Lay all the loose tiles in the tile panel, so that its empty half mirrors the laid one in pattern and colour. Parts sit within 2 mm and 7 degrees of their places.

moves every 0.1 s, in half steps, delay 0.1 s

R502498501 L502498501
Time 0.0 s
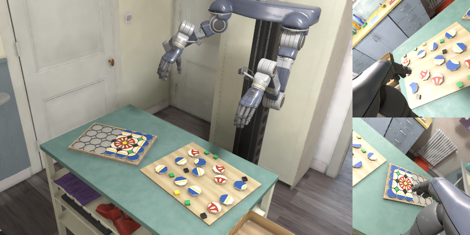C530 R500660628500600500436500423096t515488623i521606624m504606625r487607622l472604602e499651712 L578676553500600500564500577096t515512623i521394624m504394625r487393622l472396602e628682612

B501500497
B503500490
B505499479
B508498468
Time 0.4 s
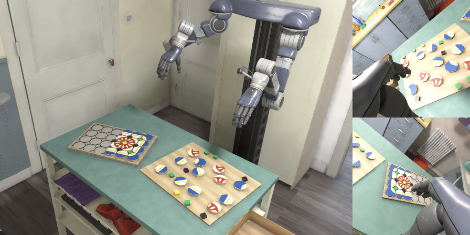C530 R499660630500600500434500425096t515488623i521606624m504606625r487607622l472604602e499651713 L575676554500600500566500575096t515512623i521394624m504394625r487393622l472396602e627681612

B511498459
L499500502 B513498450
B515498442
B516497436
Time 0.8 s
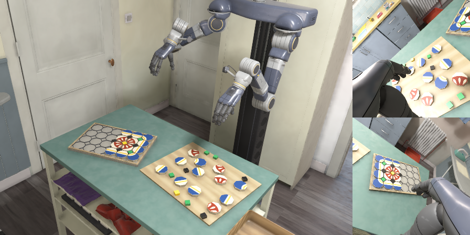C530 R488660643500600500425500434096t515488623i521606624m504606625r487607622l472604602e500651724 L553676557500600500575500566096t515512623i521394624m504394625r487393622l472396602e614681608

B518496431
B519496426
B519496423
B519496422
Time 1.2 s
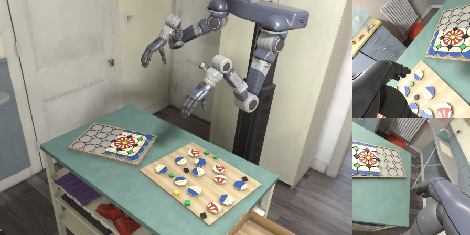C530 R476660667500600500412500452096t515488623i521606624m504606625r487607622l472604602e505651743 L521676569500600500588500548096t515512623i521394624m504394625r487393622l472396602e592682605

B520496422
B520496424
B519496427
B517497431
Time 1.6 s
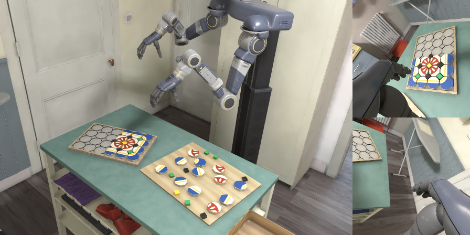C530 R468660695500600500403500475096t515488623i521606624m504606625r487607622l472604602e515651762 L489676590500600500597500526096t515512623i521394624m504394625r487393622l472396602e567682608

B516497437
B514497444
B512498452
B510499460
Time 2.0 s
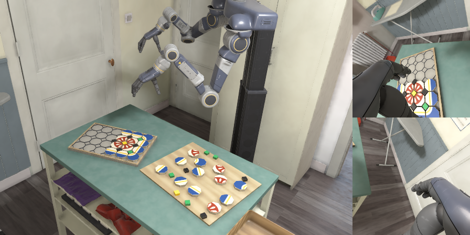C530 R467660716500600500400500491096t515488623i521606624m504606625r487607622l472604602e526651776 L469676609500600500600500509096t515512623i521394624m504394625r487393622l472396602e547682615

B508499470
B505499480
B502500491
hold
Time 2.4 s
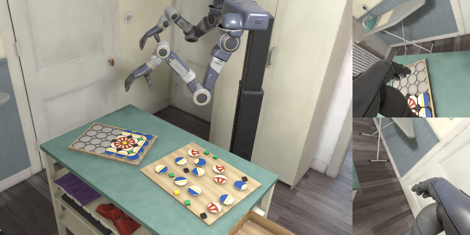C530 R468660729500600500400500501096t515488623i521606624m504606625r487607622l472604602e533651782 L460676621500600500600500499096t515512623i521394624m504394625r487393622l472396602e538682619

hold
hold
hold
hold
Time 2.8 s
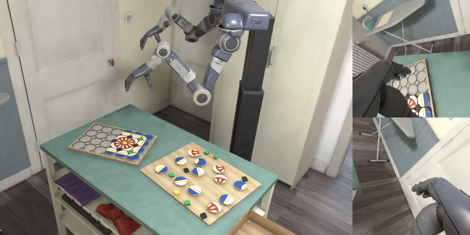C530 R469660728500600500400500501096t515488623i521606624m504606625r487607622l472604602e533651782 L460676621500600500600500499096t515512623i521394624m504394625r487393622l472396602e537682620

hold
hold
hold
R504500499 L504502499
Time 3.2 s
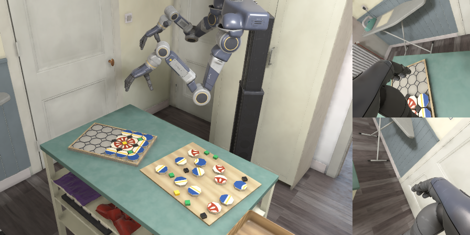C530 R468660728500600500400500501096t515488623i521606624m504606625r487607622l472604602e533651782 L460676621500600500600500499096t515512623i521394624m504394625r487393622l472396602e537682619

R502512500e498512500 L502512500e498512500
R502528500e498530499 L502528500e496530499
R502542500e498542499 L502542500e498542500
R501546498e500544498 L501546498e500544500
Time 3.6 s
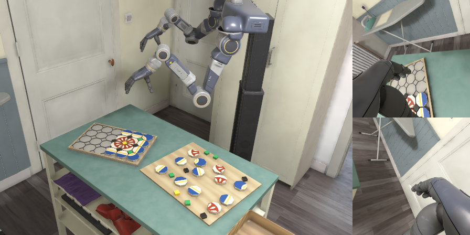C530 R469663729500600500400500501096t515488623i521606624m504606625r487607622l472604602e533655782 L460680621500600500600500499096t515512623i521394624m504394625r487393622l472396602e538685620

R501542498e500542498 L501542498e498542500
R504530499e496534499 L502530500e494534500
R504514499e496518501 L502514500e494518500
L504502499
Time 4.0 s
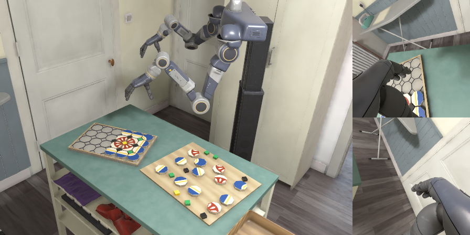C530 R469673728500600500400500501096t515488623i521606624m504606625r487607622l472604602e533664782 L460689621500600500600500499096t515512623i521394624m504394625r487393622l472396602e537694620

R502498500
hold
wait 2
Li499500500m500504500
Li498500500m500524497r500516501l500505502
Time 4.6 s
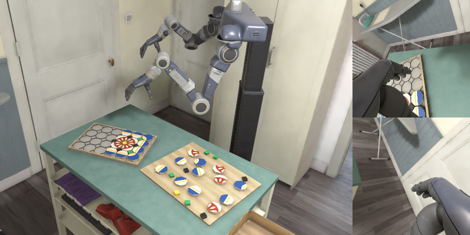C530 R468673728500600500400500501096t515488623i521606624m504606625r487607622l472604602e533664782 L460689621500600500600500499096t515512623i521394624m504394625r487393622l472396602e537695620

Li496500500m501551480r500543492l502529507
Li495500500m502555456r502562465l506558491
Lm502535456r503549448l507559464
Lm501513473r503523457l505534455
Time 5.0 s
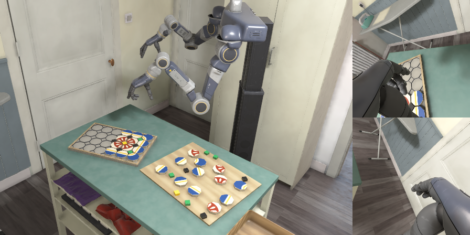C530 R468673728500600500400500501096t515488623i521606624m504606625r487607622l472604602e533664782 L460689621500600500600500499075t515512623i516395624m505451595r488449602l475441604e537695620

Lr501504479l501508466
Lm500501495l500500488
Lt500498501i500502501r500500496l500500495
L506502490t500490501i500511501
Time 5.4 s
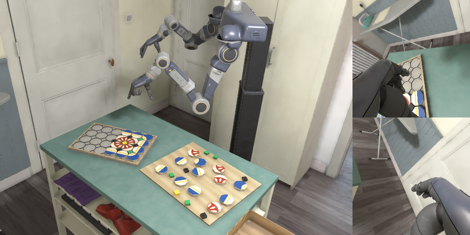C530 R468673728500600500400500501096t515488623i521606624m504606625r487607622l472604602e533664782 L460689621500600500600500499071t515512623i515396624m506456578r490460570l478461562e537695620

L513506478t500488501i500512501
L524510459t500487501i500512500
L534516440500498500500i500509500
L542522423i500504500
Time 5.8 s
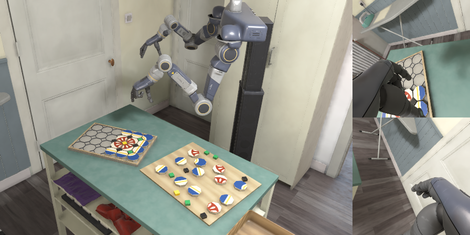C530 R468673729500600500400500501096t515488623i521606624m504606625r487607622l472604602e533664782 L463691615500600500600500499050t515498627i515410626m506456575r490460567l478461560e540696619

L548526413t500497498i500504500
L551526408500498500500t500502500
L549526409t500487500i501517498m500500498r500499498l501499498
L549526409t500496500i499500500m500500499r500500499l501500499
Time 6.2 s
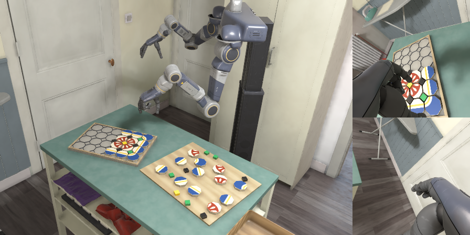C530 R469673728500600500400500501096t515488623i521606624m504606625r487607622l472604602e533664782 L474697596500600500600500500045t515496625i515416626m506456575r490460567l478461560e548698618

L549528409t500499499
L551526408500498500500t500501499i499492500m500500501r500500501l500500501
L551526408t500501500i500497500
L549526411
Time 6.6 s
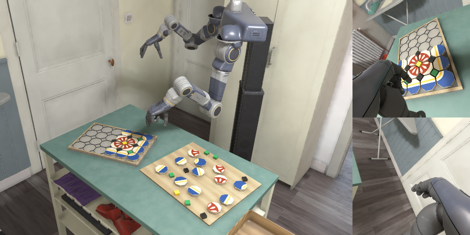C530 R468673728500600500400500501096t515488623i521606624m504606625r487607622l472604602e533664782 L484703575500600500600500501040t515491624i515416625m506456574r490460566l479461559e552698616

L549526411500498500500
L549526409
L549526409498498499500
L551526408498498499500
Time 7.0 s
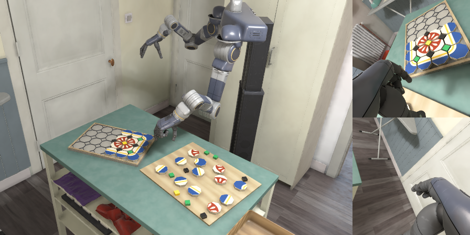C530 R468673728500600500400500501096t515488623i521606624m504606625r487607622l472604602e533664782 L495709556500600501600500502041t515492625i515415626m506456574r490460566l479461560e549697612

L551526410
L549526411500498500500
L549524411
L549524411498498500500
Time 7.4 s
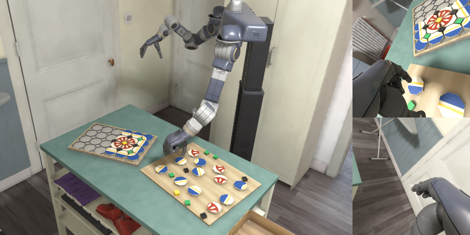C530 R468673728500600500400500501096t515488623i521606624m504606625r487607622l472604602e533664782 L506715535500600501600500503041t515492625i515415626m506456574r490460566l479461560e546694602

L549526411
L549526411
L549524411498498500500
L547522418
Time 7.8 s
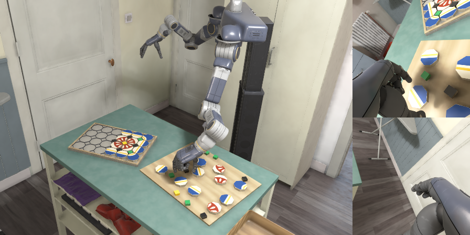C530 R468673728500600500400500501096t515488623i521606624m504606625r487607622l472604602e533664782 L515720518500600501600500504041t515491625i515415626m506456574r490460566l479461560e545688588

L542516429
L530512449500498498500
L519510468
L511506485
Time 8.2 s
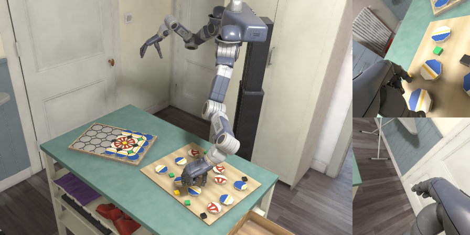C530 R469673728500600500400500501096t515488623i521606624m504606625r487607622l472604602e533664782 L525725501500600501600500505041t515492625i515415626m506456574r490460566l479461560e549680574

L505502497
hold
hold
hold
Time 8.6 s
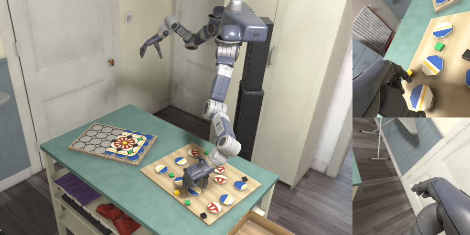C530 R468673728500600500400500501096t515488623i521606624m504606625r487607622l472604602e533664782 L525726500500600500600500505041t515492625i515415626m506456574r490460566l479461560e550679573

hold
hold
L503496503
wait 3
L502510501
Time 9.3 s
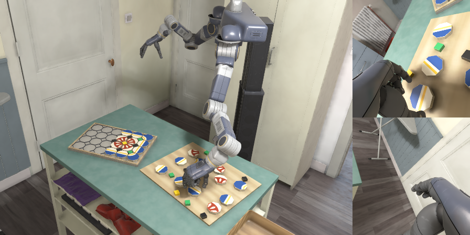C530 R468673728500600500400500501096t515488623i521606624m504606625r487607622l472604602e533664782 L526726500500600500600500505041t515492625i515415626m506456574r490460566l479461560e549679573

L500520502
L501522504
L503518503
L502512501499500502500
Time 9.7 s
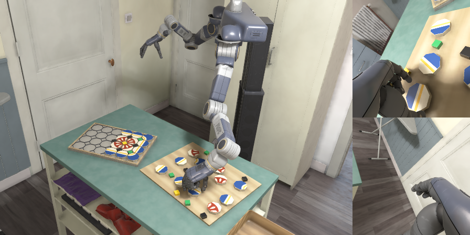C530 R468673728500600500400500501096t515488623i521606624m504606625r487607622l472604602e533664782 L525730500500600500600500505041t515492625i515415626m506456574r490460566l479461560e550679573

L502508501
hold
L502498501500500500500
hold
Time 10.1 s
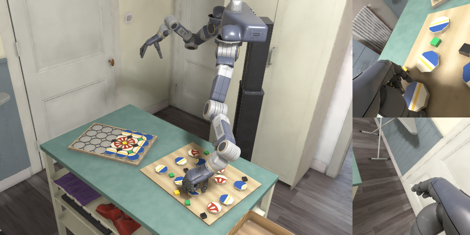C530 R468673728500600500400500501096t515488623i521606624m504606625r487607622l472604602e533664782 L526731500500600500600500505041t515492625i515415626m506456574r490460566l479461560e550680573

hold
Lt500497500i500504500
Lt500496500
Li500504500
Lt500497500i500505500
Lt500497500i500505500
Lt500497500i500505500
Lt500499500i500502500
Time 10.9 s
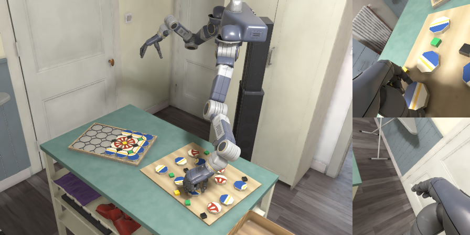C530 R468673728500600500400500501096t515488623i521606624m504606625r487607622l472604602e533664782 L526731500500600500600500505034t515488625i515422626m506456574r490460566l479461560e550679573

Lt501494499i501506499m500500498r500500498l500500498
Lt500489499i501510499m500500497r500500497
Li501511499m500500497l501500497
Lt500487498i501513498m500500497r500500497
L500486502m500500497r500500497l501499497
L499474502m500500497
L492468508m500500497r500500497l500500498
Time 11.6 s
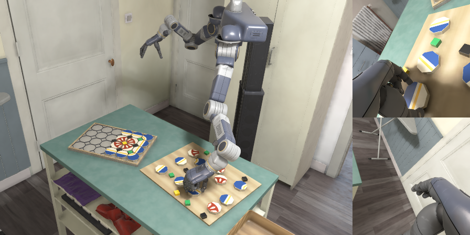C530 R468673728500600500400500501096t515488623i521606624m504606625r487607622l472604602e533664782 L526730500500600500600500505032t515487624i515423626m506456570r490460562l479461556e550679573

L479470516500498500500m500500497r500500497l500500498
L458476529500494500500
L440480540500492500500t501487499m500500497r499499497l500499498
L426486548500492500500
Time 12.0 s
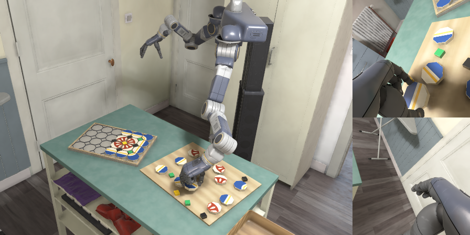C530 R469673728500600500400500501096t515488623i521606624m504606625r487607622l472604602e533664782 L520724503500600500600500508032t515487624i515423625m506456566r491460559l479460553e547682577

L418492552500492500500
L415496555500492500500m500499498r500499499l500499499
L415498555500490502500
L415498557500490502500
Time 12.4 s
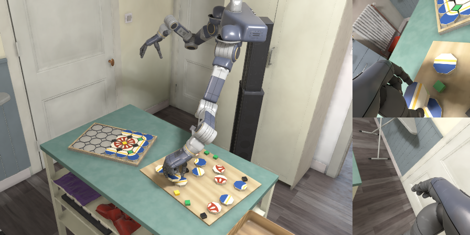C530 R468673728500600500400500501096t515488623i521606624m504606625r487607622l472604602e533664782 L504723513500600500599500513032t515487624i515423625m506456564r490459557l478459552e541687588

L415498557500490500500r500499499
L413498555500490500500
L415498555500490500500
L415498555500492502500
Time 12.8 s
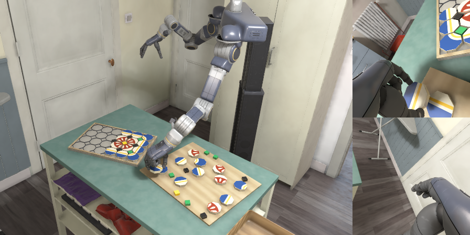C530 R468673728500600500400500501096t515488623i521606624m504606625r487607622l472604602e533664782 L482723526500600500598500522033t515487624i515423625m506455563r490458556l478458551e537690597

L415498555500492502500
L415498555500490500500
L413498555500490500500
L413498555499490502500
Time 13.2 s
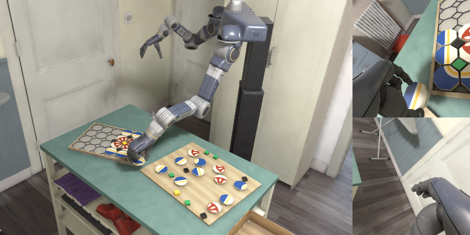C530 R468673728500600500400500501096t515488623i521606624m504606625r487607622l472604602e533664782 L463723538500600500596500528033t515487624i515423625m506455563r490458556l478458551e533690602

L414496553499490502500
L417498554500490500500
L415498555500490500500
L415500555500490500500
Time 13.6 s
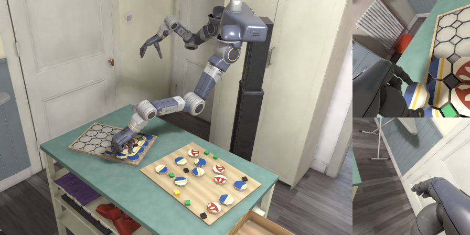C530 R468673728500600500400500501096t515488623i521606624m504606625r487607622l472604602e533664782 L443723550500600500593500536033t515487624i515423625m506455563r490458556l478458551e526687606

L417502554500492502500
L424504548499492502500
L434506542498492500500
L454506530500494500500
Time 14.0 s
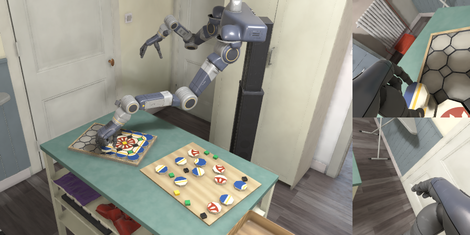C530 R468673728500600500400500501096t515488623i521606624m504606625r487607622l472604602e533664782 L424724562500600500591500542033t515487624i515423625m506455563r490458556l478458551e517681608

L472508520
L490506509
hold
hold
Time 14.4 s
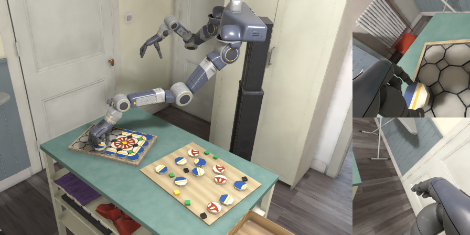C530 R468673728500600500400500501096t515488623i521606624m504606625r487607622l472604602e533664782 L417726566500600500590500544033t515487624i515423625m506455563r490458556l478458551e512676608

hold
hold
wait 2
Lt502487499r500499500
L504498499
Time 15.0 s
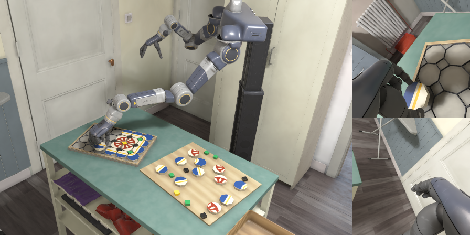C530 R468673728500600500400500501096t515488623i521606624m504606625r487607622l472604602e533664782 L417726566500600500590500544033t515487624i515423625m506455563r490458556l478458551e512677608

hold
hold
L502496500
L502500500
L502510500
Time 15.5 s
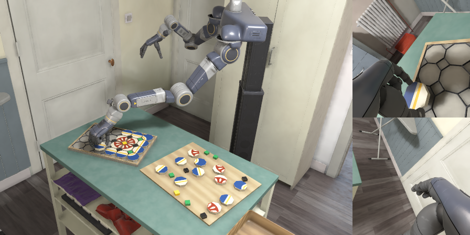C530 R468673728500600500400500501096t515488623i521606624m504606625r487607622l472604602e533664782 L417726566500600500590500544033t516487625i515423625m506455563r490457556l478458551e512677608

L502514500
L502512500
L502510500
L502508500
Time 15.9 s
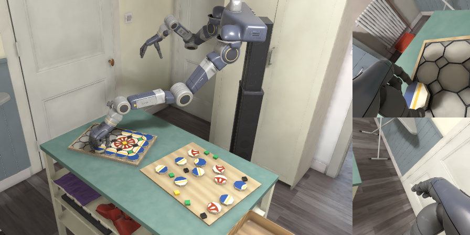C530 R468673728500600500400500501096t515488623i521606624m504606625r487607622l472604602e533664782 L417729566500600500590500544033t516487625i515423625m506455563r490457556l478458551e512677608

L502502500
hold
hold
Lt500494499i501506499
Lt500499500i500501500
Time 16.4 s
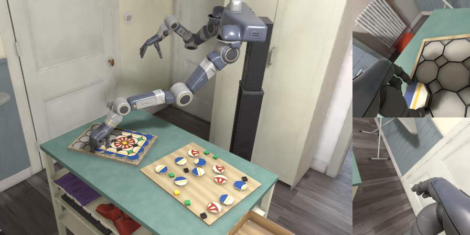C530 R468673728500600500400500501096t515488623i521606624m504606625r487607622l472604602e533664782 L417730566500600500590500544033t516487625i515423625m506455563r490457556l478458551e512676608

Lt500502500i500499500
Lt500503500i500497500
Lt500503500i500496500
Lt500503500
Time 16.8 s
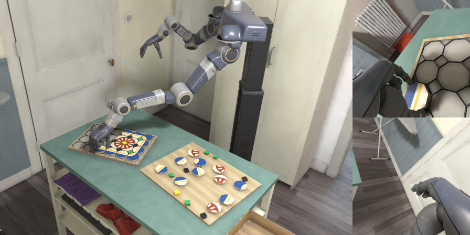C530 R468673728500600500400500501096t515488623i521606624m504606625r487607622l472604602e533664782 L417730566500600500590500544037t516490624i515421625m506455563r490457556l478458551e512677608

Lt500501500
hold
L502494500i500499500
L502482501
L508474498t500499500i500498500m500501503r500501502l500501501
L518474491500496500500m500501506r500503504l501503503
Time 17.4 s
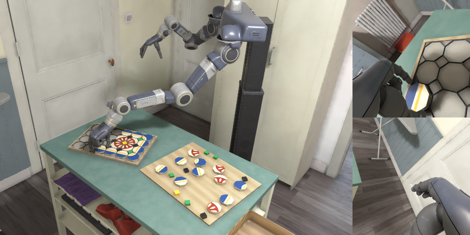C530 R468673728500600500400500501096t515488623i521606624m504606625r487607622l472604602e533664782 L417728566500600500590500544040t516491624i515418625m506455563r490457556l478458551e512677608

L536478480500490500500t499499500i500499500r500502506l501502505
L556484469500486500500t499499500m500500506r500501503l500501503
L573488461500482500500m500500506r500500502l500500502
L585492453500478500500r500500502l500500502
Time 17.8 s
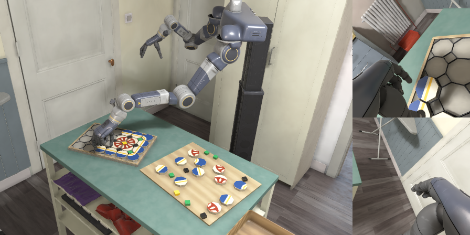C530 R468673728500600500400500501096t515488623i521606624m504606625r487607622l472604602e533664782 L424724562500600500587500550039t515490624i515417625m506456569r490459561l479461556e517681609

L590496450500476500500
L590498450500474500500m500500501r500500502
L590498450500474500500r500500502l500500502
L590500450500476500500r500500502
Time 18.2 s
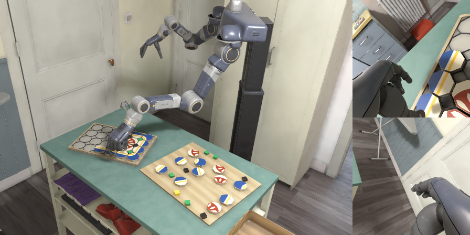C530 R469673728500600500400500501096t515488623i521606624m504606625r487607622l472604602e533664782 L443723551499600500576501565038t515490624i515417625m506456574r490459563l478461557e527689610

L590500450500476498500r500500502
L590498450500476498500
L590498450500476500500
L591500452502476500500
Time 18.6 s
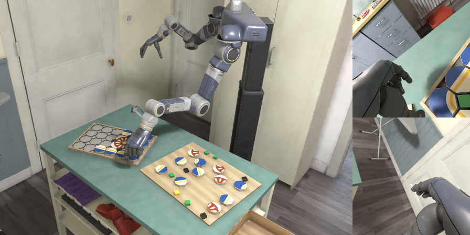C530 R468673728500600500400500501096t515488623i521606624m504606625r487607622l472604602e533664782 L463723540499600499562501578038t515490624i515417625m506456574r490460566l478461559e535693611

L590500450500476500500
L590498450500474500500
L590500450500474498500
L590500450500476498500
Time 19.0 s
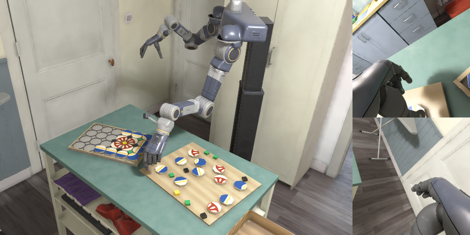C530 R468673728500600500400500501096t515488623i521606624m504606625r487607622l472604602e533664782 L483723529499600500546501589038t515490624i515417625m506456574r490460566l478461559e541695612

L590500450500476500500
L590498450500476500500
L590498450500476500500
L590498450500474500500
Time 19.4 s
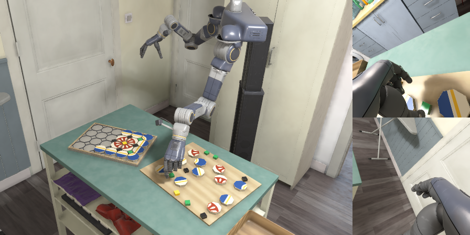C530 R468673728500600500400500501096t515488623i521606624m504606625r487607622l472604602e533664782 L500723520499600500531500595038t515490624i515417625m506456574r490460566l478461559e543695610

L590498450500474498500
L590498450500476498500
L591500452498476500500
L591500452498476500500
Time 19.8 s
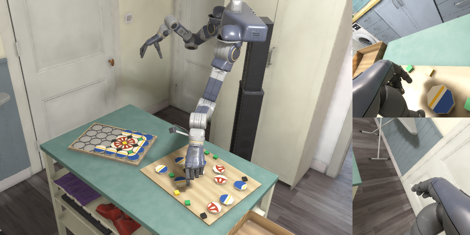C530 R468673728500600500400500501096t515488623i521606624m504606625r487607622l472604602e533664782 L523723507500600500510500599038t515490624i515417625m506456574r490460566l478461559e543694605

L590500450500476500500
L590502450500474500500
L585504453500476498500
L576506460500480498500
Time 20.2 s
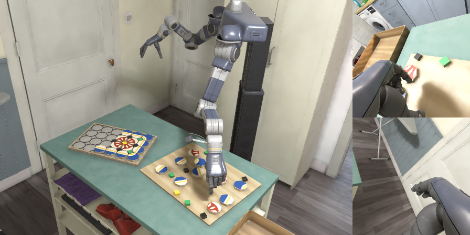C530 R468673728500600500400500501096t515488623i521606624m504606625r487607622l472604602e533664782 L543723496499600500491500600038t515490624i515417625m506456574r490460566l478461559e542692597

L560508468498484500500
L542510479498488500500
L524508490
L512502497500498498500
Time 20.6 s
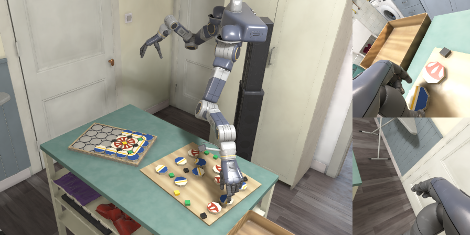C530 R469673728500600500400500501096t515488623i521606624m504606625r487607622l472604602e533664782 L556725489500600500479500598038t515490624i515417625m506456574r490460566l478461559e543689590

hold
hold
L500500502
hold
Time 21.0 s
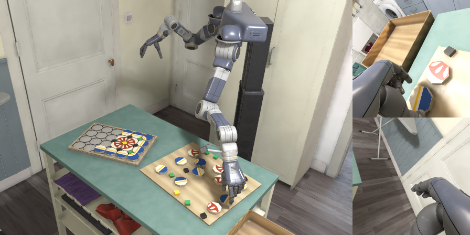C530 R468673728500600500400500501096t515488623i521606624m504606625r487607622l472604602e533664782 L557726488500600500478500597038t515490624i515417625m506456574r490460566l478461559e543689590

hold
L500500502
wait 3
L503508503500496502500t500501500i500498500
L505518503500492502500
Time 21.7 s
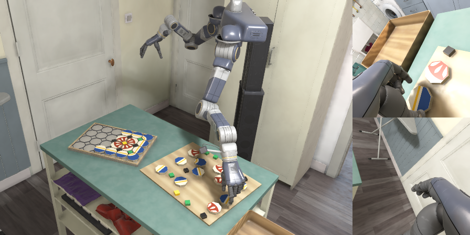C530 R468673728500600500400500501096t515488623i521606624m504606625r487607622l472604602e533664782 L557726488501600500478500597038t515490624i515417625m506456574r490460566l478461559e543689590

L505522503
L502518501
L502512501
L502508500
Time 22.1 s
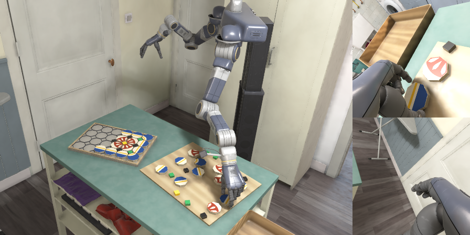C530 R468673728500600500400500501096t515488623i521606624m504606625r487607622l472604602e533664782 L557731489500600500474500597040t515490624i515415625m506456574r490460566l478461559e543689591

hold
hold
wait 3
L502496501
hold
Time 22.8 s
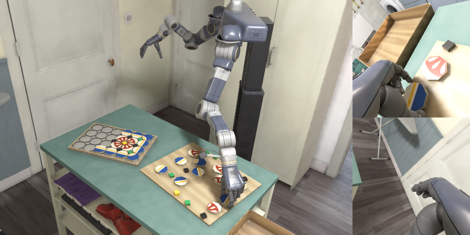C530 R468673728500600500400500501096t515488623i521606624m504606625r487607622l472604602e533664782 L557732488500600500474500597040t515490624i515415625m506456574r490460566l478461559e543689591

hold
hold
Lt500495500i500505500
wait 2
Lt500497500i500505500
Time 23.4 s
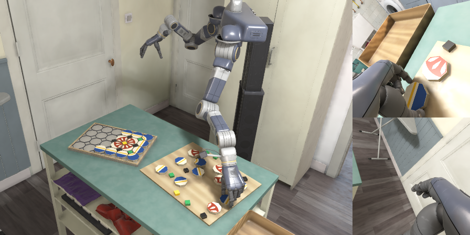C530 R468673728500600500400500501096t515488623i521606624m504606625r487607622l472604602e533664782 L558731488500600500474500597035t515487624i515419625m506456574r490460566l478461559e543689591

Lt500501500i500505500
Lt500500499i500501500
Lt501494499i501504499m500500499r500500499
Lt501488499i501508499m500500497r500500497l501500497
L502492501t501488499i501510499
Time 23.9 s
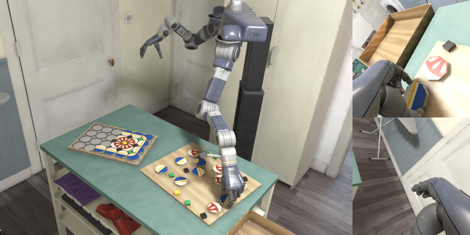C530 R468673728500600500400500501096t515488623i521606624m504606625r487607622l472604602e533664782 L558731488500600500474500597034t515487624i515421625m506456574r490460566l478461559e543689591

L502480501t501488499i501512499m500500497r500500497
L495470505t500488499m500500497r500500497l501499498
L487470514500504500500m500500497l501499498
L474474529500510500500m500500497r500500497l500499498
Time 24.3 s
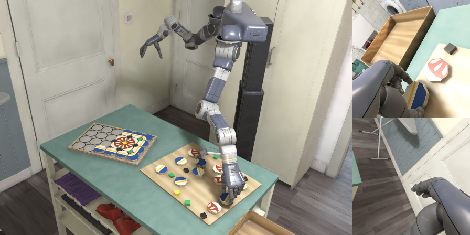C530 R468673728500600500400500501096t515488623i521606624m504606625r487607622l472604602e533664782 L557728489500600500474500597031t515485624i515422625m506456570r491460562l479461556e543689591

L458478544500514500500
L443484558500518500500m500500497r499500497l500500498
L432488567500522500500
L428494572500524500500m500500497r500499498l500499498
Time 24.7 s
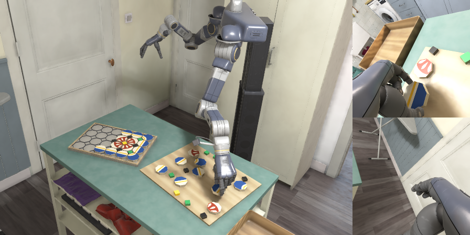C530 R468673728500600500400500501096t515488623i521606624m504606625r487607622l472604602e533664782 L548723498500600499484501599031t515485624i515422625m506456567r490460559l479460554e543693599

L428498572500524502500
L428500572502524501500
L428498572502522501500m500499499r499499499l500499499
L428498572500522500500
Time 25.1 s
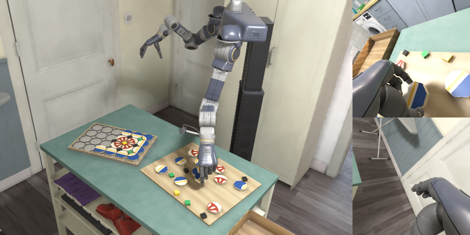C530 R468673728500600500400500501096t515488623i521606624m504606625r487607622l472604602e533664782 L531723513500600499503501600031t515485624i515422625m506456564r490459557l478459552e548697611

L425500571500524500500
L425500571502524501500r500498499
L428500572502524501500
L427498570500524500500
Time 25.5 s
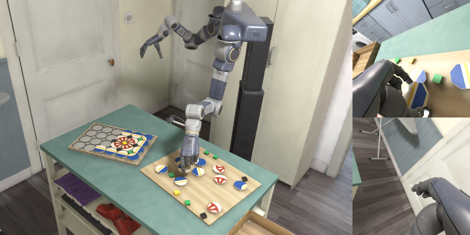C530 R468673728500600500400500501096t515488623i521606624m504606625r487607622l472604602e533664782 L514723529500600500520500598032t515485624i515422625m506455563r490458556l478458551e554699619

L427498570500524500500
L427500570500524502500
L428500572502524501500
L427498570502522500500
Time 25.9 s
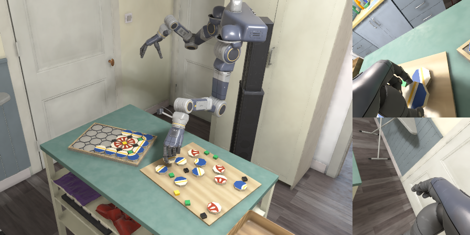C530 R468673728500600500400500501096t515488623i521606624m504606625r487607622l472604602e533664782 L500723543500600499536501593032t515485624i515422625m506455563r490457556l478458551e558700622

L427498570500522500500
L427498570500524502500
L427500570500524502500
L427498570500524500500
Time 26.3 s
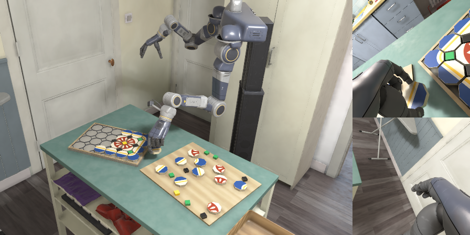C530 R468673728500600500400500501096t515488623i521606624m504606625r487607622l472604602e533664782 L481723561500600500554500584032t515485624i515422625m506455563r490457556l478458551e557699622

L427498570500524500500
L427498570500524502500t502488498
L427498570500524502500
L428498572500524500500
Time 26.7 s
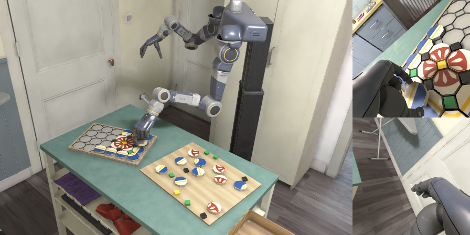C530 R468673728500600500400500501096t515488623i521606624m504606625r487607622l472604602e533664782 L464723576500600500568500573032t515485624i515422625m506455563r490457556l478458551e551699621

L428498572502522500500
L427500570502522501500
L427502570500524502500
L431504567500522502500
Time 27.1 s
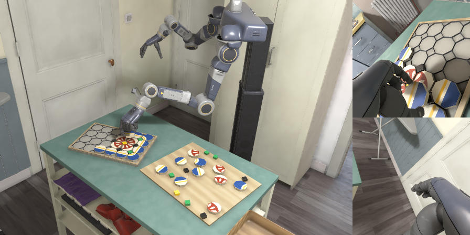C530 R468673728500600500400500501096t515488623i521606624m504606625r487607622l472604602e533664782 L447723592500600500580500560032t516485624i515421625m506455563r490457556l478458551e542696621

L439506559500520500500
L452508547500516500500
L469508531500512502500
L486506516
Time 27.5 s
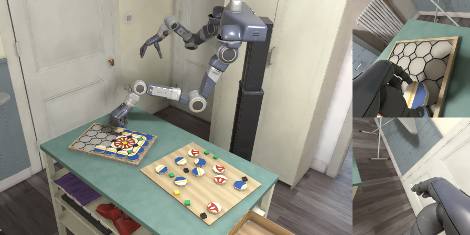C530 R468673728500600500400500501096t515488623i521606624m504606625r487607622l472604602e533664782 L433725605501600500588500547032t516485624i515421625m506455563r490457556l478458551e532693622

L495502505t500489499i501513498
hold
hold
hold
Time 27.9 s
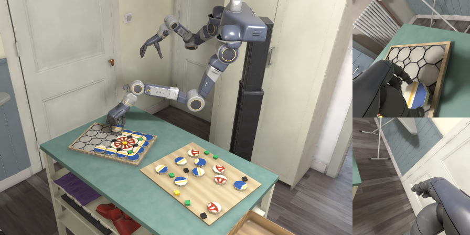C530 R469673728500600500400500501096t515488623i521606624m504606625r487607622l472604602e533664782 L430726608500600500589500545032t516485624i515422625m506455563r490457556l478458551e531692623

hold
L503498497
L503500497
L503500497
hold
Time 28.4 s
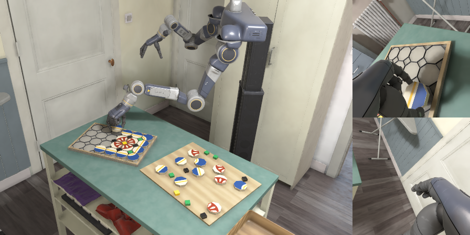C530 R468673728500600500400500501096t515488623i521606624m504606625r487607622l472604602e533664782 L431726607500600500589500545032t516486624i515422625m506455563r490457556l478458551e531692623

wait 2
L502506500500502500500
L504512499
L504514499500502500500
L502512500
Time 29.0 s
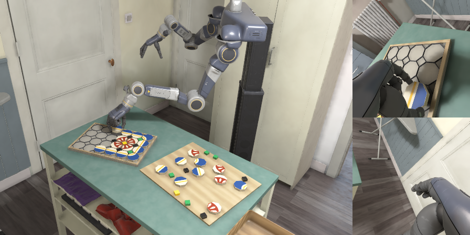C530 R468673728500600500400500501096t515488623i521606624m504606625r487607622l472604602e533664782 L431727607500600500590500544032t516486624i515422625m506455563r490457556l478458551e532692622

L502510500
L502506500
hold
hold
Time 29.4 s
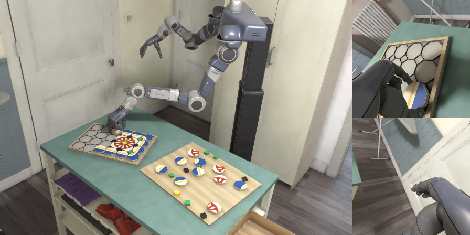C530 R468673728500600500400500501096t515488623i521606624m504606625r487607622l472604602e533664782 L431730607500600500590500544032t516486624i515422625m506455563r490457556l478458551e532692622

hold
Lt500494500i501506500
Lt500499500i500501500
Lt500501500i500498500
Lt500503500i500497500
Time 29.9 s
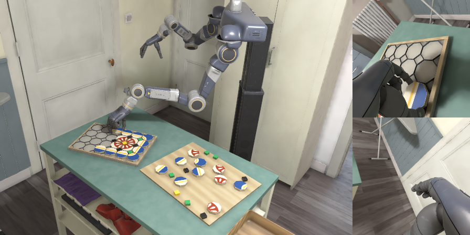C530 R468673728500600500400500501096t515488623i521606624m504606625r487607622l472604602e533664782 L431730607500600500590500544033t516486624i515421626m506455563r490457556l478458551e532692622

Lt500504500i500497500
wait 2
Lt501504500
L502494500
L504484501t501504500
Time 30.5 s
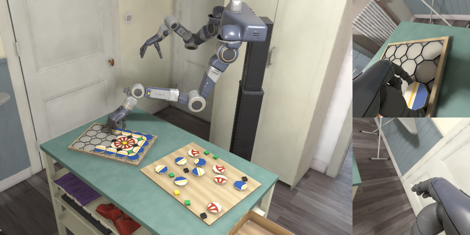C530 R468673728500600500400500501096t515488623i521606624m504606625r487607622l472604602e533664782 L431730607500600500590500544037t515488624i515418625m506455563r490457556l478458551e532692622

L510474498t500501500m500501504r500500503l500500502
L518474491500502500500t499499500m500500506r500502506l501502505
L539480482500504500500t499498500m500500506r500503507l501503505
L561484472500506500500m500500506r500501504l501502505
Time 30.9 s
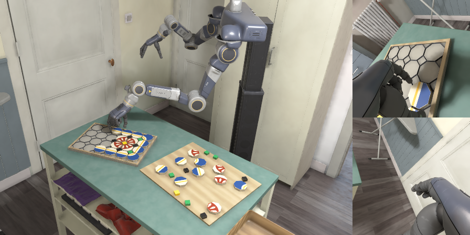C530 R468673729500600500400500501096t515488623i521606624m504606625r487607622l472604602e533664782 L433726607500600500590500543040t516491624i515418625m506456566r490457558l478458553e533693622

L578488466500506500500m500501505r500500502l500500503
L590492458500508500500m500501504r500500502l500500502
L596496457500510500500r500500502l500500502
L596498457500508500500m500500501
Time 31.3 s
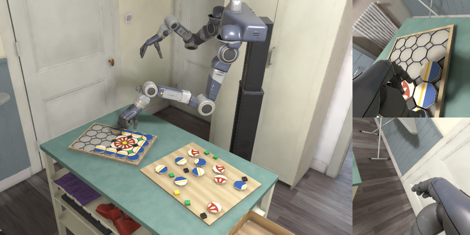C530 R469673728500600500400500501096t515488623i521606624m504606625r487607622l472604602e533664782 L449723600499600500592501538038t515490624i515418625m506456573r490459563l478460558e546697621

L596500457500508498500r500500502
L598500456500510498500r500501501
L598500456502510500500r500501501
L598500456502508500500
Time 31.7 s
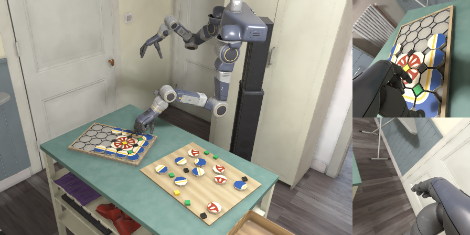C530 R468673728500600500400500501096t515488623i521606624m504606625r487607622l472604602e533664782 L470723590500600499595501532038t515490624i515418625m506457574r490459566l478461559e563700623

L596500457500508498500
L596500457500510498500
L596500457500510500500
L598500456500510500500
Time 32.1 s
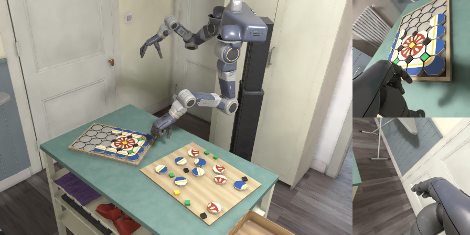C530 R469673728500600500400500501096t515488623i521606624m504606625r487607622l472604602e533664782 L489723582500600500597500526038t515490624i515418625m506456574r490460566l478461559e575699628

L598500456500510500500
L596504457500508500500
L593506460500508498500
L584508464501508498500
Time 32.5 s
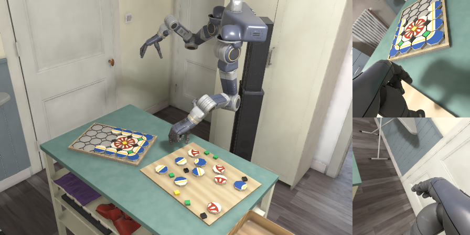C530 R469673728500600500400500501096t515488623i521606624m504606625r487607622l472604602e533664782 L513723571499600500598501519038t515490624i515418625m506456574r490460566l478461559e578698634

L565510471501506498500
L544512478500504500500
L526510487
L511504495500502498500
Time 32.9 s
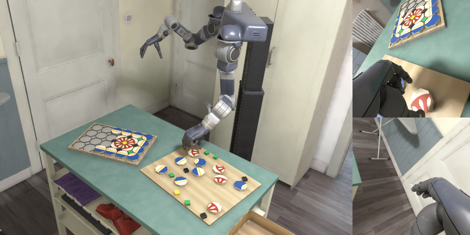C530 R468673728500600500400500501096t515488623i521606624m504606625r487607622l472604602e533664782 L527725565499600500599501514038t515490624i515418625m506456574r490460566l478461559e575698634

hold
L500500500500500500500
hold
hold
hold
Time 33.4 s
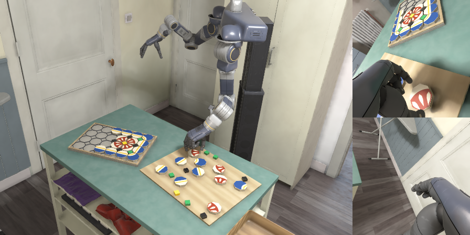C530 R468673728500600500400500501096t515488623i521606624m504606625r487607622l472604602e533664782 L528726565500600500599500513038t515490624i515418625m506456574r490460566l478461559e574698634

L502510500t500502500i500498500
L502520500
L502522500
L502518500
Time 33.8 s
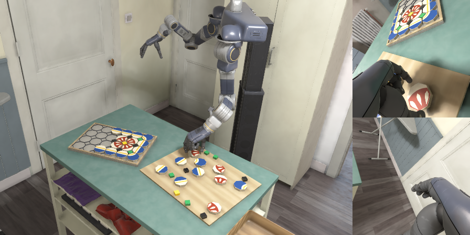C530 R468673728500600500400500501096t515488623i521606624m504606625r487607622l472604602e533664782 L528729565500600500599500513040t515491624i515416625m506456574r490460566l478461559e575698634

L502514500
L502508500
hold
hold
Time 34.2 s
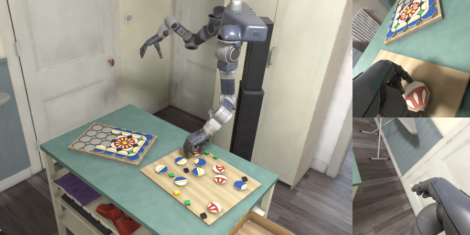C530 R468673728500600500400500501096t515488623i521606624m504606625r487607622l472604602e533664782 L528731564500600500599500513040t515491624i515416625m506456574r490460566l478461559e576698635

hold
L502500500t500495500i500505500
hold
Li500505500
Lt500496500i500505500
Lt500501500i499500500
Lt500497500i500504500
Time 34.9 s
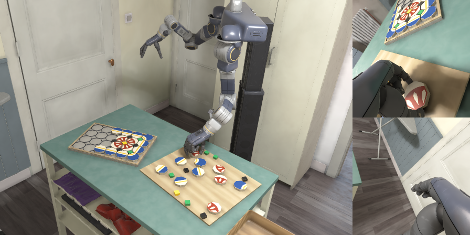C530 R468673728500600500400500501096t515488623i521606624m504606625r487607622l472604602e533664782 L528731564500600500599500513033t515487624i515421626m506456574r490460566l478461559e576698635

Lt501492499i501508499m500500497r500500498l501500498
Lt501488499i501511499r500500497
L502494500m500500497l501500497
L500480500t501487498i501513498m500500497r500500497
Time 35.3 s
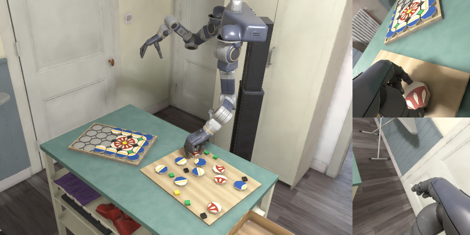C530 R468673728500600500400500501096t515488623i521606624m504606625r487607622l472604602e533664782 L528731564500600500599500513032t515486624i515422625m506456572r490460564l479460558e576698635

L494472501m500500497r500500497l500500498
L482470503500498500500m500500497l500500498
L463474508500496500500t500488499m500500497r500500497l500500498
L437478510500496500500
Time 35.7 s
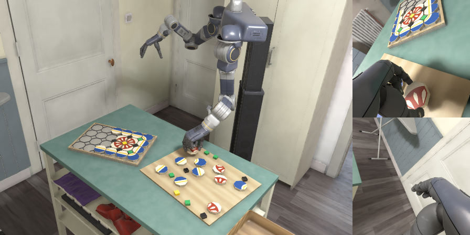C530 R468673728500600500400500501096t515488623i521606624m504606625r487607622l472604602e533664782 L526726565500600500599500514032t515486624i515422625m506456568r490460561l479460555e575698634

L417484513500494500500m500500497r500499497l500499498
L403490517500492500500
L397494518500492502500m500500497r500499498l500499498
L395498519500492502500
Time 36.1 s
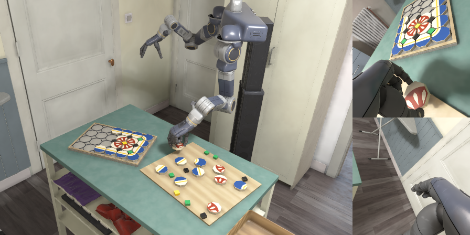C530 R468673728500600500400500501096t515488623i521606624m504606625r487607622l472604602e533664782 L509723568501600500598499518032t515486624i515423625m506456565r490459558l479460553e572699630

L395498519500490500500
L395498517498490500500m500499499r499499499l500499499
L395498517499492502500
L395498519500492502500
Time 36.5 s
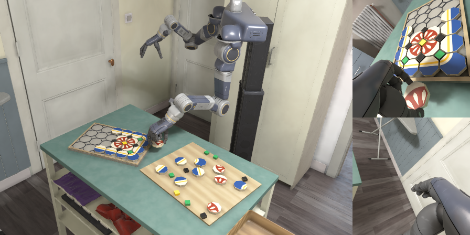C530 R468673728500600500400500501096t515488623i521606624m504606625r487607622l472604602e533664782 L482723572500600500597500526032t515486624i515423625m506456563r490458557l478459551e563700624

L395498519500492500500r500498499
L395498519498492500500
L397498518499492502500
L397498518500492502500
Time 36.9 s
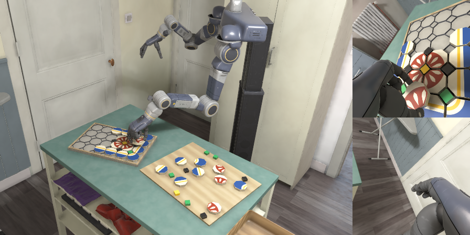C530 R468673728500600500400500501096t515488623i521606624m504606625r487607622l472604602e533664782 L458723576501600500595500532032t515486624i515423625m506455562r490457556l478458551e547698620

L395498519500492502500
L395498517499490502500
L397500516498490500500
L395502519500492500500
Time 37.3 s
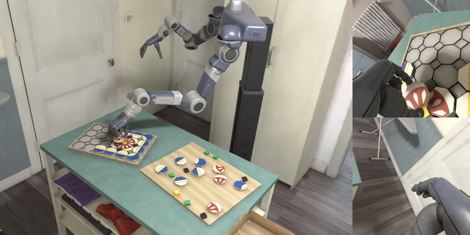C530 R468673728500600500400500501096t515488623i521606624m504606625r487607622l472604602e533664782 L434723580500600500592500538032t515486624i515423625m506455562r490457556l478458551e531691618

L401504517500492502500
L413506514500492502500
L433508511
L456508507499496502500
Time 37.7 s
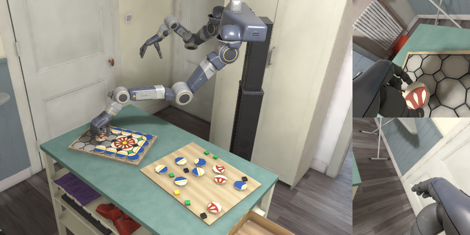C530 R468673728500600500400500501096t515488623i521606624m504606625r487607622l472604602e533664782 L413724583501600500590499543032t515486624i515423625m506455562r490457556l478458551e513679616

L478508504
hold
hold
hold
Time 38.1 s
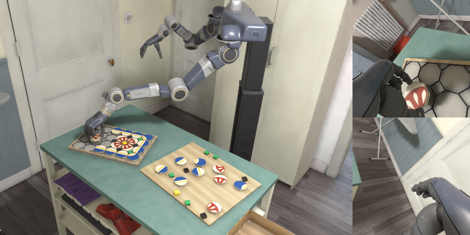C530 R468673728500600500400500501096t515488623i521606624m504606625r487607622l472604602e533664782 L408726584500600500590500545032t515486624i515423625m506455562r490457556l478458551e508673615

hold
L502508500
L502514501
L502514500500498500500
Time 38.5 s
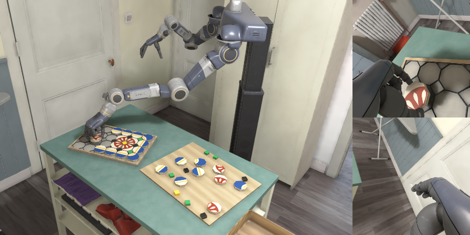C530 R468673728500600500400500501096t515488623i521606624m504606625r487607622l472604602e533664782 L408727584500600500590500545032t515486624i515423625m506455562r490457556l478458551e508674615

L504512499
L502508500
L502506501
hold
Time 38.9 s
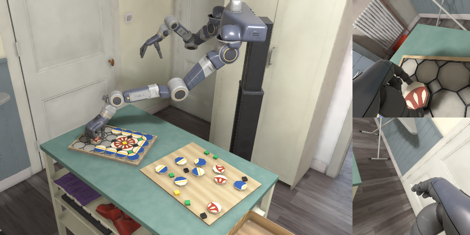C530 R468673728500600500400500501096t515488623i521606624m504606625r487607622l472604602e533664782 L408730584500600500589500545032t515486624i515423625m506455562r490457556l478458551e508673614

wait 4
L504496501
hold
hold
hold
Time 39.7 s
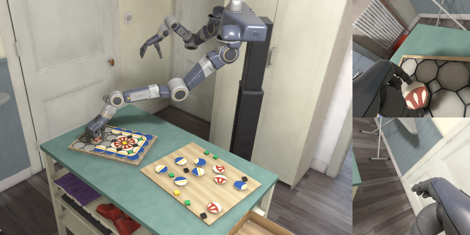C530 R468673728500600500400500501096t515488623i521606624m504606625r487607622l472604602e533664782 L408730584500600500589500545032t515486624i515423625m506455562r490457556l478458551e508673615

Lt500493499i500506499
Lt499500500i500501500
Lt500502500i500499500
Lt500503500i500497500
Lt500503500i500496500
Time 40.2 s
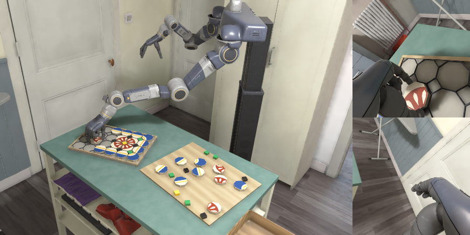C530 R468673728500600500400500501096t515488623i521606624m504606625r487607622l472604602e533664782 L408730584500600500589500545035t514488624i515421625m506455562r490457556l478458551e508673615

hold
Lt500501500m500501504r500502504l501502502
Lt501500500i500499500m500501506r500501503l500501503
L502492500t501499500m500499507r500502507l501502506
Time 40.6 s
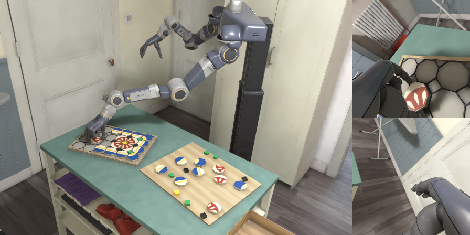C530 R468673728500600500400500501096t515488623i521606624m504606625r487607622l472604602e533664782 L408730584500600500589500545038t514490624i515418625m506456564r490458558l478459552e508673615

L502480500m500500506r500501504l500500504
L510474498m500500506r500500504l500500502
L521476493500504500500m500501504r500500502l500500502
L539480484500506500500r500500502
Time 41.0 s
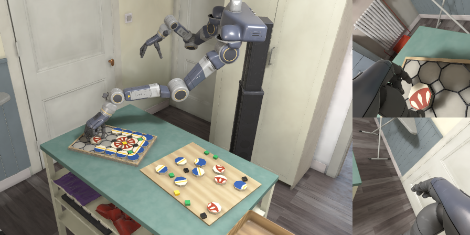C530 R468673728500600500400500501096t515488623i521606624m504606625r487607622l472604602e533664782 L408727584500600500589500545038t515490624i515418625m506456572r490459563l478460557e509674615

L560482474500508500500m500500501r500500502e537538507
L576488466502512500500r500500502l500500501
L587492461502514500500r500501501
L594496457500514500500r500501501l501500501
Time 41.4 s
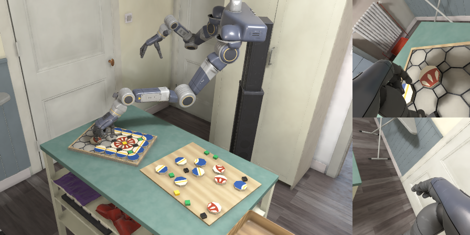C530 R468673728500600500400500501096t515488623i521606624m504606625r487607622l472604602e533664782 L423723578500600500593500538038t515489624i515417625m506456574r490459565l478460558e517682616

L596498455500514500500
L596500455500514498500
L594500457500514498500l500501501
L594500457502514500500
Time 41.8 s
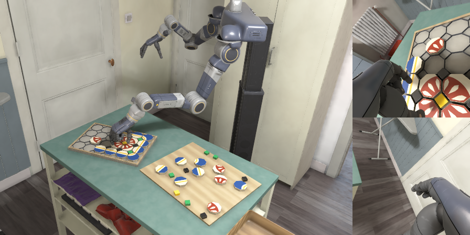C530 R469673728500600500400500501096t515488623i521606624m504606625r487607622l472604602e533664782 L444723568500600499596500528038t515489624i515417625m506456574r490460566l479460559e530691615

L594500457502514500500
L594500457500514500500
L594498457500514500500
L594498457500514498500
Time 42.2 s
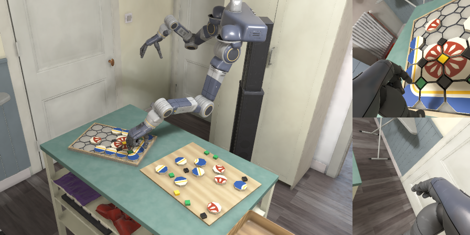C530 R468673728500600500400500501096t515488623i521606624m504606625r487607622l472604602e533664782 L462723560499600500598501519038t515489624i515417625m506456574r490460566l479461560e540695614

L594500457501514498500
L596500457502514500500
L596500457500514500500
L594500457500514498500
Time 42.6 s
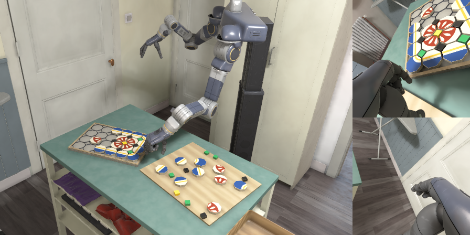C530 R468673728500600500400500501096t515488623i521606624m504606625r487607622l472604602e533664782 L485723550499600500600501507038t515489624i515417625m506456574r490460566l479461560e545696612

L594500457500514498500
L594498457500516500500
L594498457500514500500
L594500457500514498500
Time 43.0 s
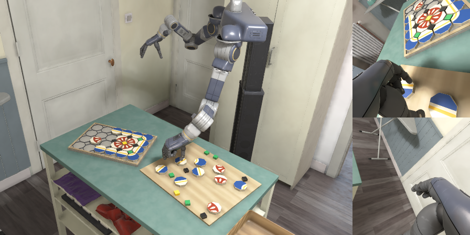C530 R468673728500600500400500501096t515488623i521606624m504606625r487607622l472604602e533664782 L506723540499600500600501495038t515489624i515417625m506456574r490460566l479461560e547696607

L594500457501514498500
L594500457502514500500
L594498457500514500500
L595500459500514498500
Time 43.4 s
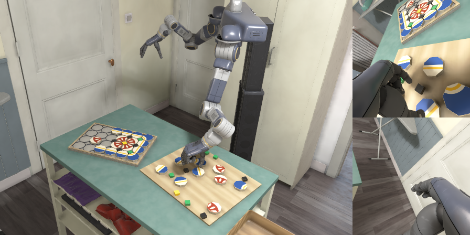C530 R468673728500600500400500501096t515488623i521606624m504606625r487607622l472604602e533664782 L527723531499600500599501485038t515489624i515417625m506456574r490460566l479461560e548693596

L595502459500514498500
L591504460500514500500
L582506465500512500500
L563508471500510498500
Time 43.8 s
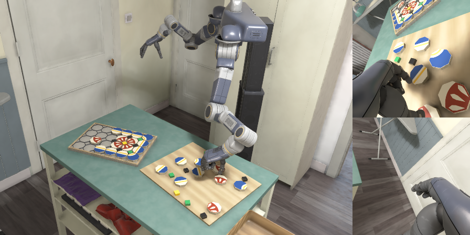C530 R468673728500600500400500501096t515488623i521606624m504606625r487607622l472604602e533664782 L545724523499600501597501476038t515489624i515417625m506456574r490460566l479461560e554688583

L543510483500506498500
L525508492498504499500
hold
L502498500500500500500
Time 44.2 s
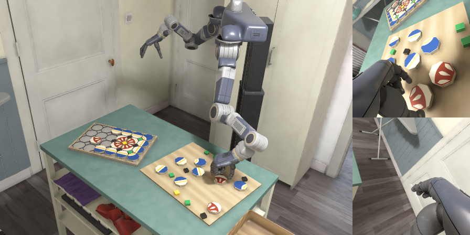C530 R468673728500600500400500501096t515488623i521606624m504606625r487607622l472604602e533664782 L555726518500600500595500470038t515489624i515417625m506456574r490460566l479461560e559684578

hold
hold
L500510502500498500500t500502500i500498500
L501518504
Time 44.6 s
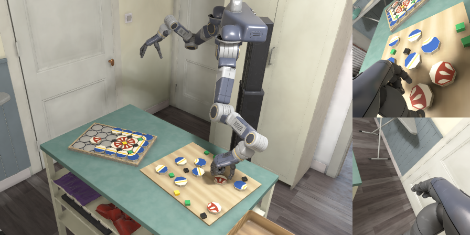C530 R468673728500600500400500501096t515488623i521606624m504606625r487607622l472604602e533664782 L555726518500600500595500470038t515489624i515417625m506456574r490460566l479461560e559684577

L501520504500498500500
L500518502
L500514502
L502508501
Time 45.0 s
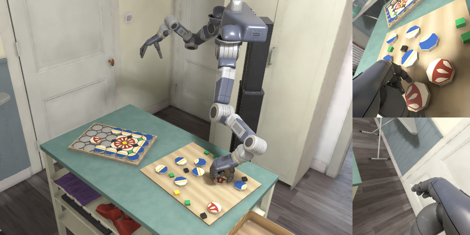C530 R468673728500600500400500501096t515488623i521606624m504606625r487607622l472604602e533664782 L555730519500600501596500471040t515491624i515416625m506456574r490460566l479461560e559685578

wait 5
L500500502
hold
hold
hold
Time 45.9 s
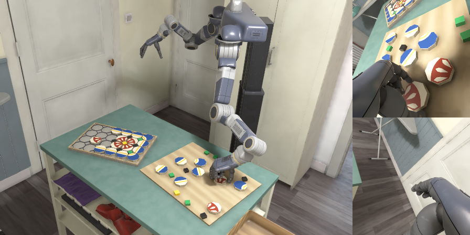C530 R468673728500600500400500501096t515488623i521606624m504606625r487607622l472604602e533664782 L555731519500600500596500471040t515491624i515416625m506456574r490460566l479461560e559685579

Lt500495500i500505500
hold
Lt500495500i500505500
Lt500496500i500505500
Lt500501500i500501500
Lt501497500i501504500l500500499
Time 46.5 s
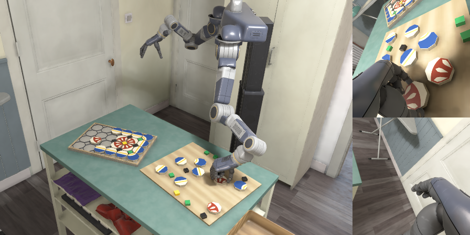C530 R468673728500600500400500501096t515488623i521606624m504606625r487607622l472604602e533664782 L555731519500600500596500471034t515488624i515421625m506456574r490460566l479461560e559685579

Lt501492499i501508499m500500497r500500497l501500498
Lt501488499i501511499l501500497
L500492502t500489499m500500497r500500497
L500480502t500487499i501512499m500500497r500500497l501499497
L495472505m500500497r500500497
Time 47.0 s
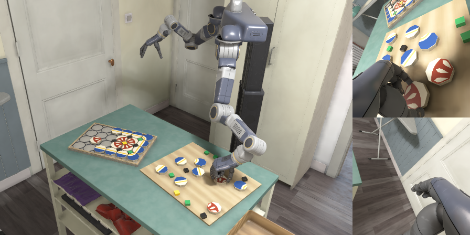C530 R468673728500600500400500501096t515488623i521606624m504606625r487607622l472604602e533664782 L555730519500600500596500471032t515486624i515422625m506456571r490460563l479461557e559685579

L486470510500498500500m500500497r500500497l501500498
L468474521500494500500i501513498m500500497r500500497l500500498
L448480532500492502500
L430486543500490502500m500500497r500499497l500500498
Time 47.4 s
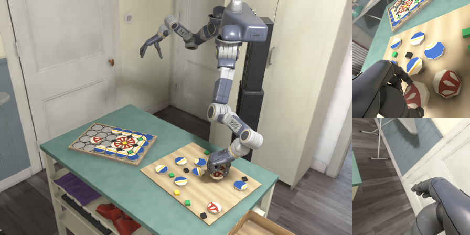C530 R469673728500600500400500501096t515488623i521606624m504606625r487607622l472604602e533664782 L549725522500600500597500474032t515486625i515422626m506456567r490460559l479461554e556686581

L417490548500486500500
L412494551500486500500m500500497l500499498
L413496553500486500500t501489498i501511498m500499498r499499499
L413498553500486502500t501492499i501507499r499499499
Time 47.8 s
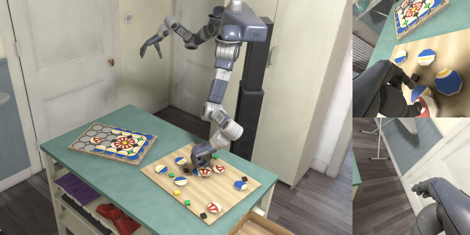C530 R468673728500600500400500501096t515488623i521606624m504606625r487607622l472604602e533664782 L530723532500600500599500484014t515474624i516434624m506456564r491459557l479460552e550692593

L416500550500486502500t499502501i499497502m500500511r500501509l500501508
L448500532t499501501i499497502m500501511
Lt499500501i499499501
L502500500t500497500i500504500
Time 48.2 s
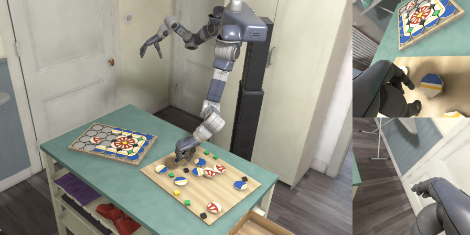C530 R468673728500600500400500501096t515488623i521606624m504606625r487607622l472604602e533664782 L516723541500600500600500491013t515473624i515434625m506457573r490460565l479461559e549696605

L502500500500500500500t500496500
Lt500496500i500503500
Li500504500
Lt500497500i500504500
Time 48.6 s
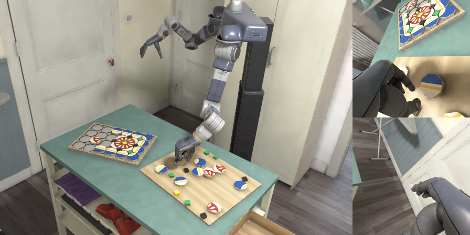C530 R469673728500600500400500501096t515488623i521606624m504606625r487607622l472604602e533664782 L516723541500600500600500491006t515468624i516438625m506457574r490460566l479461560e549696605

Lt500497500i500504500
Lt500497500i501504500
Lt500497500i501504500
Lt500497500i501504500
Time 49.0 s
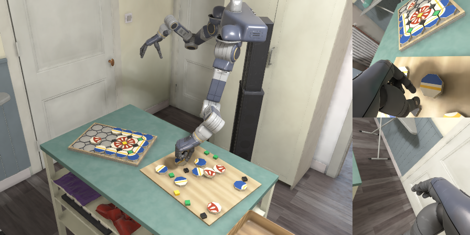C530 R468673728500600500400500501096t515488623i521606624m504606625r487607622l472604602e533664782 L516723541500600500600500491000t515465624i516443625m506456574r490460566l479461560e549696605

Lt500497500i500504500
Lt500497500i500504500
L504498499t500506500i499496500
L512494491t500515501i499483500
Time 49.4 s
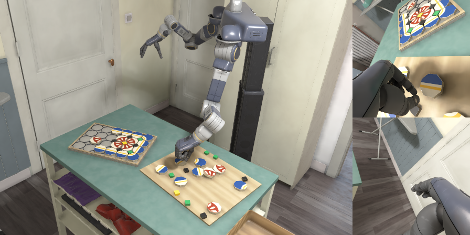C530 R468673728500600500400500501096t515488623i521606624m504606625r487607622l472604602e533664782 L516723541500600500600500491000t516462624i516447626m506456574r490460566l479461560e549696605

L524488479t500523500i499474500
L539478465t500524500i499473500
L552472452
L563466438
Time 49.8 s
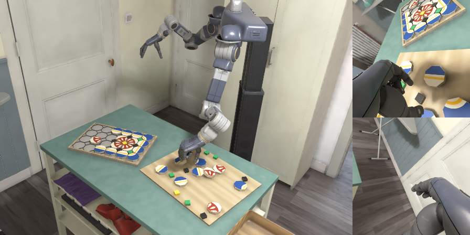C530 R468673728500600500400500501096t515488623i521606624m504606625r487607622l472604602e533664782 L522720535500600500600500491033t515486625i515420626m506456574r490460566l479461560e548694600

L568462435
L565464440
L555470449
L540478463
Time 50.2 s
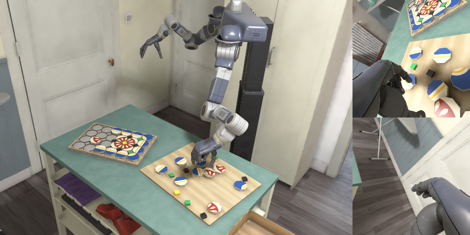C530 R469673728500600500400500501096t515488623i521606624m504606625r487607622l472604602e533664782 L536712521500600500600500491041t515491624i515416626m506456574r490460566l479461560e549688585

L525486477
hold
L504496499
hold
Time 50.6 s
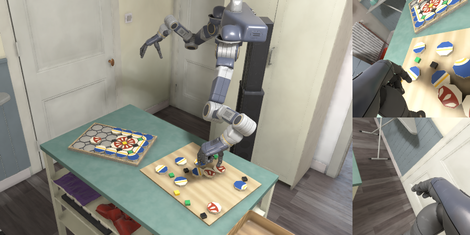C530 R468673728500600500400500501096t515488623i521606624m504606625r487607622l472604602e533664782 L540710516500600500600500491041t515491624i515416626m506456574r490460566l479461560e551684579

hold
L503500503500496500500
L503502505500490502500
L506504509500482502500
L509506510498474500500
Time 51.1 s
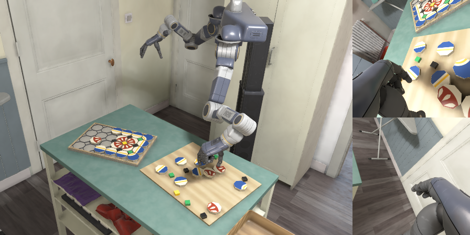C530 R468673728500600500400500501096t515488623i521606624m504606625r487607622l472604602e533664782 L540710517500600501600500495041t515491624i515416626m506456574r490460566l479461560e551685580

L511508512498468500500
L512508514500464500500
L512508514500462500500
L512510514500462500500
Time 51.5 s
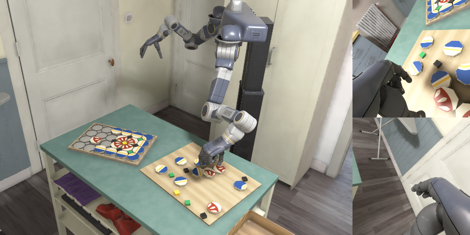C530 R468673728500600500400500501096t515488623i521606624m504606625r487607622l472604602e533664782 L542712519500600500598500518041t515491624i515416626m506456574r490460566l479461560e550689587

L512510514500464500500
L512508514500464500500
L512508514500464500500
L514510513500464500500
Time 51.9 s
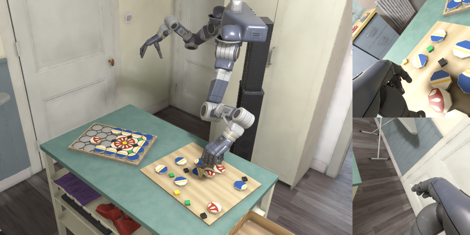C530 R468673728500600500400500501096t515488623i521606624m504606625r487607622l472604602e533664782 L544714522500600500589500545041t515491624i515416626m506456574r490460566l479461560e550693596

L514510513500462500500
L512510514500462500500
L512510514500464500500
L512510514500464500500
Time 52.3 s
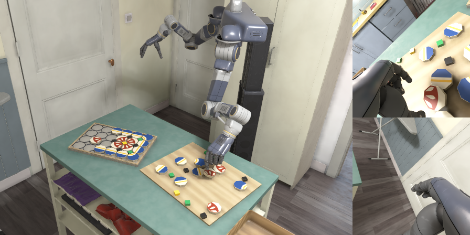C530 R468673728500600500400500501096t515488623i521606624m504606625r487607622l472604602e533664782 L546716524500600500575500566041t515491624i515416626m506456574r490460566l479461560e552697607

L512510514500464500500
L511508512500462500500
L511508512500462500500
L512510514500464500500
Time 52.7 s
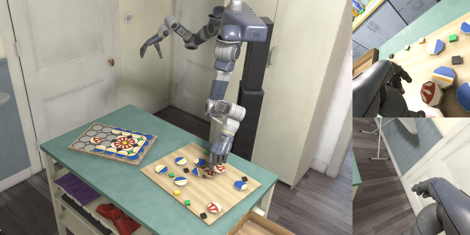C530 R468673728500600500400500501096t515488623i521606624m504606625r487607622l472604602e533664782 L549719527500600500550500587041t515491624i515416626m506456574r490460566l479461560e556699617

L512510514500464500500
L511510512500462500500
L511510512500462500500
L512510514500464500500
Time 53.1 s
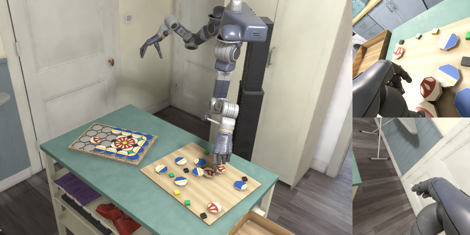C530 R468673728500600500400500501096t515488623i521606624m504606625r487607622l472604602e533664782 L551721530500600500524500597041t515491624i515416626m506456574r490460566l479461560e563700626

L512508514500464500500
L511504512500462500500
L511504512500462500500
L511506512500464500500
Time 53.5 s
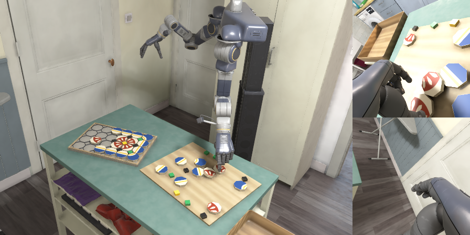C530 R468673728500600500400500501096t515488623i521606624m504606625r487607622l472604602e533664782 L553723533500600500496500600041t515491624i515416626m506456574r490460566l479461560e568699630

L511508512500466500500
L511508510500470502500
L508510506500478502500
L505512503500488500500
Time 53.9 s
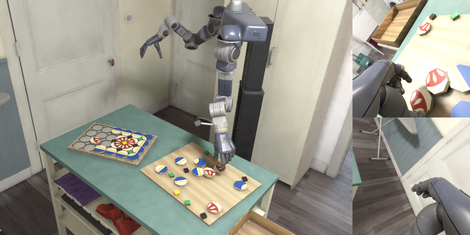C530 R468673728500600500400500501096t515488623i521606624m504606625r487607622l472604602e533664782 L555724536500600500470500595041t515491624i515416626m506456574r490460566l479461560e570699631

L502508501500494500500
L502502501500498500500
hold
hold
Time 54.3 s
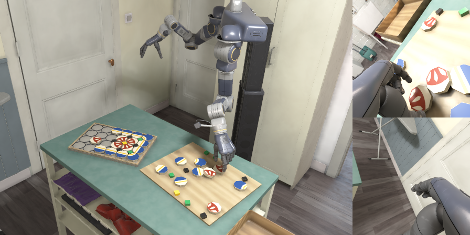C530 R468673728500600500400500501096t515488623i521606624m504606625r487607622l472604602e533664782 L556726536500600500464500593041t515491624i515416626m506456574r490460566l479461560e571699632

hold
hold
L501500498
hold
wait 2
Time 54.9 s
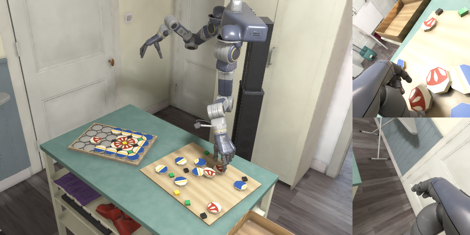C530 R468673728500600500400500501096t515488623i521606624m504606625r487607622l472604602e533664782 L556726536500600500464500593041t515491624i515416626m506456574r490460566l479461560e571699632

L502512500
L504522501500498500500
L504522501
L502518500
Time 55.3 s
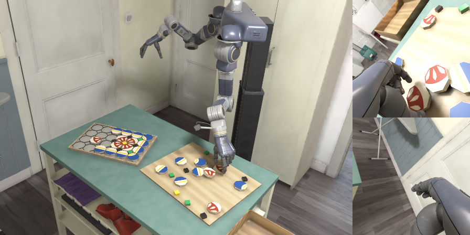C530 R468673728500600500400500501096t515488623i521606624m504606625r487607622l472604602e533664782 L556729536500600500464500593041t515491624i515416626m506456574r490460566l479461560e572699632

L502514500
L502510500
hold
hold
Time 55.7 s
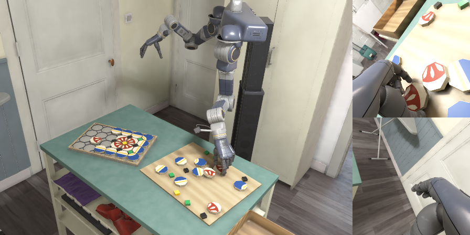C530 R468673728500600500400500501096t515488623i521606624m504606625r487607622l472604602e533664782 L556732536500600500464500593041t515491624i515416626m506456574r490460566l479461560e572699633

hold
Lt500494500i500504500
hold
Li500505500
Lt500496500i500505500
Li500505500
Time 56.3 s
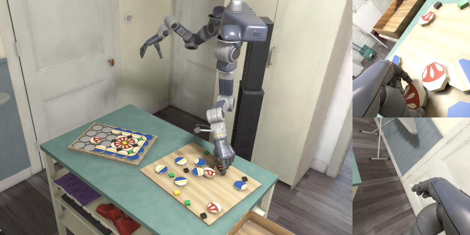C530 R468673728500600500400500501096t515488623i521606624m504606625r487607622l472604602e533664782 L556732536500600500464500593033t515486624i515420626m506456574r490460566l479461560e572699633

Lt500498500i500503500
Lt501493499i501506499m500500498r500500498l500500498
Lt500488499i501510499m500500497r500500497l501500497
L502492501m500500497
L502480501t500488499i501512499m500500497r500500497l501499497
L495474503500502500500i501513498m500500497r500500497
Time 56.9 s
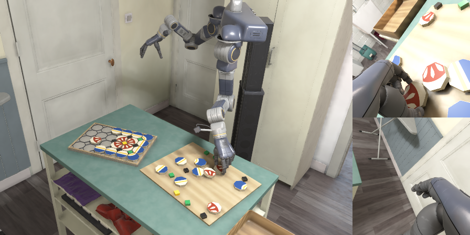C530 R468673728500600500400500501096t515488623i521606624m504606625r487607622l472604602e533664782 L556731536500600500464500593031t515485624i515421625m506456572r490460563l479461557e572699633

L483474506500506500500m500500497l500500498
L465476515500512500500m500500497r500500497l500500498
L443480527500516500500
L424486534500522500500t501488498m500500497r500499497l500499498
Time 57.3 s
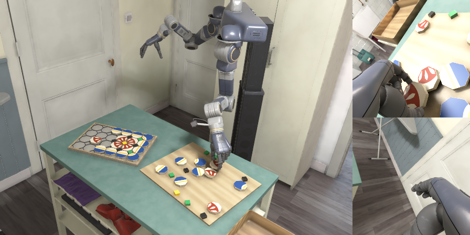C530 R468673728500600500400500501096t515488623i521606624m504606625r487607622l472604602e533664782 L550725539500600499470501595031t515485625i515422625m506456567r491460560l479460554e572699632

L411492539502528501500
L406496543502530501500m500500497l500499498
L404498543500528500500m500499498r499499499
L404498543500528500500
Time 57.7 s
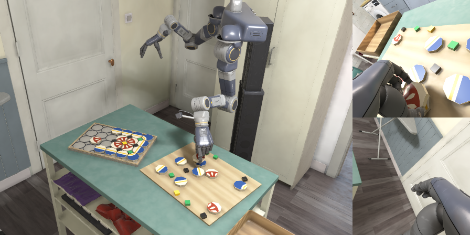C530 R468673728500600500400500501096t515488623i521606624m504606625r487607622l472604602e533664782 L530724547500600500490500599031t515485624i515422625m506456564r491459557l479459552e575699631

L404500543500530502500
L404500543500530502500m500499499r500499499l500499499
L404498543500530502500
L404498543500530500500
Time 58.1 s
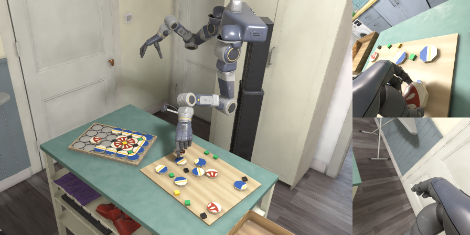C530 R468673728500600500400500501096t515488623i521606624m504606625r487607622l472604602e533664782 L508724557500600500512500599032t515485624i515422625m506455563r490458557l478458551e572699628

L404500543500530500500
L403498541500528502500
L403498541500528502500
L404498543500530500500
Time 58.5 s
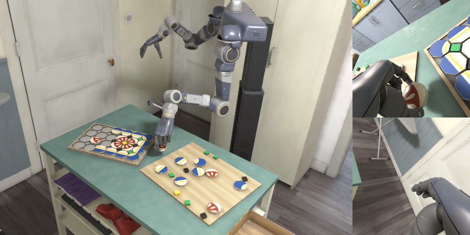C530 R468673728500600500400500501096t515488623i521606624m504606625r487607622l472604602e533664782 L486724566500600500534500594032t515485624i515422625m506454563r490458556l478458551e564700623

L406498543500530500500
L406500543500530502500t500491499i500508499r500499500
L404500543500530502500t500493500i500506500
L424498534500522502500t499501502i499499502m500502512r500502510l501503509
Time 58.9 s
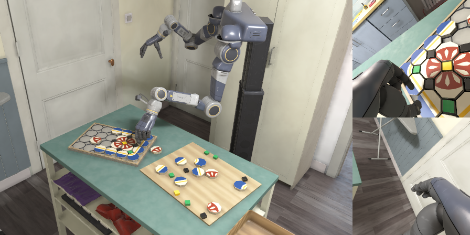C530 R468673728500600500400500501096t515488623i521606624m504606625r487607622l472604602e533664782 L464724576500600500555500584012t516472623i516435623m506454563r490457556l478458551e552699620

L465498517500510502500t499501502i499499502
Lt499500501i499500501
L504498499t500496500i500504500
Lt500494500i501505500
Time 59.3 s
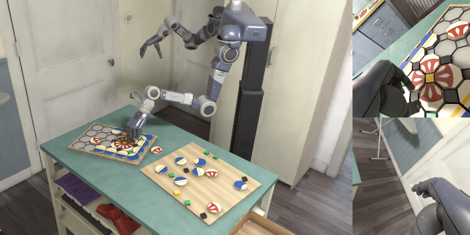C530 R468673728500600500400500501096t515488623i521606624m504606625r487607622l472604602e533664782 L456724579500600500561500579011t515472624i515436625m506457574r490460566l479461559e546697619

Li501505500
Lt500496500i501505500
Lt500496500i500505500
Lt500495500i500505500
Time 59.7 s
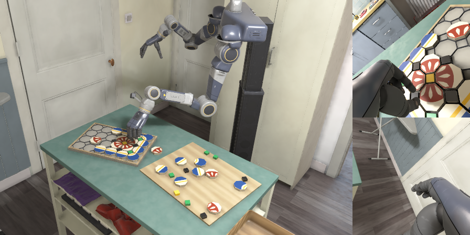C530 R468673728500600500400500501096t515488623i521606624m504606625r487607622l472604602e533664782 L456724579500600500561500580002t515466624i516441626m506457575r490460566l479461560e546697619

Li500505500
Lt500499500i500503500
L509498494t500511500i499488500
L516496483t500520500i499479500
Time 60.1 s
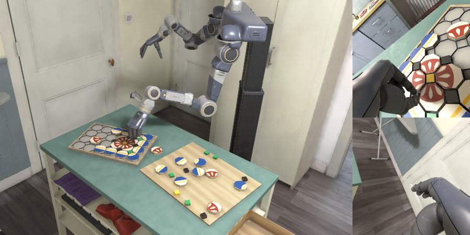C530 R468673728500600500400500501096t515488623i521606624m504606625r487607622l472604602e533664782 L457724579500600500561500580000t515462624i516446626m506457575r490460566l479461560e546697619

L532496463500498500500t500526500i499472500
L548498444500496500500t500520500i500479500
L559498431500496500500
L569498422500494500500
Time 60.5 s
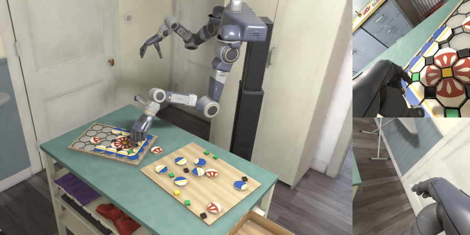C530 R468673728500600500400500501096t515488623i521606624m504606625r487607622l472604602e533664782 L464723570500600500559500581036t515488625i515418626m506456575r490460566l479461560e549698618

L572500418500494500500
L571500416500496500500
L571498416500496500500
L572498418500494500500
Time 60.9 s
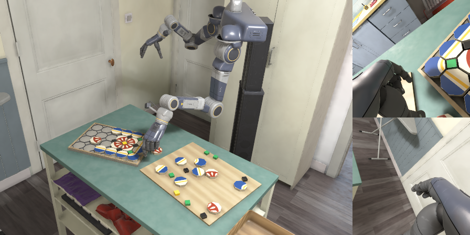C530 R469673728500600500400500501096t515488623i521606624m504606625r487607622l472604602e533664782 L480723552500600500556500583040t515491625i515416626m506456575r490460566l479461560e553699618

L572500418500494500500
L572500418500494500500
L572500418500494500500
L572502418498494500500
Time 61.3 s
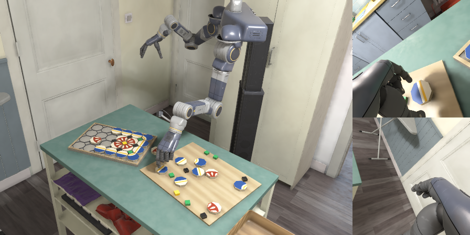C530 R468673728500600500400500501096t515488623i521606624m504606625r487607622l472604602e533664782 L496723533500600500552500585040t515491625i515416626m506456575r490460566l479461560e552698615

L567506423
L559508431500496498500
L544508447
L531510467500498500500
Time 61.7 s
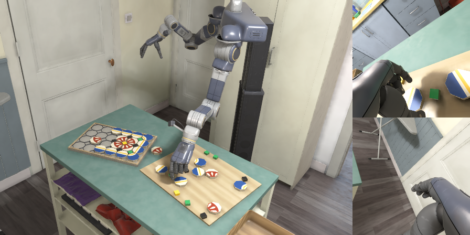C530 R468673728500600500400500501096t515488623i521606624m504606625r487607622l472604602e533664782 L509725517500600500550500587040t515491625i515416626m506456575r490460566l479461560e549697609

L516508483
L507502494498498500500
L502498501
hold
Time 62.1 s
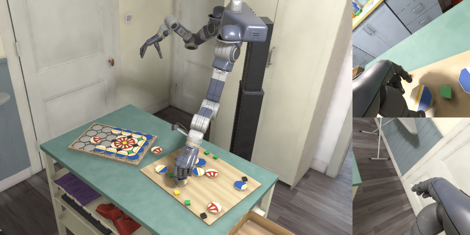C530 R468673728500600500400500501096t515488623i521606624m504606625r487607622l472604602e533664782 L512726514500600500549500587040t515491625i515416626m506456575r490460566l479461560e548696606

hold
hold
L502510500
L502520500
L502522501
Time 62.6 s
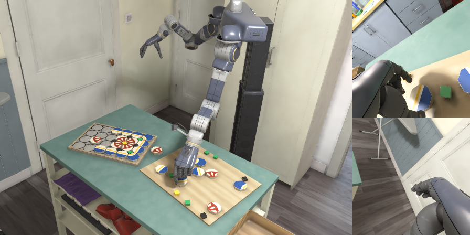C530 R468673728500600500400500501096t515488623i521606624m504606625r487607622l472604602e533664782 L512727514500600500549500587040t515491625i515416626m506456575r490460566l479461560e548696607

L502518501
L502514500
L502508500
hold
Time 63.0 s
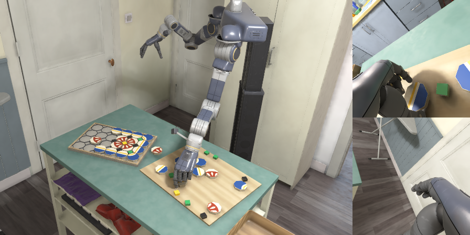C530 R468673728500600500400500501096t515488623i521606624m504606625r487607622l472604602e533664782 L512731514500600500549500587040t515491625i515416626m506456575r490460566l479461560e549697608

L502500501
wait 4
Lt500495500i500503500
hold
Lt500495500i500503500
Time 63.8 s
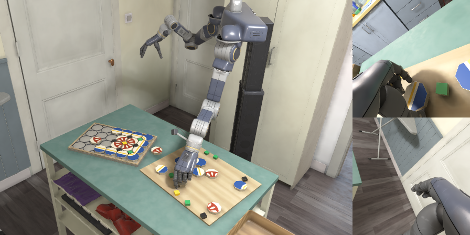C530 R468673728500600500400500501096t515488623i521606624m504606625r487607622l472604602e533664782 L512732514500600500549500587039t515490625i515416626m506456575r490460566l479461560e549697608

Lt500496500i500504500
hold
Lt500502500i500501500
Lt500497499i500503499m500500499
Lt500492499i500508499m500500497r500500497l500500498
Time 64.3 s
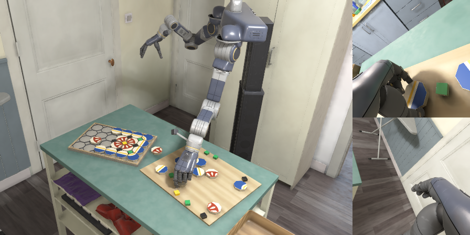C530 R468673728500600500400500501096t515488623i521606624m504606625r487607622l472604602e533664782 L512732514500600500549500587034t515487625i515420626m506456575r490460566l479461560e549697608

Lt501488499i501511499
Lm500500497r500500497l501500497
L502492501t501488498i501513498m500500497r500500497l501499497
L502480501m500500497r500500497
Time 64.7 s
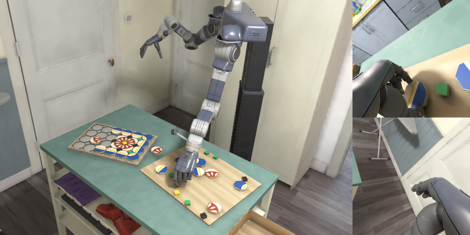C530 R468673728500600500400500501096t515488623i521606624m504606625r487607622l472604602e533664782 L512732514500600500549500587031t515485625i516421626m506456571r490460563l479461557e549697608

L497472505500502500500m500500497r500500497l500500498
L489470513m500500497r500500497l500500498
L474474527500506500500
L460480543500508500500i501511499m500500497r500499497l500499498
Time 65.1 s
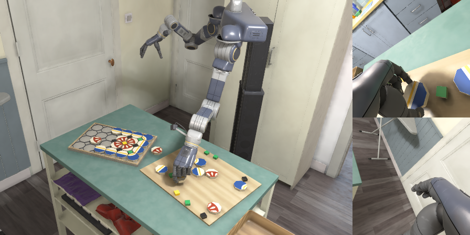C530 R468673728500600500400500501096t515488623i521606624m504606625r487607622l472604602e533664782 L510726516500600500550500587031t515485624i515422625m506456567r490460559l479460554e549696608

L447486559502510500500
L437490570502512500500t500487499m500500497l500499498
L432494573500512500500
L432496573500512502500m500499498r499499499
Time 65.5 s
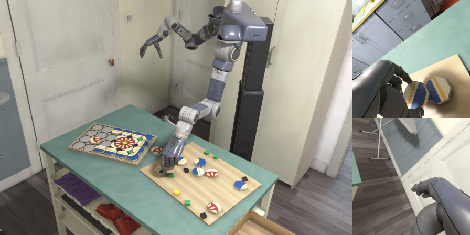C530 R468673728500600500400500501096t515488623i521606624m504606625r487607622l472604602e533664782 L497724529501600500557500582031t515485624i515421625m506456564r490459557l479459552e550698612

L432498573500514502500
L432500573500514500500
L432498573500512500500i501513498r500498499l500499499
L432498573500512502500
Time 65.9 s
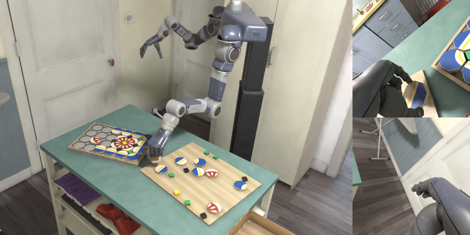C530 R468673728500600500400500501096t515488623i521606624m504606625r487607622l472604602e533664782 L482723545500600500565500576032t515485624i515421625m506455563r490458556l478459551e551698616

L432498573500514502500
L432498573500514500500
L432498573502512500500
L430498574502512500500
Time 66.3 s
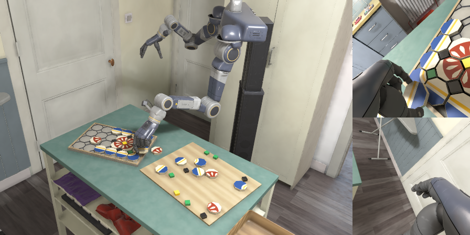C530 R468673728500600500400500501096t515488623i521606624m504606625r487607622l472604602e533664782 L466723562500600500572500570032t515485625i515422625m506455563r490457556l478458551e549698617

L432498571500514502500
L433500571500514502500
L432498573500512500500
L432498573500512500500
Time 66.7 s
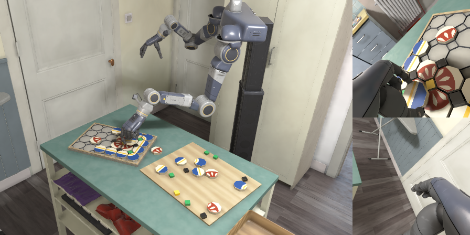C530 R468673728500600500400500501096t515488623i521606624m504606625r487607622l472604602e533664782 L450724578500600500578500562032t515485625i515422625m506455563r490457556l478458551e543696617

L432498573500512502500
L432498573500514502500
L432498571500514500500
L432500571500512500500
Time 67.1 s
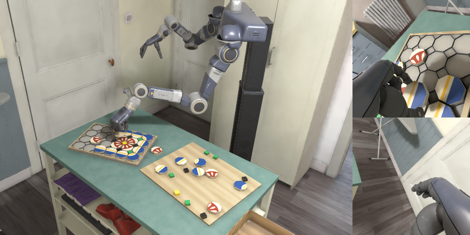C530 R468673728500600500400500501096t515488623i521606624m504606625r487607622l472604602e533664782 L434724594500600500584500554032t515485625i515422625m506455563r490457556l478458551e534693618

L437504568500512502500
L444506562500512502500
L457508548500508502500
L471508532500504502500
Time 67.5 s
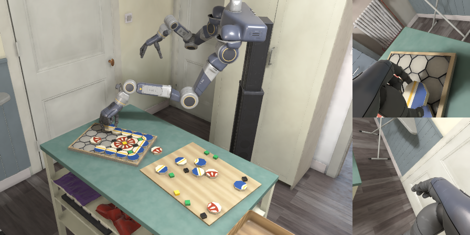C530 R468673728500600500400500501096t515488623i521606624m504606625r487607622l472604602e533664782 L420725608500600500589500546032t515485625i515422625m506455563r490457556l478458551e523687620

L486506516500504502500
L497502505
hold
hold
hold
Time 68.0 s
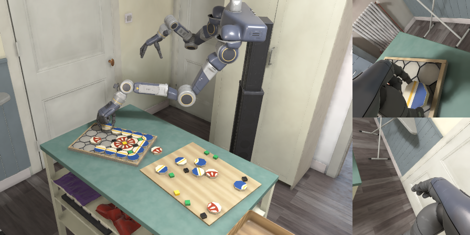C530 R468673728500600500400500501096t515488623i521606624m504606625r487607622l472604602e533664782 L417726612500600500590500544032t515485625i515422625m506455563r490457556l478458551e520685621

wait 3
L504504499500498498500
L504508501
L502510501
L502512500
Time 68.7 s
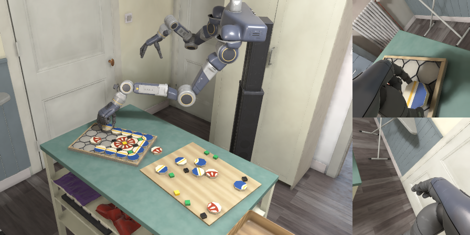C530 R468673728500600500400500501096t515488623i521606624m504606625r487607622l472604602e533664782 L417728612500600500589500545032t515485625i515422625m506455563r490457556l478458551e520685621

L504510499
L504506499
hold
hold
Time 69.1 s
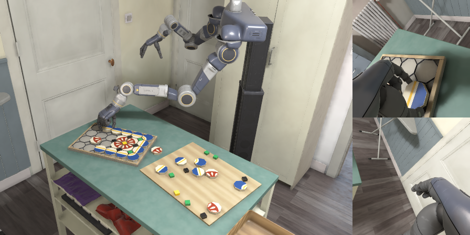C530 R468673728500600500400500501096t515488623i521606624m504606625r487607622l472604602e533664782 L418730612500600500589500545032t515485625i515422625m506455563r490457556l478458551e520685621

hold
Lt501494499i501506499
Lt499500500i500501500
Lt500502500i500499500
Lt500503500i500497500
Lt500503500i500496500
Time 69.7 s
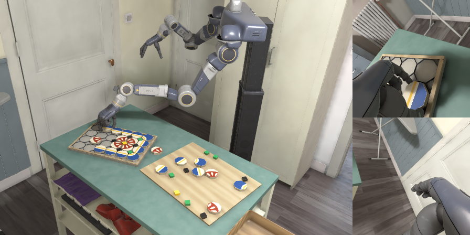C530 R468673728500600500400500501096t515488623i521606624m504606625r487607622l472604602e533664782 L418730612500600500589500545034t514487625i515420625m506455563r490457556l478458551e520685621

hold
Lt501503500i500499500
Lt501503500
L502494500t501503500
L502482500t501503500
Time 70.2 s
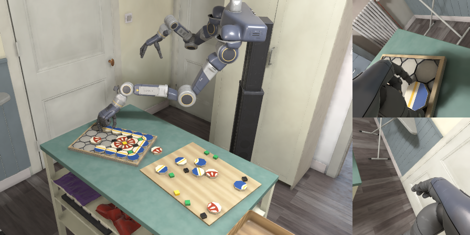C530 R468673728500600500400500501096t515488623i521606624m504606625r487607622l472604602e533664782 L418730612500600500589500545037t514488624i515417625m506455563r490457556l478458551e520685621

L507474494m500500502r500501501l500501501
L516474483t500499500m500501506r500501502
L531480467r500502506l501502505
L547484451m500500506r500501504l501501504
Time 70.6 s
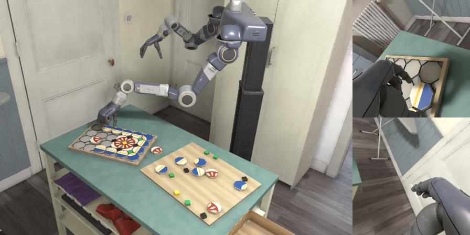C530 R468673729500600500400500501096t515488623i521606624m504606625r487607622l472604602e533664782 L419726610500600500589500545040t515491624i515417625m506456565r490457557l478459551e521686621

L560488435m500500506r500502507l501502506
L569492424
L577496420r500501504l500501504
L576498419m500500501r500500502
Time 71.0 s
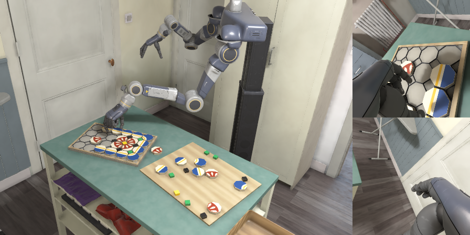C530 R468673728500600500400500501096t515488623i521606624m504606625r487607622l472604602e533664782 L431723597500600500589500545038t515490624i515417625m506456573r490460564l479461558e530691618

L576500419m500500501
L576500419500502500500
L576500419
L576498419
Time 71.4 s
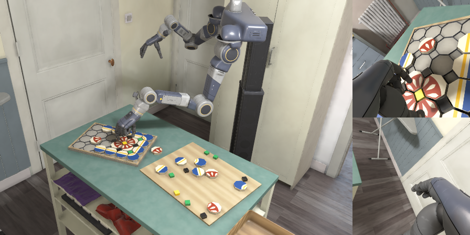C530 R468673728500600500400500501096t515488623i521606624m504606625r487607622l472604602e533664782 L448723579500600500590500545038t515490624i515417625m506456574r490460566l478461560e541696616

L577498420
L577500420
L576500419
L576500419
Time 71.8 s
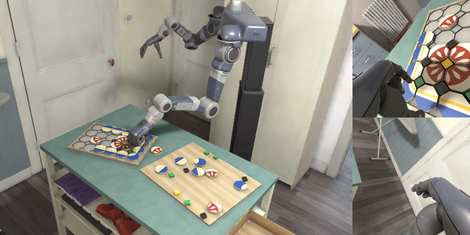C530 R468673728500600500400500501096t515488623i521606624m504606625r487607622l472604602e533664782 L463723564500600500590500544038t515490624i515417625m506456574r490460566l478461560e548697615

L577500420
L577500420
L574498419
L574498419
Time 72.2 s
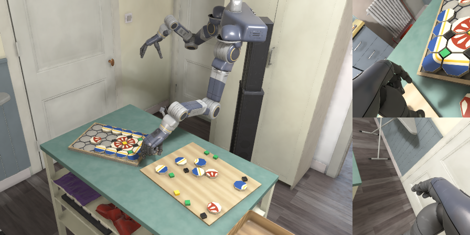C530 R468673728500600500400500501096t515488623i521606624m504606625r487607622l472604602e533664782 L481723544500600500590500544038t515490624i515417625m506456574r490460566l478461560e549697611

L577498420500502500500
L577500420
L576500419
L576498419
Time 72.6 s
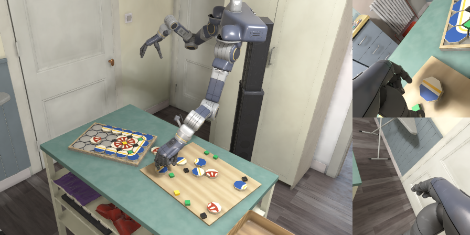C530 R468673728500600500400500501096t515488623i521606624m504606625r487607622l472604602e533664782 L498723526500600500590500543038t515490624i515417625m506456574r490460566l478461560e547695603

L577498420500500498500
L577498420
L577498420
L577498420
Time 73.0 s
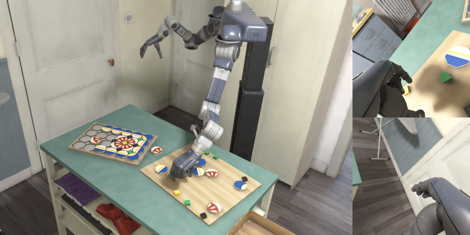C530 R468673728500600500400500501096t515488623i521606624m504606625r487607622l472604602e533664782 L515723508500600501590500543038t515490624i515417625m506456574r490460566l478461560e546689589

L577500420
L575502421
L572504426
L566506434
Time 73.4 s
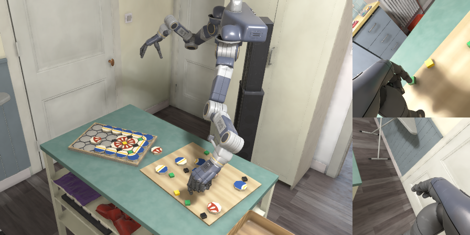C530 R468673728500600500400500501096t515488623i521606624m504606625r487607622l472604602e533664782 L532723490500600501590500543038t515490624i515417625m506456574r490460566l478461560e551679573

L551508450498502500500
L535508468
L518508483
hold
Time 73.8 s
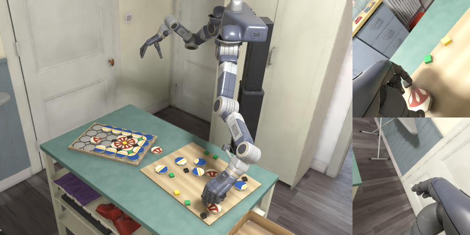C530 R469673728500600500400500501096t515488623i521606624m504606625r487607622l472604602e533664782 L543725478500600500591500542038t515490624i515417625m506456574r490460566l478461560e560667561

L502500501
hold
hold
hold
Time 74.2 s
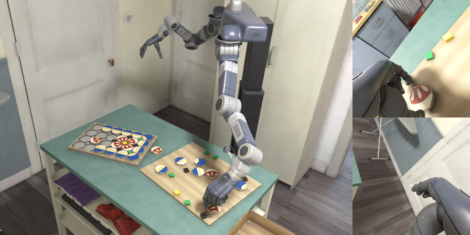C530 R468673728500600500400500501096t515488623i521606624m504606625r487607622l472604602e533664782 L544726477500600500591500542038t515490624i515417625m506456574r490460566l478461560e561666560

L500498502
L499498504
hold
hold
hold
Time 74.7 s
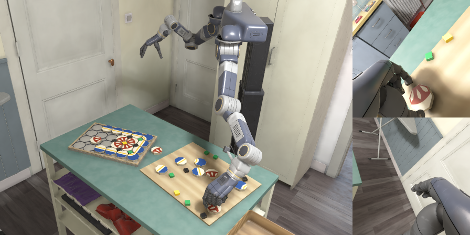C530 R468673728500600500400500501096t515488623i521606624m504606625r487607622l472604602e533664782 L544726477500600500590500543038t515490624i515417625m506456574r490460566l478461560e561666560

L502508501t500502500i500498500
L502516501
L502518501
L502518501
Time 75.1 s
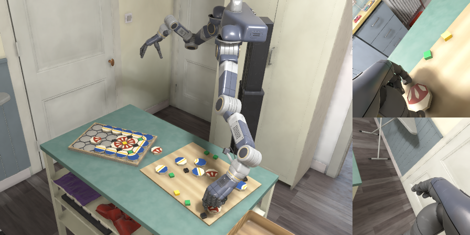C530 R468673728500600500400500501096t515488623i521606624m504606625r487607622l472604602e533664782 L543729477500600500591500543040t515491624i515416625m506456574r490460566l478461560e561666560

L502512501
L502506501
hold
hold
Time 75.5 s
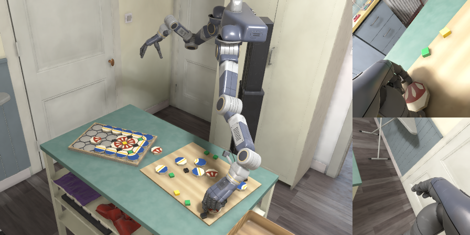C530 R468673728500600500400500501096t515488623i521606624m504606625r487607622l472604602e533664782 L544731477500600500591500542041t515491624i515415625m506456574r490460566l478461560e562665560

hold
Lt500495500i500505500
hold
Li500505500
Lt500496500i500505500
Li500505500
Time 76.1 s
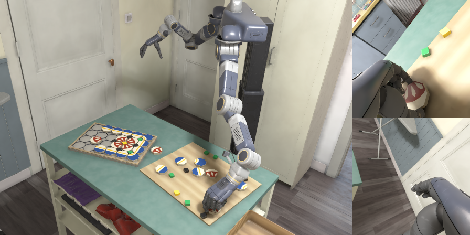C530 R468673728500600500400500501096t515488623i521606624m504606625r487607622l472604602e533664782 L544731477500600500591500543035t515488624i515420625m506456574r490460566l478461560e562665560

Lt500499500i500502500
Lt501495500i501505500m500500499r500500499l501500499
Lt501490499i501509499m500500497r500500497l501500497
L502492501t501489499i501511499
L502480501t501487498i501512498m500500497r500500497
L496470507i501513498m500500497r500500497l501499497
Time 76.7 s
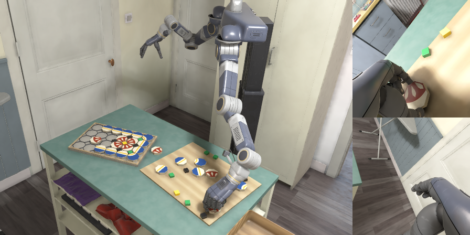C530 R468673728500600500400500501096t515488623i521606624m504606625r487607622l472604602e533664782 L544730477500600500591500543032t515486625i515422625m506456572r490460563l479461557e562665560

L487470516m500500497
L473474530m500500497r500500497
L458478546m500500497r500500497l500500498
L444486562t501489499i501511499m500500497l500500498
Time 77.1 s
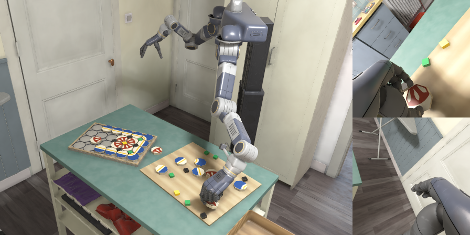C530 R469673728500600500400500501096t515488623i521606624m504606625r487607622l472604602e533664782 L540725480500600500590500543027t515483624i516426625m506456568r490460560l479460554e557671564

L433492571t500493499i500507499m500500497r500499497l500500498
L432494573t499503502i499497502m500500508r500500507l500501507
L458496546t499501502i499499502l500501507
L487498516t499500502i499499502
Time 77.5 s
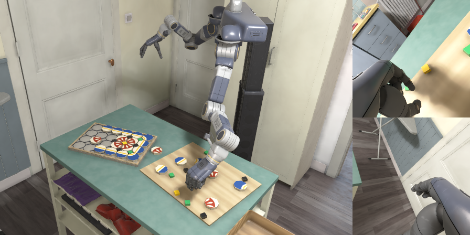C530 R468673728500600500400500501096t515488623i521606624m504606625r487607622l472604602e533664782 L525723496500600500591500542013t515474624i516435625m506457569r491460561l479461556e549683578

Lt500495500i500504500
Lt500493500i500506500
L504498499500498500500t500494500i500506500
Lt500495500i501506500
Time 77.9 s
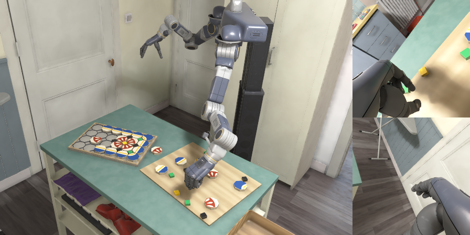C530 R469673728500600500400500501096t515488623i521606624m504606625r487607622l472604602e533664782 L524723497500600500590500543009t515470625i516437626m506456574r490460566l479461559e548684580

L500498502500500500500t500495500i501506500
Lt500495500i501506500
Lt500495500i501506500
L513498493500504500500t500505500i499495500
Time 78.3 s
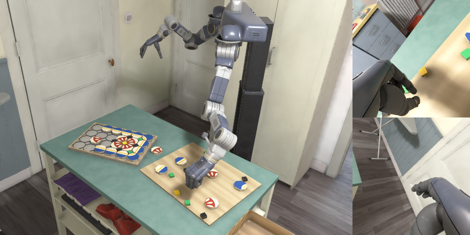C530 R468673728500600500400500501096t515488623i521606624m504606625r487607622l472604602e533664782 L524723497500600500590500543000t515464625i516444626m506456574r490460566l479461559e548684580

L542496471500512500500t500515499i499483499
L568496452500520500500t500523499i498474499
L573506446500522502500t500524500i499474500
L568516452500522500500
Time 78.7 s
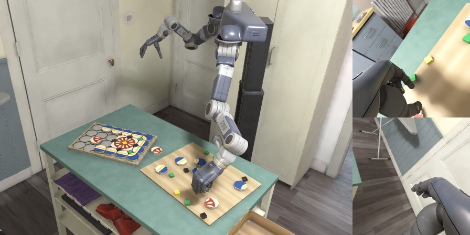C530 R468673728500600500400500501096t515488623i521606624m504606625r487607622l472604602e533664782 L534723489500600500594500533022t515479624i515427625m506456574r490460566l479461559e552678572

L548512469500514500500i500492500
L520504491498506500500
hold
hold
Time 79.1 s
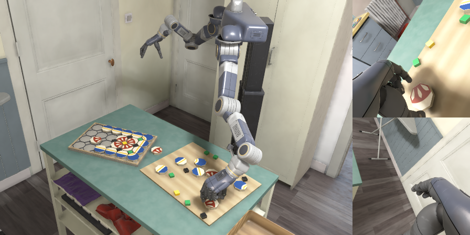C530 R469673728500600500400500501096t515488623i521606624m504606625r487607622l472604602e533664782 L542726483500600500597500525041t515491625i515415626m506456574r490460566l479461559e560668561

L499498502
hold
L502502501
L502512501
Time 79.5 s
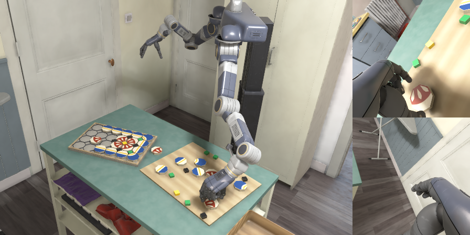C530 R468673728500600500400500501096t515488623i521606624m504606625r487607622l472604602e533664782 L542726483500600500597500525041t515492625i515415626m506456574r490460566l479461559e560668561

L501522504502498500500
L500520502
L502516501
L502512501
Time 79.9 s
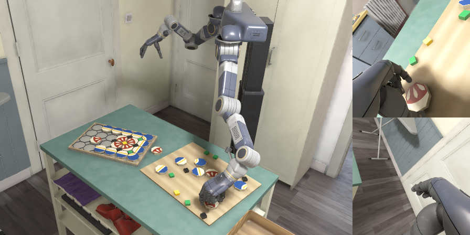C530 R468673728500600500400500501096t515488623i521606624m504606625r487607622l472604602e533664782 L542730483500600501597500525041t515492625i515415626m506456574r490460566l479461559e561667561

L502506501
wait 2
Lt500499500i500501500
Lt500496500i500504500
hold
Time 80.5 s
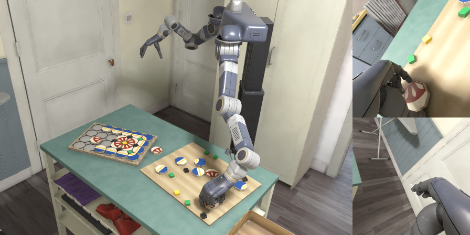C530 R468673728500600500400500501096t515488623i521606624m504606625r487607622l472604602e533664782 L542731483500600501597500525041t515491625i515416626m506456574r490460566l479461559e561667561

Lt500496500i500505500
Lt500497500i500505500
Lt500497500i500505500
Lt500501500i500501500
Lt500497499i500504499m500500499
Lt501492499i501508499m500500497r500500498l500499498
Lt501488499i501511499r500500497l501500497
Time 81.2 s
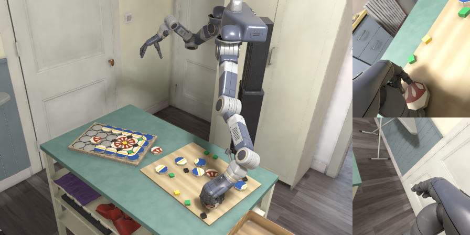C530 R468673728500600500400500501096t515488623i521606624m504606625r487607622l472604602e533664782 L542731483500600501597500525035t515488625i515421626m506456574r490460566l479461559e561667561

Li501510499m500500497l501499497
L500490502t500487499i501512499m500500497r500500497l501499497
L500478502i501512498m500500497r500500497
L494470510m500500497l500500498
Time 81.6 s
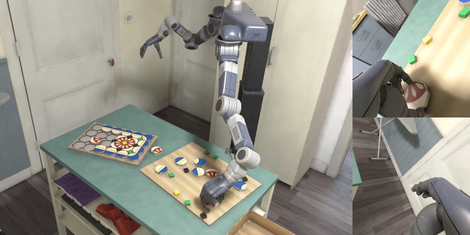C530 R468673728500600500400500501096t515488623i521606624m504606625r487607622l472604602e533664782 L542730483500600500597500525032t515486624i515423626m506456570r491460562l479460556e561667561

L486470518m500500497r500500497l500500498
L468476535
L451480550500498500500m500500497r500499497l500499498
L436486564500496500500
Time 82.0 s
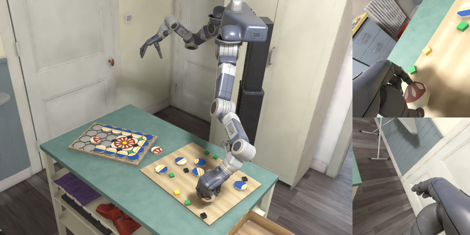C530 R469673728500600500400500501096t515488623i521606624m504606625r487607622l472604602e533664782 L536725489500600500597500526032t515486624i515423625m506456566r491460559l479460553e557673566

L428488572500496502500m500500497r499499498l500499498
L425492577500496502500
L425496577500496500500
L425498577500496500500m500499499r500498499l500499499
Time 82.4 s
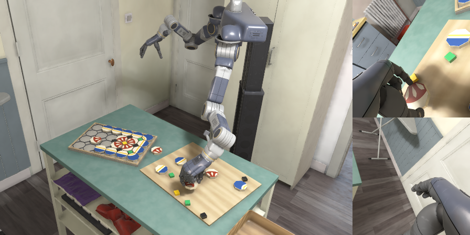C530 R468673728500600500400500501096t515488623i521606624m504606625r487607622l472604602e533664782 L520723505500600500596500529032t515486624i515423625m506456563r490459557l478459551e548685581

L422498576500496500500
L422498576500496502500
L422498576500494502500
L425500577
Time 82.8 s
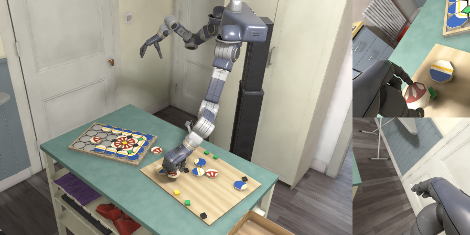C530 R468673728500600500400500501096t515488623i521606624m504606625r487607622l472604602e533664782 L502723521500600500595500532032t515486624i515423625m506455563r490457556l478458551e545692596

L425500577500496500500
L422498576500496500500
L422498576500496500500
L425498577500496502500
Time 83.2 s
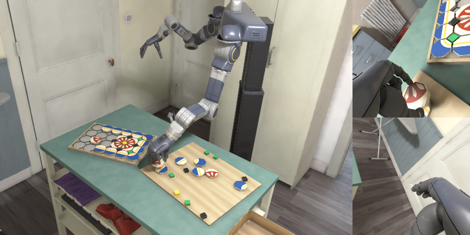C530 R468673728500600500400500501096t515488623i521606624m504606625r487607622l472604602e533664782 L484723538501600500594500535032t515486624i515423625m506455563r490457556l478458551e546696606

L425498577500496502500
L422498576500496502500
L422498576500496500500
L422498576500496500500
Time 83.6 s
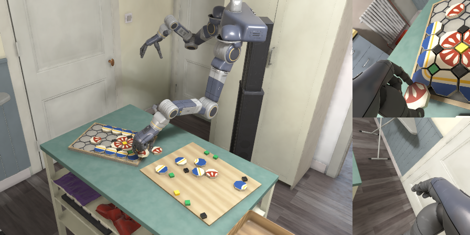C530 R468673728500600500400500501096t515488623i521606624m504606625r487607622l472604602e533664782 L467723555500600500592500538032t515486624i515423625m506455563r490457556l478458551e546696612

L422498576500496502500
L424498575500496502500
L424498575500496500500
L425500577500496500500
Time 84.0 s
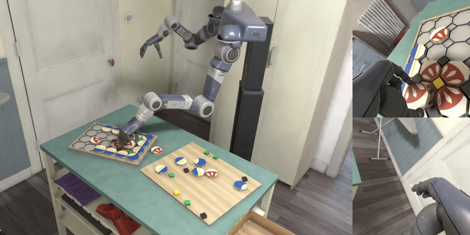C530 R468673728500600500400500501096t515488623i521606624m504606625r487607622l472604602e533664782 L449723571500600500591500541032t515486624i515423625m506455563r490457556l478458551e541695614

L424502575500496502500
L429504570500496502500
L438506563500496500500
L452508547
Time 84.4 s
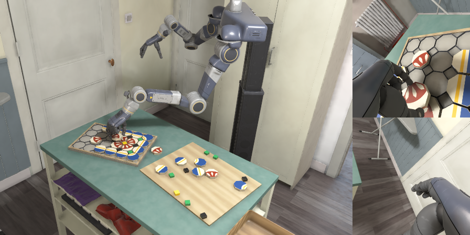C530 R468673728500600500400500501096t515488623i521606624m504606625r487607622l472604602e533664782 L432724587500600500590500544032t515486624i515423625m506455563r490457556l478458551e531692616

L471508530500498502500
L487506514
L497502505
L502498500
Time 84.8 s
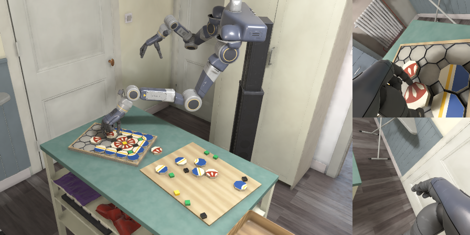C530 R468673728500600500400500501096t515488623i521606624m504606625r487607622l472604602e533664782 L426726593500600500589500545032t515486624i515423625m506455563r490457556l478458551e526689617

L504498499500500500500
Lt502487498
L502504500
L502510500500498500500
L501514498
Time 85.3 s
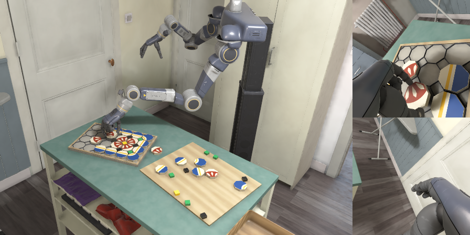C530 R468673728500600500400500501096t515488623i521606624m504606625r487607622l472604602e533664782 L426727593500600500589500545032t516486624i515423625m506455563r490457556l478458551e526689617

L502512500
L504510499
L502506500t500488499
L502502500
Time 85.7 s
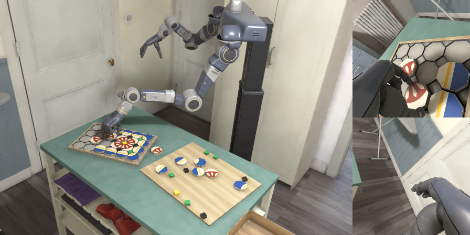C530 R468673728500600500400500501096t515488623i521606624m504606625r487607622l472604602e533664782 L426730593500600500589500546032t516486624i515423625m506455563r490457556l478458551e527689618

L502500500
hold
hold
hold
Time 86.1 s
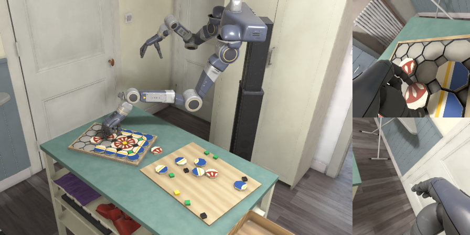C530 R468673728500600500400500501096t515488623i521606624m504606625r487607622l472604602e533664782 L426730593500600500589500546033t516486624i515423625m506455563r490457556l478458551e527689618

hold
hold
L503500497
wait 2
Lt500489499i501510499
Lt500495500i500505500
Lt500501500i500499500
Lt500502500i500498500
Lt500503500i500497500
Lt500503500i500497500
hold
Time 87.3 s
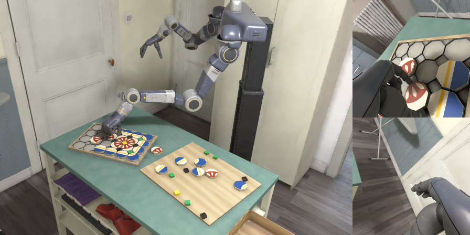C530 R468673728500600500400500501096t515488623i521606624m504606625r487607622l472604602e533664782 L426730593500600500589500546038t515490625i515420625m506455563r490457556l478458551e527689618

Lt499500500i500498500m500501505r500502504l500502503
Lt500499500i500498500m500501506r500501504l500501503
L502490500m500500506r500502507l501502506
L502478500t500499500m500500506l500501503
L509472496500504500500m500500505r500500504l501502504
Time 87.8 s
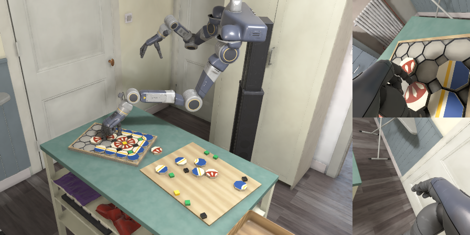C530 R468673728500600500400500501096t515488623i521606624m504606625r487607622l472604602e533664782 L426730593500600500589500546038t515490625i515417625m506456568r490459560l478459554e527689617

L522474488500508500500m500501504r500500502l501501503
L544478476500514500500r500500502
L563482465500522500500m500500501r500500502l500500502
L579488455500530500500m500500501
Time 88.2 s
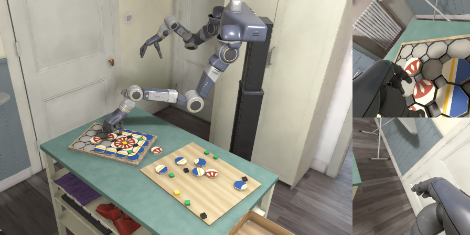C530 R468673728500600500400500501096t515488623i521606624m504606625r487607622l472604602e533664782 L431724590500600500592500540038t515489625i515417625m506457573r490460564l479461558e530691617

L590492448502534500500r500500501
L595496445501536498500
L595500445500536498500
L595500445500536500500
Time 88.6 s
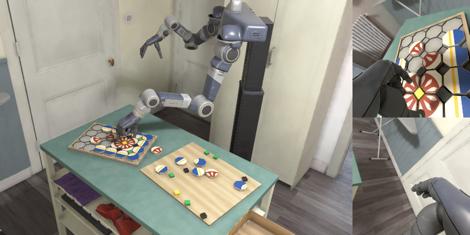C530 R469673728500600500400500501096t515488623i521606624m504606625r487607622l472604602e533664782 L447722581500600500598500520038t515489625i515417625m506457574r490459566l479461560e541696614

L596500447500538500500
L597500444500538500500
L597500444500536498500
L595500445500536498500
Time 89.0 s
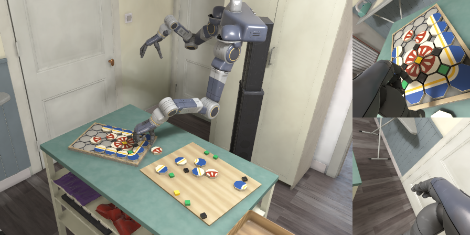C530 R468673728500600500400500501096t515488623i521606624m504606625r487607622l472604602e533664782 L471723568499600500599501489038t515489625i515417625m506457574r490460566l479461560e548697612

L595500445500536498500
L595500445500536498500
L596498447502538500500
L596498447502538500500
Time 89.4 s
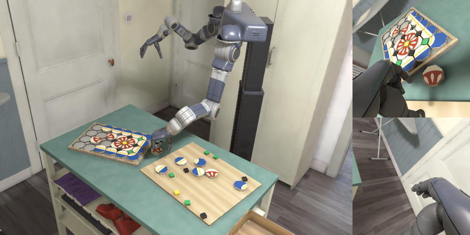C530 R468673728500600500400500501096t515488623i521606624m504606625r487607622l472604602e533664782 L489723557500600500594500466038t515489625i515417625m506457574r490460566l479461560e548696606

L595500445500536498500
L583500452498532499500e515484447
L564498461500526498500e544486447
L554498470500520498500e563486449
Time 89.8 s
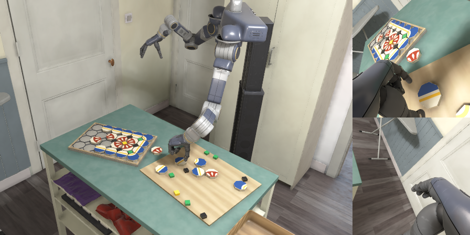C530 R468673728500600500400500501096t515488623i521606624m504606625r487607622l472604602e533664782 L510723546499600500581501441038t515489625i515417625m506457574r490460566l479461560e550693594

L546500478500514498500e557488463
L533500483500510500500e539490474
L516498492500506500500e519494485
L506500499
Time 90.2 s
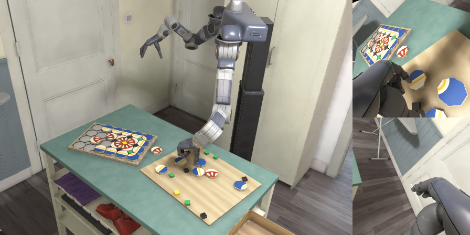C530 R469673728500600500400500501096t515488623i521606624m504606625r487607622l472604602e533664782 L522723539500600500571500430038t515489625i515417625m506457574r490460566l479461560e561690586

hold
hold
hold
hold
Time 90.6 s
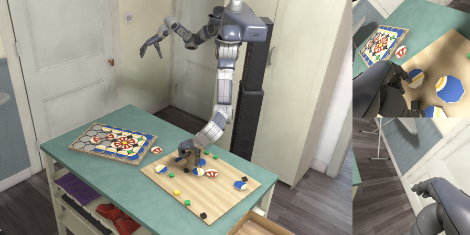C530 R468673728500600500400500501096t515488623i521606624m504606625r487607622l472604602e533664782 L522723539500600500571500429038t515489625i515417625m506457574r490460566l479461560e562690585

L500498502
hold
hold
L502498501
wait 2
B503498500
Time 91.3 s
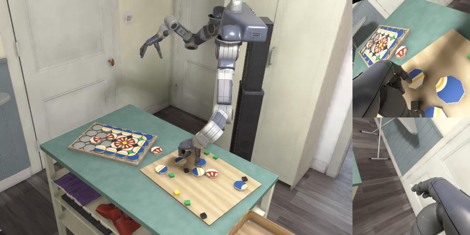C530 R468673728500600500400500501096t515488623i521606624m504606625r487607622l472604602e533664782 L522723539500600500571500429038t515489625i515417625m506457574r490460566l479461560e562690585

B510491500
B521482500
B531474500
B539468500
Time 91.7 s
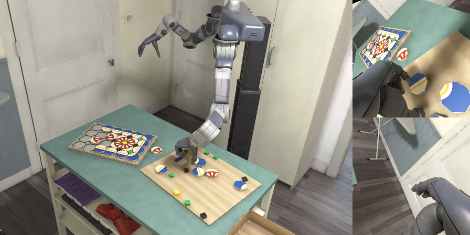C530 R464672732500600500400500501096t515488623i521606624m504606625r487607622l472604602e528664786 L517723543500600500571501429038t515489625i515417625m506457574r490460566l479461560e558690589

B544464499
B545462499
B543464500
B539468500
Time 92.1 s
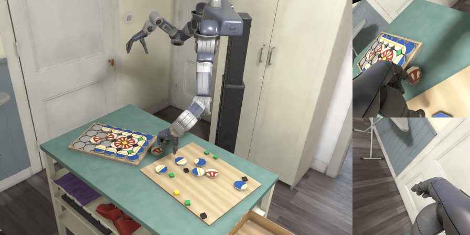C530 R445673748500600500400500502096t515488623i521606624m504606625r487607622l472604602e510664802 L498723559500600500570500429038t515489625i515417625m506457574r490460566l479461560e539690605

B532474500
B523481500
B512490500
hold
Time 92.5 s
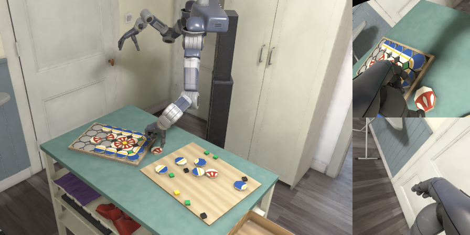C530 R430673762500600499400500501096t515488623i521606624m504606625r487607622l472604602e496664814 L483722572501600500570499429038t515489625i515417625m506457574r490460566l479461560e525690617

hold
hold
hold
hold
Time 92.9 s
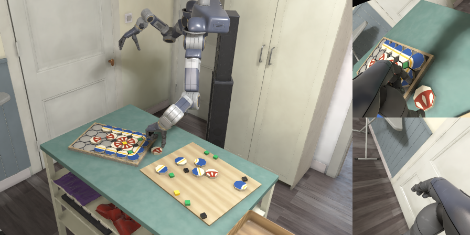C530 R432672760500600500400500501096t515488623i521606624m504606625r487607622l472604602e495664815 L485723571500600500571500429038t515489625i515417625m506457574r490460566l479461560e524690618

hold
hold
hold
hold
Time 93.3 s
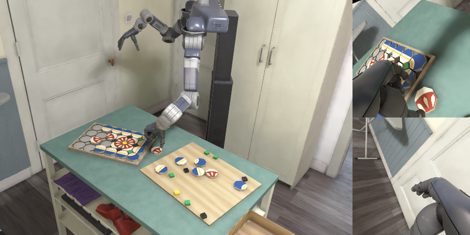C530 R430673761500600500400500501096t515488623i521606624m504606625r487607622l472604602e495664815 L483723571500600500570500429038t515489625i515417625m506457574r490460566l479461560e524690618

hold
L502514501t500502500i500498500
L502528501
L502532501
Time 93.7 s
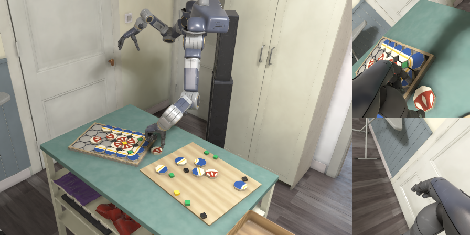C530 R431673761500600500400500501096t515488623i521606624m504606625r487607622l472604602e495664815 L484725571500600500571500429039t515490625i515416625m506457574r490460566l479461560e524690618

L504530499
L504528501
L502524501
L500516502
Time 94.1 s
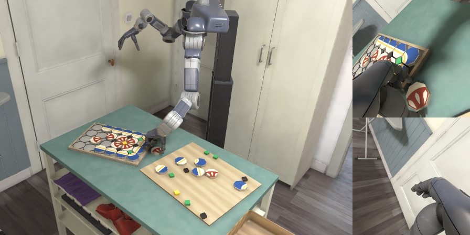C530 R431673761500600500400500501096t515488623i521606624m504606625r487607622l472604602e495664815 L484731571500600500570500429039t515491625i515417625m506457574r490460566l479461560e524691619

L500510502
Li500497500
hold
Li500496500
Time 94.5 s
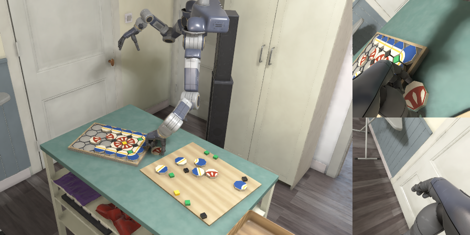C530 R431673761500600500400500501096t515488623i521606624m504606625r487607622l472604602e495664815 L484733571500600500570500429039t515491625i515418625m506457574r490460566l479461560e524691620

hold
Li499496500
Li499496500
hold
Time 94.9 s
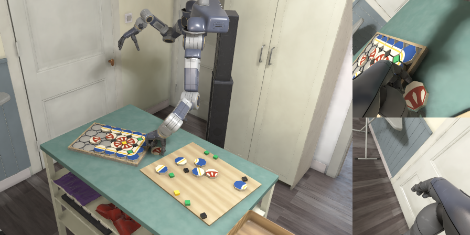C530 R431673761500600500400500501096t515488623i521606624m504606625r487607622l472604602e495664815 L484733571500600500570500429040t515491625i515416626m506457574r490460566l479461560e524691620

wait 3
L500500500
hold
Lt500496500i500503500
Li500504500
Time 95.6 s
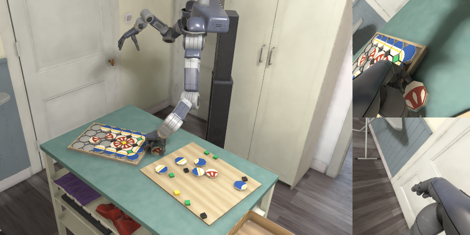C530 R431673761500600500400500501096t515488623i521606624m504606625r487607622l472604602e495664815 L484733571500600500570500429041t515491625i515415626m506457574r490460566l479461560e524691620

Lt500496500
Lt500496500i500504500
Li500505500
Lt500497500i500505500
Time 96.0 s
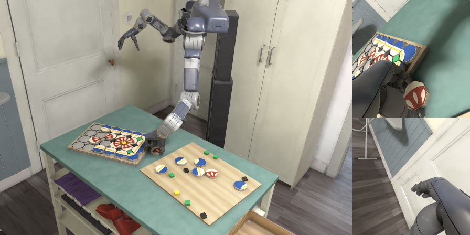C530 R430673761500600500400500501096t515488623i521606624m504606625r487607622l472604602e495664815 L484733571500600500570500429034t515487625i515419626m506457574r490460566l479461560e524691620

Lt500499500i500502500
Lt500494499i500505499m500500498r500500499l500500499
Lt501490499i501509499m500500497r500500497l501500497
Lt501488499i501510499m500500497
L502492501t500487498i501512498m500500497r500500497l501499497
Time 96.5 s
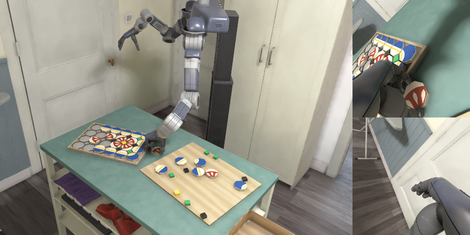C530 R431673761500600500400500501096t515488623i521606624m504606625r487607622l472604602e495664815 L484733571500600500570500429032t515486624i515421625m506457573r490459565l479461559e524691620

L502480501i501513498m500500497r500500497l501499497
L500470502500498502500m500500497
L496466501500494502500m500500497r500500497l500500498
L492466502500488500500t501488499m500500497r500500497l500500498
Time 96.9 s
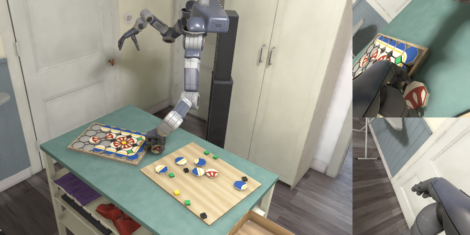C530 R431673761500600500400500501096t515488623i521606624m504606625r487607622l472604602e495664815 L484730571500600500571500429031t515485624i515422625m506456569r490460561l479460555e524691619

L486470503500478500500
L481478505500472500500m500500497r500499497l500499498
L476486504500468500500
L475492506500464500500
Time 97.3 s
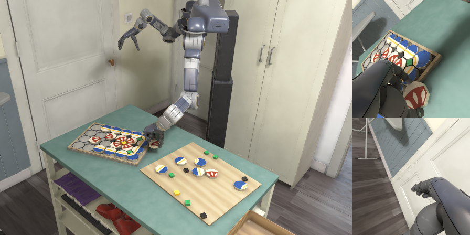C530 R431673761500600500400500501096t515488623i521606624m504606625r487607622l472604602e495664815 L481724572500600500581500441031t515485624i515422625m506456566r491459558l479460553e523692621

L473496507500464500500m500499498r499499499l500499499
L474498505500464500500
L474498505500464500500
L474498505499464502500
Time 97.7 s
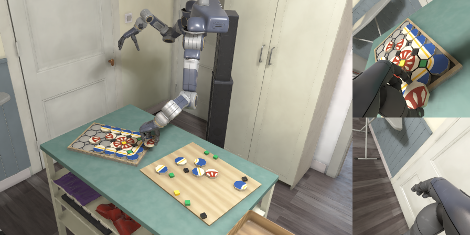C530 R431673761500600500400500501096t515488623i521606624m504606625r487607622l472604602e495664815 L475723573500600500594500465032t515485624i515422625m506456563r490458556l478459551e522694627

L474500505499464502500
L474500505500464500500
L473498507500464500500
L473498507500464500500
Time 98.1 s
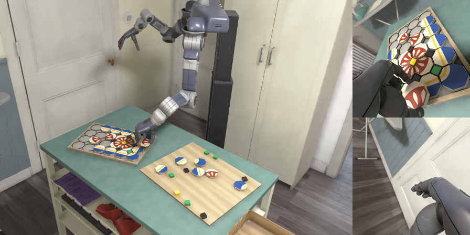C530 R431673761500600500400500501096t515488623i521606624m504606625r487607622l472604602e495664815 L469723573500600500599500489032t515485624i515422625m506455563r490458556l478458551e521697634

L474498505500464500500
L474498505498464500500
L474498505498464500500
L474498505500464500500
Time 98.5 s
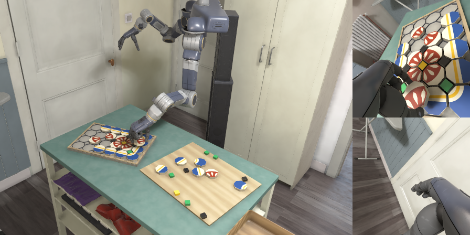C530 R431673761500600500400500501096t515488623i521606624m504606625r487607622l472604602e495664815 L462723574500600500598500520032t515485624i515422625m506455563r490458556l478458551e521698640

L474498505500464500500
L474500505500462502500
L474500505500462502500
L472498505500464500500
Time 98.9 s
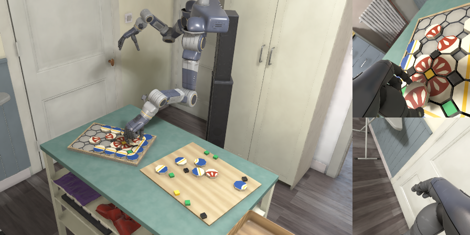C530 R431673761500600500400500501096t515488623i521606624m504606625r487607622l472604602e495664815 L457723575500600500590500543032t515485624i515422625m506455563r490458556l478458551e522699644

L472498505500464500500
L474498505498464500500
L474498505498464500500
L474498505500464500500
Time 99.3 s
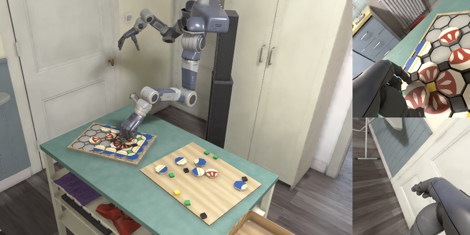C530 R431673761500600500400500501096t515488623i521606624m504606625r487607622l472604602e495664815 L450723576500600500572500569032t515485624i515422625m506455563r490458556l478458551e521699645

L474498505500464500500
L474498505500462500500
L474500505500462500500e478494479
L472498505500464500500
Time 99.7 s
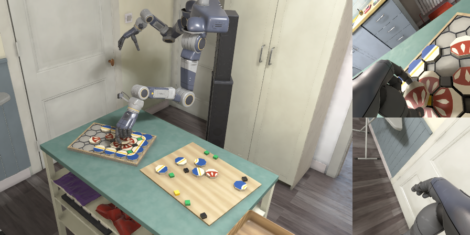C530 R431673761500600500400500501096t515488623i521606624m504606625r487607622l472604602e495664815 L444723577500600500550500587032t515485624i515422625m506455563r490458556l478458551e517698643

L474498505500464500500
L472498505500464502500
L474498505500464502500
L474498505500464500500
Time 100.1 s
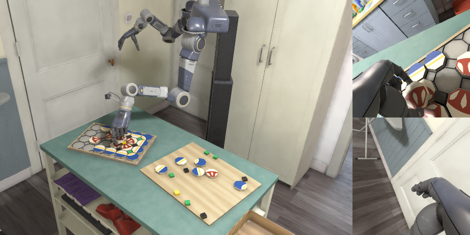C530 R431673761500600500400500501096t515488623i521606624m504606625r487607622l472604602e495664815 L437723578500600500524500597032t515485624i515422625m506455563r490458556l478458551e510696638

L474498505500464500500
L474498505500464500500
L474498505500462500500
L474500505500462500500
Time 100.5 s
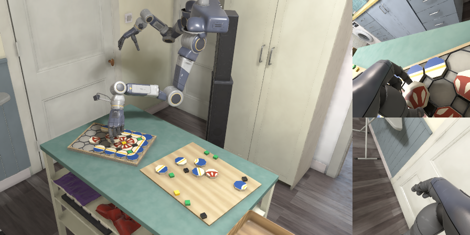C530 R430673761500600500400500501096t515488623i521606624m504606625r487607622l472604602e495664815 L431723579501600500497500600032t515485624i515422625m506455563r490458556l478458551e501692635

L474502505500464500500
L474502505500466500500
L478504504500470502500
L483508504500476502500
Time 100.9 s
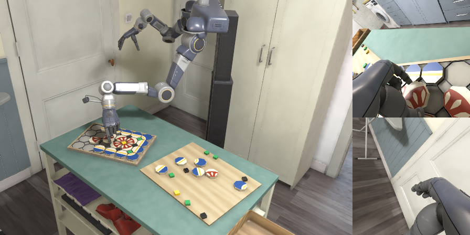C530 R430673761500600500400500501096t515488623i521606624m504606625r487607622l472604602e495664815 L425724579501600500469501595032t515485624i515422625m506455563r490458556l478458551e489686633

L490510502500482500500
L496508501500490500500
hold
L500498500
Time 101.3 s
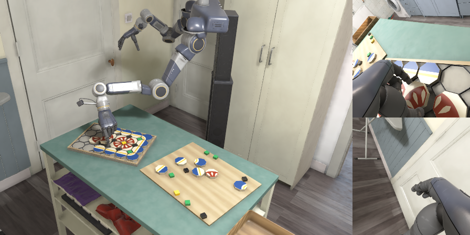C530 R430673761500600500400500501096t515488623i521606624m504606625r487607622l472604602e495664815 L422726580501600500456500590032t515485624i515422625m506455563r490458556l478458551e483682632

hold
hold
L499506502
L497514505
L497514505
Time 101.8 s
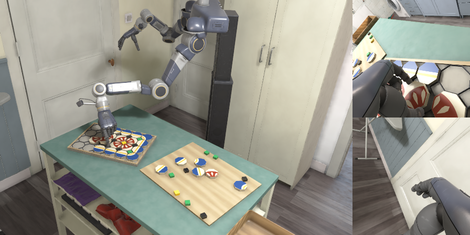C530 R431673761500600500400500501096t515488623i521606624m504606625r487607622l472604602e495664815 L421727580500600500456500590032t515485624i515422625m506455563r490458556l478458551e483682632

L500512502500498502500
L502508500
L502506500500500500500
L502502501
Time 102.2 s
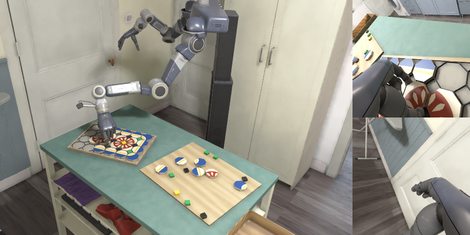C530 R430673761500600500400500501096t515488623i521606624m504606625r487607622l472604602e495664815 L421730580500600500455500589032t515485624i515422625m506455563r490458556l478458551e483682633

L502500501
hold
hold
hold
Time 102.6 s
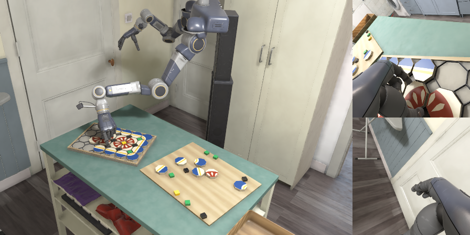C530 R431673761500600500400500501096t515488623i521606624m504606625r487607622l472604602e495664815 L421730580500600500455500589032t515485624i515422625m506455563r490458556l478458551e483682633

L504498501500498500500
hold
hold
hold
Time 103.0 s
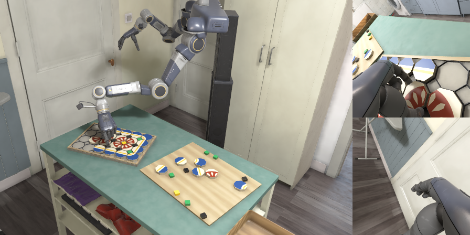C530 R430673761500600500400500501096t515488623i521606624m504606625r487607622l472604602e495664815 L421730581500600500455500589032t515485624i515422625m506455563r490458556l478458551e483682633

Lt501494499i501506499
Lt499500500i500501500
Lt500502500i500498500
Lt500503500i500497500
Lt500503500i500496500
hold
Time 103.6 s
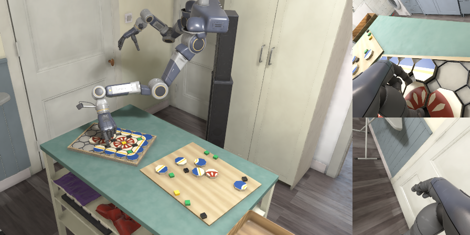C530 R431673761500600500400500501096t515488623i521606624m504606625r487607622l472604602e495664815 L421730581500600500455500589035t515487624i515420625m506455563r490458556l478458551e483682633

Lm500501505r500501502l501502502
Lm500501506r500501506l500502505
L502494501m500499507r500500505l501502505
L502482501m500500506r500500503l500501503
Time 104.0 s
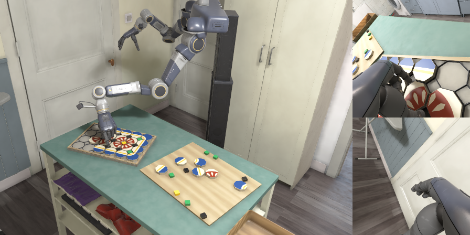C530 R431673761500600500400500501096t515488623i521606624m504606625r487607622l472604602e495664815 L421730581500600500455500589038t515490624i515417625m506456568r490459560l478460554e483682633

L507474496m500500505r500500502l500500502
L518474489500502500500t500499500r500500502l500500502
L536480478500504500500m500500502r500500502
L555484463500508500500r500500502l501500502
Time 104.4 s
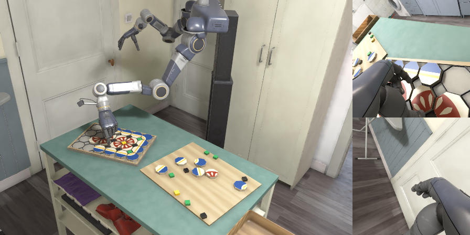C530 R430673761500600500400500501096t515488623i521606624m504606625r487607622l472604602e495664815 L422726580500600500455500589039t515490624i515417625m506456573r490459563l478461557e484682632

L572488451500510500500r500500502
L585492443500510500500
L590494440500512500500r500501501l500500501e562526492
L590498440500512500500r500501501e558522493
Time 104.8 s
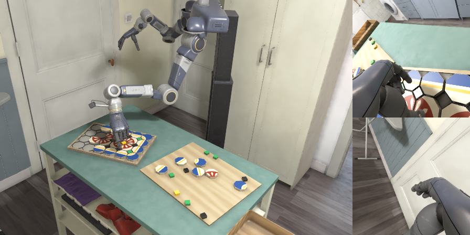C530 R431673761500600500400500501096t515488623i521606624m504606625r487607622l472604602e495664815 L440723568500600500462500593038t515489624i515417625m506456574r490459565l479461559e495689631

L588500440500512500500
L588500440500510500500
L590498440498510500500
L590498442498512500500
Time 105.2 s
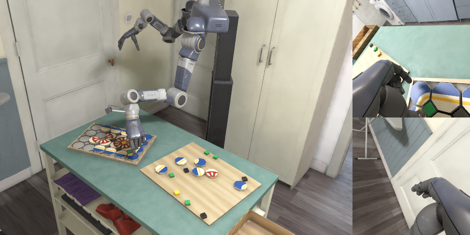C530 R431673761500600500400500501096t515488623i521606624m504606625r487607622l472604602e495664815 L459723554500600501471499596038t515489624i515417625m506456574r490460566l479461560e507693631

L590500442500512500500
L590502440500512498500
L585506443500510498500
L576508450498510500500
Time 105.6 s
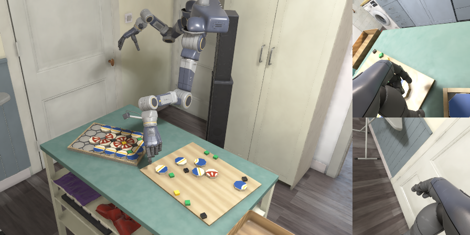C530 R431673761500600500400500501096t515488623i521606624m504606625r487607622l472604602e495664815 L479723541500600501480500598038t515489624i515417625m506456574r490460566l479461560e514695631

L560508460498508500500
L541510475500504500500
L523508486500502500500
L511504495
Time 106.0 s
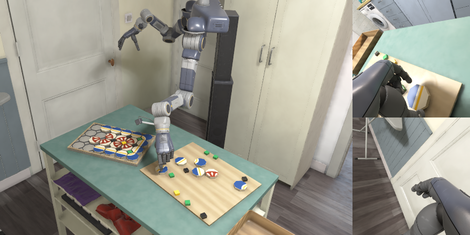C530 R431673761500600500400500501096t515488623i521606624m504606625r487607622l472604602e495664815 L490726534500600501485499599038t515489624i515417625m506456574r490460566l479461560e516695629

hold
hold
L504506501t500502500i500498500
L506516500498502500500
L506520500i500499500
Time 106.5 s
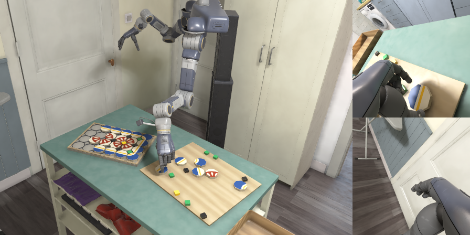C530 R430673761500600500400500501096t515488623i521606624m504606625r487607622l472604602e495664815 L491726533500600500485500599038t515489624i515417625m506456574r490460566l479461560e517695629

L504518501
L502514500
L500508500
hold
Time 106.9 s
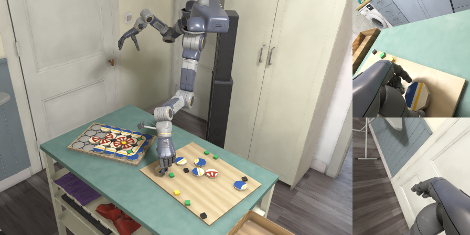C530 R431673761500600500400500501096t515488623i521606624m504606625r487607622l472604602e495664815 L492731533500600500486500599040t515491624i515415625m506456574r490460566l479461560e517695631

L502500501
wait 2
Lt500496500i500505500
Lt500495500
Li500505500
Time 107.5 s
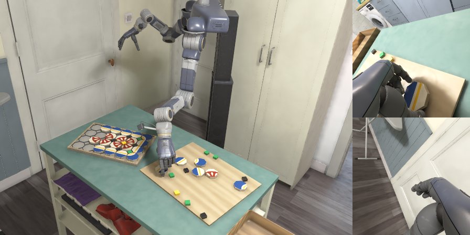C530 R431673761500600500400500501096t515488623i521606624m504606625r487607622l472604602e495664815 L492731533500600500486500599039t515491624i515416625m506456574r490460566l479461560e517695631

Lt500496500i500505500
Li500505500
Lt501499500i501503500
Lt501494499i501506499m500500498r500500498l500500498
Lt501489499i501510499m500500497r500500497l501500497
L500496502m500500497
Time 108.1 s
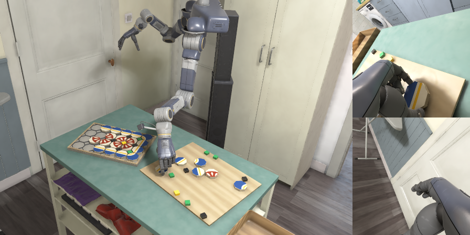C530 R431673761500600500400500501096t515488623i521606624m504606625r487607622l472604602e495664815 L492731533500600500486500599033t515487624i515422625m506456574r490460566l478461559e517695631

L500486502t500487499i501512499m500500497r500500497l501499497
L500474502m500500497r500500497
L491470504500504500500m500500497l501500498
L478472510500510500500m500500497r500500497l500500498
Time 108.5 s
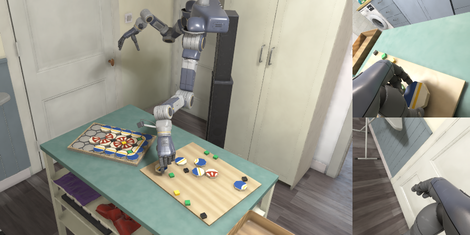C530 R431673761500600500400500501096t515488623i521606624m504606625r487607622l472604602e495664815 L491729533500600500485501599032t515486624i515422625m506456570r490460562l479460555e517695630

L459476519500518500500
L443482529500524500500m500500497r500499497l500500498e502500501
L428488535500530500500
L419492537500534502500m500500497r500499498l500499498
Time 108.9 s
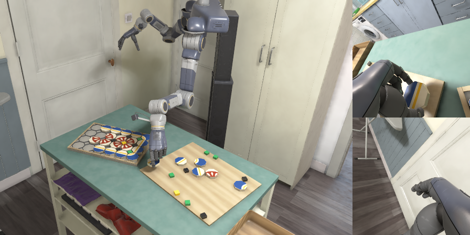C530 R430673761500600500400500501096t515488623i521606624m504606625r487607622l472604602e495664815 L480724538501600499501501600032t515486625i515422626m506456566r490460558l479460553e517695630

L413496539500536502500
L415498538500536500500
L417498538500536500500m500499499r499499499l500499499
L415498540500536502500
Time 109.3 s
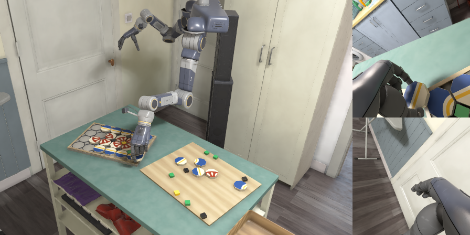C530 R430673761500600500400500501096t515488623i521606624m504606625r487607622l472604602e495664815 L461723546501600499528500596032t515486625i515422626m506456564r490459557l478459551e515695631

L415498540500536502500
L415498540500536500500t501488498r500498499
L417498538500536500500
L417498538500536502500
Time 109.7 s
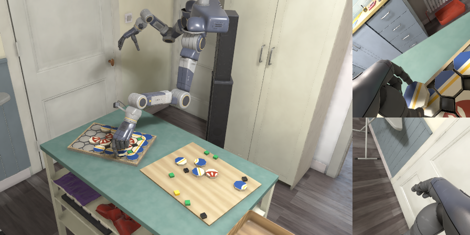C530 R431673761500600500400500501096t515488623i521606624m504606625r487607622l472604602e495664815 L442723555501600500554500584032t515486624i515422626m506455563r490457556l478458551e511693629

L415498538500536502500
L415498540500536502500e471480474
L415500540500536502500e468478473
L419502537500534500500
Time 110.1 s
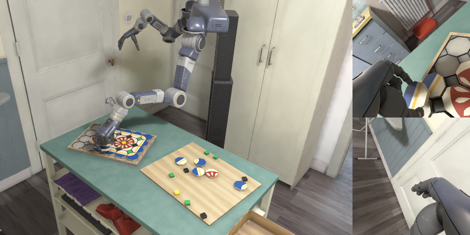C530 R430673761500600500400500501096t515488623i521606624m504606625r487607622l472604602e495664815 L422723563500600500575500566032t515485624i515422626m506455563r490457556l478458551e505690624

L426504535500532500500
L436506531500528502500
L454508522500520502500
L472508513500512502500
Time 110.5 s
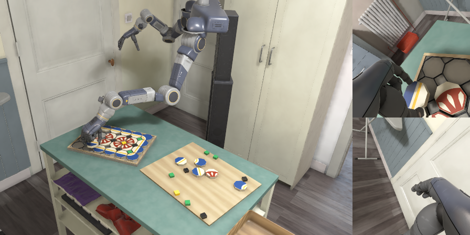C530 R430673761500600500400500501096t515488623i521606624m504606625r487607622l472604602e495664815 L406725570500600500588500547032t515485624i515422626m506455563r490457556l478458551e497684620

L489504507
hold
hold
L500506500
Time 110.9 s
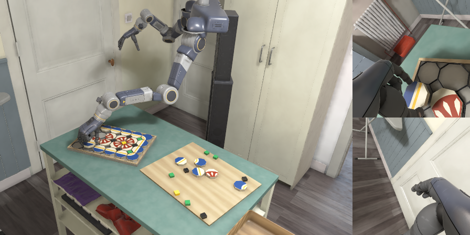C530 R431673761500600500400500501096t515488623i521606624m504606625r487607622l472604602e495664815 L403726571500600500590500544032t515485624i515422626m506455563r490457556l478458551e495683620

L498512500
L498512500
L502512500
L502508501
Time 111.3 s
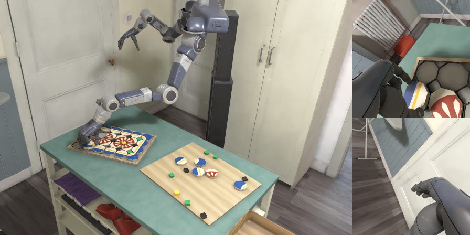C530 R430673761500600500400500501096t515488623i521606624m504606625r487607622l472604602e495664815 L403729571500600500590500544032t515485624i515422626m506455563r490457556l478458551e494683620

L502506501
hold
hold
hold
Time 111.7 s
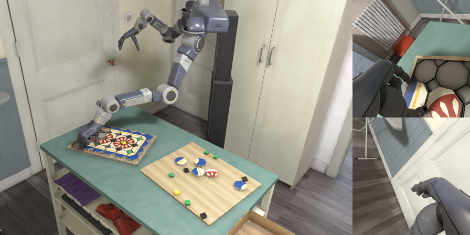C530 R431673761500600500400500501096t515488623i521606624m504606625r487607622l472604602e495664815 L403730571500600500590500544032t515486624i515422626m506455563r490457556l478458551e494683620

Lt501494499i501506499
Lt500499500i500501500
Lt500501500i500498500
Lt500503500i500497500
Lt500504500i500496500
hold
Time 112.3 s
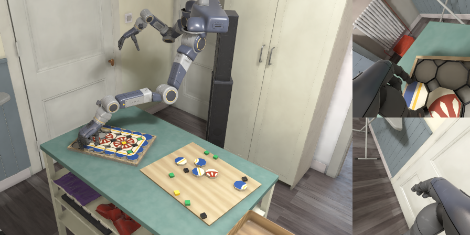C530 R431673761500600500400500501096t515488623i521606624m504606625r487607622l472604602e495664815 L403730571500600500590500544035t515488624i515420626m506455563r490457556l478458551e494683620

Lt500501500
Li500497500
L502492500i500497500
L502482501
L510476499500498500500m500501502r500501502l500501501
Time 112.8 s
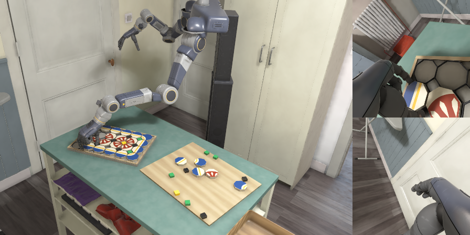C530 R431673761500600500400500501096t515488623i521606624m504606625r487607622l472604602e495664815 L403730571500600500590500544039t515490624i515417626m506455563r490457556l478458551e494683620

L521474495500496500500m500501506r500502504l500501504
L539478490500492500500i500501500m500502507r500503505l501502506
L560482483500486500500m500501507r500501506
L579488478500482500500m500500505l500500502
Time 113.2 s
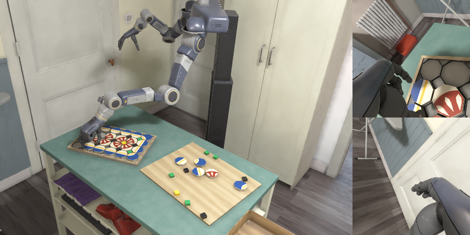C530 R430673761500600500400500501096t515488623i521606624m504606625r487607622l472604602e495664815 L407725570500600500588500547039t515490624i515416626m506457568r490459559l478460554e497685620

L592492474500480500500m500499504r500500504l500500502
L600496470500478500500r500500502
L600498470500476498500r500500502
L600500470500476498500r500500502l501500502
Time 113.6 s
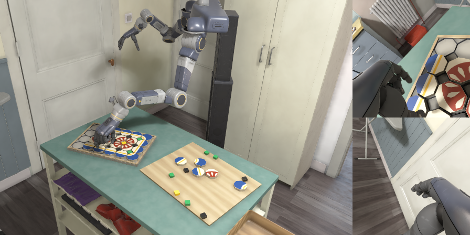C530 R431673761500600500400500501096t515488623i521606624m504606625r487607622l472604602e495664815 L427723564499600500580501560038t515490624i515417626m506456574r490459564l478461558e508691626

L600500470500478500500
L600498470500478500500
L600498470500478500500e532510519
L600500470501478498500e529508517
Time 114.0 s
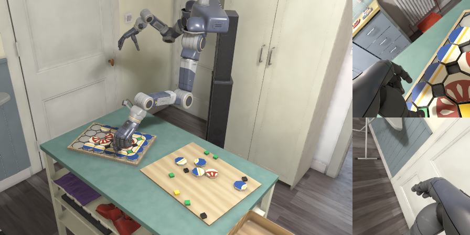C530 R431673761500600500400500501096t515488623i521606624m504606625r487607622l472604602e495664815 L448723558499600499568501574038t515490624i515417626m506456574r490459566l479461559e516695632

L600500470501478498500e521508517
L598498471500476500500e517508516
L598498471500476500500e516506514
L600500470500478500500
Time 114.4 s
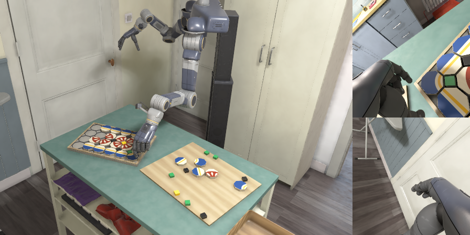C530 R431673761500600500400500501096t515488623i521606624m504606625r487607622l472604602e495664815 L468723552500600500556500583038t515490624i515417626m506456574r490459566l479461559e521697636

L600500470500478498500
L600498470500478498500
L600498470500478500500
L600500470500476500500
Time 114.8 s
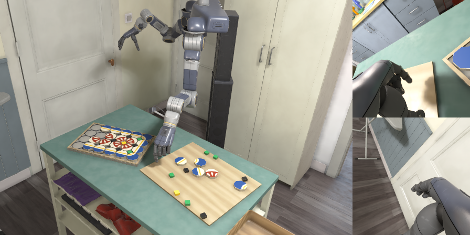C530 R431673761500600500400500501096t515488623i521606624m504606625r487607622l472604602e495664815 L489723545500600500540500592038t515490624i515417626m506456574r490459566l479461559e523698638

L600500470500476500500
L600498470500478500500
L600498470500478498500
L600500470500476498500
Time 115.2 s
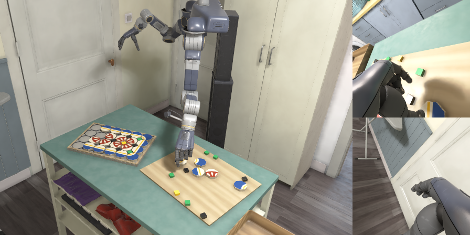C530 R431673761500600500400500501096t515488623i521606624m504606625r487607622l472604602e495664815 L514723538499600500521500598038t515490624i515417626m506456574r490459566l479461559e525697636

L602502470500476500500
L594506474500478500500
L585508476500482500500e495490472
L567508481498486499500e490490476
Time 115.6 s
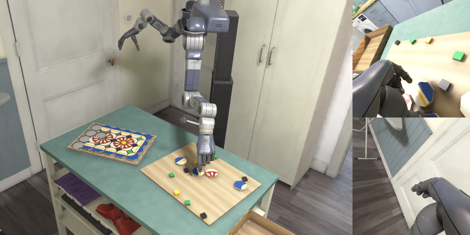C530 R431673761500600500400500501096t515488623i521606624m504606625r487607622l472604602e495664815 L536724532500600500504500600038t515490624i515417626m506456574r490459566l479461559e527695630

L544510487500490498500
L525508494500494500500
hold
hold
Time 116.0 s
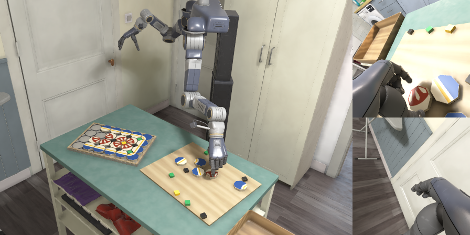C530 R431673761500600500400500501096t515488623i521606624m504606625r487607622l472604602e495664815 L546726528500600500496500600038t515490624i515417626m506456574r490459566l479461559e526694626

hold
hold
hold
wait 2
L502510501t500501500i500498500
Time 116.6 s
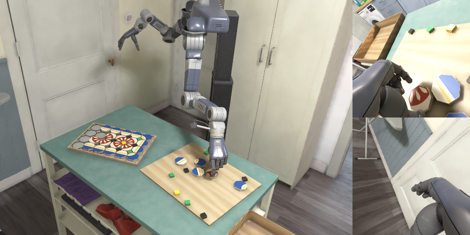C530 R431673761500600500400500501096t515488623i521606624m504606625r487607622l472604602e495664815 L546726528500600500496500600038t515490624i515417626m506456574r490459566l479461559e526694626

L505520503
L505522503500502500500
L502518501
L502514500
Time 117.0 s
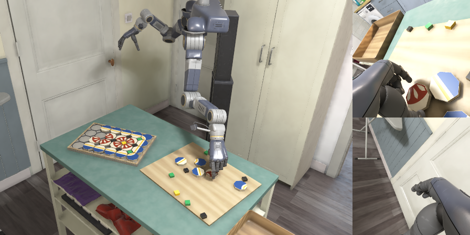C530 R431673761500600500400500501096t515488623i521606624m504606625r487607622l472604602e495664815 L547729529500600500496500600040t515490624i515415626m506456574r490459566l479461559e526694626

L502508500
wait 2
Lt500495500i500504500
hold
Lt500495500i500504500
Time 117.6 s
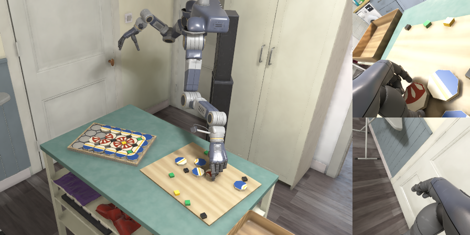C530 R431673761500600500400500501096t515488623i521606624m504606625r487607622l472604602e495664815 L547732528500600500497500600039t515490624i515416626m506456574r490459566l479461559e526694627

Lt500496500i500505500
Li500505500
Lt501500500i500501500
Lt501495500i500505500m500500499r500500499l500500499
Lt501490499i501509499m500500497r500500497l500500497
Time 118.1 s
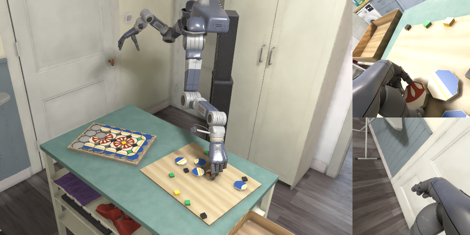C530 R431673761500600500400500501096t515488623i521606624m504606625r487607622l472604602e495664815 L547731528500600500497500600033t515486624i515420626m506456574r490459566l479461559e526694627

Lt500488499i501511499
L502488501t500487498i501512498m500500497r500500497
L500476502m500500497r500500497l501499498
L489470507500498500500m500500497l501499498
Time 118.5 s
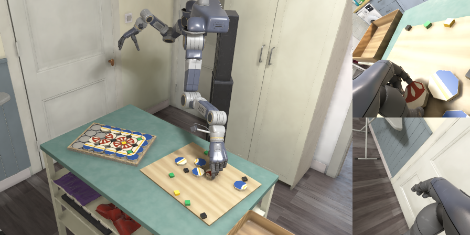C530 R431673761500600500400500501096t515488623i521606624m504606625r487607622l472604602e495664815 L547731528500600500497500600031t515485624i515421626m506456571r490460563l479461557e526694627

L477472514m500500497r500500497l501499498
L457476525500496500500m500500497r500500497l500500498
L439482534500494500500
L422488543500492500500m500500497r500499497l500500498
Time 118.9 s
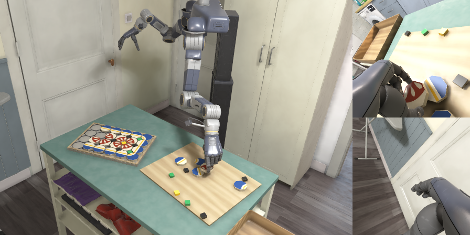C530 R431673761500600500400500501096t515488623i521606624m504606625r487607622l472604602e495664815 L539724532500600500494500600031t515484624i515421625m506456567r490460560l479460554e524695629

L413492547500492500500
L412496550500492500500
L412498550500492500500i501512499m500499498r499499498l500499499
L409500548500492502500
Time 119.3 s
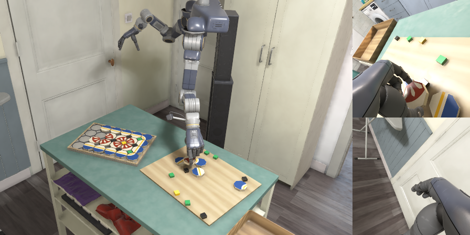C530 R430673761500600500400500501096t515488623i521606624m504606625r487607622l472604602e495664815 L520723543501600499488501599031t515484624i515421625m506456564r490459557l479459552e522698641

L409500548502492501500
L410500550502492500500
L409498548500492500500
L411500548500490502500
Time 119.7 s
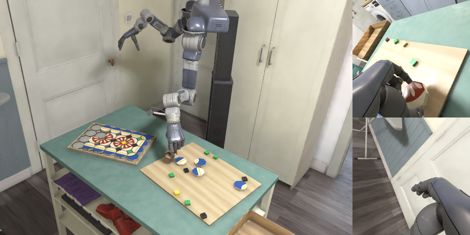C530 R431673761500600500400500501096t515488623i521606624m504606625r487607622l472604602e495664815 L499723553501600500482501598031t515484624i515421626m506455563r490458556l478459551e522699647

L411500548500490502500
L409498548500492502500
L409498548502492500500
L409500548502492500500
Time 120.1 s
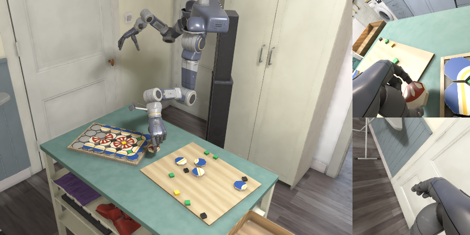C530 R431673761500600500400500501096t515488623i521606624m504606625r487607622l472604602e495664815 L479723564500600499475501597031t515484624i515421626m506455563r490458556l478459551e520699647

L409500548500492502500
L411498548500492502500e464490472
L411498548500492500500
L411498548500492500500
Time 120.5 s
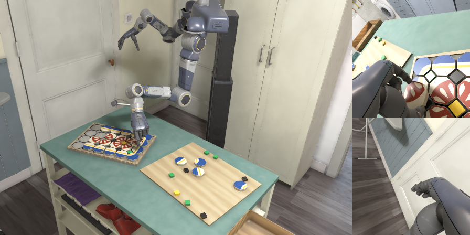C530 R430673761500600500400500501096t515488623i521606624m504606625r487607622l472604602e495664815 L458723574500600499469501595031t515484624i515421626m506455563r490458556l478459551e513698642

L410498550502492501500
L410498550502492501500
L409498548500492500500
L411500548500492500500
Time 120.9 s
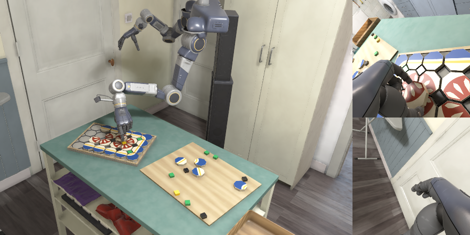C530 R430673761500600500400500501096t515488623i521606624m504606625r487607622l472604602e495664815 L437723585500600500463500593031t515484624i515421626m506455563r490458556l478459551e500693638

L413502547500492502500
L420506543500492502500
L431508538500494502500
L451508527500496502500
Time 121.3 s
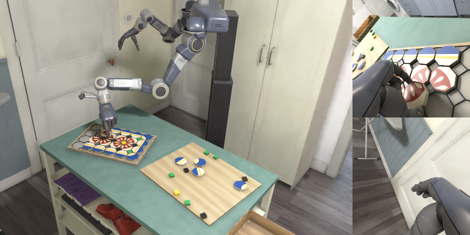C530 R430673761500600500400500501096t515488623i521606624m504606625r487607622l472604602e495664815 L418725595501600499457501590031t515484624i515421626m506455563r490458556l478459551e484685638

L471508516
L487504507
L499500502
hold
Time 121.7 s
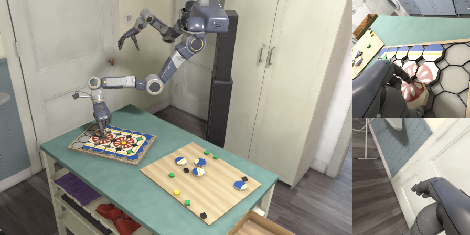C530 R430673761500600500400500501096t515488623i521606624m504606625r487607622l472604602e495664815 L412726598500600499456501590031t515484624i515421626m506455563r490458556l478459551e477679640

hold
hold
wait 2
L504498499
hold
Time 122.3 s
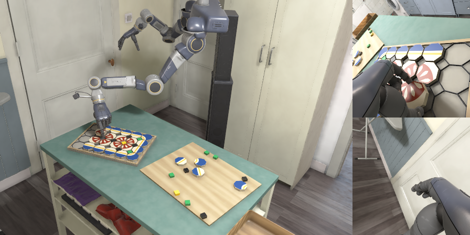C530 R430673761500600500400500501096t515488623i521606624m504606625r487607622l472604602e495664815 L412726598500600500456500590031t515484624i515421626m506455563r490458556l478459551e477679640

hold
hold
L499506502
L497512503500498500500
L499514502
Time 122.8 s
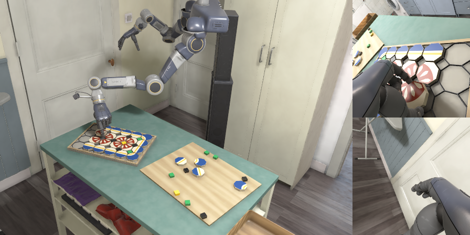C530 R431673761500600500400500501096t515488623i521606624m504606625r487607622l472604602e495664815 L412727598500600500456500590031t515484624i515421626m506455563r490458556l478459551e477679640

L500512502
L502508501
L502504500
hold
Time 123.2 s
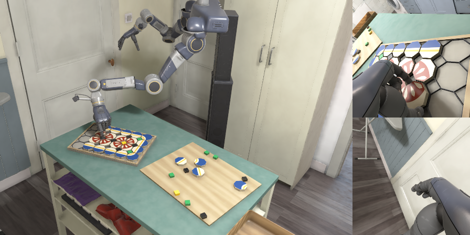C530 R430673761500600500400500501096t515488623i521606624m504606625r487607622l472604602e495664815 L411730598500600500455500589031t515484624i515421626m506455563r490458556l478459551e477679640

hold
hold
Lt500494500i501507500
Lt501500500i500501500
Lt500502500i500499500
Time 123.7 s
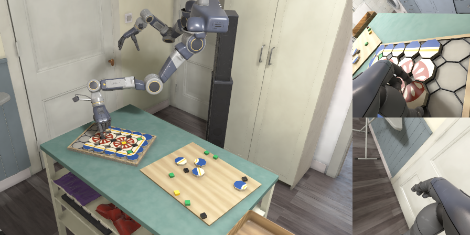C530 R431673761500600500400500501096t515488623i521606624m504606625r487607622l472604602e495664815 L411730598500600500455500589032t515484624i515421626m506455563r490458556l478459551e477679640

Lt500502500i500497500
Lt500503500i500497500
Lt500502500
Lt500502500m500501503r500501502l500501502
Lm500501507r501503503l500501504
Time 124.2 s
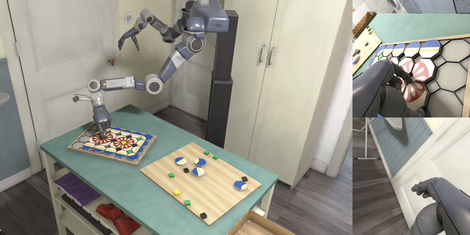C530 R431673761500600500400500501096t515488623i521606624m504606625r487607622l472604602e495664815 L411730598500600500455500589037t515488624i515417626m506455563r490458556l478459551e477679640

L502494501m500502507r500501506l500501503
L504482501m500501507l501502503
L510474498m500500505r500501503l501502503
L520474491500498500500r500500502l501501503
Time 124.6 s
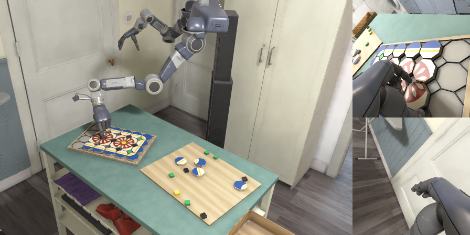C530 R431673761500600500400500501096t515488623i521606624m504606625r487607622l472604602e495664815 L411729599500600500455500589037t515489624i515417626m506457569r490460561l478460555e477679640

L541480483500494498500r500500502
L561484474500488500500m500500501r500500502l500500502
L580488467500486500500r500500502
L595492461500484500500r500500502
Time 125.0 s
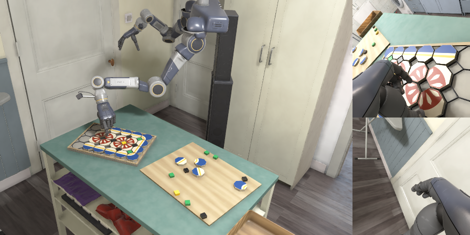C530 R430673761500600500400500501096t515488623i521606624m504606625r487607622l472604602e495664815 L420724595500600500451500587037t515489624i515417626m506457574r490460564l479461558e482683639

L601496460500482500500
L603498457500482498500
L601500458500482498500e554524494
L601500458500482500500
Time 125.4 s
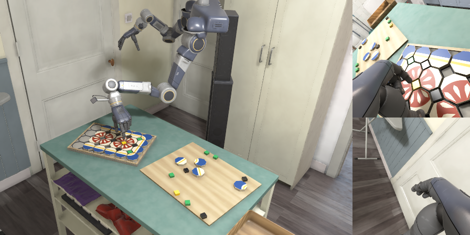C530 R431673761500600500400500501096t515488623i521606624m504606625r487607622l472604602e495664815 L441723586500600500440500580037t515489624i515417626m506457574r490460566l478461559e495691638

L601500458500482500500
L603500459500480498500
L601500460500482498500
L601498458500482500500
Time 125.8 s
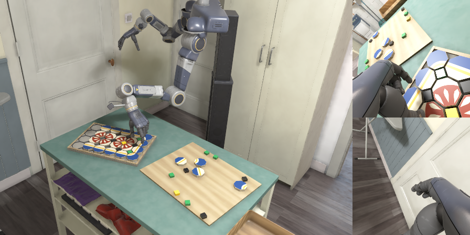C530 R431673761500600500400500501096t515488623i521606624m504606625r487607622l472604602e495664815 L463723577500600500429500571037t515489624i515417626m506457574r490460566l478461559e506695639

L601498458500482500500
L603500457500482500500
L603500457500482498500
L601500460500482498500
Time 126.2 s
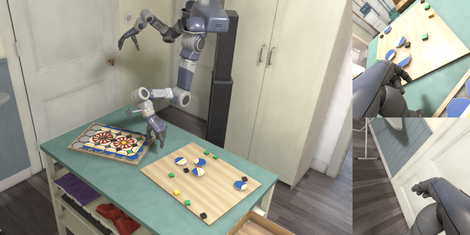C530 R431673761500600500400500501096t515488623i521606624m504606625r487607622l472604602e495664815 L486723568500600500420500560037t515489624i515417626m506457574r490460566l478461559e513697641

L601500460500482500500
L601500460498482500500
L601500458498482499500
L601502458500482498500
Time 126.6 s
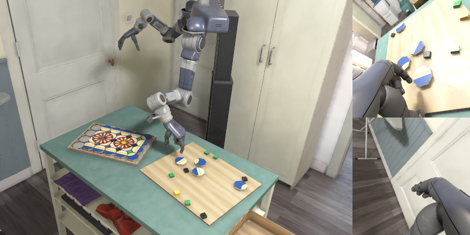C530 R431673761500600500400500501096t515488623i521606624m504606625r487607622l472604602e495664815 L508723559500600500413500549037t515489624i515417626m506457574r490460566l478461559e515697640

L595504461500482500500e510494473
L586506466498484500500
L569510472498488499500
L547510482500492498500
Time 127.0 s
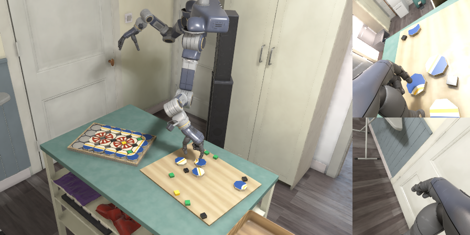C530 R431673761500600500400500501096t515488623i521606624m504606625r487607622l472604602e495664815 L527724551500600500407500538037t515489624i515417626m506457574r490460566l478461559e517696634

L527508491500496500500
hold
hold
hold
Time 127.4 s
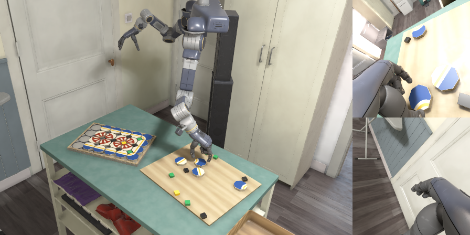C530 R431673761500600500400500501096t515488623i521606624m504606625r487607622l472604602e495664815 L536726547500600500406500533037t515489624i515417626m506457574r490460566l478461559e517696632

hold
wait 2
L500500502
hold
hold
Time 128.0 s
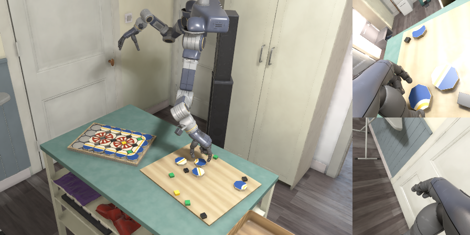C530 R431673761500600500400500501096t515488623i521606624m504606625r487607622l472604602e495664815 L535726548500600500406500533037t515489624i515417626m506457574r490460566l478461559e517696632

hold
L504508501t500502500i500498500
L506518500
L504522501
L502520501
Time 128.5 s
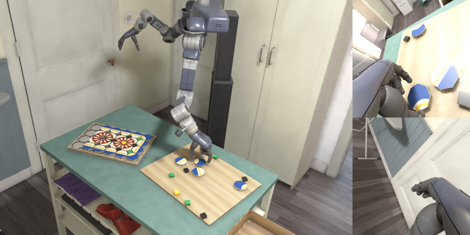C530 R431673761500600500400500501096t515488623i521606624m504606625r487607622l472604602e495664815 L536728548500600500406500533039t515490624i515416626m506457574r490460566l478461559e518696633

L502514501
L502508501
hold
hold
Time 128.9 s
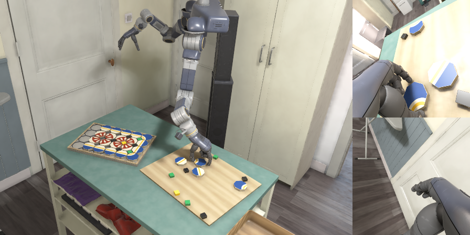C530 R431673761500600500400500501096t515488623i521606624m504606625r487607622l472604602e495664815 L536731548500600500406500533040t515491624i515415626m506457574r490460566l478461559e518696634

hold
Lt500495500i500503500
hold
Lt500495500i500504500
Lt500496500i500504500
Lt500497500i500504500
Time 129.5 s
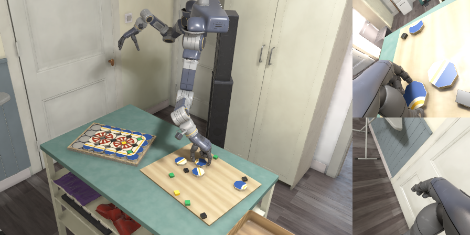C530 R431673761500600500400500501096t515488623i521606624m504606625r487607622l472604602e495664815 L536732548500600500406500533034t515487624i515418626m506457574r490460566l478461559e518696634

Lt500501500i500500499
Lt500497500i500504500
Lt501492499i501508499m500500497r500500498l501499498
Lt501488499i501511499r500500497l501499497
Lm500500497
L502492500t501487499i501512499m500500497r500500497l501499498
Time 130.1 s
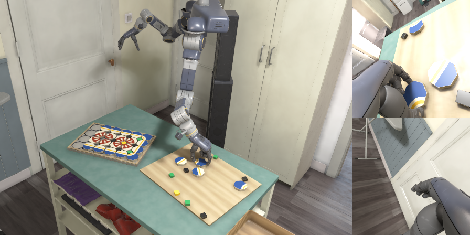C530 R431673761500600500400500501096t515488623i521606624m504606625r487607622l472604602e495664815 L536732548500600500406500533031t515485624i515421625m506457572r490460564l479461557e518696634

L502480500m500500497r500500497l501499498
L497472503500502500500m500500497l500500498
L487472505500506500500t501488498m500500497r500500497l500500498
L471476507500514500500
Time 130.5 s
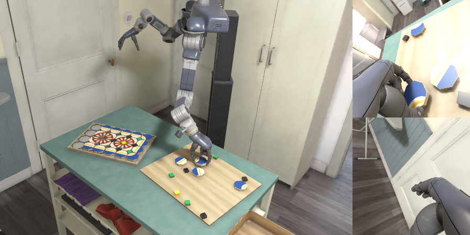C530 R431673761500600500400500501096t515488623i521606624m504606625r487607622l472604602e495664815 L535728548500600500406500534031t515484625i515421626m506457568r490460561l479460555e518696633

L453480510500522500500m500500497r500499497l500499498
L438486514500530500500
L425490515500536500500
L422494516500538502500i501513498m500499498r500499499l500499498
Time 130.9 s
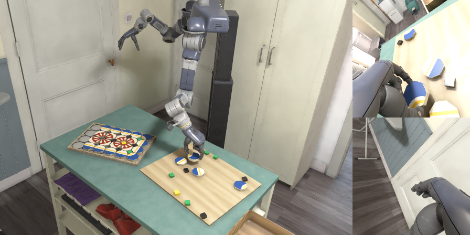C530 R431673761500600500400500501096t515488623i521606624m504606625r487607622l472604602e495664815 L525724550501600500413501548031t515484624i515421626m506457565r490460558l478459552e517697636

L422496516500536502500
L420500518500536500500
L420500517500538500500m500499499r499499499
L420500517500538502500
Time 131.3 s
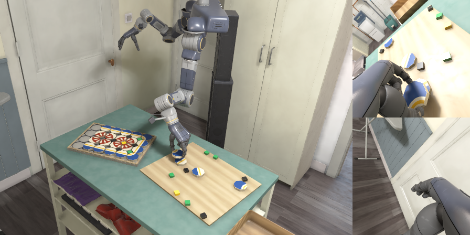C530 R431673761500600500400500501096t515488623i521606624m504606625r487607622l472604602e495664815 L509723553500600500427500568031t515485624i515421625m506456563r490459557l478458551e518698641

L420498517500538502500
L422498518500538500500
L422498516500538500500
L422498516500536502500
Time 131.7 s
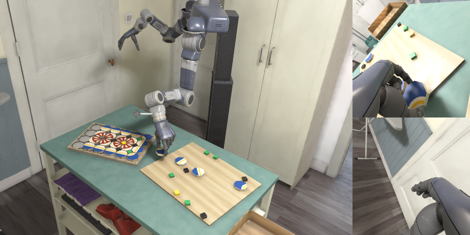C530 R431673761500600500400500501096t515488623i521606624m504606625r487607622l472604602e495664815 L489723557501600500453500589032t515485624i515421625m506455563r490458556l478458551e517698643

L420498517500536502500
L422500516500538500500
L420500517500538500500e495498487
L420498517500538502500
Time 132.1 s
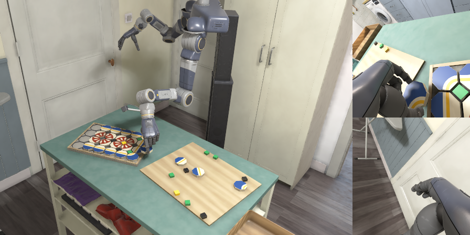C530 R431673761500600500400500501096t515488623i521606624m504606625r487607622l472604602e495664815 L471723560501600500481500598032t515485624i515421625m506455563r490458556l478458551e515698642

L422498516500538502500
L422498518500538502500
L422498516499536502500
L422498516498536500500
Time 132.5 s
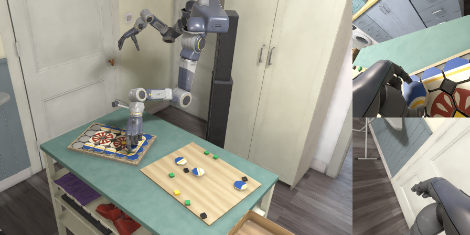C530 R431673761500600500400500501096t515488623i521606624m504606625r487607622l472604602e495664815 L453723564500600500510500600032t515485624i515421625m506455563r490458556l478458551e513697638

L420498518500538500500
L422498516500538502500
L422498516500538502500
L422498516500536500500
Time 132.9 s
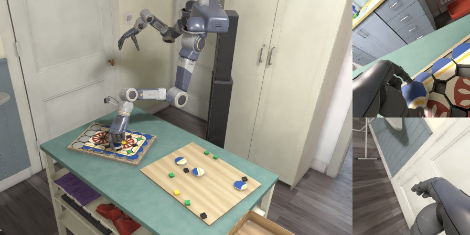C530 R430673761500600500400500501096t515488623i521606624m504606625r487607622l472604602e495664815 L434723567500600500538500593032t515485624i515421625m506455563r490458556l478458551e507694634

L420498517500536502500
L420498518500538502500
L422496518500538502500
L422498518500538502500e461468469
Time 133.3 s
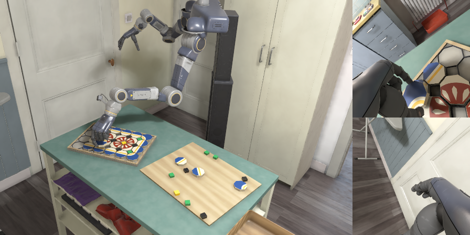C530 R431673761500600500400500501096t515488623i521606624m504606625r487607622l472604602e495664815 L418724570500600500559500581032t515485624i515421625m506455563r490458556l478458551e499690629

L422500516498536500500
L427504515498534500500
L434506515500532502500
L447506511500526502500
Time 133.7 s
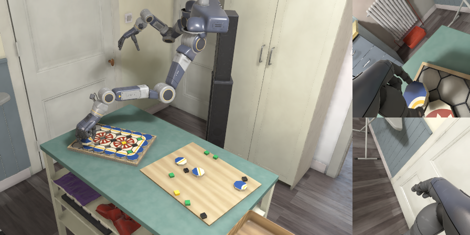C530 R431673761500600500400500501096t515488623i521606624m504606625r487607622l472604602e495664815 L398724574501600499582500558032t515485624i515421625m506455563r490458556l478458551e490682623

L465508509500518502500
L483508504500508502500
hold
hold
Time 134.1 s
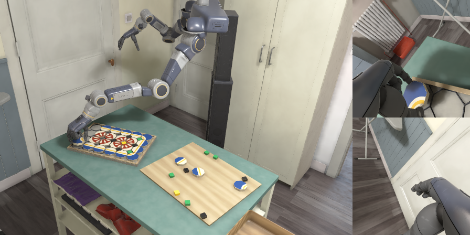C530 R430673761500600500400500501096t515488623i521606624m504606625r487607622l472604602e495664815 L389727576500600500589500546032t515485624i515421625m506455563r490458556l478458551e483676621

hold
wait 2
L504496501
hold
hold
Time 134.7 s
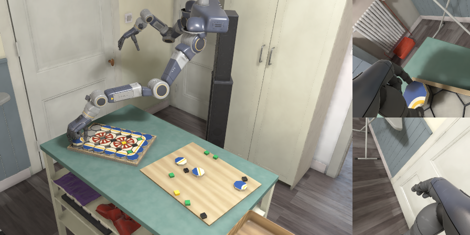C530 R430673761500600500400500501096t515488623i521606624m504606625r487607622l472604602e495664815 L389726576500600500589500546032t515485624i515421625m506455563r490458556l478458551e484676621

L502498501
hold
L502500501500502500500
L502504501
L502508500
L500512502
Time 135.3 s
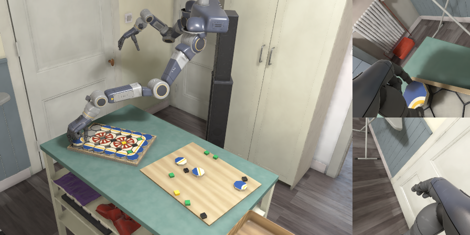C530 R431673761500600500400500501096t515488623i521606624m504606625r487607622l472604602e495664815 L390727576500600500589500545032t515485624i515421625m506455563r490458556l478458551e484676621

L500510502
L502508501
L502504501
L502502501
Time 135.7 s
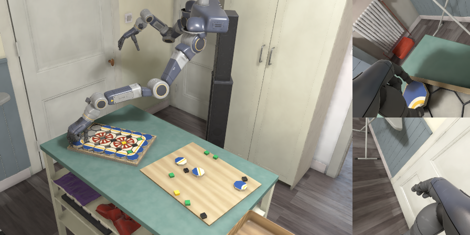C530 R430673761500600500400500501096t515488623i521606624m504606625r487607622l472604602e495664815 L389730576500600500589500545032t515485624i515421625m506455563r490458556l478458551e483676621

hold
hold
hold
Lt500494499i500506499
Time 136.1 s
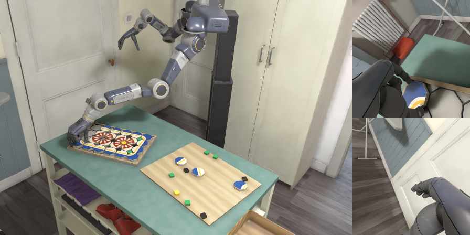C530 R431673761500600500400500501096t515488623i521606624m504606625r487607622l472604602e495664815 L389730576500600500589500545032t515485624i515421625m506455563r490458556l478458551e483676621

Lt500499500i500500501
Lt500501500i500498500
Lt500503500i500498500
Lt500504500i500497499
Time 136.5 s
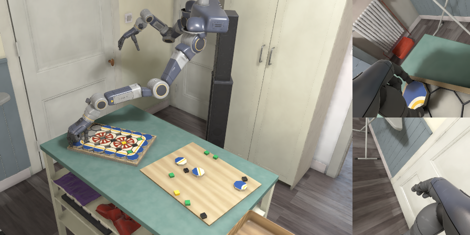C530 R431673761500600500400500501096t515488623i521606624m504606625r487607622l472604602e495664815 L389730576500600500589500545034t515486624i515419626m506455563r490458556l478458551e483676621

Lt500503500i500498500
hold
hold
L502492500i500499500
L504482499i500498500
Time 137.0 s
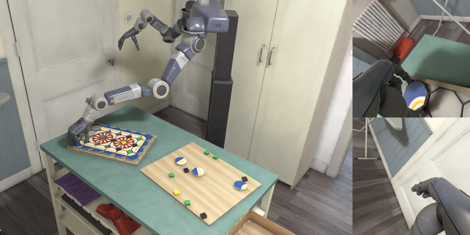C530 R431673761500600500400500501096t515488623i521606624m504606625r487607622l472604602e495664815 L389730576500600500589500545038t515489624i515417626m506455563r490458556l478458551e483676621

L510474498i500499500m500501503r500501502l500501502
L522476496i500501500m500502507r500501504l500501503
L539478490500498500500i500501500m500501508l501502506
L559482481500494500500m500501507r500501506l501501503
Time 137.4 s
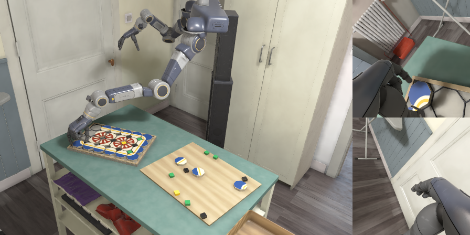C530 R430673761500600500400500501096t515488623i521606624m504606625r487607622l472604602e495664815 L391726575500600500589500545038t515489624i515416626m506456565r490459558l478459552e485677621

L578488476500494500500m500500505
L592492472500492500500r500500504l500500502
L599496468500492500500r500500502
L599498468500492498500m500500501r500500502
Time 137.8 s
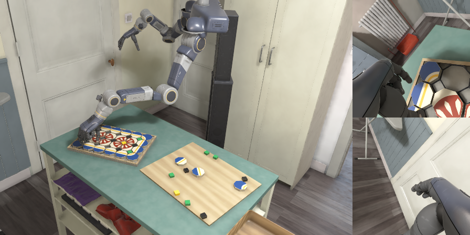C530 R431673761500600500400500501096t515488623i521606624m504606625r487607622l472604602e495664815 L407723570499600500587501549038t515489624i515417625m506457573r490460564l478460556e496685622

L599498468501492498500l500500502
L599500468502492500500
L597500469500492500500
L597498469500490500500e543516514
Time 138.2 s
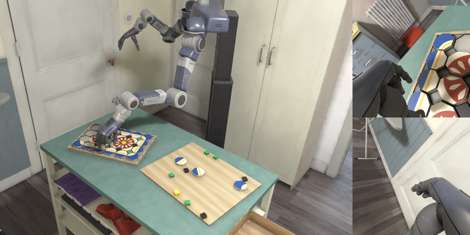C530 R431673761500600500400500501096t515488623i521606624m504606625r487607622l472604602e495664815 L426723564500600500584500554038t515489624i515417625m506457574r490460566l478460558e507691626

L599498468500490498500
L599500468500492498500l501501501
L599500468502492500500
L597500469502492500500
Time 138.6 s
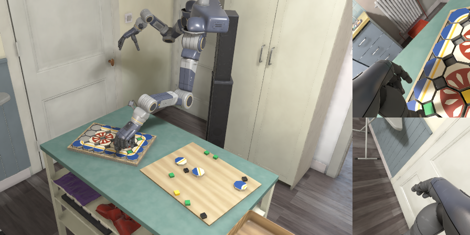C530 R431673761500600500400500501096t515488623i521606624m504606625r487607622l472604602e495664815 L448723557500600499580500560038t515489624i515417625m506457574r490460566l478460559e516695630

L597498469500492500500
L599498468500492500500
L599498468500492500500
L599500468500492498500
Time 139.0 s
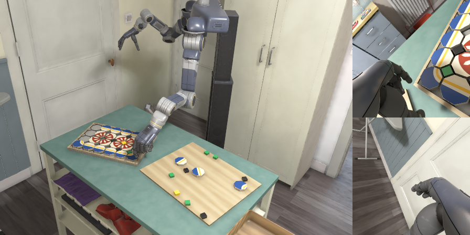C530 R431673761500600500400500501096t515488623i521606624m504606625r487607622l472604602e495664815 L472723549500600500576500565038t515489624i515417625m506457574r490460566l479461560e520696632

L599500468500490498500
L597498469500490500500
L597498469500492500500
L599500468500492500500
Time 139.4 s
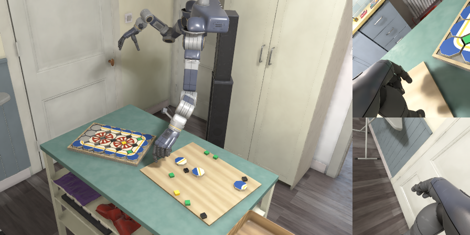C530 R431673761500600500400500501096t515488623i521606624m504606625r487607622l472604602e495664815 L494723542500600500571500571038t515489624i515417625m506457574r490460566l479461560e523696631

L599500468500492500500
L599502468500492500500
L594504472500492498500e507486469
L584506474500492498500e498486469
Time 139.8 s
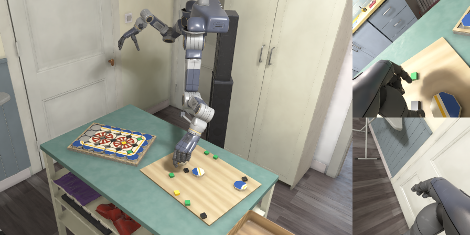C530 R431673761500600500400500501096t515488623i521606624m504606625r487607622l472604602e495664815 L516723535499600500567500575038t515489624i515417625m506457574r490460566l479461560e527694625

L565508479500494500500e497486474
L546510486500496500500e495490481
L527508493e493494489
hold
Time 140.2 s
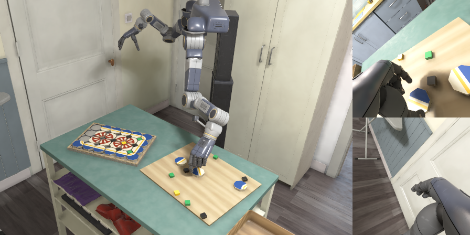C530 R431673761500600500400500501096t515488623i521606624m504606625r487607622l472604602e495664815 L529725531500600500563500577038t515489624i515417625m506457574r490460566l479461560e526691619

L502500501
hold
hold
L502510501t500502500i500498500
L504518499
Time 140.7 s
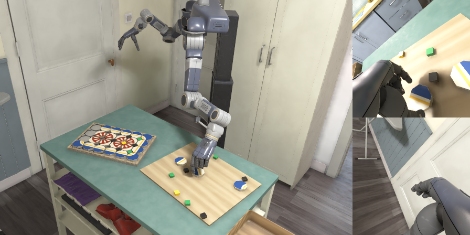C530 R430673761500600500400500501096t515488623i521606624m504606625r487607622l472604602e495664815 L532726530500600500563500578038t515489624i515417625m506457574r490460566l479461560e526690619

L504520499
L502518501
L500514502
L500508502
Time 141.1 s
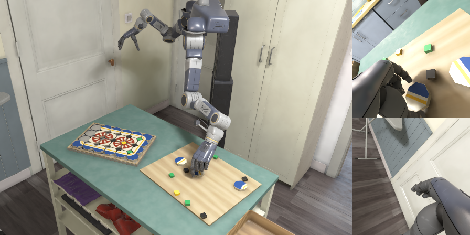C530 R431673761500600500400500501096t515488623i521606624m504606625r487607622l472604602e495664815 L532730530500600500563500578040t515491624i515415625m506457574r490460566l479461560e526691619

hold
hold
hold
Lt500495500i500505500
hold
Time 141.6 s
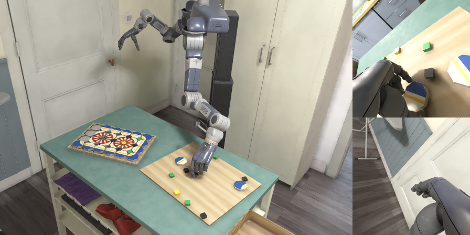C530 R431673761500600500400500501096t515488623i521606624m504606625r487607622l472604602e495664815 L532732530500600500563500578040t515491624i515415625m506457574r490460566l479461560e526691619

Lt500495500
Lt500496500i500505500
Li500505500
Lt501500500i500501500
Lt501495500i501505500m500500499r500500499l500500499
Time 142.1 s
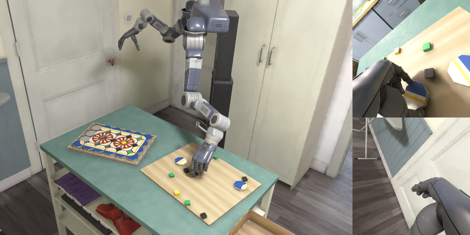C530 R431673761500600500400500501096t515488623i521606624m504606625r487607622l472604602e495664815 L532732530500600500563500578033t515487624i515421626m506457574r490460566l479461560e526691619

Lt501490499i501509499m500500497r500500497l501500497
L502492501t500488499i501511499
L502480501t500487498i501512498m500500497r500500497l501499497
L497472503i501513498m500500497r500500497l501500497
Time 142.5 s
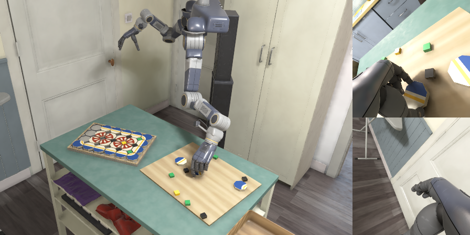C530 R431673761500600500400500501096t515488623i521606624m504606625r487607622l472604602e495664815 L532731530500600500563500578031t515486624i515422626m506457571r490460563l479461557e526691619

L484472508m500500497
L465476517500502500500m500500497r500500497l500500498
L445480527500506500500
L428484533500508500500m500500497r500499497l500500498
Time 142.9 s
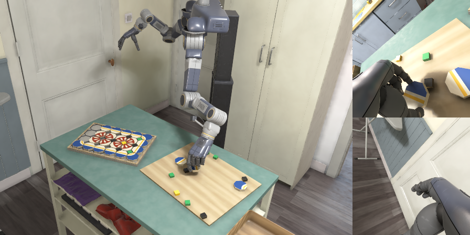C530 R431673761500600500400500501096t515488623i521606624m504606625r487607622l472604602e495664815 L526725532500600500564500577031t515485624i515422625m506457568r490460560l479461554e525691621

L415490538500508500500
L410494542500508500500m500500497r500499498l500499498
L408498542500508502500
L408500542500508502500
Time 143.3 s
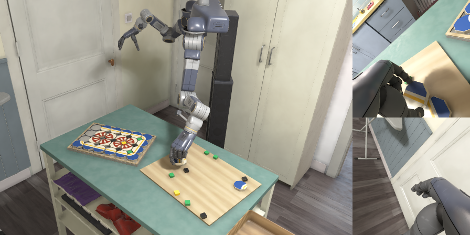C530 R430673761500600500400500501096t515488623i521606624m504606625r487607622l472604602e495664815 L509723540501600499568500573031t515485624i515422625m506457565r490460558l479461552e521695629

L408500542500508500500m500499499r500499499l500499499
L408498542500510500500
L408498542500510502500
L408498542500508502500m500499499r499499499l500499500
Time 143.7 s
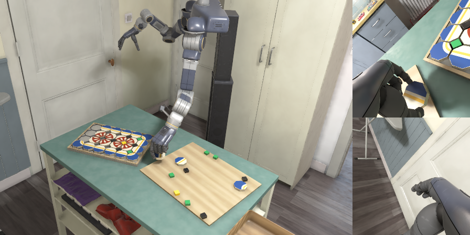C530 R431673761500600500400500501096t515488623i521606624m504606625r487607622l472604602e495664815 L485723550501600499573500568032t515485624i515422625m506456563r490459557l478459551e518697636

L408498542500508502500
L409498540500508500500
L408498542500508500500
L408498542500510502500
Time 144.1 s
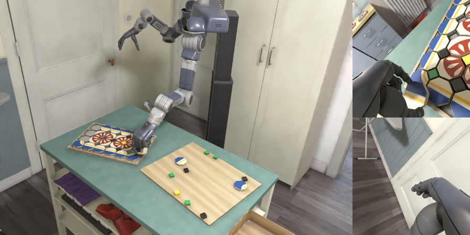C530 R431673761500600500400500501096t515488623i521606624m504606625r487607622l472604602e495664815 L464723559500600500577500563032t515485624i515422625m506455563r489458556l478458551e516697639

L410500542500510502500
L407498540500508500500
L407498540500508500500
L408498542500508502500
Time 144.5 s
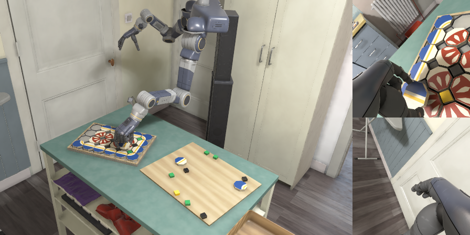C530 R431673761500600500400500501096t515488623i521606624m504606625r487607622l472604602e495664815 L446723567500600500581500559032t515485624i515422625m506455562r489458556l478458551e512697638

L408498542500508502500
L409498540498508500500
L410498542498510500500
L408498542500510502500e458478480
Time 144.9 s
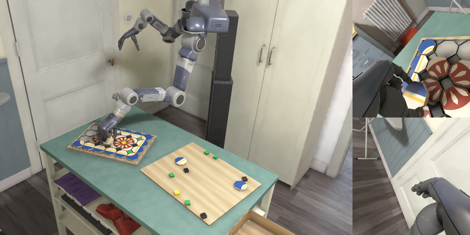C530 R431673761500600500400500501096t515488623i521606624m504606625r487607622l472604602e495664815 L422724577500600500585500553032t515485624i515422625m506455562r489458556l478458551e505694636

L408500542500508502500
L415504538500508500500
L423506536500508500500
L439506528
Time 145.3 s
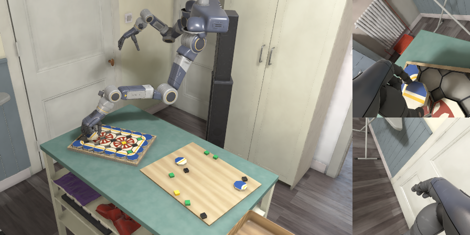C530 R430673761500600500400500501096t515488623i521606624m504606625r487607622l472604602e495664815 L402725586501600500588499547032t515485624i515422625m506455562r489458556l478458551e495689632

L459508519499504502500
L480506509
L495502505
hold
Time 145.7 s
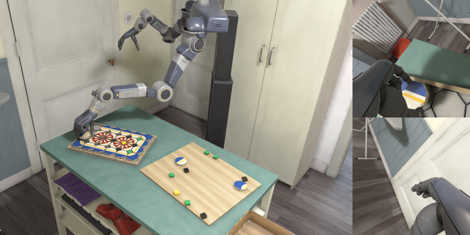C530 R430673761500600500400500501096t515488623i521606624m504606625r487607622l472604602e495664815 L394726589500600500590500544032t515485624i515422625m506455562r489458556l478458551e488685631

hold
hold
L502504500
L502510500500498500500
L502512500
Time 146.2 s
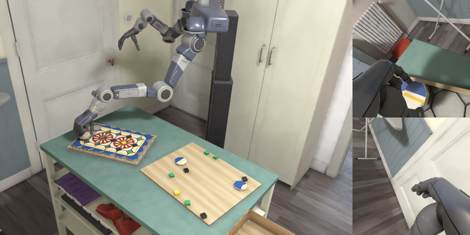C530 R431673761500600500400500501096t515488623i521606624m504606625r487607622l472604602e495664815 L394726589500600499590500544032t515485624i515422625m506455562r489458556l478458551e488685632

L502512500
L502510500
L502506501
hold
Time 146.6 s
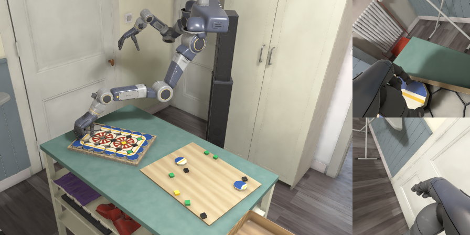C530 R431673761500600500400500501096t515488623i521606624m504606625r487607622l472604602e495664815 L394730589500600500589500545032t515485624i515422625m506455562r489458556l478458551e488685632

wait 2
Lt500494499i500506499
Lt500499500i500501500
Lt500501500i500498500
Lt500503500i500497500
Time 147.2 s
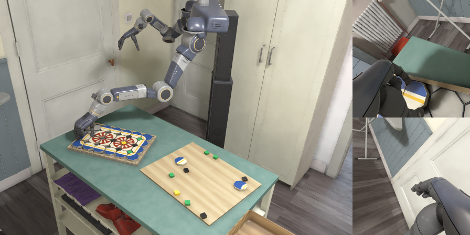C530 R431673761500600500400500501096t515488623i521606624m504606625r487607622l472604602e495664815 L394730589500600500589500545033t515486624i515422625m506455562r489458556l478458551e489685632

Lt500503500i500497500
Lt500503500
Lt500501500i500498500m500501504r500500503l501502502
Lm500502507r500501504l500501503
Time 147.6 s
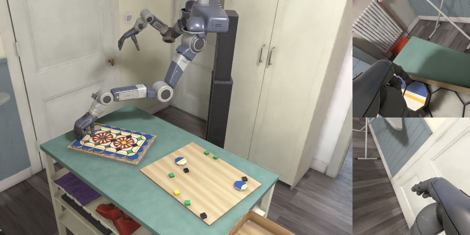C530 R431673761500600500400500501096t515488623i521606624m504606625r487607622l472604602e495664815 L394730589500600500589500545038t515490624i515418625m506455563r489458556l478458551e489685632

L502494500m500501508r500502508l501502506
L502482500m500500507l500500504
L510474498m500500505
L521474495500502500500r500500502l500500502
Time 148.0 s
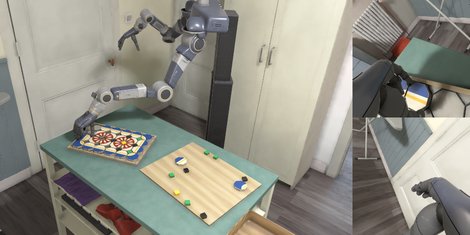C530 R430673761500600500400500501096t515488623i521606624m504606625r487607622l472604602e495664815 L394728589500600499589500545038t515489624i515417625m506456572r490460564l478460557e488685632

L538480488502504500500r500500502
L559484481502506500500
L578488474500510500500l501500501
L591492470500510500500
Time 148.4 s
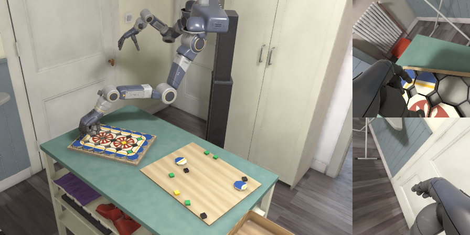C530 R430673761500600500400500501096t515488623i521606624m504606625r487607622l472604602e495664815 L404724586500600500591500542038t515489624i515417625m506457574r490460566l478460558e493688632

L597494467500510500500
L597498467500512500500l500501501
L597500467502512500500
L597500467501510498500
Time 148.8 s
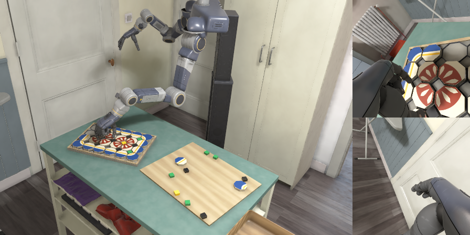C530 R431673761500600500400500501096t515488623i521606624m504606625r487607622l472604602e495664815 L425723579499600500594501534038t515489624i515417625m506457574r490460566l478461559e505693634

L597500467500510498500
L597500467500512500500
L597498467500512500500
L599498466500510500500
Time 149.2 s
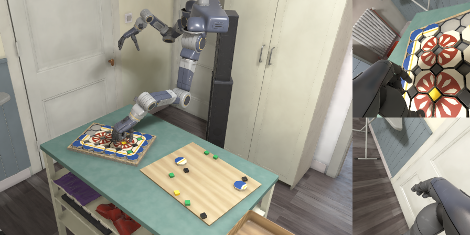C530 R431673761500600500400500501096t515488623i521606624m504606625r487607622l472604602e495664815 L446723571499600500597501526038t515489624i515417625m506457574r490460566l478461560e512696636

L599500466501510498500
L597500467501512498500
L597498467500512500500
L597500467500510500500
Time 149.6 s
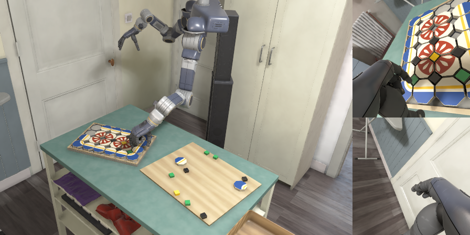C530 R431673761500600500400500501096t515488623i521606624m504606625r487607622l472604602e495664815 L467723564500600500598500518038t515489624i515417625m506457574r490460566l478461560e516696634

L597500467500510500500
L597498467500510500500
L597500467500510498500
L597502467500512498500e526486458
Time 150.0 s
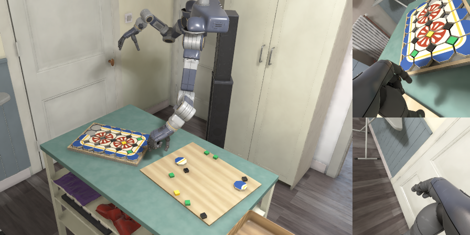C530 R431673761500600500400500501096t515488623i521606624m504606625r487607622l472604602e495664815 L489723557499600500599501510038t515489624i515417625m506457574r490460566l478461560e519695629

L593504470502510500500
L584506472502508500500
L565508479500508498500
L544510487
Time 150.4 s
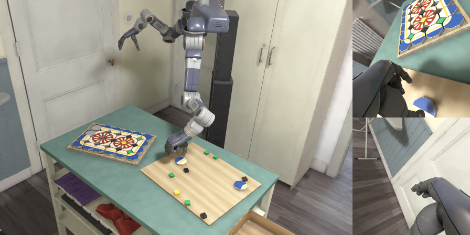C530 R431673761500600500400500501096t515488623i521606624m504606625r487607622l472604602e495664815 L508725550500600500600500503038t515489624i515417625m506457574r490460566l478461560e525691620

L525508492500502500500
L512504497
hold
hold
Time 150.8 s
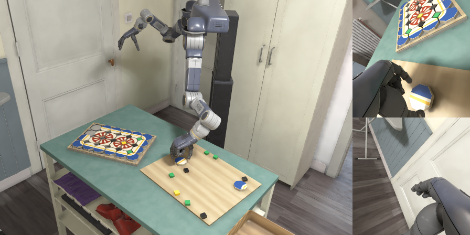C530 R430673761500600500400500501096t515488623i521606624m504606625r487607622l472604602e495664815 L513726549500600500600500501038t515489624i515417625m506457574r490460566l478461560e527690617

hold
hold
L502508501t500502500i500498500
L502516500
L502520500
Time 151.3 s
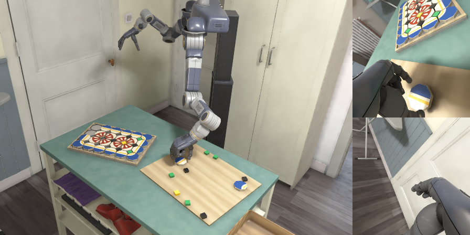C530 R431673761500600500400500501096t515488623i521606624m504606625r487607622l472604602e495664815 L513728549500600500600500501039t515490624i515416625m506457574r490460566l478461560e527690617

L502518501
L502514501
L502508501
hold
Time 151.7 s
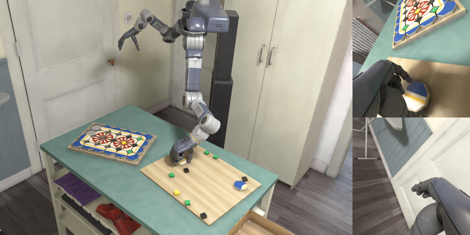C530 R431673761500600500400500501096t515488623i521606624m504606625r487607622l472604602e495664815 L513731548500600500600500501040t515491624i515415625m506457574r490460566l478461560e527690618

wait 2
Lt500495500i500505500
hold
Lt500495500i500505500
Lt500496500i500505500
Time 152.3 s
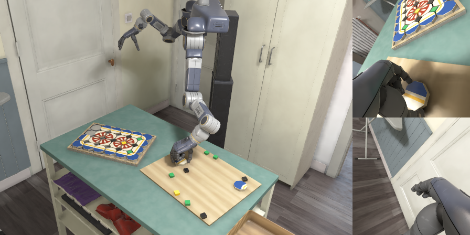C530 R431673761500600500400500501096t515488623i521606624m504606625r487607622l472604602e495664815 L513732549500600500600500501034t515487624i515420625m506457574r490460566l478461560e527690618

Li500505500
Lt500499500i500503500
Lt501494500i501506500m500500499r500500498l501500498
Lt501489499i501510499m500500497r500500497
L502492500t501488499l501499497
L502480501t501487498i501512498m500500497r500500497l501499497
L495472503i501513498m500500497r500500497
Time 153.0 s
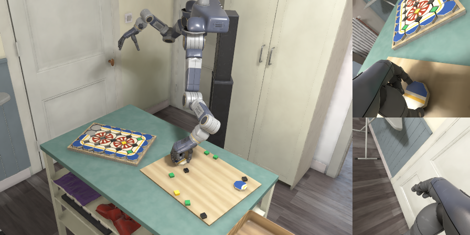C530 R431673761500600500400500501096t515488623i521606624m504606625r487607622l472604602e495664815 L513731549500600500600500501032t515486624i515422626m506457571r490460564l479461557e527690618

L484472508m500500497l500500498
L468474519500496500500m500500497r500500497l500500498
L447480528500494500500
L429486537500492500500m500500497r500499497l500499498
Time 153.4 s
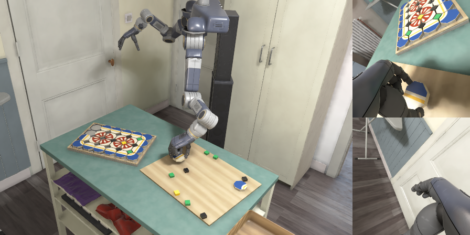C530 R431673761500600500400500501096t515488623i521606624m504606625r487607622l472604602e495664815 L509725550500600500600500502031t515486624i515422625m506457568r490460561l479460555e525691619

L416490542500490500500
L411494546500488500500
L409498546500488502500m500499498r500499498l500499498
L411498546500490502500
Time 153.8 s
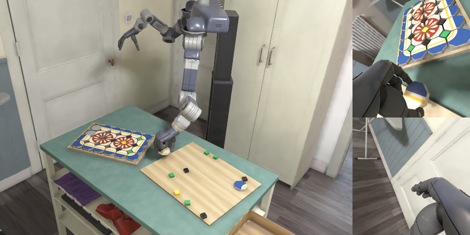C530 R430673761500600500400500501096t515488623i521606624m504606625r487607622l472604602e495664815 L490723559501600500600499510031t515486624i515422625m506457565r490459558l478459553e521695629

L411498546500490500500
L409500546500490500500
L408500544500488502500t500488499m500499499r500498499
L410498544499488502500
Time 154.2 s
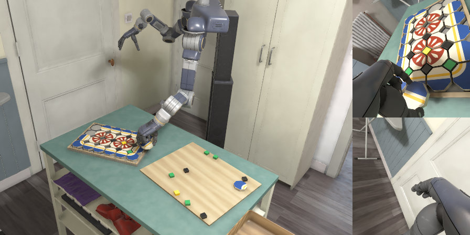C530 R431673761500600500400500501096t515488623i521606624m504606625r487607622l472604602e495664815 L470723569501600500598499517032t515486624i515422625m506456563r490459556l478458551e518697638

L411498546498490500500
L411498546500490500500
L410498544500488502500
L410498544500488502500
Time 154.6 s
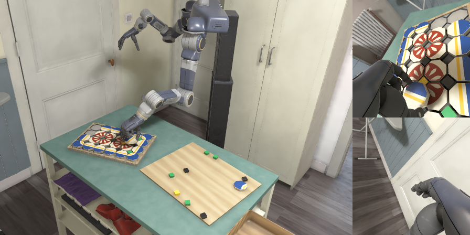C530 R431673761500600500400500501096t515488623i521606624m504606625r487607622l472604602e495664815 L449723579501600500597499526032t515486624i515422625m506455563r490457556l478458551e516698641

L410498544500490502500
L410498544500490500500
L411498546498488500500
L409500546499488502500e463486485
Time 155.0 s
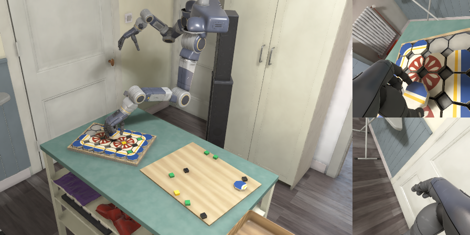C530 R431673761500600500400500501096t515488623i521606624m504606625r487607622l472604602e495664815 L428723588501600500594499534032t515486624i515422625m506455563r490457556l478458551e511697640

L411502546500488502500
L415502540500490500500
L423506538500492500500
L440508530500492502500
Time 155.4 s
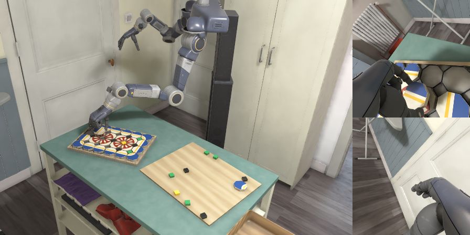C530 R431673761500600500400500501096t515488623i521606624m504606625r487607622l472604602e495664815 L408724598501600500591499542032t515486624i515422625m506455563r490457556l478458551e501693637

L462508520
L480506511
L495502503500498500500
hold
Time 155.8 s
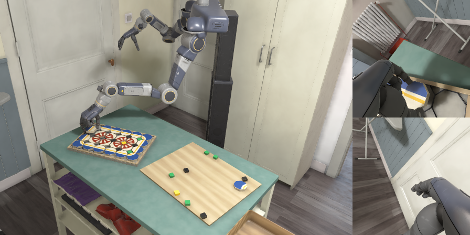C530 R430673761500600500400500501096t515488623i521606624m504606625r487607622l472604602e495664815 L398726602500600500589500545032t515486624i515422625m506455563r490457556l478458551e495690636

hold
hold
L502504501
L502510501
L502514500
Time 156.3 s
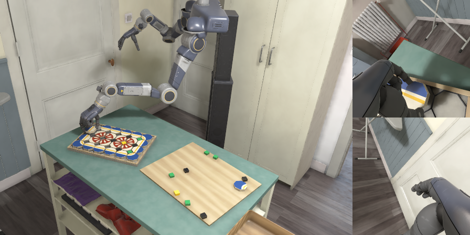C530 R431673761500600500400500501096t515488623i521606624m504606625r487607622l472604602e495664815 L398727602501600500589499546032t515486624i515422625m506455563r490457556l478458551e495690637

L502512500
L502510501
L502506501
hold
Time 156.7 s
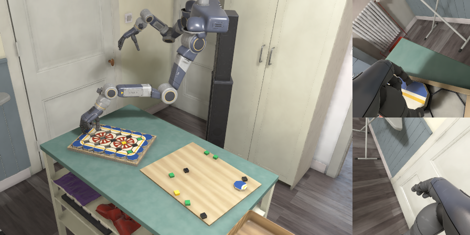C530 R431673761500600500400500501096t515488623i521606624m504606625r487607622l472604602e495664815 L398730603501600500589499546032t515486624i515422625m506455563r490457556l478458551e495690637

hold
L502498500
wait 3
Lt500493499i501506499
Lt500499500i500501500
Lt500502500i500498500
Lt500503500i500497500
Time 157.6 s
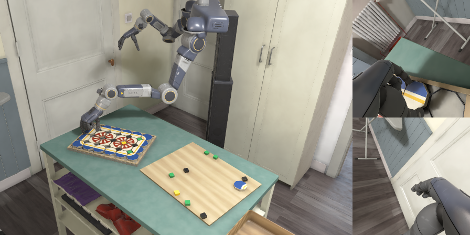C530 R431673761500600500400500501096t515488623i521606624m504606625r487607622l472604602e495664815 L398730603501600500589499546033t514486624i515422625m506455563r490457556l478458551e495690637

Lt500504500i500496500
hold
Lt500501500m500501505r500501502l500501501
Lm500501506r500502506l501502505
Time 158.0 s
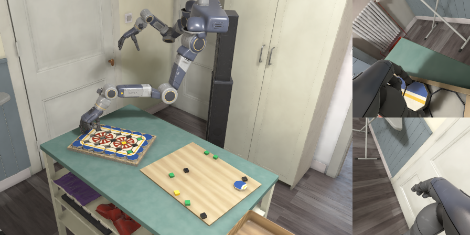C530 R431673761500600500400500501096t515488623i521606624m504606625r487607622l472604602e495664815 L398730603500600500589499546039t514490624i515418625m506455563r490457556l478458551e495690637

L502494500r500502506
L502482500m500501503
L508474498499498502500m500501503r500500502l500500502
L520476491498494500500m500501504r500500502l500500502
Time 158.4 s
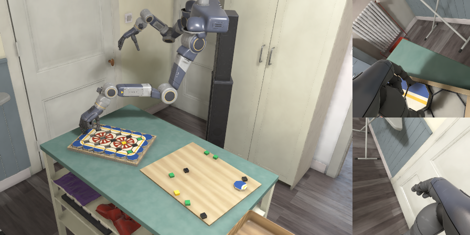C530 R430673761500600500400500501096t515488623i521606624m504606625r487607622l472604602e495664815 L398728602500600500589500546038t514490624i515417625m506456569r490459562l479460556e495690637

L539480482500488500500m500500504r500501503l500501502
L559482471500482500500r500501503l501501502
L574488460500478500500r500500502l500500502
L587492453500472500500m500500501
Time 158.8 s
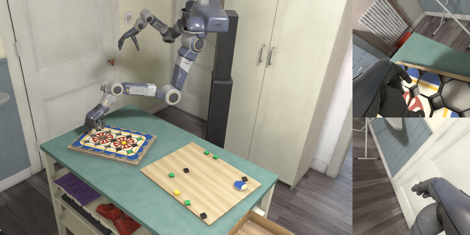C530 R431673761500600500400500501096t515488623i521606624m504606625r487607622l472604602e495664815 L408724598500600499584501555038t514490624i515417625m506457573r490460565l479461558e499693638

L593496451502470500500r500500501l500500501
L595498451502470500500
L595500451500470498500
L595500451500470498500
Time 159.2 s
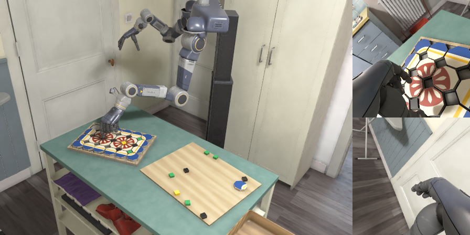C530 R431673761500600500400500501096t515488623i521606624m504606625r487607622l472604602e495664815 L425723588499600500571500570038t514490624i515417625m506457574r490460566l478461559e509697642

L593500451500470500500
L595500451500470500500
L595498451500470498500
L595498451500470498500
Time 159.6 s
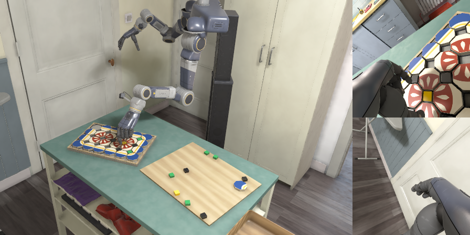C530 R431673761500600500400500501096t515488623i521606624m504606625r487607622l472604602e495664815 L449723576500600500550500586038t514490624i515417625m506457574r490460566l478461559e517699647

L595500451500470500500
L594500449500470500500
L592500449500470498500
L593498451500470498500
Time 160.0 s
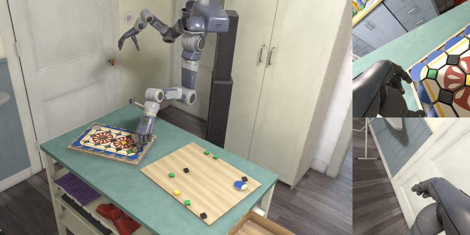C530 R431673761500600500400500501096t515488623i521606624m504606625r487607622l472604602e495664815 L470723565500600500529500596038t514490624i515417625m506457574r490460566l478461559e520699649

L595498451500468500500
L595500451500468500500
L595500451500470500500
L595500451500470500500
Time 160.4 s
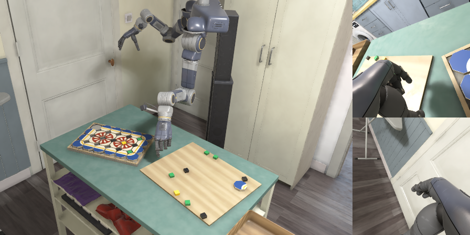C530 R431673761500600500400500501096t515488623i521606624m504606625r487607622l472604602e495664815 L488723556500600500508500600038t514490624i515417625m506457574r490460566l478461559e520699648

L595500451500470498500
L595498451498470499500
L593498451498470500500e497494464
L593498451500470500500
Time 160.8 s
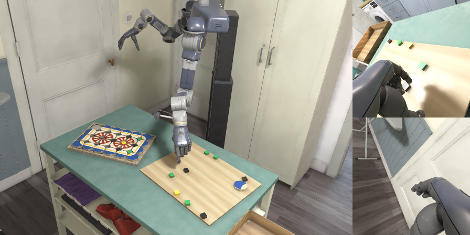C530 R431673761500600500400500501096t515488623i521606624m504606625r487607622l472604602e495664815 L509723545500600500485500599038t514490624i515417625m506457574r490460566l478461559e518698643

L595498451500470498500
L595500451500470498500
L595500451500470500500
L595498451498470500500
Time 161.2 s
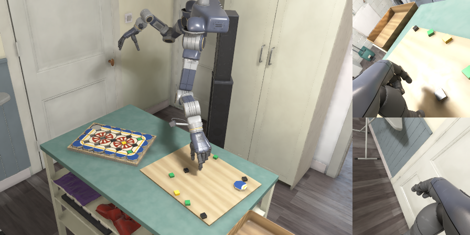C530 R431673761500600500400500501096t515488623i521606624m504606625r487607622l472604602e495664815 L532723533500600501460499592038t514490624i515417625m506457574r490460566l478461559e517696632

L595498453498468499500
L595498453500468498500
L593500451500470500500
L593502451498470500500
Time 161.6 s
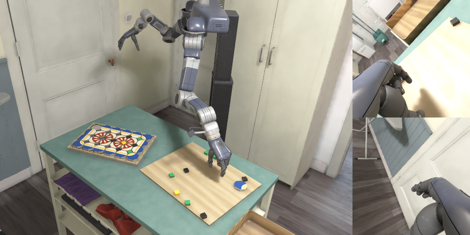C530 R431673761500600500400500501096t515488623i521606624m504606625r487607622l472604602e495664815 L553723522500600501440499580038t514490624i515417625m506457574r490460566l478461559e518690618

L589504454498472499500
L580506459500474498500
L562508470500480498500
L542510479498486499500
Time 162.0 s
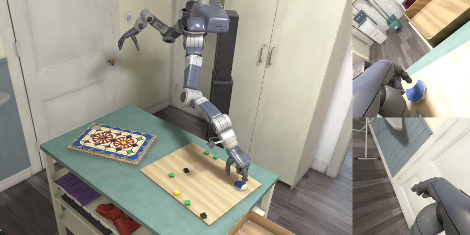C530 R431673761500600500400500501096t515488623i521606624m504606625r487607622l472604602e495664815 L569724513500600501426499567038t514490624i515417625m506457574r490460566l478461559e524680604

L524508490498492500500
L510502498
hold
L500500502500500498500
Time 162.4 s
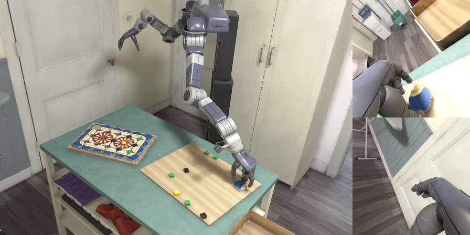C530 R431673761500600500400500501096t515488623i521606624m504606625r487607622l472604602e495664815 L575726510500600500421500562038t514490624i515417625m506457574r490460566l478461559e528676600

hold
hold
L501508504500498500500t500501500i500498500
L501518506
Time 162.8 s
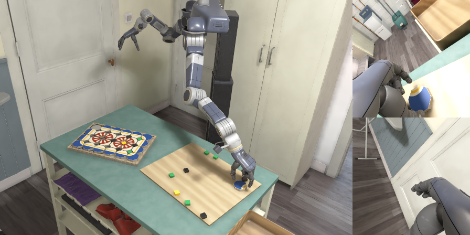C530 R430673761500600500400500501096t515488623i521606624m504606625r487607622l472604602e495664815 L575726510501600500421501562038t514490624i515417625m506457574r490460566l478461559e528676600

L501520504
L502518501
L502514501
L502506501
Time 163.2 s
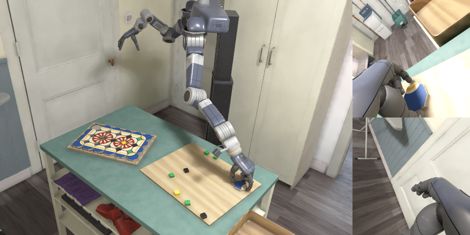C530 R430673761500600500400500501096t515488623i521606624m504606625r487607622l472604602e495664815 L575731510501600500421500561040t514491624i515415625m506457574r490460566l478461559e528677601

L502502501
hold
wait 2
Lt500495500i500505500
hold
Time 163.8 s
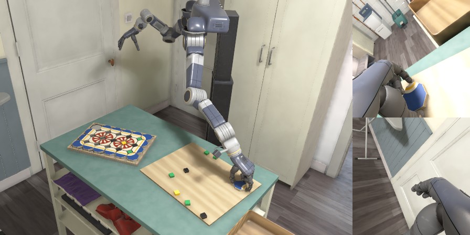C530 R430673761500600500400500501096t515488623i521606624m504606625r487607622l472604602e495664815 L575732510501600500421501561040t514491624i515415625m506457574r490460566l478461559e528677601

Li500505500
Lt500496500i500505500
Lt500501500i500501500
Lt501497500i501504500
Lt501492499i501508499m500500497r500500497l501499498
Lt501488499i501511499
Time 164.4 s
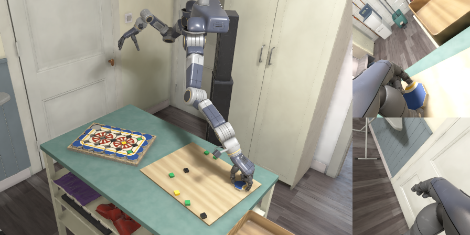C530 R431673761500600500400500501096t515488623i521606624m504606625r487607622l472604602e495664815 L575732510501600500421501561034t514487624i515421626m506457574r490460566l478461559e528677601

L502492501m500500497r500500497l501499497
L502480501t501487499i501512499m500500497r500500497
L495472505m500500497r500500497l500500498
L485470512m500500497r500500497l500500498
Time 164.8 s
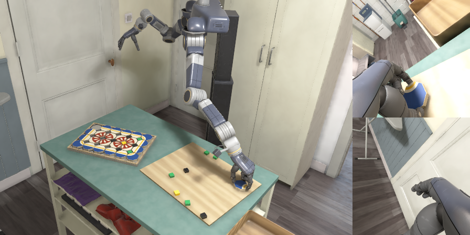C530 R431673761500600500400500501096t515488623i521606624m504606625r487607622l472604602e495664815 L575731510501600500421500561031t515485624i515422625m506457571r490460563l479460557e528677601

L467474523500502502500i501513498m500500497r500500497l500500498
L449480536500504502500
L431486547500506500500m500500497r500499497l500499498
L419490554500506500500
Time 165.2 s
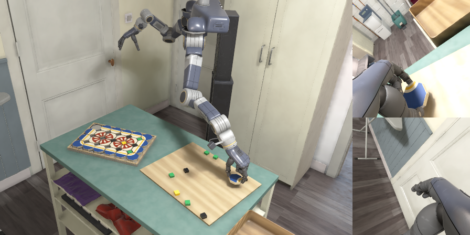C530 R431673761500600500400500501096t515488623i521606624m504606625r487607622l472604602e495664815 L568725515500600500422500562031t515485625i515422626m506457567r491460559l479460554e522681606

L412494558500506500500
L412498558502508500500t500488498m500499498r499499499l500499498
L412500558502508501500
L412500558500506502500
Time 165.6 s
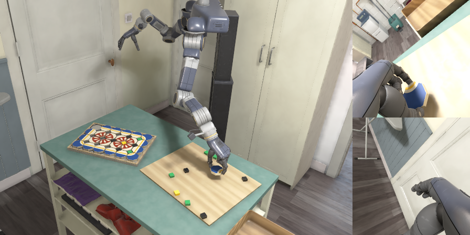C530 R430673761500600500400500501096t515488623i521606624m504606625r487607622l472604602e495664815 L549723527501600500425501566031t515485625i515422625m506456564r490459557l479459552e515690620

L412500558500506502500m500499499r500499499
L410500558500506502500
L409500556500508500500
L409500556502508500500
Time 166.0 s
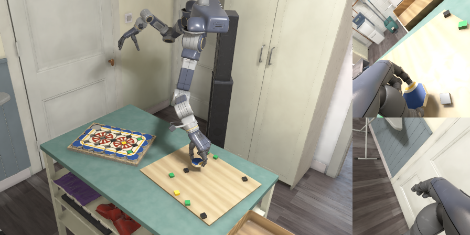C530 R431673761500600500400500501096t515488623i521606624m504606625r487607622l472604602e495664815 L528723539500600499428500570032t515486624i515422625m506455563r490458556l478458551e513695633

L412500558502506501500
L412500558500506502500
L411500556500506502500
L409500556502508500500
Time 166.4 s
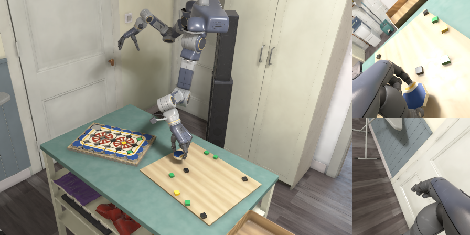C530 R431673761500600500400500501096t515488623i521606624m504606625r487607622l472604602e495664815 L508723551500600499432501574032t515486624i515422625m506455562r490458556l478458551e514698643

L411498556502508500500e502502510
L411500556500506502500
L411500556500506502500
L411498556502508500500
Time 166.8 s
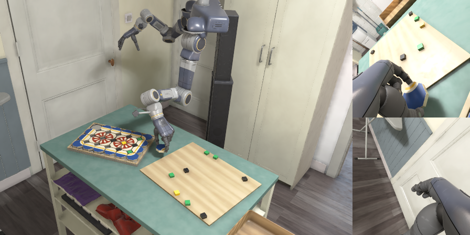C530 R430673761500600500400500501096t515488623i521606624m504606625r487607622l472604602e495664815 L488723564500600499436501577032t515486624i515422625m506455562r490458556l478458551e514698646

L411498556502508500500
L412500558500506502500
L412498558500506502500
L413498555502506500500
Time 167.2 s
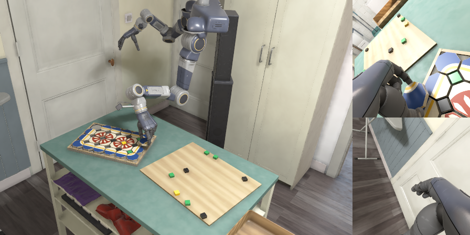C530 R430673761500600500400500501096t515488623i521606624m504606625r487607622l472604602e495664815 L468723576500600499441501580032t515486624i515422625m506455562r490458556l478458551e509697646

L411498556502508500500
L411500556500508502500
L411498556500506502500
L413498555500506502500
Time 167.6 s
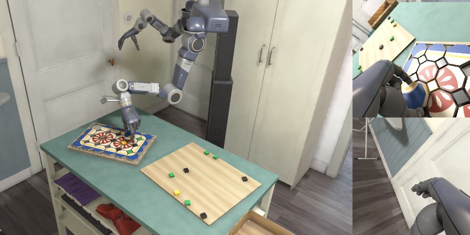C530 R430673761500600500400500501096t515488623i521606624m504606625r487607622l472604602e495664815 L447724589500600500445501583032t515486624i515422625m506455562r490458556l478458551e500694645

L411498556500508500500
L411498556500508500500
L411500556500508502500
L414502557502508501500
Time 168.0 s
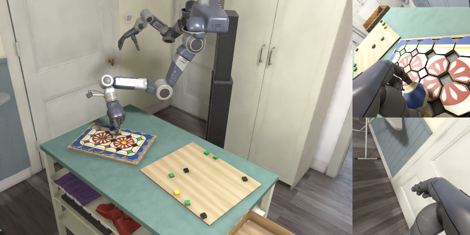C530 R431673761500600500400500501096t515488623i521606624m504606625r487607622l472604602e495664815 L430723600501600499449501586032t515486624i515422625m506455562r490458556l478458551e487688646

L419502554502506501500
L425504546500506502500
L441508536
L463510526
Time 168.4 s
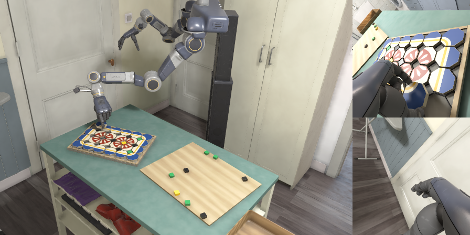C530 R430673761500600500400500501096t515488623i521606624m504606625r487607622l472604602e495664815 L408725613501600500454500589032t515486624i515422625m506455562r490458556l478458551e473677650

L481508515500502502500
hold
hold
hold
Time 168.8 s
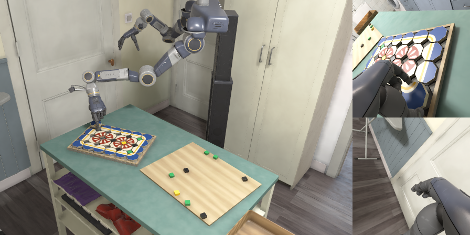C530 R430673761500600500400500501096t515488623i521606624m504606625r487607622l472604602e495664815 L402726617500600500455500589032t515486624i515422625m506455562r490458556l478458551e468672651

hold
hold
L503500497
hold
hold
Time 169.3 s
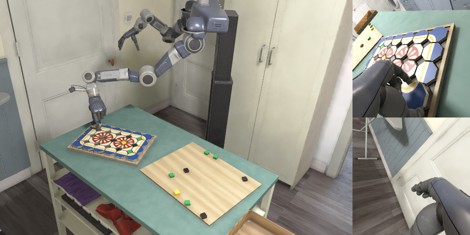C530 R430673761500600500400500501096t515488623i521606624m504606625r487607622l472604602e495664815 L402727616500600500455500589032t515486624i515422625m506455562r490458556l478458551e469672651

hold
L502504500
L502510500
L504512499
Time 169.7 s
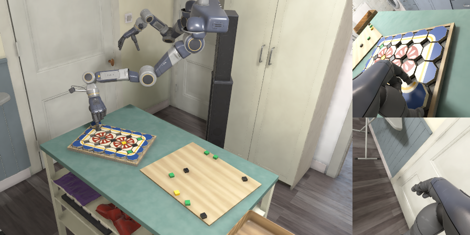C530 R431673761500600500400500501096t515488623i521606624m504606625r487607622l472604602e495664815 L402728616500600500455500589032t515486624i515422625m506455562r490458556l478458551e469672651

L504510499500500500500
L504508499
L502504500
hold
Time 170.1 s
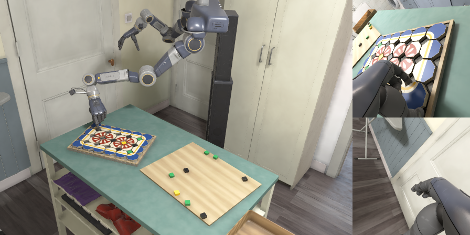C530 R431673761500600500400500501096t515488623i521606624m504606625r487607622l472604602e495664815 L402730616500600500455500589032t515486624i515422625m506455562r490458556l478458551e468672651

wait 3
Lt500490499i501509499r500499500
Lt500497500i501503500r500499500
Lt500501500i500499500r500501500
Lt500502500i500498500r500501500
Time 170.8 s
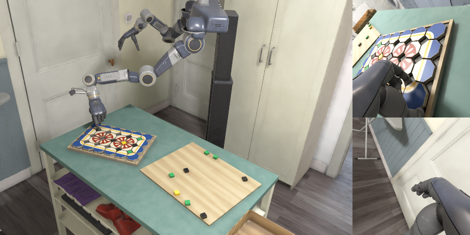C530 R431673761500600500400500501096t515488623i521606624m504606625r487607622l472604602e495664815 L402730616500600500455500589033t514486624i515422626m506455562r490457556l478458551e468672651

Lt500503500i499497500
L502500501t500504500i500497500
hold
Lt500505500
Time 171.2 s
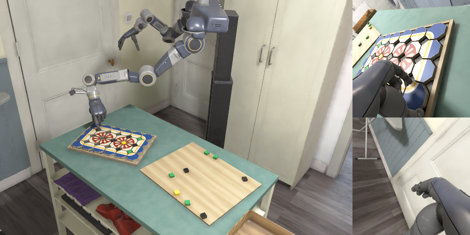C530 R431673761500600500400500501096t515488623i521606624m504606625r487607622l472604602e495664815 L402730616500600500455500589036t514487624i515418626m506455562r490458556l478458551e468672651

L502498500
L502488500t501506500
L504476499
L511470495t501502500m500501502r500500502l500501501
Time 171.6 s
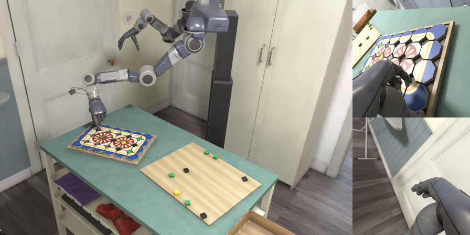C530 R430673761500600500400500501096t515488623i521606624m504606625r487607622l472604602e495664815 L402729616500600500455500589041t515492624i515417626m506455562r490458556l478458551e468672651

L517468487t500498500m500502506r500500504l500501504
L520466482t500497500m500502507r500501503l500501503
L518468483m500501507r500501506l501501505
L512482491m500500506l500500503
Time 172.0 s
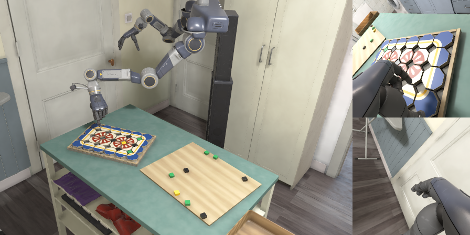C530 R431673761500600500400500501096t515488623i521606624m504606625r487607622l472604602e495664815 L405722614500600500455500589039t515491624i515417626m506457569r490459560l478460554e471675650

L505494497t500499500r500501504l500500503
Lr500500502l500500502
Lr500500502
Lm500500501
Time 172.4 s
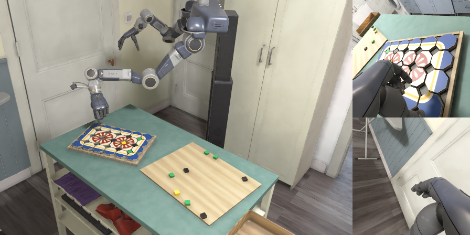C530 R430673761500600500400500501096t515488623i521606624m504606625r487607622l472604602e495664815 L406720613500600500455500589038t515490624i515417626m506457573r490460565l478460558e472676649

Lt500502500i500496500l500500501
Lt500509501i500489501
Lt500517500i500482499
Lt500519499i500482498l501501501
Lt500514498
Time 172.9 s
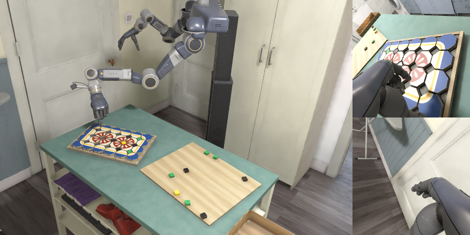C530 R431673761500600500400500501096t515488623i521606624m504606625r487607622l472604602e495664815 L406720613500600500455500589052t515498625i515406626m506457574r490460566l478460559e472676649

hold
hold
hold
L512500491500504500500t500497501i500503501
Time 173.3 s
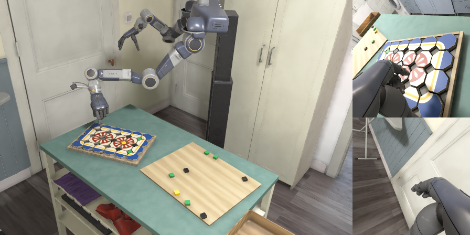C530 R431673761500600500400500501096t515488623i521606624m504606625r487607622l472604602e495664815 L406720613500600500455500589071t515512623i515395624m506457574r490460566l479461560e472676649

L524500479500510500500t500489501i500511501
L542504462500518500500i500511501
L557506448500526500500t500488500i500513497
L570508437500532500500t500491496i500513489
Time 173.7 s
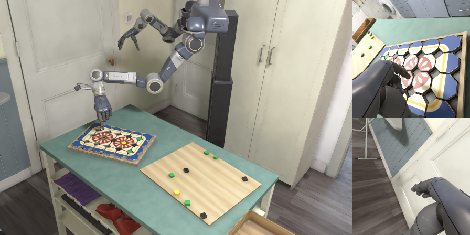C530 R430673761500600500400500501096t515488623i521606624m504606625r487607622l472604602e495664815 L412721607500600500464500593056t515502624i515406625m506457574r490460566l479461560e477681648

L577508431500536500500t500489490i501514483
L581508428500538500500t501488483i502511486
L581506428500538500500t501491486i502510493
L579508428500536500500t501489491i501510498
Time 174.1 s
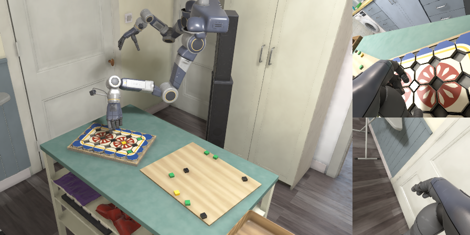C530 R431673761500600500400500501096t515488623i521606624m504606625r487607622l472604602e495664815 L429723592500600500491500600032t516487612i516423608m506457574r490460566l479461560e496693645

L579508428498536500500t501489497i501505500
L579508428498538500500t500494500i500501500
L581508428500538500500t500499499i501503499m500500499r500500499l500500499
L580508426500538498500i500502500m500499500r500500501l500500499
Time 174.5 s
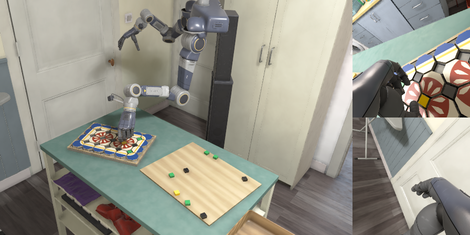C530 R431673761500600500400500501096t515488623i521606624m504606625r487607622l472604602e495664815 L444725578500600500516500599019t517477607i517430608m506457574r490460566l479461560e511698646

L579508428500538498500t500499499l500500501
L579508428498538500500t500499500m500500501r500500501l500500501
L581510428498538500500t500498500i500503499m500500499r500500499l500500499
L581508428500538500500t501497500i500501500m500501500r500500499l500500499
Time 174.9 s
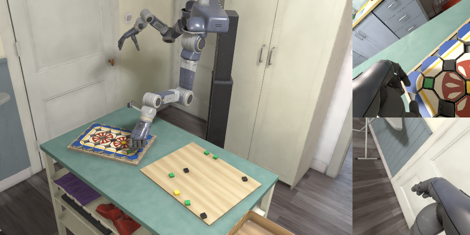C530 R431673761500600500400500501096t515488623i521606624m504606625r487607622l472604602e495664815 L462726562500600500544500590018t517477606i517432608m506456574r490460566l479461560e516699645

L579506428500538500500t500498500i500502500e499490449
L579504428500538500500i500498500m500500501l500500501
L581502428500538500500r500500501
L579502428498538500500
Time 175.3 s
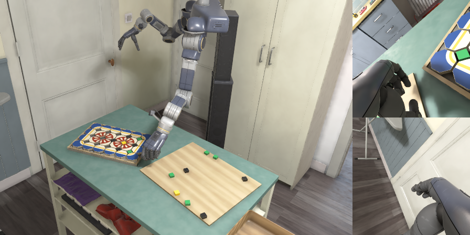C530 R431673761500600500400500501096t515488623i521606624m504606625r487607622l472604602e495664815 L479728546500600501567500574015t517475606i517433608m506457574r490460566l479461559e516696635

L579504430498538499500
L572506436500536498500
L562506445500530500500
L544508462498522500500
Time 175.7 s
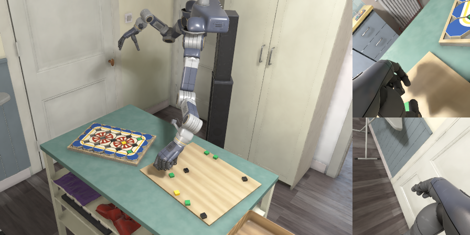C530 R431673761500600500400500501096t515488623i521606624m504606625r487607622l472604602e495664815 L496729530500600500585500552016t517475606i517432607m506457575r490460566l479461560e518688616

L527510477498514499500
L514506490
hold
L501498504500500500500
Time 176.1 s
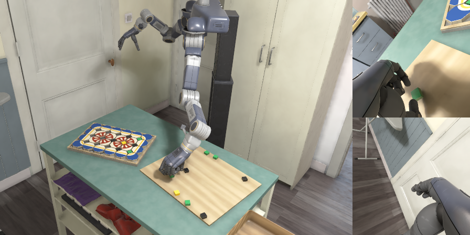C530 R431673761500600500400500501096t515488623i521606624m504606625r487607622l472604602e495664815 L503731524500600500591500542016t517475606i517432607m506457575r490460566l479461560e522682607

L500498502
hold
L502500501
L502508501
L502514500
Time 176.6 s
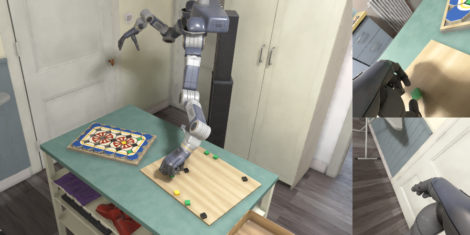C530 R431673761500600500400500501096t515488623i521606624m504606625r487607622l472604602e495664815 L503732524500600500591500542016t517475606i517432607m506457575r490460566l479461560e522682607

L502516500
L502514501
hold
L502502501
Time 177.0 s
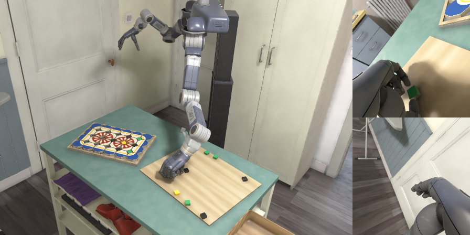C530 R431673761500600500400500501096t515488623i521606624m504606625r487607622l472604602e495664815 L503735523500600500591500542016t517475606i517432607m506457575r490460566l479461560e522682607

hold
hold
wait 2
L501496504
L499496504
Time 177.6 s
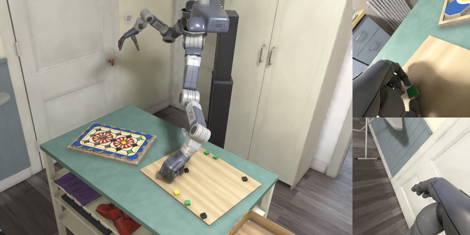C530 R431673761500600500400500501096t515488623i521606624m504606625r487607622l472604602e495664815 L503735523500600500591500542016t517475606i517432607m506457575r490460566l479461560e522682607

hold
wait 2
Lt501495500i500505500
hold
hold
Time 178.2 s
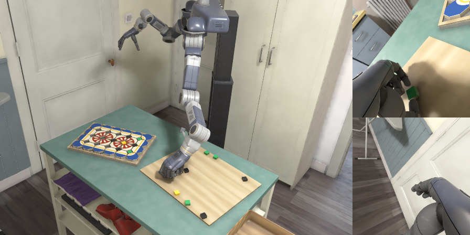C530 R431673761500600500400500501096t515488623i521606624m504606625r487607622l472604602e495664815 L502735524500600500591500542016t517474606i517432607m506457575r490460566l479461560e522683607

Li500505500
Lt500499500i501505500
Li500502500
Lt500500499m500500499r500500499l500500499
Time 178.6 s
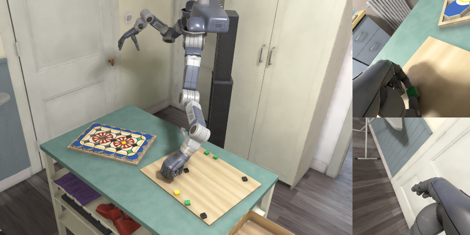C530 R431673761500600500400500501096t515488623i521606624m504606625r487607622l472604602e495664815 L502735524500600500591500542008t518470606i518438608m506457575r490460566l479461560e522682607

Lt500497498i500502498m500500497r500500497l500500498
Lt501496497i501505497l501500497
Lm500500497r500500497
L502492501t500495498i501507497m500500497r500500497l501499497
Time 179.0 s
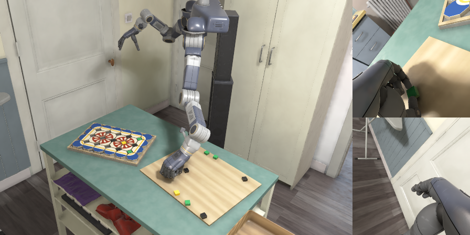C530 R431673761500600500400500501096t515488623i521606624m504606625r487607622l472604602e495664815 L502735524500600500591500542007t518469606i518438607m507456572r490460564l479461558e522682607

L502480501m500500497
L498470507m500500497r500500497l500500498
L489470515m500500497r500500497l500500498
L476474529
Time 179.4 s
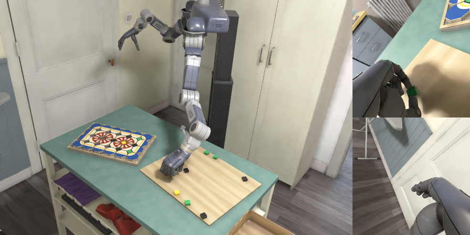C530 R431673761500600500400500501096t515488623i521606624m504606625r487607622l472604602e495664815 L502732524500600500591500542007t518469606i518438608m507456569r491460561l479460555e522683608

L462478545m500500497r499499497l500499498
L449484560
L440490571500498502500m500500497l500499498
L436494574
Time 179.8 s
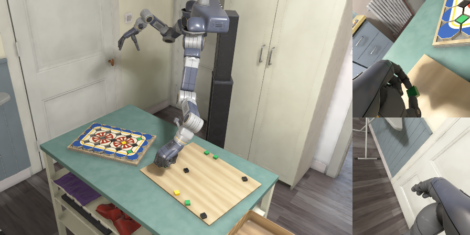C530 R431673761500600500400500501096t515488623i521606624m504606625r487607622l472604602e495664815 L494727533501600500591500542007t518469606i518438608m507456565r490459558l479459553e518688616

L436498574m500499498r500499499l500499499
L434498575
L434498575
L436500574500498500500r500499499
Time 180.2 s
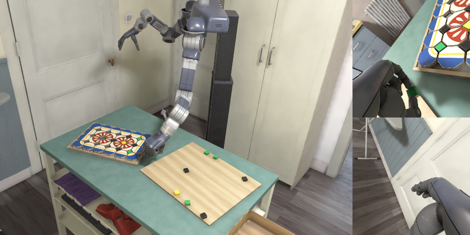C530 R431673761500600500400500501096t515488623i521606624m504606625r487607622l472604602e495664815 L479726549500600499590500543007t518469606i518438608m507456563r490458557l478458551e516695630

L436500574
L434500575
L434500575
L436498574
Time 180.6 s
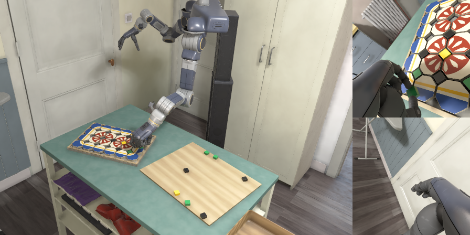C530 R431673761500600500400500501096t515488623i521606624m504606625r487607622l472604602e495664815 L464727566500600499590500544007t518469606i518438608m507455563r490458556l478458551e518698642

L436498572
L434500573502498501500
L434504575
L439506569
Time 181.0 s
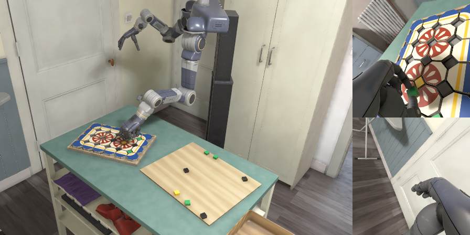C530 R431673761500600500400500501096t515488623i521606624m504606625r487607622l472604602e495664815 L449727582500600500589500545007t518469606i518438608m507455563r490458556l478458551e520699648

L448506563
L459508550
L471510532
L484508519
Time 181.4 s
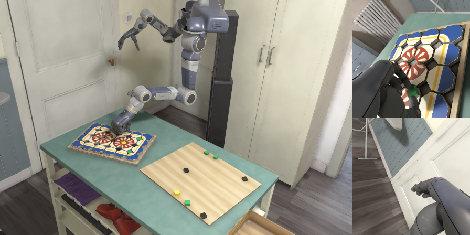C530 R430673761500600500400500501096t515488623i521606624m504606625r487607622l472604602e495664815 L437728596500600500589500545007t518469606i518438608m507455563r490458556l478458551e520699650

hold
hold
hold
hold
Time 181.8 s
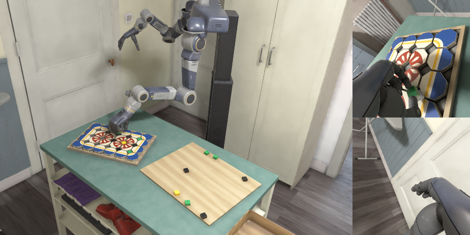C530 R431673761500600500400500501096t515488623i521606624m504606625r487607622l472604602e495664815 L434729598500600500589500545007t518469606i518438608m507455563r490458556l478458551e520699650

L502500500
L501500498
L503500497
hold
hold
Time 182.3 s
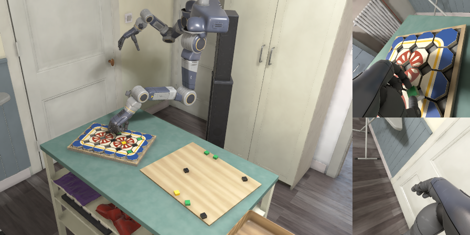C530 R431673761500600500400500501096t515488623i521606624m504606625r487607622l472604602e495664815 L435730598500600500589500545007t518469606i518438608m507455563r490458556l478458551e520699650

hold
L500504502
L500510502
L502510501
L502510500498502500500
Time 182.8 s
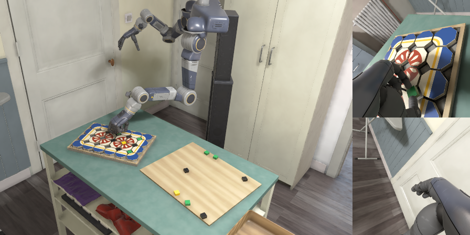C530 R431673761500600500400500501096t515488623i521606624m504606625r487607622l472604602e495664815 L435731598500600500589500545007t518469606i518438608m507455563r490458556l478458551e521699650

L502508500
L502504500500500500500
hold
hold
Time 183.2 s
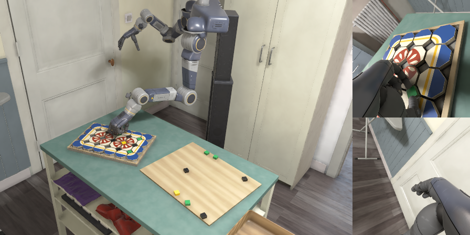C530 R431673761500600500400500501096t515488623i521606624m504606625r487607622l472604602e495664815 L435733598500600500590500544007t518469606i518438608m507455563r490458556l478458551e521699650

L502500501t499496499i501505498
Lt500499499i500502499
Lt500501500i500499500
Lt501503500i500498500
Lt500504501i500496500
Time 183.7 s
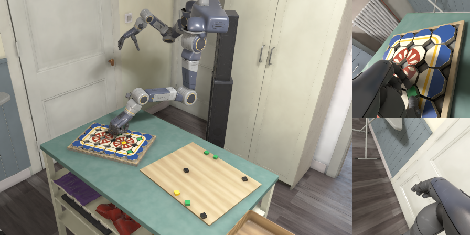C530 R431673761500600500400500501096t515488623i521606624m504606625r487607622l472604602e495664815 L435733598500600500590500544007t518469606i518438608m507455563r490458556l478458551e521700650

Lt499504500i499495500m500500502r500501501l500501501
Lt499503500m500501506r500503503l500500503
Lr500502506l501502505
Li500499500m500500506l500501503
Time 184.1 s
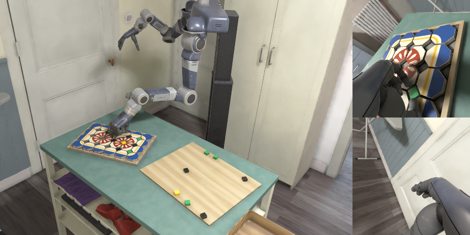C530 R431673761500600500400500501096t515488623i521606624m504606625r487607622l472604602e495664815 L435733598500600500590500544014t518473607i517433608m507455564r490458557l478459552e521700650

Lm500500506l501502504
Lr500500502l501501504
Lr500500502l501501503
Lr500500502
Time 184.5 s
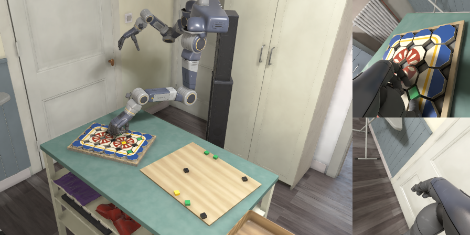C530 R431673761500600500400500501096t515488623i521606624m504606625r487607622l472604602e495664815 L435733598500600500590500544015t517474606i517432608m507456573r490460562l479461557e521700650

L502498500m500500501r500500502l500500501
L502490500r500500502
L503484497
L510484489500496500500
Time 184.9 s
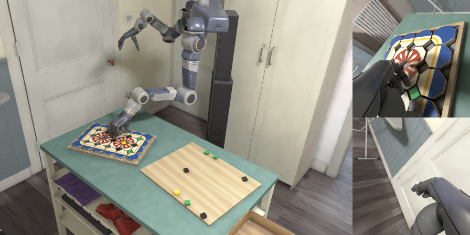C530 R431673761500600500400500501096t515488623i521606624m504606625r487607622l472604602e495664815 L435731598500600500590500544015t517474606i517432608m507456574r490460565l479461560e521699650

L517484477500490500500
L531488459500482500500
L543492443500476500500
L552494429500470500500
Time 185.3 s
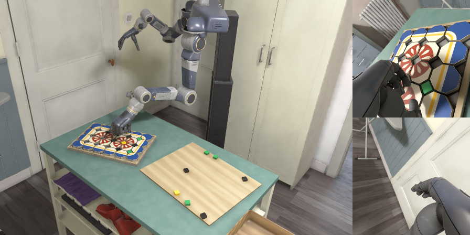C530 R431673761500600500400500501096t515488623i521606624m504606625r487607622l472604602e495664815 L440729591500600500585500553015t517474606i517432608m507456574r490460566l479461560e521699650

L558494421500468500500
L562496418500466500500
L562500418500464500500
L561500416500466500500
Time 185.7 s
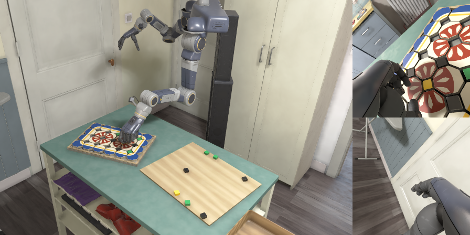C530 R431673761500600500400500501096t515488623i521606624m504606625r487607622l472604602e495664815 L452728574500600500569500573015t517474606i517432608m507456574r490460566l479461560e520699649

L559498417500466500500
L560498419500464498500
L562498418498466499500e490494468
L562500418498466500500
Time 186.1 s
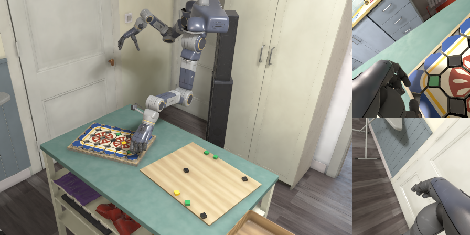C530 R431673761500600500400500501096t515488623i521606624m504606625r487607622l472604602e495664815 L465728556500600501547499588015t517474606i517432608m507456574r490460566l479461560e516698643

L562500418500466500500
L560498421500466500500
L560498419498464500500
L560498419498464499500
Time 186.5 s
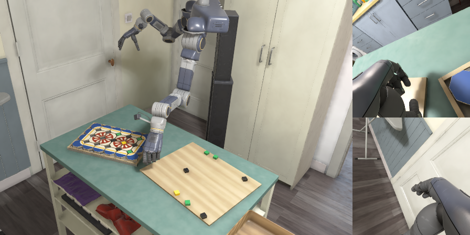C530 R431673761500600500400500501096t515488623i521606624m504606625r487607622l472604602e495664815 L479728538500600501522499597015t517474606i517432608m507456574r490460566l479461560e513696634

L560498421500466498500
L562498418500466500500
L562498418498466500500
L562500420498466499500
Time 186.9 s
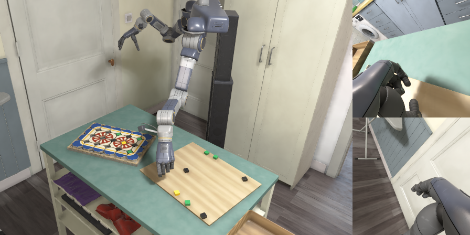C530 R431673761500600500400500501096t515488623i521606624m504606625r487607622l472604602e495664815 L492728519500600501496499600015t517474606i517432608m507456574r490460566l479461560e509690622

L559504423498466499500
L554504428498468500500
L548506436500472500500
L534508456500480498500
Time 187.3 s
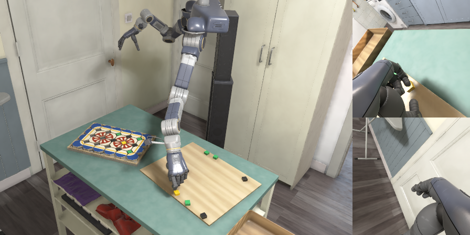C530 R431673761500600500400500501096t515488623i521606624m504606625r487607622l472604602e495664815 L504729502500600501471499596015t517474606i517432608m507456574r490460566l479461560e508680607

L522508474498488499500
L512506489
hold
L501498504500500500500
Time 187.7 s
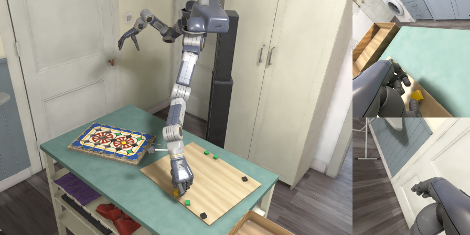C530 R431673761500600500400500501096t515488623i521606624m504606625r487607622l472604602e495664815 L509731497500600500464500593015t517474606i517432608m507456574r490460566l479461560e510672599

hold
L500500502
L500508502500498500500
L503514503
L503516503
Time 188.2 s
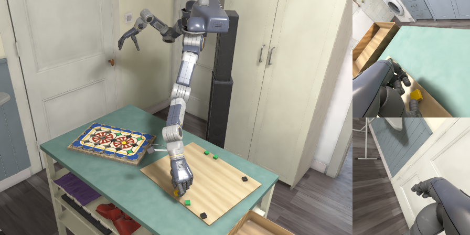C530 R431673761500600500400500501096t515488623i521606624m504606625r487607622l472604602e495664815 L508732497500600500463500593015t517474606i517432608m507456574r490460566l479461560e510672599

L502514501
L502506501
hold
hold
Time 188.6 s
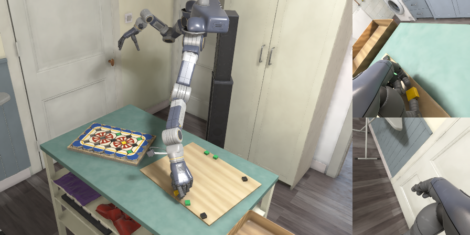C530 R431673761500600500400500501096t515488623i521606624m504606625r487607622l472604602e495664815 L509735497501600500463500593015t517474606i517432608m507456574r490460566l479461560e511672599

hold
hold
L501498504
hold
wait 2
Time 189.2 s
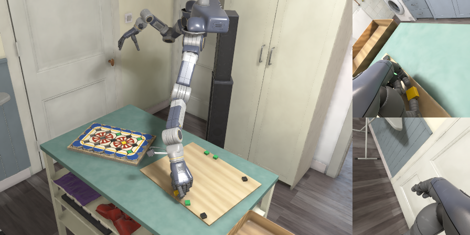C530 R431673761500600500400500501096t515488623i521606624m504606625r487607622l472604602e495664815 L508735497500600500463500593015t517474606i517432608m507456574r490460566l479461560e511672599

Lt500495500i500505500
hold
Li500505500
Lt500498500i500505500
L500496502i501505500
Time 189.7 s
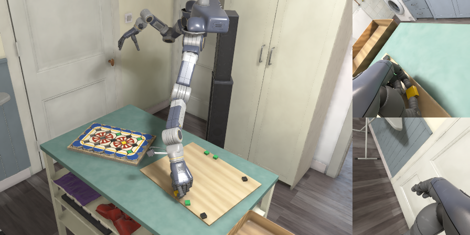C530 R431673761500600500400500501096t515488623i521606624m504606625r487607622l472604602e495664815 L508735497500600500463500593008t517470607i518437608m507456574r490460566l479461560e511672599

Lt500502499i500501499
Lt500499498i500502498m500500498r500499499l500500498
Lt501495497i501504497m500500497r500500497l501500497
L503492503m500500497
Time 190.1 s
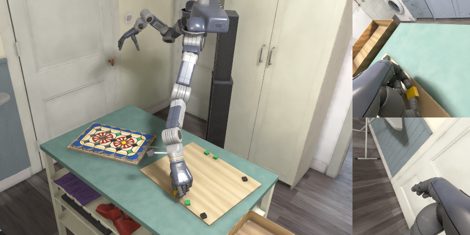C530 R431673761500600500400500501096t515488623i521606624m504606625r487607622l472604602e495664815 L508735497500600500463500593008t517471606i518439607m507456573r490460565l479461559e511672599

L503480503t501494499i501506498m500500497r500500497l501499497
L498472507t500495498m500500497r500500497
L487470516500506500500i501507497m500500497l500500498
L473474530500514500500m500500497r500500497l500500498
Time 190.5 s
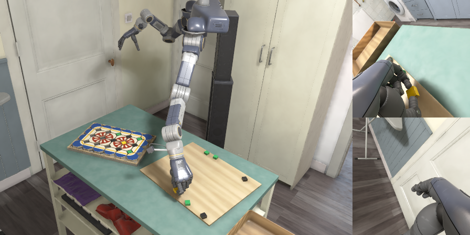C530 R431673761500600500400500501096t515488623i521606624m504606625r487607622l472604602e495664815 L508732498501600500463500593007t518469606i518438608m507456570r490460562l479460555e510673600

L458480546500520500500m500500497l500500498
L445484560500526500500
L433490571500532500500m500500497r500499498l500499498
L429494576500534502500
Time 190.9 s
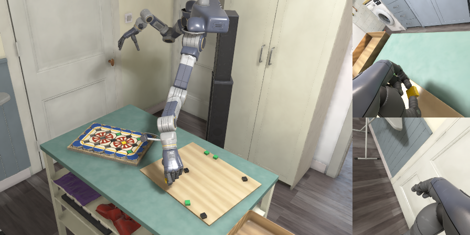C530 R430673761500600500400500501096t515488623i521606624m504606625r487607622l472604602e495664815 L497727509501600500480500598007t518469606i518438608m507456566r490460559l479460553e507682610

L429496576500536502500
L429498576500536500500m500499498r499499499l500499499
L427500577502534500500
L426500575502534501500
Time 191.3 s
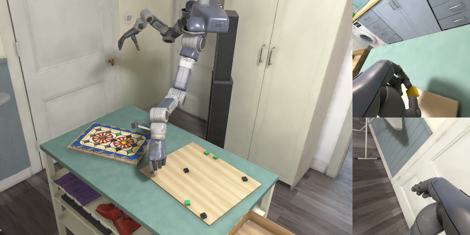C530 R431673761500600500400500501096t515488623i521606624m504606625r487607622l472604602e495664815 L480727526501600499507501600007t518469606i518438608m507456563r490459557l478459551e507690623

L428498574500534502500r500499499
L429498576500536500500
L429500576502536500500
L429500576502534501500
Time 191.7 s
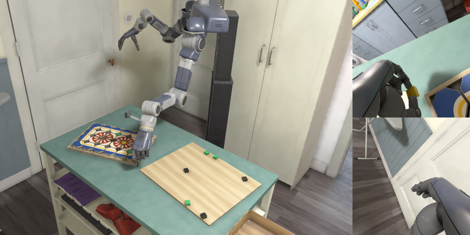C530 R431673761500600500400500501096t515488623i521606624m504606625r487607622l472604602e495664815 L464727542501600499533500594007t518469606i518438608m507455563r490458556l478459551e508694633

L428498574500534502500
L426498575500534502500
L428500574500534500500
L428498574500536500500
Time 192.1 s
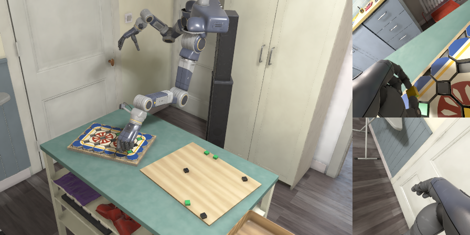C530 R431673761500600500400500501096t515488623i521606624m504606625r487607622l472604602e495664815 L447727559500600500557500582007t518469606i518438608m507455563r490458556l478459551e509696638

L428498574502536501500
L429500576502534501500
L429504576500534500500
L432506571500532500500e490496494
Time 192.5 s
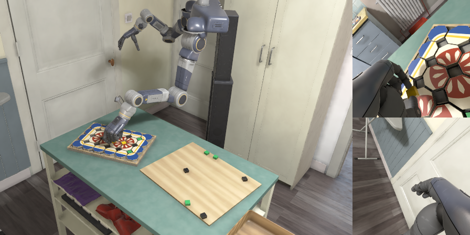C530 R431673761500600500400500501096t515488623i521606624m504606625r487607622l472604602e495664815 L430727576500600500577500564007t518469606i518438608m507455563r490458556l478459551e508696640

L438506563500530502500
L454508547500524502500
L469508533500516502500
L484506519500508500500
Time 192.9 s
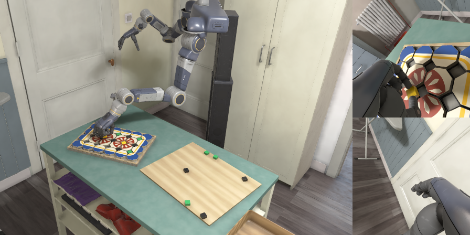C530 R430673761500600500400500501096t515488623i521606624m504606625r487607622l472604602e495664815 L418729588500600500588500547007t518469606i518438608m507455563r490458556l478459551e506695639

L496502507
L500500502500500502500
hold
hold
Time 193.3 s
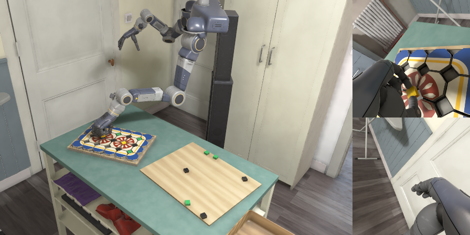C530 R431673761500600500400500501096t515488623i521606624m504606625r487607622l472604602e495664815 L416730590500600500589500545007t518469606i518438608m507455563r490458556l478459551e505695639

hold
hold
L503500497
hold
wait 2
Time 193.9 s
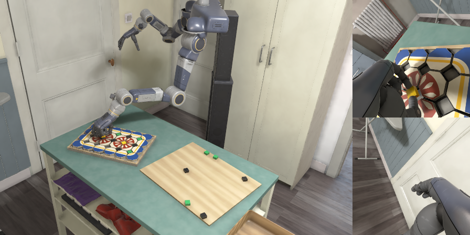C530 R431673761500600500400500501096t515488623i521606624m504606625r487607622l472604602e495664815 L416730589500600500589500545007t518469606i518438608m507455563r490458556l478459551e505695639

L502502501
L502506501
L502510501
L502510500500502500500
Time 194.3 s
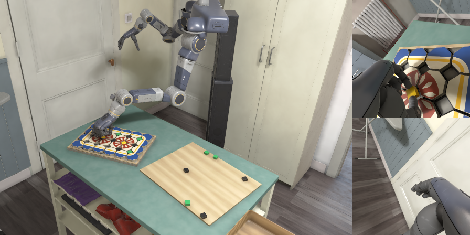C530 R431673761500600500400500501096t515488623i521606624m504606625r487607622l472604602e495664815 L416731589500600500589500545007t518469606i518438608m507455563r490458556l478459551e505695639

L502506500
L502504500500500500500
hold
hold
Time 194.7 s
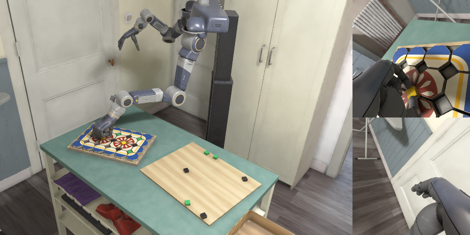C530 R431673761500600500400500501096t515488623i521606624m504606625r487607622l472604602e495664815 L416733589500600500590500545007t518469606i518438608m507455563r490458556l478459551e506695639

hold
Lt500498499i501504498
Lt500501500i500501500
Lt500502500i500498500
Lt500503501i500497500
Lt500504501i500496500
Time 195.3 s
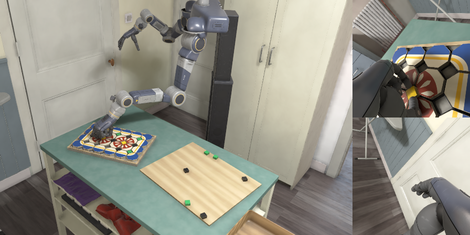C530 R431673761500600500400500501096t515488623i521606624m504606625r487607622l472604602e495664815 L416733589500600500590500545009t518470607i518437608m507455563r490458556l478459551e506695639

Lt499504500i499495500m500501503r500501502l500501501
Lm500501506r500501504l501503503
Lt499501499l501502505
Lm500500506r500501506
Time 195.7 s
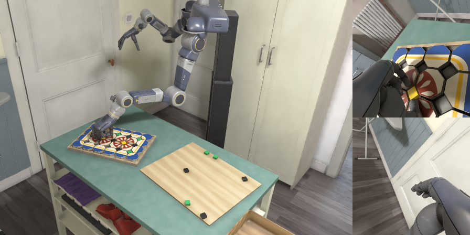C530 R431673761500600500400500501096t515488623i521606624m504606625r487607622l472604602e495664815 L416733589500600500590500545015t517475607i517432608m507456567r490459559l479461553e506695639

Lm500500506r500501505
Lr500501505l500500502
Li500499499r500500502l500500502
Lr500500502
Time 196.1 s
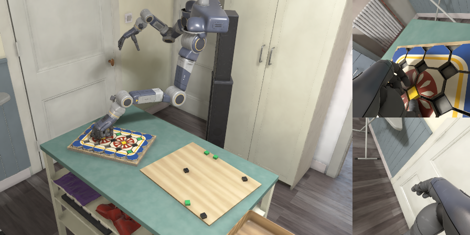C530 R431673761500600500400500501096t515488623i521606624m504606625r487607622l472604602e495664815 L416733589500600500590500545016t517475606i517432608m507456573r490460565l479461557e506695639

Ll500500502
Li500501500
L502494500
L502486500
L510482498500498500500
L521482493500496500500
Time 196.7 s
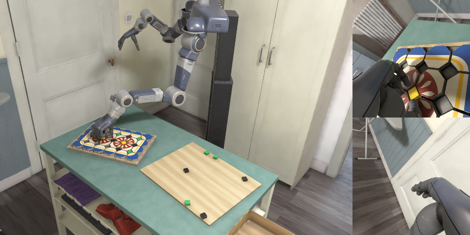C530 R431673761500600500400500501096t515488623i521606624m504606625r487607622l472604602e495664815 L416732589500600500590500545015t517475606i517432607m507456574r490460566l478461559e505695639

L539486484500492500500
L560490476500486500500
L579494469500482500500
L593496462500478500500
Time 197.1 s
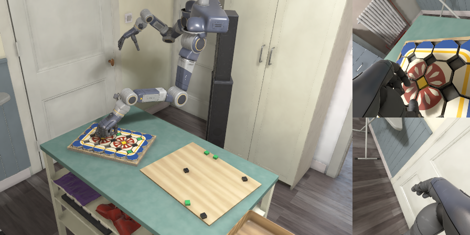C530 R430673761500600500400500501096t515488623i521606624m504606625r487607622l472604602e495664815 L424729586500600500586500550015t517475606i517432607m507456574r490460566l478461559e509697641

L599496460500478500500
L601498460500478500500
L601500460500476500500
L599500458500476498500
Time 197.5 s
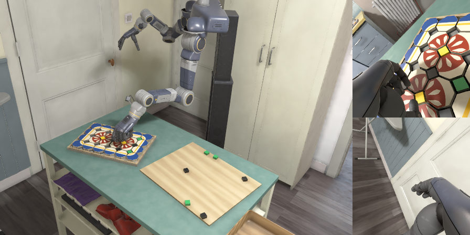C530 R431673761500600500400500501096t515488623i521606624m504606625r487607622l472604602e495664815 L446728577500600500577501564015t517475606i517432607m507456574r490460566l478461559e518699647

L599498458500478498500
L601500460500478500500
L601500460502476500500
L601498458500476500500
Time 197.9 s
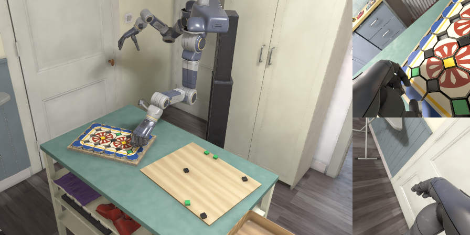C530 R431673761500600500400500501096t515488623i521606624m504606625r487607622l472604602e495664815 L468728569500600500564500577015t517475606i517432607m507456574r490460566l478461559e522700651

L599500460500478500500
L599500460500478498500
L601498458500476498500
L601500458500476500500
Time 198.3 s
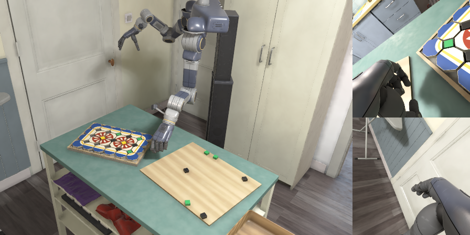C530 R431673761500600500400500501096t515488623i521606624m504606625r487607622l472604602e495664815 L490728560500600500550500587015t517475606i517432607m507456574r490460566l478461559e523700652

L599500460500478500500
L599500460500478500500
L601500460500476498500
L601500458500476498500
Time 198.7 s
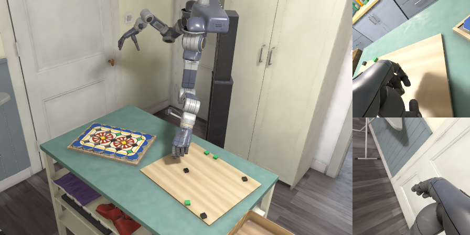C530 R431673761500600500400500501096t515488623i521606624m504606625r487607622l472604602e495664815 L512728551500600500534500594015t517475606i517432607m507456574r490460566l478461559e521699647

L601498458500478500500
L601498460500478500500e502490452
L599498460500476498500
L601498460500476498500
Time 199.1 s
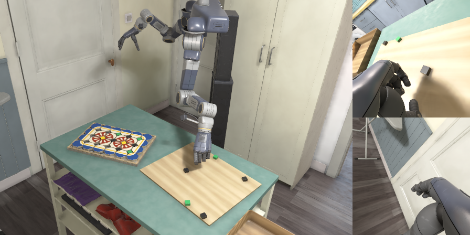C530 R431673761500600500400500501096t515488623i521606624m504606625r487607622l472604602e495664815 L534728542500600500517500599015t517475606i517432607m507456574r490460566l478461559e520697637

L599500460498476500500
L599500460498476500500
L599500460500478498500
L601502460500478498500
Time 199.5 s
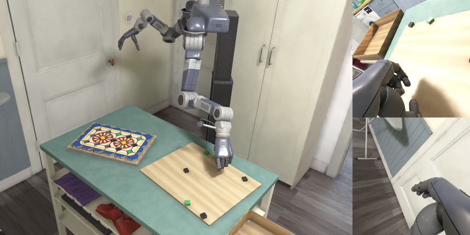C530 R431673761500600500400500501096t515488623i521606624m504606625r487607622l472604602e495664815 L556728533499600500498500600015t517475606i517432607m507456574r490460566l478461559e523693624

L596504463500478498500e521464439
L587506467500480498500e519462444
L565508473498484499500e515466453
L545510482498488500500e510474468
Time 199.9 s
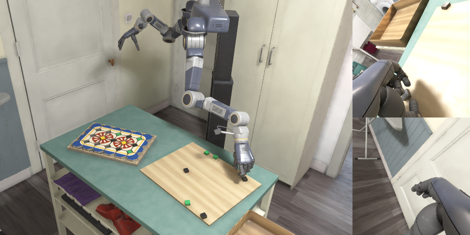C530 R431673761500600500400500501096t515488623i521606624m504606625r487607622l472604602e495664815 L577729524500600501482499598015t517475606i517432607m507456574r490460566l478461559e528685611

L525508492e506486484
L510502498500498498500
L502500501
hold
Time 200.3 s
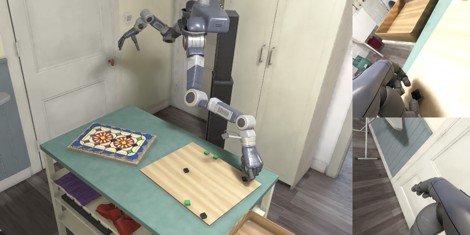C530 R431673761500600500400500501096t515488623i521606624m504606625r487607622l472604602e495664815 L583731521500600500477500597015t517475606i517432607m507456574r490460566l478461559e530681606

hold
hold
hold
L500500502
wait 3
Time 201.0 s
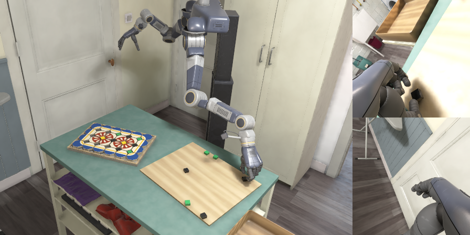C530 R431673761500600500400500501096t515488623i521606624m504606625r487607622l472604602e495664815 L583731522501600500477500597015t517475606i517432607m507456574r490460566l478461559e530682606

L502508501
L500518502500502502500
L500518502
L502514501
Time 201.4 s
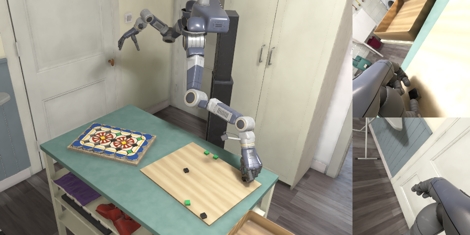C530 R431673761500600500400500501096t515488623i521606624m504606625r487607622l472604602e495664815 L582734522500600500477500597015t517475606i517432607m507456574r490460566l478461559e530682606

L502508501
hold
hold
Lt500496500i500504500
Lt500495500
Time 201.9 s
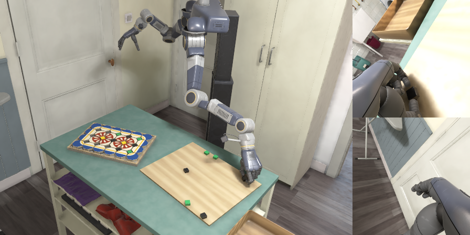C530 R431673761500600500400500501096t515488623i521606624m504606625r487607622l472604602e495664815 L583735522500600500478500597015t517475606i517432607m507456574r490460566l478461559e530682606

Li500504500
Li500504500
Lt500498500i500504500
Li500502500
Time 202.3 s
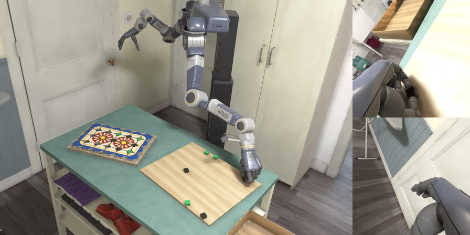C530 R431673761500600500400500501096t515488623i521606624m504606625r487607622l472604602e495664815 L582735522500600500478500597008t517470606i518437608m507456574r490460566l478461559e530682606

Lt500501499r500500499
Lt501498498i501503498m500500498r500500497l501500498
L502498501t501496497i501505497m500500497
L502488501t501495498m500500497r500500497l501499497
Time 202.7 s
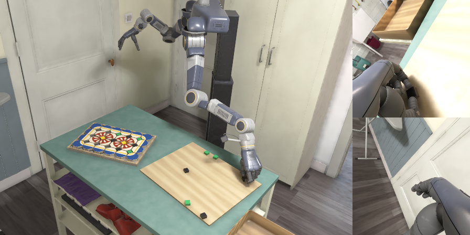C530 R431673761500600500400500501096t515488623i521606624m504606625r487607622l472604602e495664815 L582735522500600500478500597007t517470606i518438607m507456573r490460565l479461558e530682606

L500474502t500495498i501506498m500500497r500500497
L489470507500504500500m500500497r500500497l501500498
L475472515500508500500m500500497r500500497l500500498
L455478526500512500500i501507497m500500497r500500497l500500498
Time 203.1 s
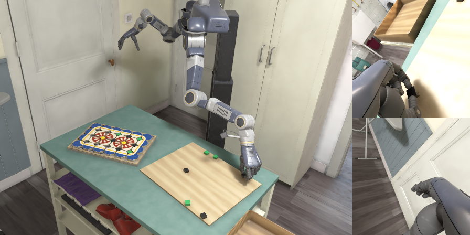C530 R431673761500600500400500501096t515488623i521606624m504606625r487607622l472604602e495664815 L581731522500600500479500598007t518469606i518438608m507456569r490460562l479460556e529682607

L435482535500514500500
L418488544500518500500m500500497r500499497l500499498
L409492548500522500500
L408496551500524502500
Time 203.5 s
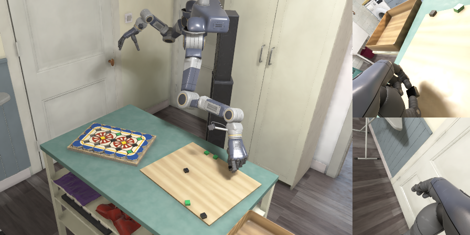C530 R431673761500600500400500501096t515488623i521606624m504606625r487607622l472604602e495664815 L565727530501600500492500600007t518469606i518438608m507456565r490460558l479460553e522688616

L406500551500524502500m500499498r499499499l500499498
L405502549500522502500
L405500549500522502500
L405500549500524502500r500499499
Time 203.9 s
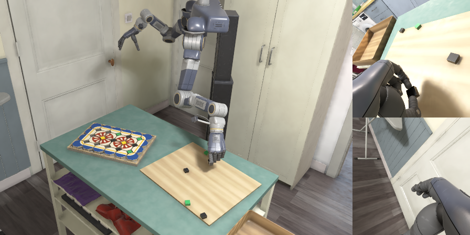C530 R431673761500600500400500501096t515488623i521606624m504606625r487607622l472604602e495664815 L546727540501600499507500600007t518469606i518438608m507455563r490459557l478459551e517695632

L406500551502524501500
L406500551502522501500
L407500549500522502500
L407500547500522502500
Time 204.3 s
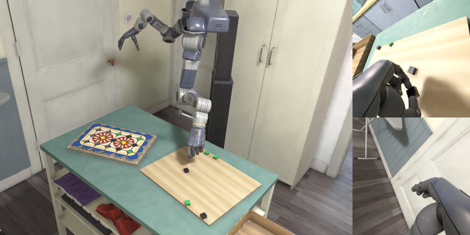C530 R431673761500600500400500501096t515488623i521606624m504606625r487607622l472604602e495664815 L522727552501600500526500596007t518469606i518438608m507455563r490458556l478458551e519699647

L407500549500522502500
L405500549500524500500
L405500549500524500500
L407500549500522502500
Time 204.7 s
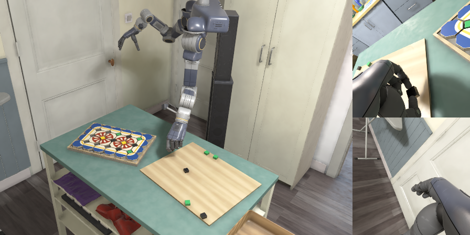C530 R431673761500600500400500501096t515488623i521606624m504606625r487607622l472604602e495664815 L500727563501600500543500590007t518469606i518438608m507455563r490458556l478458551e525700657

L407500549500522502500
L405500549500522502500
L407500549500522500500
L407498549500524500500
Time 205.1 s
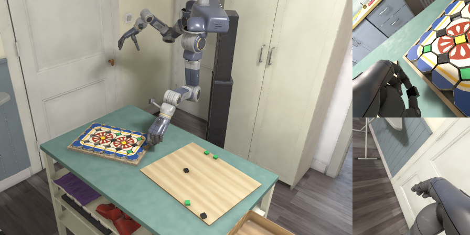C530 R431673761500600500400500501096t515488623i521606624m504606625r487607622l472604602e495664815 L479727574500600500558500582007t518469606i518438608m507455563r490458556l478458551e528700660

L405498549500524502500
L405500549502522501500
L405500547500522500500
L405498549500524500500
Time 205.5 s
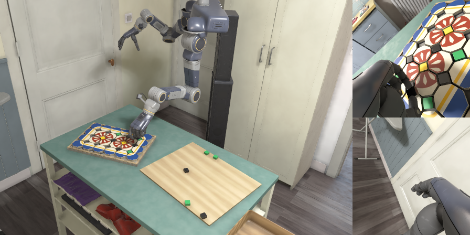C530 R431673761500600500400500501096t515488623i521606624m504606625r487607622l472604602e495664815 L460727583500600500570500572007t518469606i518438608m507455563r490458556l478458551e527700657

L407498549500524502500
L407502549500522502500
L407504549500522500500
L416506544500520500500
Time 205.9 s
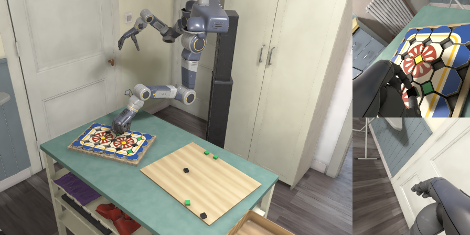C530 R431673761500600500400500501096t515488623i521606624m504606625r487607622l472604602e495664815 L436727595500600500582500557007t518469606i518438608m507455563r490458556l478458551e520699652

L429506537500518502500
L449508527500512502500
L469510516500508502500
L487506507
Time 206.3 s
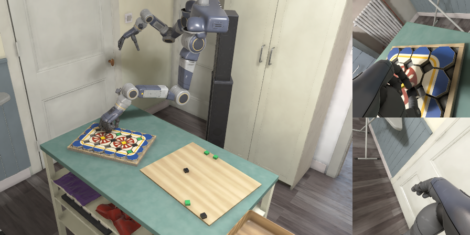C530 R430673761500600500400500501096t515488623i521606624m504606625r487607622l472604602e495664815 L422729602501600500588500547007t518469606i518438608m507455563r490458556l478458551e512698649

L499500502
hold
hold
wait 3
L503498497
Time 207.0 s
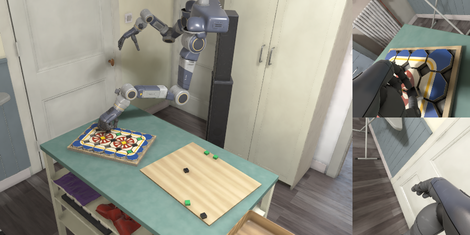C530 R431673761500600500400500501096t515488623i521606624m504606625r487607622l472604602e495664815 L421730603500600500589500546007t518469606i518438608m507455563r490458556l478458551e511698649

hold
hold
hold
L502504500510502506500
L504510499519502510500
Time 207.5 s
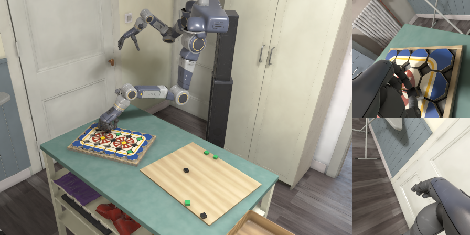C530 R431673761500600500400500501096t515488623i521606624m504606625r487607622l472604602e495664815 L421730603500600500589500546007t518469606i518438608m507455563r490458556l478458551e511698649

L505512497514502507500
L503510497
L502508501
L502504501
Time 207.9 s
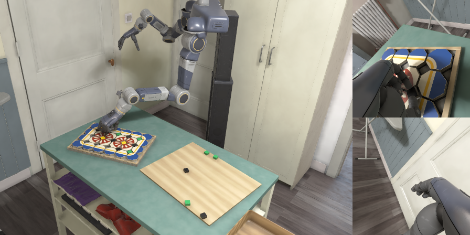C530 R431673761500600500400500501096t515488623i521606624m504606625r487607622l472604602e495664815 L421732603495599509590500544007t518469606i518438608m507455563r490458556l478458551e511698648

hold
hold
Lt500498499i501504498
Lt500499500i500501500
Lt500502500i500498500
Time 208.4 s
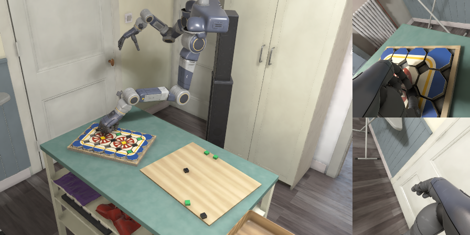C530 R431673761500600500400500501096t515488623i521606624m504606625r487607622l472604602e495664815 L421733603495599509590500544007t518469606i518438608m507455563r490458556l478458551e512698648

Lt500503500i500497500
Lt500505501i500495500
Lt499504500i499495500m500501504r500500503l500501503
Lm500502507r500501504
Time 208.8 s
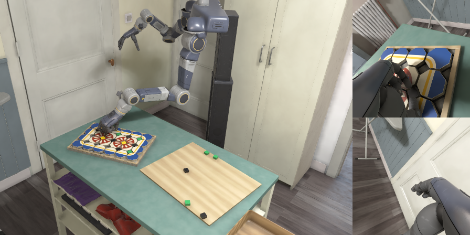C530 R431673761500600500400500501096t515488623i521606624m504606625r487607622l472604602e495664815 L421733603495599509590500544012t518472607i518435608m507455563r490458556l478458551e512698648

Lm500502508r500503505l501502506
Lm499500506r500501506l500501503
Lm499499504
Lm500499503r500499503l500500502
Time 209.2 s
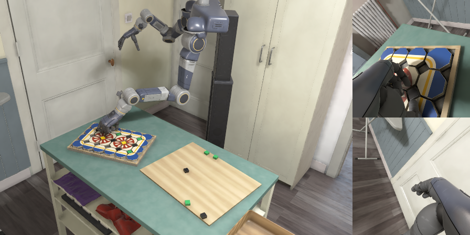C530 R431673761500600500400500501096t515488623i521606624m504606625r487607622l472604602e495664815 L421733603495599509590500544015t517474606i517432608m507457570r490460561l478460555e512698648

Lr500500502
Lm500500501
L502496500l501500502
L502488500r500500501
L506482499500496500500
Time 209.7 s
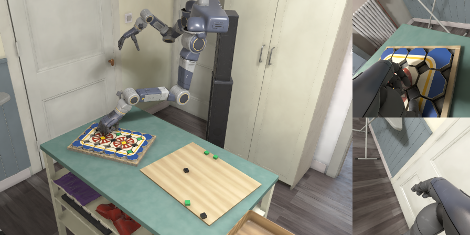C530 R431673761500600500400500501096t515488623i521606624m504606625r487607622l472604602e495664815 L421732603495599509590500544015t517474606i517432608m506456574r490460565l478461558e512698648

L517482496500492500500
L535488491501488498500
L552490485501480498500
L569492480499472496500
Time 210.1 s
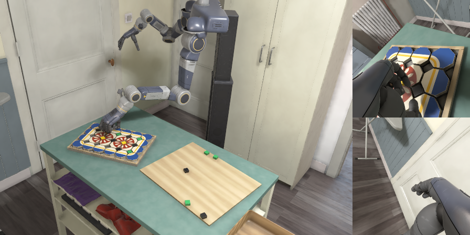C530 R430673761500600500400500501096t515488623i521606624m504606625r487607622l472604602e495664815 L425729602496599509587499549015t517474606i517432608m506456574r490460566l479461559e513698649

L581494477499466496500
L585496476499464496500
L587500476501462496500
L587500476501462496500
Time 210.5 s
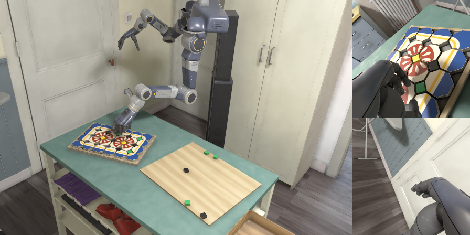C530 R431673761500600500400500501096t515488623i521606624m504606625r487607622l472604602e495664815 L441728597496600507572498569015t517474606i517432608m506456574r490460566l479461559e523700654

L587500476499464496500
L587500476499464496500
L587500476499464496500
L586500474499464496500
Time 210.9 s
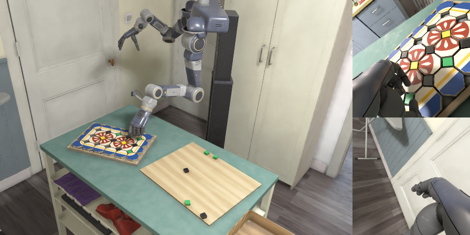C530 R431673761500600500400500501096t515488623i521606624m504606625r487607622l472604602e495664815 L460728592497600506550496587015t517474606i517432608m506456574r490460566l479461559e532699660

L584500474499464496500
L587500476499462496500
L587500476499462496500
L587500476499464496500
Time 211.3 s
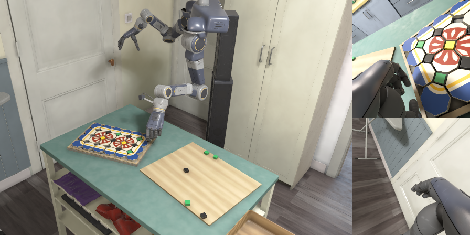C530 R431673761500600500400500501096t515488623i521606624m504606625r487607622l472604602e495664815 L479728586497600505523496597015t517474606i517432608m506456574r490460566l479461559e538698665

L587500476500464498500
L586500474500464498500
L586500474499464496500
L586498474499464496500
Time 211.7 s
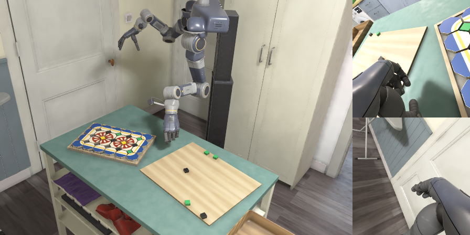C530 R431673761500600500400500501096t515488623i521606624m504606625r487607622l472604602e495664815 L498728581498600504495496600015t517474606i517432608m506456574r490460566l479461559e541697668

L587500476500462498500
L585500476498462499500
L587500476498464499500
L587502476500464498500
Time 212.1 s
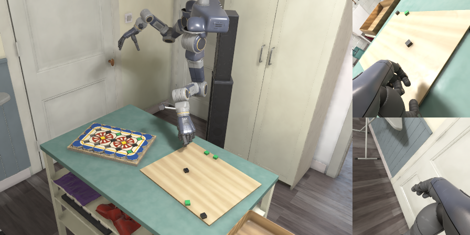C530 R431673761500600500400500501096t515488623i521606624m504606625r487607622l472604602e495664815 L515728576499600503470497595015t517474606i517432608m506456574r490460566l479461559e538697670

L586504474500464498500
L580504475497466497500
L573506479497468497500
L558510485498474499500
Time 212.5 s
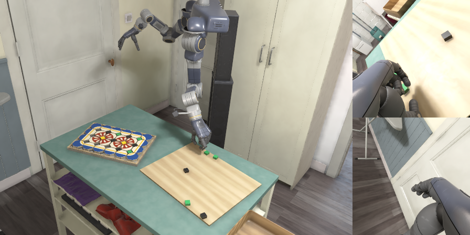C530 R431673761500600500400500501096t515488623i521606624m504606625r487607622l472604602e495664815 L534729571499600501445498584015t517474606i517432608m506456574r490460566l479461559e533699666

L540512488498484500500
L523508494500492500500
L510504498
L504502499500498498500
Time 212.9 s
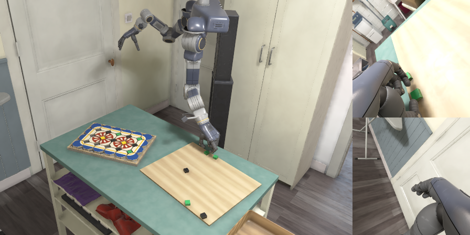C530 R431673761500600500400500501096t515488623i521606624m504606625r487607622l472604602e495664815 L545731568499600500432500573015t517474606i517432608m506456574r490460566l479461559e529699663

hold
hold
L500508500
L500516500
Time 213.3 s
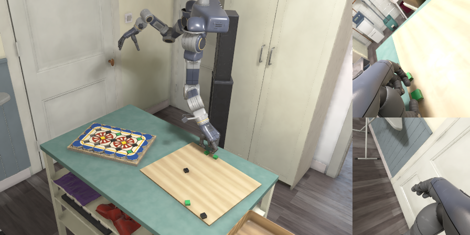C530 R431673761500600500400500501096t515488623i521606624m504606625r487607622l472604602e495664815 L545731568500600500431500573015t517474606i517432608m506456574r490460566l479461559e529699663

L500518500
L502516500
hold
L502502500
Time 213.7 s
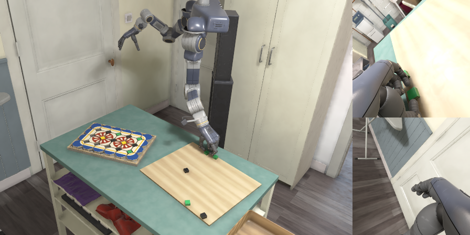C530 R431673761500600500400500501096t515488623i521606624m504606625r487607622l472604602e495664815 L545735568500600500431500573015t517474606i517432608m506456574r490460566l479461559e530699664

hold
hold
Lt501495500i501505500
hold
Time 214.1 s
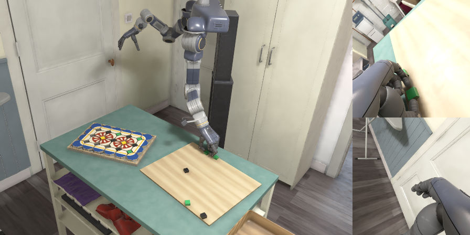C530 R431673761500600500400500501096t515488623i521606624m504606625r487607622l472604602e495664815 L545735568500600500431500573015t517474606i517432608m506456574r490460566l479461559e530699664

Li501505500
Lt500498500i500505500
Li500505500
Lt500503499i500501499
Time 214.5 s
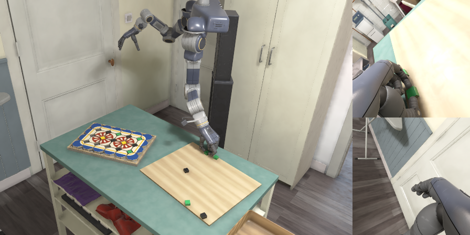C530 R431673761500600500400500501096t515488623i521606624m504606625r487607622l472604602e495664815 L545735568500600500431500573008t518470607i518438608m506457574r490460566l479461559e530699664

Lt500500498i500502498m500500499r500500499l500500499
Lt500496498i501504497m500500497r500500497l500500497
L502494500i501505497
L502482500t500495499i501506498m500500497r500500497
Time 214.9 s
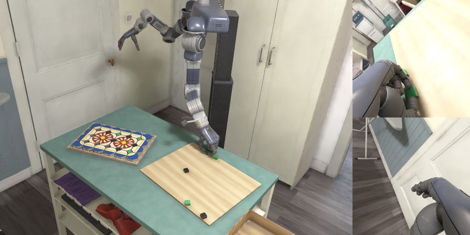C530 R431673761500600500400500501096t515488623i521606624m504606625r487607622l472604602e495664815 L545735568500600500431500573008t518470606i518439607m506457572r490460564l479460557e530699664

L494474501500502500500t500495498i501507498m500500497r500500497l501499498
L482472503500506500500m500500497l501499498
L464474503500514500500t500494497i501507497m500500497r500500497l501499498
L442480507500522502500m500500497r500500497l500500498
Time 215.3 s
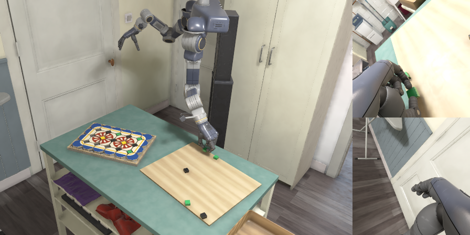C530 R431673761500600500400500501096t515488623i521606624m504606625r487607622l472604602e495664815 L542729568500600500434501575007t518469607i518439608m506456568r490460561l479460555e529699664

L423486507500528502500
L409492509500534500500m500500497r500499497l500500498
L403496508500536500500
L401498509500538500500
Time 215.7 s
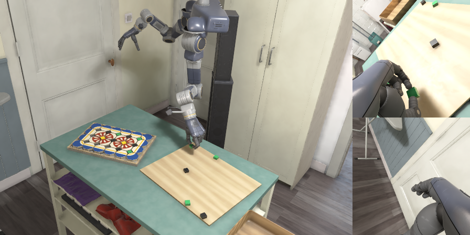C530 R431673761500600500400500501096t515488623i521606624m504606625r487607622l472604602e495664815 L527727569500600500450500586007t518469607i518439608m506456566r490460559l479460553e533699665

L401498509500538500500m500499498r500499499l500499499
L401500509502536501500
L401500509502536501500
L401500509500538502500r499499499
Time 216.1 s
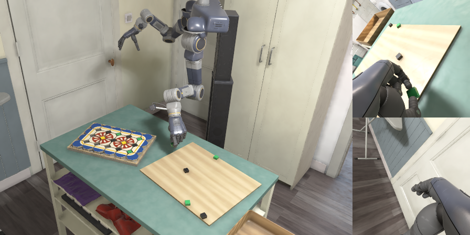C530 R431673761500600500400500501096t515488623i521606624m504606625r487607622l472604602e495664815 L504726571501600500476500597007t518469607i518439608m506456563r490458557l478459551e533699663

L401500509500538502500
L401500509500536500500
L401498509498536500500
L401498509499536502500
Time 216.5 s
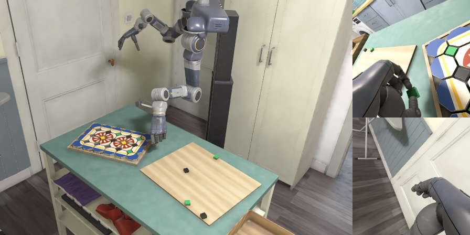C530 R431673761500600500400500501096t515488623i521606624m504606625r487607622l472604602e495664815 L479727573501600500508500600007t518469607i518439608m506455563r490458556l478458551e528700658

L401500509500536502500
L402500511500538500500
L403498508500538500500
L401498509500536502500e457494468
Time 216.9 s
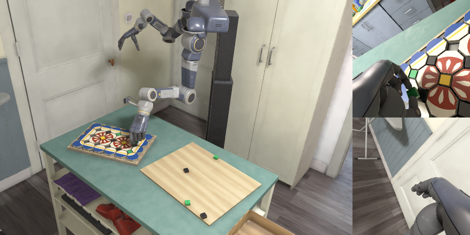C530 R431673761500600500400500501096t515488623i521606624m504606625r487607622l472604602e495664815 L456727575501600500536500593007t518469607i518439608m506455563r490458556l478458551e520699653

L401498509500536502500e456490466
L403498508500536502500
L402498511500536502500
L402500511500536502500
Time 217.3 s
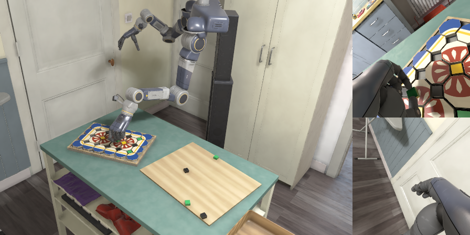C530 R431673761500600500400500501096t515488623i521606624m504606625r487607622l472604602e495664815 L434727577501600500560499580007t518469607i518439608m506455563r490458556l478458551e510697646

L401500509499538502500
L401502509499538502500
L409504509500534500500
L420506508500530500500
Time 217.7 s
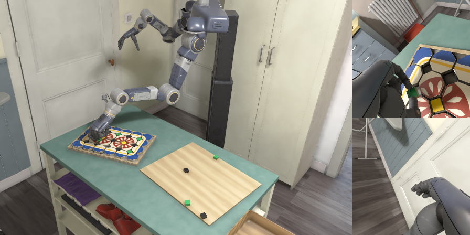C530 R430673761500600500400500501096t515488623i521606624m504606625r487607622l472604602e495664815 L411727579501600500580500559007t518469607i518439608m506455563r490458556l478458551e497692638

L436506506500524502500
L456508505500516502500
L478508504500508502500
L494504501
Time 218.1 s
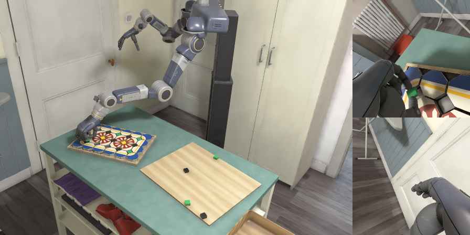C530 R430673761500600500400500501096t515488623i521606624m504606625r487607622l472604602e495664815 L399729580501600500589499546007t518469607i518439608m506455563r490458556l478458551e488685632

hold
hold
L502504501500502500500
L502508501
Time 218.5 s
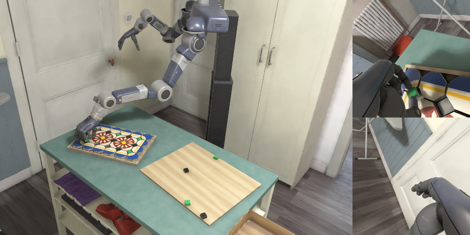C530 R431673761500600500400500501096t515488623i521606624m504606625r487607622l472604602e495664815 L398730580500600500589500545007t518469607i518439608m506455563r490458556l478458551e487684632

L502510501498502500500
L504510501
L502506501
L502502500
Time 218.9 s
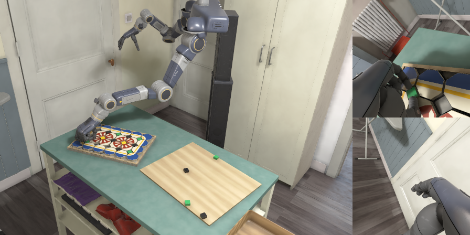C530 R431673761500600500400500501096t515488623i521606624m504606625r487607622l472604602e495664815 L398732580500600500590500544007t518469607i518439608m506455563r490458556l478458551e488685632

hold
hold
Lt500496498i501505498
Lt500499499i500502499
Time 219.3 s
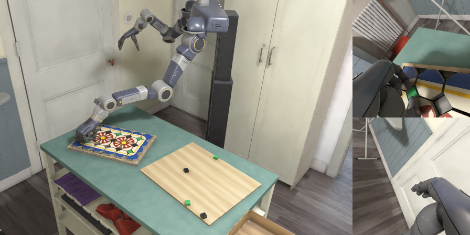C530 R431673761500600500400500501096t515488623i521606624m504606625r487607622l472604602e495664815 L398733580500600500590500544007t518469607i518439608m506455563r490458556l478458551e488685632

Lt500501500i500499500
Lt500503500i500498500
Lt500504501i500496500
Lt499505501i499493500m500501502r500501502l500501502
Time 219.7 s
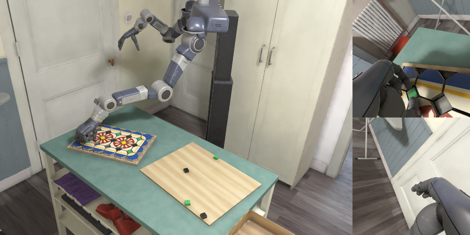C530 R431673761500600500400500501096t515488623i521606624m504606625r487607622l472604602e495664815 L398733580500600500590500544009t518470607i518438608m506455563r490458556l478458551e488685632

Lt499503500i499495500m500501506r500500504
Lt500502499m500502507r500501503l500502505
Lt500500499m500501507r500501506l500501503
Lm500500506
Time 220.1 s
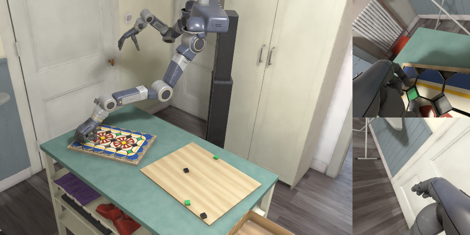C530 R431673761500600500400500501096t515488623i521606624m504606625r487607622l472604602e495664815 L398733580500600500590500544015t517475607i517432608m506457569r490458560l478460555e488685632

Lm500499504r500501505l501500502
Lr500500502
Li500499499r500500502
Lm500500501l500500502
L502492501
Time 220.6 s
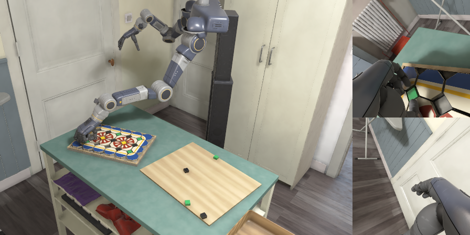C530 R431673761500600500400500501096t515488623i521606624m504606625r487607622l472604602e495664815 L398733580500600500590500544015t517474607i517432608m506457574r490460565l479460557e488685632

L504484499
L514482497500496500500l501500501
L529484491500490500500i500501501
L551488481500482502500
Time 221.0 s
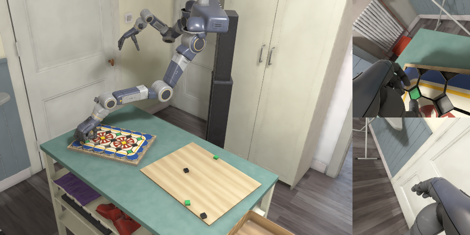C530 R430673761500600500400500501096t515488623i521606624m504606625r487607622l472604602e495664815 L399730580500600499589500545016t517474607i517431607m506457574r490460566l478461559e488685632

L572490473500474502500
L587494467502470500500
L596496463502466500500
L600498462500464498500
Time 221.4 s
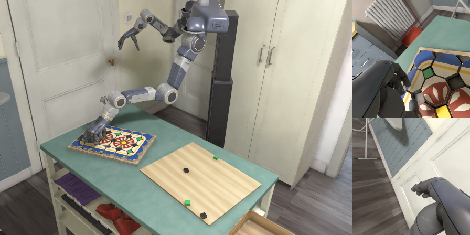C530 R431673761500600500400500501096t515488623i521606624m504606625r487607622l472604602e495664815 L413728574500600500580500560015t517474607i517432608m506457574r490460566l479461559e496691636

L600498462500464498500
L597498461500464500500
L599500460500464500500
L600500462500464498500
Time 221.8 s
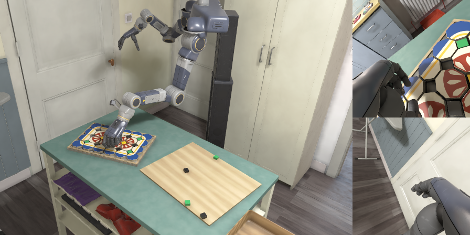C530 R431673761500600500400500501096t515488623i521606624m504606625r487607622l472604602e495664815 L435728566499600500560500580015t517474607i517432608m506457574r490460566l479461559e505695640

L600500462500464498500
L600500462500466500500
L600500462500466500500
L598498463500464500500
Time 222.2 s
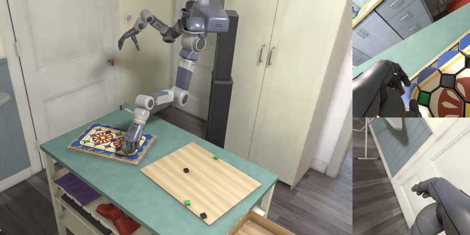C530 R431673761500600500400500501096t515488623i521606624m504606625r487607622l472604602e495664815 L454728558500600500539500592015t517474607i517432608m506457574r490460566l479461559e511697643

L598498463500464500500
L599500460500464498500
L599500460500464498500
L600498462500464500500
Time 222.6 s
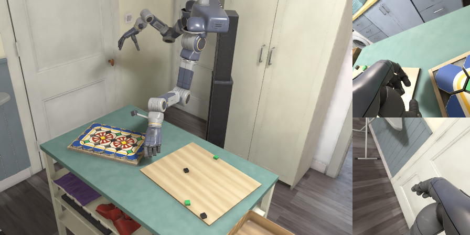C530 R431673761500600500400500501096t515488623i521606624m504606625r487607622l472604602e495664815 L479728549500600500509500600015t517474607i517432608m506457574r490460566l479461559e513698644

L600498462500464500500
L600502462500464500500
L598504463500464500500
L588506465500468498500
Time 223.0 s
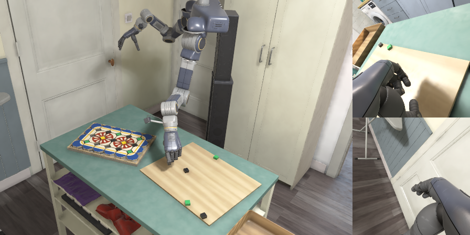C530 R431673761500600500400500501096t515488623i521606624m504606625r487607622l472604602e495664815 L498728541500600500485500599015t517474607i517432608m506457574r490460566l479461559e512697640

L575508470500474498500
L557510479500480500500
L536510489500486500500
L517504494
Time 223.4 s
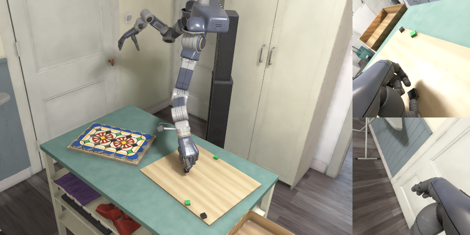C530 R431673761500600500400500501096t515488623i521606624m504606625r487607622l472604602e495664815 L517730534500600500461500592015t517474607i517432608m506457574r490460566l479461559e511695635

hold
L502500501
hold
hold
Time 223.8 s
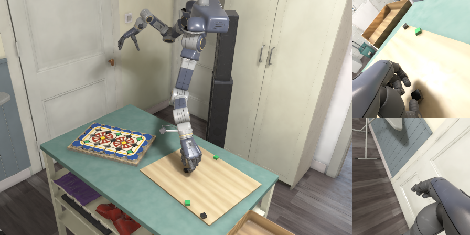C530 R431673761500600500400500501096t515488623i521606624m504606625r487607622l472604602e495664815 L519731533500600500459500591015t517474607i517432608m506457574r490460566l479461559e511695634

hold
L500498502
hold
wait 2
L502508501500502500500
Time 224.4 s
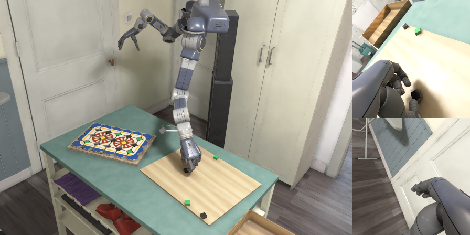C530 R431673761500600500400500501096t515488623i521606624m504606625r487607622l472604602e495664815 L519731533500600500459500591015t517474607i517432608m506457574r490460566l479461559e511695634

L502516501
L502518501500502500500
L500514502
L500508500
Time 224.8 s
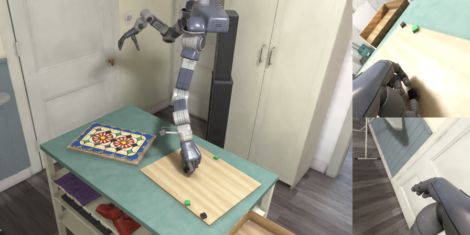C530 R431673761500600500400500501096t515488623i521606624m504606625r487607622l472604602e495664815 L519734534500600500460500592015t517474607i517432608m506457574r490460566l479461559e511695635

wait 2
L502498501
Lt501496500i501505500
Lt501495500
Li501506500
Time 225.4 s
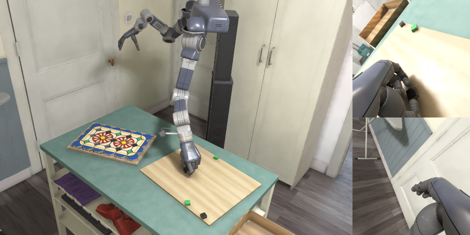C530 R431673761500600500400500501096t515488623i521606624m504606625r487607622l472604602e495664815 L519735533500600500460500592014t517474607i517433608m506457574r490460566l479461559e511695635

Li500506500
Lt500498500i501506500
Lt499501499i500502499
Lt500498498i501503497m500500498r500500498l500500499
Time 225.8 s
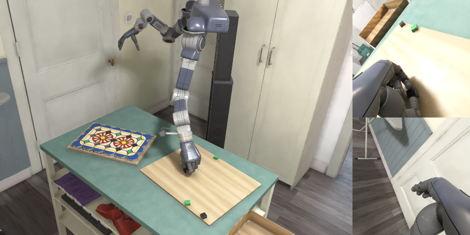C530 R431673761500600500400500501096t515488623i521606624m504606625r487607622l472604602e495664815 L519735534500600500460500592008t518470607i518439609m506457574r490460566l479461559e511695635

Lt500495497i500504496m500500497r500500497l500500497
L502498500i501504497m500500497
L502486500t500494498i501507497m500500497r500500497
L500474502m500500497r500500497l501499498
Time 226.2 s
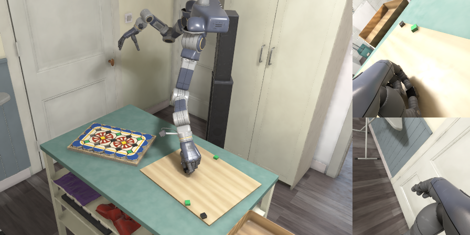C530 R431673761500600500400500501096t515488623i521606624m504606625r487607622l472604602e495664815 L519735533500600500460500592007t518469606i518438608m506457572r490460564l479460557e511695635

L489472507500504500500m500500497l501499498
L477474514500510500500m500500497r500500497l501499498
L457478525500518500500m500500497l500500498
L435482535500524500500m500500497r500499497l500500498
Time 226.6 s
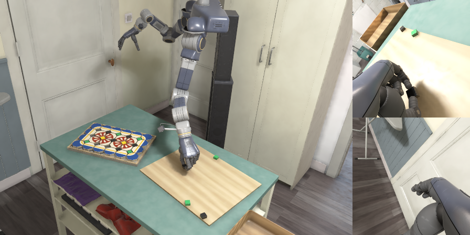C530 R431673761500600500400500501096t515488623i521606624m504606625r487607622l472604602e495664815 L517730535500600500464500593007t518469607i518439608m506457568r490460561l479459555e511696636

L420488543500530500500
L412492550500534502500m500500497r500499498l500499498
L408496551500536502500
L408500551500536500500
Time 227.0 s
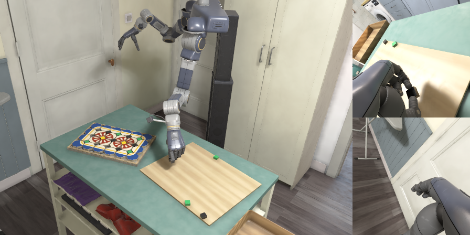C530 R430673761500600500400500501096t515488623i521606624m504606625r487607622l472604602e495664815 L499727544500600500485500599007t518469607i518439608m506457565r490459558l479459552e513698643

L408500551500534500500m500499499r500499499
L407498549500534502500
L410500550502536501500
L410500550500536500500m500499500r499499499
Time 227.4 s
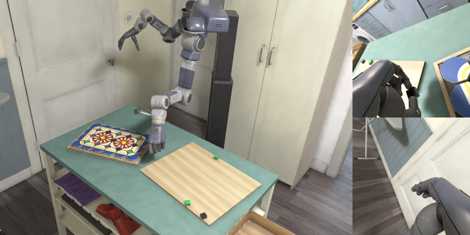C530 R431673761500600500400500501096t515488623i521606624m504606625r487607622l472604602e495664815 L478727555500600499512501599007t518469607i518439608m506456563r490458557l478459551e515699648

L407498549500534500500
L407498549500534502500
L408500551500536502500
L408500551500536502500e486496487
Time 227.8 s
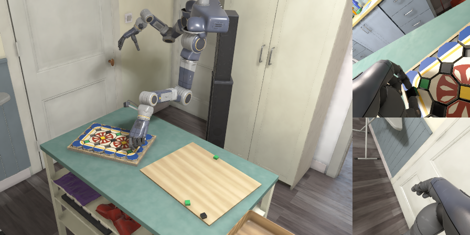C530 R431673761500600500400500501096t515488623i521606624m504606625r487607622l472604602e495664815 L457727566500600499538500593008t518469607i518439608m506455563r490457556l478458551e514698648

L407498549500534500500
L409498548500534500500
L408498551502536501500
L408500551500536502500
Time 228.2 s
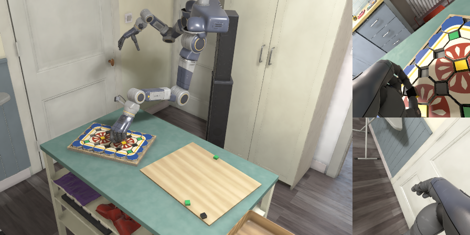C530 R431673761500600500400500501096t515488623i521606624m504606625r487607622l472604602e495664815 L436727576501600499561500579008t518469607i518439608m506455563r489457556l478458551e510697645

L408500551500536502500
L412502550500534500500
L418504544500530500500
L429508539500526502500
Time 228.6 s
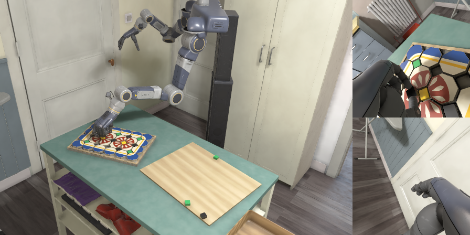C530 R431673761500600500400500501096t515488623i521606624m504606625r487607622l472604602e495664815 L415727587501600500580500559008t518469607i518439608m506455563r489457556l478458551e501694642

L449510527500520502500
L471510516500512502500
L487504507500506502500
hold
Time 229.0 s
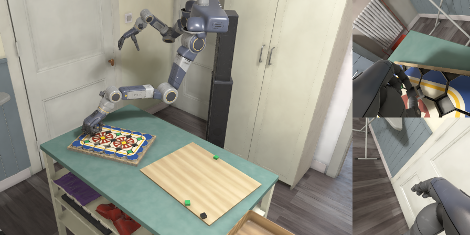C530 R430673761500600500400500501096t515488623i521606624m504606625r487607622l472604602e495664815 L403730594501600500589499546008t518469607i518439608m506455563r489457556l478458551e495691640

L502498501
hold
hold
L504504499500504500500
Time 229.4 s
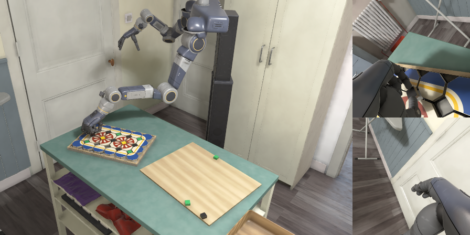C530 R431673761500600500400500501096t515488623i521606624m504606625r487607622l472604602e495664815 L402730594500600500589500545008t518469607i518439608m506455563r489457556l478458551e495691640

L504508499500506500500
L504510499
L504510499
L502506500
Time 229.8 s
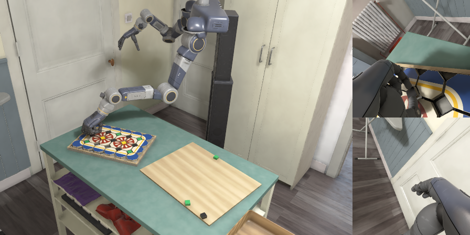C530 R431673761500600500400500501096t515488623i521606624m504606625r487607622l472604602e495664815 L403731594500600500590500543008t518469607i518439608m506455563r489457556l478458551e495691639

L502504500
hold
L502500501
hold
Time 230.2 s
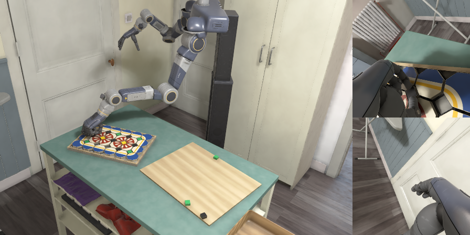C530 R431673761500600500400500501096t515488623i521606624m504606625r487607622l472604602e495664815 L403733594500600500590500543008t518469607i518439608m506455563r489457556l478458551e495691639

hold
L502498500509500504500
L502500500519498510500
L501500498521496511500
L504498499519496510500
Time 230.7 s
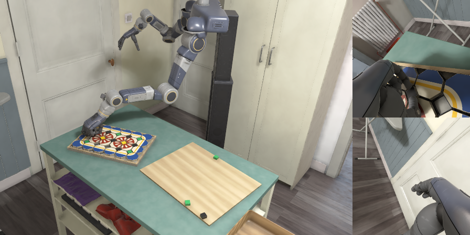C530 R430673761500600500400500501096t515488623i521606624m504606625r487607622l472604602e495664815 L402733594497600507590500544008t518469607i518439608m506455563r489457556l478458551e495691639

L502498500512498507500
hold
L502498500
hold
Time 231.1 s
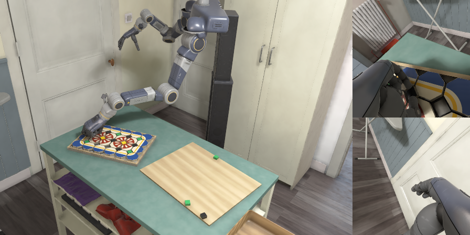C530 R431673761500600500400500501096t515488623i521606624m504606625r487607622l472604602e495664815 L402733594491598516589500545008t518469607i518439608m506455563r489457556l478458551e496691638

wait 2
Lt500497498i501504498
Lt500500499i500501500
Lt500502500i500498500
Lt500503500i500497500
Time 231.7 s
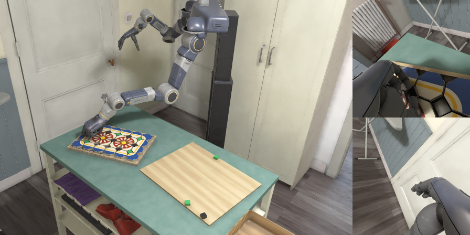C530 R431673761500600500400500501096t515488623i521606624m504606625r487607622l472604602e495664815 L402733594491598516589500545008t518469607i518438608m506455563r489457556l478458551e496691638

Lt500505501i500495500
Lt499504500i499494500m500501503r500501502l500501502
Lm500501506r500501504l501503503
Li499498499l500502505
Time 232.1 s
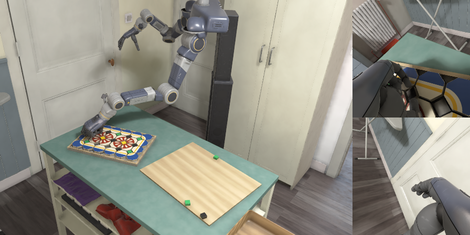C530 R431673761500600500400500501096t515488623i521606624m504606625r487607622l472604602e495664815 L402733594491598516589500545014t518474607i518434608m506455563r490458556l478459552e496691638

Lm500500506r500501506l500501503
Lm500500506l500500502
Lr500501505l501500502
Lr500500502
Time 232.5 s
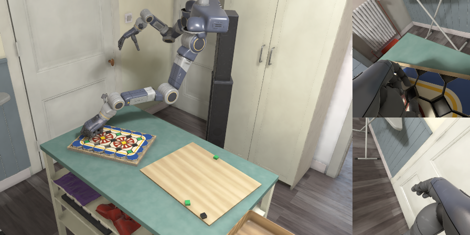C530 R431673761500600500400500501096t515488623i521606624m504606625r487607622l472604602e495664815 L402733594491598516589500545016t517475607i517432608m506456570r490459562l478461556e496691638

Lr500500502l501500502
L502494501
L502488501l500500502
L508484498500498500500
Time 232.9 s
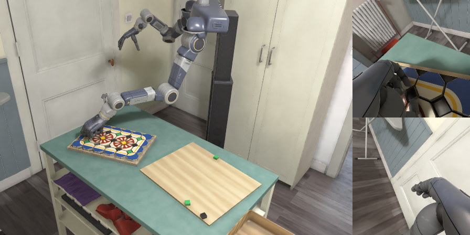C530 R431673761500600500400500501096t515488623i521606624m504606625r487607622l472604602e495664815 L402732594491598516589500545016t517475607i517432607m506456574r490459566l479461558e496691638

L519484495500494498500
L539488492501486496500
L561490487501478496500
L578492482500472494500
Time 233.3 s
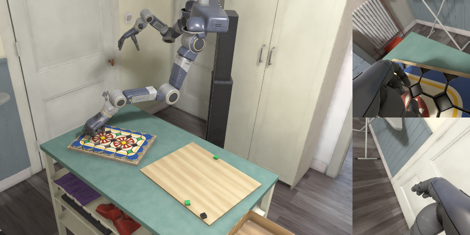C530 R430673761500600500400500501096t515488623i521606624m504606625r487607622l472604602e495664815 L405730594492598516588500548016t517475607i517432607m506456574r490460566l478461559e498692640

L592494481500466494500
L598496479500464494500
L597498477500464492500
L597500477498464492500
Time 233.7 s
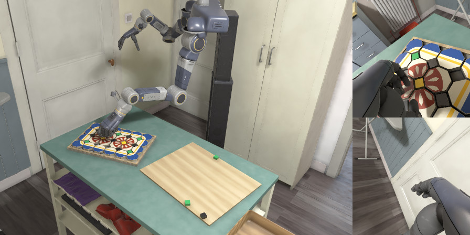C530 R431673761500600500400500501096t515488623i521606624m504606625r487607622l472604602e495664815 L423728590492599514574496567016t517475607i517432607m506456574r490460566l478461559e509697646

L597500477498464492500
L598500479500464494500
L599500477500464494500
L599500477499464494500
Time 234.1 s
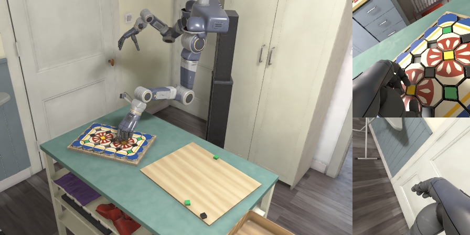C530 R431673761500600500400500501096t515488623i521606624m504606625r487607622l472604602e495664815 L447728584494599511549493587016t517475607i517432607m506456574r490460566l478461559e519699652

L597500477499464494500
L598500479500464494500
L597500477500462494500
L597500477499462494500
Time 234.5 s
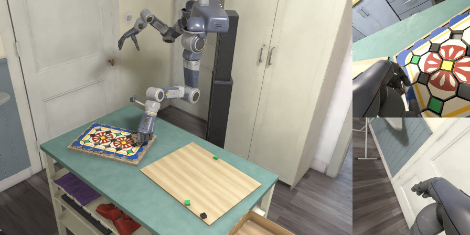C530 R431673761500600500400500501096t515488623i521606624m504606625r487607622l472604602e495664815 L469728579495599509523492597016t517475607i517432607m506456574r490460566l478461559e526700657

L600500479499464494500
L599500477499464494500
L597500477499464496500
L597498477497464497500
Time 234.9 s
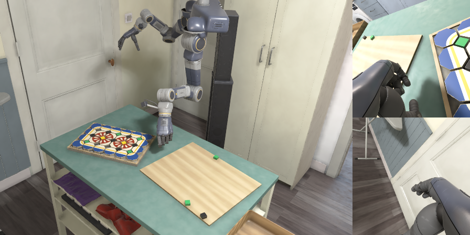C530 R431673761500600500400500501096t515488623i521606624m504606625r487607622l472604602e495664815 L491728574496600507494493600016t517475607i517432607m506456574r490460566l478461559e531699661

L597500477497464495500
L597500477499464496500
L600500479499462496500
L599500477497462497500
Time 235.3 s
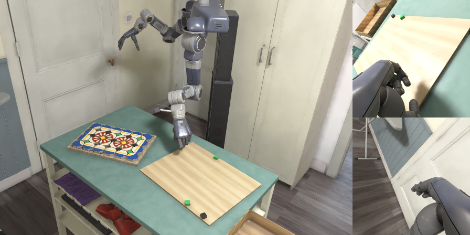C530 R431673761500600500400500501096t515488623i521606624m504606625r487607622l472604602e495664815 L512728570497600505467495594016t517475607i517432607m506456574r490460566l478461559e531699662

L597500477497464497500
L597500477497464497500
L597502477497464497500
L593506478497466497500
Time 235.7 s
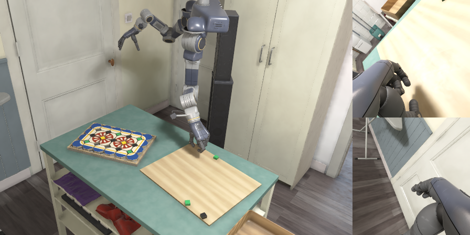C530 R431673761500600500400500501096t515488623i521606624m504606625r487607622l472604602e495664815 L534728565498600502441497581016t517475607i517432607m506456574r490460566l478461559e526700660

L584508481497468497500
L566510485498474499500
L545510491498484499500
L526508495500490498500
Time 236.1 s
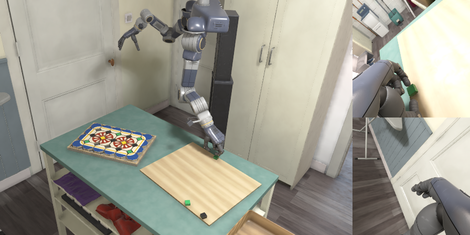C530 R431673761500600500400500501096t515488623i521606624m504606625r487607622l472604602e495664815 L552730560499600501424499565016t517475607i517432607m506456574r490460566l478461559e521699652

hold
L502500500
hold
hold
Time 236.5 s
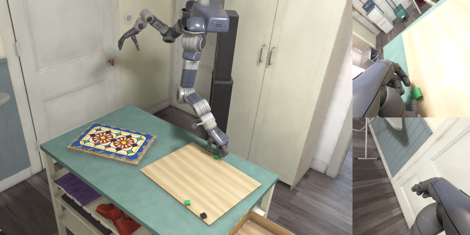C530 R431673761500600500400500501096t515488623i521606624m504606625r487607622l472604602e495664815 L555731560500600500421500561016t517475607i517432607m506456574r490460566l478461559e520699651

hold
L504508499
L504516499498498500500
L504518499
L502516500500500500500
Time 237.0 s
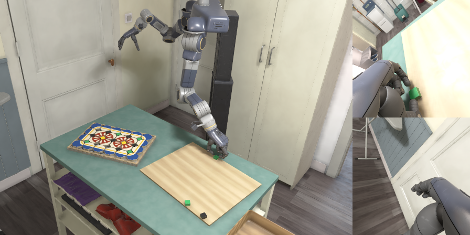C530 R431673761500600500400500501096t515488623i521606624m504606625r487607622l472604602e495664815 L555733560500600500420500560016t517475607i517432607m506456574r490460566l478461559e520699651

hold
hold
hold
L502500500t501495500i501505500
hold
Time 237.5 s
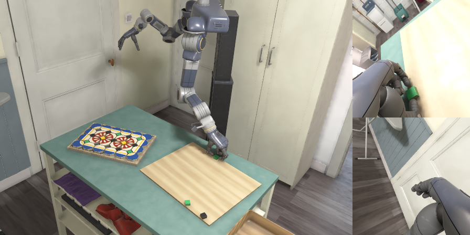C530 R431673761500600500400500501096t515488623i521606624m504606625r487607622l472604602e495664815 L555735559500600500420500561016t517475607i517432607m506456574r490460566l478461559e520699652

hold
Lt500498500i500505500
Li500505500
Lt500498500i500502500
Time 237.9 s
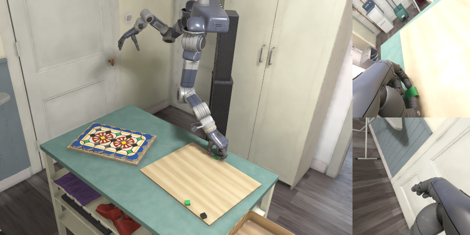C530 R431673761500600500400500501096t515488623i521606624m504606625r487607622l472604602e495664815 L555735559500600500420500561009t518470607i518437608m506456574r490460566l478461559e520699652

Lt500500499i500501499
Lt500498498i500502498m500500498r500500498l501500498
Lt500496497i501505497m500500497r500500497
Lm500500497l501499497
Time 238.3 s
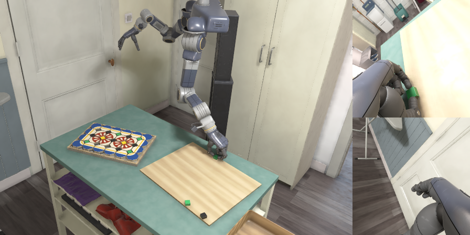C530 R431673761500600500400500501096t515488623i521606624m504606625r487607622l472604602e495664815 L555735559500600500420500561008t518470606i518438607m506456573r490460565l479461559e520699652

L502494501t500495498i501507498m500500497r500500497l501499497
L502480501m500500497r500500497
L494472501500502500500m500500497l500500498
L485472504500506500500m500500497r500500497l500500498
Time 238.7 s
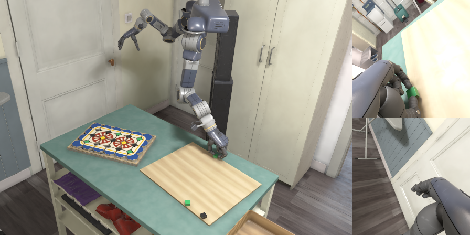C530 R431673761500600500400500501096t515488623i521606624m504606625r487607622l472604602e495664815 L555733560500600500421500561007t518469606i518438608m506456569r490460562l479460555e520699651

L466476513500514500500
L445480520500522500500m500500497r500499497l500499498
L428486525500530502500
L416490528500534502500i501507496m500500497r500499498l500499498
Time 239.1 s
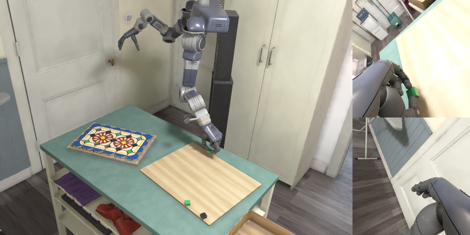C530 R431673761500600500400500501096t515488623i521606624m504606625r487607622l472604602e495664815 L545727563501600500429501571007t518469607i518439608m506456565r490459559l478459553e523700655

L409496532500536500500
L407498532500538500500
L407500530500538502500m500499499r500499499l500499499
L407500530500536502500
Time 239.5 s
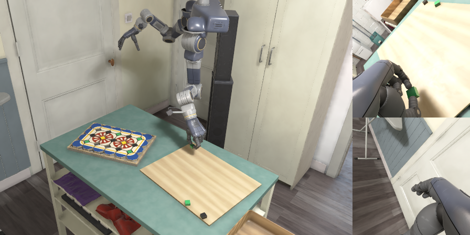C530 R431673761500600500400500501096t515488623i521606624m504606625r487607622l472604602e495664815 L525726569501600499452501588007t518469607i518439608m506456563r490459557l478459551e532699665

L409500530500536502500
L409500532502538501500
L407500532502538500500
L407500530500538500500
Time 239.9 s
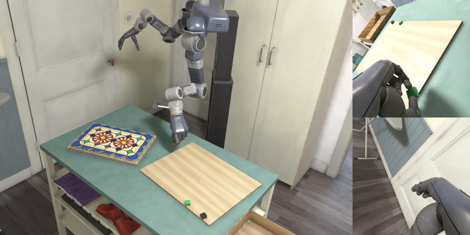C530 R431673761500600500400500501096t515488623i521606624m504606625r487607622l472604602e495664815 L504727576500600500478500598007t518469607i518439608m506455563r490458556l478458551e537698666

L409500530500538502500
L409500530500536502500
L407498530500536502500
L407500532500538502500
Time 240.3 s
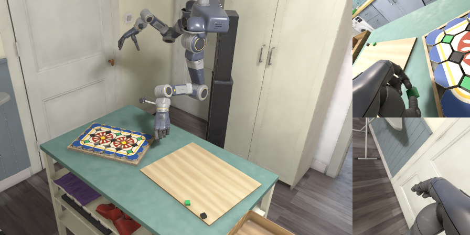C530 R431673761500600500400500501096t515488623i521606624m504606625r487607622l472604602e495664815 L483727583500600500507500600007t518469607i518439608m506455563r490458556l478458551e538698664

L409500532500538500500
L409500530500536500500
L407498530500536502500
L407498532500538502500
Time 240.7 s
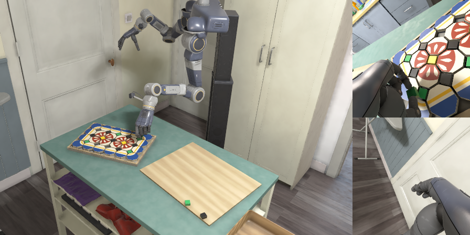C530 R431673761500600500400500501096t515488623i521606624m504606625r487607622l472604602e495664815 L462727590501600500535500594007t518469607i518439608m506455563r490458556l478458551e532699659

L409498530500538502500
L409500530500538500500
L409500530500536500500
L409498532500536502500
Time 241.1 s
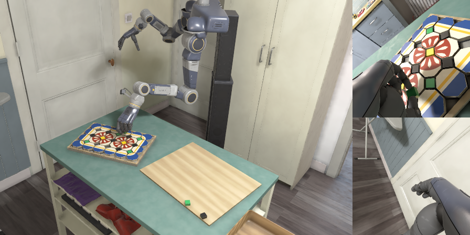C530 R431673761500600500400500501096t515488623i521606624m504606625r487607622l472604602e495664815 L441727596501600500560500580007t518469607i518439608m506455563r490458556l478458551e523700654

L409498532500536502500e451492471
L409502532500538502500
L414504528500536502500
L422506526500532502500
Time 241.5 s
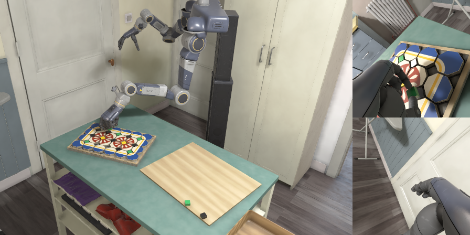C530 R431673761500600500400500501096t515488623i521606624m504606625r487607622l472604602e495664815 L420727603500600500580500560007t518469607i518439608m506455563r490458556l478458551e512698648

L439508520500524502500
L460510514500516502500
L479508507500508500500
hold
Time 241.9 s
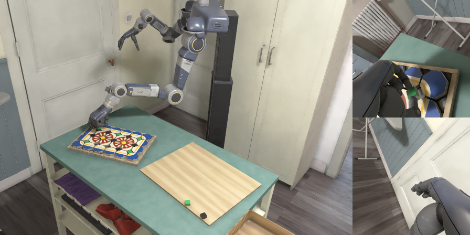C530 R430673761500600500400500501096t515488623i521606624m504606625r487607622l472604602e495664815 L407729607500600500589500546007t518469607i518439608m506455563r490458556l478458551e503695645

hold
L502498500500500502500
hold
hold
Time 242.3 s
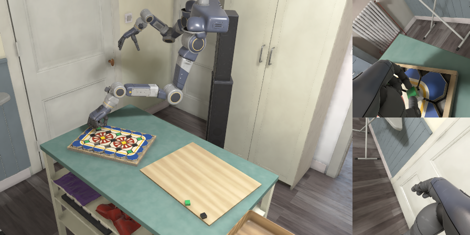C530 R431673761500600500400500501096t515488623i521606624m504606625r487607622l472604602e495664815 L407730607500600500589500545007t518469607i518439608m506455563r490458556l478458551e502695645

L502506501
L502510501
L502510501
L502510500
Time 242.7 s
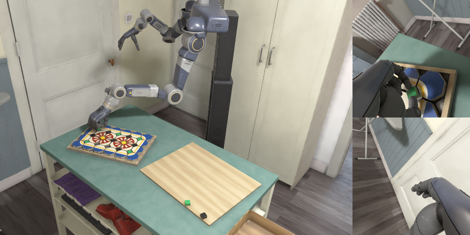C530 R431673761500600500400500501096t515488623i521606624m504606625r487607622l472604602e495664815 L407731608500600500589500545007t518469607i518439608m506455563r490458556l478458551e502695645

L502508500
L502504500
hold
hold
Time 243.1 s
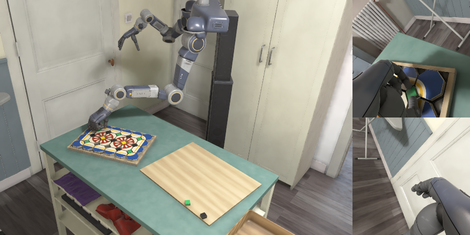C530 R431673761500600500400500501096t515488623i521606624m504606625r487607622l472604602e495664815 L407733608500600500589500545007t518469607i518439608m506455563r490458556l478458551e503695645

hold
L502500500498502500500
hold
L502500500500500500500
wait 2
Lt500498499i501504498
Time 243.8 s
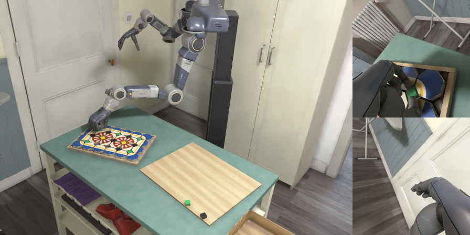C530 R431673761500600500400500501096t515488623i521606624m504606625r487607622l472604602e495664815 L407733608500600500589500545007t518469607i518439608m506455563r490458556l478458551e503695645

Lt499500500i500501500
Lt500502500i500498500
Lt500503501i500497500
Lt500504500i499495500
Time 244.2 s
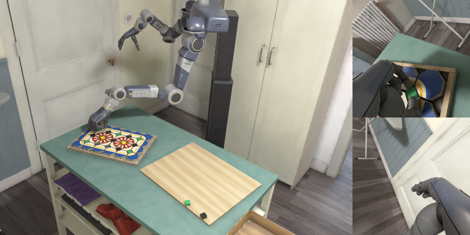C530 R431673761500600500400500501096t515488623i521606624m504606625r487607622l472604602e495664815 L407733608500600500589500545009t518470607i518438608m506455563r490458556l478458551e503695645

Lt500505501i499494500m500501503r500501502l500501501
Lt499505501i499494500m500501507r500501504l501503503
Lt499504499m500502507l500502504
Li500498500m500501507r500501507l501502506
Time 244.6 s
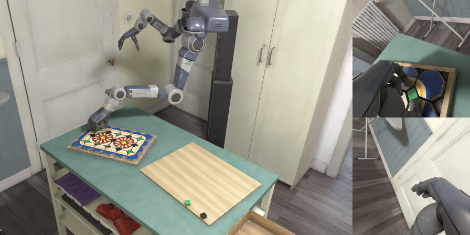C530 R431673761500600500400500501096t515488623i521606624m504606625r487607622l472604602e495664815 L407733607500600500589500545015t517474607i517432608m506456566r490459558l478459552e503695645

Li500501500m500500505r500501505
Lt500498500r500501505l501500504
Lm500499502l500500502
hold
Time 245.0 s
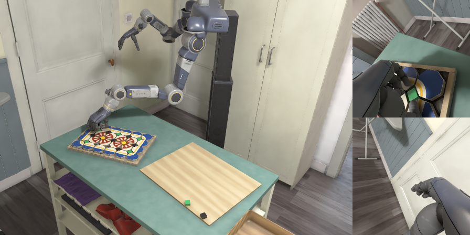C530 R431673761500600500400500501096t515488623i521606624m504606625r487607622l472604602e495664815 L407733607500600500589500545017t517476606i517432607m506457573r490460565l479461558e503695645

L502494500l500500501
L502486500
L507480494500498500500
L514480484500494500500
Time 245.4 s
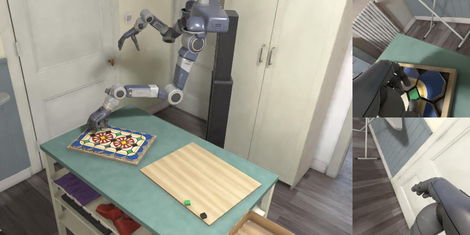C530 R431673761500600500400500501096t515488623i521606624m504606625r487607622l472604602e495664815 L407731607500600500589500545016t517474606i517432608m506456574r490460566l479461559e503695645

L527482468500488500500
L541486452500482500500
L552490437500476500500
L562494426500472500500
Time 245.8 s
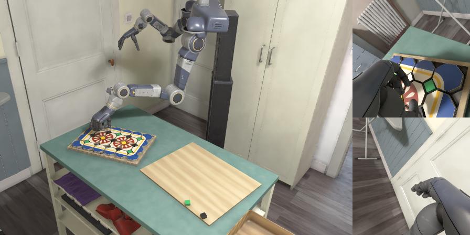C530 R431673761500600500400500501096t515488623i521606624m504606625r487607622l472604602e495664815 L414728599500600500584500554016t517474606i517432608m506456574r490460566l479461560e504696645

L566496421500470500500
L568498419500470500500
L568498419500468500500
L566498421500468500500
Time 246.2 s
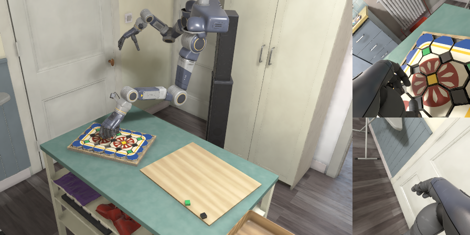C530 R431673761500600500400500501096t515488623i521606624m504606625r487607622l472604602e495664815 L428727582500600500569500572016t517474606i517432608m506456574r490460566l479461560e508696644

L566500421500470500500
L566500421500470500500
L568498419500468498500
L568498419498468499500
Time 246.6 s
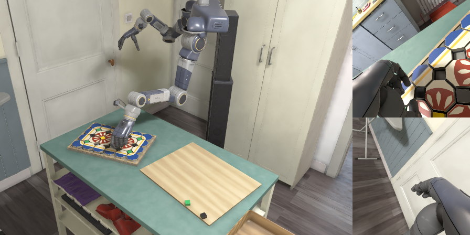C530 R431673761500600500400500501096t515488623i521606624m504606625r487607622l472604602e495664815 L443727564500600500550500587016t517474606i517432608m506456574r490460566l479461560e508696642

L566500421498470500500
L566498421500470500500
L566498421500470500500
L566498421498468500500
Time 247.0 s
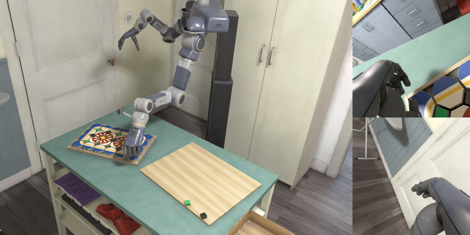C530 R431673761500600500400500501096t515488623i521606624m504606625r487607622l472604602e495664815 L458727546500600501528499596016t517474606i517432608m506456574r490460566l479461560e505694637

L566498421498468500500
L566498421500470500500
L564498426500472498500
L557498434498474499500
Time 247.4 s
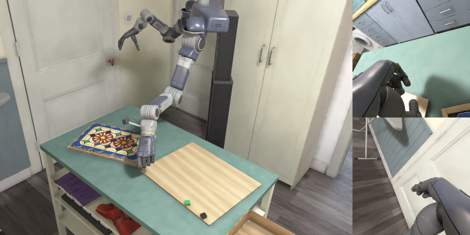C530 R431673761500600500400500501096t515488623i521606624m504606625r487607622l472604602e495664815 L472727529500600501505499600016t517474606i517432608m506456574r490460566l479461560e502690628

L546498447498478500500
L530498465500486500500
L518498483500492500500
hold
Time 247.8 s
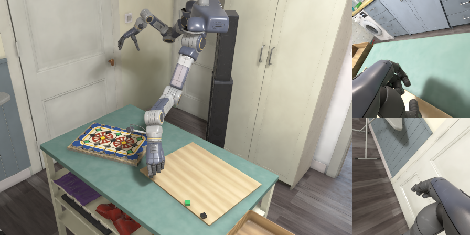C530 R431673761500600500400500501096t515488623i521606624m504606625r487607622l472604602e495664815 L481727518500600501491499600016t517474606i517432608m506456574r490460566l479461560e501685619

hold
L500498502
hold
B498502500
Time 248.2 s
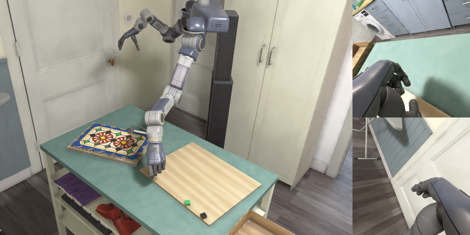C530 R431673761500600500400500501096t515488623i521606624m504606625r487607622l472604602e495664815 L481727518500600500490500600016t517474606i517432608m506456574r490460566l479461560e501685619

B490509500
B479518500
L507500496500500500500 B469527500
B462534501
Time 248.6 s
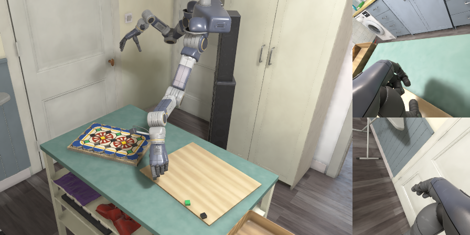C530 R435674757501600499400501501096t515488623i521606624m504606625r487607622l472604602e499664811 L486727514500600500490500600016t517474606i517432608m506456574r490460566l479461560e505685615

L508504492 B457538501
B455539501
B457537500
B461534500
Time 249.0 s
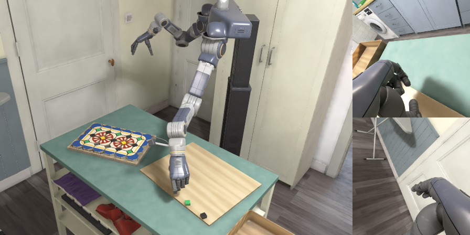C530 R456673737500600500400500501096t515488623i521606624m504606625r487607622l472604602e517664794 L507728495500600500490500599016t517474606i517432608m506456574r490460566l479461560e524685598

B468528500
B477520501
B487511501
hold
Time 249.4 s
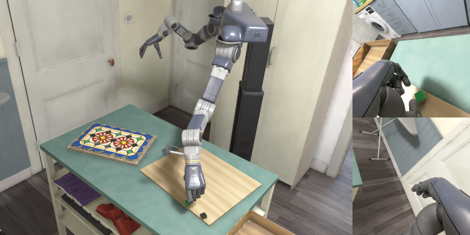C530 R468672727500600500400500501096t515488623i521606624m504606625r487607622l472604602e532664782 L519728484500600500490500599016t517474606i517432608m506456574r490460566l479461560e538685586

L496496507
hold
hold
hold
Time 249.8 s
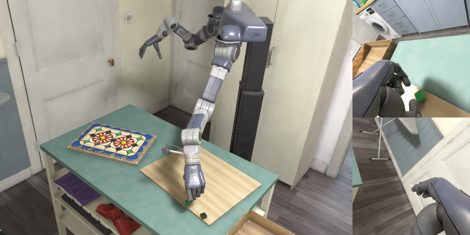C530 R467674727500600500400500501096t515488623i521606624m504606625r487607622l472604602e533664781 L519727484501600500490500599016t517474606i517432608m506456574r490460566l479461560e539685585

hold
hold
hold
hold
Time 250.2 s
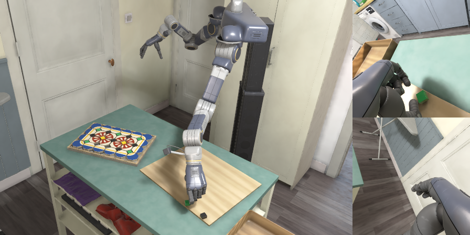C530 R469673726500600500400500501096t515488623i521606624m504606625r487607622l472604602e532664781 L520727483500600500490500599016t517474606i517432608m506456574r490460566l479461560e539685585

hold
L500508502
L500520502
L501526504
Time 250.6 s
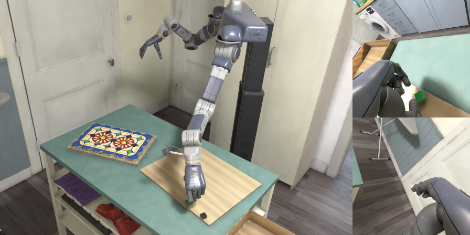C530 R468673726500600500400500501096t515488623i521606624m504606625r487607622l472604602e532664781 L519729484500600500490500599016t517474606i517432608m506456574r490460566l479461560e539685585

L499524502
L499520502
L500516502
L502510501
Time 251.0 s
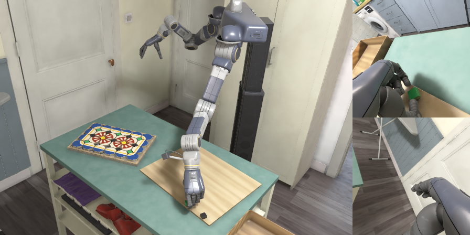C530 R468673726500600500400500501096t515488623i521606624m504606625r487607622l472604602e532664781 L519734484500600500490500599016t517474606i517432608m506456574r490460566l479461560e540686585

L502502501
hold
hold
Lt501496500i501504500
Li501505500
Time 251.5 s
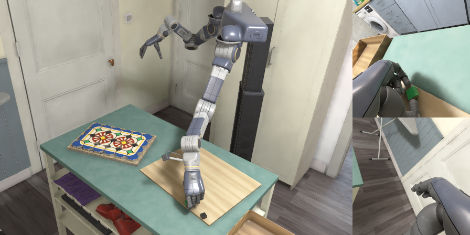C530 R468673726500600500400500501096t515488623i521606624m504606625r487607622l472604602e532664781 L519735484500600500490500599016t517474606i517432608m506456574r490460566l479461560e540686585

Lt501496500
Lt500497500i500505500
Li500505500
Lt500499500i500502500
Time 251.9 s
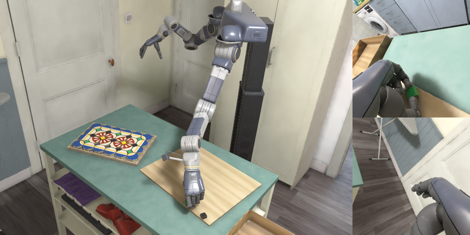C530 R468673726500600500400500501096t515488623i521606624m504606625r487607622l472604602e532664781 L519735484500600500490500599008t518470606i518438608m506456574r490460566l479461560e540686585

Lt500501499i500501499
Lt501498498i501503498m500500498r500500498l500500498
L502496501t500496497i501505497m500500497r500500497l501500497
L502486501m500500497
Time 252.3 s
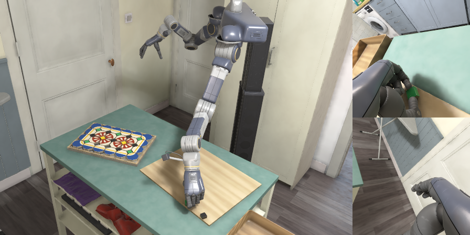C530 R468673726500600500400500501096t515488623i521606624m504606625r487607622l472604602e532664781 L519735484500600500490500599008t518470606i518439607m507456573r490460565l479461559e540686585

L500474502500502500500t500494498i501507497m500500497r500500497l501499497
L492470510500504500500m500500497r500500497
L480472520500508500500t500495498m500500497l500500498
L464478536500514500500i501507497m500500497r500500497l500500498
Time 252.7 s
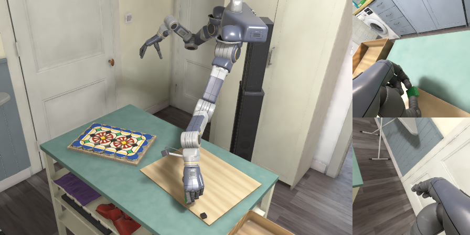C530 R468673726500600500400500501096t515488623i521606624m504606625r487607622l472604602e532664781 L518730485500600500492500600007t518469606i518438608m507456569r490460561l479460555e539686586

L449482552500520500500
L438488563500524502500m500500497r500499497l500499498
L431492569500526502500
L428496572500528500500m500500497l500499498
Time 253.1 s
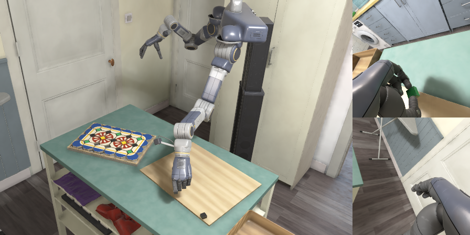C530 R468673726500600500400500501096t515488623i521606624m504606625r487607622l472604602e532664781 L505727497500600500508500600007t518469606i518438608m507456566r491460558l479460553e539689593

L426498573500528500500m500499498r499499498
L425498571500528500500
L428498572502528500500
L428498572502528501500m500500499r500498499l500499499
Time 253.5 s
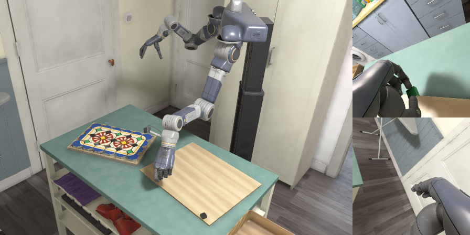C530 R468673726500600500400500501096t515488623i521606624m504606625r487607622l472604602e532664781 L488726513500600499529501596007t518469606i518438608m507455563r490459556l478459551e540692600

L428500572500528502500
L427500570500528500500
L425498571500528500500
L426498573500528502500
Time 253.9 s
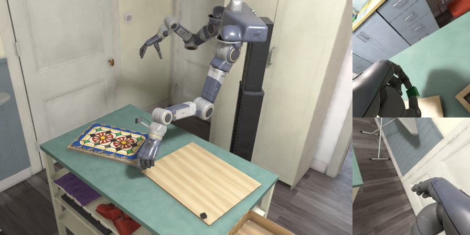C530 R468673726500600500400500501096t515488623i521606624m504606625r487607622l472604602e532664781 L474727526500600499547500588007t518469606i518438608m507455562r490457556l478458551e539693604

L428498572500528502500
L427498570502528500500
L427498570502528500500
L427500570500528500500
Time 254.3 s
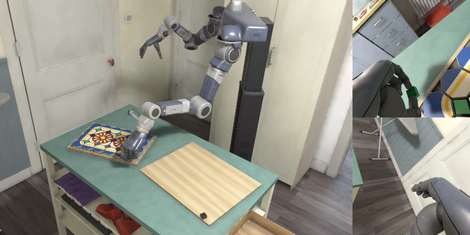C530 R468673726500600500400500501096t515488623i521606624m504606625r487607622l472604602e533664781 L454727544500600500567500575007t518469606i518438608m507455562r490457556l478458550e536692606

L425500571500528502500
L428500572500528502500
L429502570500528502500
L434504564500526502500
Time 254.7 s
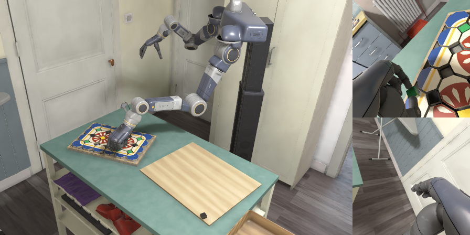C530 R468673726500600500400500501096t515488623i521606624m504606625r487607622l472604602e533664781 L438727560500600500581500558007t518469606i518438608m507455562r490457556l478458550e530690607

L444506556500522500500
L460508539500514500500
L477510524500508502500
L490506511500504502500
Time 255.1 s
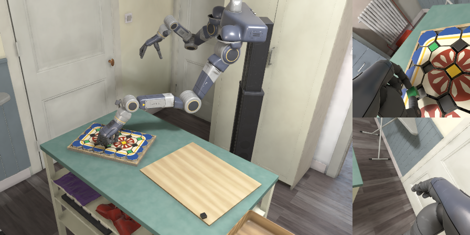C530 R468673727500600500400500501096t515488623i521606624m504606625r487607622l472604602e533664781 L426729571501600500589500546007t518469606i518438608m507455562r490457556l478458550e524686607

hold
hold
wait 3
L504498499
hold
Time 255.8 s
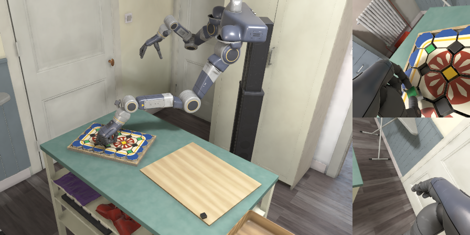C530 R468673727500600500400500501096t515488623i521606624m504606625r487607622l472604602e533664781 L425730571500600500589500545007t518469606i518438608m507455562r490457556l478458550e523686607

L504498499
hold
hold
L502504500500502500500
L504508499500504500500
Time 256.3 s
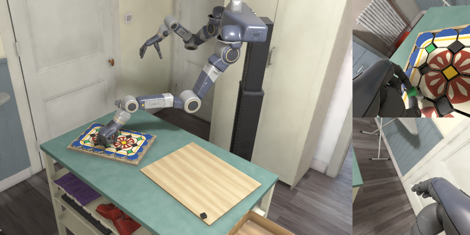C530 R468673727500600500400500501096t515488623i521606624m504606625r487607622l472604602e533664781 L425730571500600500589500545007t518469606i518438608m507455562r490457556l478458550e523686607

L504508499
L502510500
L502508500
hold
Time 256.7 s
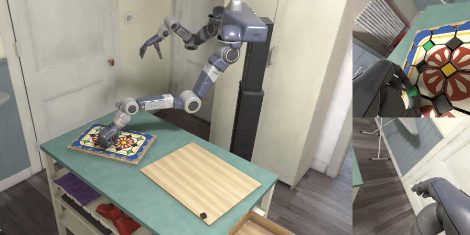C530 R468673726500600500400500501096t515488623i521606624m504606625r487607622l472604602e533664781 L426732571500600500590500544007t518469606i518438608m507455562r490457556l478458550e523686607

L502500500
hold
hold
L502498501t499496498i501506498
Lt500499499i501502499
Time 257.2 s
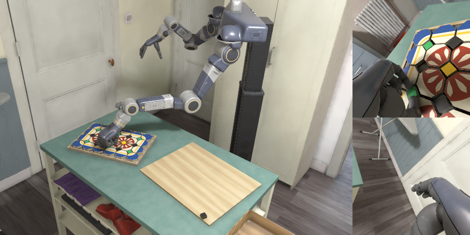C530 R468673727500600500400500501096t515488623i521606624m504606625r487607622l472604602e533664781 L426733571500600500590500544007t518469606i518438608m507455562r490457556l478458550e523686607

Lt500501500i500499500
Lt500503500i499498500
Lt500504500i499496500
Lt500505500i499494500m500501502r500501501l500501501
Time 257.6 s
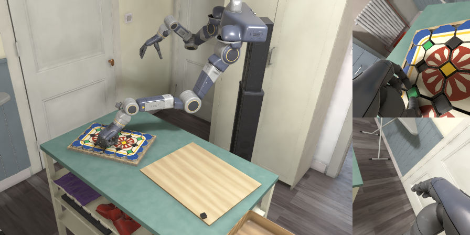C530 R468673727500600500400500501096t515488623i521606624m504606625r487607622l472604602e533664781 L426733571500600500590500544010t518471606i518437608m507455562r490457556l478458550e524686607

Lm500501506r500501502l501503503
Lm500502507r500502506l500501504
Lt499500500m500501507r500501504l501502504
Lm500500506r500501503l500501505
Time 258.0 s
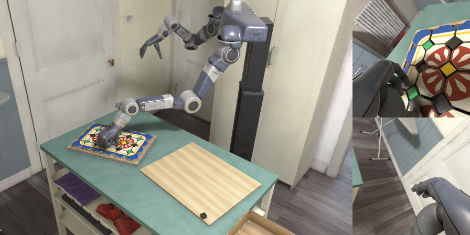C530 R468673727500600500400500501096t515488623i521606624m504606625r487607622l472604602e533664781 L426733571500600500590500544016t518475606i517432608m507457569r490459560l478460554e524686607

Lr500500502
Lm500499503r500500502l500500504
Lr500500502l501500502
L502498500r500500502
L502490500r500500502
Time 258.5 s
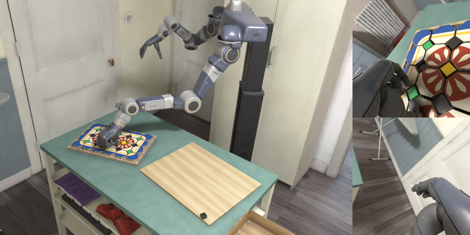C530 R468673727500600500400500501096t515488623i521606624m504606625r487607622l472604602e533664781 L426733571500600500590500544016t517475606i517432608m507456574r490459563l478461559e524686607

L504482499r500500502
L510482491500496500500r500500502
L522486480500492500500
L539488465500486500500
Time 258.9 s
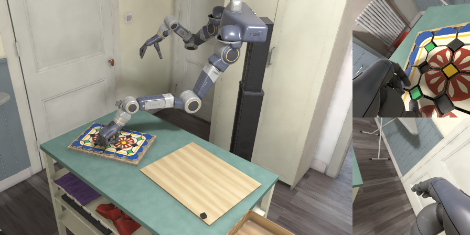C530 R468673727500600500400500501096t515488623i521606624m504606625r487607622l472604602e533664781 L426730570500600500589500545016t517475606i517432608m507456574r490460565l479461559e524686607

L554490451500478500500
L567494438500474500500
L573496430500470500500
L575498429500468500500
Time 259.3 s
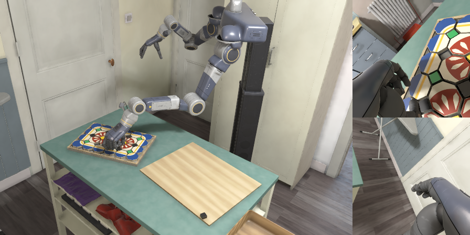C530 R468673727500600500400500501096t515488623i521606624m504606625r487607622l472604602e533664781 L437728560500600500582500558016t517475606i517432608m507456574r490459566l479461559e529689607

L575500429500470500500
L575500429500470498500
L575498429500470498500
L575498429500470500500
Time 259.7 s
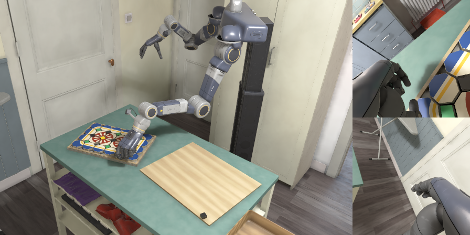C530 R468673726500600500400500501096t515488623i521606624m504606625r487607622l472604602e533664781 L454728544500600500566500576016t517475606i517432608m507456574r490459566l479461559e535692606

L577500429500468500500
L577498429500468500500
L574498427500470500500
L575500429500470498500
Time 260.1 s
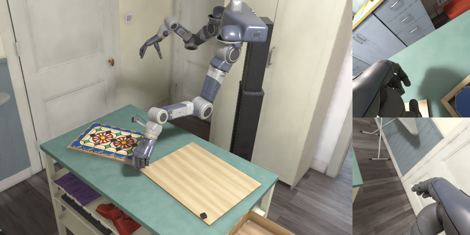C530 R468673726500600500400500501096t515488623i521606624m504606625r487607622l472604602e533664781 L468728530500600500548500588016t517475606i517432608m507456574r490459566l479461559e538693605

L575500429500470498500
L575498429498470500500
L575498429498468500500
L575498429500468500500
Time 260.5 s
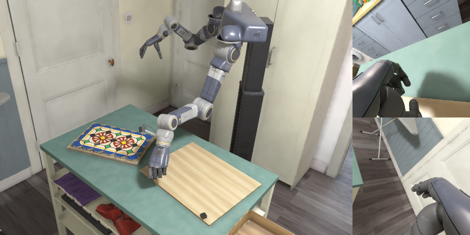C530 R468673726500600500400500501096t515488623i521606624m504606625r487607622l472604602e533664781 L485728514500600500527500596016t517475606i517432608m507456574r490459566l479461559e538692601

L575498429500470500500
L575498429500470498500
L575498429498470499500
L575498429498470500500
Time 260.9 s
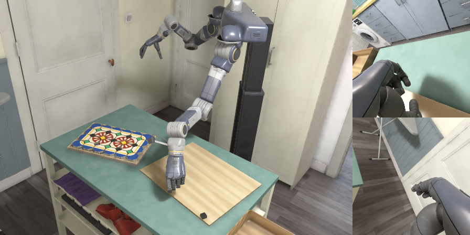C530 R468673726500600500400500501096t515488623i521606624m504606625r487607622l472604602e533664781 L503728497500600501500499600016t517475606i517432608m507456574r490459566l479461559e537688593

L575498431500468500500
L575500431500468500500
L573502432498470500500
L568504437498474499500
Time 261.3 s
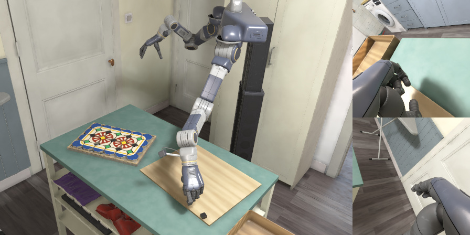C530 R468673726500600500400500501096t515488623i521606624m504606625r487607622l472604602e533664781 L520728481500600501476499597016t517475606i517432608m507456574r490459566l479461559e536682582

L559506448500476498500
L542508462500482500500
L527508477498490500500
L514506490
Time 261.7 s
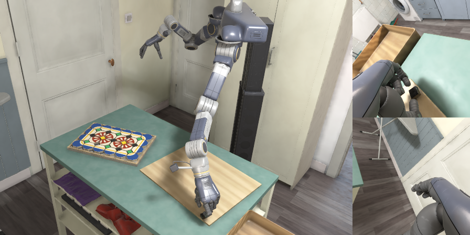C530 R468673726500600500400500501096t515488623i521606624m504606625r487607622l472604602e533664781 L532730469500600501460499591016t517475606i517432608m507456574r490459566l479461559e539673570

hold
L501498504500498500500
hold
hold
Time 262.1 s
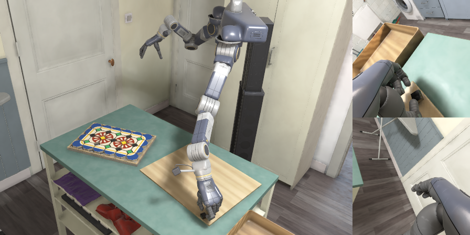C530 R468673726500600500400500501096t515488623i521606624m504606625r487607622l472604602e532664781 L534731467500600500457500591016t517475606i517432608m507456574r490459566l479461559e540672568

L502498501
hold
hold
L501496504
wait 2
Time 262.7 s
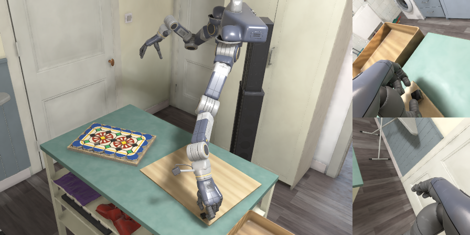C530 R468673726500600500400500501096t515488623i521606624m504606625r487607622l472604602e532664781 L534731467500600500457500590016t517475606i517432608m507456574r490459566l479461559e540672568

hold
L503508503500502500500
L503516503
L503518503
L502512501498500500500
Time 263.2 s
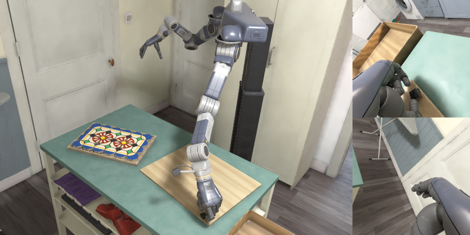C530 R468673726500600500400500501096t515488623i521606624m504606625r487607622l472604602e532664781 L534733468500600501458500591016t517475606i517432608m507456574r490459566l479461559e541673568

L502506501
hold
hold
Lt501496500i501505500
Lt501495500
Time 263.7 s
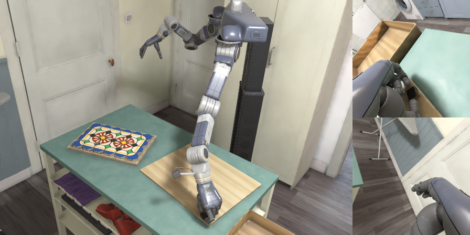C530 R468673726500600500400500501096t515488623i521606624m504606625r487607622l472604602e532664781 L534735468500600500458500591016t517475606i517432608m507456574r490459566l479461559e541673568

Li501505500
Li501505500
Li500505500
Lt500503499i500501499
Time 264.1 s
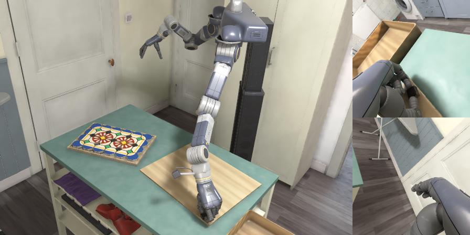C530 R468673726500600500400500501096t515488623i521606624m504606625r487607622l472604602e532664781 L534735468500600500458500591008t518470607i518437608m507456574r490459566l479461559e541673568

Lt499500499i500502498m500500499r500500499
Lt500496498i501504497m500500497r500500497l500500498
L500496502i501505497l501500497
L500486502m500500497r500500497
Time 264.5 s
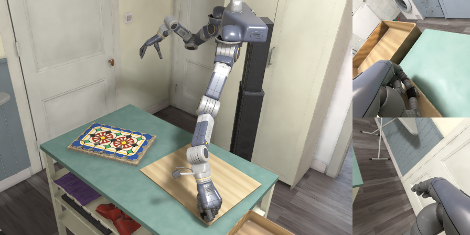C530 R468673726500600500400500501096t515488623i521606624m504606625r487607622l472604602e532664781 L534735468500600500458500591008t518471606i518439607m507456573r490459565l479461559e541673568

L501474504t500495498i501507498m500500497r500500497l501499497
L493470512500504500500m500500497
L481472521500508500500m500500497r500500497l500500498
L464478536500514500500i501507496m500500497r500500497l500500498
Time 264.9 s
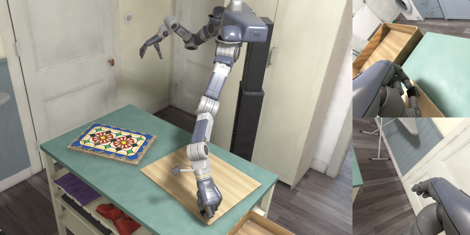C530 R468673726500600500400500501096t515488623i521606624m504606625r487607622l472604602e532664781 L533731469500600500459500591007t518469607i518439608m507456569r490460561l479460555e540674570

L448482548500520500500
L435488562500524500500m500500497r500499497l500499498
L427492568500526500500
L425496571502528500500
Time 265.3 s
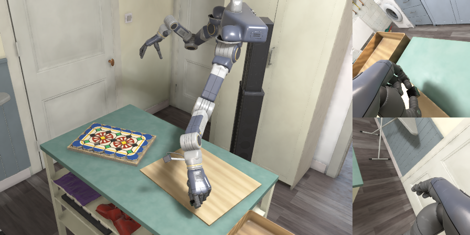C530 R468673726500600500400500501096t515488623i521606624m504606625r487607622l472604602e532664781 L522727479500600499472501596007t518469607i518439608m507456566r491459558l479460553e536681580

L425496571502528501500i501507497m500499498r499499499l500499499
L425498571500528502500
L425500569500528500500
L425500569500528500500r500499499l500499499
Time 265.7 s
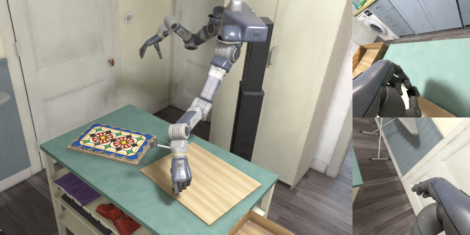C530 R468673726500600500400500501096t515488623i521606624m504606625r487607622l472604602e532664781 L504727494500600500493500600007t518469607i518439608m507455563r490458557l479459551e535687591

L425498569500528502500
L425498571502530501500
L425498571502528500500
L425500569500528500500
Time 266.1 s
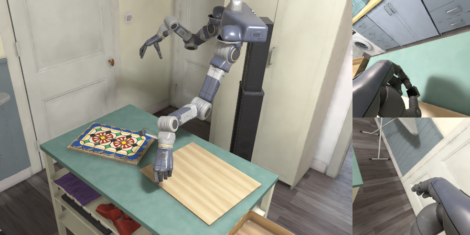C530 R468673726500600500400500501096t515488623i521606624m504606625r487607622l472604602e532664781 L487727509500600500516500599007t518469607i518439608m507455563r490457556l478458551e535690599

L425500569500528502500
L427498568500528502500
L425498569500528500500
L425498569500528500500
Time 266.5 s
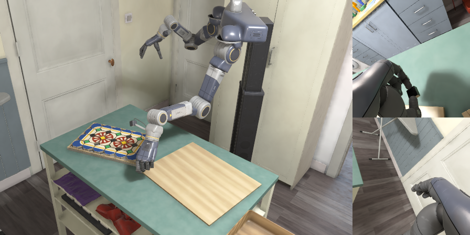C530 R468673726500600500400500501096t515488623i521606624m504606625r487607622l472604602e532664781 L470727524500600500536500593007t518469607i518439608m507455563r490457556l478458551e534691603

L425498571500528500500
L425498571500528502500
L425498569500528502500
L427498568500528500500
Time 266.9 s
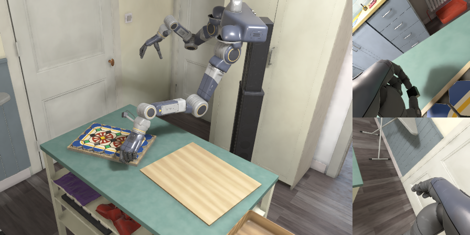C530 R468673726500600500400500501096t515488623i521606624m504606625r487607622l472604602e533664781 L452727540500600499556500583007t518469607i518439608m507455563r490457556l478458551e531690606

L425498569500528500500
L425498569502528501500
L425498569502530501500
L427500568500528500500
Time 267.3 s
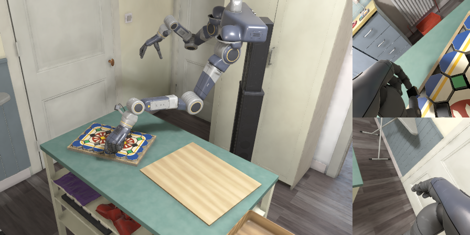C530 R468673726500600500400500501096t515488623i521606624m504606625r487607622l472604602e533664781 L435727555500600500572500569007t518469607i518439608m507455563r490457556l478458551e525686607

L429502568500528500500
L433504562500526502500
L444506554500522502500
L460510539500516502500
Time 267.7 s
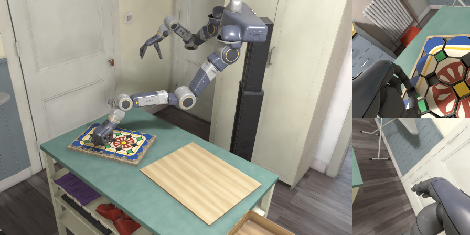C530 R468673727500600500400500501096t515488623i521606624m504606625r487607622l472604602e533664781 L419728570501600500585500552007t518469607i518439608m507455563r490457556l478458551e516680607

L475510523500510502500
L490504509
L499498502
hold
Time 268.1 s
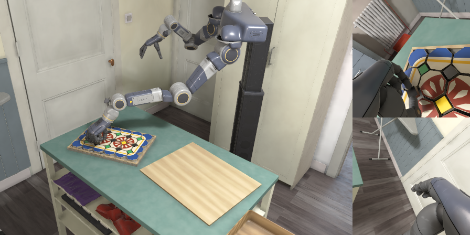C530 R468673727500600500400500501096t515488623i521606624m504606625r487607622l472604602e533664781 L412730576500600500589500545007t518469607i518439608m507455563r490457556l478458551e511676607

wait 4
L504500499
hold
Lt498495497
hold
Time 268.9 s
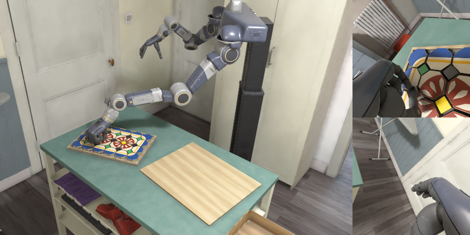C530 R468673727500600500400500501096t515488623i521606624m504606625r487607622l472604602e533664781 L412730576500600500589500545007t518469607i518439608m507455563r490457556l478458551e511676607

hold
L504502499500502500500
L504506499500506500500
L504508499
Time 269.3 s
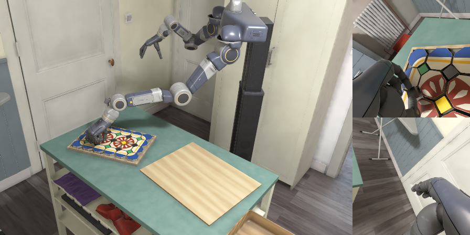C530 R468673727500600500400500501096t515488623i521606624m504606625r487607622l472604602e533664781 L412730576500600500590500544007t517469607i518439609m507455563r490457556l478458551e511676607

L504508499
L502506500
L502504500
hold
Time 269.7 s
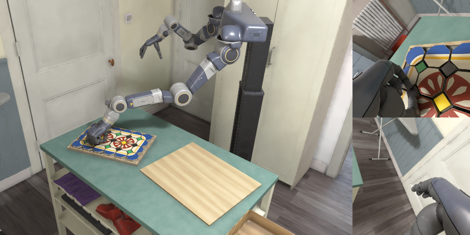C530 R468673726500600500400500501096t515488623i521606624m504606625r487607622l472604602e533664781 L412732575500600500591500542007t517469607i518439609m507455563r490457556l478458551e512676607

hold
Lt500497498i501506497
Lt500499499i500502499
Lt500501500i500499500
Lt500503500i500498500
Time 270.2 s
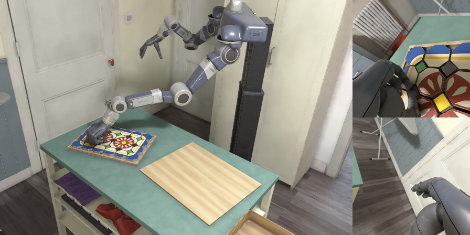C530 R468673727500600500400500501096t515488623i521606624m504606625r487607622l472604602e533664781 L412733575500600500591500543007t517469607i518438609m507455563r490457556l478458551e511676607

Lt500504501i500496500
Lt499505500i499495500
Lt500503500i499493500m500501505r500500503l500502504
Li499494499m500500506r500501503l500501503
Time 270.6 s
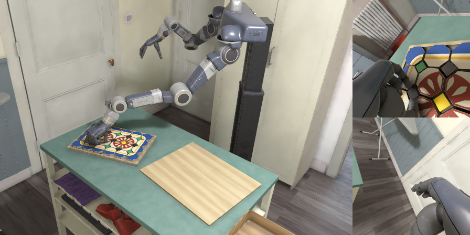C530 R468673727500600500400500501096t515488623i521606624m504606625r487607622l472604602e533664781 L412733575500600500591500543013t517473607i518435608m507455563r490457556l478458551e511676607

Lm500500506r500502507l501502506
Li500499500m499500506r500501504l500501503
Li500502500l500500503
Lm500501504r500500502l500500502
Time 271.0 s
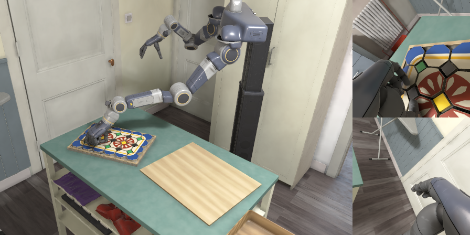C530 R468673727500600500400500501096t515488623i521606624m504606625r487607622l472604602e533664781 L412733575500600500591500543017t517475607i517429608m507456570r490459562l478460556e511676607

hold
Lr500500502
L504490499r500500502l501500501
L504482499
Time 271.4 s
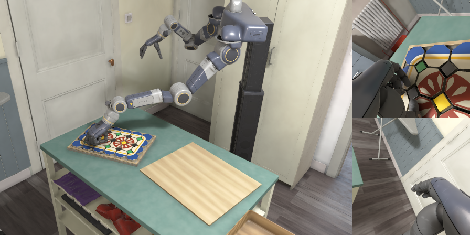C530 R468673727500600500400500501096t515488623i521606624m504606625r487607622l472604602e533664781 L412732575500600500591500543016t517475607i517432608m506457574r490459564l478460558e511676607

L508480498500496500500
L511480495500490500500r500501501l500501501
L518484489500482500500
L525486485500474500500
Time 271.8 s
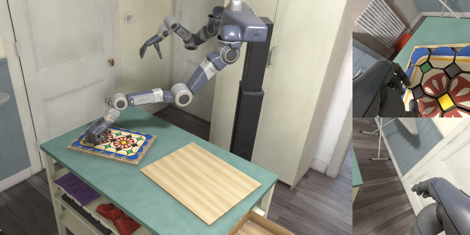C530 R468673727500600500400500501096t515488623i521606624m504606625r487607622l472604602e533664781 L413729575500600500589500546015t517474607i517432608m507457574r490459565l479461559e512677607

L530490482500468500500
L534494481500464500500
L536498480500462500500
L536498478500464500500
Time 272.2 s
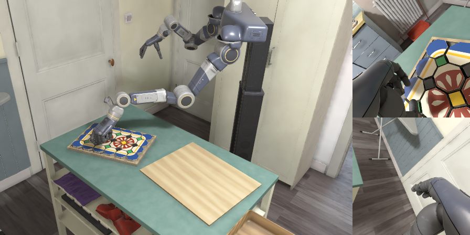C530 R468673727500600500400500501096t515488623i521606624m504606625r487607622l472604602e533664781 L420727570500600500573500568015t517474607i517432608m507457574r490460566l478461560e516680609

L534498479498464500500
L534500479498462499500
L536498478500462498500
L536498478500464500500
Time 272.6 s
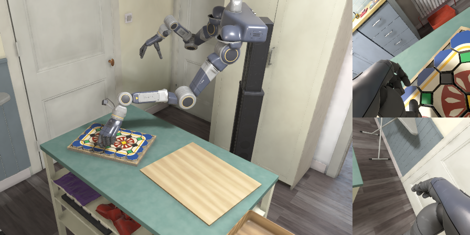C530 R468673727500600500400500501096t515488623i521606624m504606625r487607622l472604602e533664781 L428727566500600499551501586015t517474607i517432608m507457574r490460566l478461560e517682611

L536500478500464500500
L536500478500462500500
L536498478500462500500
L536498480500464500500
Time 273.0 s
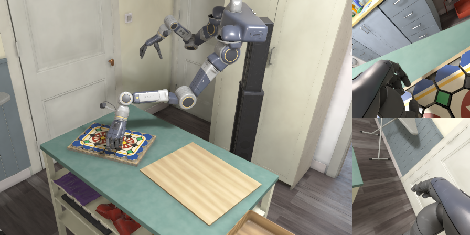C530 R468673727500600500400500501096t515488623i521606624m504606625r487607622l472604602e533664781 L434727561499600500528500596015t517474607i517432608m507457574r490460566l478461560e518682611

L536498480500464498500
L536498478500462498500
L533498477500462500500
L534498479500464500500
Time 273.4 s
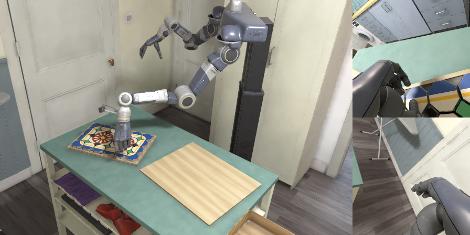C530 R468673727500600500400500501096t515488623i521606624m504606625r487607622l472604602e533664781 L442727557500600499499501600015t517474607i517432608m507457574r490460566l478461560e517681611

L536500478500464500500
L536500478500464500500
L532498481500466500500
L527498485500470500500
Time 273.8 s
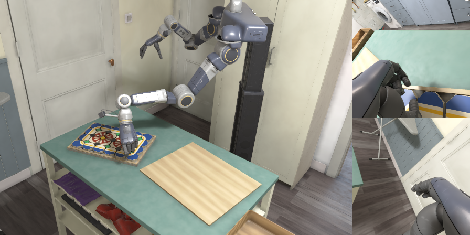C530 R468673726500600500400500501096t515488623i521606624m504606625r487607622l472604602e533664781 L450727552500600499468500595015t517474607i517432608m507457574r490460566l478461560e515680609

L522500488502480500500
L515498492500488500500
L507498496500494498500
L504498499
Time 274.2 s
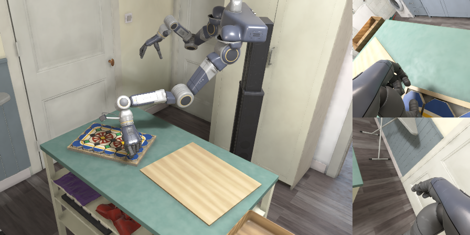C530 R468673726500600500400500501096t515488623i521606624m504606625r487607622l472604602e533664781 L453727549500600500456500590015t517474607i517432608m507457574r490460566l478461560e514678608

L502498501500500500500
hold
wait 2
B502498500
B509493500
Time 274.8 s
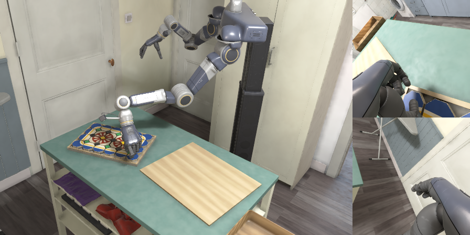C530 R468673726500600500400500501096t515488623i521606624m504606625r487607622l472604602e533664781 L454727549500600500455501589015t517474607i517432608m507457574r490460566l478461560e513678608

B518484500
B527476501
B535469501
B541465500
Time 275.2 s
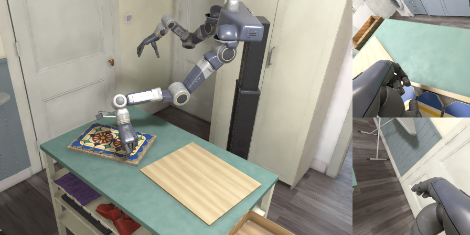C530 R464672730500600500400500501096t515488623i521606624m504606625r487607622l472604602e525664787 L449727553500600500455500589015t517474607i517432608m507457574r490460566l478461560e506677614

B545461500
B547459501
B547459501
B545461500
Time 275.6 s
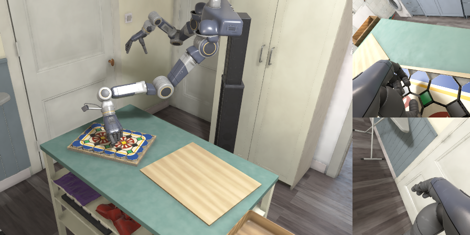C530 R441673750500600500400500501096t515488623i521606624m504606625r487607622l472604602e506664804 L427727572501600500455501589015t517474607i517432608m507457574r490460566l478461560e487678631

B541465500
B535470500
B528476500
B520483501
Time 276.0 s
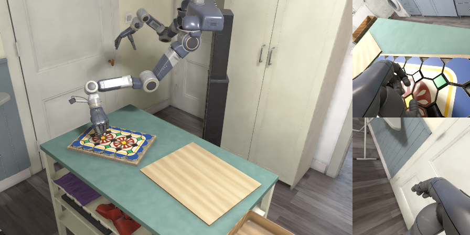C530 R423673766500600499400500501096t515488623i521606624m504606625r487607622l472604602e488664820 L409727589501600499455501589015t517474607i517432608m507457574r490460566l478461560e469678647

B510491501
hold
hold
hold
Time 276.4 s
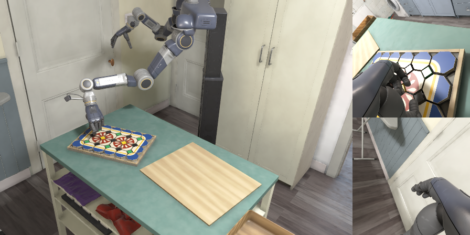C530 R417673771500600499400500501096t515488623i521606624m504606625r487607622l472604602e482664825 L404727593501600499455501589015t517474607i517432608m507457574r490460566l478461560e464678652

hold
hold
hold
hold
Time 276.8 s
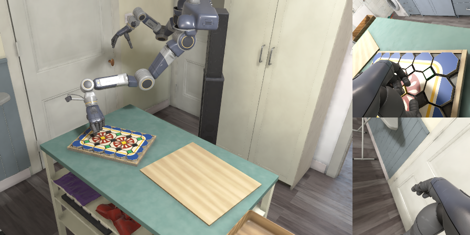C530 R418673770500600500400500501096t515488623i521606624m504606625r487607622l472604602e482664824 L404727593500600500455500589015t517474607i517432608m507457574r490460566l478461560e464678651

hold
hold
hold
L500504502
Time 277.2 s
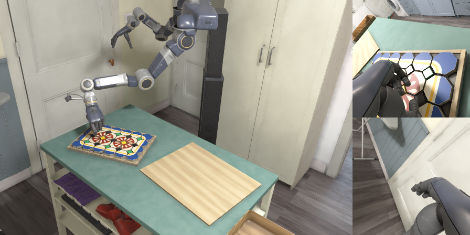C530 R418673770500600500400500501096t515488623i521606624m504606625r487607622l472604602e482664825 L404727593500600500455500589015t517474607i517432608m507457574r490460566l478461560e464678651

L499508504
L499510504
L499510504
L500514502
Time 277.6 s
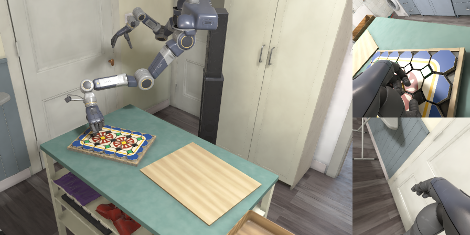C530 R418673770500600500400500501096t515488623i521606624m504606625r487607622l472604602e482664824 L404729593500600500455501589015t517474607i517432608m507457574r490460566l478461560e463678652

L504518499
L505514497
L505504495
L505498495
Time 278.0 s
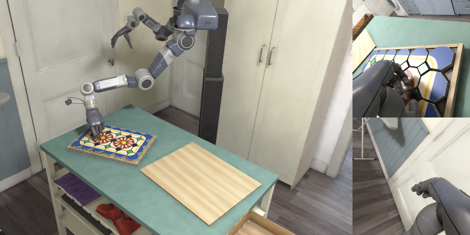C530 R418673770500600500400500501096t515488623i521606624m504606625r487607622l472604602e482664824 L404732593500600500455501589015t517474607i517432608m507457574r490460566l478461560e463678651

L505498497
L505500497
L503498497
L500496502
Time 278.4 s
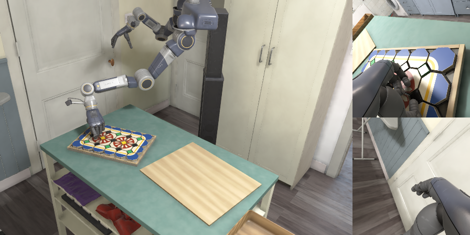C530 R418673770500600500400500501096t515488623i521606624m504606625r487607622l472604602e482664824 L404732592500600500455500589015t517474607i517432608m507457574r490460566l478461560e464678651

L500494506
L500496506
L501498504
hold
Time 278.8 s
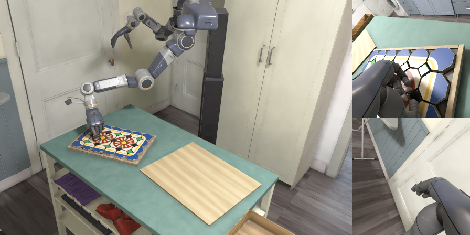C530 R418673770500600500400500501096t515488623i521606624m504606625r487607622l472604602e482664824 L404732593500600500455500589015t517474607i517432608m507457574r490460566l478461560e463678651

hold
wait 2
L502494500t499508500i499492500
L502488501t499509501
L506482507t499507500i499493500
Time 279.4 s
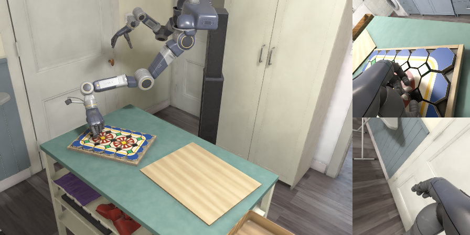C530 R418673770500600500400500501096t515488623i521606624m504606625r487607622l472604602e482664824 L404731593500600500455501589021t516478607i517428608m507457574r490460566l478461560e463678651

L510476516
L515458527t500501499
L520442538
L523430548
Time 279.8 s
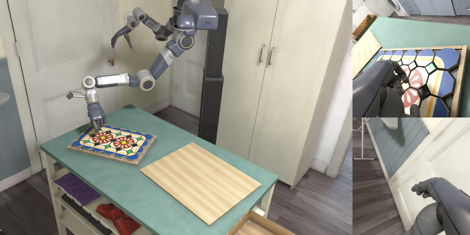C530 R418673770500600500400500501096t515488623i521606624m504606625r487607622l472604602e482664824 L405725596500600500455500589028t516483607i516423608m507457574r490460566l478461560e465680654

L526422551
L526418553
L526420553502500500500
L523426550e491494529
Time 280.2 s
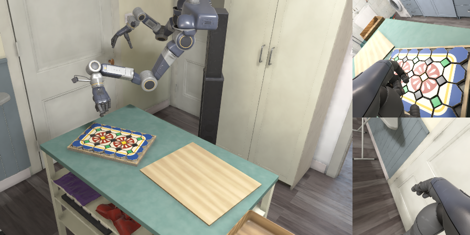C530 R418673770500600500400500501096t515488623i521606624m504606625r487607622l472604602e482664824 L411707609500600500455500589028t516483607i516423608m507457574r490460566l478461560e468683659

L521434542e484488543
L516452529e483486546
L511472518e487488536
L506486509e492492518
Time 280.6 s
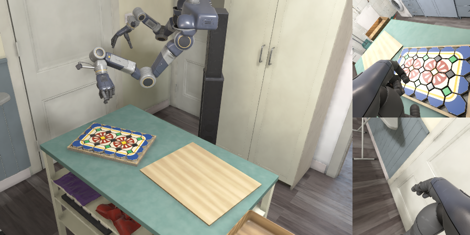C530 R418673770500600500400500501096t515488623i521606624m504606625r487607622l472604602e482664824 L415695618500600500455500589028t516483607i516423608m507457574r490460566l478461560e466682667

hold
hold
hold
hold
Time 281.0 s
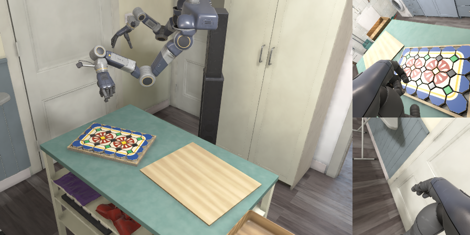C530 R418673770500600500400500501096t515488623i521606624m504606625r487607622l472604602e482664824 L415693618500600500455500589028t516483607i516423608m507457574r490460566l478461560e465681669

hold
L500500500
hold
hold
hold
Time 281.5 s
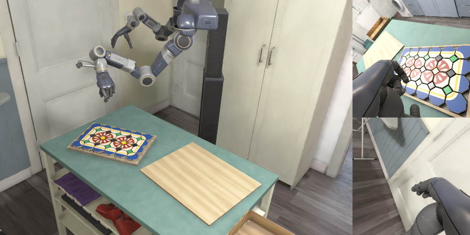C530 R418673770500600500400500501096t515488623i521606624m504606625r487607622l472604602e482664824 L415694618500600500455500589028t516483607i516423608m507457574r490460566l478461560e465681669

hold
hold
hold
hold
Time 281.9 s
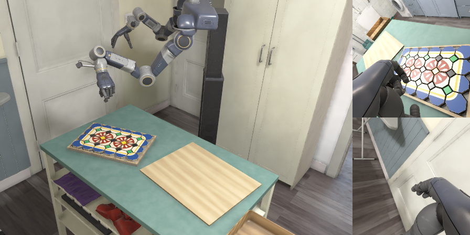C530 R418673770500600500400500501096t515488623i521606624m504606625r487607622l472604602e482664824 L415694618500600500455500589028t516483607i516423608m507457574r490460566l478461560e465681669

hold
hold
hold
hold
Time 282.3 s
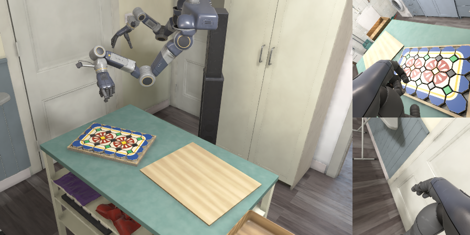C530 R418673770500600500400500501096t515488623i521606624m504606625r487607622l472604602e482664824 L415694618500600500455500589028t516483607i516423608m507457574r490460566l478461560e465681669

done
